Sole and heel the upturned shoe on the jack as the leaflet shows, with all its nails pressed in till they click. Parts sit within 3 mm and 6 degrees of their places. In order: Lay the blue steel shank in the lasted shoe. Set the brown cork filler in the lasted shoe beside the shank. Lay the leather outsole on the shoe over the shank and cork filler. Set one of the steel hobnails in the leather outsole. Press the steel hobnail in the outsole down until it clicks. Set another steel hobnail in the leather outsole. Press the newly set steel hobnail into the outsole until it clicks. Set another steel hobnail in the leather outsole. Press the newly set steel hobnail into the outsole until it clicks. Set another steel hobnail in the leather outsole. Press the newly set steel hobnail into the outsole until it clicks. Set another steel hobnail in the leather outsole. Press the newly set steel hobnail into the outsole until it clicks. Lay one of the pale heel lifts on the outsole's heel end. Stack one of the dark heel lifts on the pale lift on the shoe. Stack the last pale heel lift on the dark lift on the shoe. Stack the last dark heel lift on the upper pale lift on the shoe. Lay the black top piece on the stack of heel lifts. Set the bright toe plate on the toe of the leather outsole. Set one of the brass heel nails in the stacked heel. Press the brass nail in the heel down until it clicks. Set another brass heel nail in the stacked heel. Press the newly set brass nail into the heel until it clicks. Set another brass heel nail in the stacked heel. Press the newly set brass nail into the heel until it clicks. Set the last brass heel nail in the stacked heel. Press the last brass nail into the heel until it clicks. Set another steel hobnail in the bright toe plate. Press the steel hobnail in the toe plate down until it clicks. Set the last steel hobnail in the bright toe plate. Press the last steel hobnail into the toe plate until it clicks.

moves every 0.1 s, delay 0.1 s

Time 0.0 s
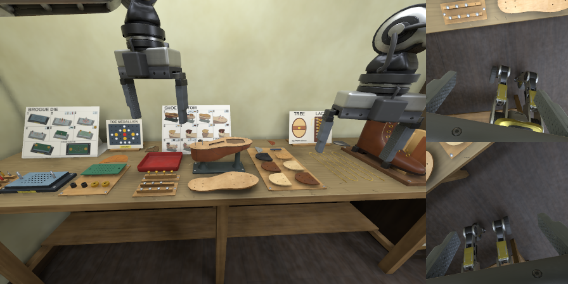C525 R576539317500600500595500469110e602496251 L470522327500600500595500470110e413484286 E517525

hold
R500497500 L500497500
R500490500e500491500 L500490500e500491500
R500482500e500482500 L500483500e500482500
R500479500e500479500 L500479500e500479500
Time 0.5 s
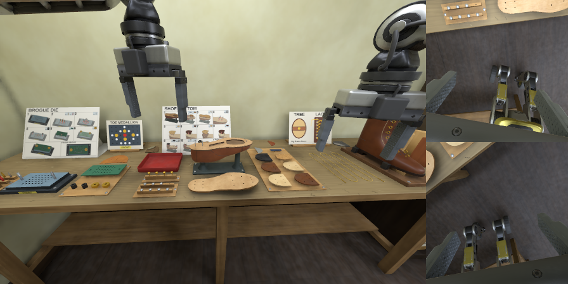C525 R576538317500600500595500469110e601495251 L470521327500600500595500470110e413484286 E517525

R500482500e500481500 L500481500e500480500
R500488500e501485500 L500487500e499485500
hold
R500500500
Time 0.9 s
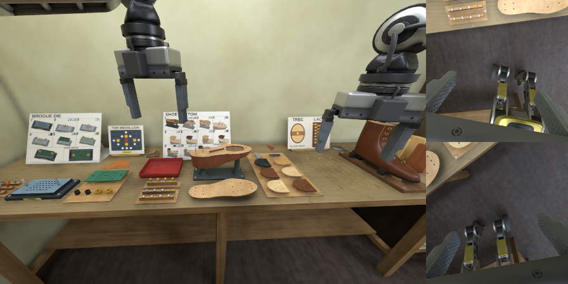C525 R576539317500600500595500469110e602496251 L470522326500600500595500470110e413484286 E517525

hold
hold
hold
R499500500
R496502501500501502500
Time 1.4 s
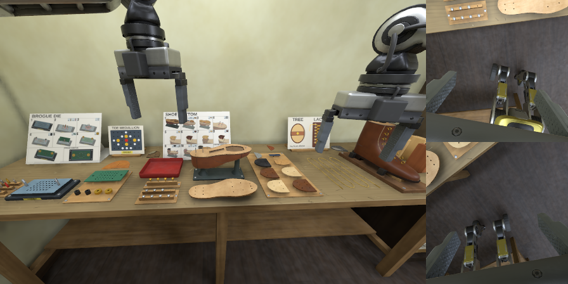C525 R576539317500600500595500469110e602496251 L470521327500600500595500470110e413484286 E517525

R491505502500502505500
R486509502500504508500
R480511503501505510500
R474513503500507513500
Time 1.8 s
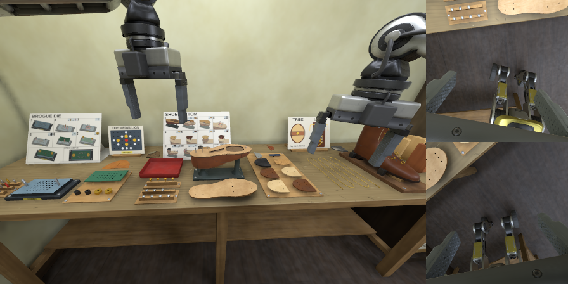C525 R570543318489599501593511464110e603498252 L470521327500600500595500470110e413484286 E517525

R468514503499510517500
R463513503497512520500
R459511501495514522500
R456508500493517525500
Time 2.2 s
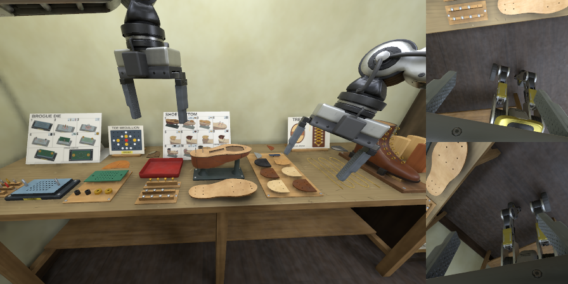C525 R554548319461592501578534447110e606505254 L470521326500600500595500470110e413484286 E517525

R453504500490519527500
R453499500486521529500
R455494501482524532500
R458487502478526534500
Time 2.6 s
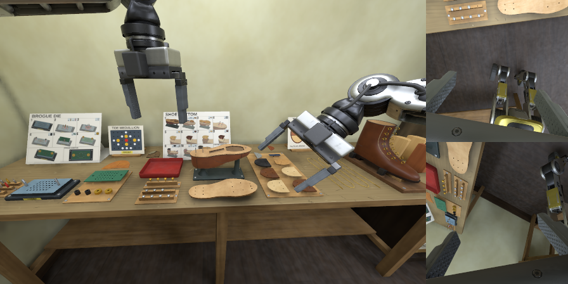C525 R533548320426567504537546419110e610515255 L470521327500600500595500470110e413484286 E517525

R464480505473527534500
R472473511469527535500
R481467517467528537500
R492462524465528537500
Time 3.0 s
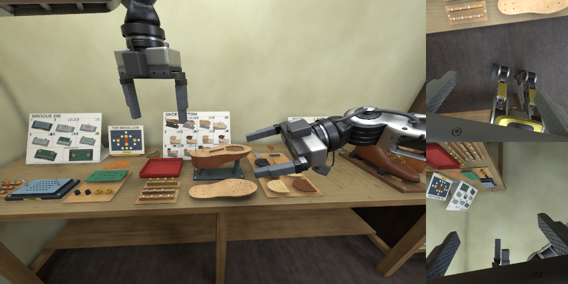C525 R521539323406530517487515402110e613522254 L470521327500600500595500470110e413484286 E517525

R504459530464527537500
R514459535464526538500
R523464537463525538500
R531473536461523538500
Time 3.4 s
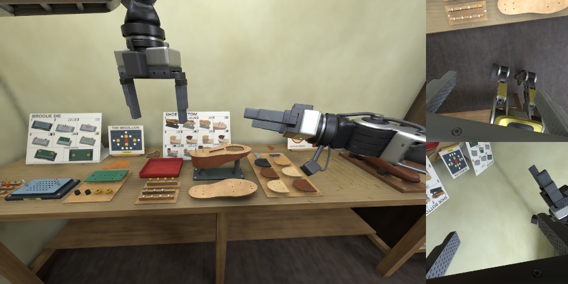C525 R526519339416492554461439431110e615530252 L470521327500600500595500470110e413484286 E517525

R535484533459522539500
R536494528459521539500
R535499522460520538500e503504496
R533497515461519536500e502499497
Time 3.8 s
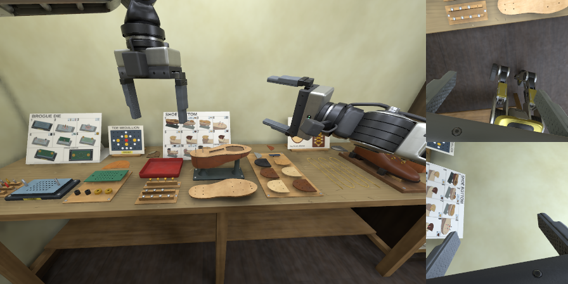C525 R539515351441491581493401484110e616531251 L470521327500600500595500470110e413484286 E517525

R528491506464517535500
R522483498467516534500
R516480490469515531500
R510482482470514529500
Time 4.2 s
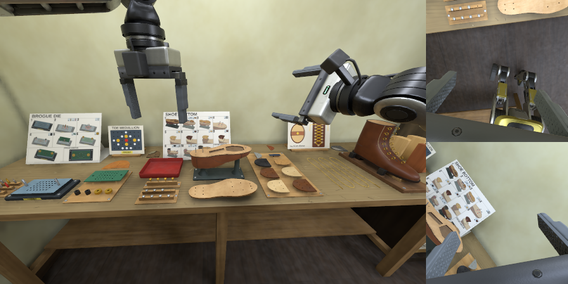C525 R552509351465516592553422534110e616525250 L470521326500600500595500470110e413484286 E517525

R506490476470513527500
R504501472468513525500
R505514470466515522500
R509529470465517518500
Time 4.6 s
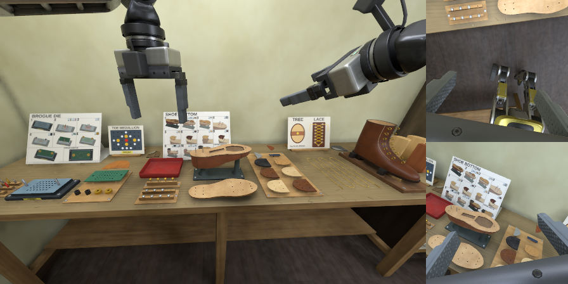C525 R553508341471543585581464546110e615520250 L470521327500600500595500470110e413484286 E517525

R513542470464520515500e500492496
R518548471465522512500e501495496
R520549471467523509500e502500497
R520547471469523506500e501502499
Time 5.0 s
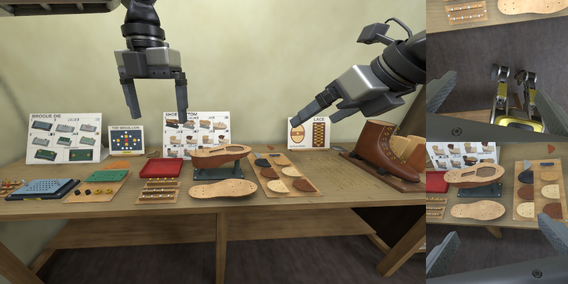C525 R561529326482580557598507521110e615517248 L470522326500600500595500470110e413484286 E517525

R520543472472522503500e501502499
R519537472475521501500
R517531473478519499500
R515525475481517498500
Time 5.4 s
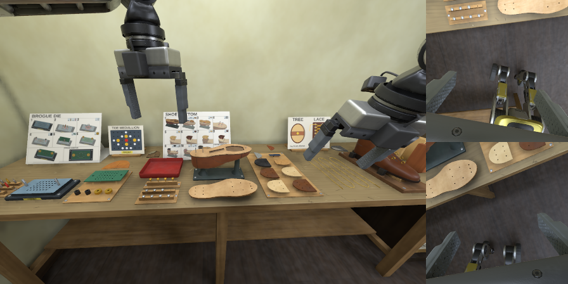C525 R569546313493596526598511484110e616518247 L470521327500600500595500470110e413484286 E517525

R513520478483515498500
R511515481486512498500
R509512484489509498500
R506508488492507499500
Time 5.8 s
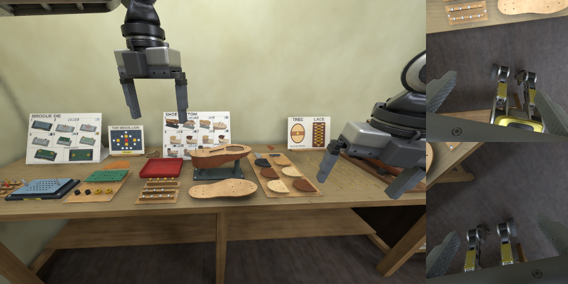C525 R574552305498600507594504465110e616519247 L470521327500600500595500470110e413484286 E517525

R504505493495505499500
R502502496
hold
R500500500500500500500
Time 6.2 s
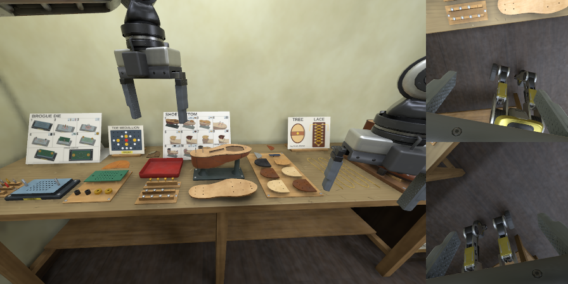C525 R575554302500600500591500460110e617520247 L470521327500600500595500470110e413484286 E517525

hold
hold
B500500497
B501500484
B503500467
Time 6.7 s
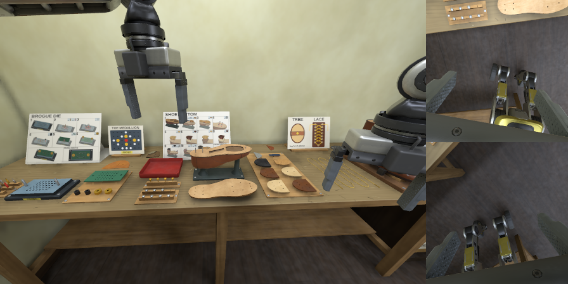C525 R575554302500600500591500460110e617520245 L470521327500600500595500470110e414484287 E517525

L502500500 B504500456
R501500500 B503500457
B502500469
B502500487
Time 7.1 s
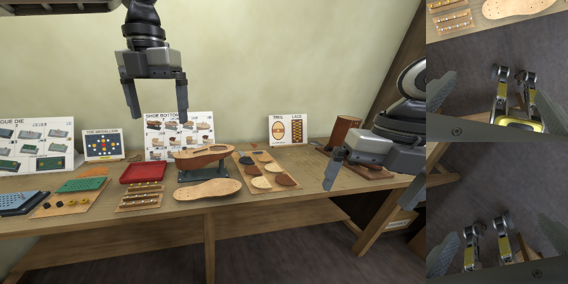C525 R575554302500600500591500460110e617520246 L470521326500600500595500470110e413484286 E517525

B508500499
R499500501 B519500502
L500501502 B531500501
B542500500
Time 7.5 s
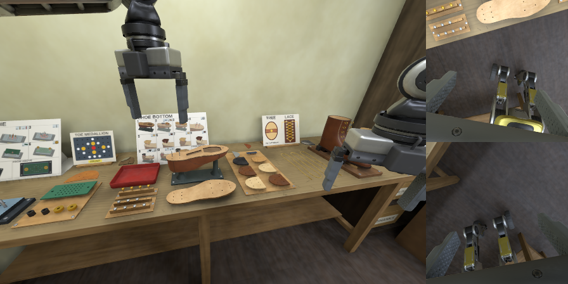C524 R575554302500600501591500460110e618520249 L470521326500600500595500470110e414484288 E517525

B552500500
B558500500
B561500500
B562500500
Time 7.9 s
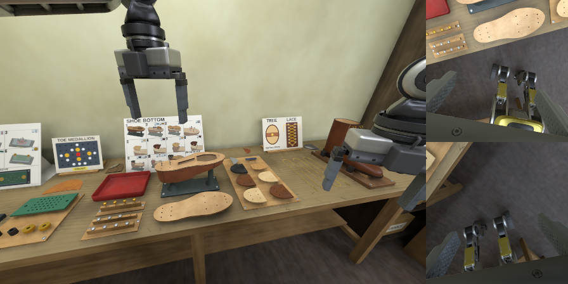C525 R575554302500600500591500460110e617520247 L470521326500600500595500470110e413484286 E517525

B560500500
B555500500
B548500500
B539500500
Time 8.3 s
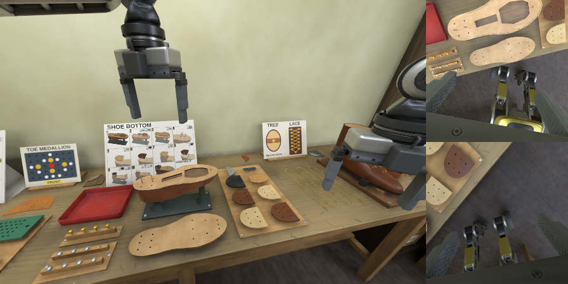C525 R575554302500600500591500460110e617519249 L470522326500600500595500470110e414484288 E517525

B528500500
B515500500
B505500502
B500500510
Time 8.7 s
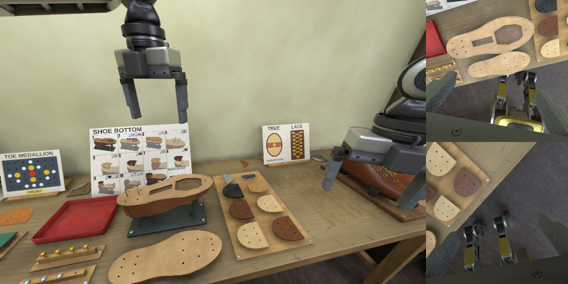C525 R575554302500600500591500460110e617519246 L470522326500600500595500470110e413484285 E517525

B501500523
B503500536
L499501501 B504500548
R499500501 B505500557
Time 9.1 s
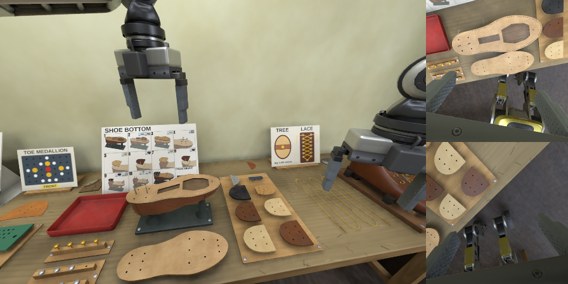C525 R575554302500600500591500460110e616519249 L470521326500600500595500470110e411484284 E517525

B505500565
L499500500 B506500570
B506500573
B506501573
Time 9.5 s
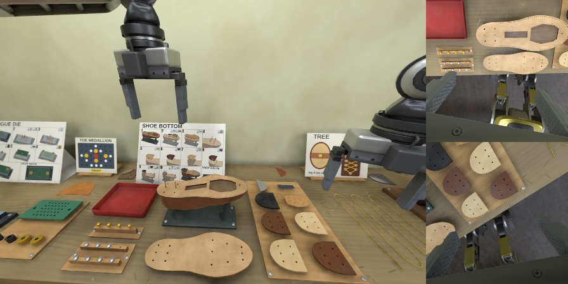C525 R575554302500600500591500460110e616519251 L470522326500600500595500470110e411484284 E517525

B505501570
B505500564
B504500556
B504500547
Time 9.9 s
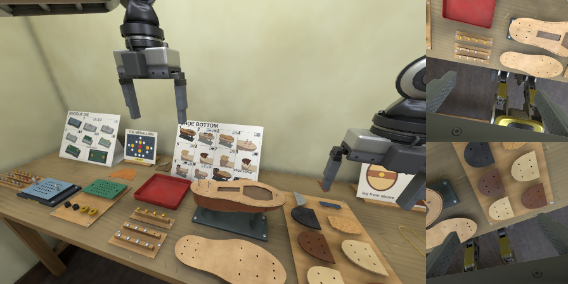C525 R575554302500600500591500460110e616519249 L470522326500600500595500470110e411484284 E517525

B503500536
B502500523
R501500499 L501500500 B501500509
L502500500
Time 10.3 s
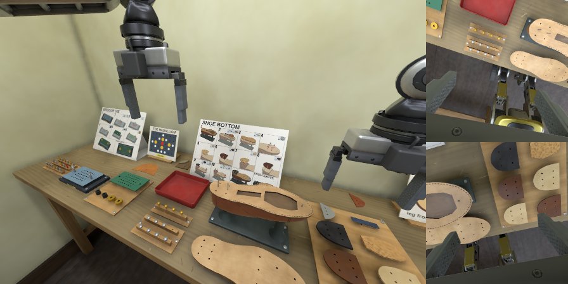C525 R575554302500600500591500460110e617519247 L470522326500600500595500470110e413484286 E517525

hold
hold
R500500500
hold
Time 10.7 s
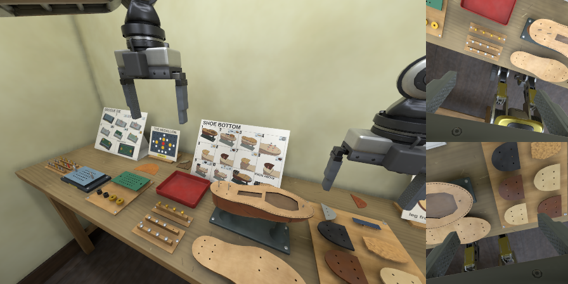C525 R575554302500600500591500460110e617520247 L470522326500600500595500470110e413484286 E517525

hold
E493505
E471523
E443546
E421563
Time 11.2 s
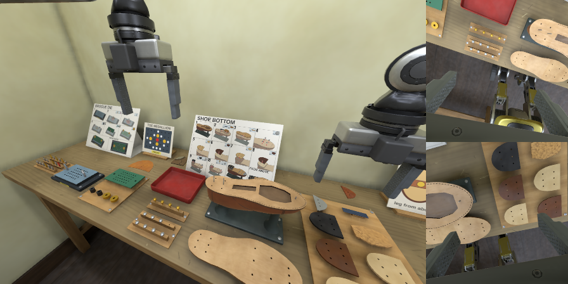C529 R567552310500600500595500469110e614518259 L460520323500600500598500480110e407482277 E511530

E418564
E438549
hold
hold
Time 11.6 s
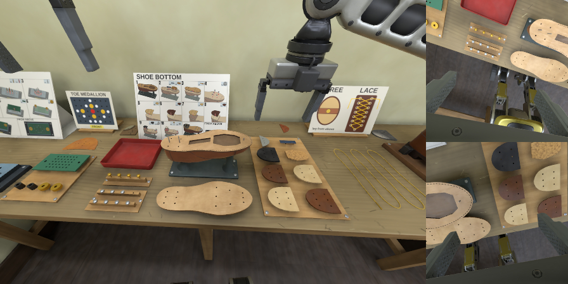C542 R541547327500600500600500497110e601513292 L435515311500600500600500507110e397477252 E495543

hold
hold
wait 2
R500500500500500500472
R502502502 L500503498
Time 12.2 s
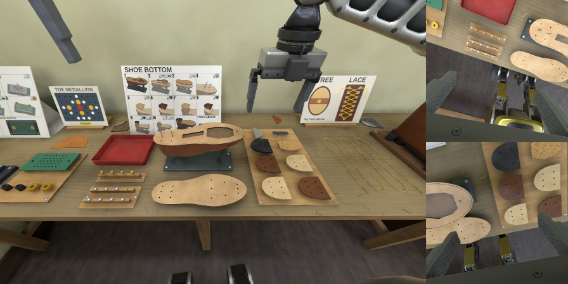C543 R539547329500600500600500499110e599512295 L433514309500600500599500510110e396477250 E494544

R505506505 L499508496500501500500e492507500
R509512510 L498515493e486514500
R512517515 L496522490500501500500e482519500
R517523520 L495529486500502500500e479523496
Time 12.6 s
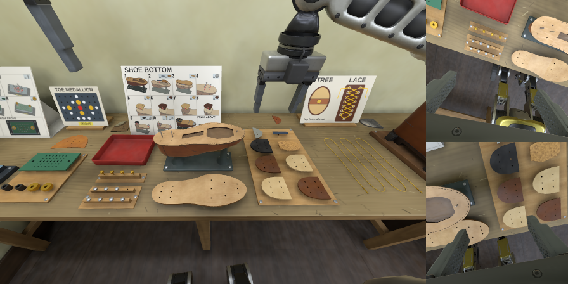C543 R541550331500600500600500499082e600514294 L432518308500600500600500509110e393480249 E494544

R522527525500501500500 L494535483500503500500
R524530527 L494539481500504500500
R524531527 L494540480500504500500e479529491
R524532527 L494539481499503500500e480530492
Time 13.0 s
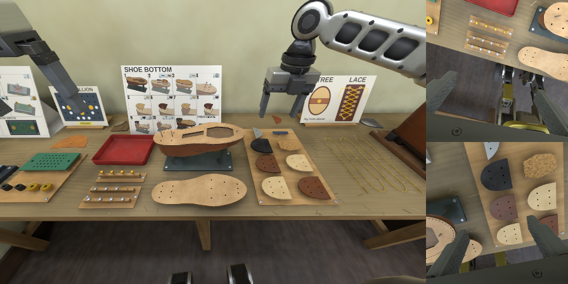C543 R550561342499600500600501499082e602519294 L430533300500600501600500505110e384490246 E494544

R524531528 L494537482499503500500e484525490
R524531528501501500500 L496531485500502500500
R524531528 L497524488500502500500
R524532528 L497516492
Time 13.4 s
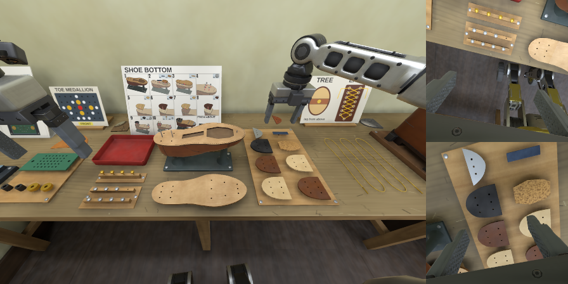C543 R562577355499600500600501498082e601527295 L427551292500600500600500500110e376504241 E494544

R524532528500501499500 L498510495
R524530527 L499505498
R522528525
R518524522
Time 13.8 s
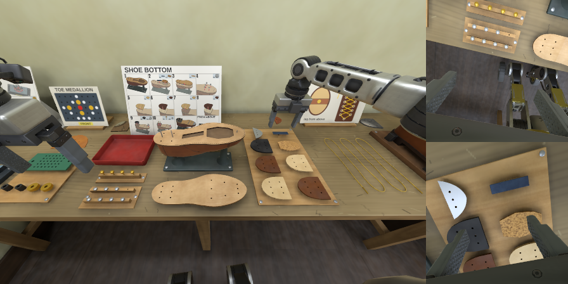C543 R572590366500600499600500497082e597531299 L426555290500600500600500499110e375506240 E494544

R513518518
R508512512
R505507507
R503503503
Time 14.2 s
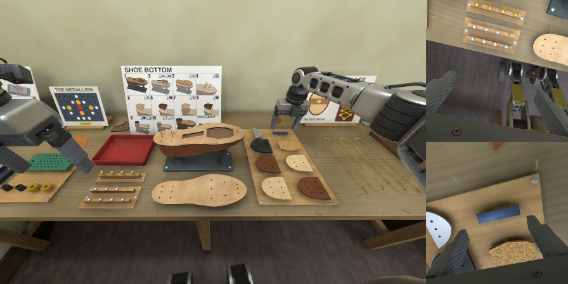C543 R579599374500600499600500497082e589536303 L426555290500600500600500499110e375506240 E494544

hold
hold
R500503501
R500508501
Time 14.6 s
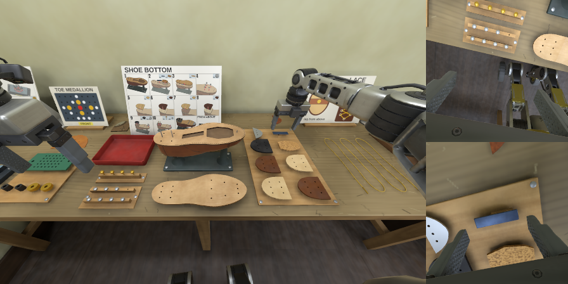C543 R579599374500600500600500497082e589536303 L426554290500600500600500499110e375506241 E494544

R499513501
R499514502
R499512501
R500509500
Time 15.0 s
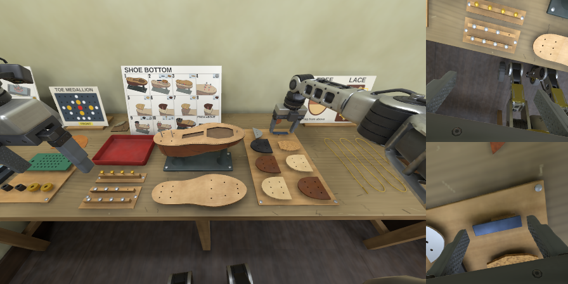C543 R579605375500600500600500497082e587539304 L426554290500600500600500499110e375506240 E494544

hold
hold
R500500501500500500476
hold
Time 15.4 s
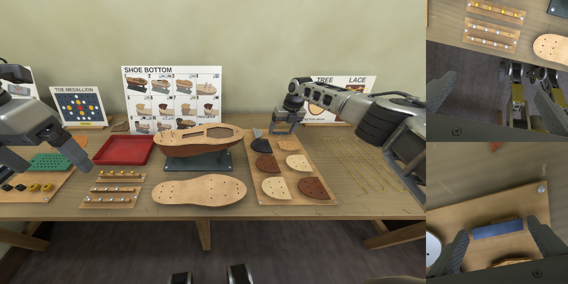C543 R579606375500600500600500497081e586540304 L426554290500600500600500499110e375506240 E494544

hold
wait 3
R500496500
R499490499
R495483498e507488497
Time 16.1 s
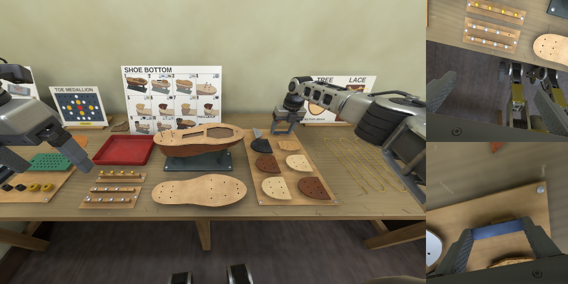C543 R579604375500600500600500497069e587539304 L426554290500600500600500499110e375506240 E494544

R488478495
R477475491500500499500
R468473487500500498500
R464472485500500497500
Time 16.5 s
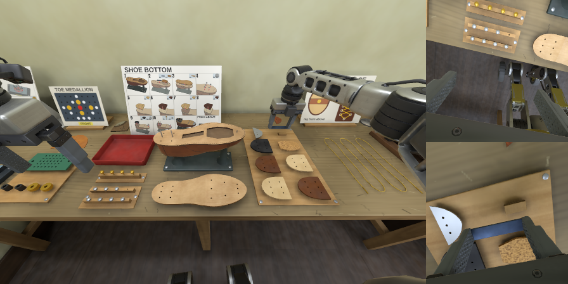C543 R569594371502600500600498497069e590533303 L426554290500600500600500499110e375505240 E494544

R463472484
R462472484499499498500e494484503 Le500500500
R462472485499499498500
R461472485500500497500
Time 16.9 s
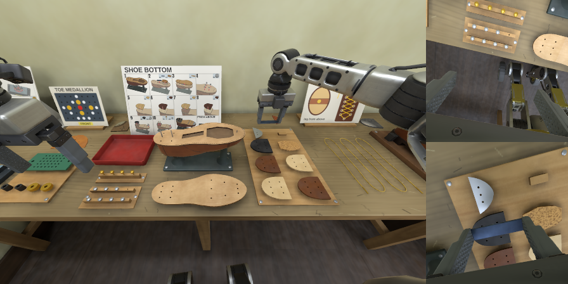C543 R555582365506600500600494498069e590528303 L426554290500600500600500499110e375506241 E494544

R461472484500500497500
R461473484
R461475484499500498500
R459480483499500497500e476486506
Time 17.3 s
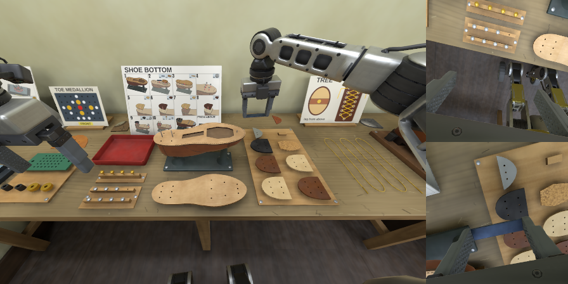C543 R537570358509600500600491498069e583522306 L426554290500600500600500499110e375505241 E494544

R456485483500500497500
R455491482500499497500
R455496482500499497500
R455499482500500497500
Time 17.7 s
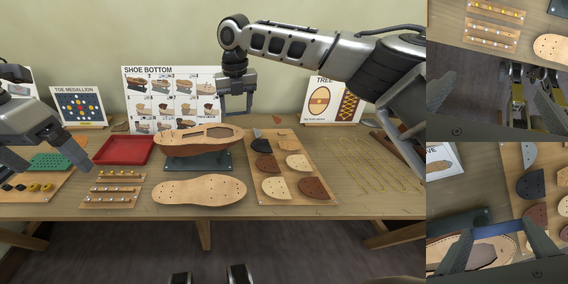C543 R515564350515599500599485499069e567517310 L426554290500600500600500499110e375505240 E494544

R454502481500500498500e463497503
R454505481500500498500e461497501
R457506483500500497500
R463510485
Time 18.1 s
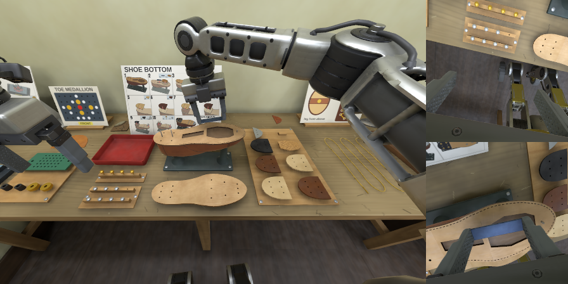C543 R495566342520598500598480498069e549516311 L426554290500600500600500499110e375505241 E494544

R470514488500499498500
R478513491
R485509494
R492505497500500500500
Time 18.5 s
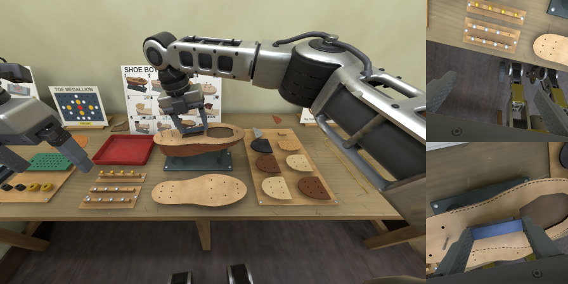C543 R485571338522598500598478499069e541519310 L426554290500600500600500499110e375505241 E494544

R496503498
hold
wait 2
R501501500
R501503500
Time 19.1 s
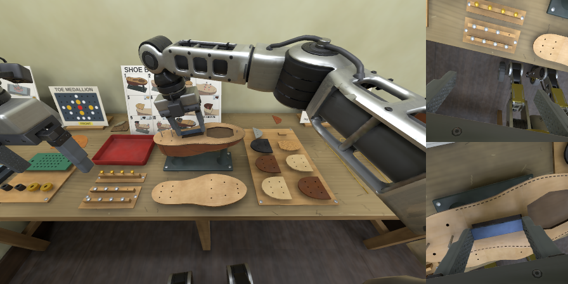C543 R484572337522598500598478499069e538520310 L426554290500600500600500499110e375505240 E494544

R501504500
R501503500
R501504500
R501504500
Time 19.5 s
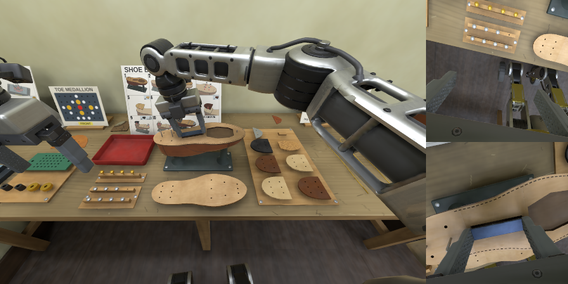C543 R484573337522598500598478499069e539521310 L426554290500600500600500499110e375505240 E494544

hold
R500501500
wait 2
R500501500500500499510
R500501500500500499507
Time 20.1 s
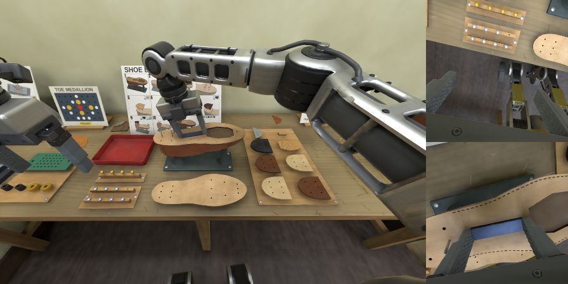C543 R484574337522598500598478499069e539521310 L426554290500600500600500499110e375505241 E494544

L500500500
R499502500500500500500
R499499500
R498495500
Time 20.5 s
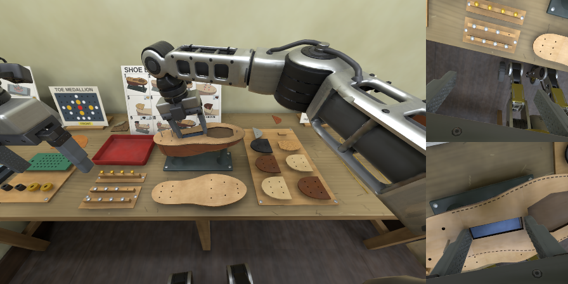C543 R484574337522598500598478499076e539521310 L426554290500600500600500499110e375505240 E494544

R500487501500500500520
R506480501
R518478503500501501500
R533479506500500502500e535481502
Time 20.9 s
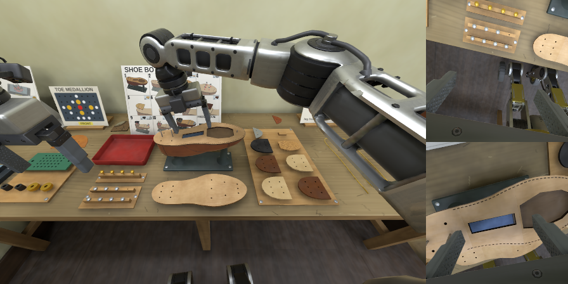C543 R486568337522598500598478499096e540519310 L426554290500600500600500499110e375505241 E494544

R544484507500500503500e548479500
R549491507500501504500e552489499
R550497507500500503500e551498497
R550498508500500503500e548501494
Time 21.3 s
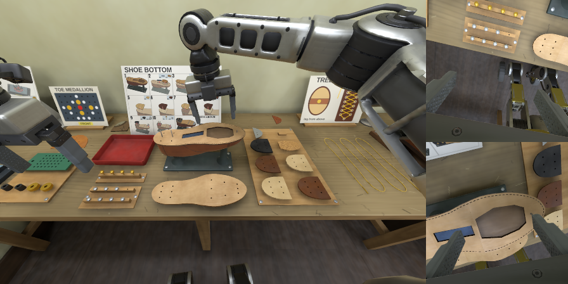C543 R506562340517599500599483498096e559512310 L426554290500600500600500499110e375506240 E494544

R550498508500500503500e546503491
R550499507499501503500e544504488
R550501507499501503500e541505486
R550504508500500503500e538507485
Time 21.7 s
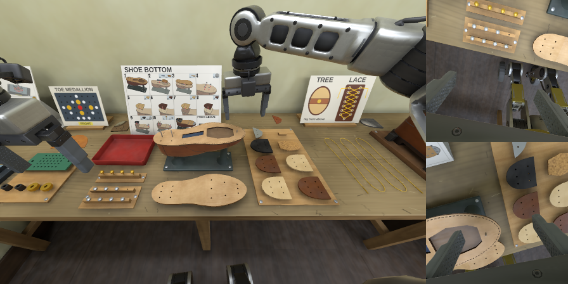C543 R528561343512599500599488498096e580513306 L426554290500600500600500499110e375505240 E494544

R548510508500500502500e536509483
R546518507500500502500
R543526506500500503500
R539532506
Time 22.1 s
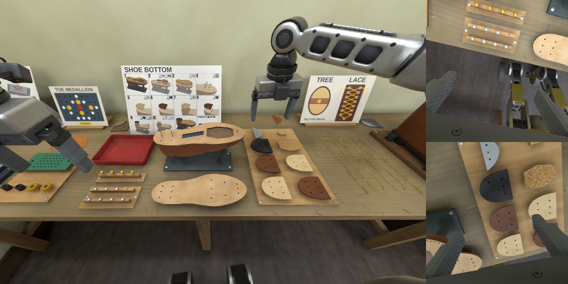C543 R552569347506600500600494498096e599519296 L426554290500600500600500499110e375505240 E494544

R537535506500500502500
R536536506500501502500
R536535505500501502500
R535534505500500502500
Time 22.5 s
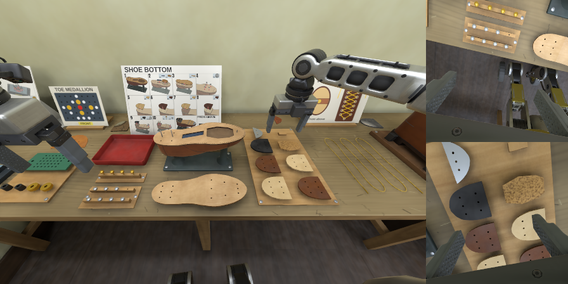C543 R566583349504600500600496497096e606525291 L426554290500600500600500499110e375505240 E494544

R531531505500500502500
R526527504
R519519503501500501500
R512512502
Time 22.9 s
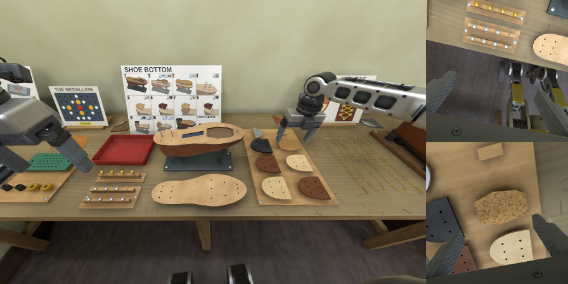C543 R580597351501600500600499497096e611532286 L426554290500600500600500499110e375505240 E494544

R507506501
hold
hold
hold
R499504500
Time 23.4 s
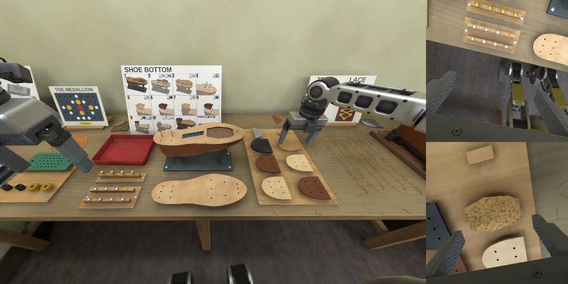C543 R581598351500600500600500497096e611532286 L426554290500600500600500499110e375505240 E494544

R498508499500501501500
R498513499499501501500
R499515500499501500500
R499513500
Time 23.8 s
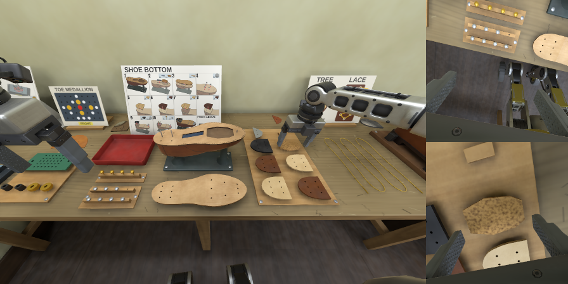C543 R581603351500600499600500496096e610534287 L426554290500600500600500499110e375505240 E494544

R499509500
R500504500
R500501500
hold
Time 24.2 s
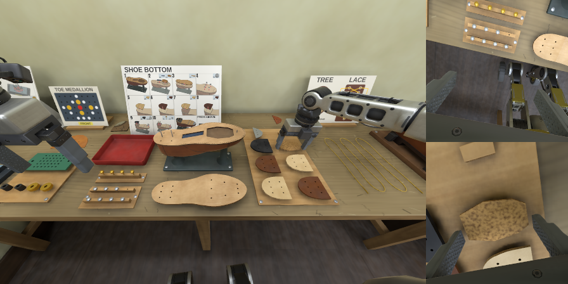C543 R581606351500600499600500496096e610535287 L426554290500600500600500499110e375505240 E494544

R500500500500500500478
hold
hold
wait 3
R500496500
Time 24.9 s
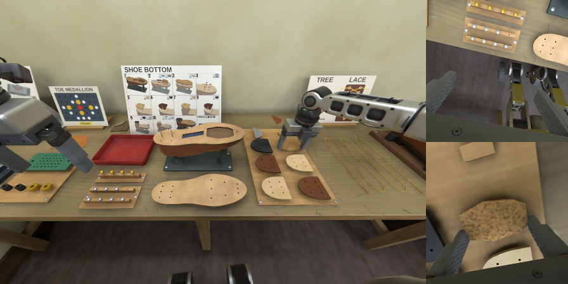C543 R581606351500600499600500496083e610535287 L426554290500600500600500499110e375505240 E494544

R499490500
R495483499
R490477497
R480472495e499487502
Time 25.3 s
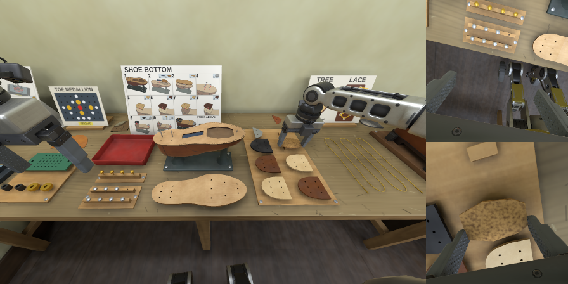C543 R579600350500600500600500496083e610534287 L426554290500600500600500499110e375505240 E494544

R471468493
R466467492500499500500
R465466492
R465466492
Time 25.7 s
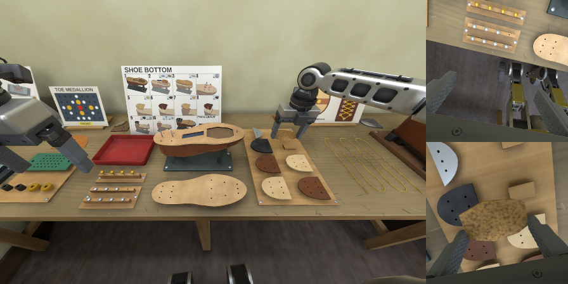C543 R564584347500600500600500497083e608528289 L426554290500600500600500499110e375505240 E494544

R465466491
R464467491
R464468491e482483513
R461473491500499501500
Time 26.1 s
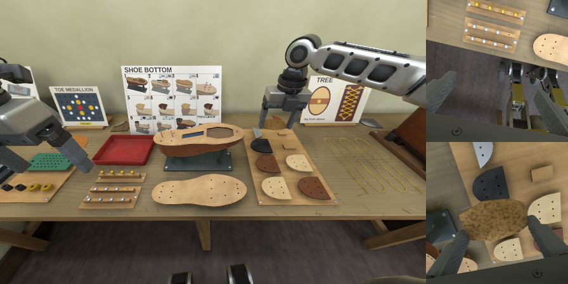C543 R550571344500600500600500497083e603524293 L426554290500600500600500499110e375505241 E494544

R457480490
R454488489
R453495489499499500500
R452499489
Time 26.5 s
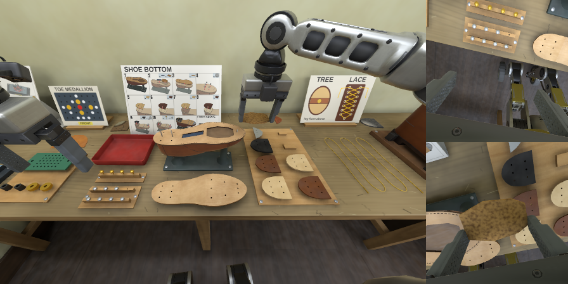C543 R528563339500600500600500498083e590517302 L426554290500600500600500499110e375505241 E494544

R454503489e468495514
R460508490
R468511492
R478511495
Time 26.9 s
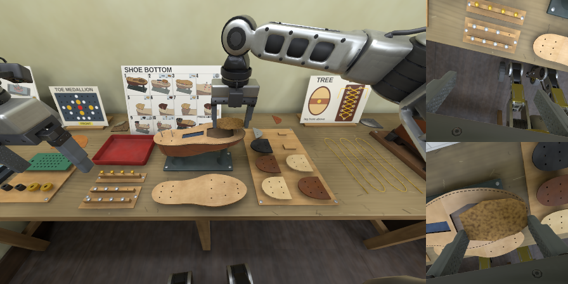C543 R512565335500600499600500498083e579517307 L426554290500600500600500499110e375505241 E494544

R486509497501499500500
R492506498
R496503499
R499501500
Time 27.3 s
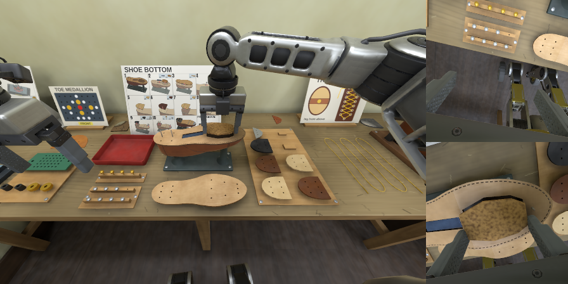C543 R506569334500600500600500499083e574518309 L426554290500600500600500499110e375505240 E494544

hold
hold
R501502500
R501504500
R501505500
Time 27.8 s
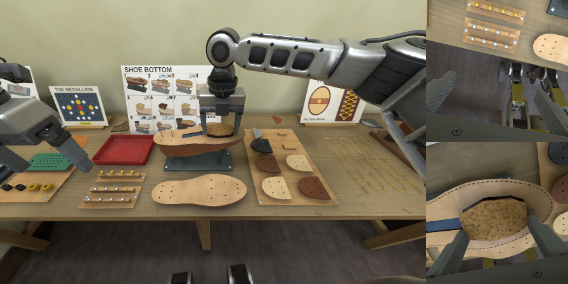C543 R506570333500600500600500499083e574519309 L426554290500600500600500499110e375505240 E494544

R501505501
R500505501
R500504500
hold
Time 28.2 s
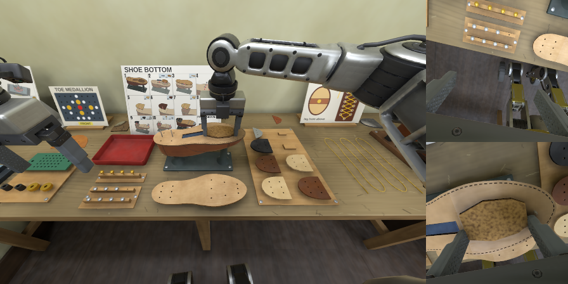C543 R506572334500600500600500499083e574520309 L426554290500600500600500499110e375505240 E494544

R500501500
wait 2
R500501500500500500510 L502501501500502500500
R500501500500500500506 L504502502500504500500
L507503502500507500500
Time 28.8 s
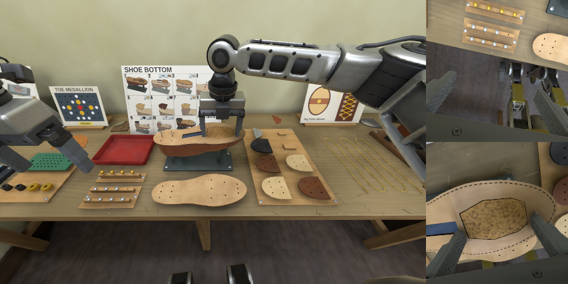C543 R506572334500600500600500499089e574520309 L427555290500600500600500496110e375505241 E494544

L510505503500510500500
L514507505500514500500
R500500500 L517508506500516500500e508490515
R500497500 L518509506500517500500e509489516
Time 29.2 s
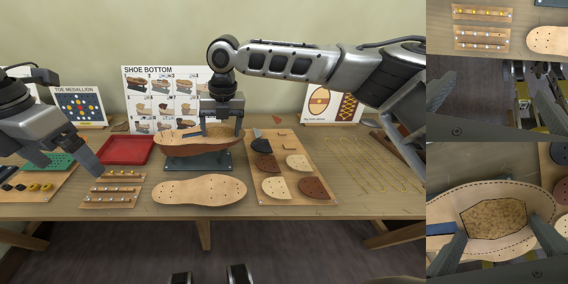C543 R506572334500600500600500499089e574520309 L432557292500600500598500480110e377503245 E494544

R500493500 L518509506500518500500
R500490500 L518509506500518499500
R500491500 L518509507500518499500
R500495500 L518509507500518500500
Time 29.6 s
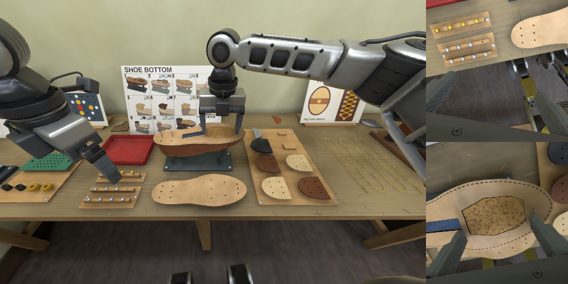C543 R506569334500600500600500499089e574519309 L440561295500600500589500454110e381499253 E494544

L519509506500518500500
L519509505500518500500
L519509506501518500500e512495517
L518509506501518499500e513496516
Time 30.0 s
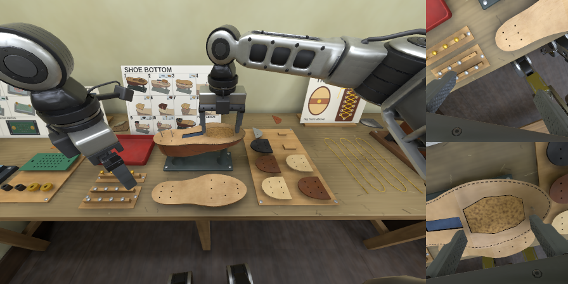C543 R506568334500600500600500499089e574518309 L449565297500600500572500431110e386498262 E494544

L518509506500518499500
L518509506500518500500
L518509506500518500500
L519509506500518500500
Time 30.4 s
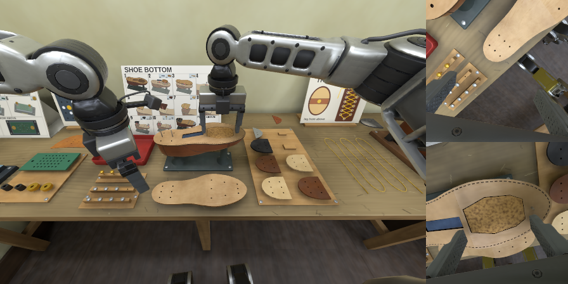C543 R506568334500600500600500499089e574518309 L457569300500600500550500413110e392497270 E494544

L518509506500517500500
L518510506500517500500
L518511506500518499482
L518516506500518499500e516505516
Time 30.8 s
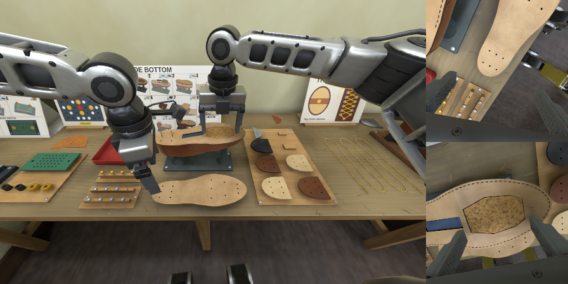C543 R506568334500600500600500499089e574518309 L466574303500600500521500402092e401500280 E494544

L517522506500517500500
L512533504500514500500
L507542502500509500500
L502540501501504500500
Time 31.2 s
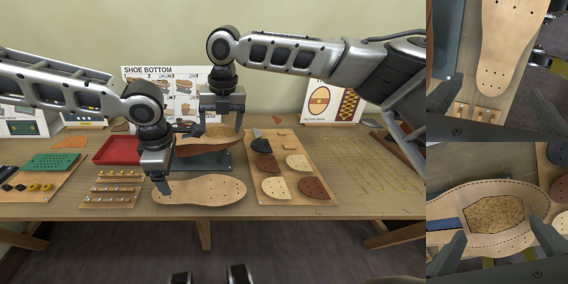C543 R506568333500600500600500499089e574518309 L472589305500600499500499400092e407507287 E494544

L499532500e503514507
L498522499e502509504
L499513499e500505502
L500506500
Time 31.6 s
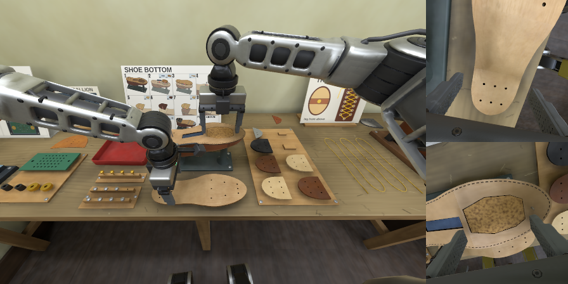C543 R506568333500600500600500499089e574518309 L471599304500600500499500400092e409511290 E494544

hold
hold
hold
R504498500500500500507 L499504500
R509495500 L499508500
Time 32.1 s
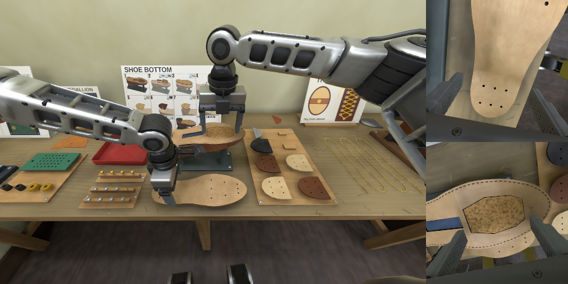C543 R506568334500600500600500499089e574518309 L471600304500600500499500400092e409512290 E494544

R518492500 L499512500499500500500
R528490500e524494491 L499515499
R539492499 L499513499
R547495499500501500500 L500509500500500500474
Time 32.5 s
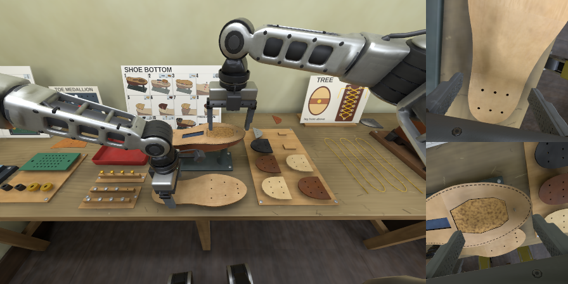C543 R516564333500600500600500499096e585517304 L471605304500600499499499400092e410516291 E494544

R551497499
R552500499 L500502500
R551507499
R549515499499501500500e533509474
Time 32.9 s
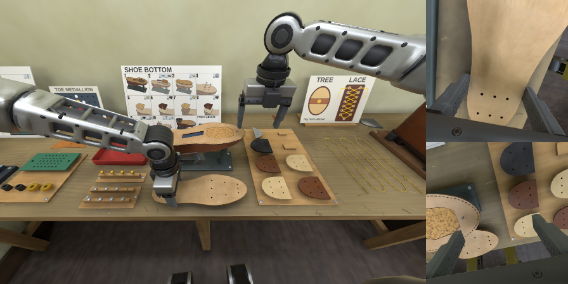C543 R539564333499600500600501498096e602520294 L471607304500600499499499400074e410516291 E494544

R545524500e528510475
R541531500e524512476 L500501500500500500490
R538536499
R536537499
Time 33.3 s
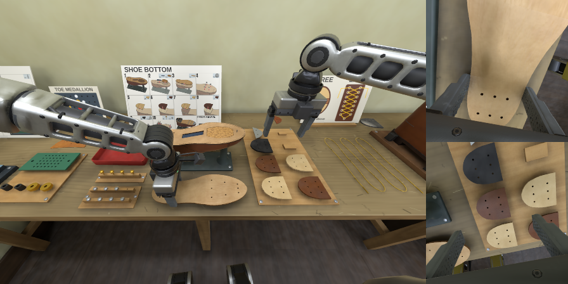C543 R559575332499600500600501497096e614525283 L471606304500600499499499400074e409516291 E494544

R535537500
R534536500
R529531499
R523525499
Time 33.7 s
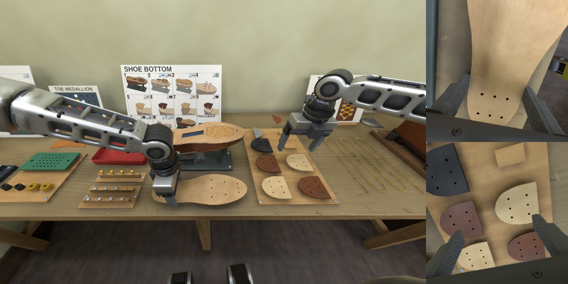C543 R572589332499600499600501497096e618529276 L471606304500600499499499400073e409516291 E494544

R516517500
R509509500
R504504500500501499500
hold
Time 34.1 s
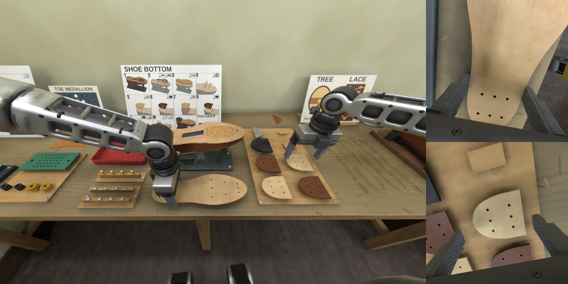C543 R580598331499600499600501497096e620531273 L471606304500600499499499400073e409516291 E494544

R500500501500500500500
hold
hold
L500497500
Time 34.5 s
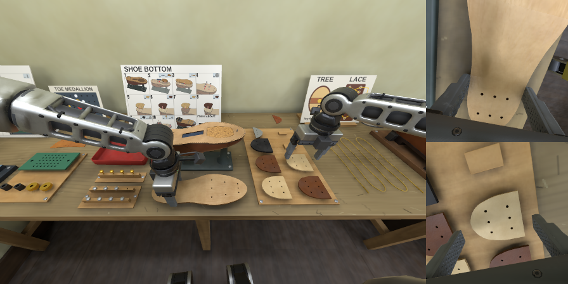C543 R580598331500600499600500497096e620531273 L471606304500600499499499400073e409516291 E494544

L500492500
L500483500
L500474500e496483494
L500464499e494478491
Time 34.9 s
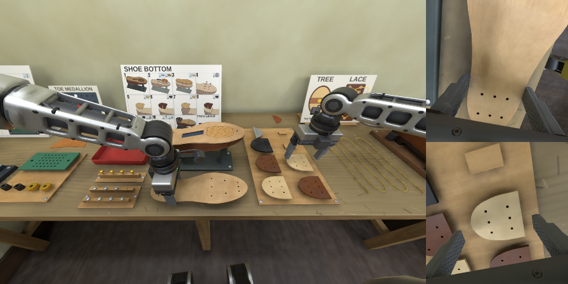C543 R580598331500600499600500497096e620531273 L471602304500600499499499400073e409514290 E494544

L500457499e492476488
L500454499e493477487
L500453499e494478486
L500452499e495479486
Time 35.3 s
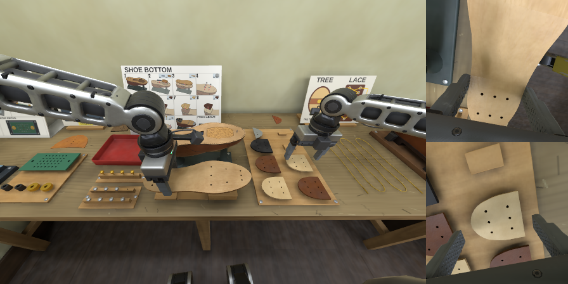C543 R580599331500600499600500497096e620532273 L471582304500600500499500400073e405502284 E494544

L500454503e497482488
L500465517e502490496
L501479531e508497504
L501492535e511502509
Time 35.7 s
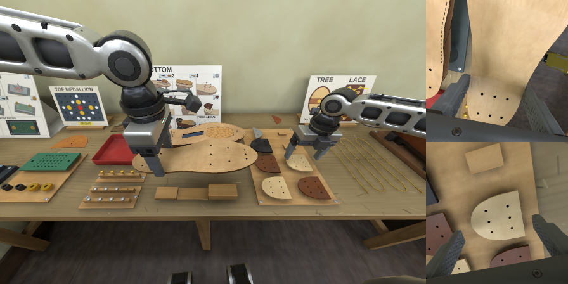C543 R580598332500600500600500497096e620531273 L471565309500600499499499400073e406497282 E494544

L501500532e510506510
L500503525e508506508
L500503517
L500502509
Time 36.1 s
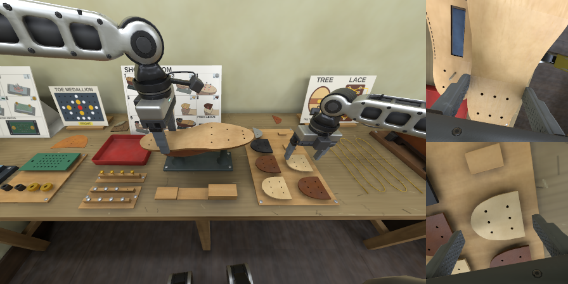C543 R580599331500600499600500497096e620531273 L471564320500600499499499400073e410498285 E494544

L500502504
hold
hold
hold
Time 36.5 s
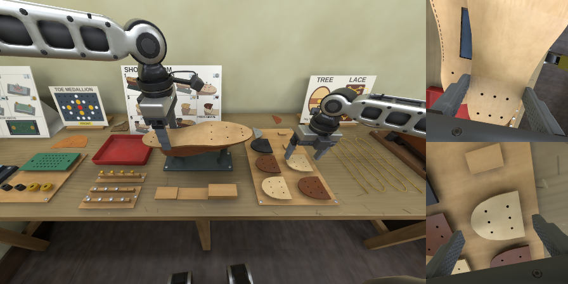C543 R580598331500600499600500497096e620531273 L471565323500600499499499400073e411499286 E494544

L501500503
L500501508
L500502515
L500503521
L500504524501500499500
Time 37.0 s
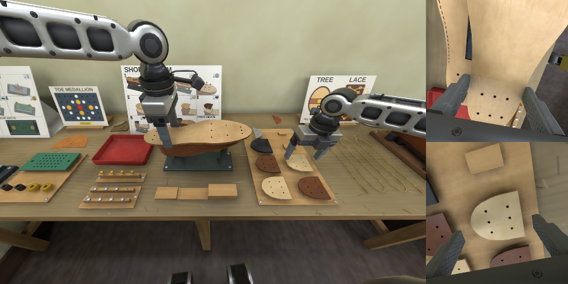C543 R580598331500600499600500497096e620531273 L471566328500600499499499400073e413501288 E494544

L500504523
L500502517e509501505
L500501510e506499503
L500500505
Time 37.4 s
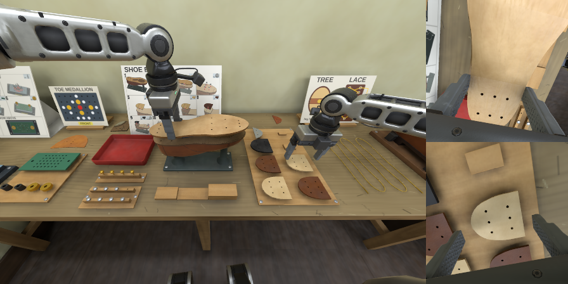C543 R580599331500600499600500497096e620531273 L471568337500600500499500400073e417503291 E494544

hold
L500499500
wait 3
L499501500500500500500
L499502500
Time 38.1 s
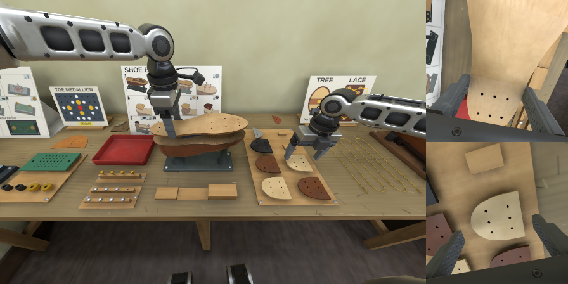C543 R580599331500600499600500497096e620531273 L471568337500600500499500400073e417503291 E494544

L500504500
L500504500
L500505500
L500505500
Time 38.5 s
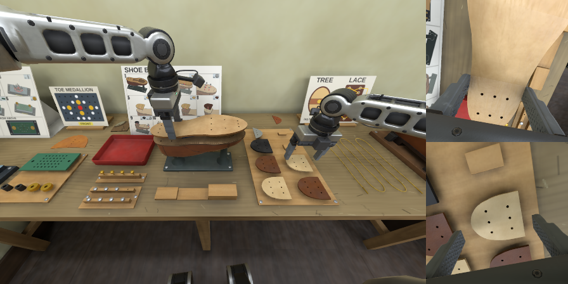C543 R580599331500600499600500497096e620531273 L471569337500600500499500400073e417504291 E494544

L500503500
L500500500500500500500
hold
hold
L500503500
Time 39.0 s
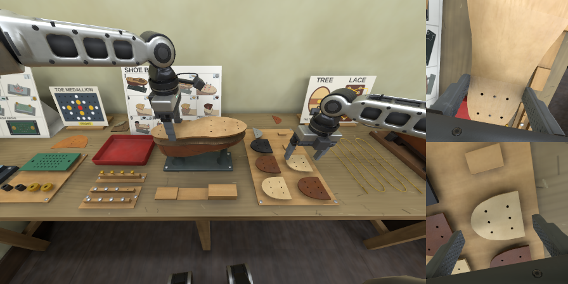C543 R580599331500600499600500497096e620531273 L471571337500600500499500400073e417505291 E494544

L500506500
L500509500
L501509500
L500509500
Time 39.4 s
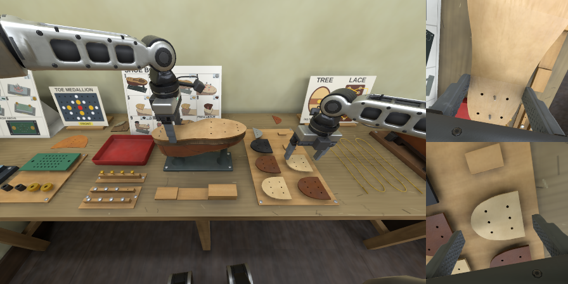C543 R580599331500600499600500497096e620531273 L471574337500600500499500400073e417506292 E494544

L500507500
L500504500
hold
hold
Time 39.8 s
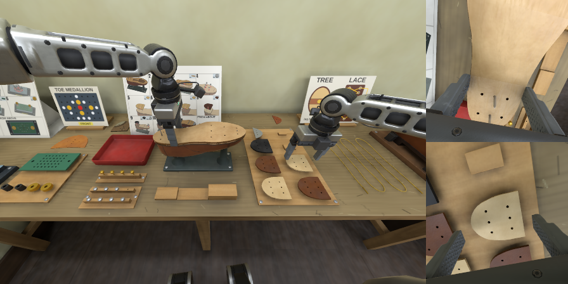C543 R580599331500600499600500497096e620531273 L471576337500600500499500400073e416508292 E494544

L500500500500500500516
hold
hold
hold
L500498500
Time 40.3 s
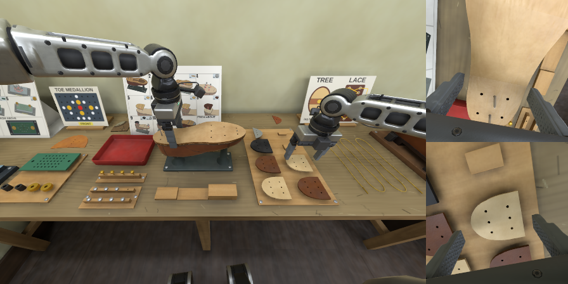C543 R580599331500600499600500497096e620531273 L471576337500600500499500400089e417508292 E494544

L500493500
L499486499500499500500
L497479497500496500500
L494478493500492500500e494485491
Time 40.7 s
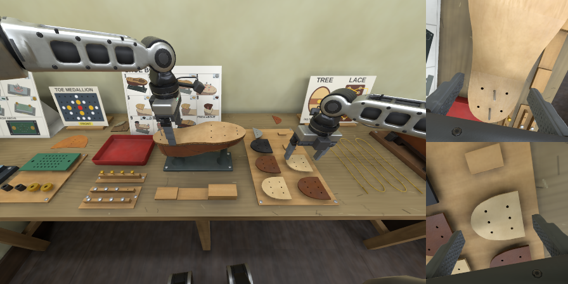C543 R580599331500600499600500497096e620531273 L470572337500600500501500400089e416506292 E494544

L488483488500487500500
L485490485500483500500
L484494484499482500500
L484496484499482500500
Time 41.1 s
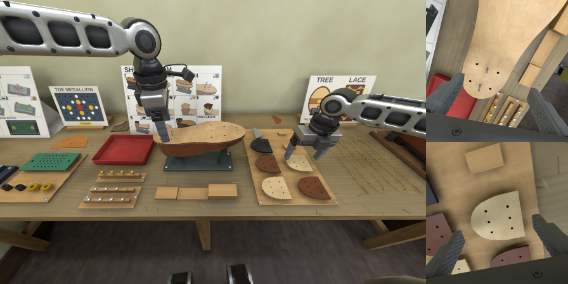C543 R580599331500600499600500497096e620531273 L464565331500600500525500403089e409500286 E494544

L484499484500482500500
L484503484500482500460e485494486
L485506484500482501460
L485511484499482500460
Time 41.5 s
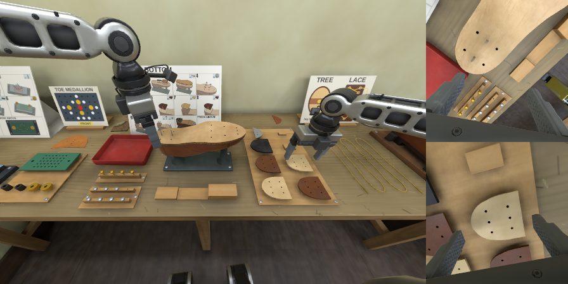C543 R580599331500600499600500497096e620531273 L457566324500600500551500414056e402498279 E494544

L484518484499481500466
L484522484500481500500
L484522484500482500500
L484522484500482500500
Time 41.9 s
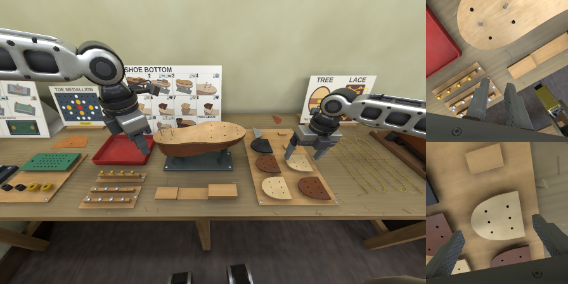C543 R580599331500600499600500497096e620531273 L451573317500600500571500430022e396500276 E494544

L484522484500482500500e488505489
L485522484500482500500e486509489
L485521484500482500500e484516489
L484522484500482500500e483521488
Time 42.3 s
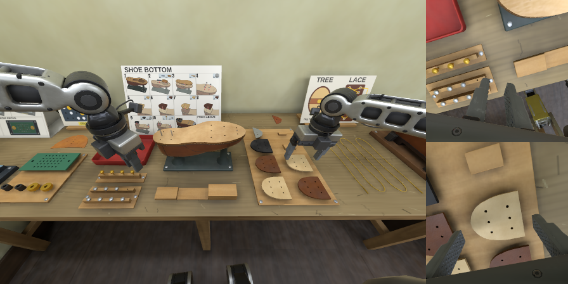C543 R580599331500600499600500497096e620531273 L443584309500600500590500455022e388506270 E494544

L484522484500482500500e482524486
L484522484500482500500e484521485
L484522484500482500500e487519485
L486519486500484500500e488519485
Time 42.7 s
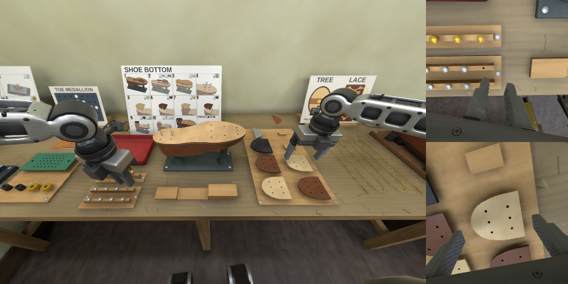C543 R580598331500600499600500497096e620531273 L436594302500600500598500482022e380515263 E494544

L489516488500486500500e490515487
L491512491500490500500
L494508494500494500500
L497504497499497500500
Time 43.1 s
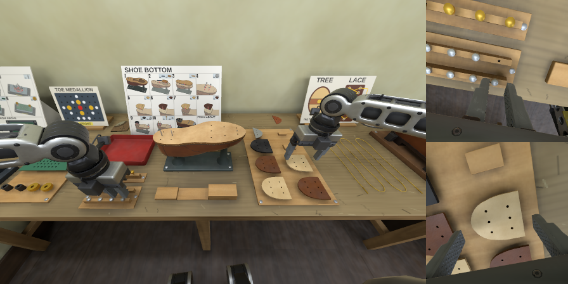C543 R580599331500600500600500497096e620531273 L432600298501600500600499497022e377519259 E494544

hold
hold
hold
L501502500501500501500
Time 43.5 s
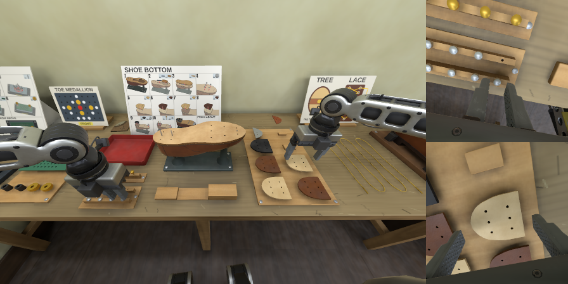C543 R580599331500600499600500497096e620531273 L431600298501600499600499499022e377520258 E494544

L501505500
L500508499
L500509500500499500500e500506502
L500508500e500510501
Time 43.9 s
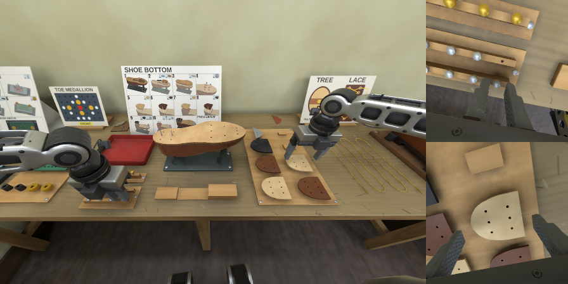C543 R580599331500600500600500497096e620531273 L432604298500600500600500500022e377522259 E494544

L500505500e499509499
L500502500
hold
hold
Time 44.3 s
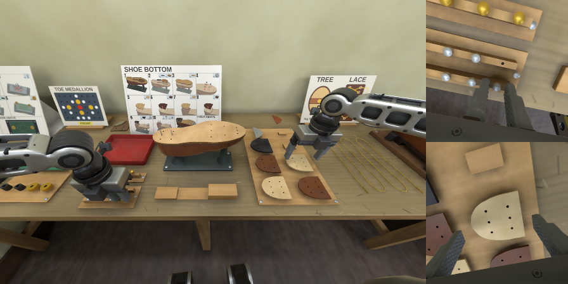C543 R580598331500600499600500497096e620531273 L432604298500600500600500500022e377523259 E494544

L500501500500500500478
hold
hold
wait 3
L500495500
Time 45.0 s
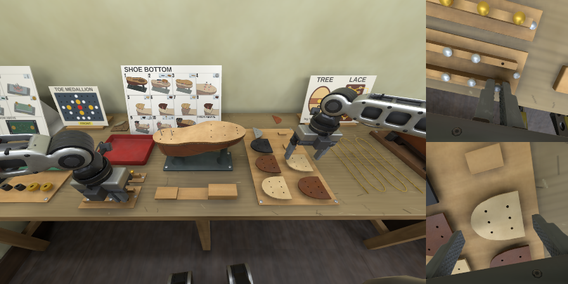C543 R580598331500600499600500497096e620531273 L432604298500600500600500500009e377523259 E494544

L501489500
L505481502
L511474506
L522471513
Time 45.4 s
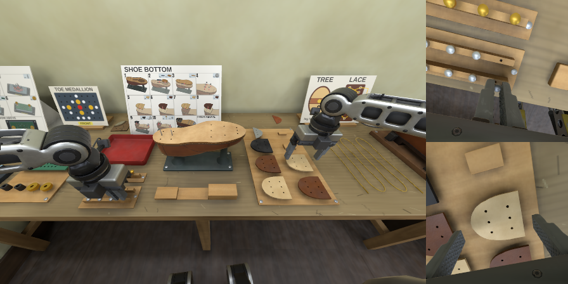C543 R580598331500600499600500497096e620531273 L433598298500600500600500500009e378521260 E494544

L532470520
L537470522e526479534
L538470522e530479533
L537470522e530482529
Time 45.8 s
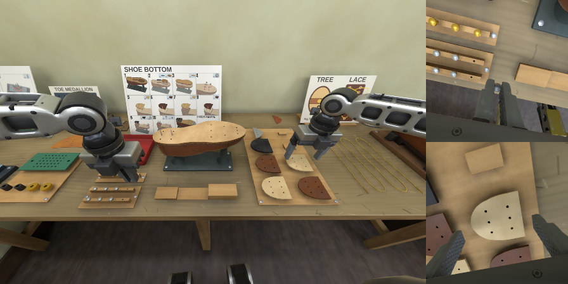C543 R580598331500600499600500497096e620531273 L445586306499600500600501500009e385515270 E494544

L537470522e531483526
L538470522
L539471523
L540475524
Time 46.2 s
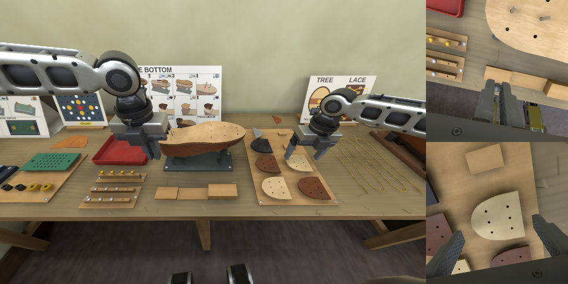C543 R580599331500600500600500497096e620531273 L462573315499600500600501500009e400507282 E494544

L541480525
L543487525e546494520
L545493526e548498518
L546498527e550504516
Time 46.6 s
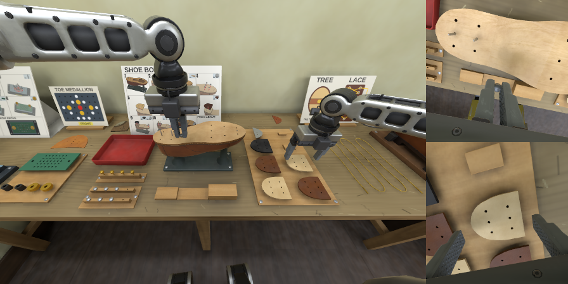C543 R580599331500600499600500497096e620531273 L483564328499600500600501500009e424503294 E494544

L545502527e551508513
L540503525e547510509
L535503521e544510506
L526505516
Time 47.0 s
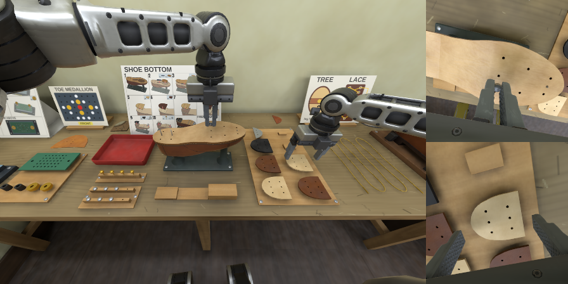C543 R580598331500600499600500497096e620531273 L500564337499600500600501500009e441506297 E494544

L517507511
L508505507
L504503503
hold
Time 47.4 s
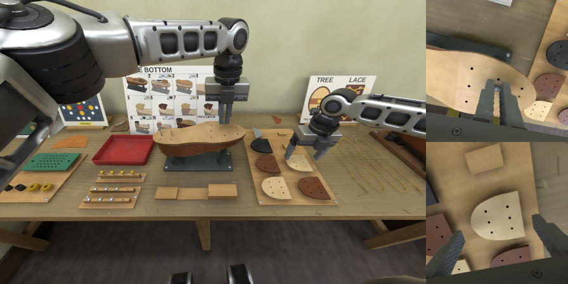C543 R580599331500600499600500497096e620531273 L509566343499600500600501500009e453510298 E494544

L500500501
hold
hold
L500502500
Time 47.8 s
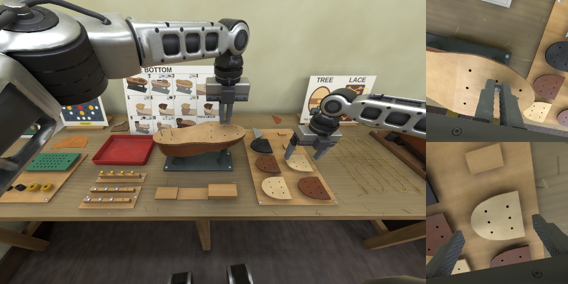C543 R580599331500600499600500497096e620531273 L509566343500600500600500500009e453510298 E494544

L500504500
L500505500
L499504500
L499504499
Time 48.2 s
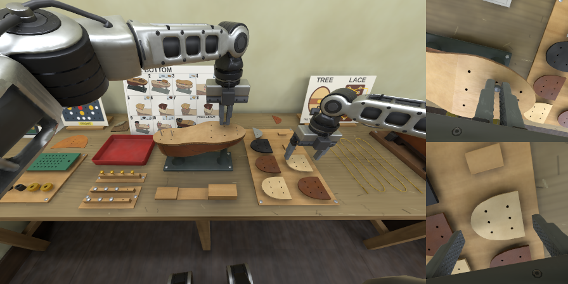C543 R580599331500600499600500497096e620531273 L510568343499600501600501500009e453511298 E494544

L500505500
L500505500
L500504500
L500502500
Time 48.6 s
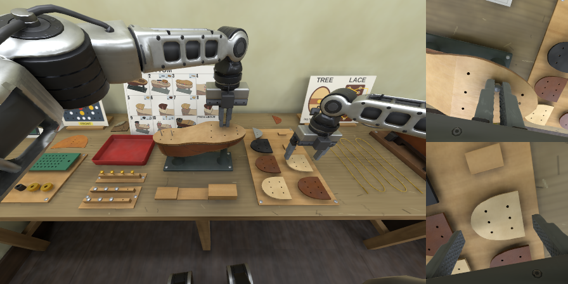C543 R580599331500600499600500497096e620531273 L509570343499600501600501500009e453512298 E494544

hold
hold
L500501500500500500510
L500501500500500500508
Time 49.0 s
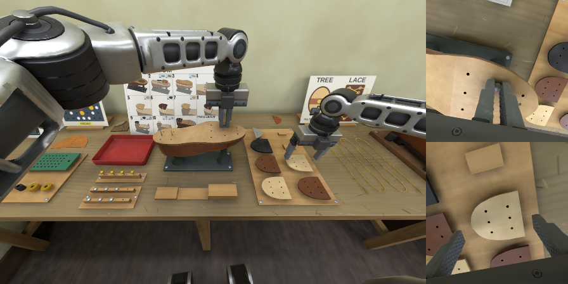C543 R580599331500600499600500497096e620531273 L509570343499600501600501500019e453512299 E494544

hold
hold
L500498500
L500496500499501500500
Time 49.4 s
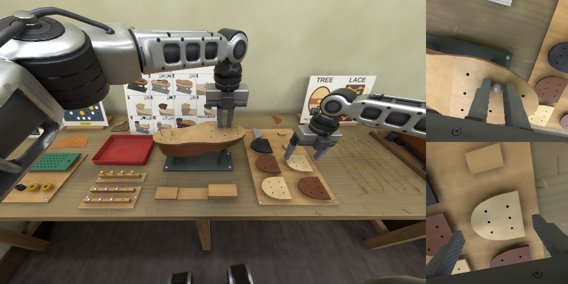C543 R580599331500600499600500497096e620531273 L509570343499600501600501500017e453512299 E494544

L500494500
L500494500
L500495500
hold
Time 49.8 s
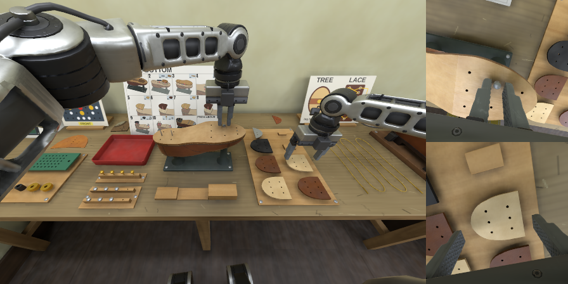C543 R580599331500600499600500497096e620531273 L509568343499600500600501499017e453512298 E494544

hold
L501500500500500500483
hold
hold
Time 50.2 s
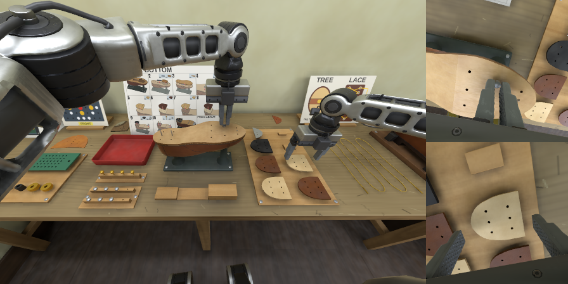C543 R580599331500600499600500497096e620531273 L510567343499600500600501499000e453511298 E494544

hold
L499501500
L500504500
L500507500
L500509500
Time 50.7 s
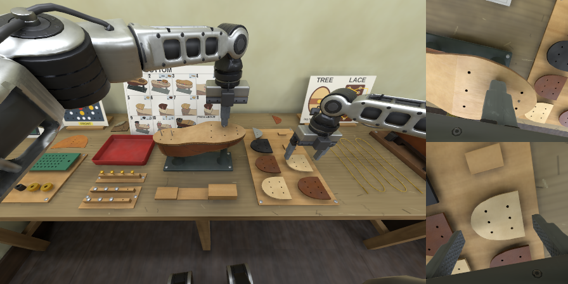C543 R580599331500600499600500497096e620531273 L509568343500600500600500499000e453512298 E494544

L500513500
L500516500
L500519499
R500501501 L500519499
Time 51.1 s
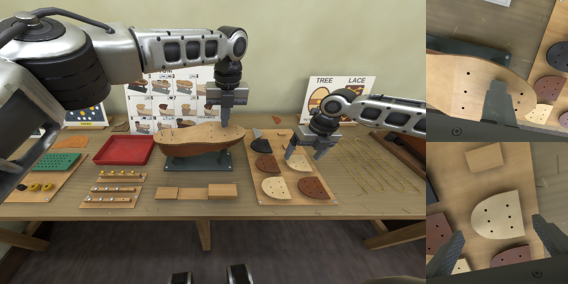C543 R580599332500600500600500497096e620532273 L510569344500600501600500499000e453513299 E494544

hold
hold
L500515499
L499510499498501500522e500500500
L497499498
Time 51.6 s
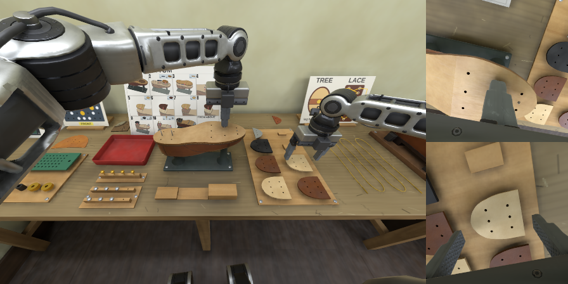C543 R580599331500600500600500497096e620531273 L510569343501600500600499499012e453512299 E494544

L490489496499500501500
L479481489
L466487481
L458494479
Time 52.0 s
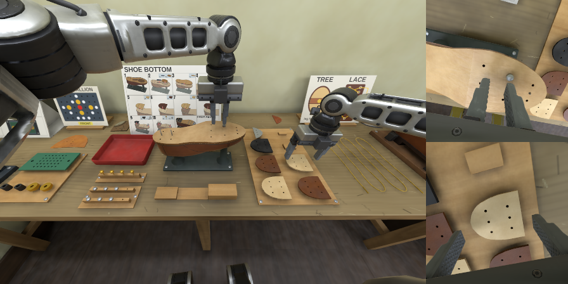C543 R580598331500600499600500497096e620531273 L503564339500600500600500499022e447508298 E494544

L456497478e449489489
L456498477e452490486
L455499476
L455503477
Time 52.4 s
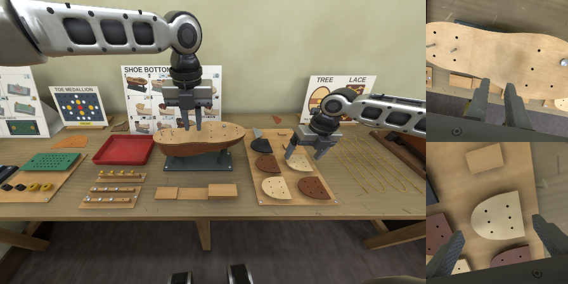C543 R580598331500600499600500497096e620531273 L481563328500600500600500499022e419503292 E494544

L456509478
L458515478e461505479
L460521479
L462525480
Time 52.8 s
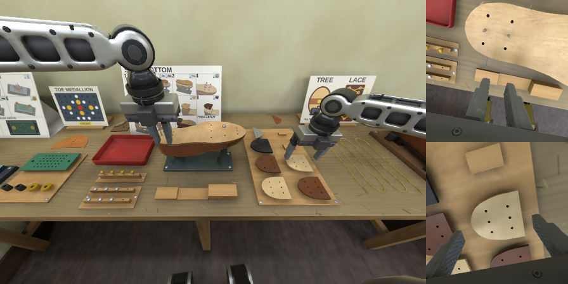C543 R580599331500600499600500497096e620531273 L464568320500600500600500499022e404505285 E494544

L464528481
L464528481
L464528481
L464529481e475514472
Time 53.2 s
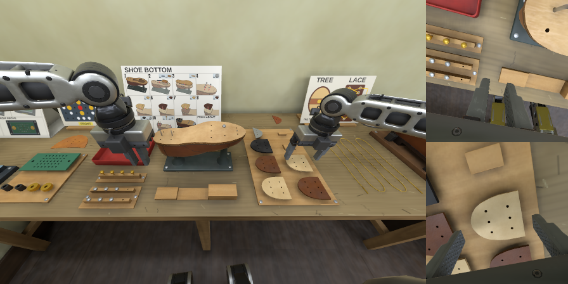C543 R580599331500600499600500497096e620531273 L446582310500600500600500499022e386514271 E494544

L465529482
L465528482
L467526482
L472522485
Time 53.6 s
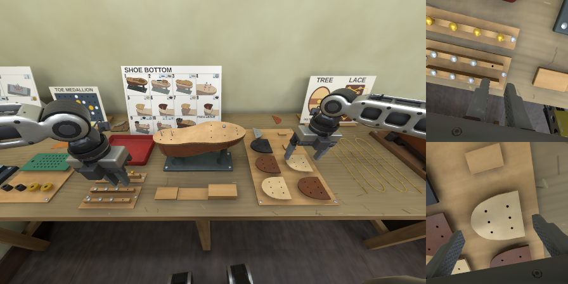C543 R580599331500600499600500497096e620531273 L431594302500600499600500499022e377521258 E494544

L478518489
L485512492
L491507495
L496503498
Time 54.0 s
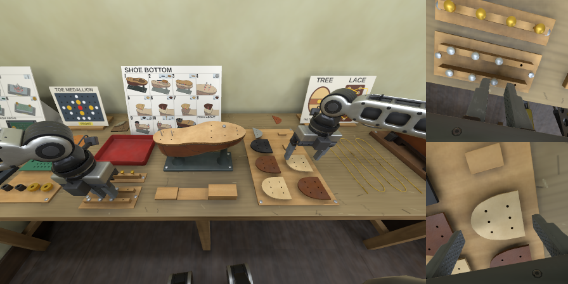C543 R580599331500600499600500497096e620531273 L423600298500600499600500499022e374524251 E494544

hold
hold
L500502500
L500505500501500501500
L500507499
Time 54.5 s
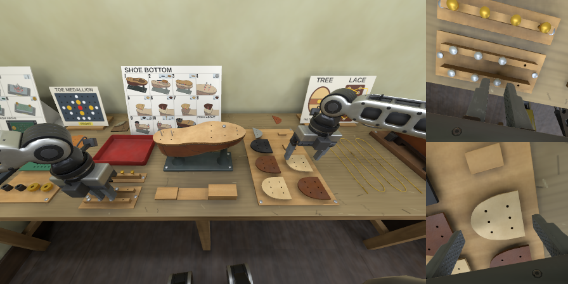C543 R580599331500600499600500497096e620531273 L423601298500600500600500499022e373525251 E494544

L501508499500499500500
L501508500
L500506501
L500503500
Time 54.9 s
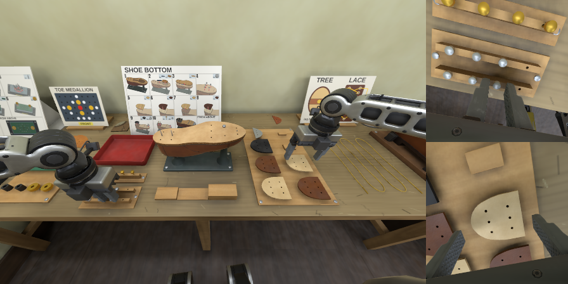C543 R580599331500600499600500497096e620531273 L423604298500600500600500500022e374526251 E494544

hold
hold
L500500500500500500478
hold
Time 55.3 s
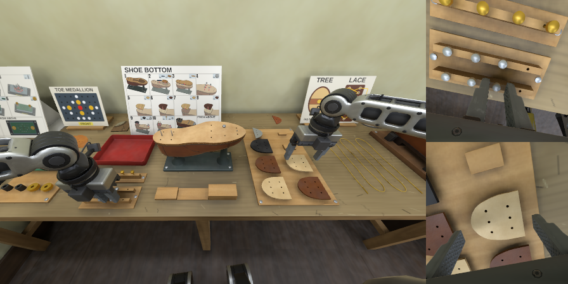C543 R580599331500600499600500497096e620531273 L423605298500600500600500500022e374526252 E494544

hold
hold
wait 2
L499495500
L500489500
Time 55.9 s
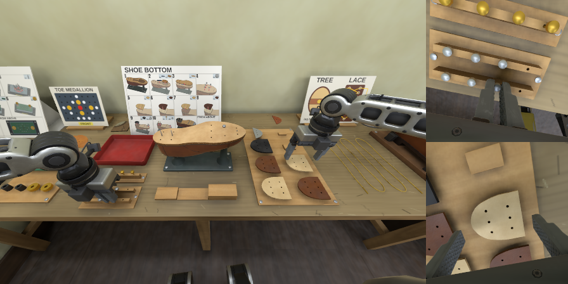C543 R580599331500600499600500497096e620531273 L423605298500600500600500500009e374526252 E494544

L506481502e502491503
L514475506e505487511
L526474511e511487524
L537475515e517484534
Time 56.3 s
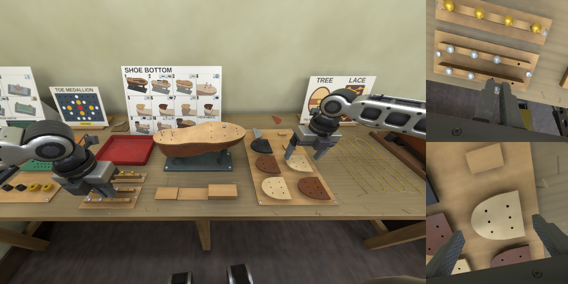C543 R580599331500600500600500497096e620531273 L428596300500600500600500500009e376521256 E494544

L542475517e524481539
L544474518
L544474518
L544474518
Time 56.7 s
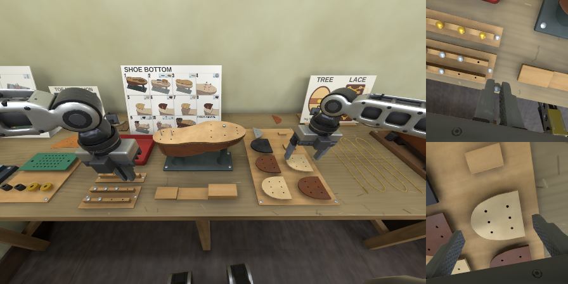C543 R580598331500600499600500497096e620531273 L446584307499600500600501500009e388513273 E494544

L543475517
L543475517
L544475518e538484524
L544476518e540484521
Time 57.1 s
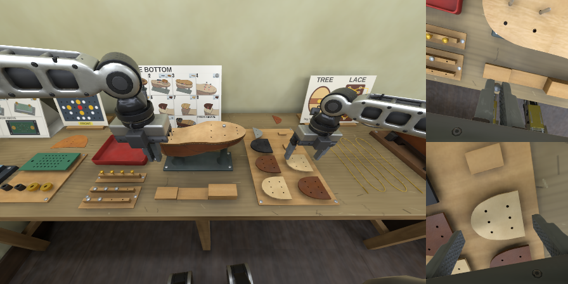C543 R580598331500600499600500497096e620531273 L466572315499600500600501500009e404506285 E494544

L545479518e542489520
L546484519e545494519
L548491520e548497517
L549497520
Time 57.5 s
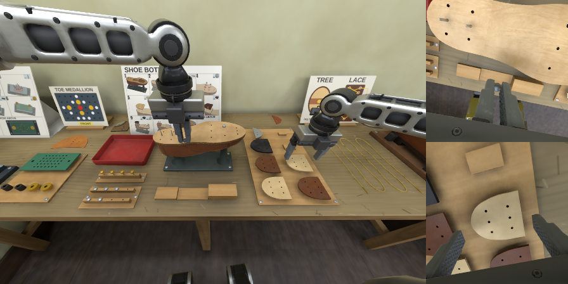C543 R580599331500600500600500497096e620531273 L484564322499600500600501500009e419503292 E494544

L545501518
L538503515
L527504512
L518506508
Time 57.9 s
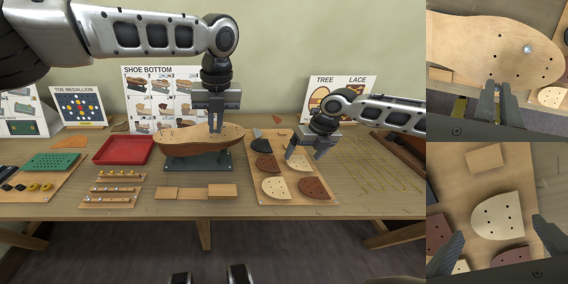C543 R580598331500600499600500497096e620531273 L505564330499600500600501500009e443506297 E494544

L510505505
L505503503
hold
hold
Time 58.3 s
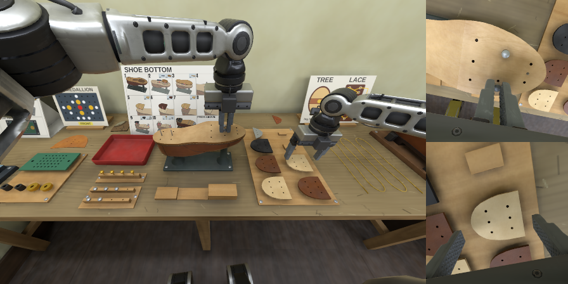C543 R580598331500600499600500497096e620531273 L509566332499600500600501500009e446507298 E494544

L500500500
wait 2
L500502500
L500504499
L500505499
L500505500
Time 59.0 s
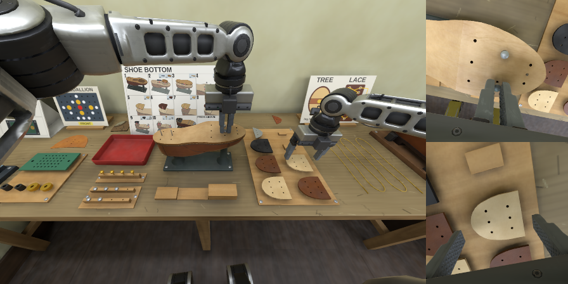C543 R580598331500600499600500497096e620531273 L509567332499600500600501500009e446508298 E494544

L500505500
L500505500
L500504500
L500504500
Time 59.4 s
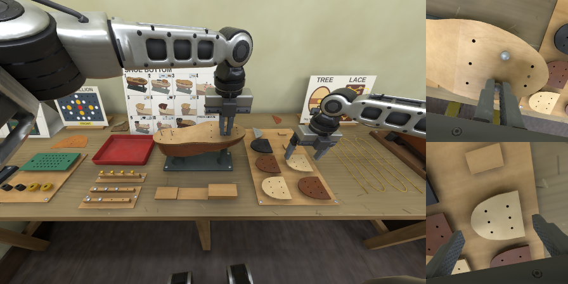C543 R580598331500600499600500497096e620531273 L509569332499600500600501500009e446509298 E494544

hold
hold
L500501500500500500510
L500501500500500500508
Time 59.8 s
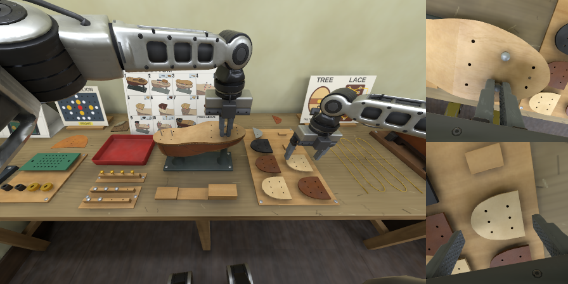C543 R580598331500600499600500497096e620531273 L509570332499600500600501500009e446509298 E494544

hold
hold
hold
L500497500
L500495500
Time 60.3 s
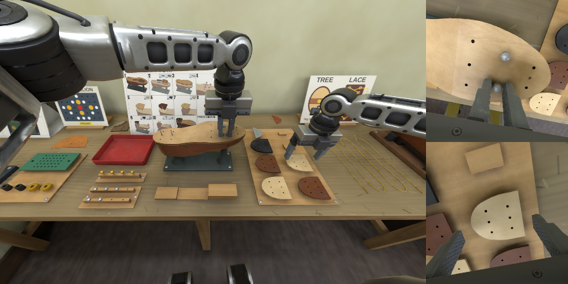C543 R580598331500600499600500497096e620531273 L509570332499600500600501500017e446509298 E494544

L500494500e501494498
L500494500500501500500
hold
hold
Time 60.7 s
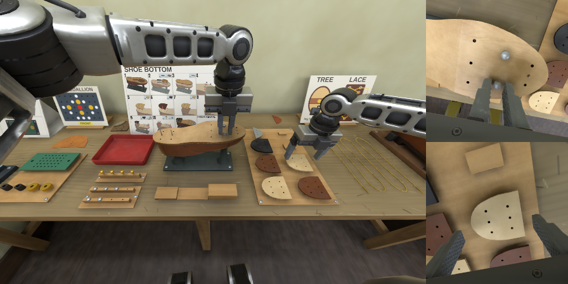C543 R580598331500600499600500497096e620531273 L509567332499600500600501499017e446507298 E494544

hold
L500500500500500500483
hold
hold
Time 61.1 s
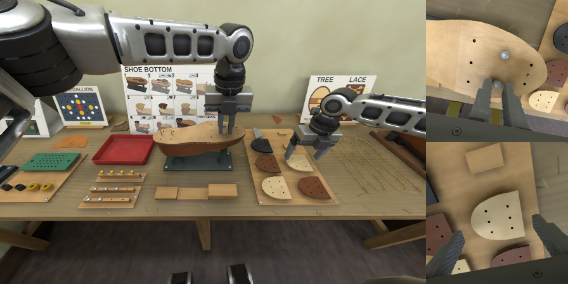C543 R580598331500600499600500497096e620531273 L509567332499600500600501499000e446507298 E494544

hold
L500502500
L500505500
L500508500
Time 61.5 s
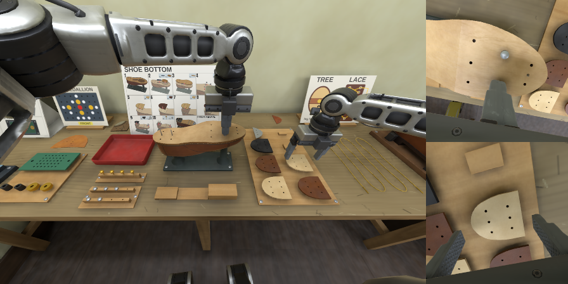C543 R580598331500600499600500497096e620531273 L509568332499600500600501499000e446508298 E494544

L500510500
L500515500
L500518500499500500500
L500519500
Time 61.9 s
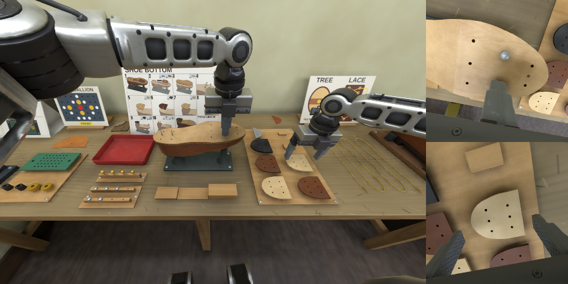C543 R580598332500600500600500497096e620531273 L509569332500600501600500499000e446508299 E494544

hold
hold
L500515500
L499510500498500501522
L497499499
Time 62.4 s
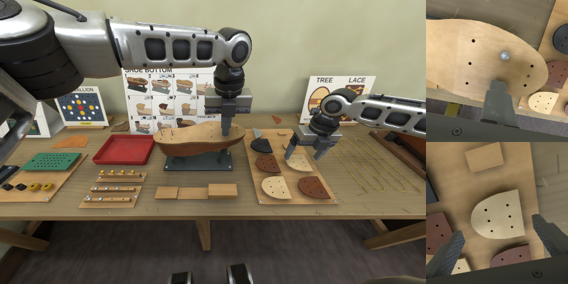C543 R580598332500600500600500497096e620531273 L509569332500600501600500499000e446509299 E494544

L493489497
L478481492e474484494
L462487486e459485492
L454495484500500500500e452491490
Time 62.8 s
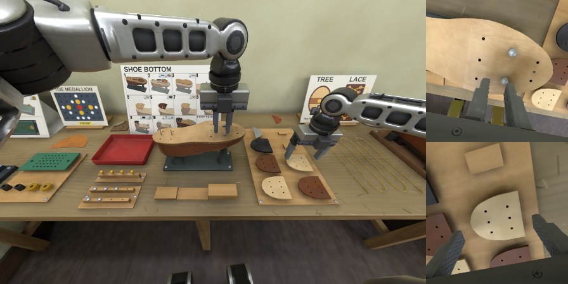C543 R580598331500600500600500497096e620531273 L502564329500600500600500499022e435504296 E494544

L453499484e452494487
L454503483
L454508483
L454514484
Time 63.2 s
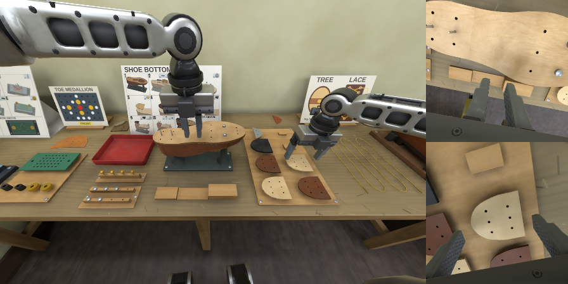C543 R580598331500600499600500497096e620531273 L482564322500600500600500499022e414504290 E494544

L456519484
L458522485e463510479
L458523485e466510477
L458523485
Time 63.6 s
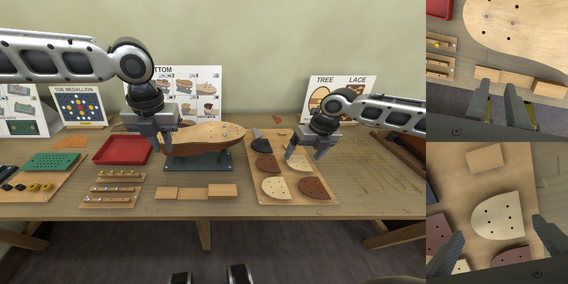C543 R580598331500600499600500497096e620531273 L462573315500600500600500499022e397508280 E494544

L459524485
L459524485
L458524485
L458523485
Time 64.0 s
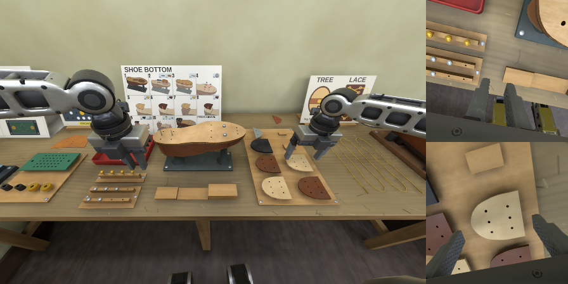C543 R580598331500600499600500497096e620531273 L446582309500600500600500499022e386514271 E494544

L459523485e478512465
L460523486
L462521487
L467519488
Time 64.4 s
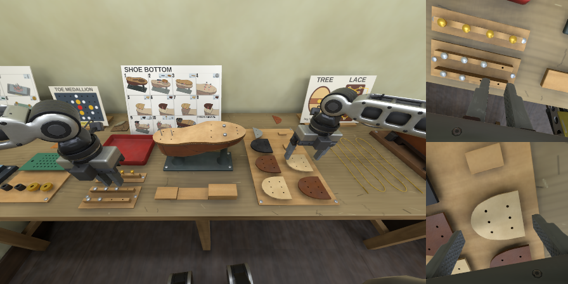C543 R580598331500600499600500497096e620531273 L425594302500600500600500499022e374522252 E494544

L474515491
L482510494
L490505496
L495502498
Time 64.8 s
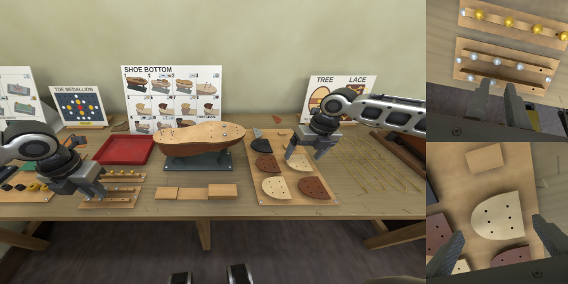C543 R580598331500600499600500497096e620531273 L415600298500600500600500499022e372525244 E494544

hold
hold
hold
L501503500
L501505500
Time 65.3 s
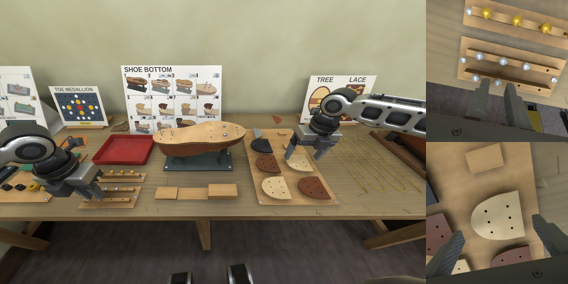C543 R580598331500600499600500497096e620531273 L414600298500600500600500499022e371526244 E494544

L501508499
L501509499
L501508500
L500506500
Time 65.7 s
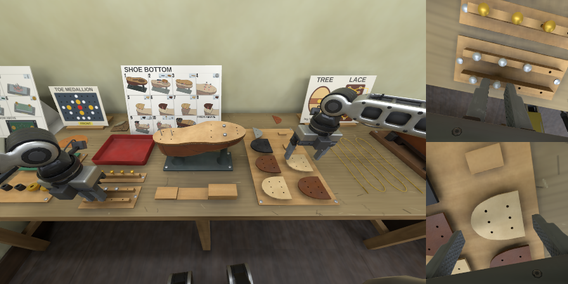C543 R580598331500600499600500497096e620531273 L415603298500600500600500499022e372526245 E494544

L500503500
hold
hold
L500500500501500500478
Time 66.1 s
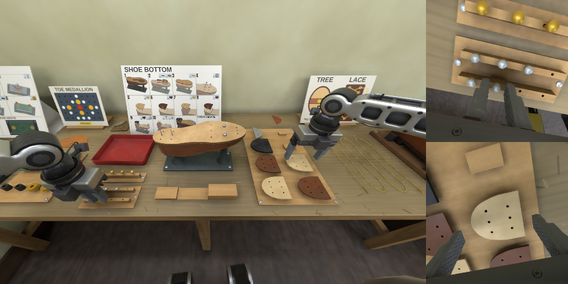C543 R580598331500600499600500497096e620531273 L415605298500600500600500499022e372527245 E494544

hold
hold
hold
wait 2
L500496500
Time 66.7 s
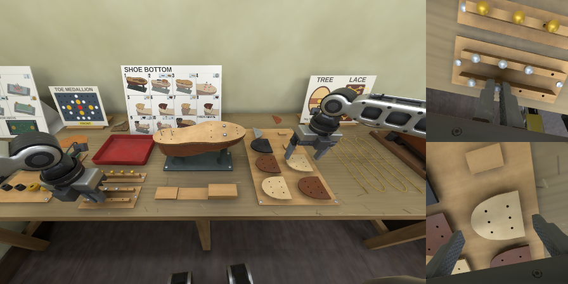C543 R580598331500600499600500497096e620531273 L415605298500600501600500499009e372527245 E494544

L501490501
L504482503
L509476505e502491506
L521473511e508485522
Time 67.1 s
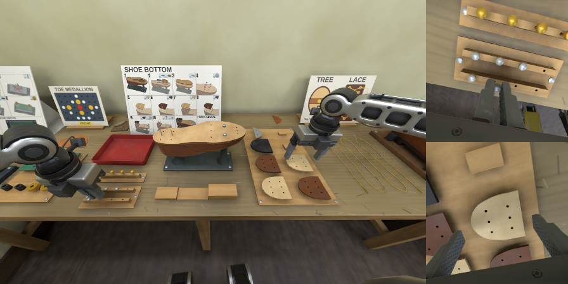C543 R580598331500600499600500497096e620531273 L416599299500600501600500499009e372526244 E494544

L532474518
L536474521
L537474522
L538473521
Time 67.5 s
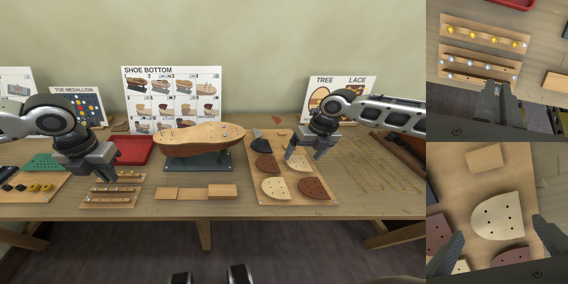C543 R580599331500600499600500497096e620531273 L432586308500600501600500499009e379518261 E494544

L538473521e526480534
L538474522
L538474522
L538474522
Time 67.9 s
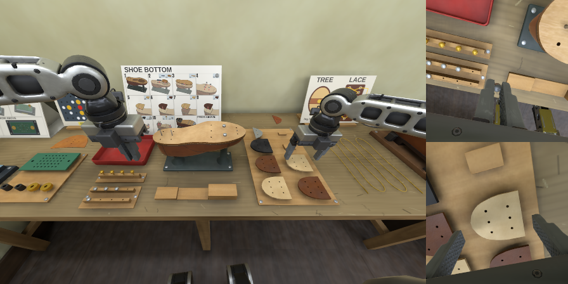C543 R580598331500600499600500497096e620531273 L449574317500600500600500499009e391509275 E494544

L539476522
L541480523500500500500
L542485524e541490525
L543492524e543494523
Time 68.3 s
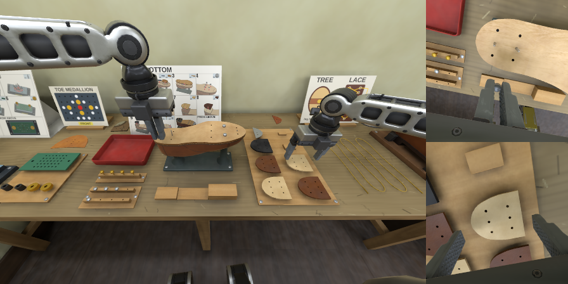C543 R580599331500600500600500497096e620531273 L467565327499600500600501499009e408505287 E494544

L543496525e544499521
L544500525e545504519
L543502525e547507517
L538503522e544506512
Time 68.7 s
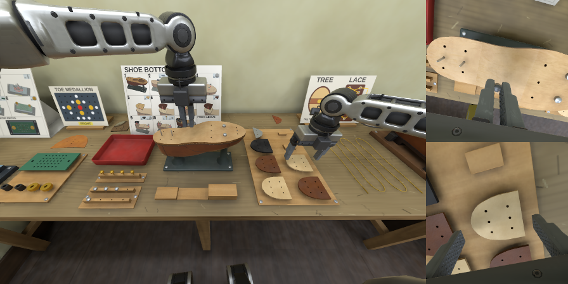C543 R580598331500600500600500497096e620531273 L487564338499600500600501499009e429506296 E494544

L532503519
L523504514
L515506509
L508504506
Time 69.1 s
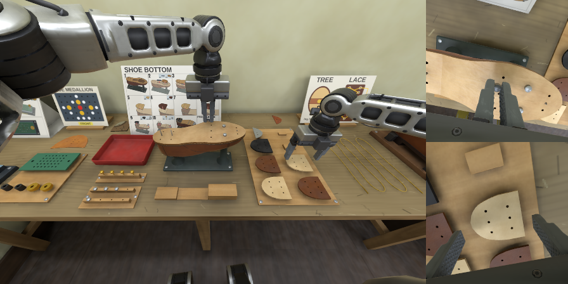C543 R580599331500600499600500497096e620531273 L497565344499600500600501499009e441508298 E494544

L504502503
hold
L500501500
hold
hold
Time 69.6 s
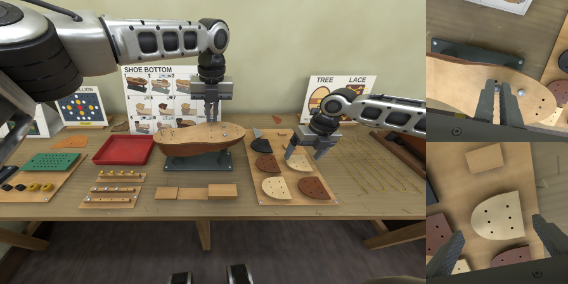C543 R580599331500600499600500497096e620531273 L499566345499600501600501499009e444510298 E494544

L499502500
L499504500
L499504500
L499504499
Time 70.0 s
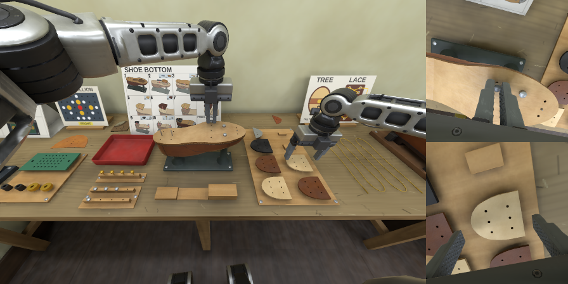C543 R580599331500600499600500497096e620531273 L499567345499600500600501499009e444510299 E494544

L500504499
L500504500
L500504500
L500504500
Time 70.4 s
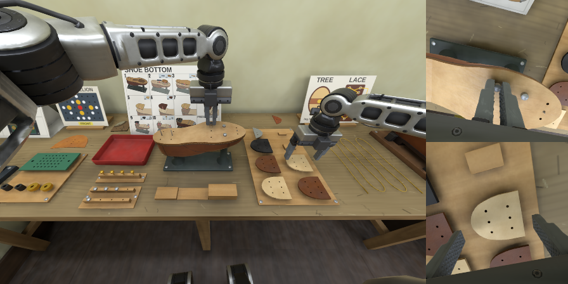C543 R580599331500600499600500497096e620531273 L499569345499600501600501499009e443511299 E494544

hold
L500501500
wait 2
L500500500500500500510
L500500500500500500508
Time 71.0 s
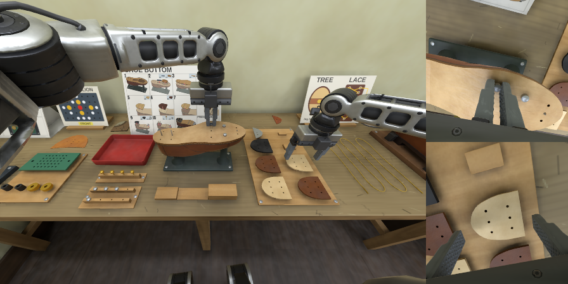C543 R580599331500600499600500497096e620531273 L499570345499600501600501499017e444511299 E494544

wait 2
L500499500
L500497500
L500494500499500499500
L500493500
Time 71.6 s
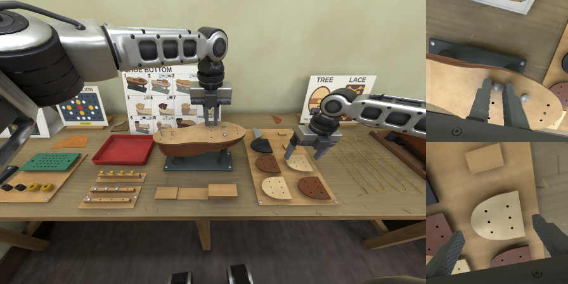C543 R580599331500600499600500497096e620531273 L499569345500600500600500499017e443511299 E494544

L500495501
hold
hold
L500500499500500500483
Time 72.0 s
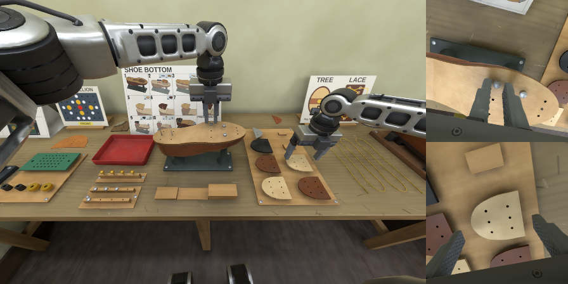C543 R580599331500600499600500497096e620531273 L499567345500600500600500499017e444511299 E494544

hold
hold
hold
L500501500
L500504500
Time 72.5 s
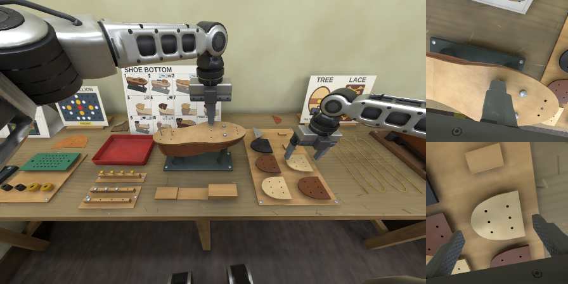C543 R580599331500600499600500497096e620531273 L499567345500600500600500499000e443511299 E494544

L500507500
L500509501
L500513500
L500516500
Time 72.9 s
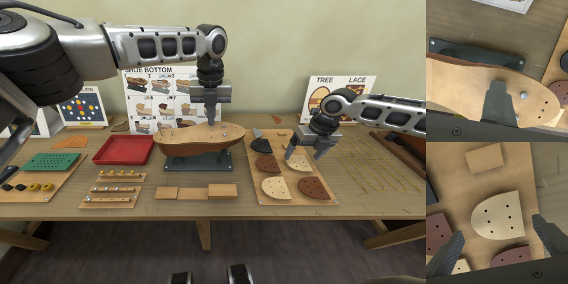C543 R580598332500600500600500497096e620531273 L499568345501600500600499499000e443511299 E494544

L499519500
hold
hold
L499515500
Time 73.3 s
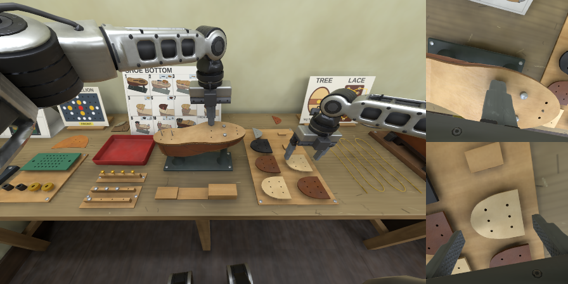C543 R580599332500600500600500497096e620532274 L499569345501600501600499500000e443512300 E494544

L499509500498500501522
L496498499e499495499
L490488496e492488497
L477483488
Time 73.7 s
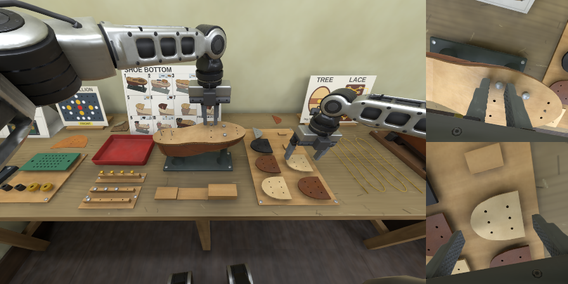C543 R580599331500600499600500497096e620531273 L497566344500600499600500500022e441509298 E494544

L463489480
L455494478
L454497477e450492483
L454498476e453493480
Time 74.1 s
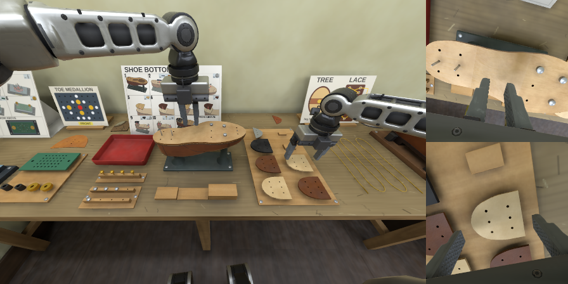C543 R580598331500600499600500497096e620531273 L479563335501600500600499500022e420505293 E494544

L454500476e455496477
L454505477
L455511477
L457517478
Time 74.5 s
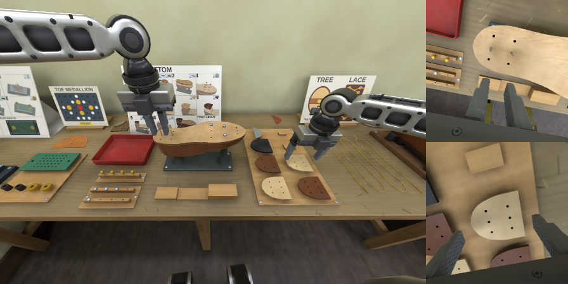C543 R580598331500600499600500497096e620531273 L461565326501600500600499500022e405504285 E494544

L459522479
L460525480500500501500
L460527480e472514471
L461527480e474514469
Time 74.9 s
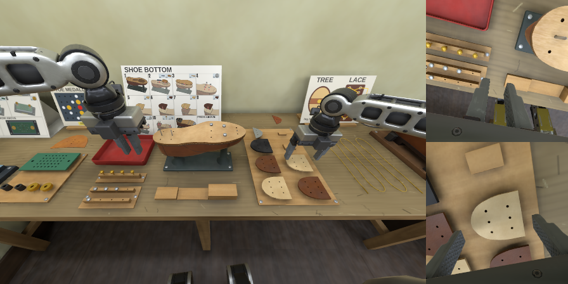C543 R580598331500600499600500497096e620531273 L440576315500600500600500500022e386512270 E494544

L462527480e476516468
L462527480e478517466
L461527480e482517466
L462527481
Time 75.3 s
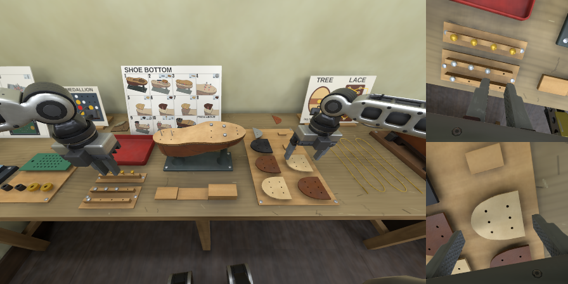C543 R580599331500600499600500497096e620531273 L425587307500600500600500500022e377518258 E494544

L464526482
L469522484
L475517487
L483512491
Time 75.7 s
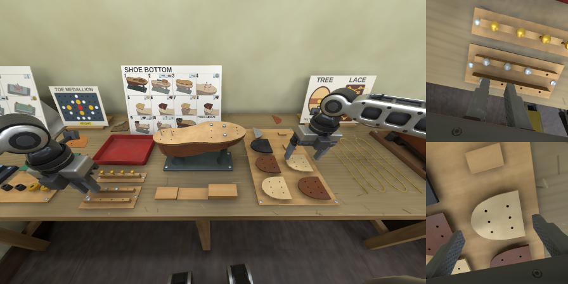C543 R580598331500600499600500497096e620531273 L409598300500600500600500499022e371526241 E494544

L490507495
L496503498
hold
L500500500
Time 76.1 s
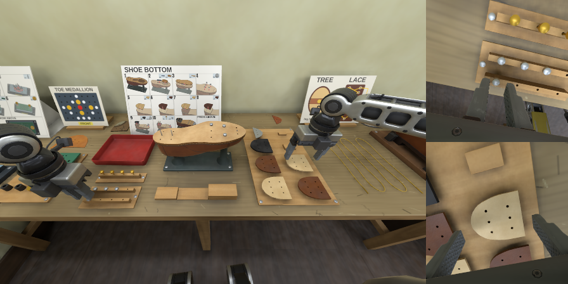C543 R580598331500600499600500497096e620531273 L406600298500600500600500499022e370527239 E494544

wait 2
L500502500
L499505500
L499507499
L500508499
L500508500
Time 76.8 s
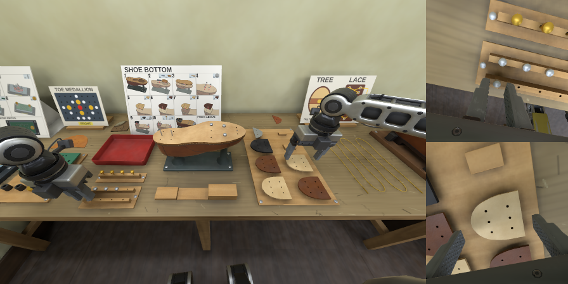C543 R580598331500600499600500497096e620531273 L406603298500600500600500500022e370527239 E494544

L500506500
L500503500
hold
hold
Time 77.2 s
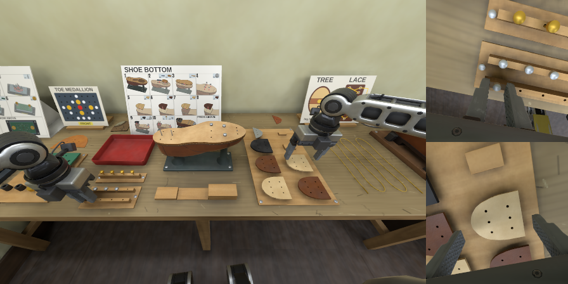C543 R580598331500600499600500497096e620531273 L406605298500600500600500500022e371528239 E494544

L500500500500500500478
hold
hold
hold
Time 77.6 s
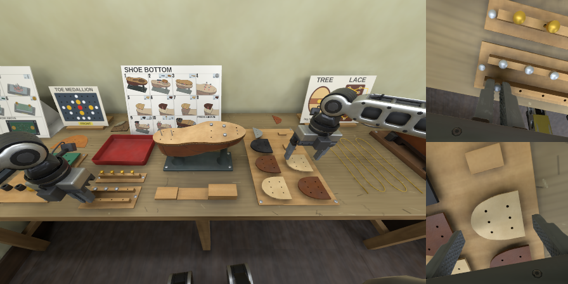C543 R580598331500600499600500497096e620531273 L406605298500600500600500500009e371528240 E494544

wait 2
L500495500
L500489501
L505482503
L512477505
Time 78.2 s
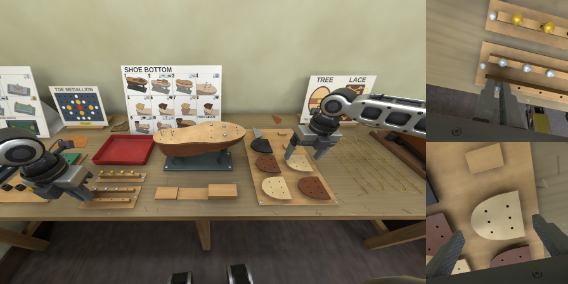C543 R580598331500600499600500497096e620531273 L406601298500600500600500500009e370527239 E494544

L524475510e505488520
L536476515e509485533
L541477518e513484539
L543477519e516481539
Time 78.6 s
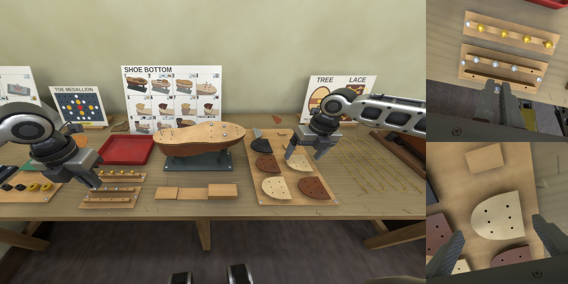C543 R580598331500600499600500497096e620531273 L419590303500600500600500499009e373523247 E494544

L543476519
L543476518
L543477518
L542477519
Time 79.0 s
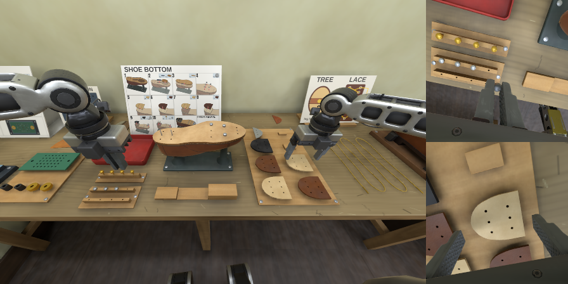C543 R580598331500600499600500497096e620531273 L438580311499600499600501500009e382515265 E494544

L542477519
L543477519e533483529
L543478519e536483527
L544480519e537488525
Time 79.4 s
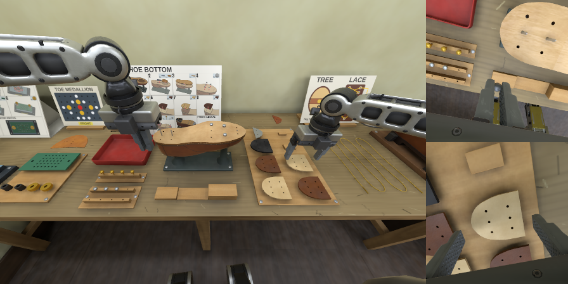C543 R580598331500600500600500497096e620531273 L457570320500600500600500500009e396508279 E494544

L545485520e540492524
L546490520e543494522
L547495520
L546499520
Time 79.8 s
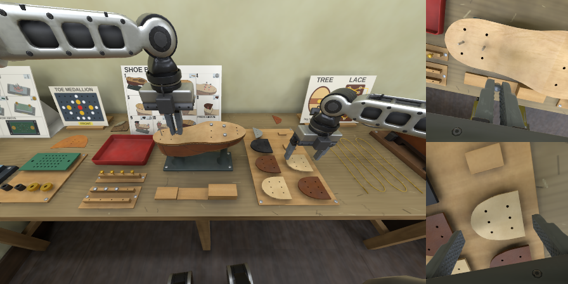C543 R580598331500600499600500497096e620531273 L480563329500600499600500500009e419504292 E494544

L542502519
L536503516
L526505512
L516506508
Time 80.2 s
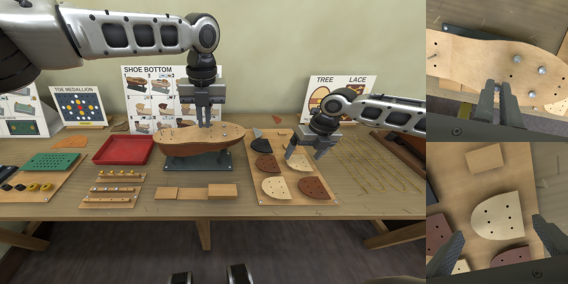C543 R580598331500600499600500497096e620531273 L496564336499600499600501500009e436507297 E494544

L508505504
L504503502
hold
hold
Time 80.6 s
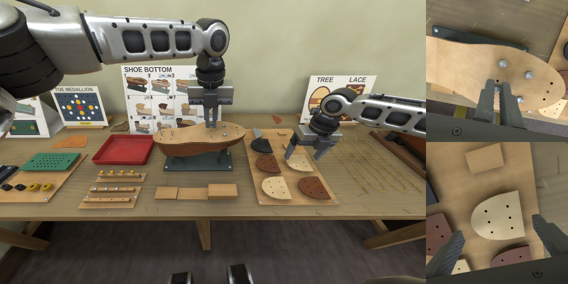C543 R580598331500600499600500497096e620531273 L499566337500600500600500500009e439508298 E494544

L500500500
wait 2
L500502500e500497499
L500504500
L500505500
L500505500
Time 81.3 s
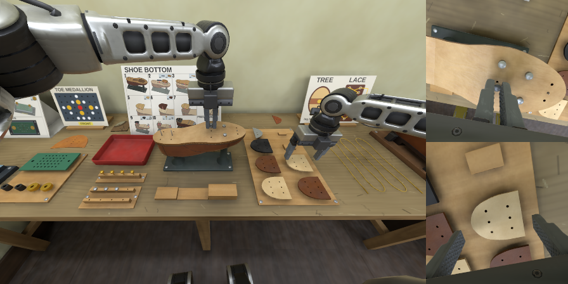C543 R580599331500600500600500497096e620531273 L499567337500600500600500500009e439508298 E494544

L500504500
L500504500
L500505500
L500504500
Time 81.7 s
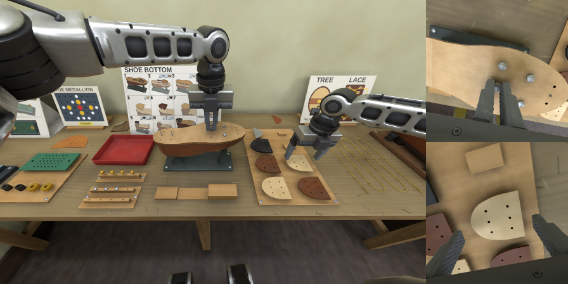C543 R580599331500600499600500497096e620531273 L499569337500600500600500500009e439509298 E494544

L500502500
hold
hold
L500501500500500500510
L500501500500500500508
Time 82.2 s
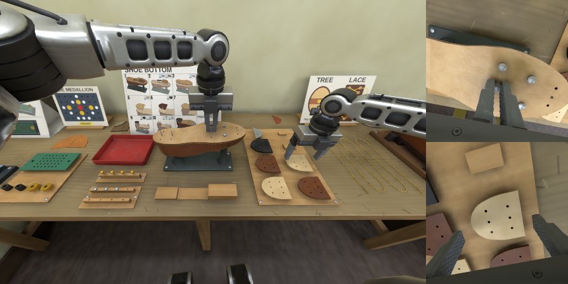C543 R580599331500600499600500497096e620531273 L499570337500600500600500500010e439509298 E494544

hold
hold
L500498500
L500496500
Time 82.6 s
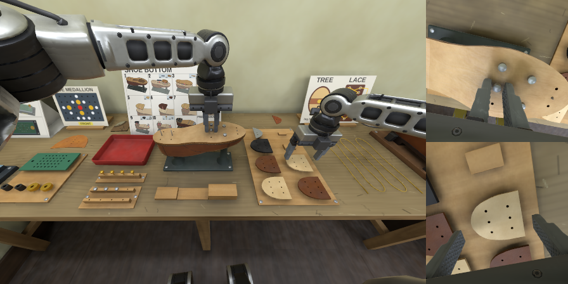C543 R580599331500600499600500497096e620531273 L499570337500600500600500500017e439509298 E494544

L500494500
L500494500
L500495500
L500498500500501500500
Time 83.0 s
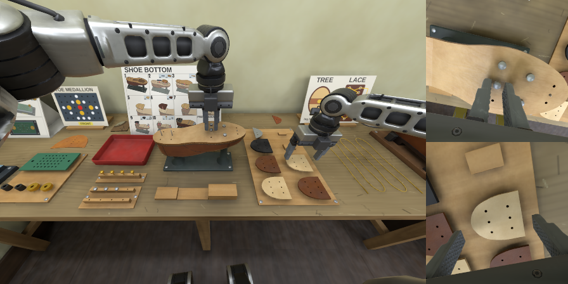C543 R580599331500600499600500497096e620531273 L499568337500600500600500500017e439508298 E494544

hold
L500500500
L500500500500500500483
hold
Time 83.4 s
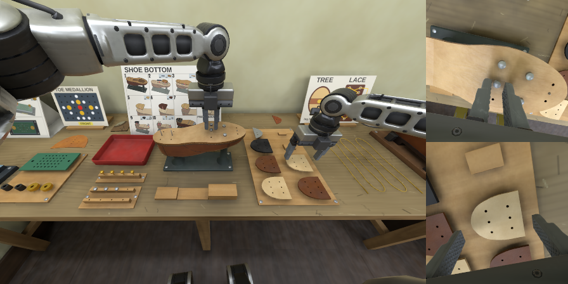C543 R580599331500600499600500497096e620531273 L499567337500600500600500499017e439508298 E494544

hold
hold
L500502500
L500505500
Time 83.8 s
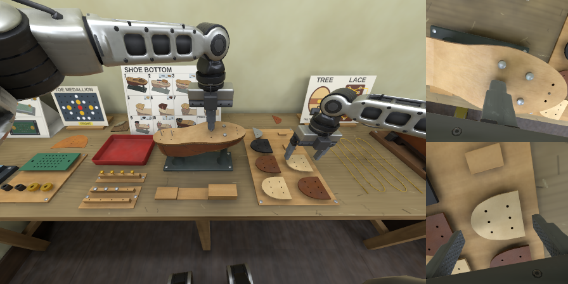C543 R580599331500600499600500497096e620531273 L499568337500600500600500499000e439508298 E494544

L500508500
L500510500
L500515500
L500517500
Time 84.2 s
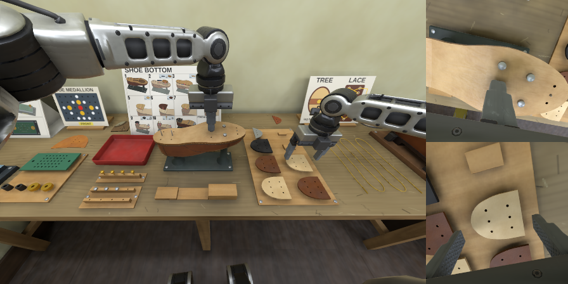C543 R580598332500600500600500497096e620531273 L499569338500600501600500499000e439509299 E494544

L500519500499500500500
hold
hold
L500514500
L499508500499500501522
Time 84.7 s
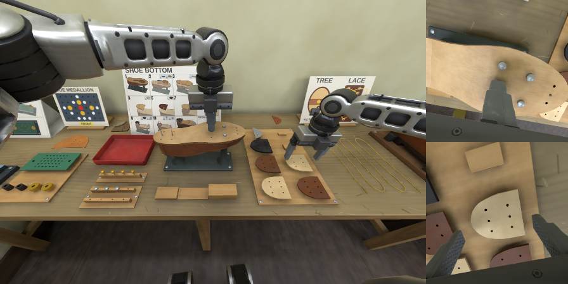C543 R580599332500600500600500497096e620532274 L499569338501600501600499499000e439509299 E494544

L495497498
L488487496499500500500e488489495
L474481489e472484491
L460488483e457488487
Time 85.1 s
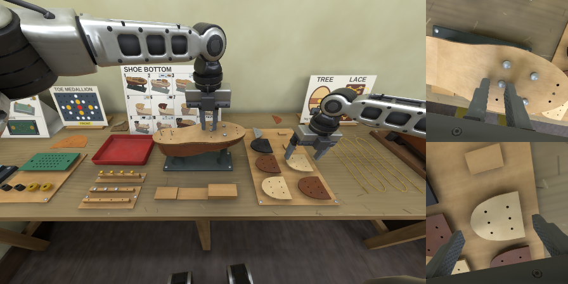C543 R580598331500600499600500497096e620531273 L496566336500600500600500499022e436507297 E494544

L452494481
L450497480
L451501479
L451506479e455502475
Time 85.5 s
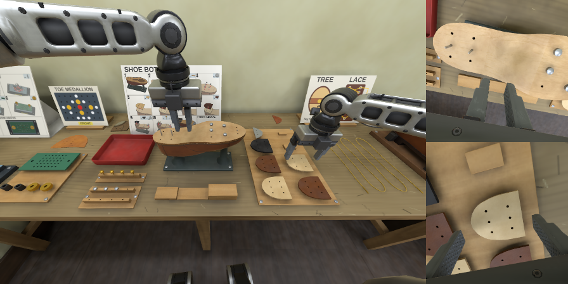C543 R580598331500600499600500497096e620531273 L474563327501600500600499499022e410504288 E494544

L453514481e458506474
L456522482e463513476
L459530483e467515476
L462534485
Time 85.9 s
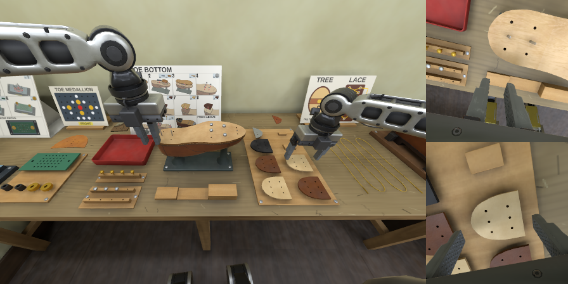C543 R580598331500600499600500497096e620531273 L454570319501600500600499499022e393509277 E494544

L464536485
L464536485
L464535485
L466534486
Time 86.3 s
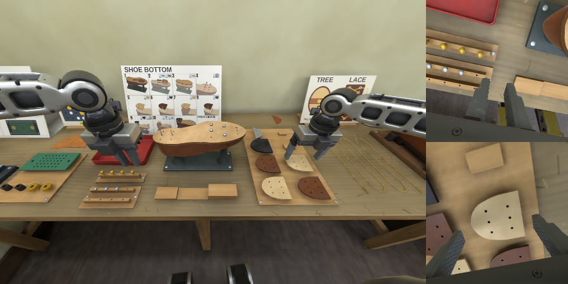C543 R580598331500600499600500497096e620531273 L437586312501600500600499499022e382518266 E494544

L471529488
L476524490
L484516493
L491509496
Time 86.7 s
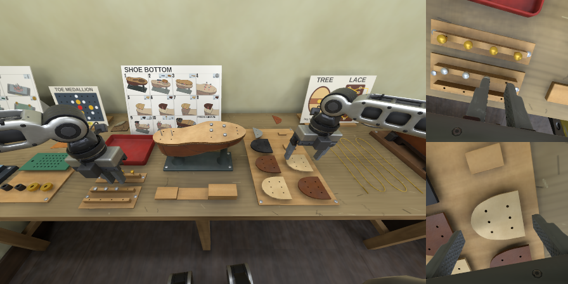C543 R580598331500600499600500497096e620531273 L426598308500600500600500499022e377523259 E494544

L496504498
hold
hold
L499502500
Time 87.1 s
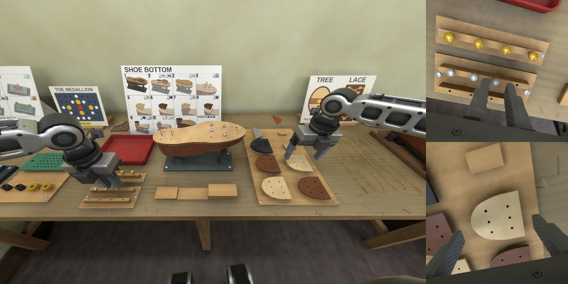C543 R580598331500600499600500497096e620531273 L423600306500600500600500499022e376524257 E494544

L499505500e502498503
L499508500
L500509500501500501500
L500508499
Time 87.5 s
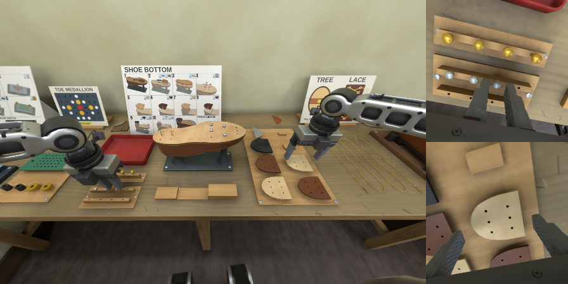C543 R580598331500600499600500497096e620531273 L423603306500600500600500499022e376524257 E494544

L500505500500500500500
L500503500
hold
hold
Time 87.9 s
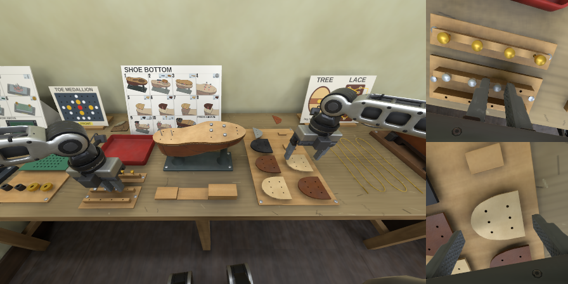C543 R580598331500600499600500497096e620531273 L423605306499600500600501499022e376525258 E494544

L500500500500500500478
hold
hold
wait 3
L500496500
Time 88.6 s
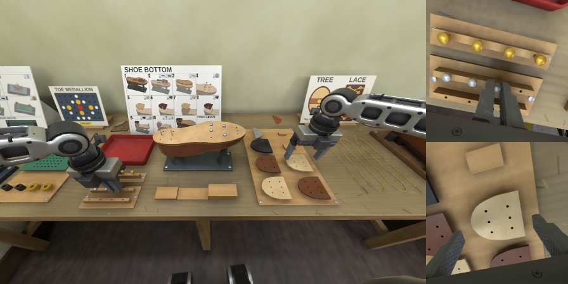C543 R580598331500600499600500497096e620531273 L423605306499600500600501499009e376525258 E494544

L501491500
L503483501
L508476503
L520473507
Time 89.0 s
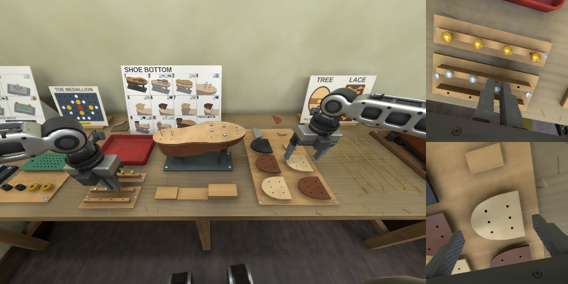C543 R580598331500600499600500497096e620531273 L424599307500600500600500499009e376522258 E494544

L531473510
L537473512e518483528
L538473513e522480529
L539472512
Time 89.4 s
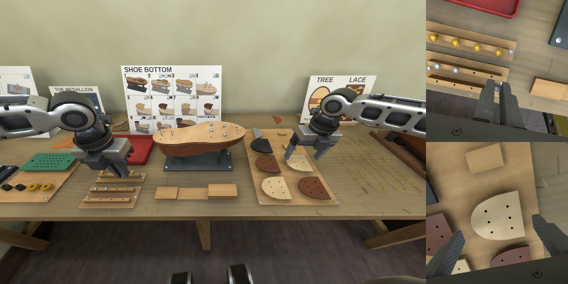C543 R580598331500600499600500497096e620531273 L438587311499600500600501499009e384515269 E494544

L539472512
L538472513
L539472513
L540473512
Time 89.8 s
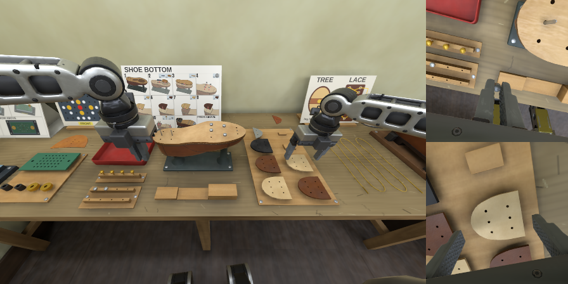C543 R580598331500600499600500497096e620531273 L455574316499600500600501499009e397509280 E494544

L540475512e533485520
L542481514e537487520
L544487515e540492520
L545494515e541497519
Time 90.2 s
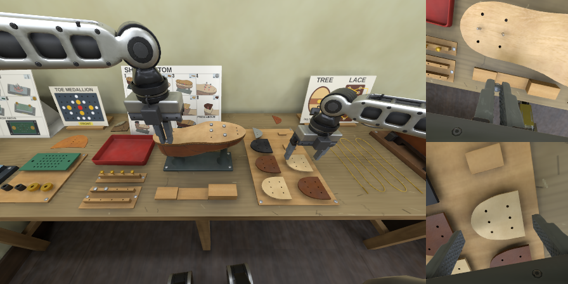C543 R580599331500600500600500497096e620531273 L471565321499600500600501499009e409504287 E494544

L545499514e542500517
L540502513e538502513
L533503511
L523505508
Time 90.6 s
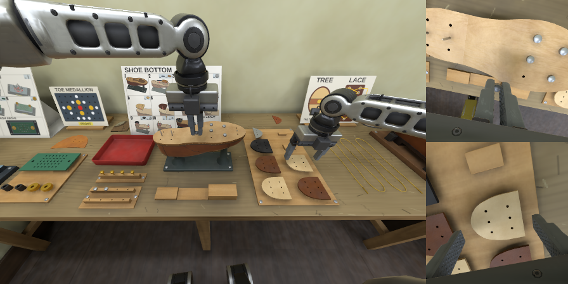C543 R580599331500600499600500497096e620531273 L491564327499600500600501499009e427504295 E494544

L515506505
L508505503
L504503501
hold
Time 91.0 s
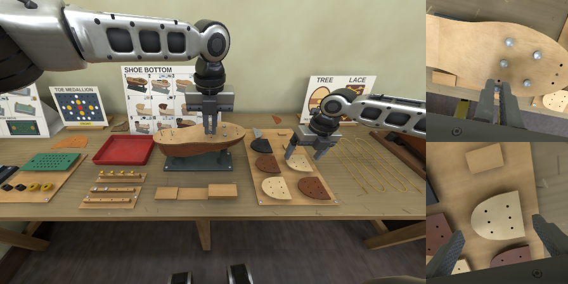C543 R580599331500600499600500497096e620531273 L498566330499600500600501499009e435506297 E494544

L500500500
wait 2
L500501500
L500503500
L500505500
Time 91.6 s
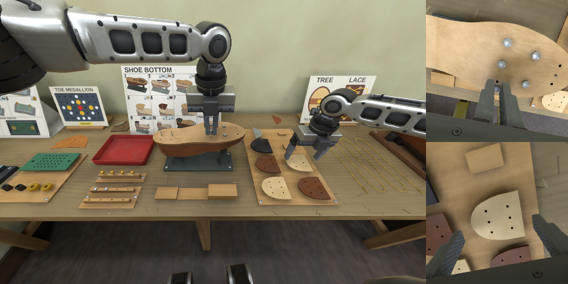C543 R580599331500600499600500497096e620531273 L499567330499600500600501499009e435506297 E494544

L500505500
L500504500
L500504500
L500505500
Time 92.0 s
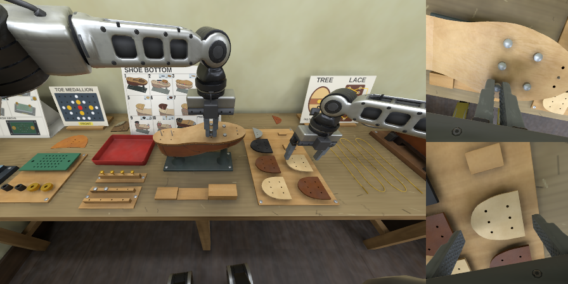C543 R580599331500600499600500497096e620531273 L499569330499600500600501499009e435507297 E494544

L500504500
L500502500
hold
hold
L500500500500500500510
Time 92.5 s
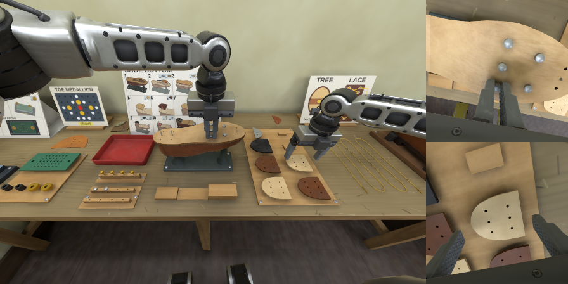C543 R580599331500600499600500497096e620531273 L499570330499600500600501499009e435508297 E494544

L500500500500500500508
hold
L500497500
L500495500
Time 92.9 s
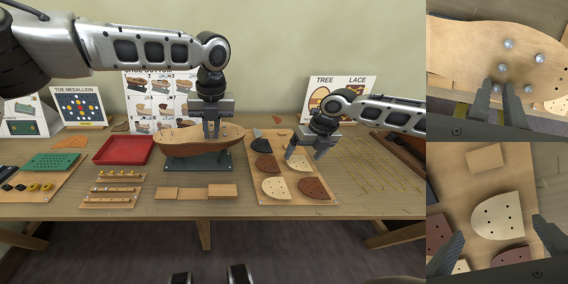C543 R580599331500600499600500497096e620531273 L499570330499600500600501499017e435508297 E494544

L500494500500500499500
L500494500
hold
hold
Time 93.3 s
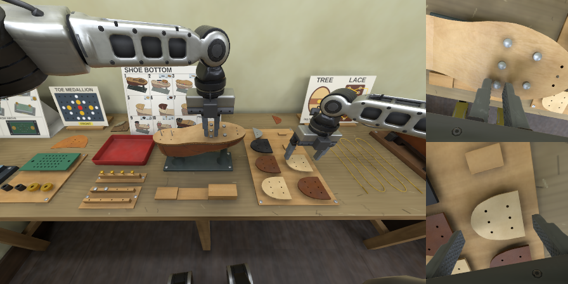C543 R580599331500600499600500497096e620531273 L499568330500600500600500499017e435507297 E494544

L500500500500500500483
hold
hold
hold
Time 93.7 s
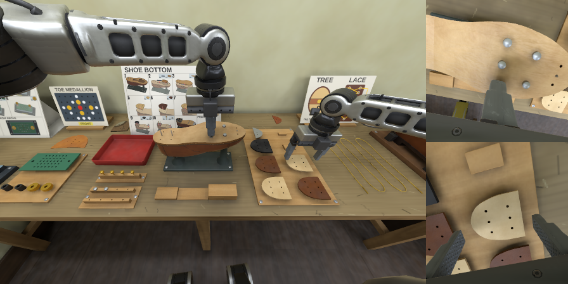C543 R580599331500600499600500497096e620531273 L499567330500600500600500499000e435507297 E494544

L500501500
L500504500
L500507500
L500510500
L500512500
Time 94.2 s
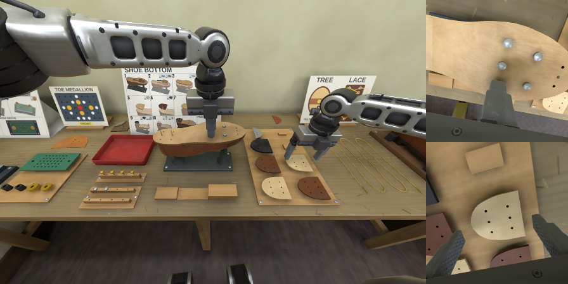C543 R580599331500600500600500497096e620531273 L499569330500600500600500499000e435508297 E494544

L500516500
L500518500
L500519500e501505501
L500519500498500501500
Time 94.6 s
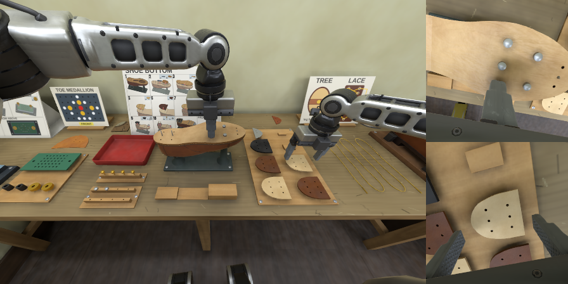C543 R580599332500600500600500497096e620532274 L499569331501600502600499499000e435508298 E494544

hold
hold
R500505502 L500516500
R500509503 L500512500
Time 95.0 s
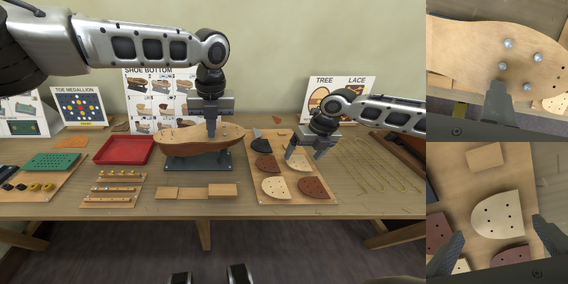C543 R580599332500600500600500497096e620532274 L499569331500600501600500500000e435507298 E494544

R500513503 L500505500
R499515502 L500498500
R499513501 L500494500
R500509500 L500491500
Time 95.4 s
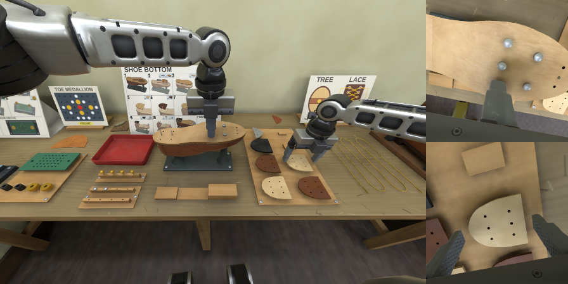C543 R580603332500600499600500497096e619533274 L499568330500600500600500499000e435507297 E494544

hold
hold
R500500501501500500484
hold
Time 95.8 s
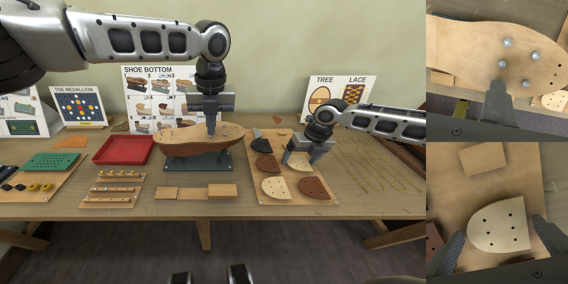C543 R580606332500600500600500497095e619533274 L499566330500600500600500499000e435506297 E494544

L500500500
hold
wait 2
R500496500 L496498499500500500522
R499490500 L490495499
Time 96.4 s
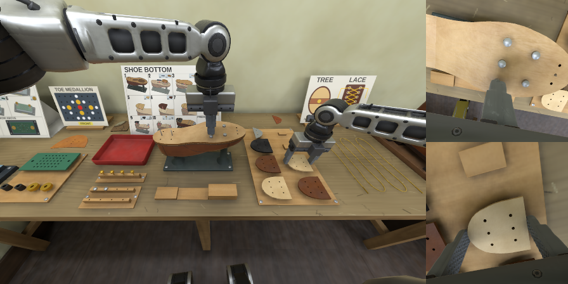C543 R580606332500600500600500497081e619533274 L499566330500600500600500499000e434506297 E494544

R494481500 L480494498
R487474501 L470495497
R477468502 L460496495e464495488
R469464502e490488517 L452497494e459495484
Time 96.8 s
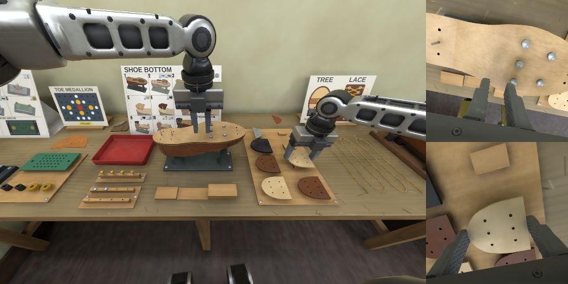C543 R576596332500600500600500497081e618531276 L488564329500600500600500499022e423504293 E494544

R466462502 L448498494e456499481
R465462503 L448499494e458502479
R465462503 L448504493e460504477
R464462503 L448509494
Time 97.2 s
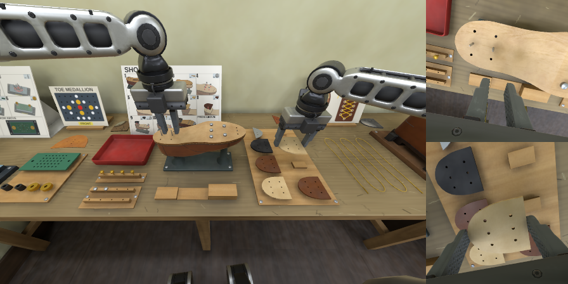C543 R561579334500600500600500497081e612525285 L465563326500600500600500499022e404505284 E494544

R462465503 L450515494
R459470504499499500500 L452522494
R454478504 L455526495
R451486504 L456529495
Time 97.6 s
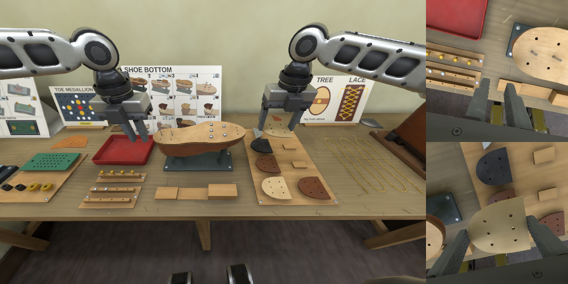C543 R546566335500600500600500497081e603520293 L446569324500600500600500499022e392510276 E494544

R449493504e462490523 L457530495e479514477
R448499504e459492521 L457530495
R448502504e457497519 L457529495
R448502504e455498516 L459528495
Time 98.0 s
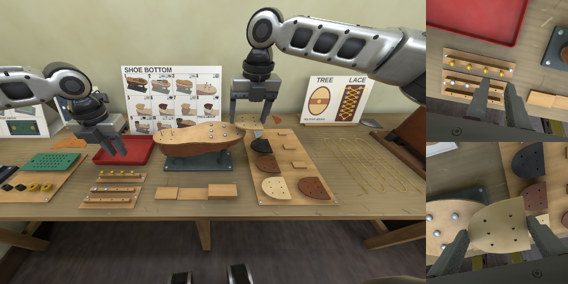C543 R520562337500600499600500498081e581516306 L424584321500600500600500499022e380519264 E494544

R448501505501499500500e453498513 L465524496
R448501505e453498509 L472519497
R448502504e451500506 L481514498
R448503504e449501502 L488508499
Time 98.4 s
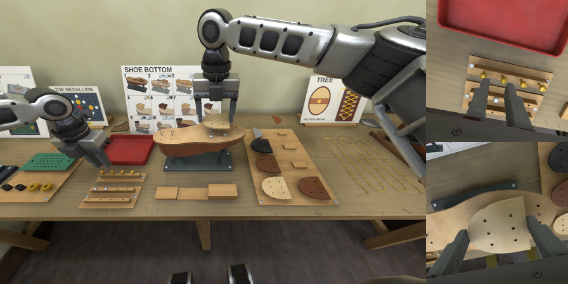C543 R500563339501600500600499498081e565515310 L411593320500600499600500499022e377522259 E494544

R448502504500499501500e447500498 L494503499
R449501504
R454503504
R461505504
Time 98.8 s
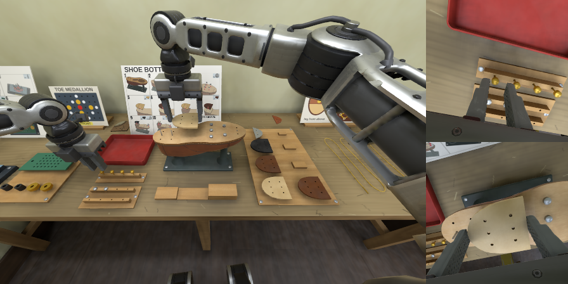C543 R477563341500600499600500499081e541516309 L407595320500600500600500499022e376523257 E494544

R472506503
R482507502
R490506502 L501500500
R495504501
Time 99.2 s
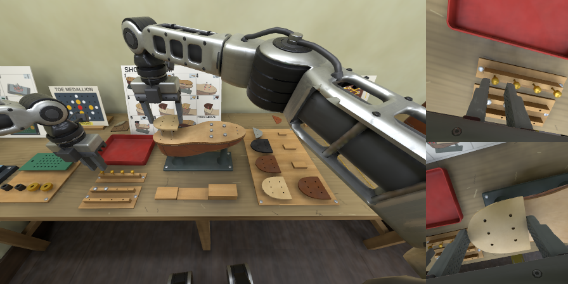C543 R463566342500600499600500499081e523519304 L407595320500600500600500499022e376523257 E494544

hold
hold
hold
R500501496
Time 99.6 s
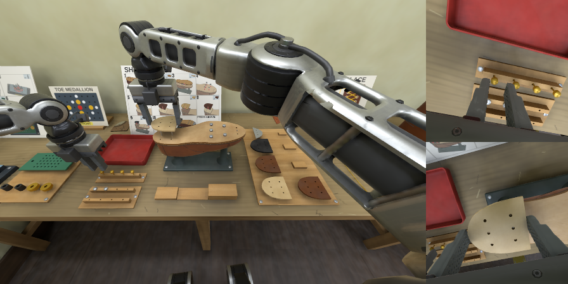C543 R462567343500600500600500499081e522519304 L407595320500600500600500499022e376523257 E494544

R501502491
R501503489
R501503490
R500505494
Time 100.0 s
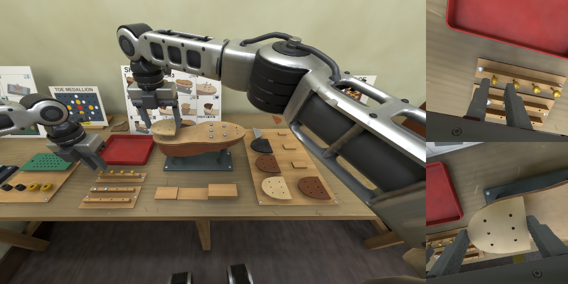C543 R462568339500600500600500499081e525519305 L407595320500600500600500499022e376523257 E494544

R500507498500499500500
R500510499
R500511500
R500511501
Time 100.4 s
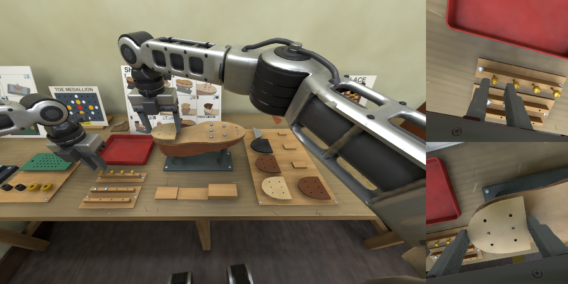C543 R462572338500600500600500500081e527520306 L407595320500600500600500499022e376523257 E494544

R500508500
R500504500
hold
hold
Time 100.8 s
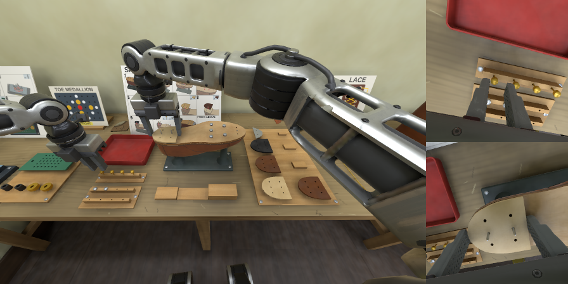C543 R462575338500600500600500500081e527522306 L407595320500600500600500499022e376523257 E494544

R500500500500500500508
hold
hold
R500496500e501494499
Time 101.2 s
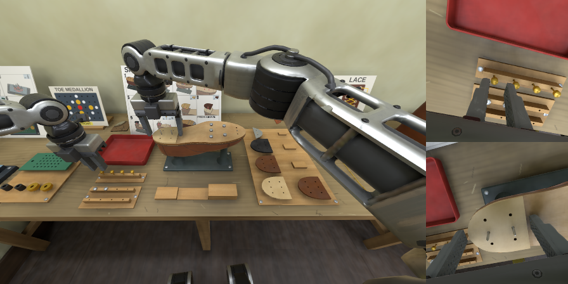C543 R462575338500600500600500500089e527522306 L407595320500600500600500499022e376523257 E494544

R501491500500500500507
R505483499
R511478497
R525479494
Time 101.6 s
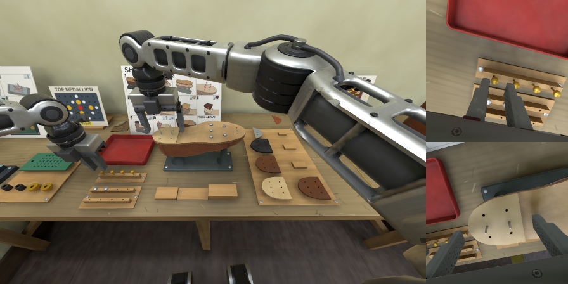C543 R464568337500600500600500500096e530518307 L407596320500600500600500499022e376523257 E494544

R538483490
R546490489e552492509
R548496488e554495505
R549499487e552499502
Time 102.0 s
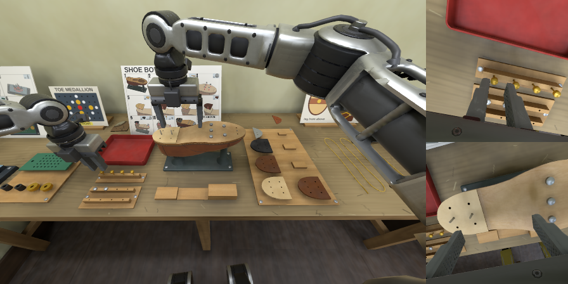C543 R480563333500600501600500500096e546515310 L407596320500600500600500499022e376523257 E494544

R550499487e551500498
R550500487e550500494
R549500487
R549499487
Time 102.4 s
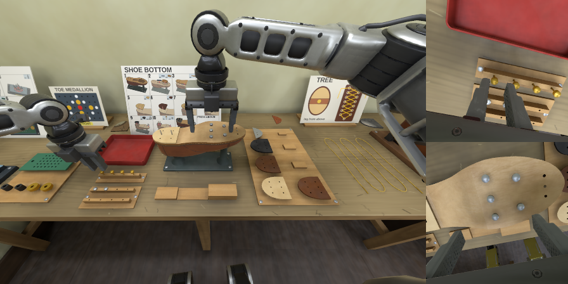C543 R505563326499600501600501500096e575515308 L407596320500600500600500499022e376523257 E494544

R550499488
R550501488
R549504487
R548509488
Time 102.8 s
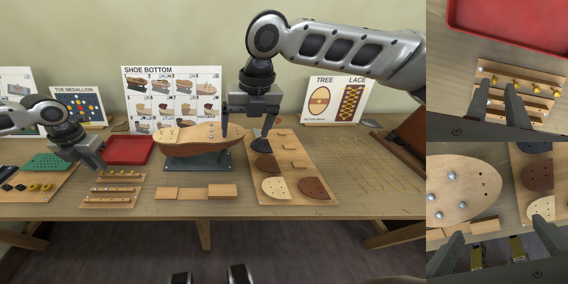C543 R527563321499600501600501500096e595518299 L407596320500600500600500499022e376523257 E494544

R546515488e539509471
R543522489e536509469
R541526490e533514468
R540529490e528516468
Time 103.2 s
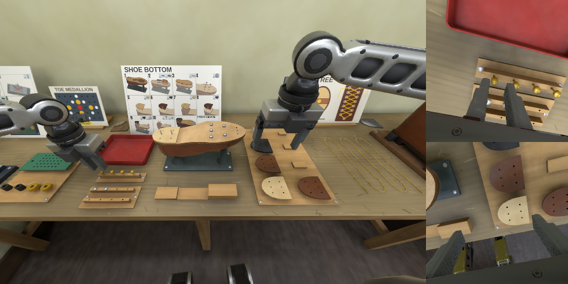C543 R546572315500600500600500500096e612523285 L407596320500600500600500499022e376523257 E494544

R539530490
R539530490
R539530490
R538529490
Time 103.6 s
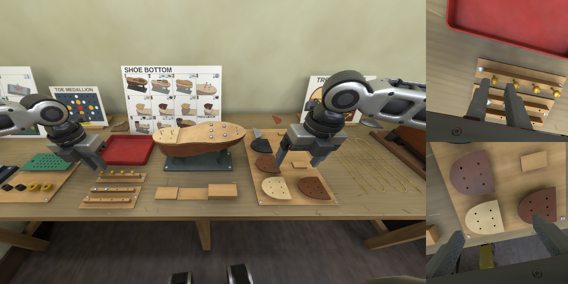C543 R562584311500600500600500500096e620528273 L407596320500600500600500499022e376523257 E494544

R536528491
R531524492
R525518494
R517512496
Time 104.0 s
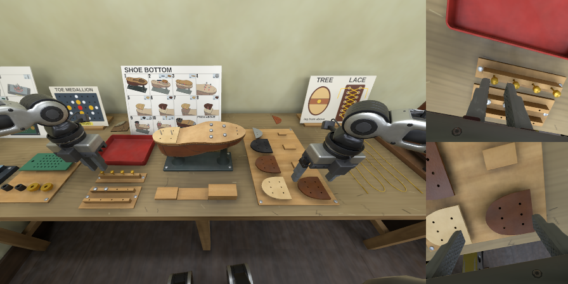C543 R577595307500600500600500500096e626531257 L407596320500600500600500499022e376523257 E494544

R510508498
hold
R501501499
hold
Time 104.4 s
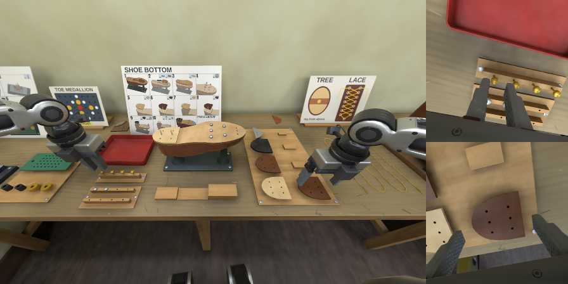C543 R580598306500600500600500500096e627531253 L407596320500600500600500499022e376523257 E494544

hold
R499503500
R499508500
R500513501
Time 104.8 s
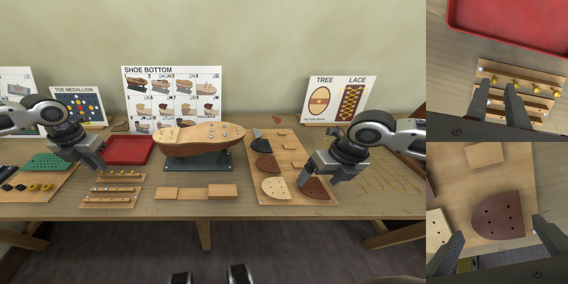C543 R580600306500600500600500500096e627531253 L407596320500600500600500499022e376523257 E494544

R500515501500501500500
R500513500
R500508500
R500504500
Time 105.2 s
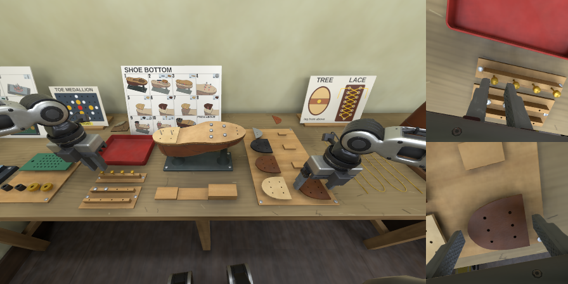C543 R580605306500600500600500499096e627532254 L407596320500600500600500499022e376523257 E494544

hold
hold
R500500500500500500484
hold
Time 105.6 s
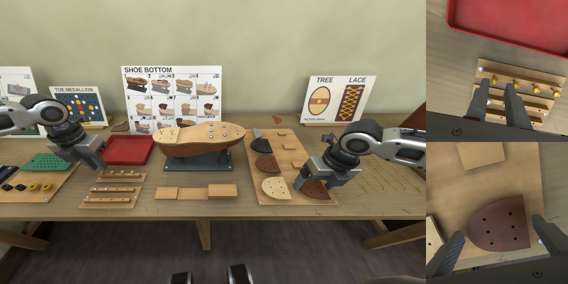C543 R580606306500600500600500499081e627532255 L407596320500600500600500499022e376523257 E494544

hold
hold
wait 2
R500495500
R498490500
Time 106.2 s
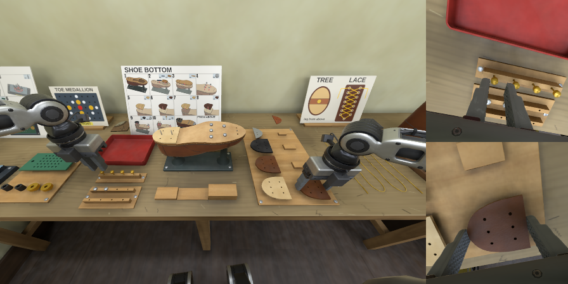C543 R580606306500600500600500499081e627532255 L407596320500600500600500499022e376523257 E494544

R493482501
R486476504
R474472507
R465470509
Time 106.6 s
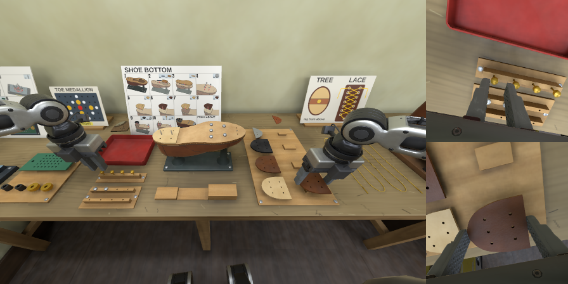C543 R574595308500600500600500499081e626531259 L407596320500600500600500499022e376523257 E494544

R461469510e485492538 Le500500499
R460469510
R460468510
R459468510
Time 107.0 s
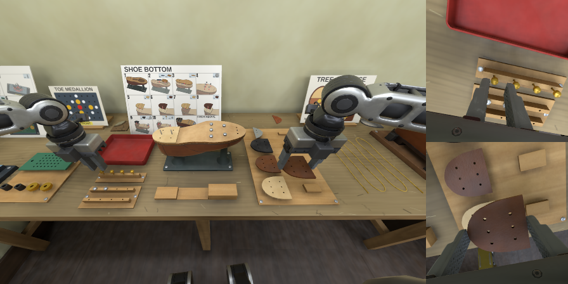C543 R558582312500600500600500499081e621528272 L407595320500600500600500499022e376523257 E494544

R459468511
R459469511
R457473511
R455477511e461483531
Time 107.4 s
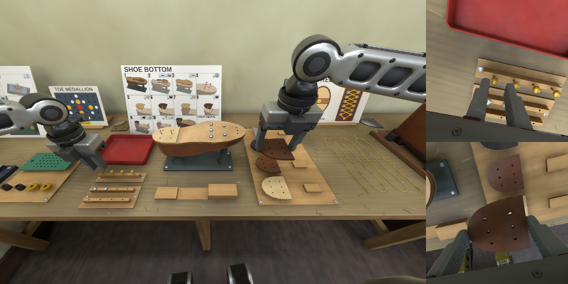C543 R540568317500600500600500499081e608522288 L407595320500600500600500499022e376523257 E494544

R453483512e459484528
R451489513
R450496513
R449500512
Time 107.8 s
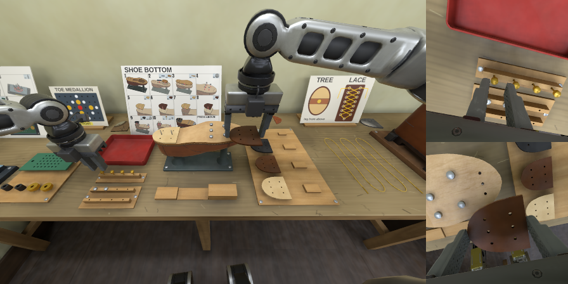C543 R519562323500600500600500499081e590516302 L407596320500600500600500499022e376523257 E494544

R449502513
R449502513
R449502513e449498508
R450502513e449497504
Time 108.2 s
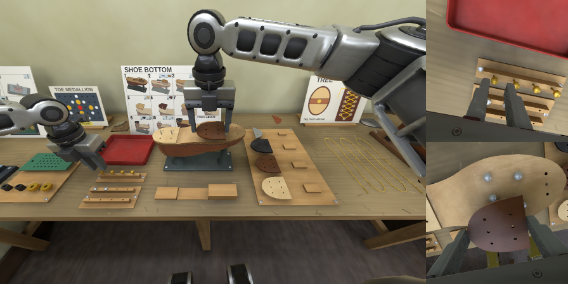C543 R496563328500600499600500499081e568515309 L407596320500600500600500499022e376523257 E494544

R450502514e447499500
R451502513e446501496
R455503512
R462505510
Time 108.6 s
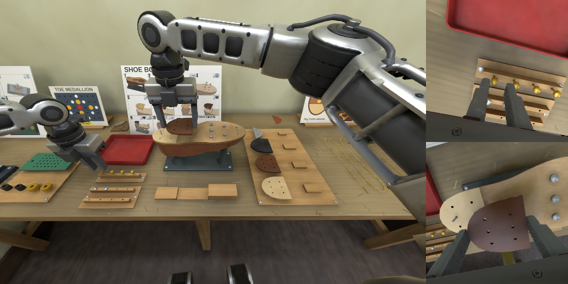C543 R471563335500600499600500499081e538515309 L407595320500600500600500499022e376523257 E494544

R473507508
R483508506
R491506504
R495503503
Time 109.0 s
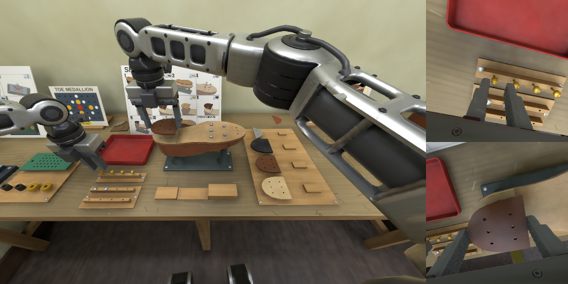C543 R462566337500600500600500499081e527518306 L407595320500600500600500499022e376523257 E494544

hold
R500501500
hold
hold
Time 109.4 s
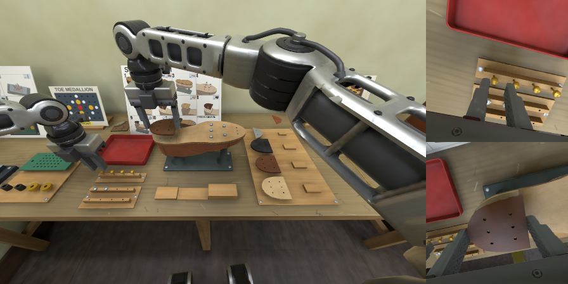C543 R462567337500600500600500499081e527518306 L407595320500600500600500499022e376523257 E494544

R500502500
R500503500
R500504500
R500504500
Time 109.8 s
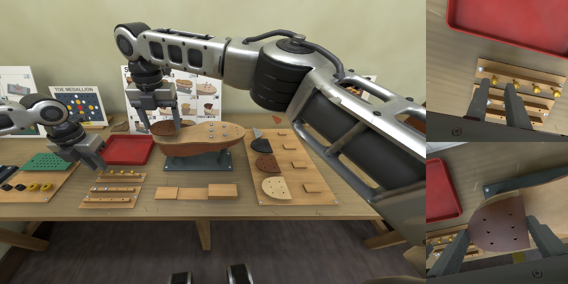C543 R462568337500600500600500499081e527518306 L407595320500600500600500499022e376523257 E494544

R500505501
R500506501
R500508500
R501510500
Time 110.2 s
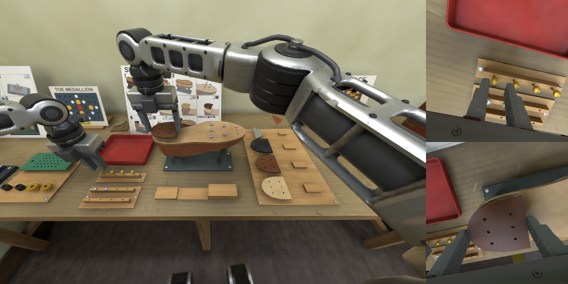C543 R462571338500600500600500499081e527520306 L407595320500600500600500499022e376523257 E494544

R500510500
R500507500
hold
hold
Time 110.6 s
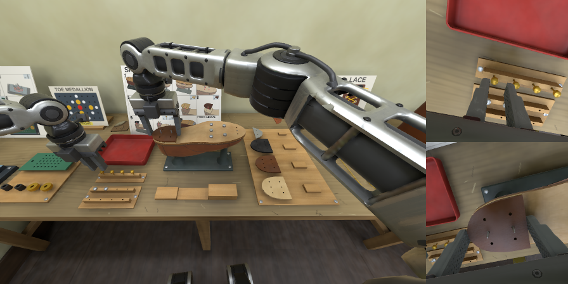C543 R462574337500600500600500499081e527522306 L407595320500600500600500499022e376523257 E494544

hold
R500500500500500500508
hold
hold
hold
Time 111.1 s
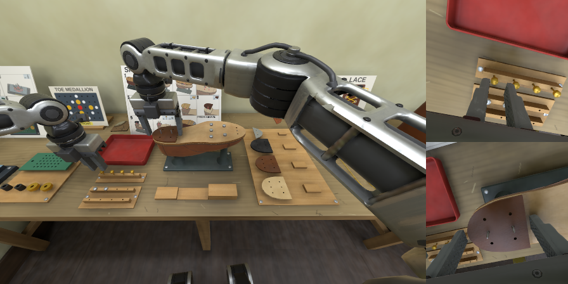C543 R462574337500600500600500499089e527522306 L407595320500600500600500499022e376523257 E494544

R500498500
R500493500
R503487499500499500507
R509482497
R520481494e525485506
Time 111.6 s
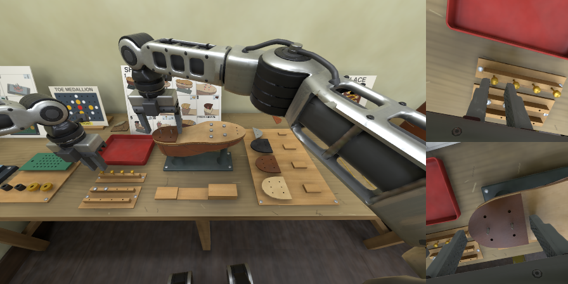C543 R463571337500600500600500500095e528520306 L407595320500600500600500499022e376523257 E494544

R532483489
R541488486
R546494485
R547497484
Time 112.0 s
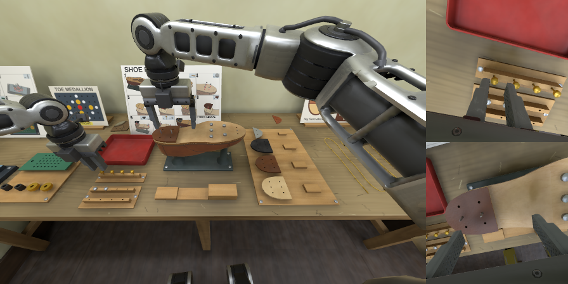C543 R478563332500600500600500500096e550515310 L407595320500600500600500499022e376523257 E494544

R547498484
R548499484e550497495
R548499484
R548499484
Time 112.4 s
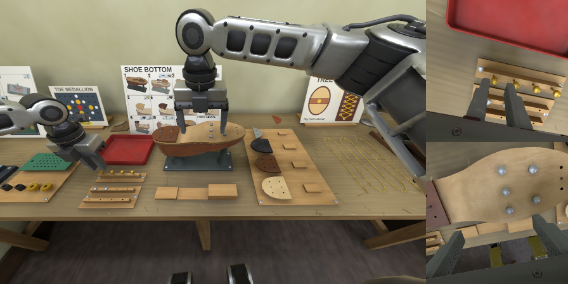C543 R499562325499600500600501500096e572514308 L407595320500600500600500499022e376523257 E494544

R548500484
R547504484
R545512485
R542521486
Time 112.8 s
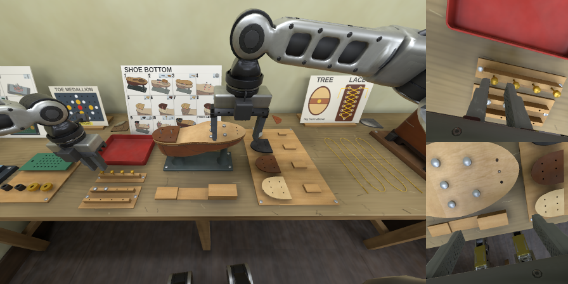C543 R520563317499600500600501500096e592518301 L407595320500600500600500499022e376523257 E494544

R537530488
R533535489e529515479
R529538490
R527539491
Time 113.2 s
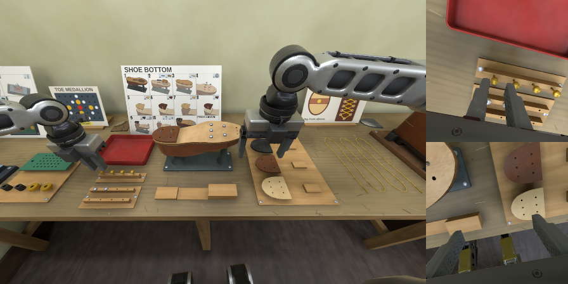C543 R534575312500600500600500500096e604523293 L407596320500600500600500499022e376523257 E494544

R527539491
R524534492
R520528493
R514521495
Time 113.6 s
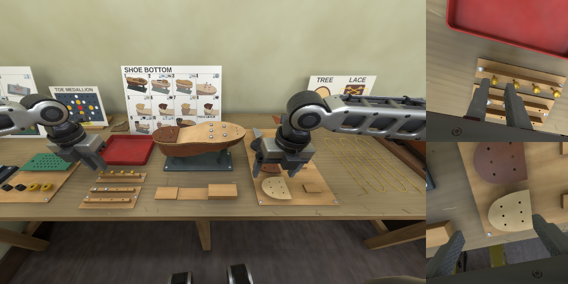C543 R547593308500600500600500500096e615532282 L407596320500600500600500499022e376523257 E494544

R509513497
R505506499
R502502499
hold
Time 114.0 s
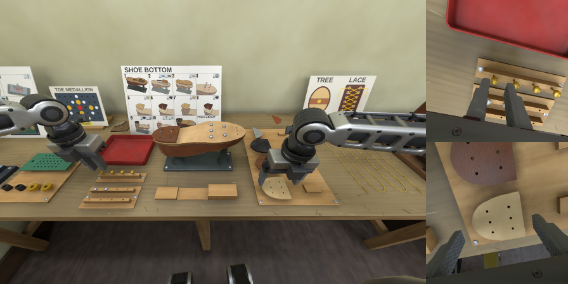C543 R550598307500600500600500500096e616533279 L407596320500600500600500499022e376523257 E494544

R500500500
hold
R500502500
R500506500
R499510500
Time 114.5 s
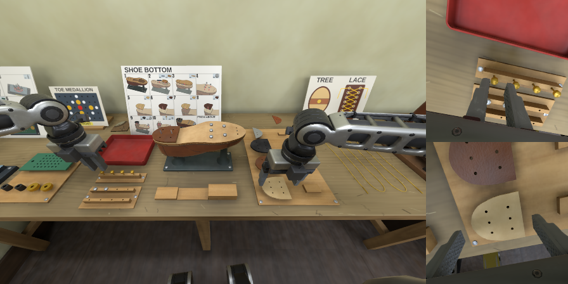C543 R550599307500600500600500500096e616533279 L407596320500600500600500499022e376523257 E494544

R499514500
R500514500
R500511500
R500506500
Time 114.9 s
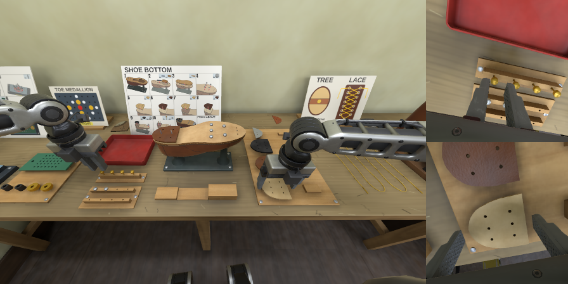C543 R550605307500600500600500500096e616535280 L407596320500600500600500499022e376523257 E494544

hold
R500501500
R500500500500500500484
R500500500
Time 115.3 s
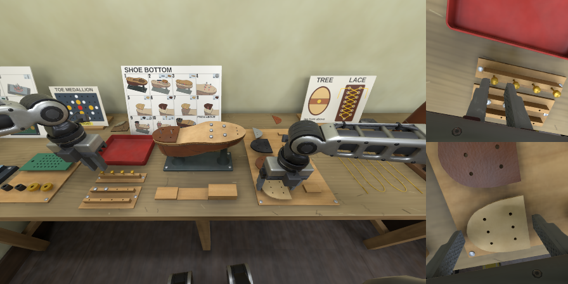C543 R550606307500600500600500500094e615536280 L407596320500600500600500499022e376523257 E494544

hold
hold
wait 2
R500495500
R499489500
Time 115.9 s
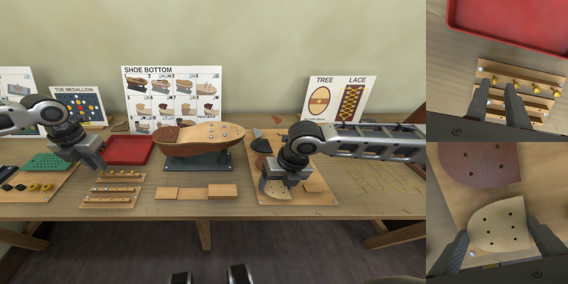C543 R550606307500600500600500500081e616535280 L407596320500600500600500499022e376523257 E494544

R496480502e499490503
R491471503e494488508
R483462505e490486514 Le500500500
R478457507e485484519 Le500501500
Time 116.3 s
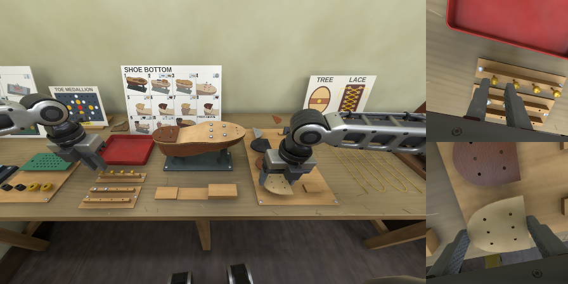C543 R547595308500600500600500500081e613531283 L407596320500600500600500499022e376523257 E494544

R475455509e482482521
R474455509e477479522
R472456509
R469459511
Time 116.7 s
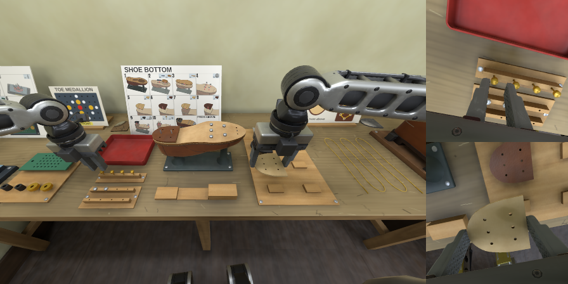C543 R538577311500600500600500500081e607524290 L407595320500600500600500499022e376523257 E494544

R463467513
R457477515
R452488516
R450497517
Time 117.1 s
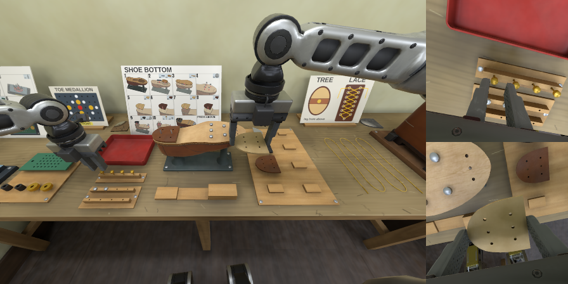C543 R521563317500600500600500500081e591516301 L407595320500600500600500499022e376523257 E494544

R449502517
R449503517e449497513
R450503518e448497509
R450503518e449500505
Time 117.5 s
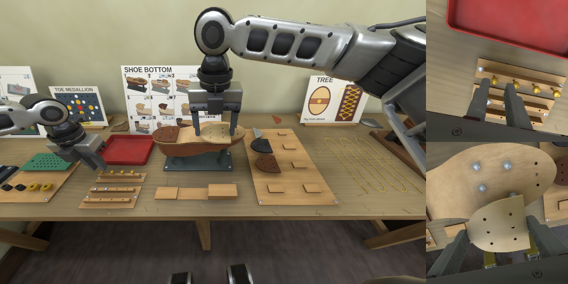C543 R496562325501600499600499500081e563514310 L407596320500600500600500499022e376523257 E494544

R450504518e447501501
R450504518
R455505516
R462506514
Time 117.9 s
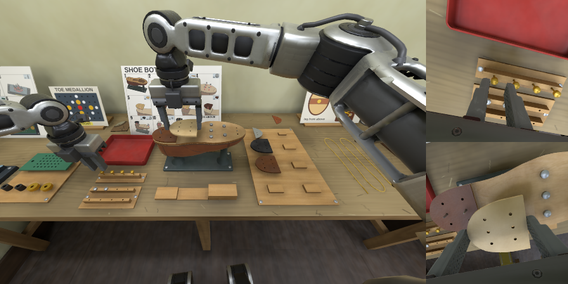C543 R474563333500600499600500500081e539515309 L407596320500600500600500499022e376523257 E494544

R472507511
R481508508
R490507505
R496504503
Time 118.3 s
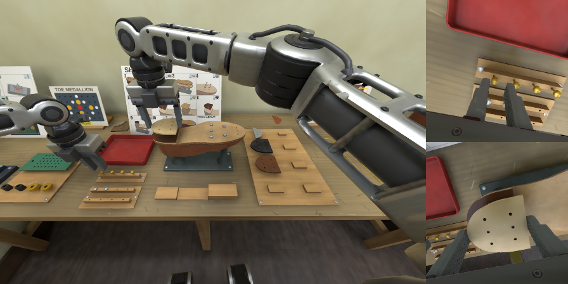C543 R463566337500600499600500500081e527518306 L407596320500600500600500499022e376523257 E494544

R499502502
R500501501501500500500
R500500500
hold
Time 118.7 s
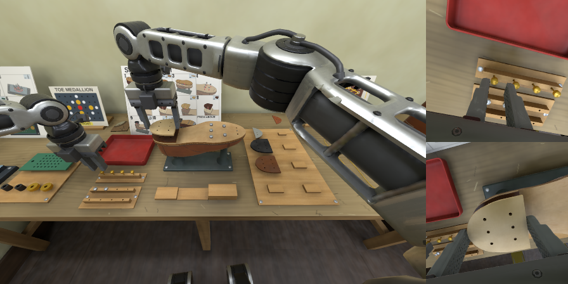C543 R462567337500600500600500500081e527518306 L407596320500600500600500499022e376523257 E494544

hold
R500502500
R500503500
R500504500
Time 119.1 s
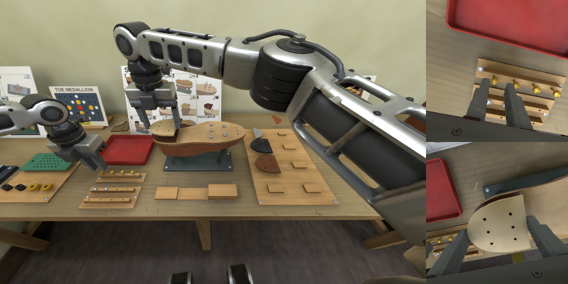C543 R462567337500600500600500500081e527518306 L407596320500600500600500499022e376523257 E494544

R500504500499500500500
R500506500
R500508500
R500509500
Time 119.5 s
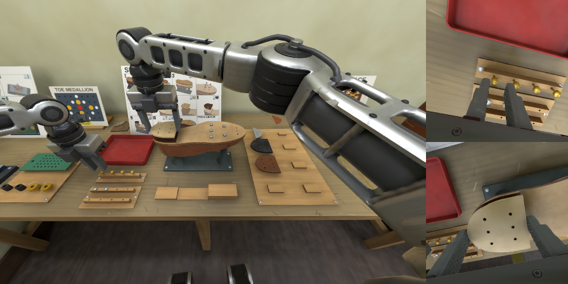C543 R462570337500600499600500500081e527520306 L407596320500600500600500499022e376523257 E494544

R500509500
R500506500
hold
hold
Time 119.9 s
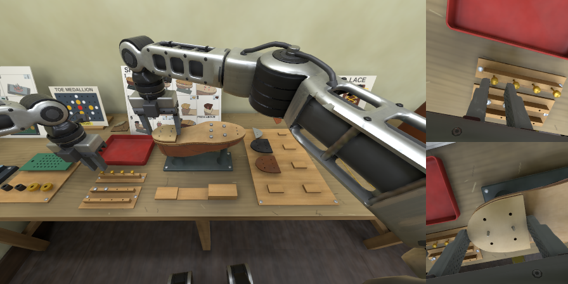C543 R462573337500600499600500500081e527521306 L407596320500600500600500499022e376523257 E494544

R500500500500500500508
hold
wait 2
R500499500
R500495500
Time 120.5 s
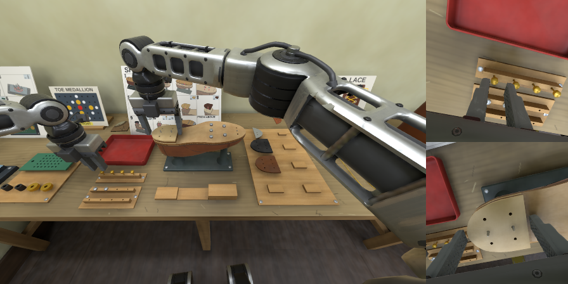C543 R462573337500600499600500500089e527521306 L407596320500600500600500499022e376523257 E494544

R502490500500500500507
R510484499
R521481499e526487506
R535483498e541485509
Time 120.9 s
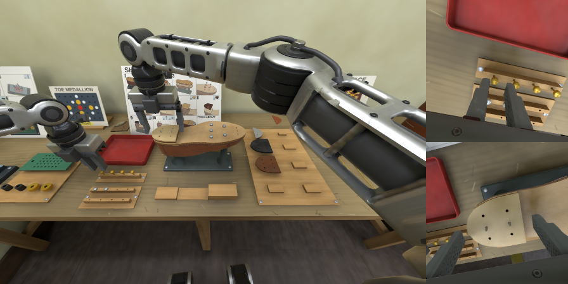C543 R465568337500600500600500500096e532518308 L407596320500600500600500499022e376523257 E494544

R546488497
R552494497
R554497496
R554498496
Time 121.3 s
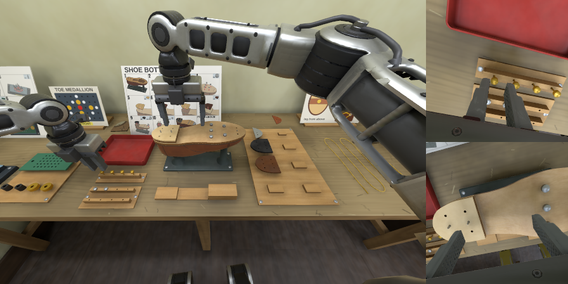C543 R482563336500600500600500500096e550515310 L407596320500600500600500499022e376523257 E494544

R554499496
R554499496e552499490
R554498496
R553498496500501500500
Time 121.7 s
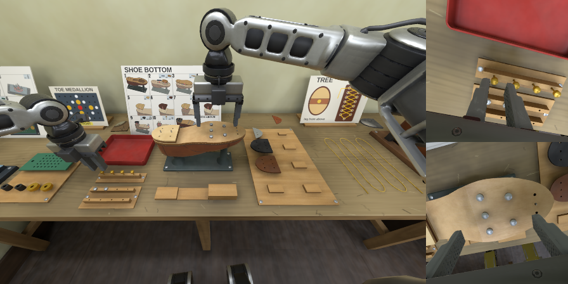C543 R510562334500600500600500500096e579515306 L407596320500600500600500499022e376523257 E494544

R553498496
R554498497
R553500497
R550508496e535506475
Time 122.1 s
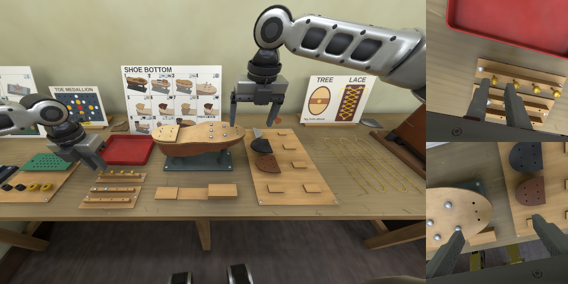C543 R533561332499600500600501499096e599518296 L407596320500600500600500499022e376523257 E494544

R546518496e531509475
R532533498e523514481
R516546499
R505551500
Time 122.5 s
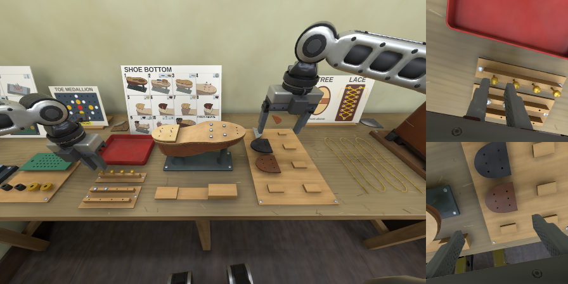C543 R550572330499600500600501499096e609524288 L407595320500600500600500499022e376523257 E494544

R500550500
R499544500
R499535501
R499524500
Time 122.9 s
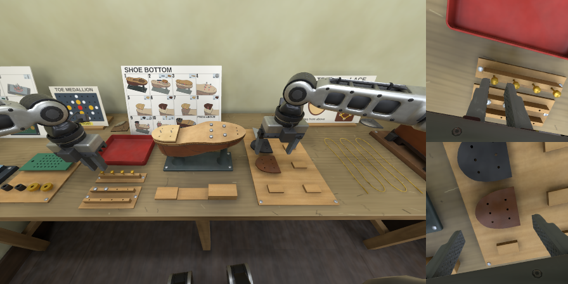C543 R551591330500600500600500499096e609530288 L407596320500600500600500499022e376523257 E494544

R499514500
R499506500
hold
hold
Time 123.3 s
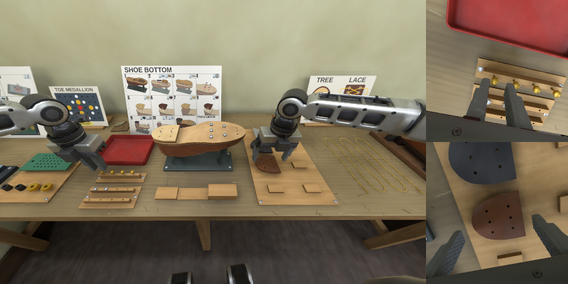C543 R550599330500600500600500499096e609533289 L407596320500600500600500499022e376523257 E494544

R500503500
R500508500
R500512500
R500514500e499502501
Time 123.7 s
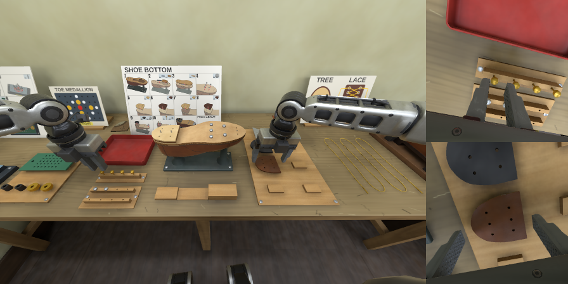C543 R550601330500600500600500499096e608534289 L407596320500600500600500499022e376523257 E494544

R501513500
R500508501
R500504500
hold
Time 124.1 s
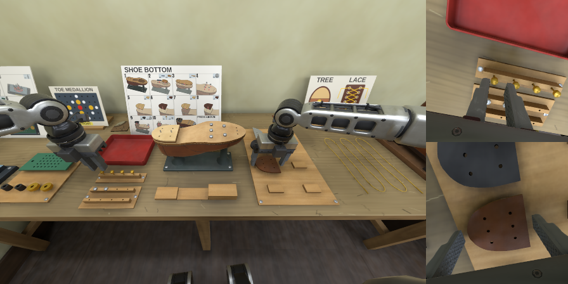C543 R550606330500600500600500499096e608535289 L407596320500600500600500499022e376523257 E494544

hold
R500500500500500500484
hold
hold
hold
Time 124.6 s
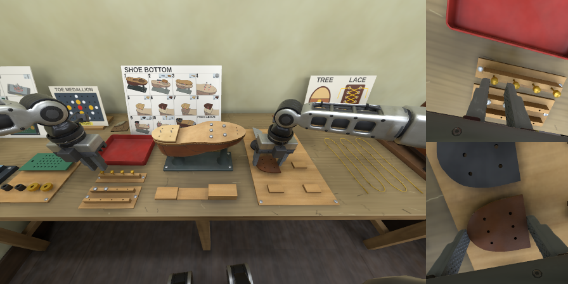C543 R550606330500600500600500499081e608535289 L407596320500600500600500499022e376523257 E494544

hold
hold
R500495500
R500489500
R500479500
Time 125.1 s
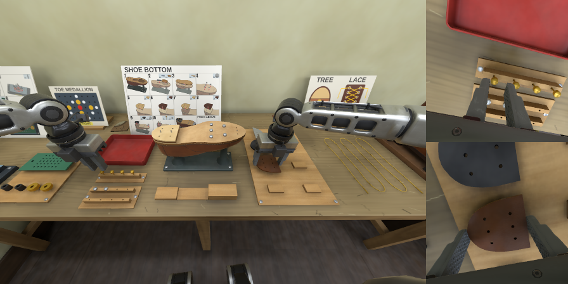C543 R550604330500600500600500499081e608535289 L407596320500600500600500499022e376523257 E494544

R501470500
R501459500
R502451500
R502448500e501478498
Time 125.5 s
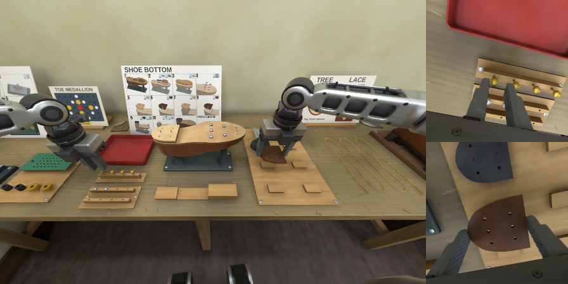C543 R551589330500600500600500499081e609531288 L407596320500600500600500499022e376523257 E494544

R500448500
R490451501
R478457501
R464472502
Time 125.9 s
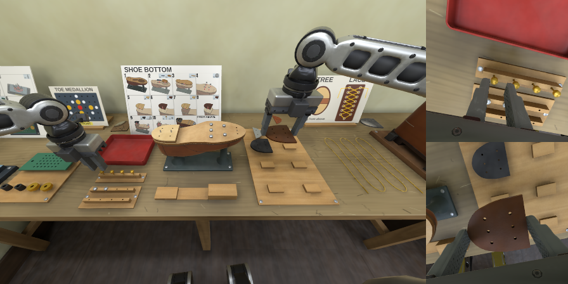C543 R546564331500600500600500499081e606520291 L407595320500600500600500499022e376523257 E494544

R453487503
R448497504
R447501504e458492524
R447502504
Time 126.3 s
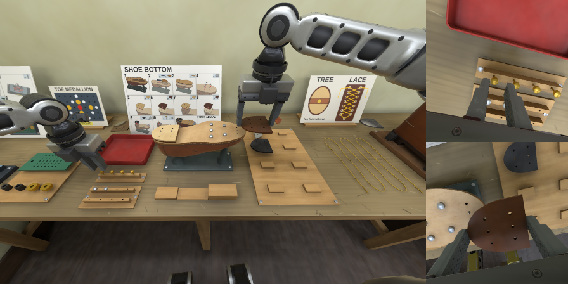C543 R527561332500600500600500499081e594517300 L407595320500600500600500499022e376523257 E494544

R447502504
R447503504500499500500
R447503504
R447502503e449497508
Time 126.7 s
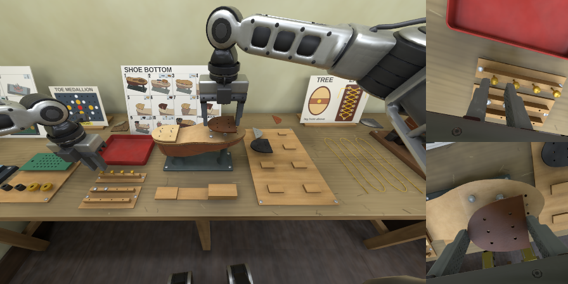C543 R501562334501600499600499500081e568515310 L407595320500600500600500499022e376523257 E494544

R447502503e448498504
R447502504e447500500
R448503504e446502496
R453504503e451502492
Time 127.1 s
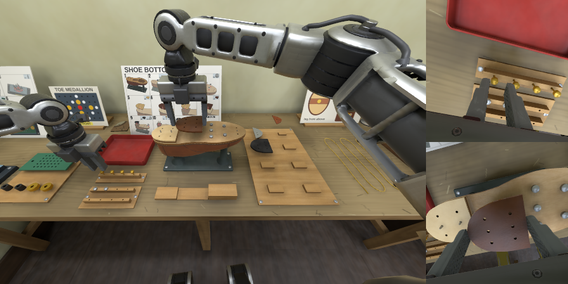C543 R477563336501600499600499500081e543515310 L407596320500600500600500499022e376523257 E494544

R460505503
R471506503
R481508502
R490506502
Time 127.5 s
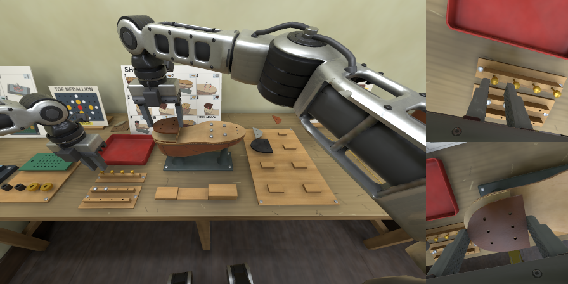C543 R463566337500600499600500500081e528517306 L407595320500600500600500499022e376523257 E494544

R495503501
hold
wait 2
R500501500
R500503500
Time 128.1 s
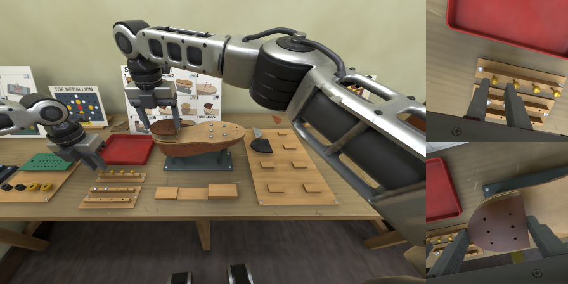C543 R462567337500600500600500500081e526518306 L407595320500600500600500499022e376523257 E494544

R500504500501501500500
R500504501
R500505501
R500507500
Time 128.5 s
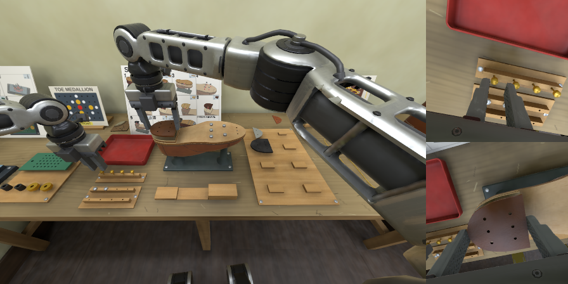C543 R462568337500600501600500499081e527519306 L407595320500600500600500499022e376523257 E494544

R500507500
R500506500
R500504500
hold
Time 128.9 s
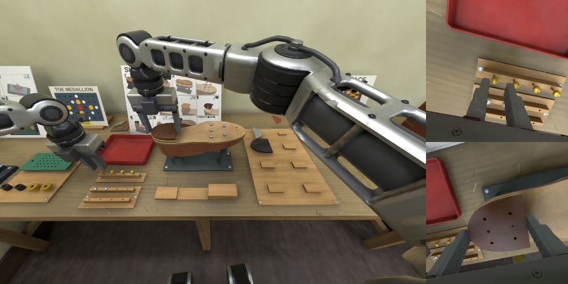C543 R462571337500600501600500499081e527520306 L407595320500600500600500499022e376523257 E494544

hold
R500500500500500500508
hold
hold
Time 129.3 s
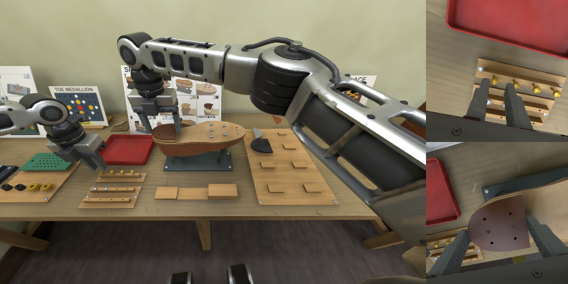C543 R462571337500600501600500499089e527520306 L407595320500600500600500499022e376523257 E494544

hold
R500499500
R500495500
R501491500500500501507
R509486502
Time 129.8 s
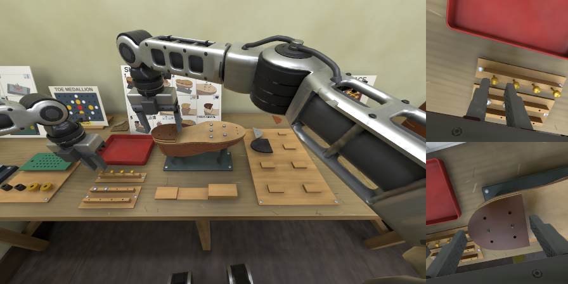C543 R462569337499600501600501499096e528519306 L407595320500600500600500499022e376523257 E494544

R520483504
R533486507e531489509
R543491509
R548495510
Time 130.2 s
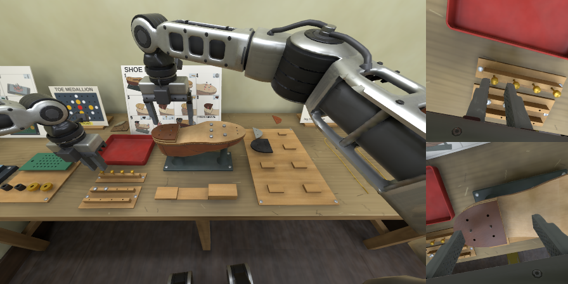C543 R473564340499600501600501499096e536516309 L407595320500600500600500499022e376523257 E494544

R550497510
R550498509499500499500
R550498509e543498498
R550498510e542496495
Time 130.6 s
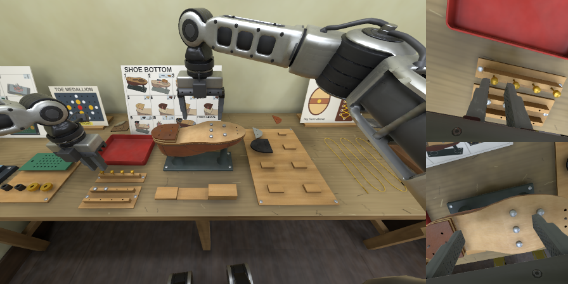C543 R495562343499600500600501499096e557516311 L407595320500600500600500499022e376523257 E494544

R550498510
R550498510
R550498511
R550499510
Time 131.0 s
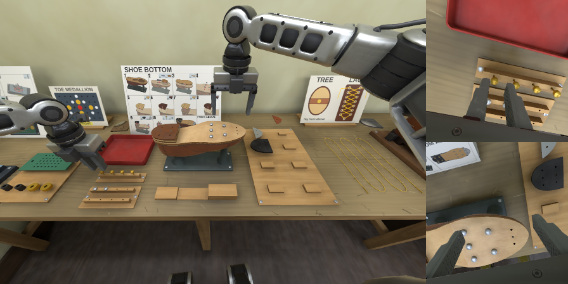C543 R521561348500600500600500499096e579516307 L407595320500600500600500499022e376523257 E494544

R549503510
R546513509e528505488
R541524508
R530535506
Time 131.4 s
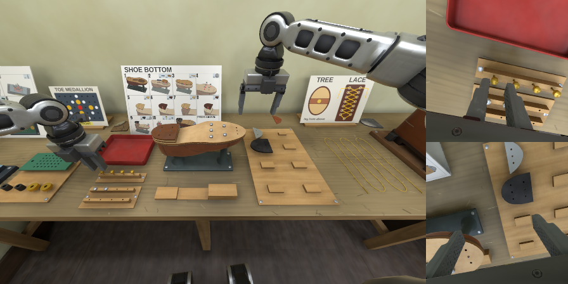C543 R539565352500600500600500499096e589518302 L407595320500600500600500499022e376523257 E494544

R520545504
R514548503
R511546503
R509539502
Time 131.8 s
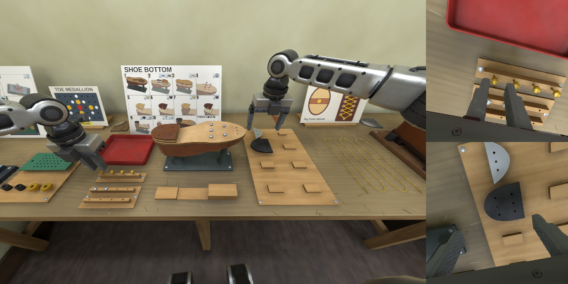C543 R548587354500600500600500499096e596529299 L407595320500600500600500499022e376523257 E494544

R507532501
R505522501e501507499
R503513501e500501500
hold
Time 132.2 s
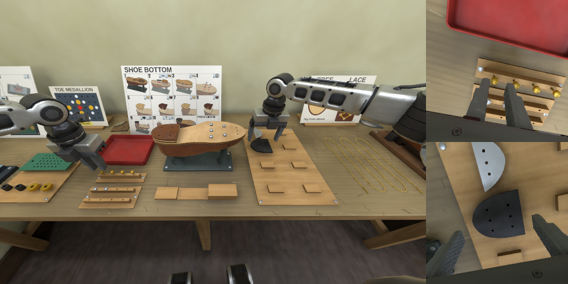C543 R551598354500600500600500499096e596532299 L407595320500600500600500499022e376523257 E494544

R500501500
hold
hold
R500503500
R499508500
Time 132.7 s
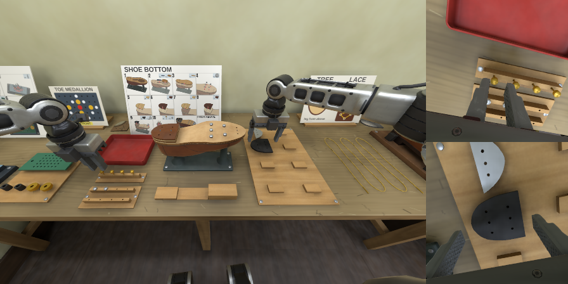C543 R551598354500600500600500499096e596533299 L407595320500600500600500499022e376523257 E494544

R499513500
R500515500
R500513499
R500509500
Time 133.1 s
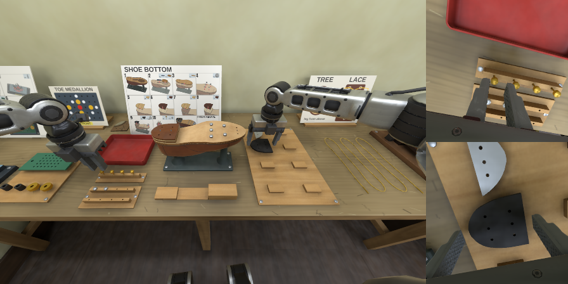C543 R551604354500600500600500499096e596535299 L407595320500600500600500499022e376523257 E494544

R500505500
hold
hold
R500500500500500500484
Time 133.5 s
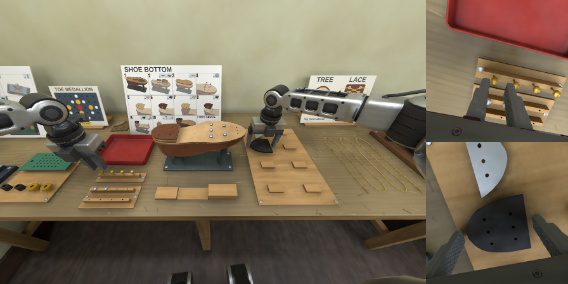C543 R551606354500600500600500499096e596536299 L407595320500600500600500499022e376523257 E494544

hold
hold
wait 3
R500496500
R500490500
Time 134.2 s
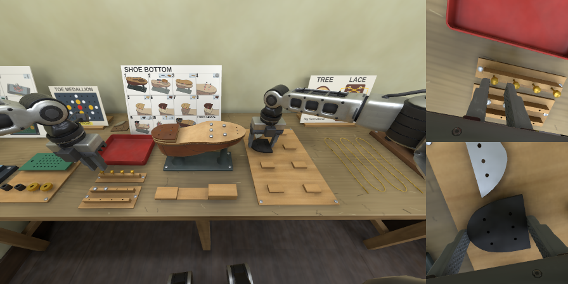C543 R551605354500600500600500499081e596536299 L407595320500600500600500499022e376523257 E494544

R498481500
R495472499
R492462498
R489456497
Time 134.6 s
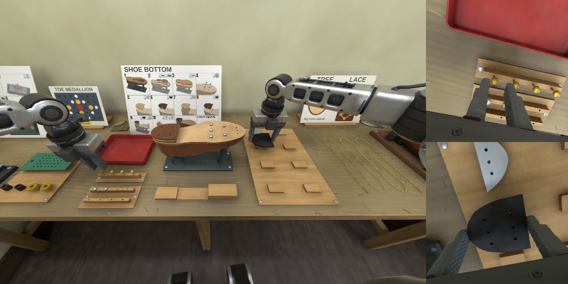C543 R549593354500600500600500499081e596531299 L407595320500600500600500499022e376523257 E494544

R487453498e494477503
R486453498
R483453497
R477456495
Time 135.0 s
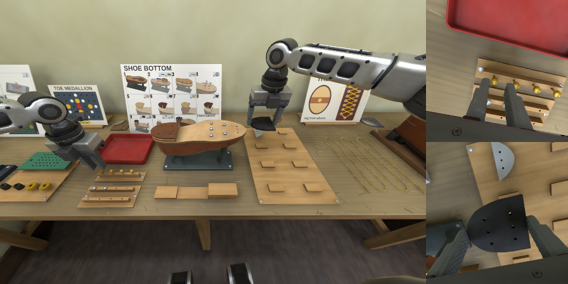C543 R542571353500600500600500499081e593521301 L407594320500600500600500499022e376522257 E494544

R468466493
R459477492
R454489491e472490511
R451497490
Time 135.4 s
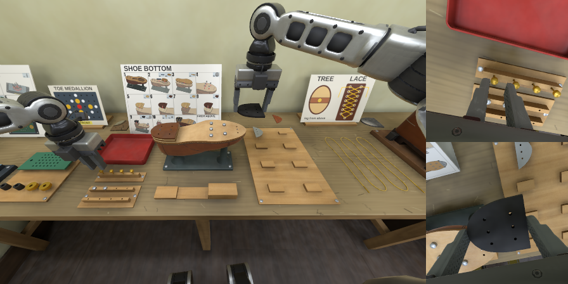C543 R528560350500600500600500499081e585516304 L407594320500600500600500499022e376523257 E494544

R450502490
R450503491
R451502490
R451502490e461496504
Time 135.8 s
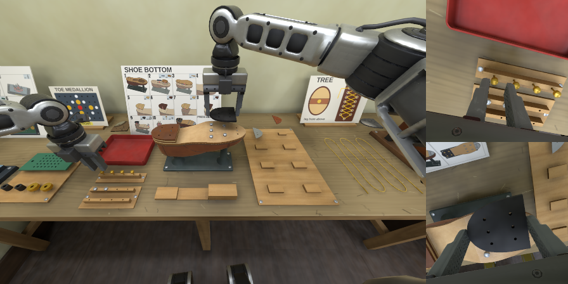C543 R505562346500600500600500499081e569516309 L407596320500600500600500499022e376523257 E494544

R450503490
R450502490
R451502490
R452502491
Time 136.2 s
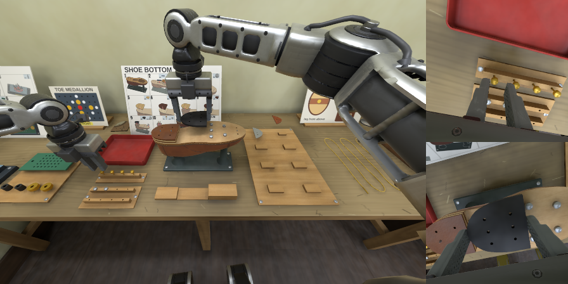C543 R483563341500600500600500499081e550515311 L407596320500600500600500499022e376523257 E494544

R457504492
R465506493
R475507495
R483507497
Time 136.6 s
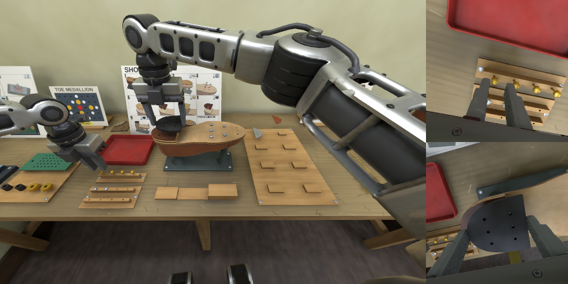C543 R466565338500600500600500499081e532517307 L407596320500600500600500499022e376523257 E494544

R491505498
R496503499
hold
hold
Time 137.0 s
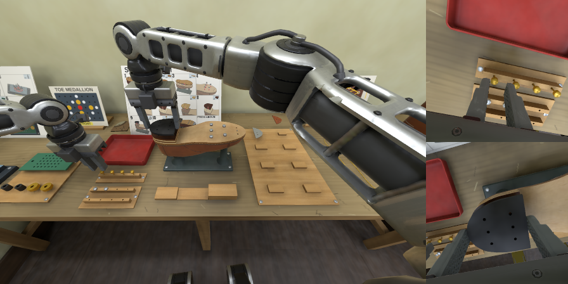C543 R462567337500600500600500499081e527518306 L407596320500600500600500499022e376523257 E494544

hold
R500501500
R500502500
R500503500500499500500
R500504500
R500504500
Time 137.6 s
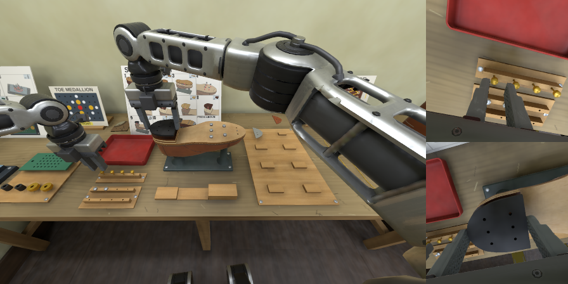C543 R462568337500600500600500500081e527519306 L407596320500600500600500499022e376523257 E494544

R500504500e501498500
R500504500
R500504500
hold
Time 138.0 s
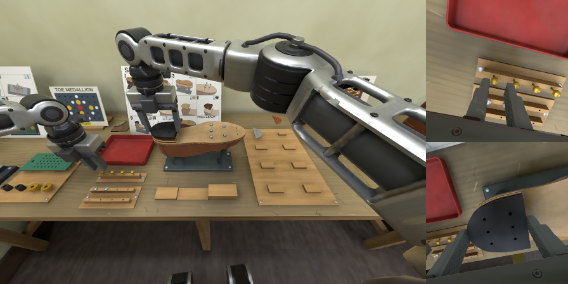C543 R462570337500600500600500500081e527519306 L407596320500600500600500499022e376523257 E494544

hold
hold
R500500500500500500508
hold
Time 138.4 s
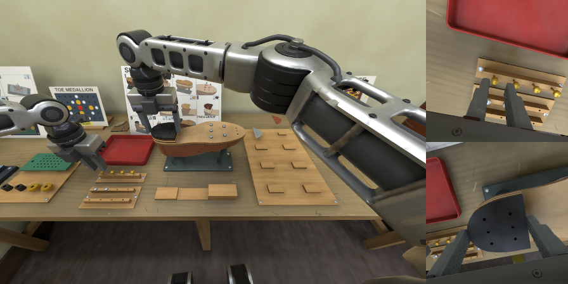C543 R462570337500600500600500500081e527519306 L407596320500600500600500499022e376523257 E494544

hold
hold
R500498500
R500494500
R504488502
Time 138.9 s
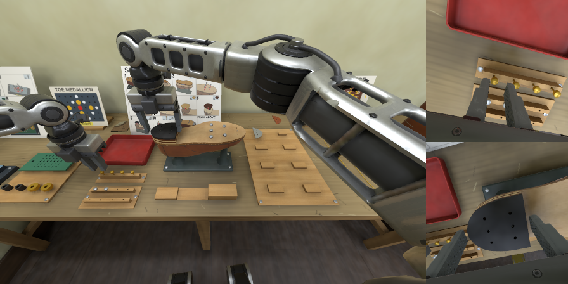C543 R462569337500600500600500500089e527519306 L407596320500600500600500499022e376523257 E494544

R512484505
R523486510
R535492514
R542496518
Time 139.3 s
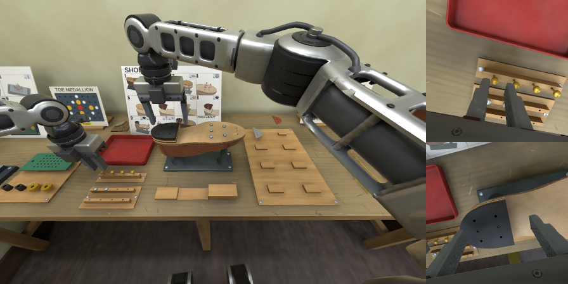C543 R469564340500600500600500500089e532517307 L407596320500600500600500499022e376523257 E494544

R545498519e539498507
R546499519e537497505
R546498520
R546499519
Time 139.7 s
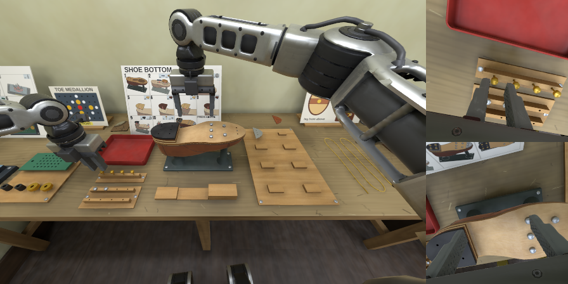C543 R490563349500600500600500500089e549516311 L407596320500600500600500499022e376523257 E494544

R546500519500501500500
R545503519500501500464
R544508519
R543515518e524506498
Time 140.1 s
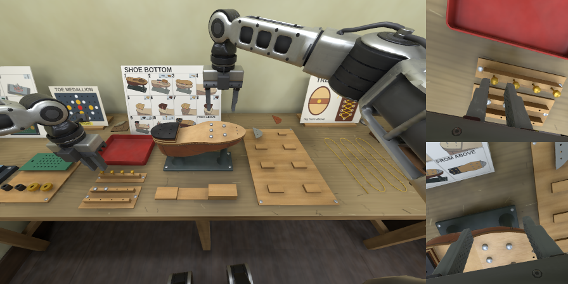C543 R510563357499600500600501499056e563517310 L407595320500600500600500499022e376523257 E494544

R540522517e522508497
R538527516e520512497
R536531516
R534533515
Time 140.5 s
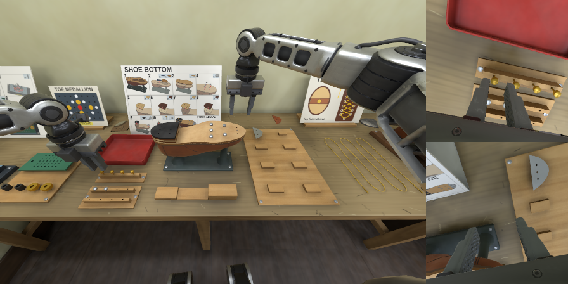C543 R530576365499600500600501499053e575523309 L407595320500600500600500499022e376523257 E494544

R533533514
R534532514
R533531514
R530528513
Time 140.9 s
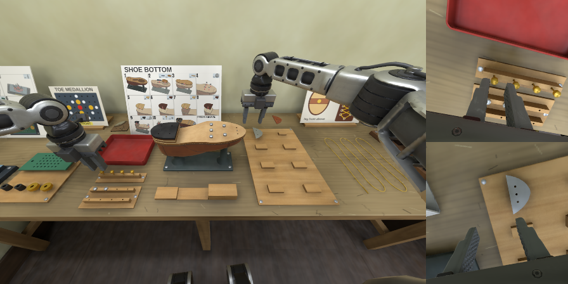C543 R545590371499600500600501499053e579531308 L407595320500600500600500499022e376523257 E494544

R524523511
R517517508
R511511505
R506505502
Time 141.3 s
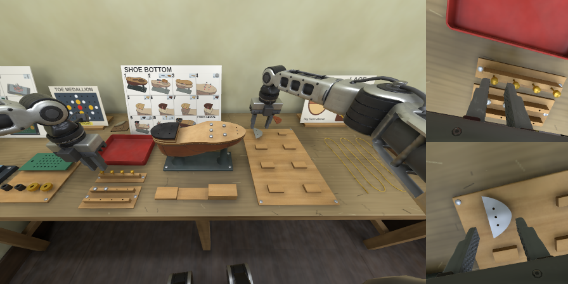C543 R553598375499600500600501499053e579535308 L407595320500600500600500499022e376523257 E494544

R502501501
hold
hold
R499504500
R499508500
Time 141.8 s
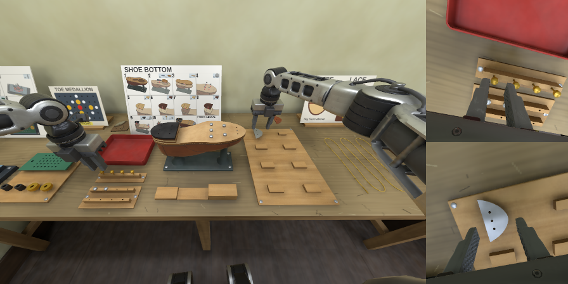C543 R554599375500600500600500499053e579536308 L407595320500600500600500499022e376523257 E494544

R499512500
R499514501
R499513501e494503503
R500509500
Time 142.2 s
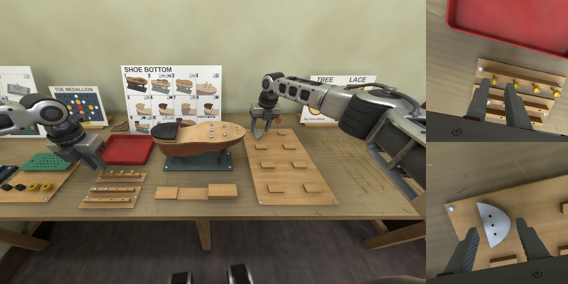C543 R553604375500600500600500499053e577538308 L407595320500600500600500499022e376523257 E494544

R500504500
hold
R500500500
R500500500500500500480
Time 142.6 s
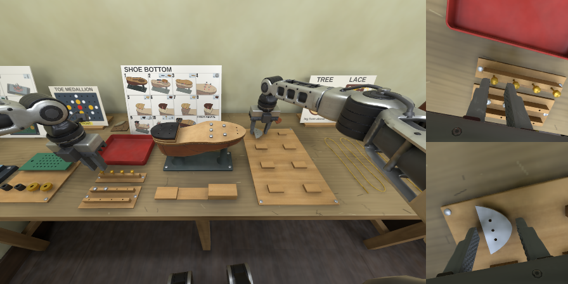C543 R553606375500600500600500499053e577538308 L407595320500600500600500499022e376523257 E494544

hold
hold
hold
R500500500499500500493
hold
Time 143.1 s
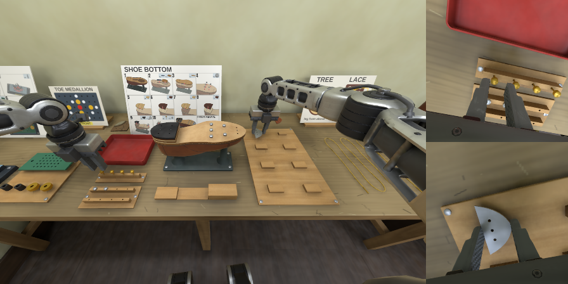C543 R553606375500600500600500499038e576538308 L407595320500600500600500499022e376523257 E494544

R500500500500500500504
hold
hold
hold
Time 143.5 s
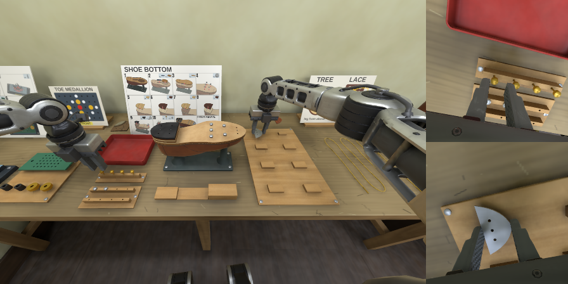C543 R553606375500600500600500499038e576538308 L407595320500600500600500499022e376523257 E494544

hold
R500496500
R500491499
R497482497
R494475493
R489469486
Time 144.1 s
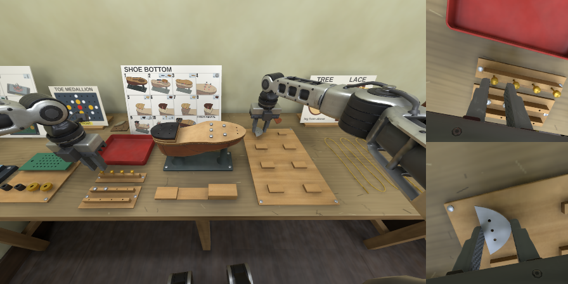C543 R552600374500600500600500499038e579534307 L407595320500600500600500499022e376523257 E494544

R484465480
R481462477
R480462476e510478495
R480462476e507480496
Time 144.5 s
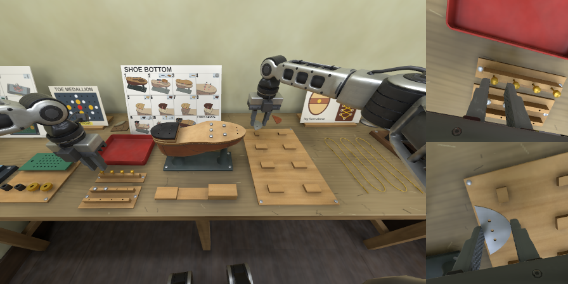C543 R545584366500600500600500499038e586526305 L407595320500600500600500499022e376523257 E494544

R480462476e504483497
R480463476e502483497
R480467475e500485498
R479482474e499491499
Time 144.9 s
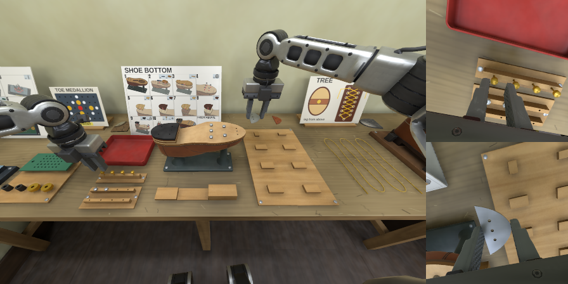C543 R536568355500600500600500499038e587519304 L407596320500600500600500499022e376523257 E494544

R480497475
R484505481
R489507488
R494506494
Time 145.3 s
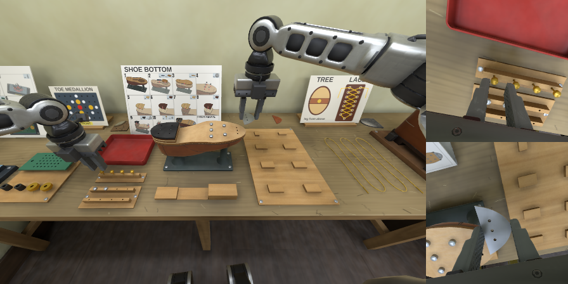C543 R528566345500600500600500499038e587518304 L407595320500600500600500499022e376523257 E494544

R498503497
hold
R500500500
hold
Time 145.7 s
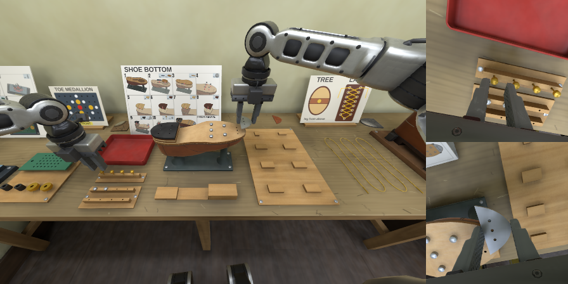C543 R527567344500600500600500499038e587519304 L407595320500600500600500499022e376523257 E494544

hold
R497500497
R494501493
R490502488
R488502484
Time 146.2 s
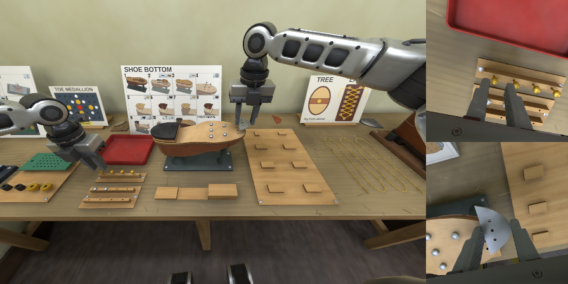C543 R525568341500600500600500499038e586519304 L407595320500600500600500499022e376523257 E494544

R490502486500500499500
R493502491
R496502496
R498503499
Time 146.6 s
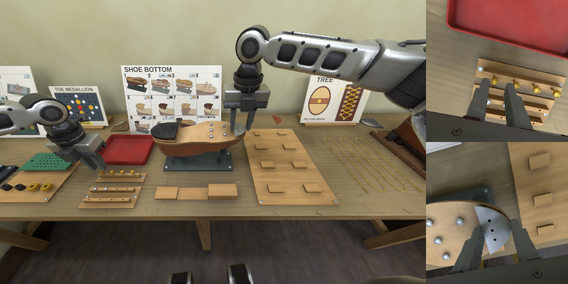C543 R521569337501600500600499499038e585519305 L407595320500600500600500499022e376523257 E494544

R500504500
R500504500
hold
R500501500
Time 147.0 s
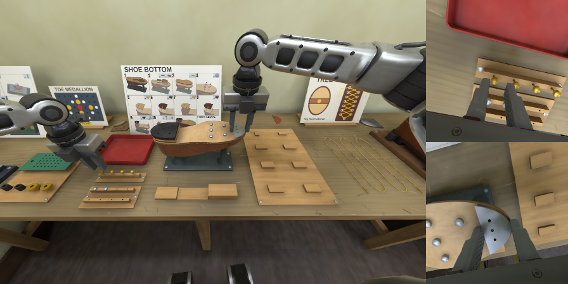C543 R521570337501600500600499499038e585520305 L407595320500600500600500499022e376523257 E494544

R500500500
hold
R500500500500500500510
R500500500500500500509 L499502500
L498505500
L498508499
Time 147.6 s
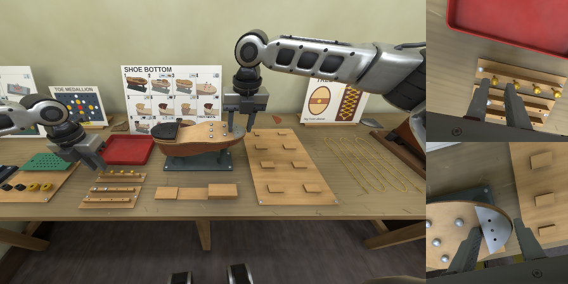C543 R521570337501600500600499499047e585520305 L407596320500600500600500499022e376523257 E494544

L498509499
L498508500501500500500
R500499500 L499506500501500500478
R500496500
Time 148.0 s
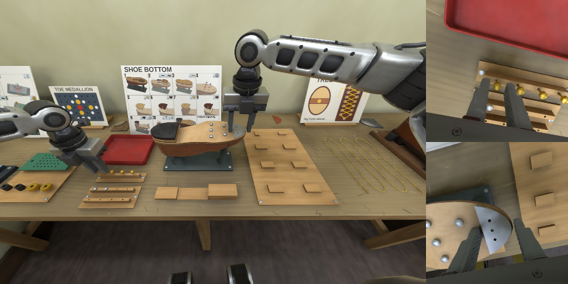C543 R521570337501600500600499499047e585520305 L406599319500600500600500499022e376524257 E494544

R500493500 L501501500
R500491500
R500492500
R500495500
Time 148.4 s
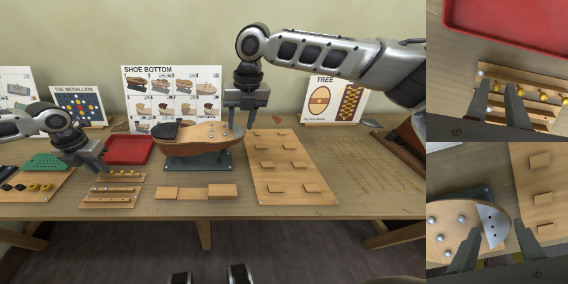C543 R521567337500600500600500499047e585518305 L406600319500600500600500499010e376524257 E494544

L500500500
hold
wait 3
R503498499500500500540 L500496500
R507496497500500500540 L500490500
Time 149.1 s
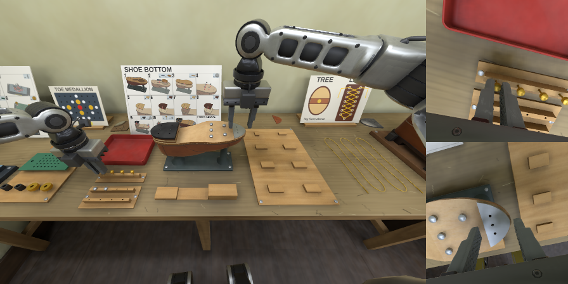C543 R521566337501600500600499499050e586518304 L406600319500600500600500499009e376524257 E494544

R515494494500499500525 L500480500
R523494492e522496488 L502472500
R531496489e529497483 L509466504
R538500485 L519463508
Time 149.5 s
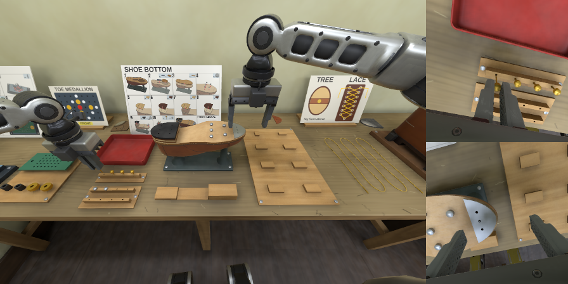C543 R529564334500600500600500500090e595517299 L407590320500600501600500499009e376521256 E494544

R543502484500500500500 L528464511
R545502484 L535467513
R545502483 L537469514e519481526
R545501483 L537469515
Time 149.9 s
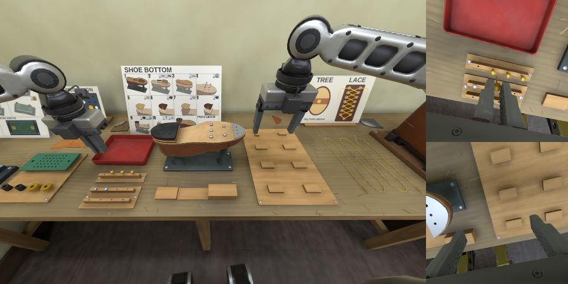C543 R546565327500600500600500500090e607520290 L418576324500600500600500499009e380517263 E494544

R543501484 L537469515
R540501485 L538470514
R534502487 L539473515
R527501489 L541477516e531484524
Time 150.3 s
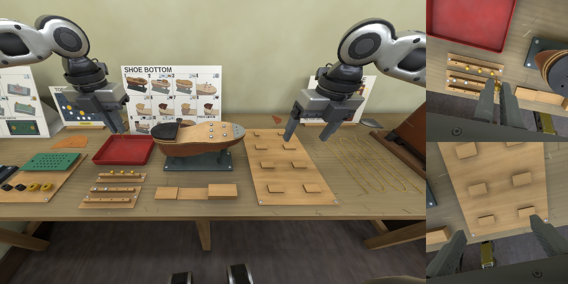C543 R567565319500600500600500500090e621524271 L437561331500600500600500499009e393507277 E494544

R518501493 L543485517
R511500497 L544493517500500500500
R505500499 L541500516
L535503514
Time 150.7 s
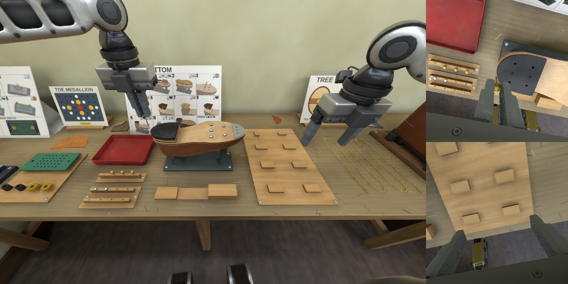C543 R574565316500600500600500500090e623525266 L456555338500600500600500499009e409504287 E494544

L525504510
L516505506
L508504504e508499503
L504502502
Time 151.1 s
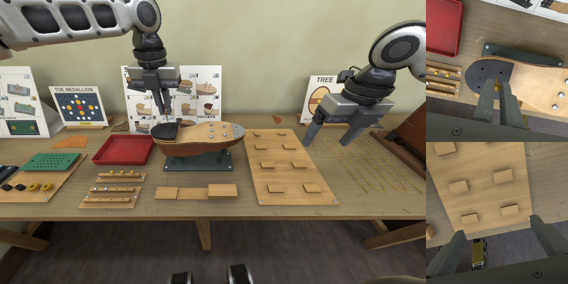C543 R574565316500600500600500500090e623525266 L467557342500600500600500499009e416504291 E494544

hold
L500501500
hold
hold
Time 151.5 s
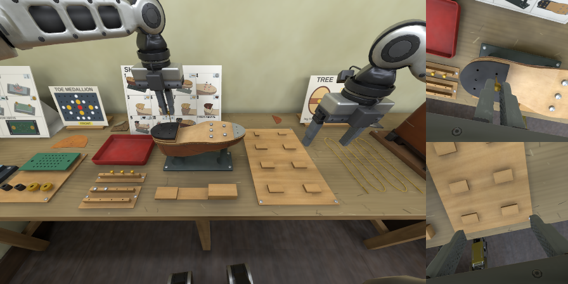C543 R574565316500600500600500500090e623525266 L467557342500600500600500499009e417504291 E494544

L500502499
L501504499
L501504499
L501504499
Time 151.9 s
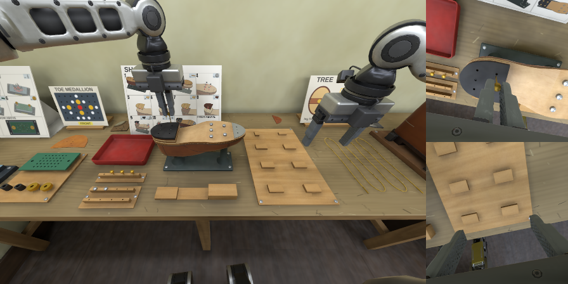C543 R574565316500600500600500500090e623525266 L467558342500600500600500499009e416504291 E494544

L500505499
L500505500
L500505500
L500505500
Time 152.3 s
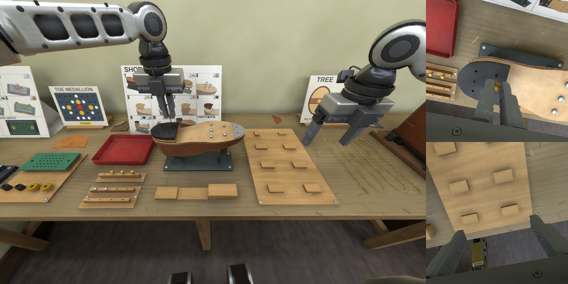C543 R574565316500600500600500500090e623525266 L467561342500600500600500499009e416506291 E494544

hold
hold
hold
L500502500499500499500
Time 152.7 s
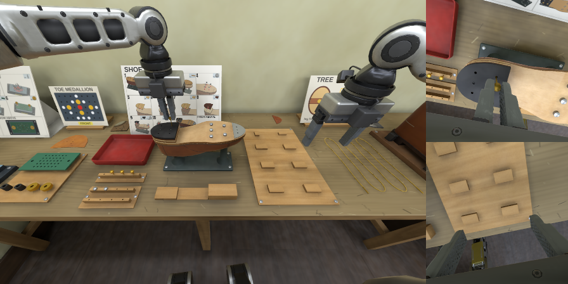C543 R574565316500600500600500500090e623525266 L467562342500600500600500499009e416506292 E494544

L500505501499500497500
L499509501499500497500
L499512500499500498500
L500513500499500499500
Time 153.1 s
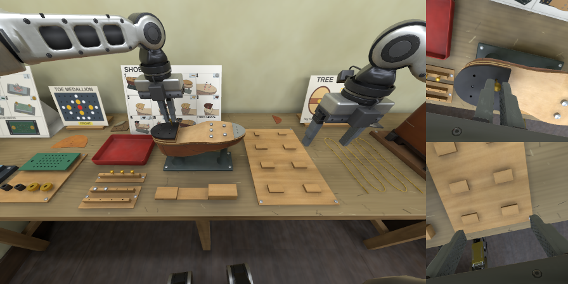C543 R574565316500600500600500500090e623525266 L467565342504600498600496499009e415509292 E494544

L500511500499500500510
L500505500500500500507
hold
hold
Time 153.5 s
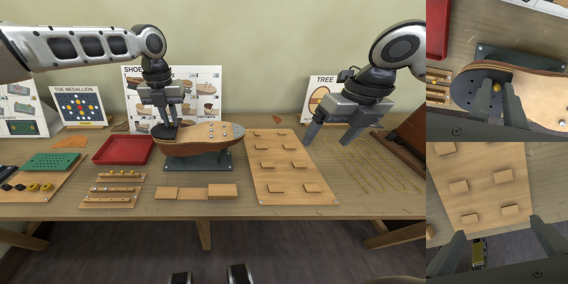C543 R574565316500600500600500500090e623525266 L467568342504600498600496499016e414510292 E494544

hold
L500498500501500501500
L499495500501500502500
L500494500501500503500
L500495500501500503500
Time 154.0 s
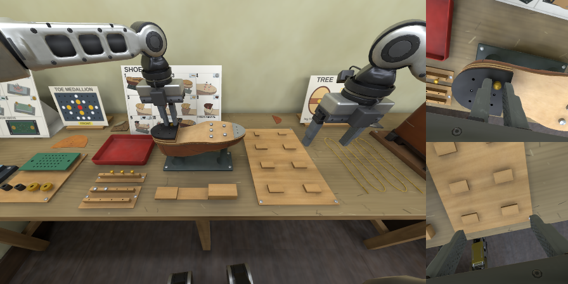C543 R574565316500600500600500500090e623525266 L467566342501600499600499499016e415509292 E494544

L500497500
hold
hold
L500500500500500500483
hold
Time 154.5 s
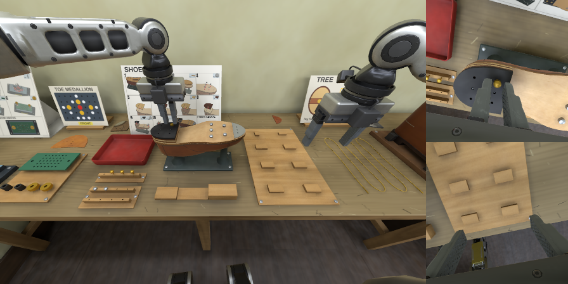C543 R574565316500600500600500500090e623525266 L467566342500600500600500499016e416508292 E494544

hold
hold
hold
L500504500
L500507500
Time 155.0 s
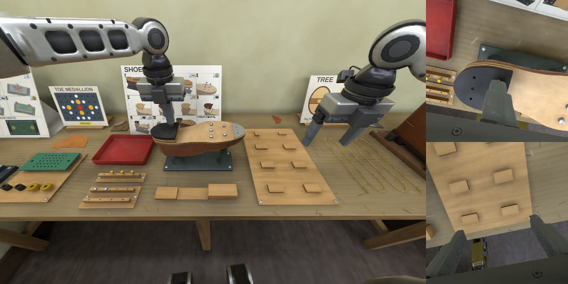C543 R574565316500600500600500500090e623525266 L467566342500600500600500499000e416508292 E494544

L500510500
L500512500e500502501
L500516500
L500519500
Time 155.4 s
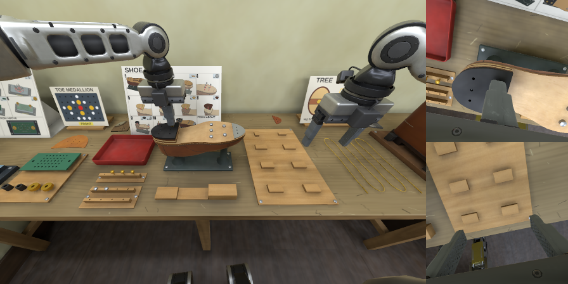C543 R574565316500600500600500500090e623525266 L467567343500600501600500500000e415509293 E494544

L500519501
hold
hold
L500514501
L499508500499500500522
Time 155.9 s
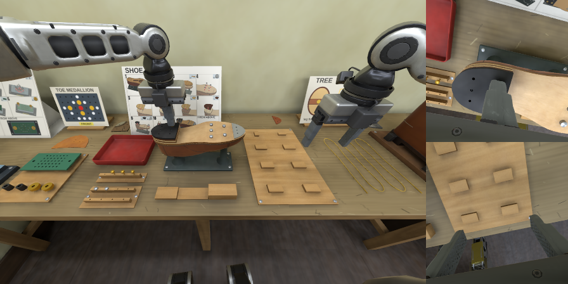C543 R574566316500600500600500500090e623525266 L467567343500600501600500499000e415509293 E494544

L495497499499500500500
L489486495
L474480488
L460488481e465493477
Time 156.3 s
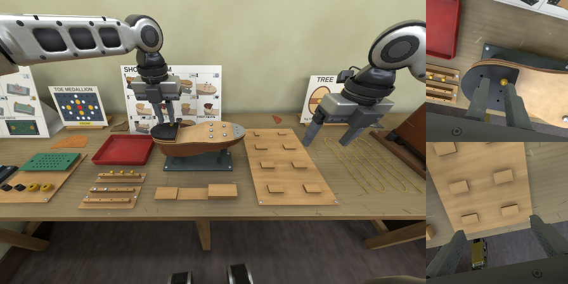C543 R574565316500600500600500500090e623525266 L463564340500600500600500499022e413508291 E494544

L452497480e461496472
L452504479
L456516480
L460527482
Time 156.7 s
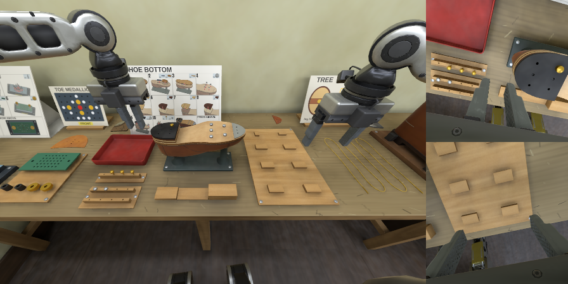C543 R574565316500600500600500500090e623525266 L440565331500600500600500499022e393508276 E494544

L464536484
L468540486
L470541487e482516480
L471540487e485513481
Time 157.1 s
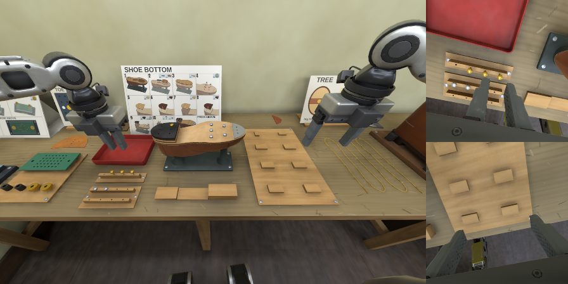C543 R574565316500600500600500500090e623525266 L427580325500600500600500499022e384515269 E494544

L475534488
L480527491
L486518494
L492511497
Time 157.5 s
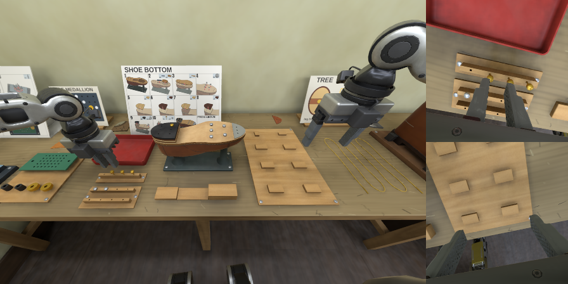C543 R574565316500600500600500500090e623525266 L416594320500600500600500499022e378522261 E494544

L497505499
hold
hold
L499502499
L499505499
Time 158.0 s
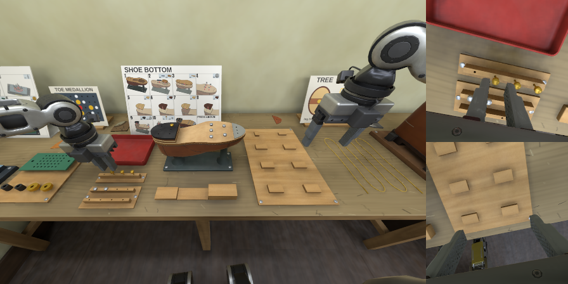C543 R574565316500600500600500500090e623525266 L415596320500600500600500499022e378522261 E494544

L499508500
L499509500
L500508500
L500506500
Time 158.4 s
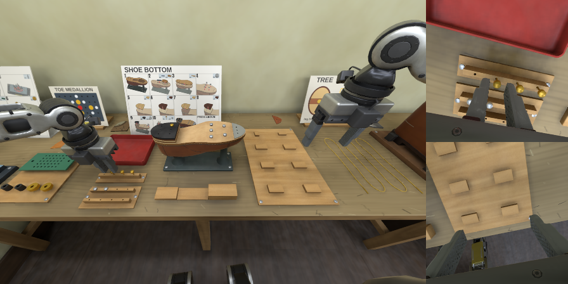C543 R574565316500600500600500500090e623525266 L415599319500600500600500499022e378523261 E494544

L500503500
hold
L500500500500500500478
hold
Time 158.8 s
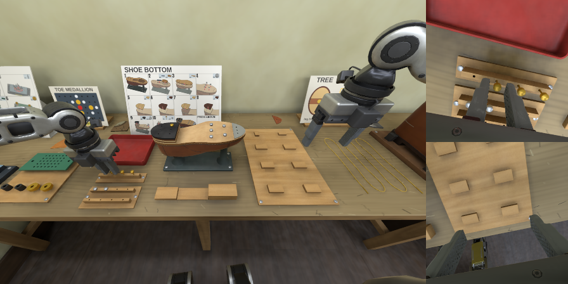C543 R574565316500600500600500500090e623525266 L415600319500600500600500499022e378524261 E494544

hold
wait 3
L500496500
L500490500
L500481500
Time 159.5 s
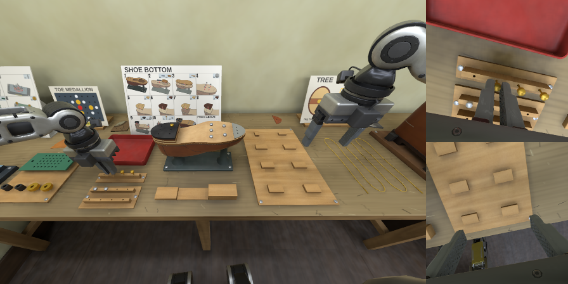C543 R574565316500600500600500500090e623525266 L415600319500600500600500499009e378524261 E494544

L502474500
L507467504
L514463508e507484509
L523463513e512481516
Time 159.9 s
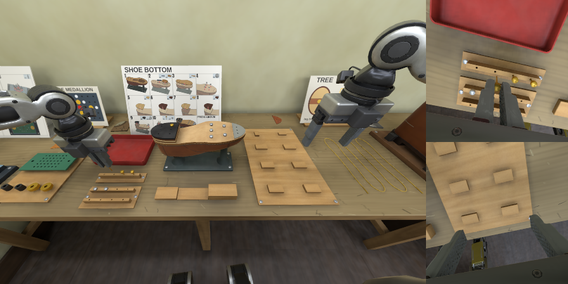C543 R574565316500600500600500500090e623525266 L416589320500600500600500500009e378521260 E494544

L530465516e517481522
L532466517
L532467517
L532467517
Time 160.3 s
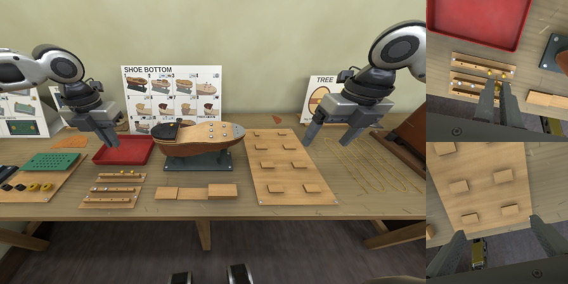C543 R574565316500600500600500500090e623525266 L428572326500600500600500500009e385512269 E494544

L533468517
L535472519
L536479520
L534490518e531491521
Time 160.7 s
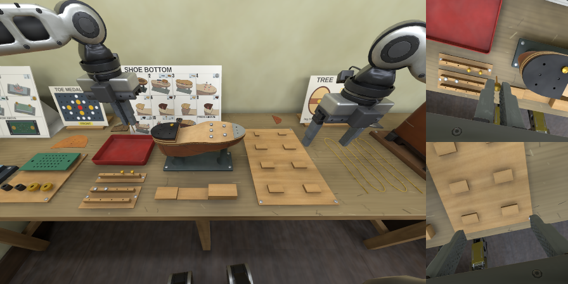C543 R574565316500600500600500500090e623525266 L443558334500600500600500500009e397506279 E494544

L530499516
L522503512
L514505508
L507504504
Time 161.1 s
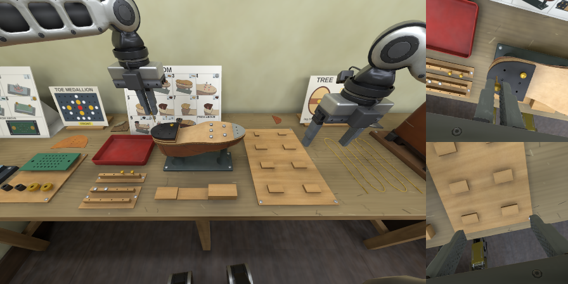C543 R574566316500600500600500500090e623525266 L457557341500600500600500500009e410504288 E494544

L504503502
hold
hold
hold
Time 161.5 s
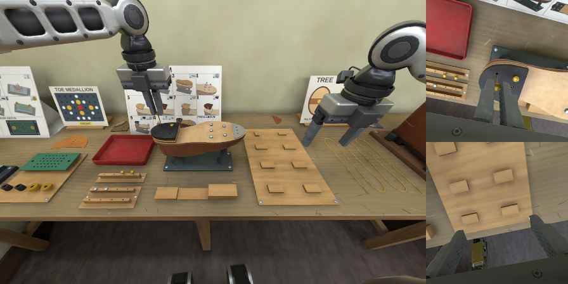C543 R574566316500600500600500500090e623525266 L459558342500600500600500500009e411505289 E494544

L500502499
L500504499
L500505500
L500505500
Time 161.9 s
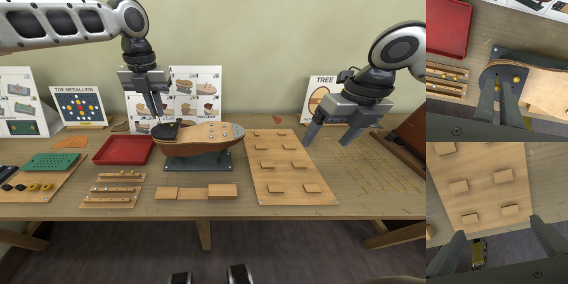C543 R574565316500600500600500500090e623525266 L459559342500600500600500500009e411505289 E494544

L500505499
L500504500
L500505500
L500505500
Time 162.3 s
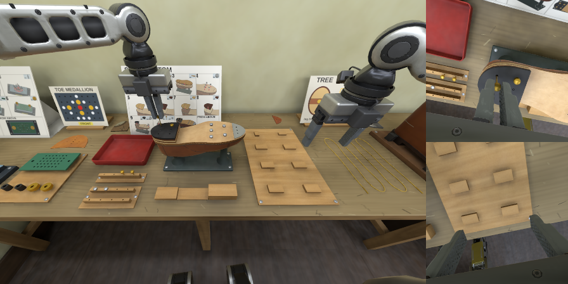C543 R574565316500600500600500500090e623525266 L459561342500600500600500500009e410506289 E494544

hold
hold
hold
L500503500499500499500
L500506500
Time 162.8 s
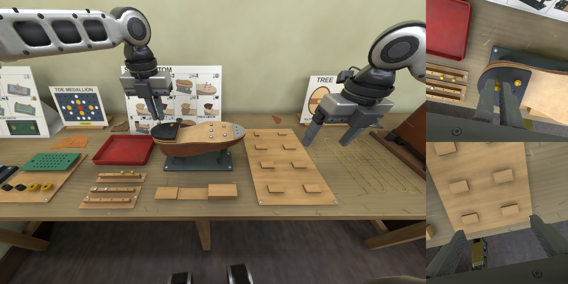C543 R574565316500600500600500500090e623525266 L459562342500600500600500500009e410507289 E494544

L499510501499501499500
L499512501499501499500
L500512500499500499500
L500510500499500500510
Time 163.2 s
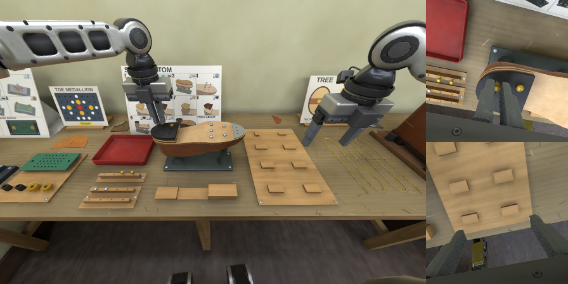C543 R574565316500600500600500500090e623525266 L458567342502600498600498499009e410509290 E494544

L500505500500500500508
hold
hold
hold
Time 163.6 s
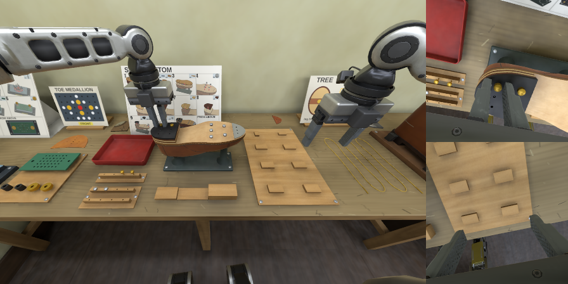C543 R574565316500600500600500500090e623525266 L458569342502600498600498499017e410511290 E494544

L500498500501500501500
L500495500
L500494500501500501500e502491498
L500494500502500502500e502493499
Le500497499
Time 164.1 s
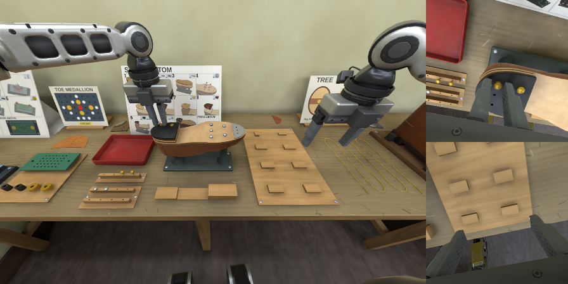C543 R574565316500600500600500500090e623525266 L458566342500600499600500499017e410508289 E494544

hold
L500500501
L500500501500500500483
L500500500
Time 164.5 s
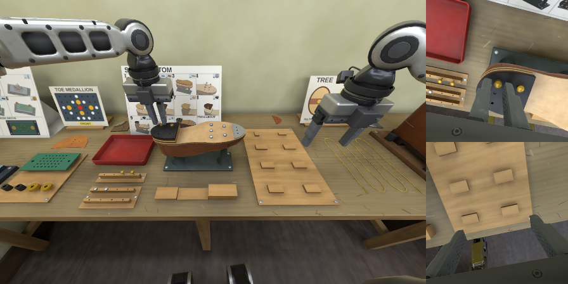C543 R574566316500600500600500500090e623525266 L458566342499600500600501499017e410508289 E494544

hold
hold
hold
hold
hold
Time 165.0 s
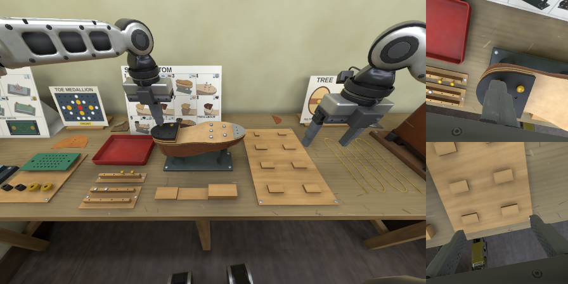C543 R574566316500600500600500500090e623525266 L458566342499600500600501499000e410508289 E494544

L500503500
L500507500
L500510500
L500513500
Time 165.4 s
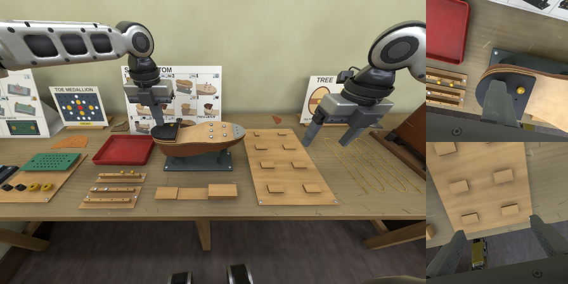C543 R574566316500600500600500500090e623525266 L458567342499600501600501499000e410508290 E494544

L500516500
L500519500
hold
L500519500498500500500
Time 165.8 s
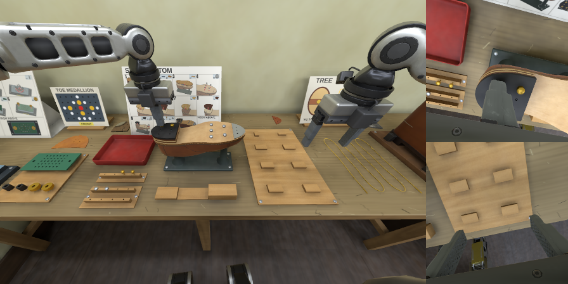C543 R574566316500600500600500500090e623525266 L458568343500600502600500499000e409509290 E494544

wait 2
L500514500
L499508499498500500522
L496497497
L490487493
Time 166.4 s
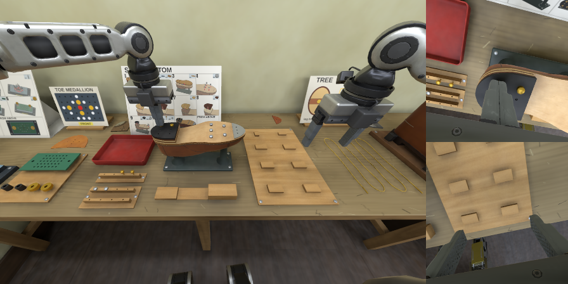C543 R574566316500600500600500500090e623525266 L458567342500600500600500499022e409509289 E494544

L476482484e478490482
L463490476e466493473
L459505473
L462519475
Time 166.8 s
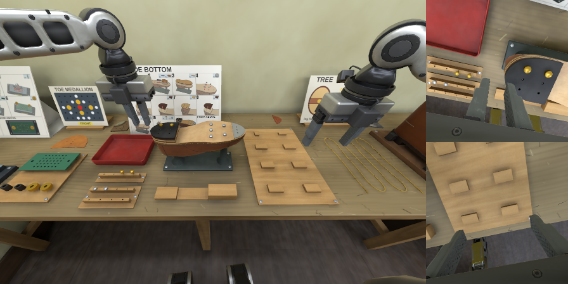C543 R574565316500600500600500500090e623525266 L444563333500600500600500499022e396507279 E494544

L469533479
L475542483
L477545485e483516484
L478544486
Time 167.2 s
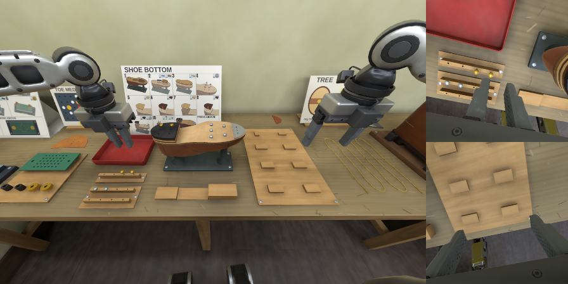C543 R574565316500600500600500500090e623525266 L433578325500600500600500499022e387513272 E494544

L482538488
L485530490
L490520493
L494512496
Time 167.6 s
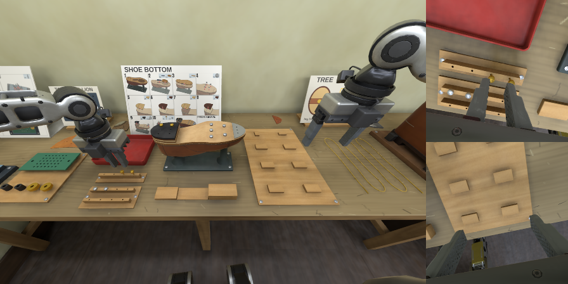C543 R574565316500600500600500500090e623525266 L425594320500600500600500499022e381521266 E494544

L497506499
hold
hold
hold
L500502500
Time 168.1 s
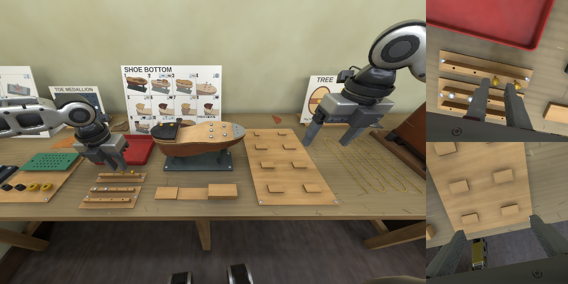C543 R574565316500600500600500500090e623525266 L424596320500600500600500499022e381521265 E494544

L499505499
L499507499
L499508499
L500508500
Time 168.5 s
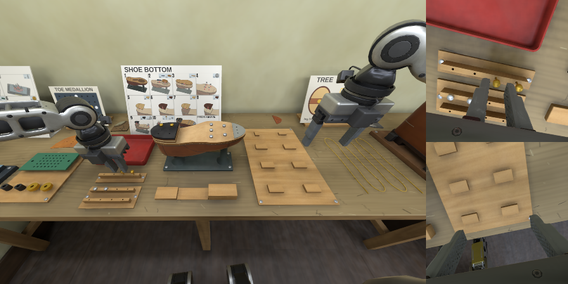C543 R574565316500600500600500500090e623525266 L424598319500600500600500499022e381522265 E494544

L500506500
L500503500
L500501500
L500500500500500500478
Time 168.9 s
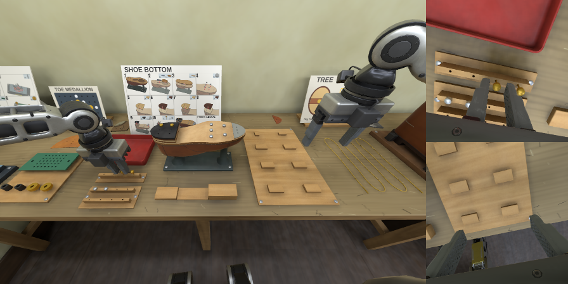C543 R574565316500600500600500500090e623525266 L424600319500600500600500499022e381523266 E494544

hold
hold
hold
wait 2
L500496500
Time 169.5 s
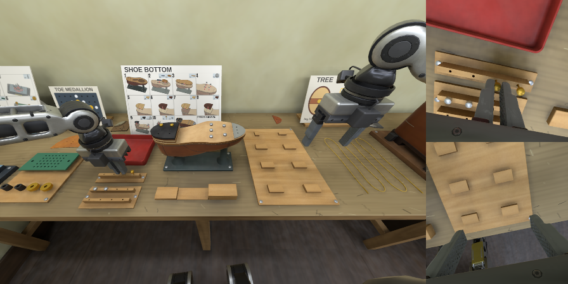C543 R574565316500600500600500500090e623525266 L424600319500600500600500499009e381523266 E494544

L500491500
L500483500
L501475500
L506466502e502486500
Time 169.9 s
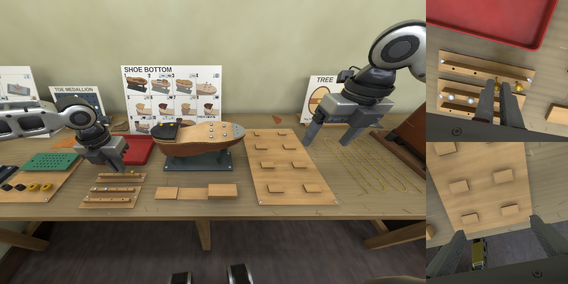C543 R574565316500600500600500500090e623525266 L424594319500600500600500499009e380521264 E494544

L513461504e506482505
L521460507e511480511
L527462509
L530463509
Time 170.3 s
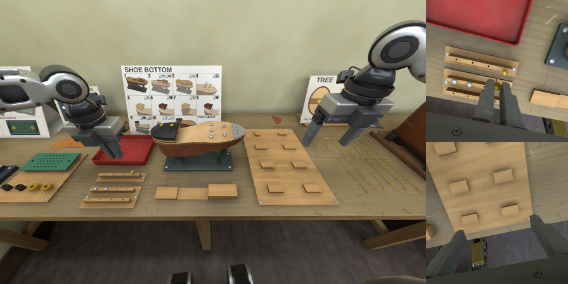C543 R574565316500600500600500500090e623525266 L429580321500600500600500499009e383515267 E494544

L531464510
L531464510
L532466510
L536475511
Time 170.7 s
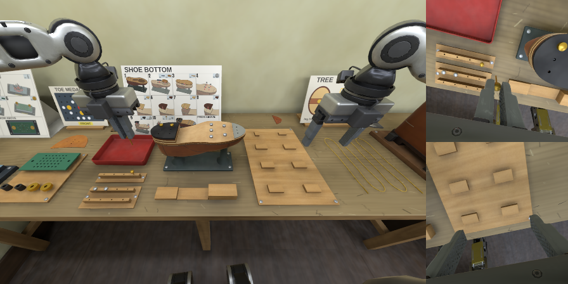C543 R574565316500600500600500500090e623525266 L444561326500600500600500499009e394505277 E494544

L540485513e531486521
L538495512
L532501510
L523505507
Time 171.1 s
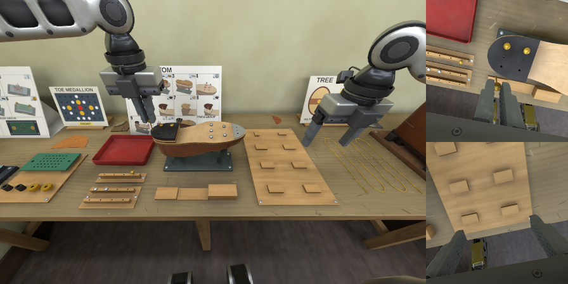C543 R574566316500600500600500500090e623525266 L459556330499600500600501499009e405502284 E494544

L515505505
L508504503
L504503501
hold
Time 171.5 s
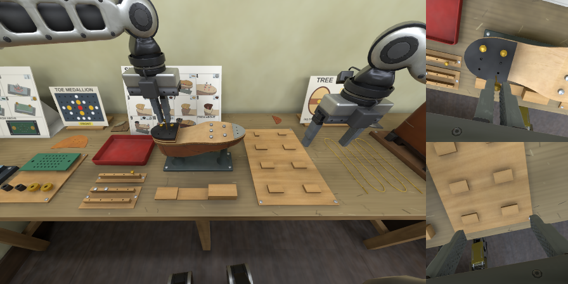C543 R574566316500600500600500500090e623525266 L467558333500600500600500499009e411503288 E494544

hold
hold
L500502500
L500504500
L501505500
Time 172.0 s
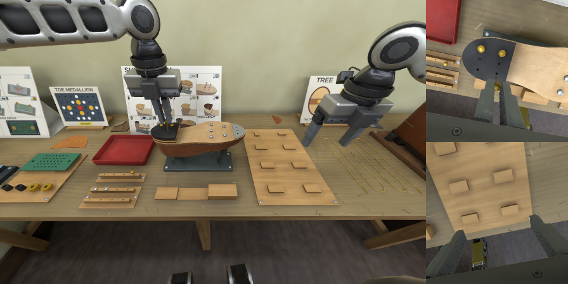C543 R574566316500600500600500500090e623525266 L467558333500600500600500499009e411503288 E494544

L501504500
L501504499
L500505500
L499505500
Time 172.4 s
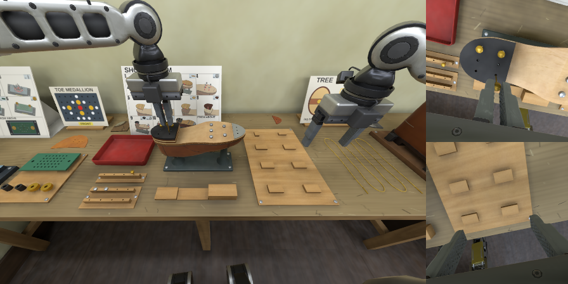C543 R574566316500600500600500500090e623525266 L468560332500600500600500499009e411504288 E494544

L499505500
L500503500
hold
hold
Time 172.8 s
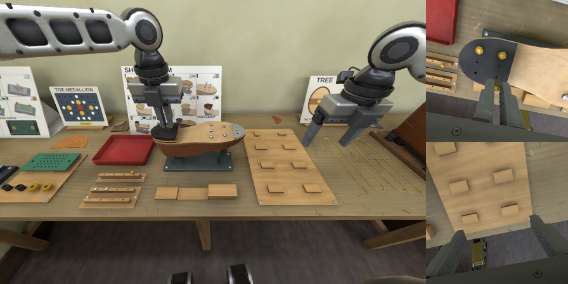C543 R574566316500600500600500500090e623525266 L467562332500600500600500499009e411505288 E494544

L500502500500500499500
L499504500499500497500
L499509501498500497500
L499512501498499497500
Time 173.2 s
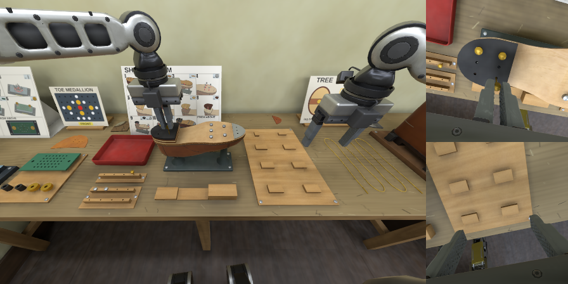C543 R574566316500600500600500500090e623525266 L467564333503600498600497499009e410506289 E494544

L500513500
L500511500500500499510
L500506500500501500508
hold
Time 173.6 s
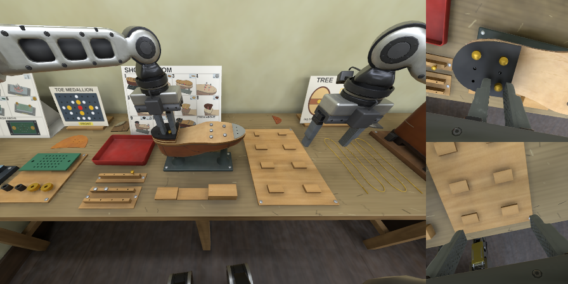C543 R574566316500600500600500500090e623525266 L467569333505600497600495500018e409509289 E494544

L500498500501500502500e502495499
L500495500502499503500e503493499
L500494500502500503500e503492499
L499494500502500503500
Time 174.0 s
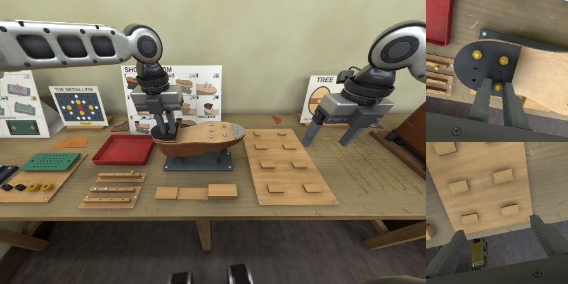C543 R574566316500600500600500500090e623525266 L467567333501600500600499500017e410507289 E494544

hold
hold
hold
L500500500500500500483
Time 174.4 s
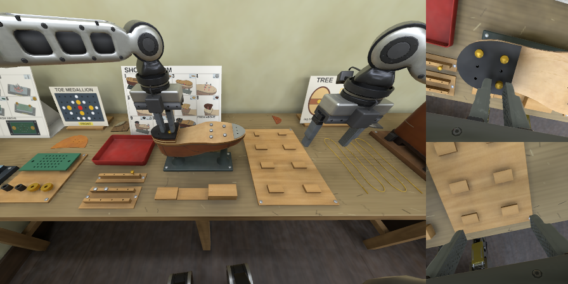C543 R574566316500600500600500500090e623525266 L467566333500600501600500500017e410506289 E494544

hold
hold
hold
L501502500
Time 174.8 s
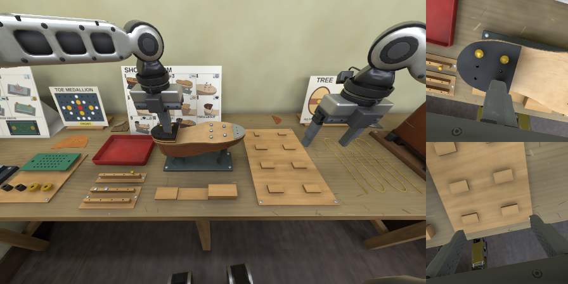C543 R574566316500600500600500500090e623525266 L467566333500600501600500500000e410506289 E494544

L501505500
L500508500
L499513500
L499517500
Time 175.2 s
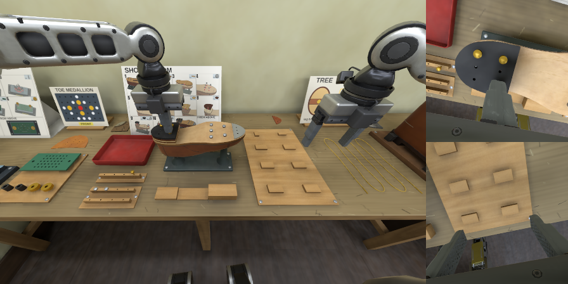C543 R574566316500600500600500500090e623525266 L467567333500600502600500500000e410506289 E494544

L499521499
L499522499
L499523499
hold
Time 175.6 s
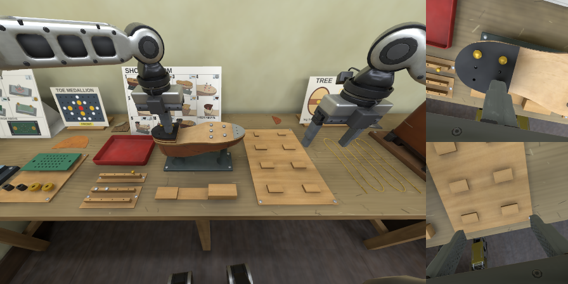C543 R574566316500600500600500500090e623525266 L467567334500600503600500500000e410507290 E494544

hold
L498525499
L498527499
L498529499
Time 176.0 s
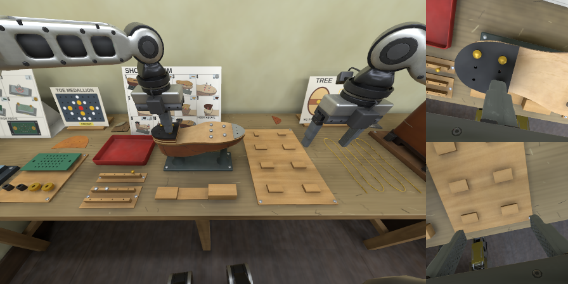C543 R574566317500600500600500500090e623525267 L467567334501600503600499500000e410507290 E494544

L498530499
L498531499
hold
hold
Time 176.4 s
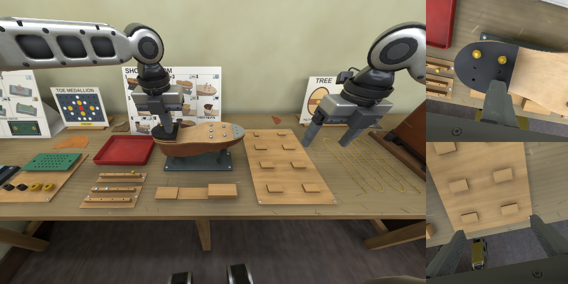C543 R574566317500600501600500500090e623525267 L467567334501600504600499500000e410507290 E494544

L498531500496500501500
hold
hold
hold
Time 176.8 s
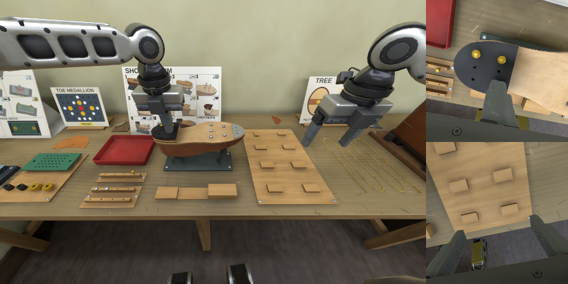C543 R574566317500600501600500500090e623525267 L467567334500600503600500500000e410507290 E494544

hold
hold
L499502503499500500510
L499502503499500500505
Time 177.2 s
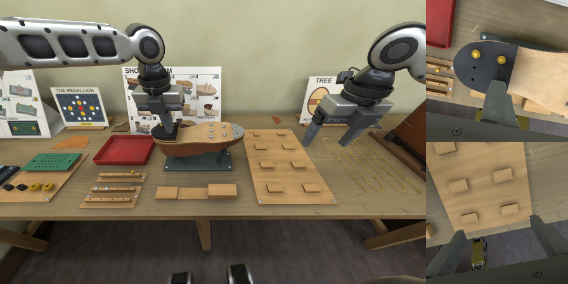C543 R574566317500600500600500500090e623525267 L468567334500600503600500499000e410507290 E494544

hold
hold
R500501500
hold
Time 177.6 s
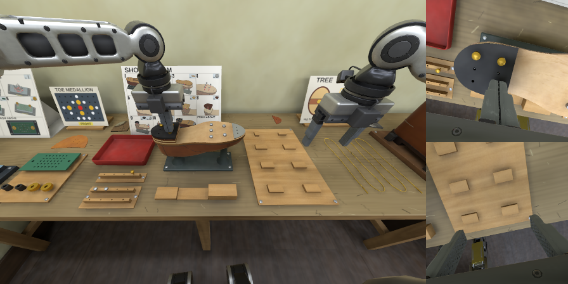C543 R574565316500600500600500500090e623525266 L468566334500600503600500499000e410507289 E494544

hold
hold
hold
hold
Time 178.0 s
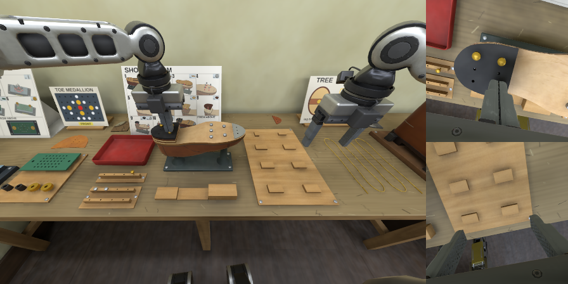C543 R574566316500600500600500500090e623525266 L468567334500600503600500499000e410507289 E494544

hold
hold
hold
hold
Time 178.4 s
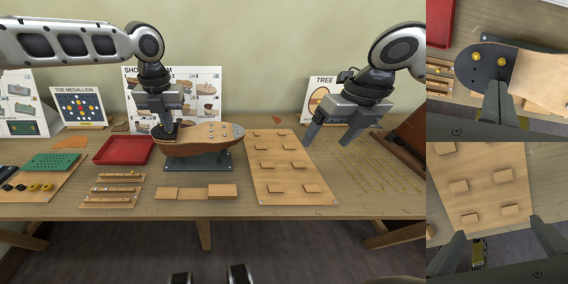C543 R574566316500600500600500500090e623525266 L467567334500600503600500500000e410507289 E494544

hold
hold
hold
hold
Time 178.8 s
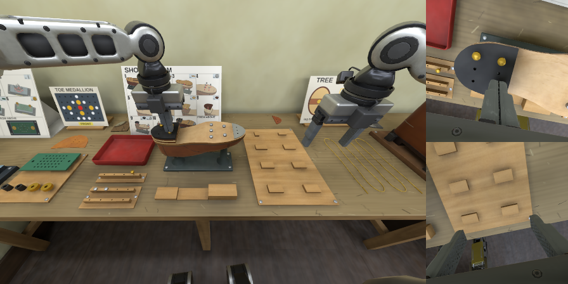C543 R574566316500600500600500500090e623525266 L468567334500600503600500499000e410507289 E494544

hold
hold
hold
hold
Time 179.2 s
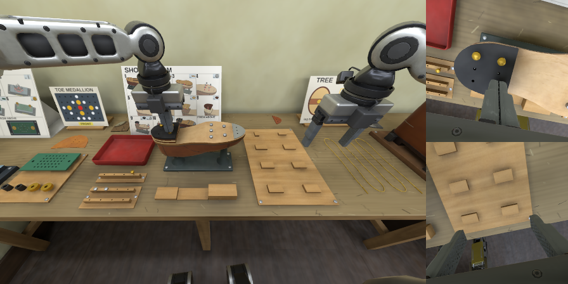C543 R574566316500600500600500500090e623525266 L468567334500600503600500499000e410507289 E494544

hold
hold
hold
hold
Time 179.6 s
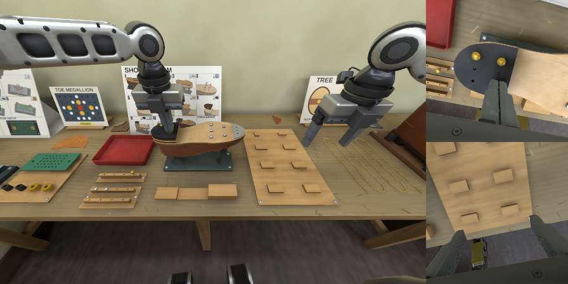C543 R574566316500600500600500500090e623525266 L468567334500600503600500500000e410507289 E494544

hold
hold
hold
hold
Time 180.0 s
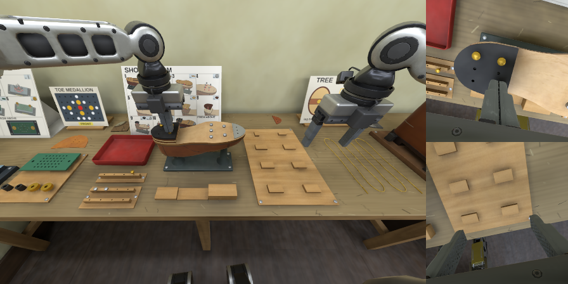C543 R574566316500600500600500500090e623525266 L468567334500600502600500499000e410507289 E494544

hold
L500499500
L500495500
L500489501
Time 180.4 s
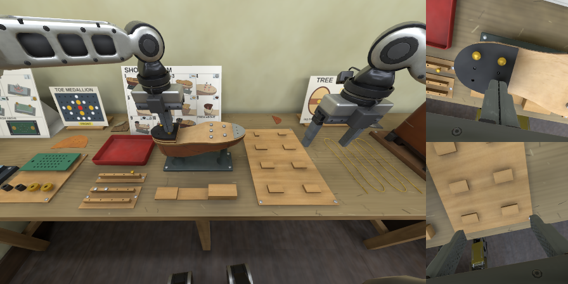C543 R574566316500600500600500500090e623525266 L467566333500600502600500500000e410506289 E494544

L500485500501500500522
L501485500
L500486500
L500488500
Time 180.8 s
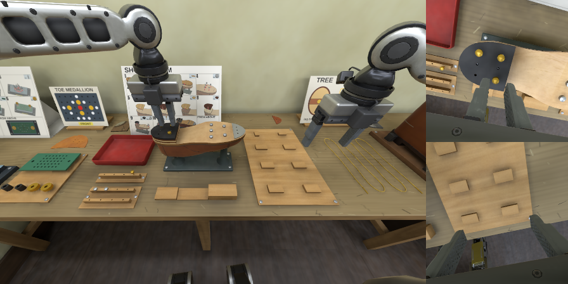C543 R574566316500600500600500500090e623525266 L468560334500600503600500500022e410504288 E494544

L500491500
L500495500
hold
hold
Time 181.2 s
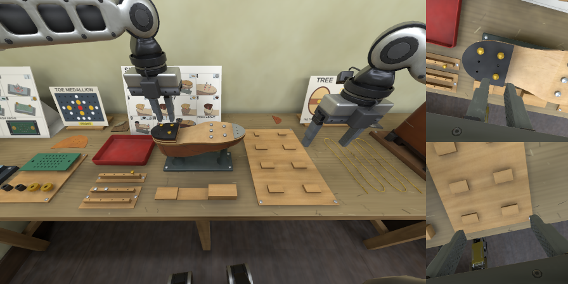C543 R574566316500600500600500500090e623525266 L467557334500600503600500499022e411503288 E494544

hold
L500504499499500500478
L500508499
L500512499499500500500
L499513498499500500500e499503501
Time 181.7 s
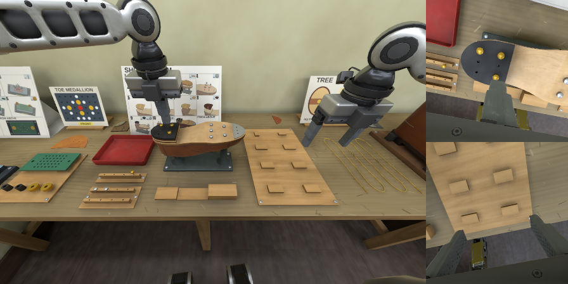C543 R574566316500600500600500500090e623525266 L468560333500600502600500499000e410504288 E494544

L499513498498500500500e499504501
L500512499e500504501
L500511500
L500508500
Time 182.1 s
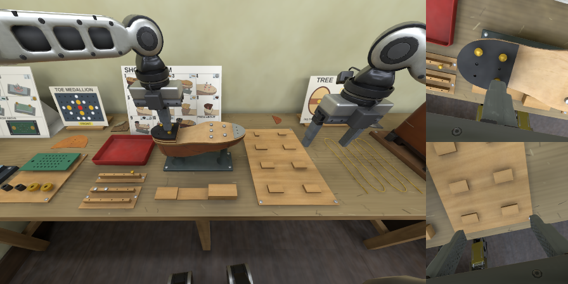C543 R574566316500600500600500500090e623525266 L467565333500600500600500499000e410505289 E494544

L500507500
L500506500
L500504500
hold
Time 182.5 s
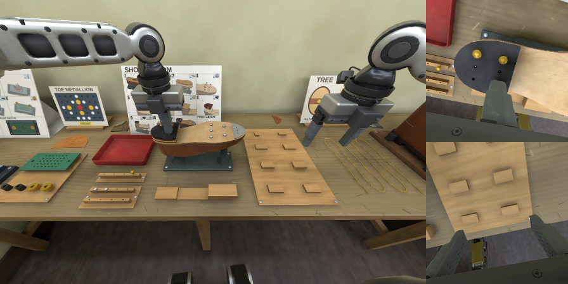C543 R574566316500600500600500500090e623525266 L467567333500600500600500500000e410507289 E494544

hold
L500505499
L500508499
L500511499
L500515499
L500518499
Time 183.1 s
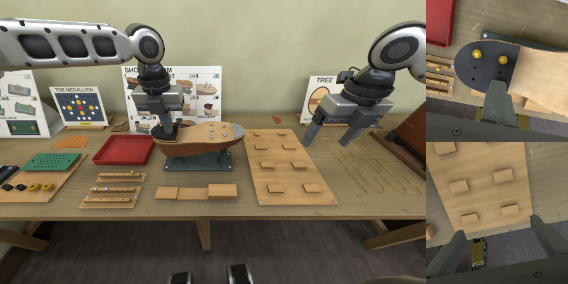C543 R574566316500600500600500500090e623525266 L467567333500600501600500500000e410507289 E494544

L500520499498501500500
hold
hold
L500515499
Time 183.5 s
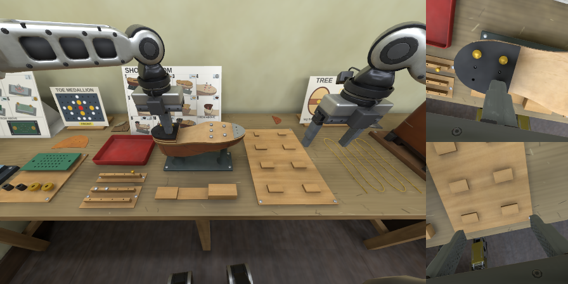C543 R574566316500600500600500500090e623525266 L467568333500600502600500499000e410507290 E494544

L499509499498500500522
L495498498
L488487495
L474481490e478490483
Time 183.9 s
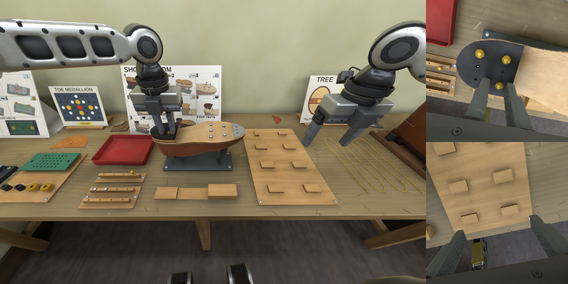C543 R574565316500600500600500500090e623525265 L465565332500600500600500499022e408506287 E494544

L460488484e467494475
L454502483e464504473
L456514484e466511473
L466529487e474516480
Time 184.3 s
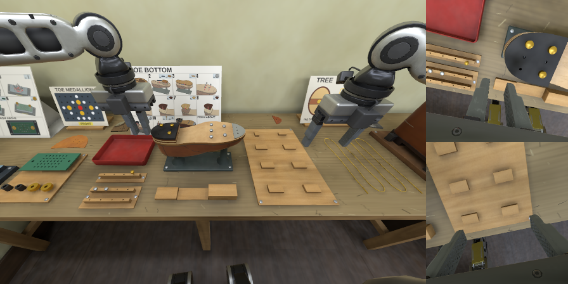C543 R574566316500600500600500500090e623525266 L448564326500600500600500499022e397506279 E494544

L475542490e481520487
L480548492e487520492
L483547494e490520494
L486540495e492516494
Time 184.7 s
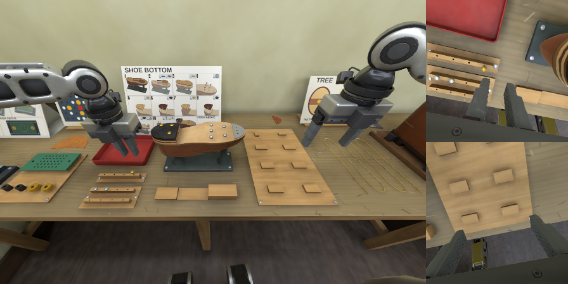C543 R574566316500600500600500500090e623525266 L437583321500600500600500499022e387514272 E494544

L488532495
L492522497
L496513498
L498506499
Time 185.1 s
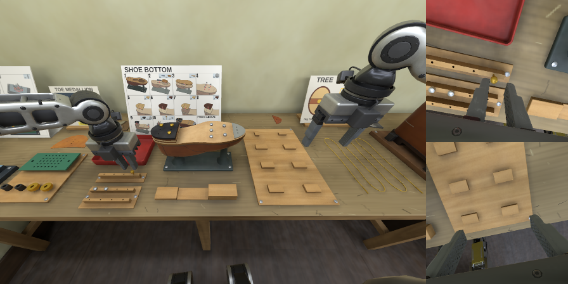C543 R574565316500600500600500500090e623525266 L433595320500600500600500499022e384521270 E494544

hold
hold
L499502500
L499504500
L499507500
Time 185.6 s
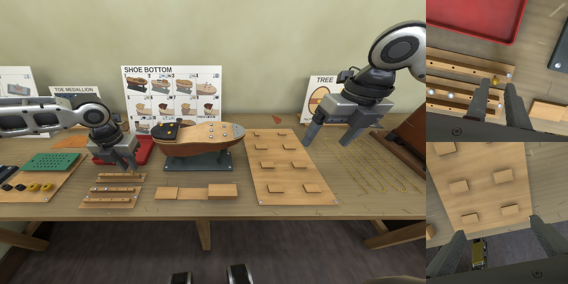C543 R574566316500600500600500500090e623525266 L432596319500600500600500499022e384521270 E494544

L499509500
L499508500
L500505500
L500503500
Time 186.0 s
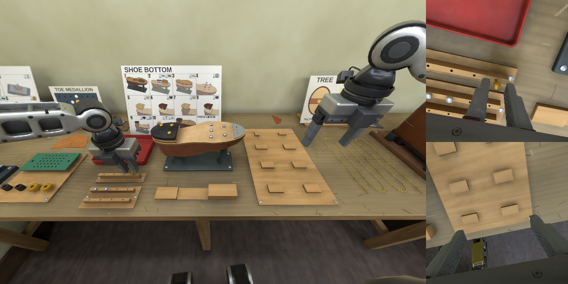C543 R574566316500600500600500500090e623525266 L432599319500600500600500499022e384522270 E494544

hold
hold
L500500500500500500478
hold
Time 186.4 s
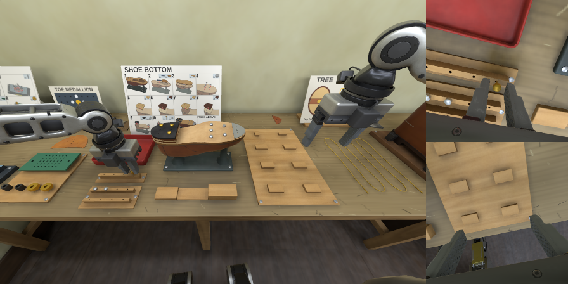C543 R574566316500600500600500500090e623525266 L432600319500600500600500499022e384523270 E494544

hold
hold
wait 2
L500496500
L500491500
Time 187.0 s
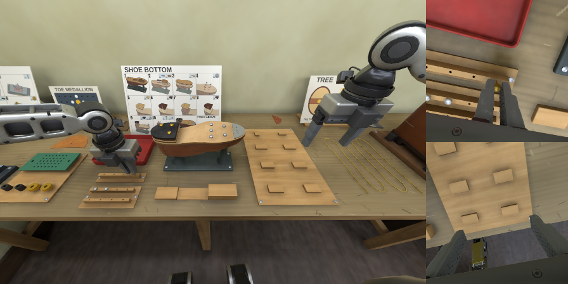C543 R574566316500600500600500500090e623525266 L432600319500600500600500499009e384523270 E494544

L500482500
L501475500
L504467502e502484499
L508461505
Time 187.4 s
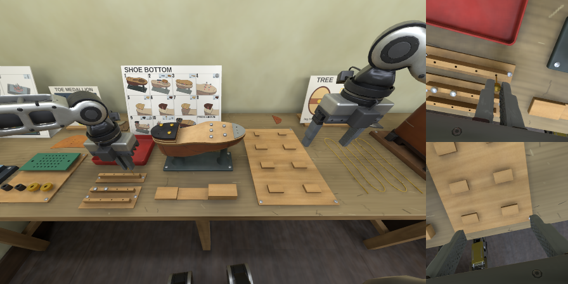C543 R574566316500600500600500500090e623525266 L432593319500600500600500499009e383520269 E494544

L514458508
L520459510
L522459511
L522459512
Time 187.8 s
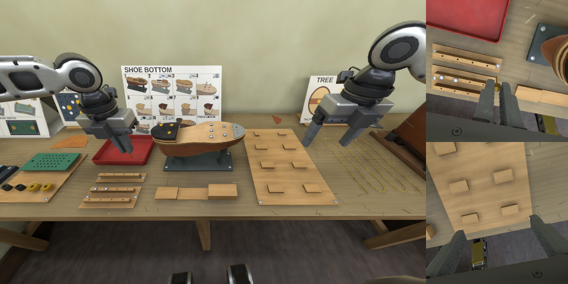C543 R574566316500600500600500500090e623525266 L439572323500600500600500499009e389511274 E494544

L523461512e521479514
L524466513
L526479513
L526494513
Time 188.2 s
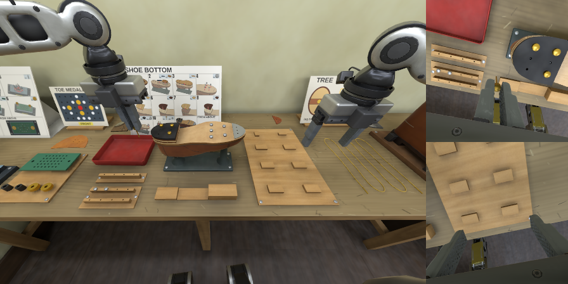C543 R574566316500600500600500500090e623525266 L448558328500600500600500499009e396504278 E494544

L520503511
L513505508
L507504504
L504503502
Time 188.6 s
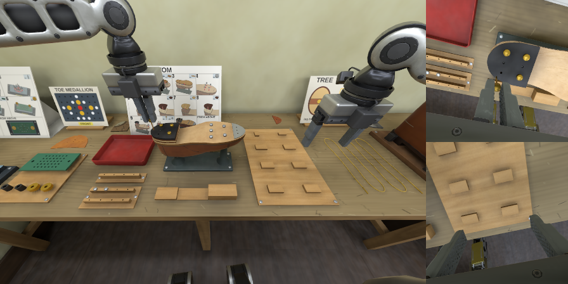C543 R574566316500600500600500500090e623525266 L458557333500600500600500499009e405504284 E494544

hold
hold
hold
L500502499
L501504499
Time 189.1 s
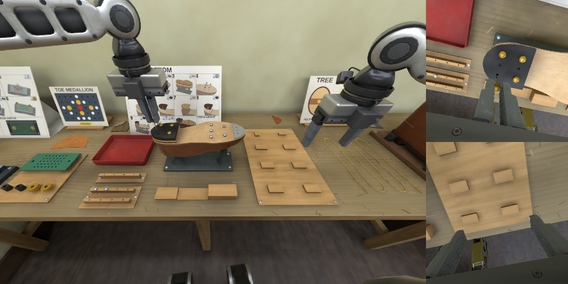C543 R574566316500600500600500500090e623525266 L458558333500600500600500499009e405504285 E494544

L501505499
L501505499
L500505499
L500505500
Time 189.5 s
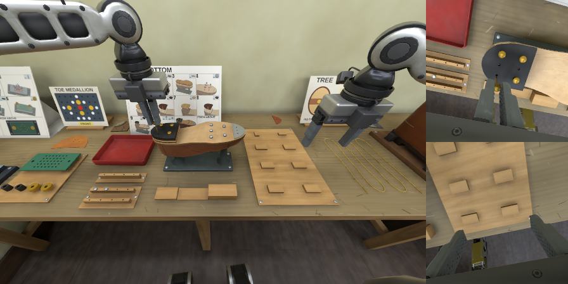C543 R574566316500600500600500500090e623525266 L459560333500600500600500499009e405505285 E494544

L500505500
L500504500
L500503500
hold
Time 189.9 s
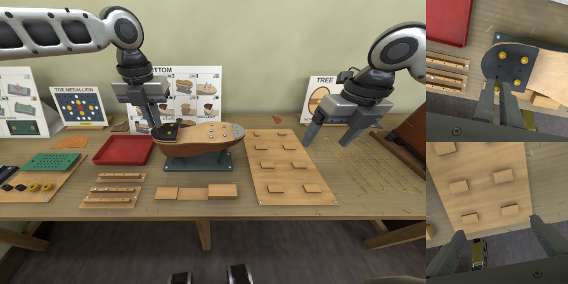C543 R574566316500600500600500500090e623525266 L459562332500600500600500499009e405506285 E494544

hold
hold
L500502500500500499500
L500506500500500498500
L499510500
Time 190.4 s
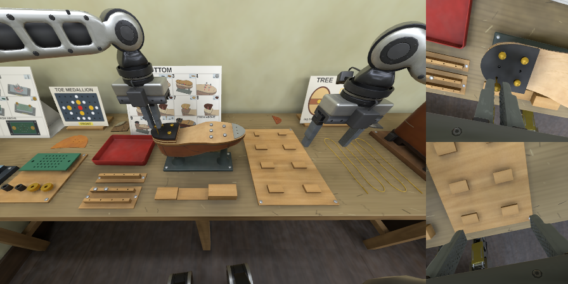C543 R574566316500600500600500500090e623525266 L459563333501600500600499499009e404507285 E494544

L500513500e499502500
L500512500
L500508500500500500510
L500505500500500499508
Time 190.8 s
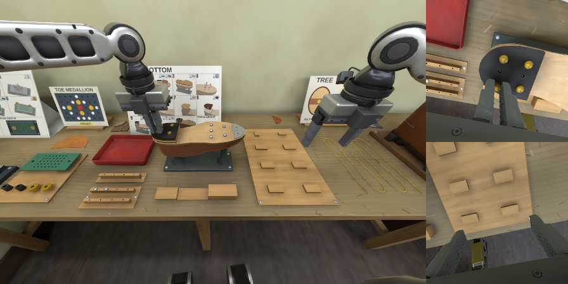C543 R574566316500600500600500500090e623525266 L459568333502600500600498499009e403508285 E494544

hold
hold
L500499500
L500497500500500501500
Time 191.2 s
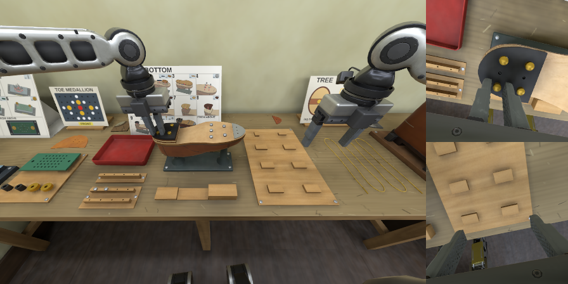C543 R574566316500600500600500500090e623525266 L459569333503600500600497499017e403509285 E494544

L500495500500500502500
L500494500500500502500
L500495500500500502500
L500497500
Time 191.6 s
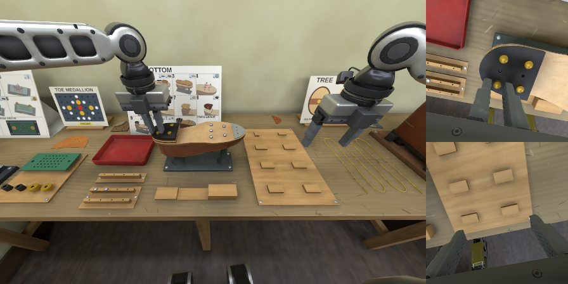C543 R574566316500600500600500500090e623525266 L459567333500600500600500499017e404507285 E494544

hold
hold
L500500500500500500483
hold
hold
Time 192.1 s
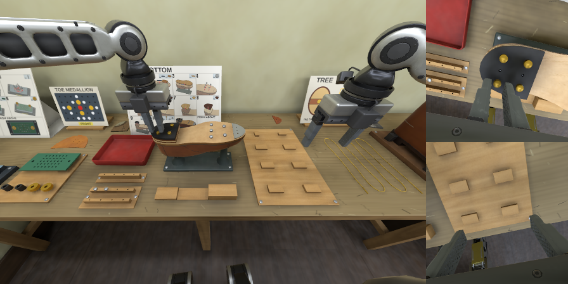C543 R574566316500600500600500500090e623525266 L459566333500600500600500499008e405507286 E494544

hold
L500502500
L500505500
L500509500
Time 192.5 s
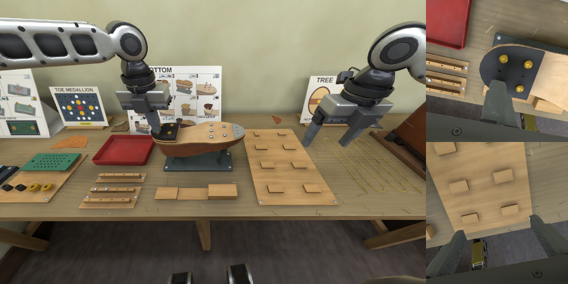C543 R574566316500600500600500500090e623525266 L459567333500600500600500499000e405507286 E494544

L500511500
L500514500
L499518500
L500519500
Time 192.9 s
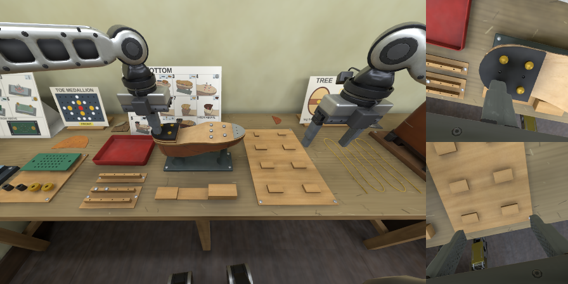C543 R574566316500600500600500500090e623525266 L459568333500600501600500499000e404508286 E494544

hold
hold
L500514500
L499509499498500500522
L497498498
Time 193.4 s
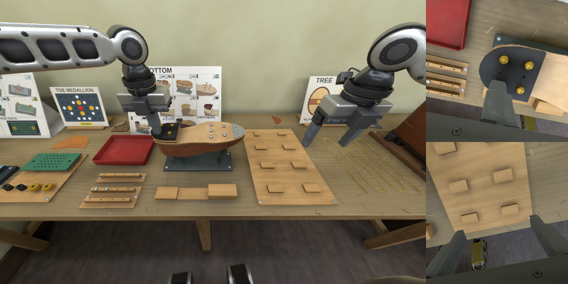C543 R574566316500600500600500500090e623525266 L458567333500600501600500499006e404508286 E494544

L491488495
L478483487e481491482
L466492479e471495474
L463509478500500500500
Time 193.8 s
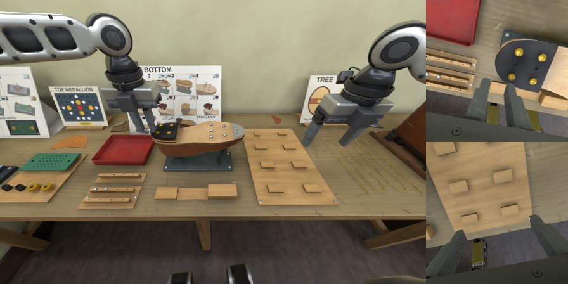C543 R574566316500600500600500500090e623525266 L449563327500600500600500500022e396506279 E494544

L465524479
L467534480
L469536481
L470537482
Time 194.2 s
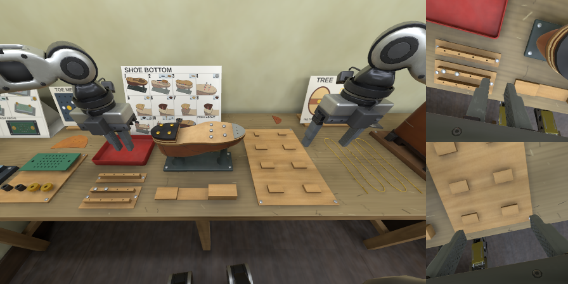C543 R574566316500600500600500500090e623525266 L436575319500600500600500499022e386512270 E494544

L470536482
L470536482e484514475
L472534483
L476529485
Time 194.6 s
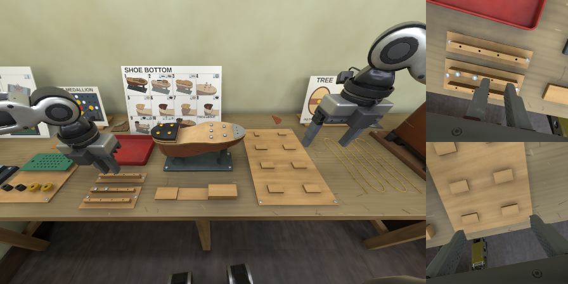C543 R574566316500600500600500500090e623525266 L421593310500600500600500499022e376521257 E494544

L481523488
L487515493
L492509496
L497505498
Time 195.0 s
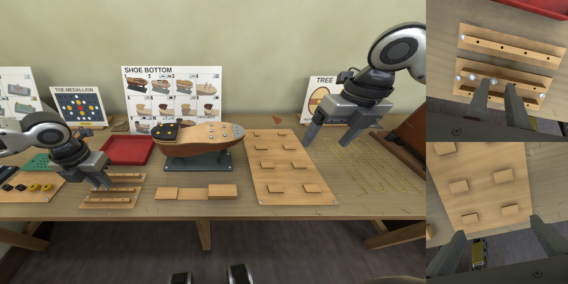C543 R574566316500600500600500500090e623525266 L415600307500600500600500499022e374525251 E494544

hold
L500500500
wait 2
L500502500
L500504500
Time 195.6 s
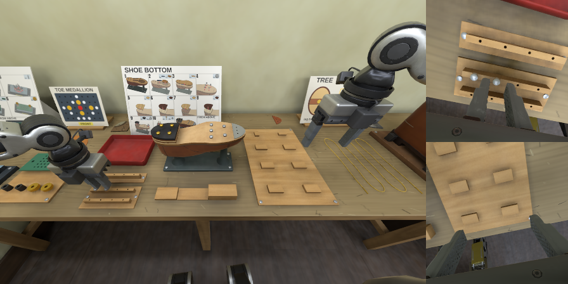C543 R574566316500600500600500500090e623525266 L415601306500600500600500499022e374525251 E494544

L499507500
L499509500
L500508499
L500506500
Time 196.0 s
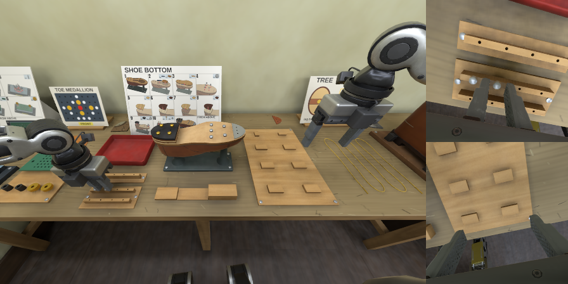C543 R574566316500600500600500500090e623525266 L415604306500600500600500499022e374526252 E494544

hold
hold
L500500500500500500478
hold
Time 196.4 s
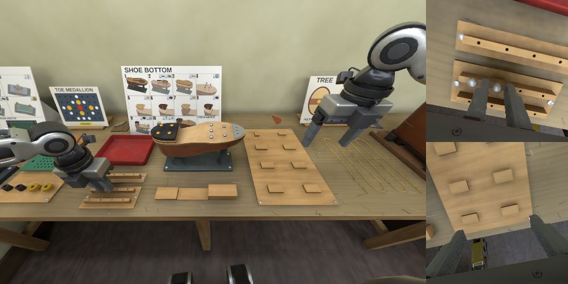C543 R574566316500600500600500500090e623525266 L415605306500600500600500499010e374526252 E494544

hold
hold
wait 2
L500495500
L501489500
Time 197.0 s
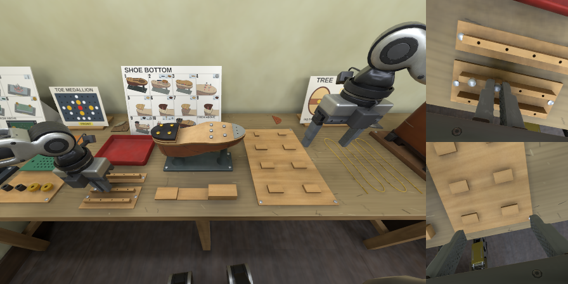C543 R574566316500600500600500500090e623525266 L415604306500600500600500499009e374526252 E494544

L504481501
L510474504
L523469508e506487514
L533468511e511482523
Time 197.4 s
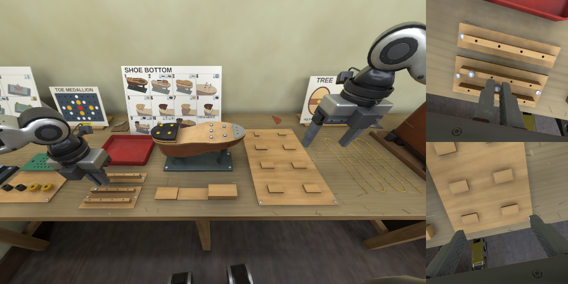C543 R574566316500600500600500500090e623525266 L418595308500600500600500500009e374524252 E494544

L538467513e515481528
L539467513e518481529
L539467513
L539466514
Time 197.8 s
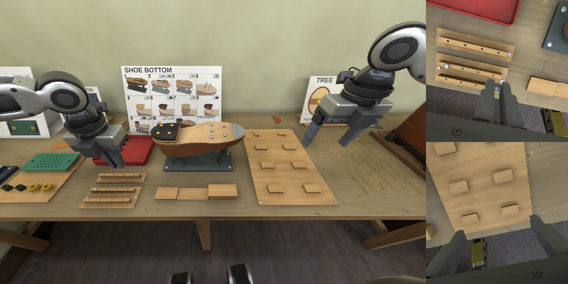C543 R574566316500600500600500500090e623525266 L435580313499600500600501499009e381516264 E494544

L539467514
L540469514
L543474514e532482525
L545479515e536483525
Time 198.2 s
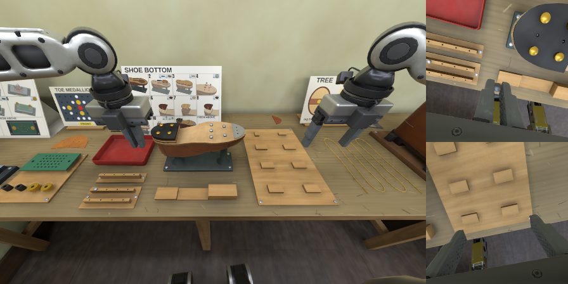C543 R574566316501600500600499500090e623525266 L455565320499600500600501499009e397506279 E494544

L547487517e539488525
L549494517
L550498517
L550501517
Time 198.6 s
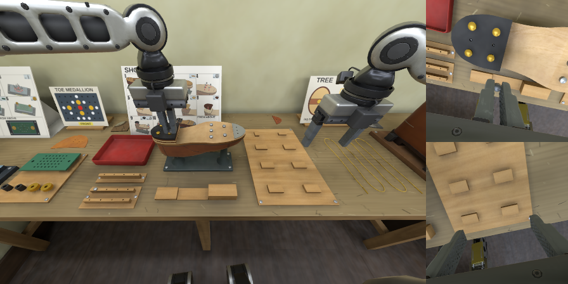C543 R574566316500600500600500500090e623525266 L474561326499600500600501499009e411502288 E494544

L550502517
L550502517e550503514
L550502517e552504510
L549503517e553508506
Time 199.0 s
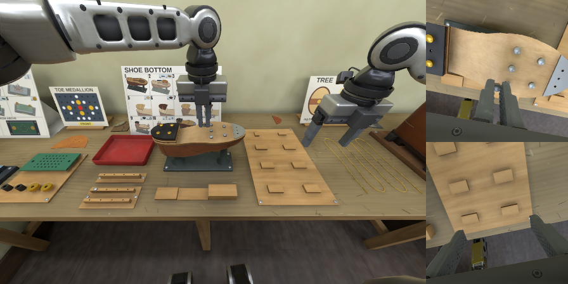C543 R574566316500600500600500500090e623525266 L497561333499600499600501499009e433504296 E494544

L544504516e550510502
L537505514
L526507510
L517508507
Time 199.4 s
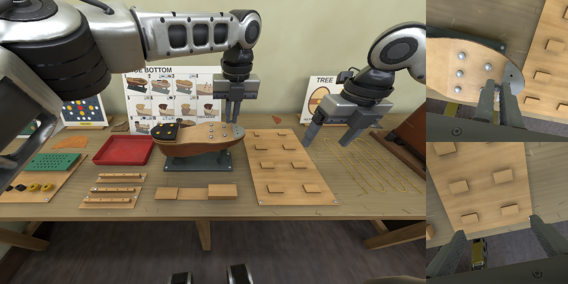C543 R574566316500600500600500500090e623525266 L515563339499600499600501499009e456508297 E494544

L509506505
L504503502
L502501501
hold
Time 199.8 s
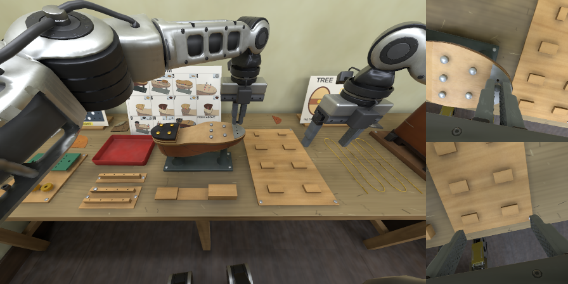C543 R574566316500600500600500500090e623525266 L519565341499600500600501499009e463511296 E494544

hold
hold
L499502500
L499504501
L499505501
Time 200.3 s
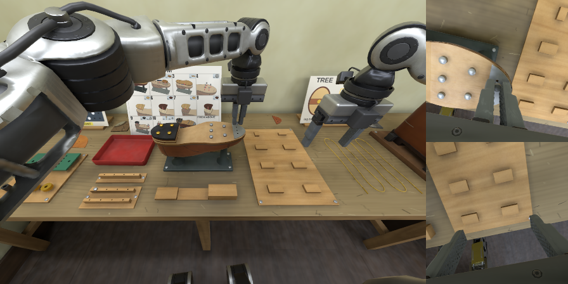C543 R574566316500600500600500500090e623525266 L519566341499600500600501499009e463512296 E494544

L500505500
L500505500
L500505500
L500505500
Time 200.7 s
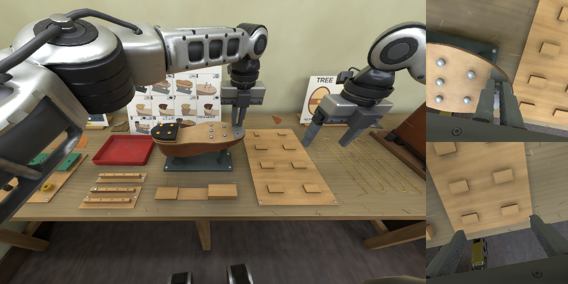C543 R574566316500600500600500500090e623525266 L519568341499600500600501499009e463513297 E494544

L500504500
hold
hold
L500501501500500500510
L500501501500500500508
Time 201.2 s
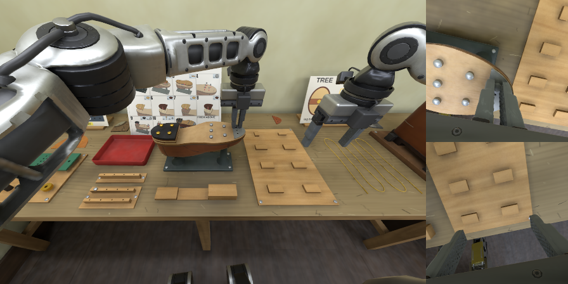C543 R574566316500600500600500500090e623525266 L519569341500600500600500499009e462514297 E494544

L500501500
hold
L500498500
L500496500
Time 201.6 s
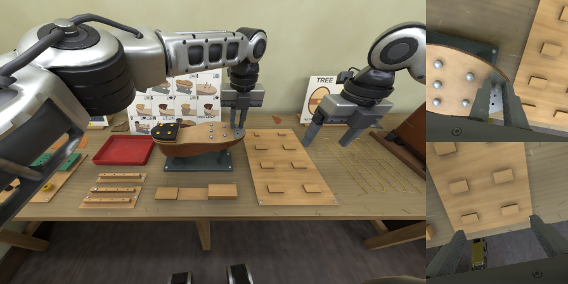C543 R574566316500600500600500500090e623525266 L519569341500600500600500499017e463514297 E494544

L500494500
L500494500
L500496500500500499500
L500498500
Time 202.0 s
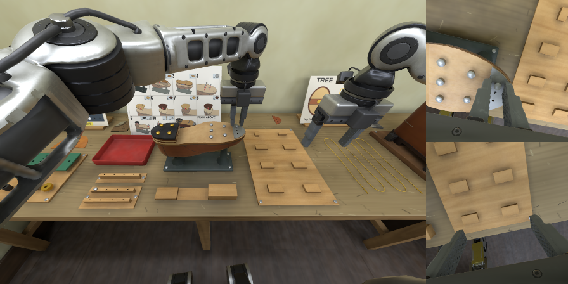C543 R574566316500600500600500500090e623525266 L519567341500600500600500499017e463513297 E494544

hold
L500500500500500500483
hold
hold
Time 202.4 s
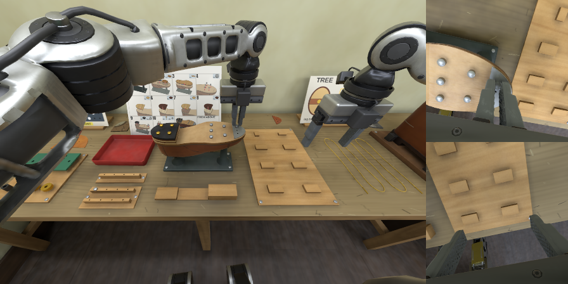C543 R574566316500600500600500500090e623525266 L519567341501600500600499499000e462513297 E494544

hold
L500501500
L500504500
L500507500
L500509500
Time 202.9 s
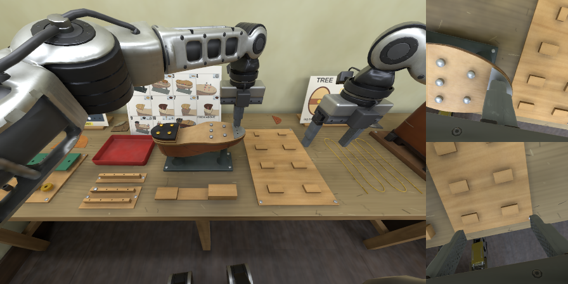C543 R574566316500600500600500500090e623525266 L519568341501600500600499499000e462513297 E494544

L500513500
L500517500
L500519500
L500519499
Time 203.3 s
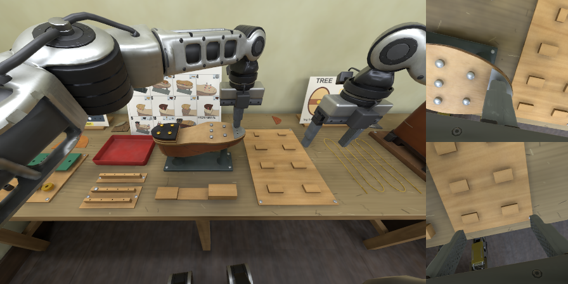C543 R574566316500600500600500500090e624525266 L519568342502600501600498500000e462514298 E494544

hold
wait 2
L500515499
L499509499498501502522e503500499
L495498498
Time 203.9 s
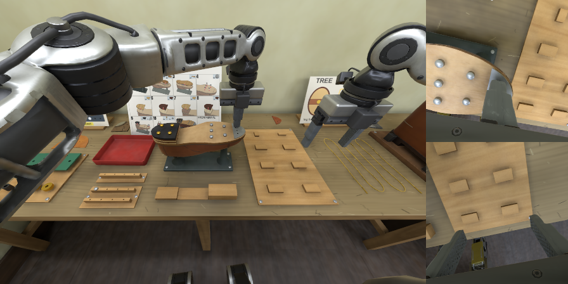C543 R574566316500600500600500500090e623525266 L519568342501600501600499500000e462513297 E494544

L488487496
L473482492
L459487487
L451494485e442485497
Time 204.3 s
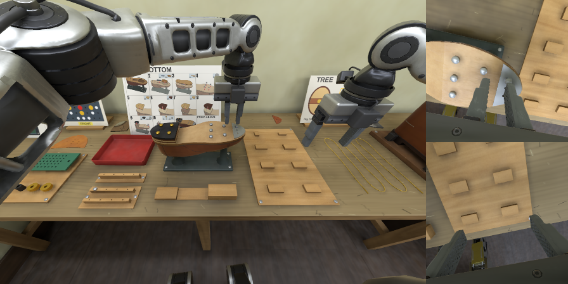C543 R574566316500600500600500500090e623525266 L510563339500600500600500499022e448507298 E494544

L449497484e444487493
L448498483e445492489
L449498484e449495486
L449498484e450497482
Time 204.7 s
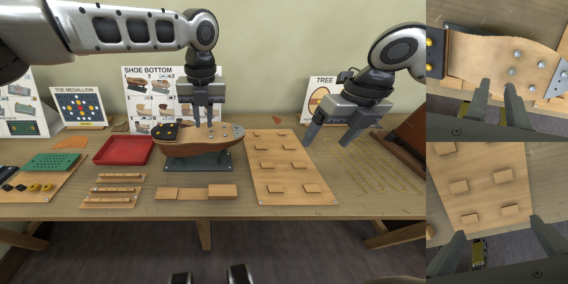C543 R574566316500600500600500500090e623525266 L488562332500600500600500499022e423503293 E494544

L448499484e452499479
L448500484e454501476
L449502485e457504474
L450509485e460507473
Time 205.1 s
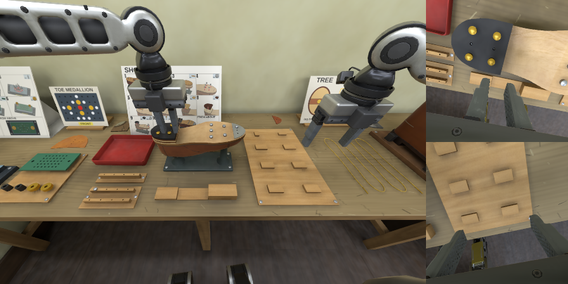C543 R574566316500600500600500500090e623525266 L465562325501600500600499499022e403504283 E494544

L452515485
L455522486
L458528486
L459532487
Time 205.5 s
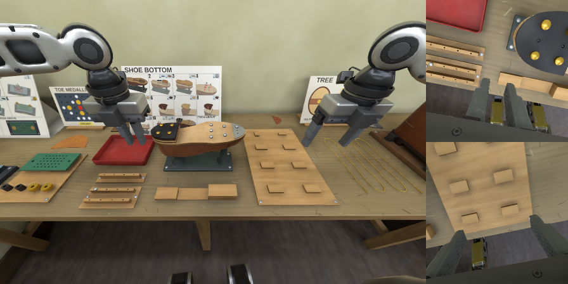C543 R574566316500600500600500500090e623525266 L444570318500600500600500499022e387511271 E494544

L460533488
L460533487
L461533487e481515470
L461533488e484514471
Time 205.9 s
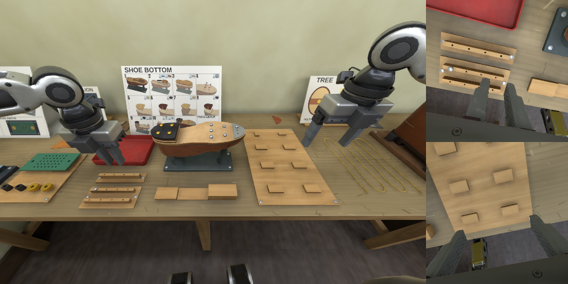C543 R574566316500600500600500500090e623525266 L426584313500600500600500499022e377519258 E494544

L463531489e487513473
L468527490
L474521492
L482514494
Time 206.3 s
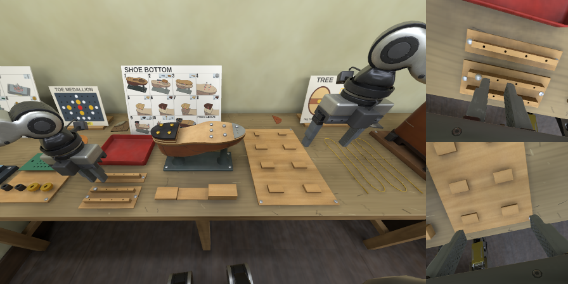C543 R574566316500600500600500500090e623525266 L411597308500600500600500499022e373524249 E494544

L489509496
L495504499
L499501500
hold
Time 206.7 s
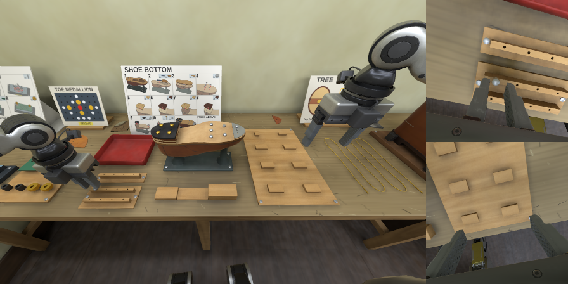C543 R574565316500600500600500500090e623525266 L406600307500600500600500499022e372525247 E494544

hold
L500502500
L499504500
L499507499501500500500
L500509499
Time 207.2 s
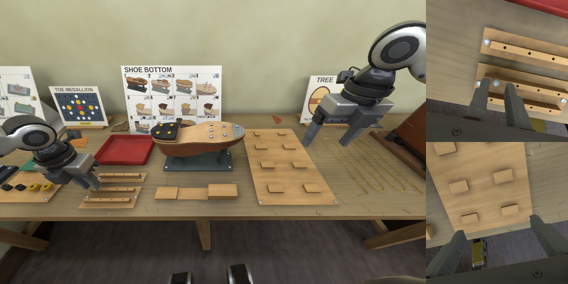C543 R574566316500600500600500500090e623525266 L406601307500600500600500499022e372525247 E494544

L500508499
L500505500
L500503500
hold
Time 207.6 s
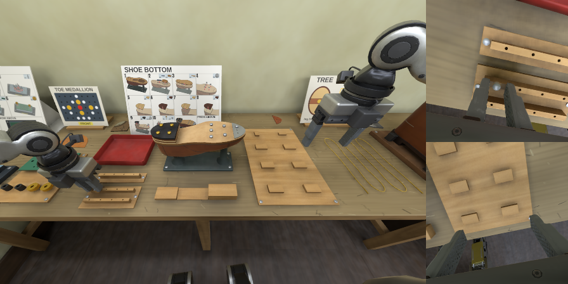C543 R574566316500600500600500500090e623525266 L406604306500600501600500499022e372526247 E494544

hold
L500500500500499500478
hold
L500500500500500500500
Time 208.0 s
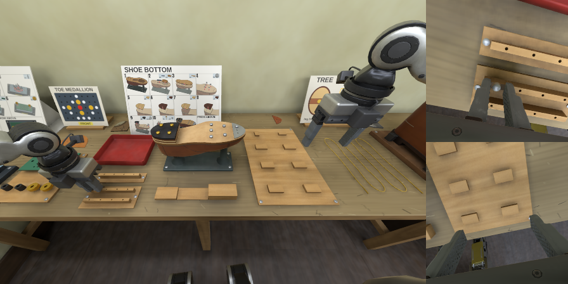C543 R574566316500600500600500500090e623525266 L406605306500600501600500500010e372526247 E494544

hold
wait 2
L500496500
L501490500
L504482501
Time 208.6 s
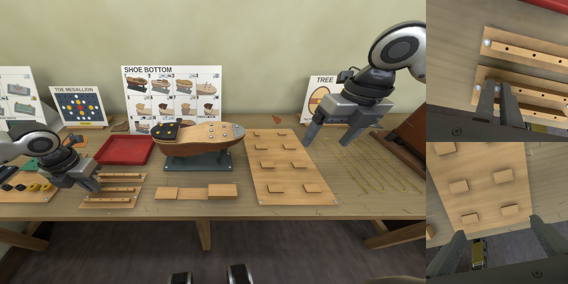C543 R574566316500600500600500500090e623525266 L406604306500600501600500500009e372526247 E494544

L510476503
L522473506
L534473509e508484522
L539473510e511483527
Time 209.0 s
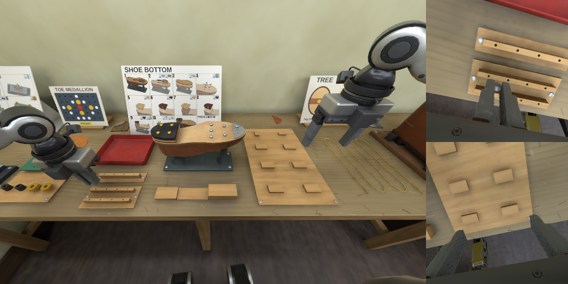C543 R574565316500600500600500500090e623525266 L411594308500600501600500500009e373524248 E494544

L541473510e514483529
L541473510e517484530
L541472511
L541472511
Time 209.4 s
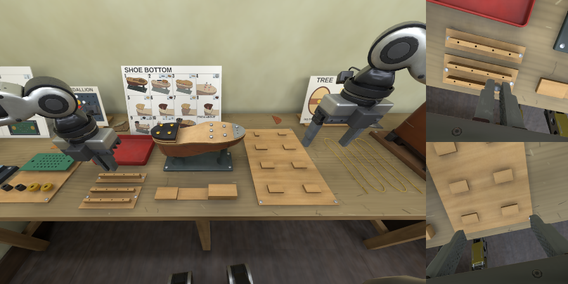C543 R574566316500600500600500500090e623525266 L429582312500600501600500500009e379516261 E494544

L541473511
L542473510
L542474510e530481526
L543478511e533482525
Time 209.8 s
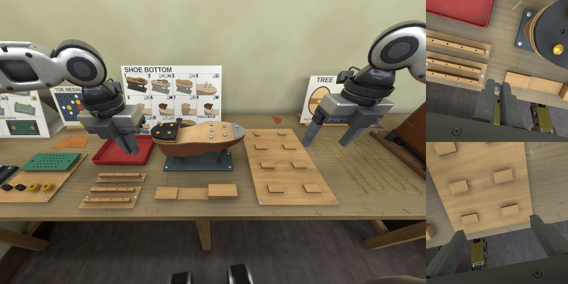C543 R574566316500600500600500500090e623525266 L448570316500600500600500500009e390509274 E494544

L545482512e535486525
L547488512e538491525
L548493512e540494523
L549498512e542497521
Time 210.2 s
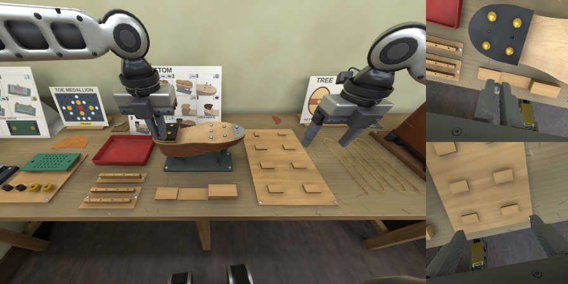C543 R574566316500600500600500500090e623525266 L468562321500600500600500500009e406503285 E494544

L549501512e544500520
L549502512e545502517
L549502513e547502513
L549502512
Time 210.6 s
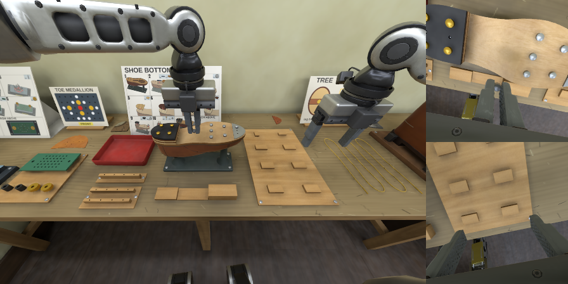C543 R574566316500600500600500500090e623525266 L490562327499600500600501500009e426503294 E494544

L547502512
L541503511
L535505509
L525506507
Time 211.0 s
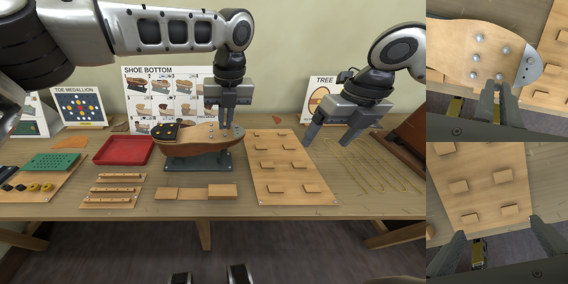C543 R574566316500600500600500500090e623525266 L511562331499600500600501500009e448506297 E494544

L516507504
L508505502
L504503502
hold
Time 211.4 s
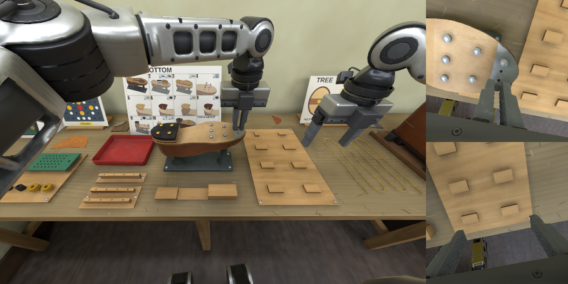C543 R574566316500600500600500500090e623525266 L519565333500600501600500500009e457509297 E494544

hold
hold
L500502500
L500504499
L500505499
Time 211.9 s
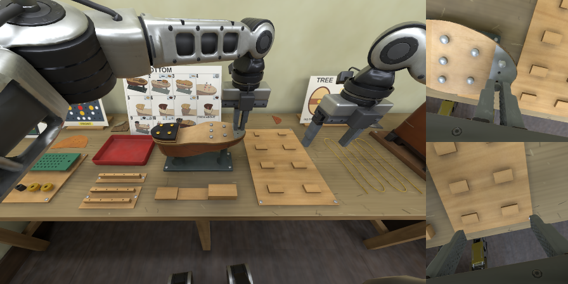C543 R574566316500600500600500500090e623525266 L519566334500600501600500500009e457510297 E494544

L499505500
L500505500
L500504500e501499500
L500504500e501499500
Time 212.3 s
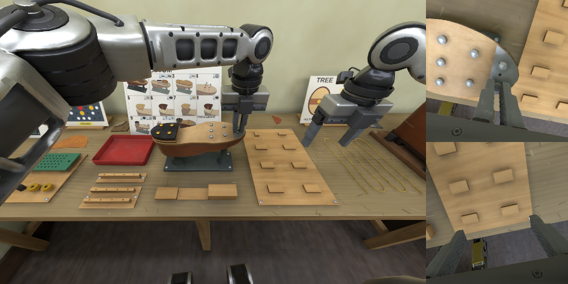C543 R574566316500600500600500500090e623525266 L519568334500600501600500500009e457510297 E494544

L500504500
hold
hold
L500501500500500500510
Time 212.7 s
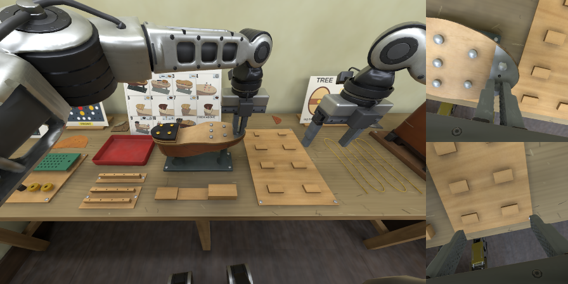C543 R574566316500600500600500500090e623525266 L519569333500600501600500499009e457510297 E494544

L500501500500500500508
hold
hold
L500499500
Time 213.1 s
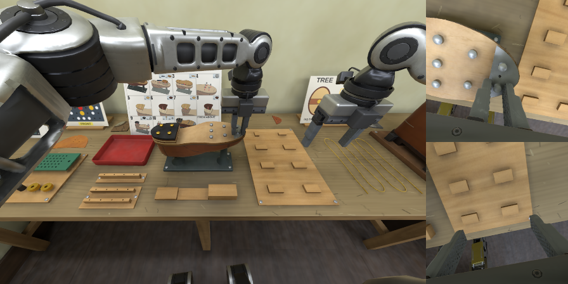C543 R574566316500600500600500500090e623525266 L519570333500600501600500500017e457511297 E494544

L500497500
L500494500499500500500
L500494500
L500495500
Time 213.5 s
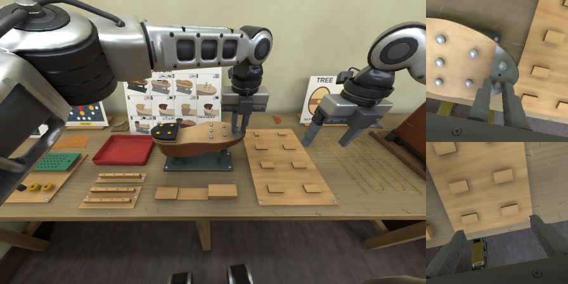C543 R574566316500600500600500500090e623525266 L519568333500600500600500500017e457510297 E494544

L500497500
hold
L500500500500500500483
hold
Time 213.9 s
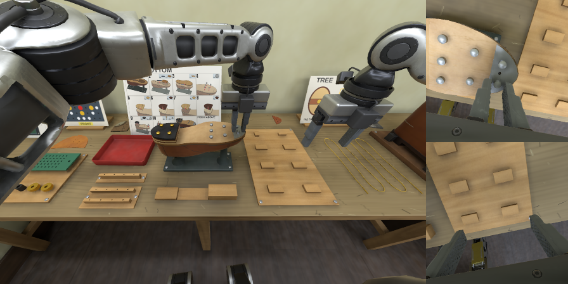C543 R574566316500600500600500500090e623525266 L519567333500600500600500499000e457510297 E494544

hold
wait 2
L500503500
L500507500
L500510500
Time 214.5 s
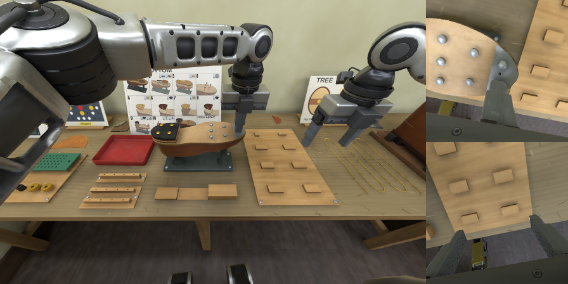C543 R574566316500600500600500500090e623525266 L519568334500600500600500500000e457510297 E494544

L500512500
L500516500
L500519500
L500519500
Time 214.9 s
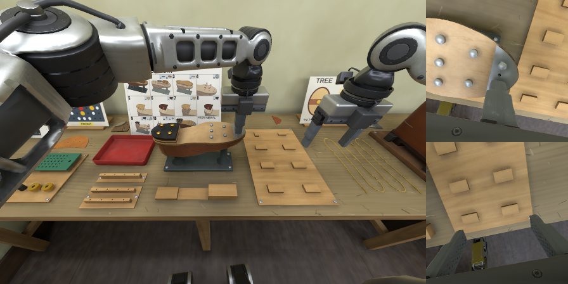C543 R574566316500600500600500500090e624525266 L519568334501600501600499500000e457511298 E494544

hold
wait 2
L500515500
L499510500498501501540
L497499499499501501540
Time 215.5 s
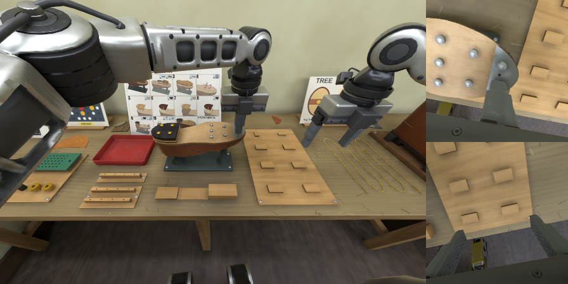C543 R574566316500600500600500500090e624525266 L519568334501600500600499500000e457511298 E494544

L492489497500500501540e492489498
L479480492500500500540e476482498
L465486487500500500540e459484498
L456495485500500500515e450489497
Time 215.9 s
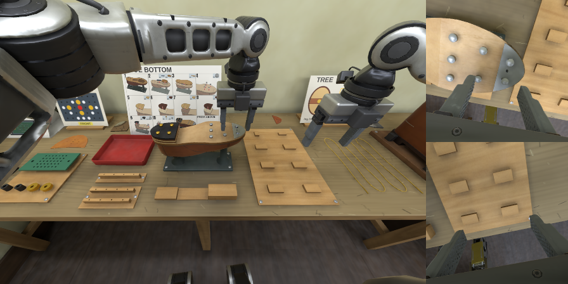C543 R574566316500600500600500500090e623525266 L512563331500600500600500499085e446505297 E494544

L454500484e449492494
L454503483e451495491
L453503483e452498488
L453503483e454499485
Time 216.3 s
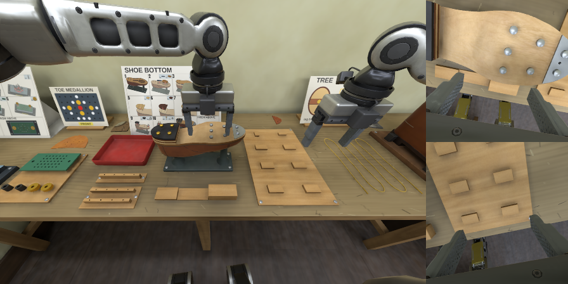C543 R574566316500600500600500500090e623525266 L495564325500600500600500499090e430503295 E494544

L453503483e455500482
L453503483e456502479
L453503484e458503476
L454503484e460505473
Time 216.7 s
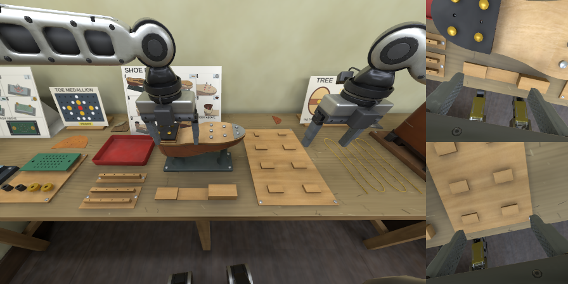C543 R574566316500600500600500500090e623525266 L471565316500600500600500499090e404504284 E494544

L454503483e462507471
L455503483e464509469
L457503484e468509468
L464503487e475508471
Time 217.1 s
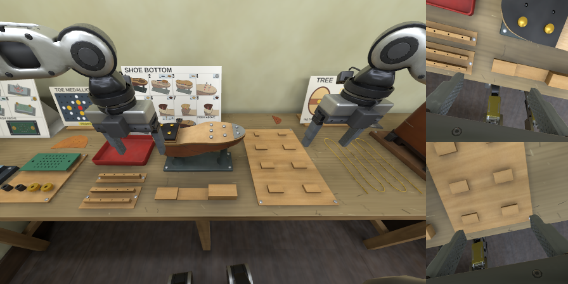C543 R574566316500600500600500500090e623525266 L453566310500600500600500499090e391506274 E494544

L472502490
L481501493
L489501496
L495501498
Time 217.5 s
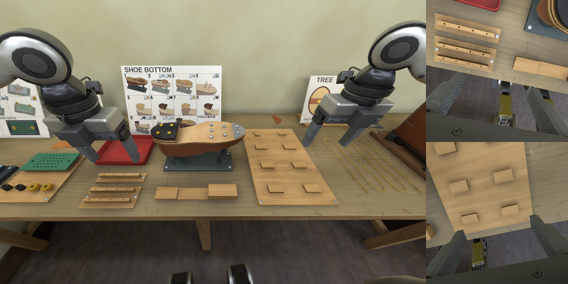C543 R574566316500600500600500500090e623525266 L440567305500600500600500499090e382509263 E494544

hold
hold
hold
L500500501
hold
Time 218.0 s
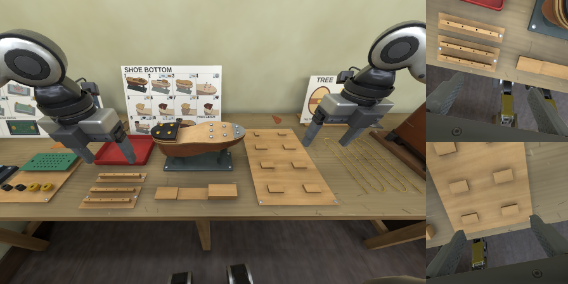C543 R574566316500600500600500500090e623525266 L439567305500600500600500499090e381510262 E494544

L500500500
hold
hold
hold
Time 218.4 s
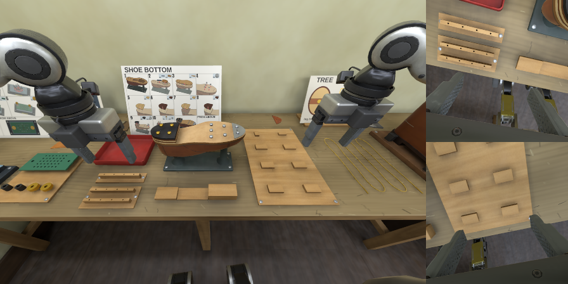C543 R574566316500600500600500500090e623525266 L439567305500600500600500499090e381510262 E494544

hold
hold
hold
hold
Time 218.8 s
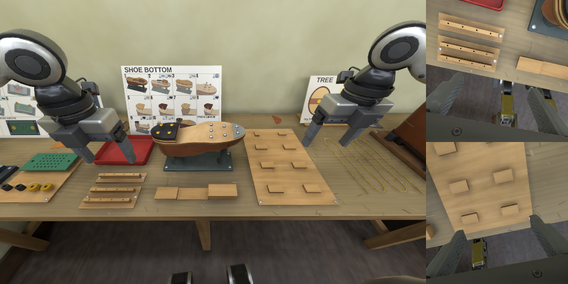C543 R574566316500600500600500500090e623525266 L439567305500600500600500499090e381510262 E494544

done
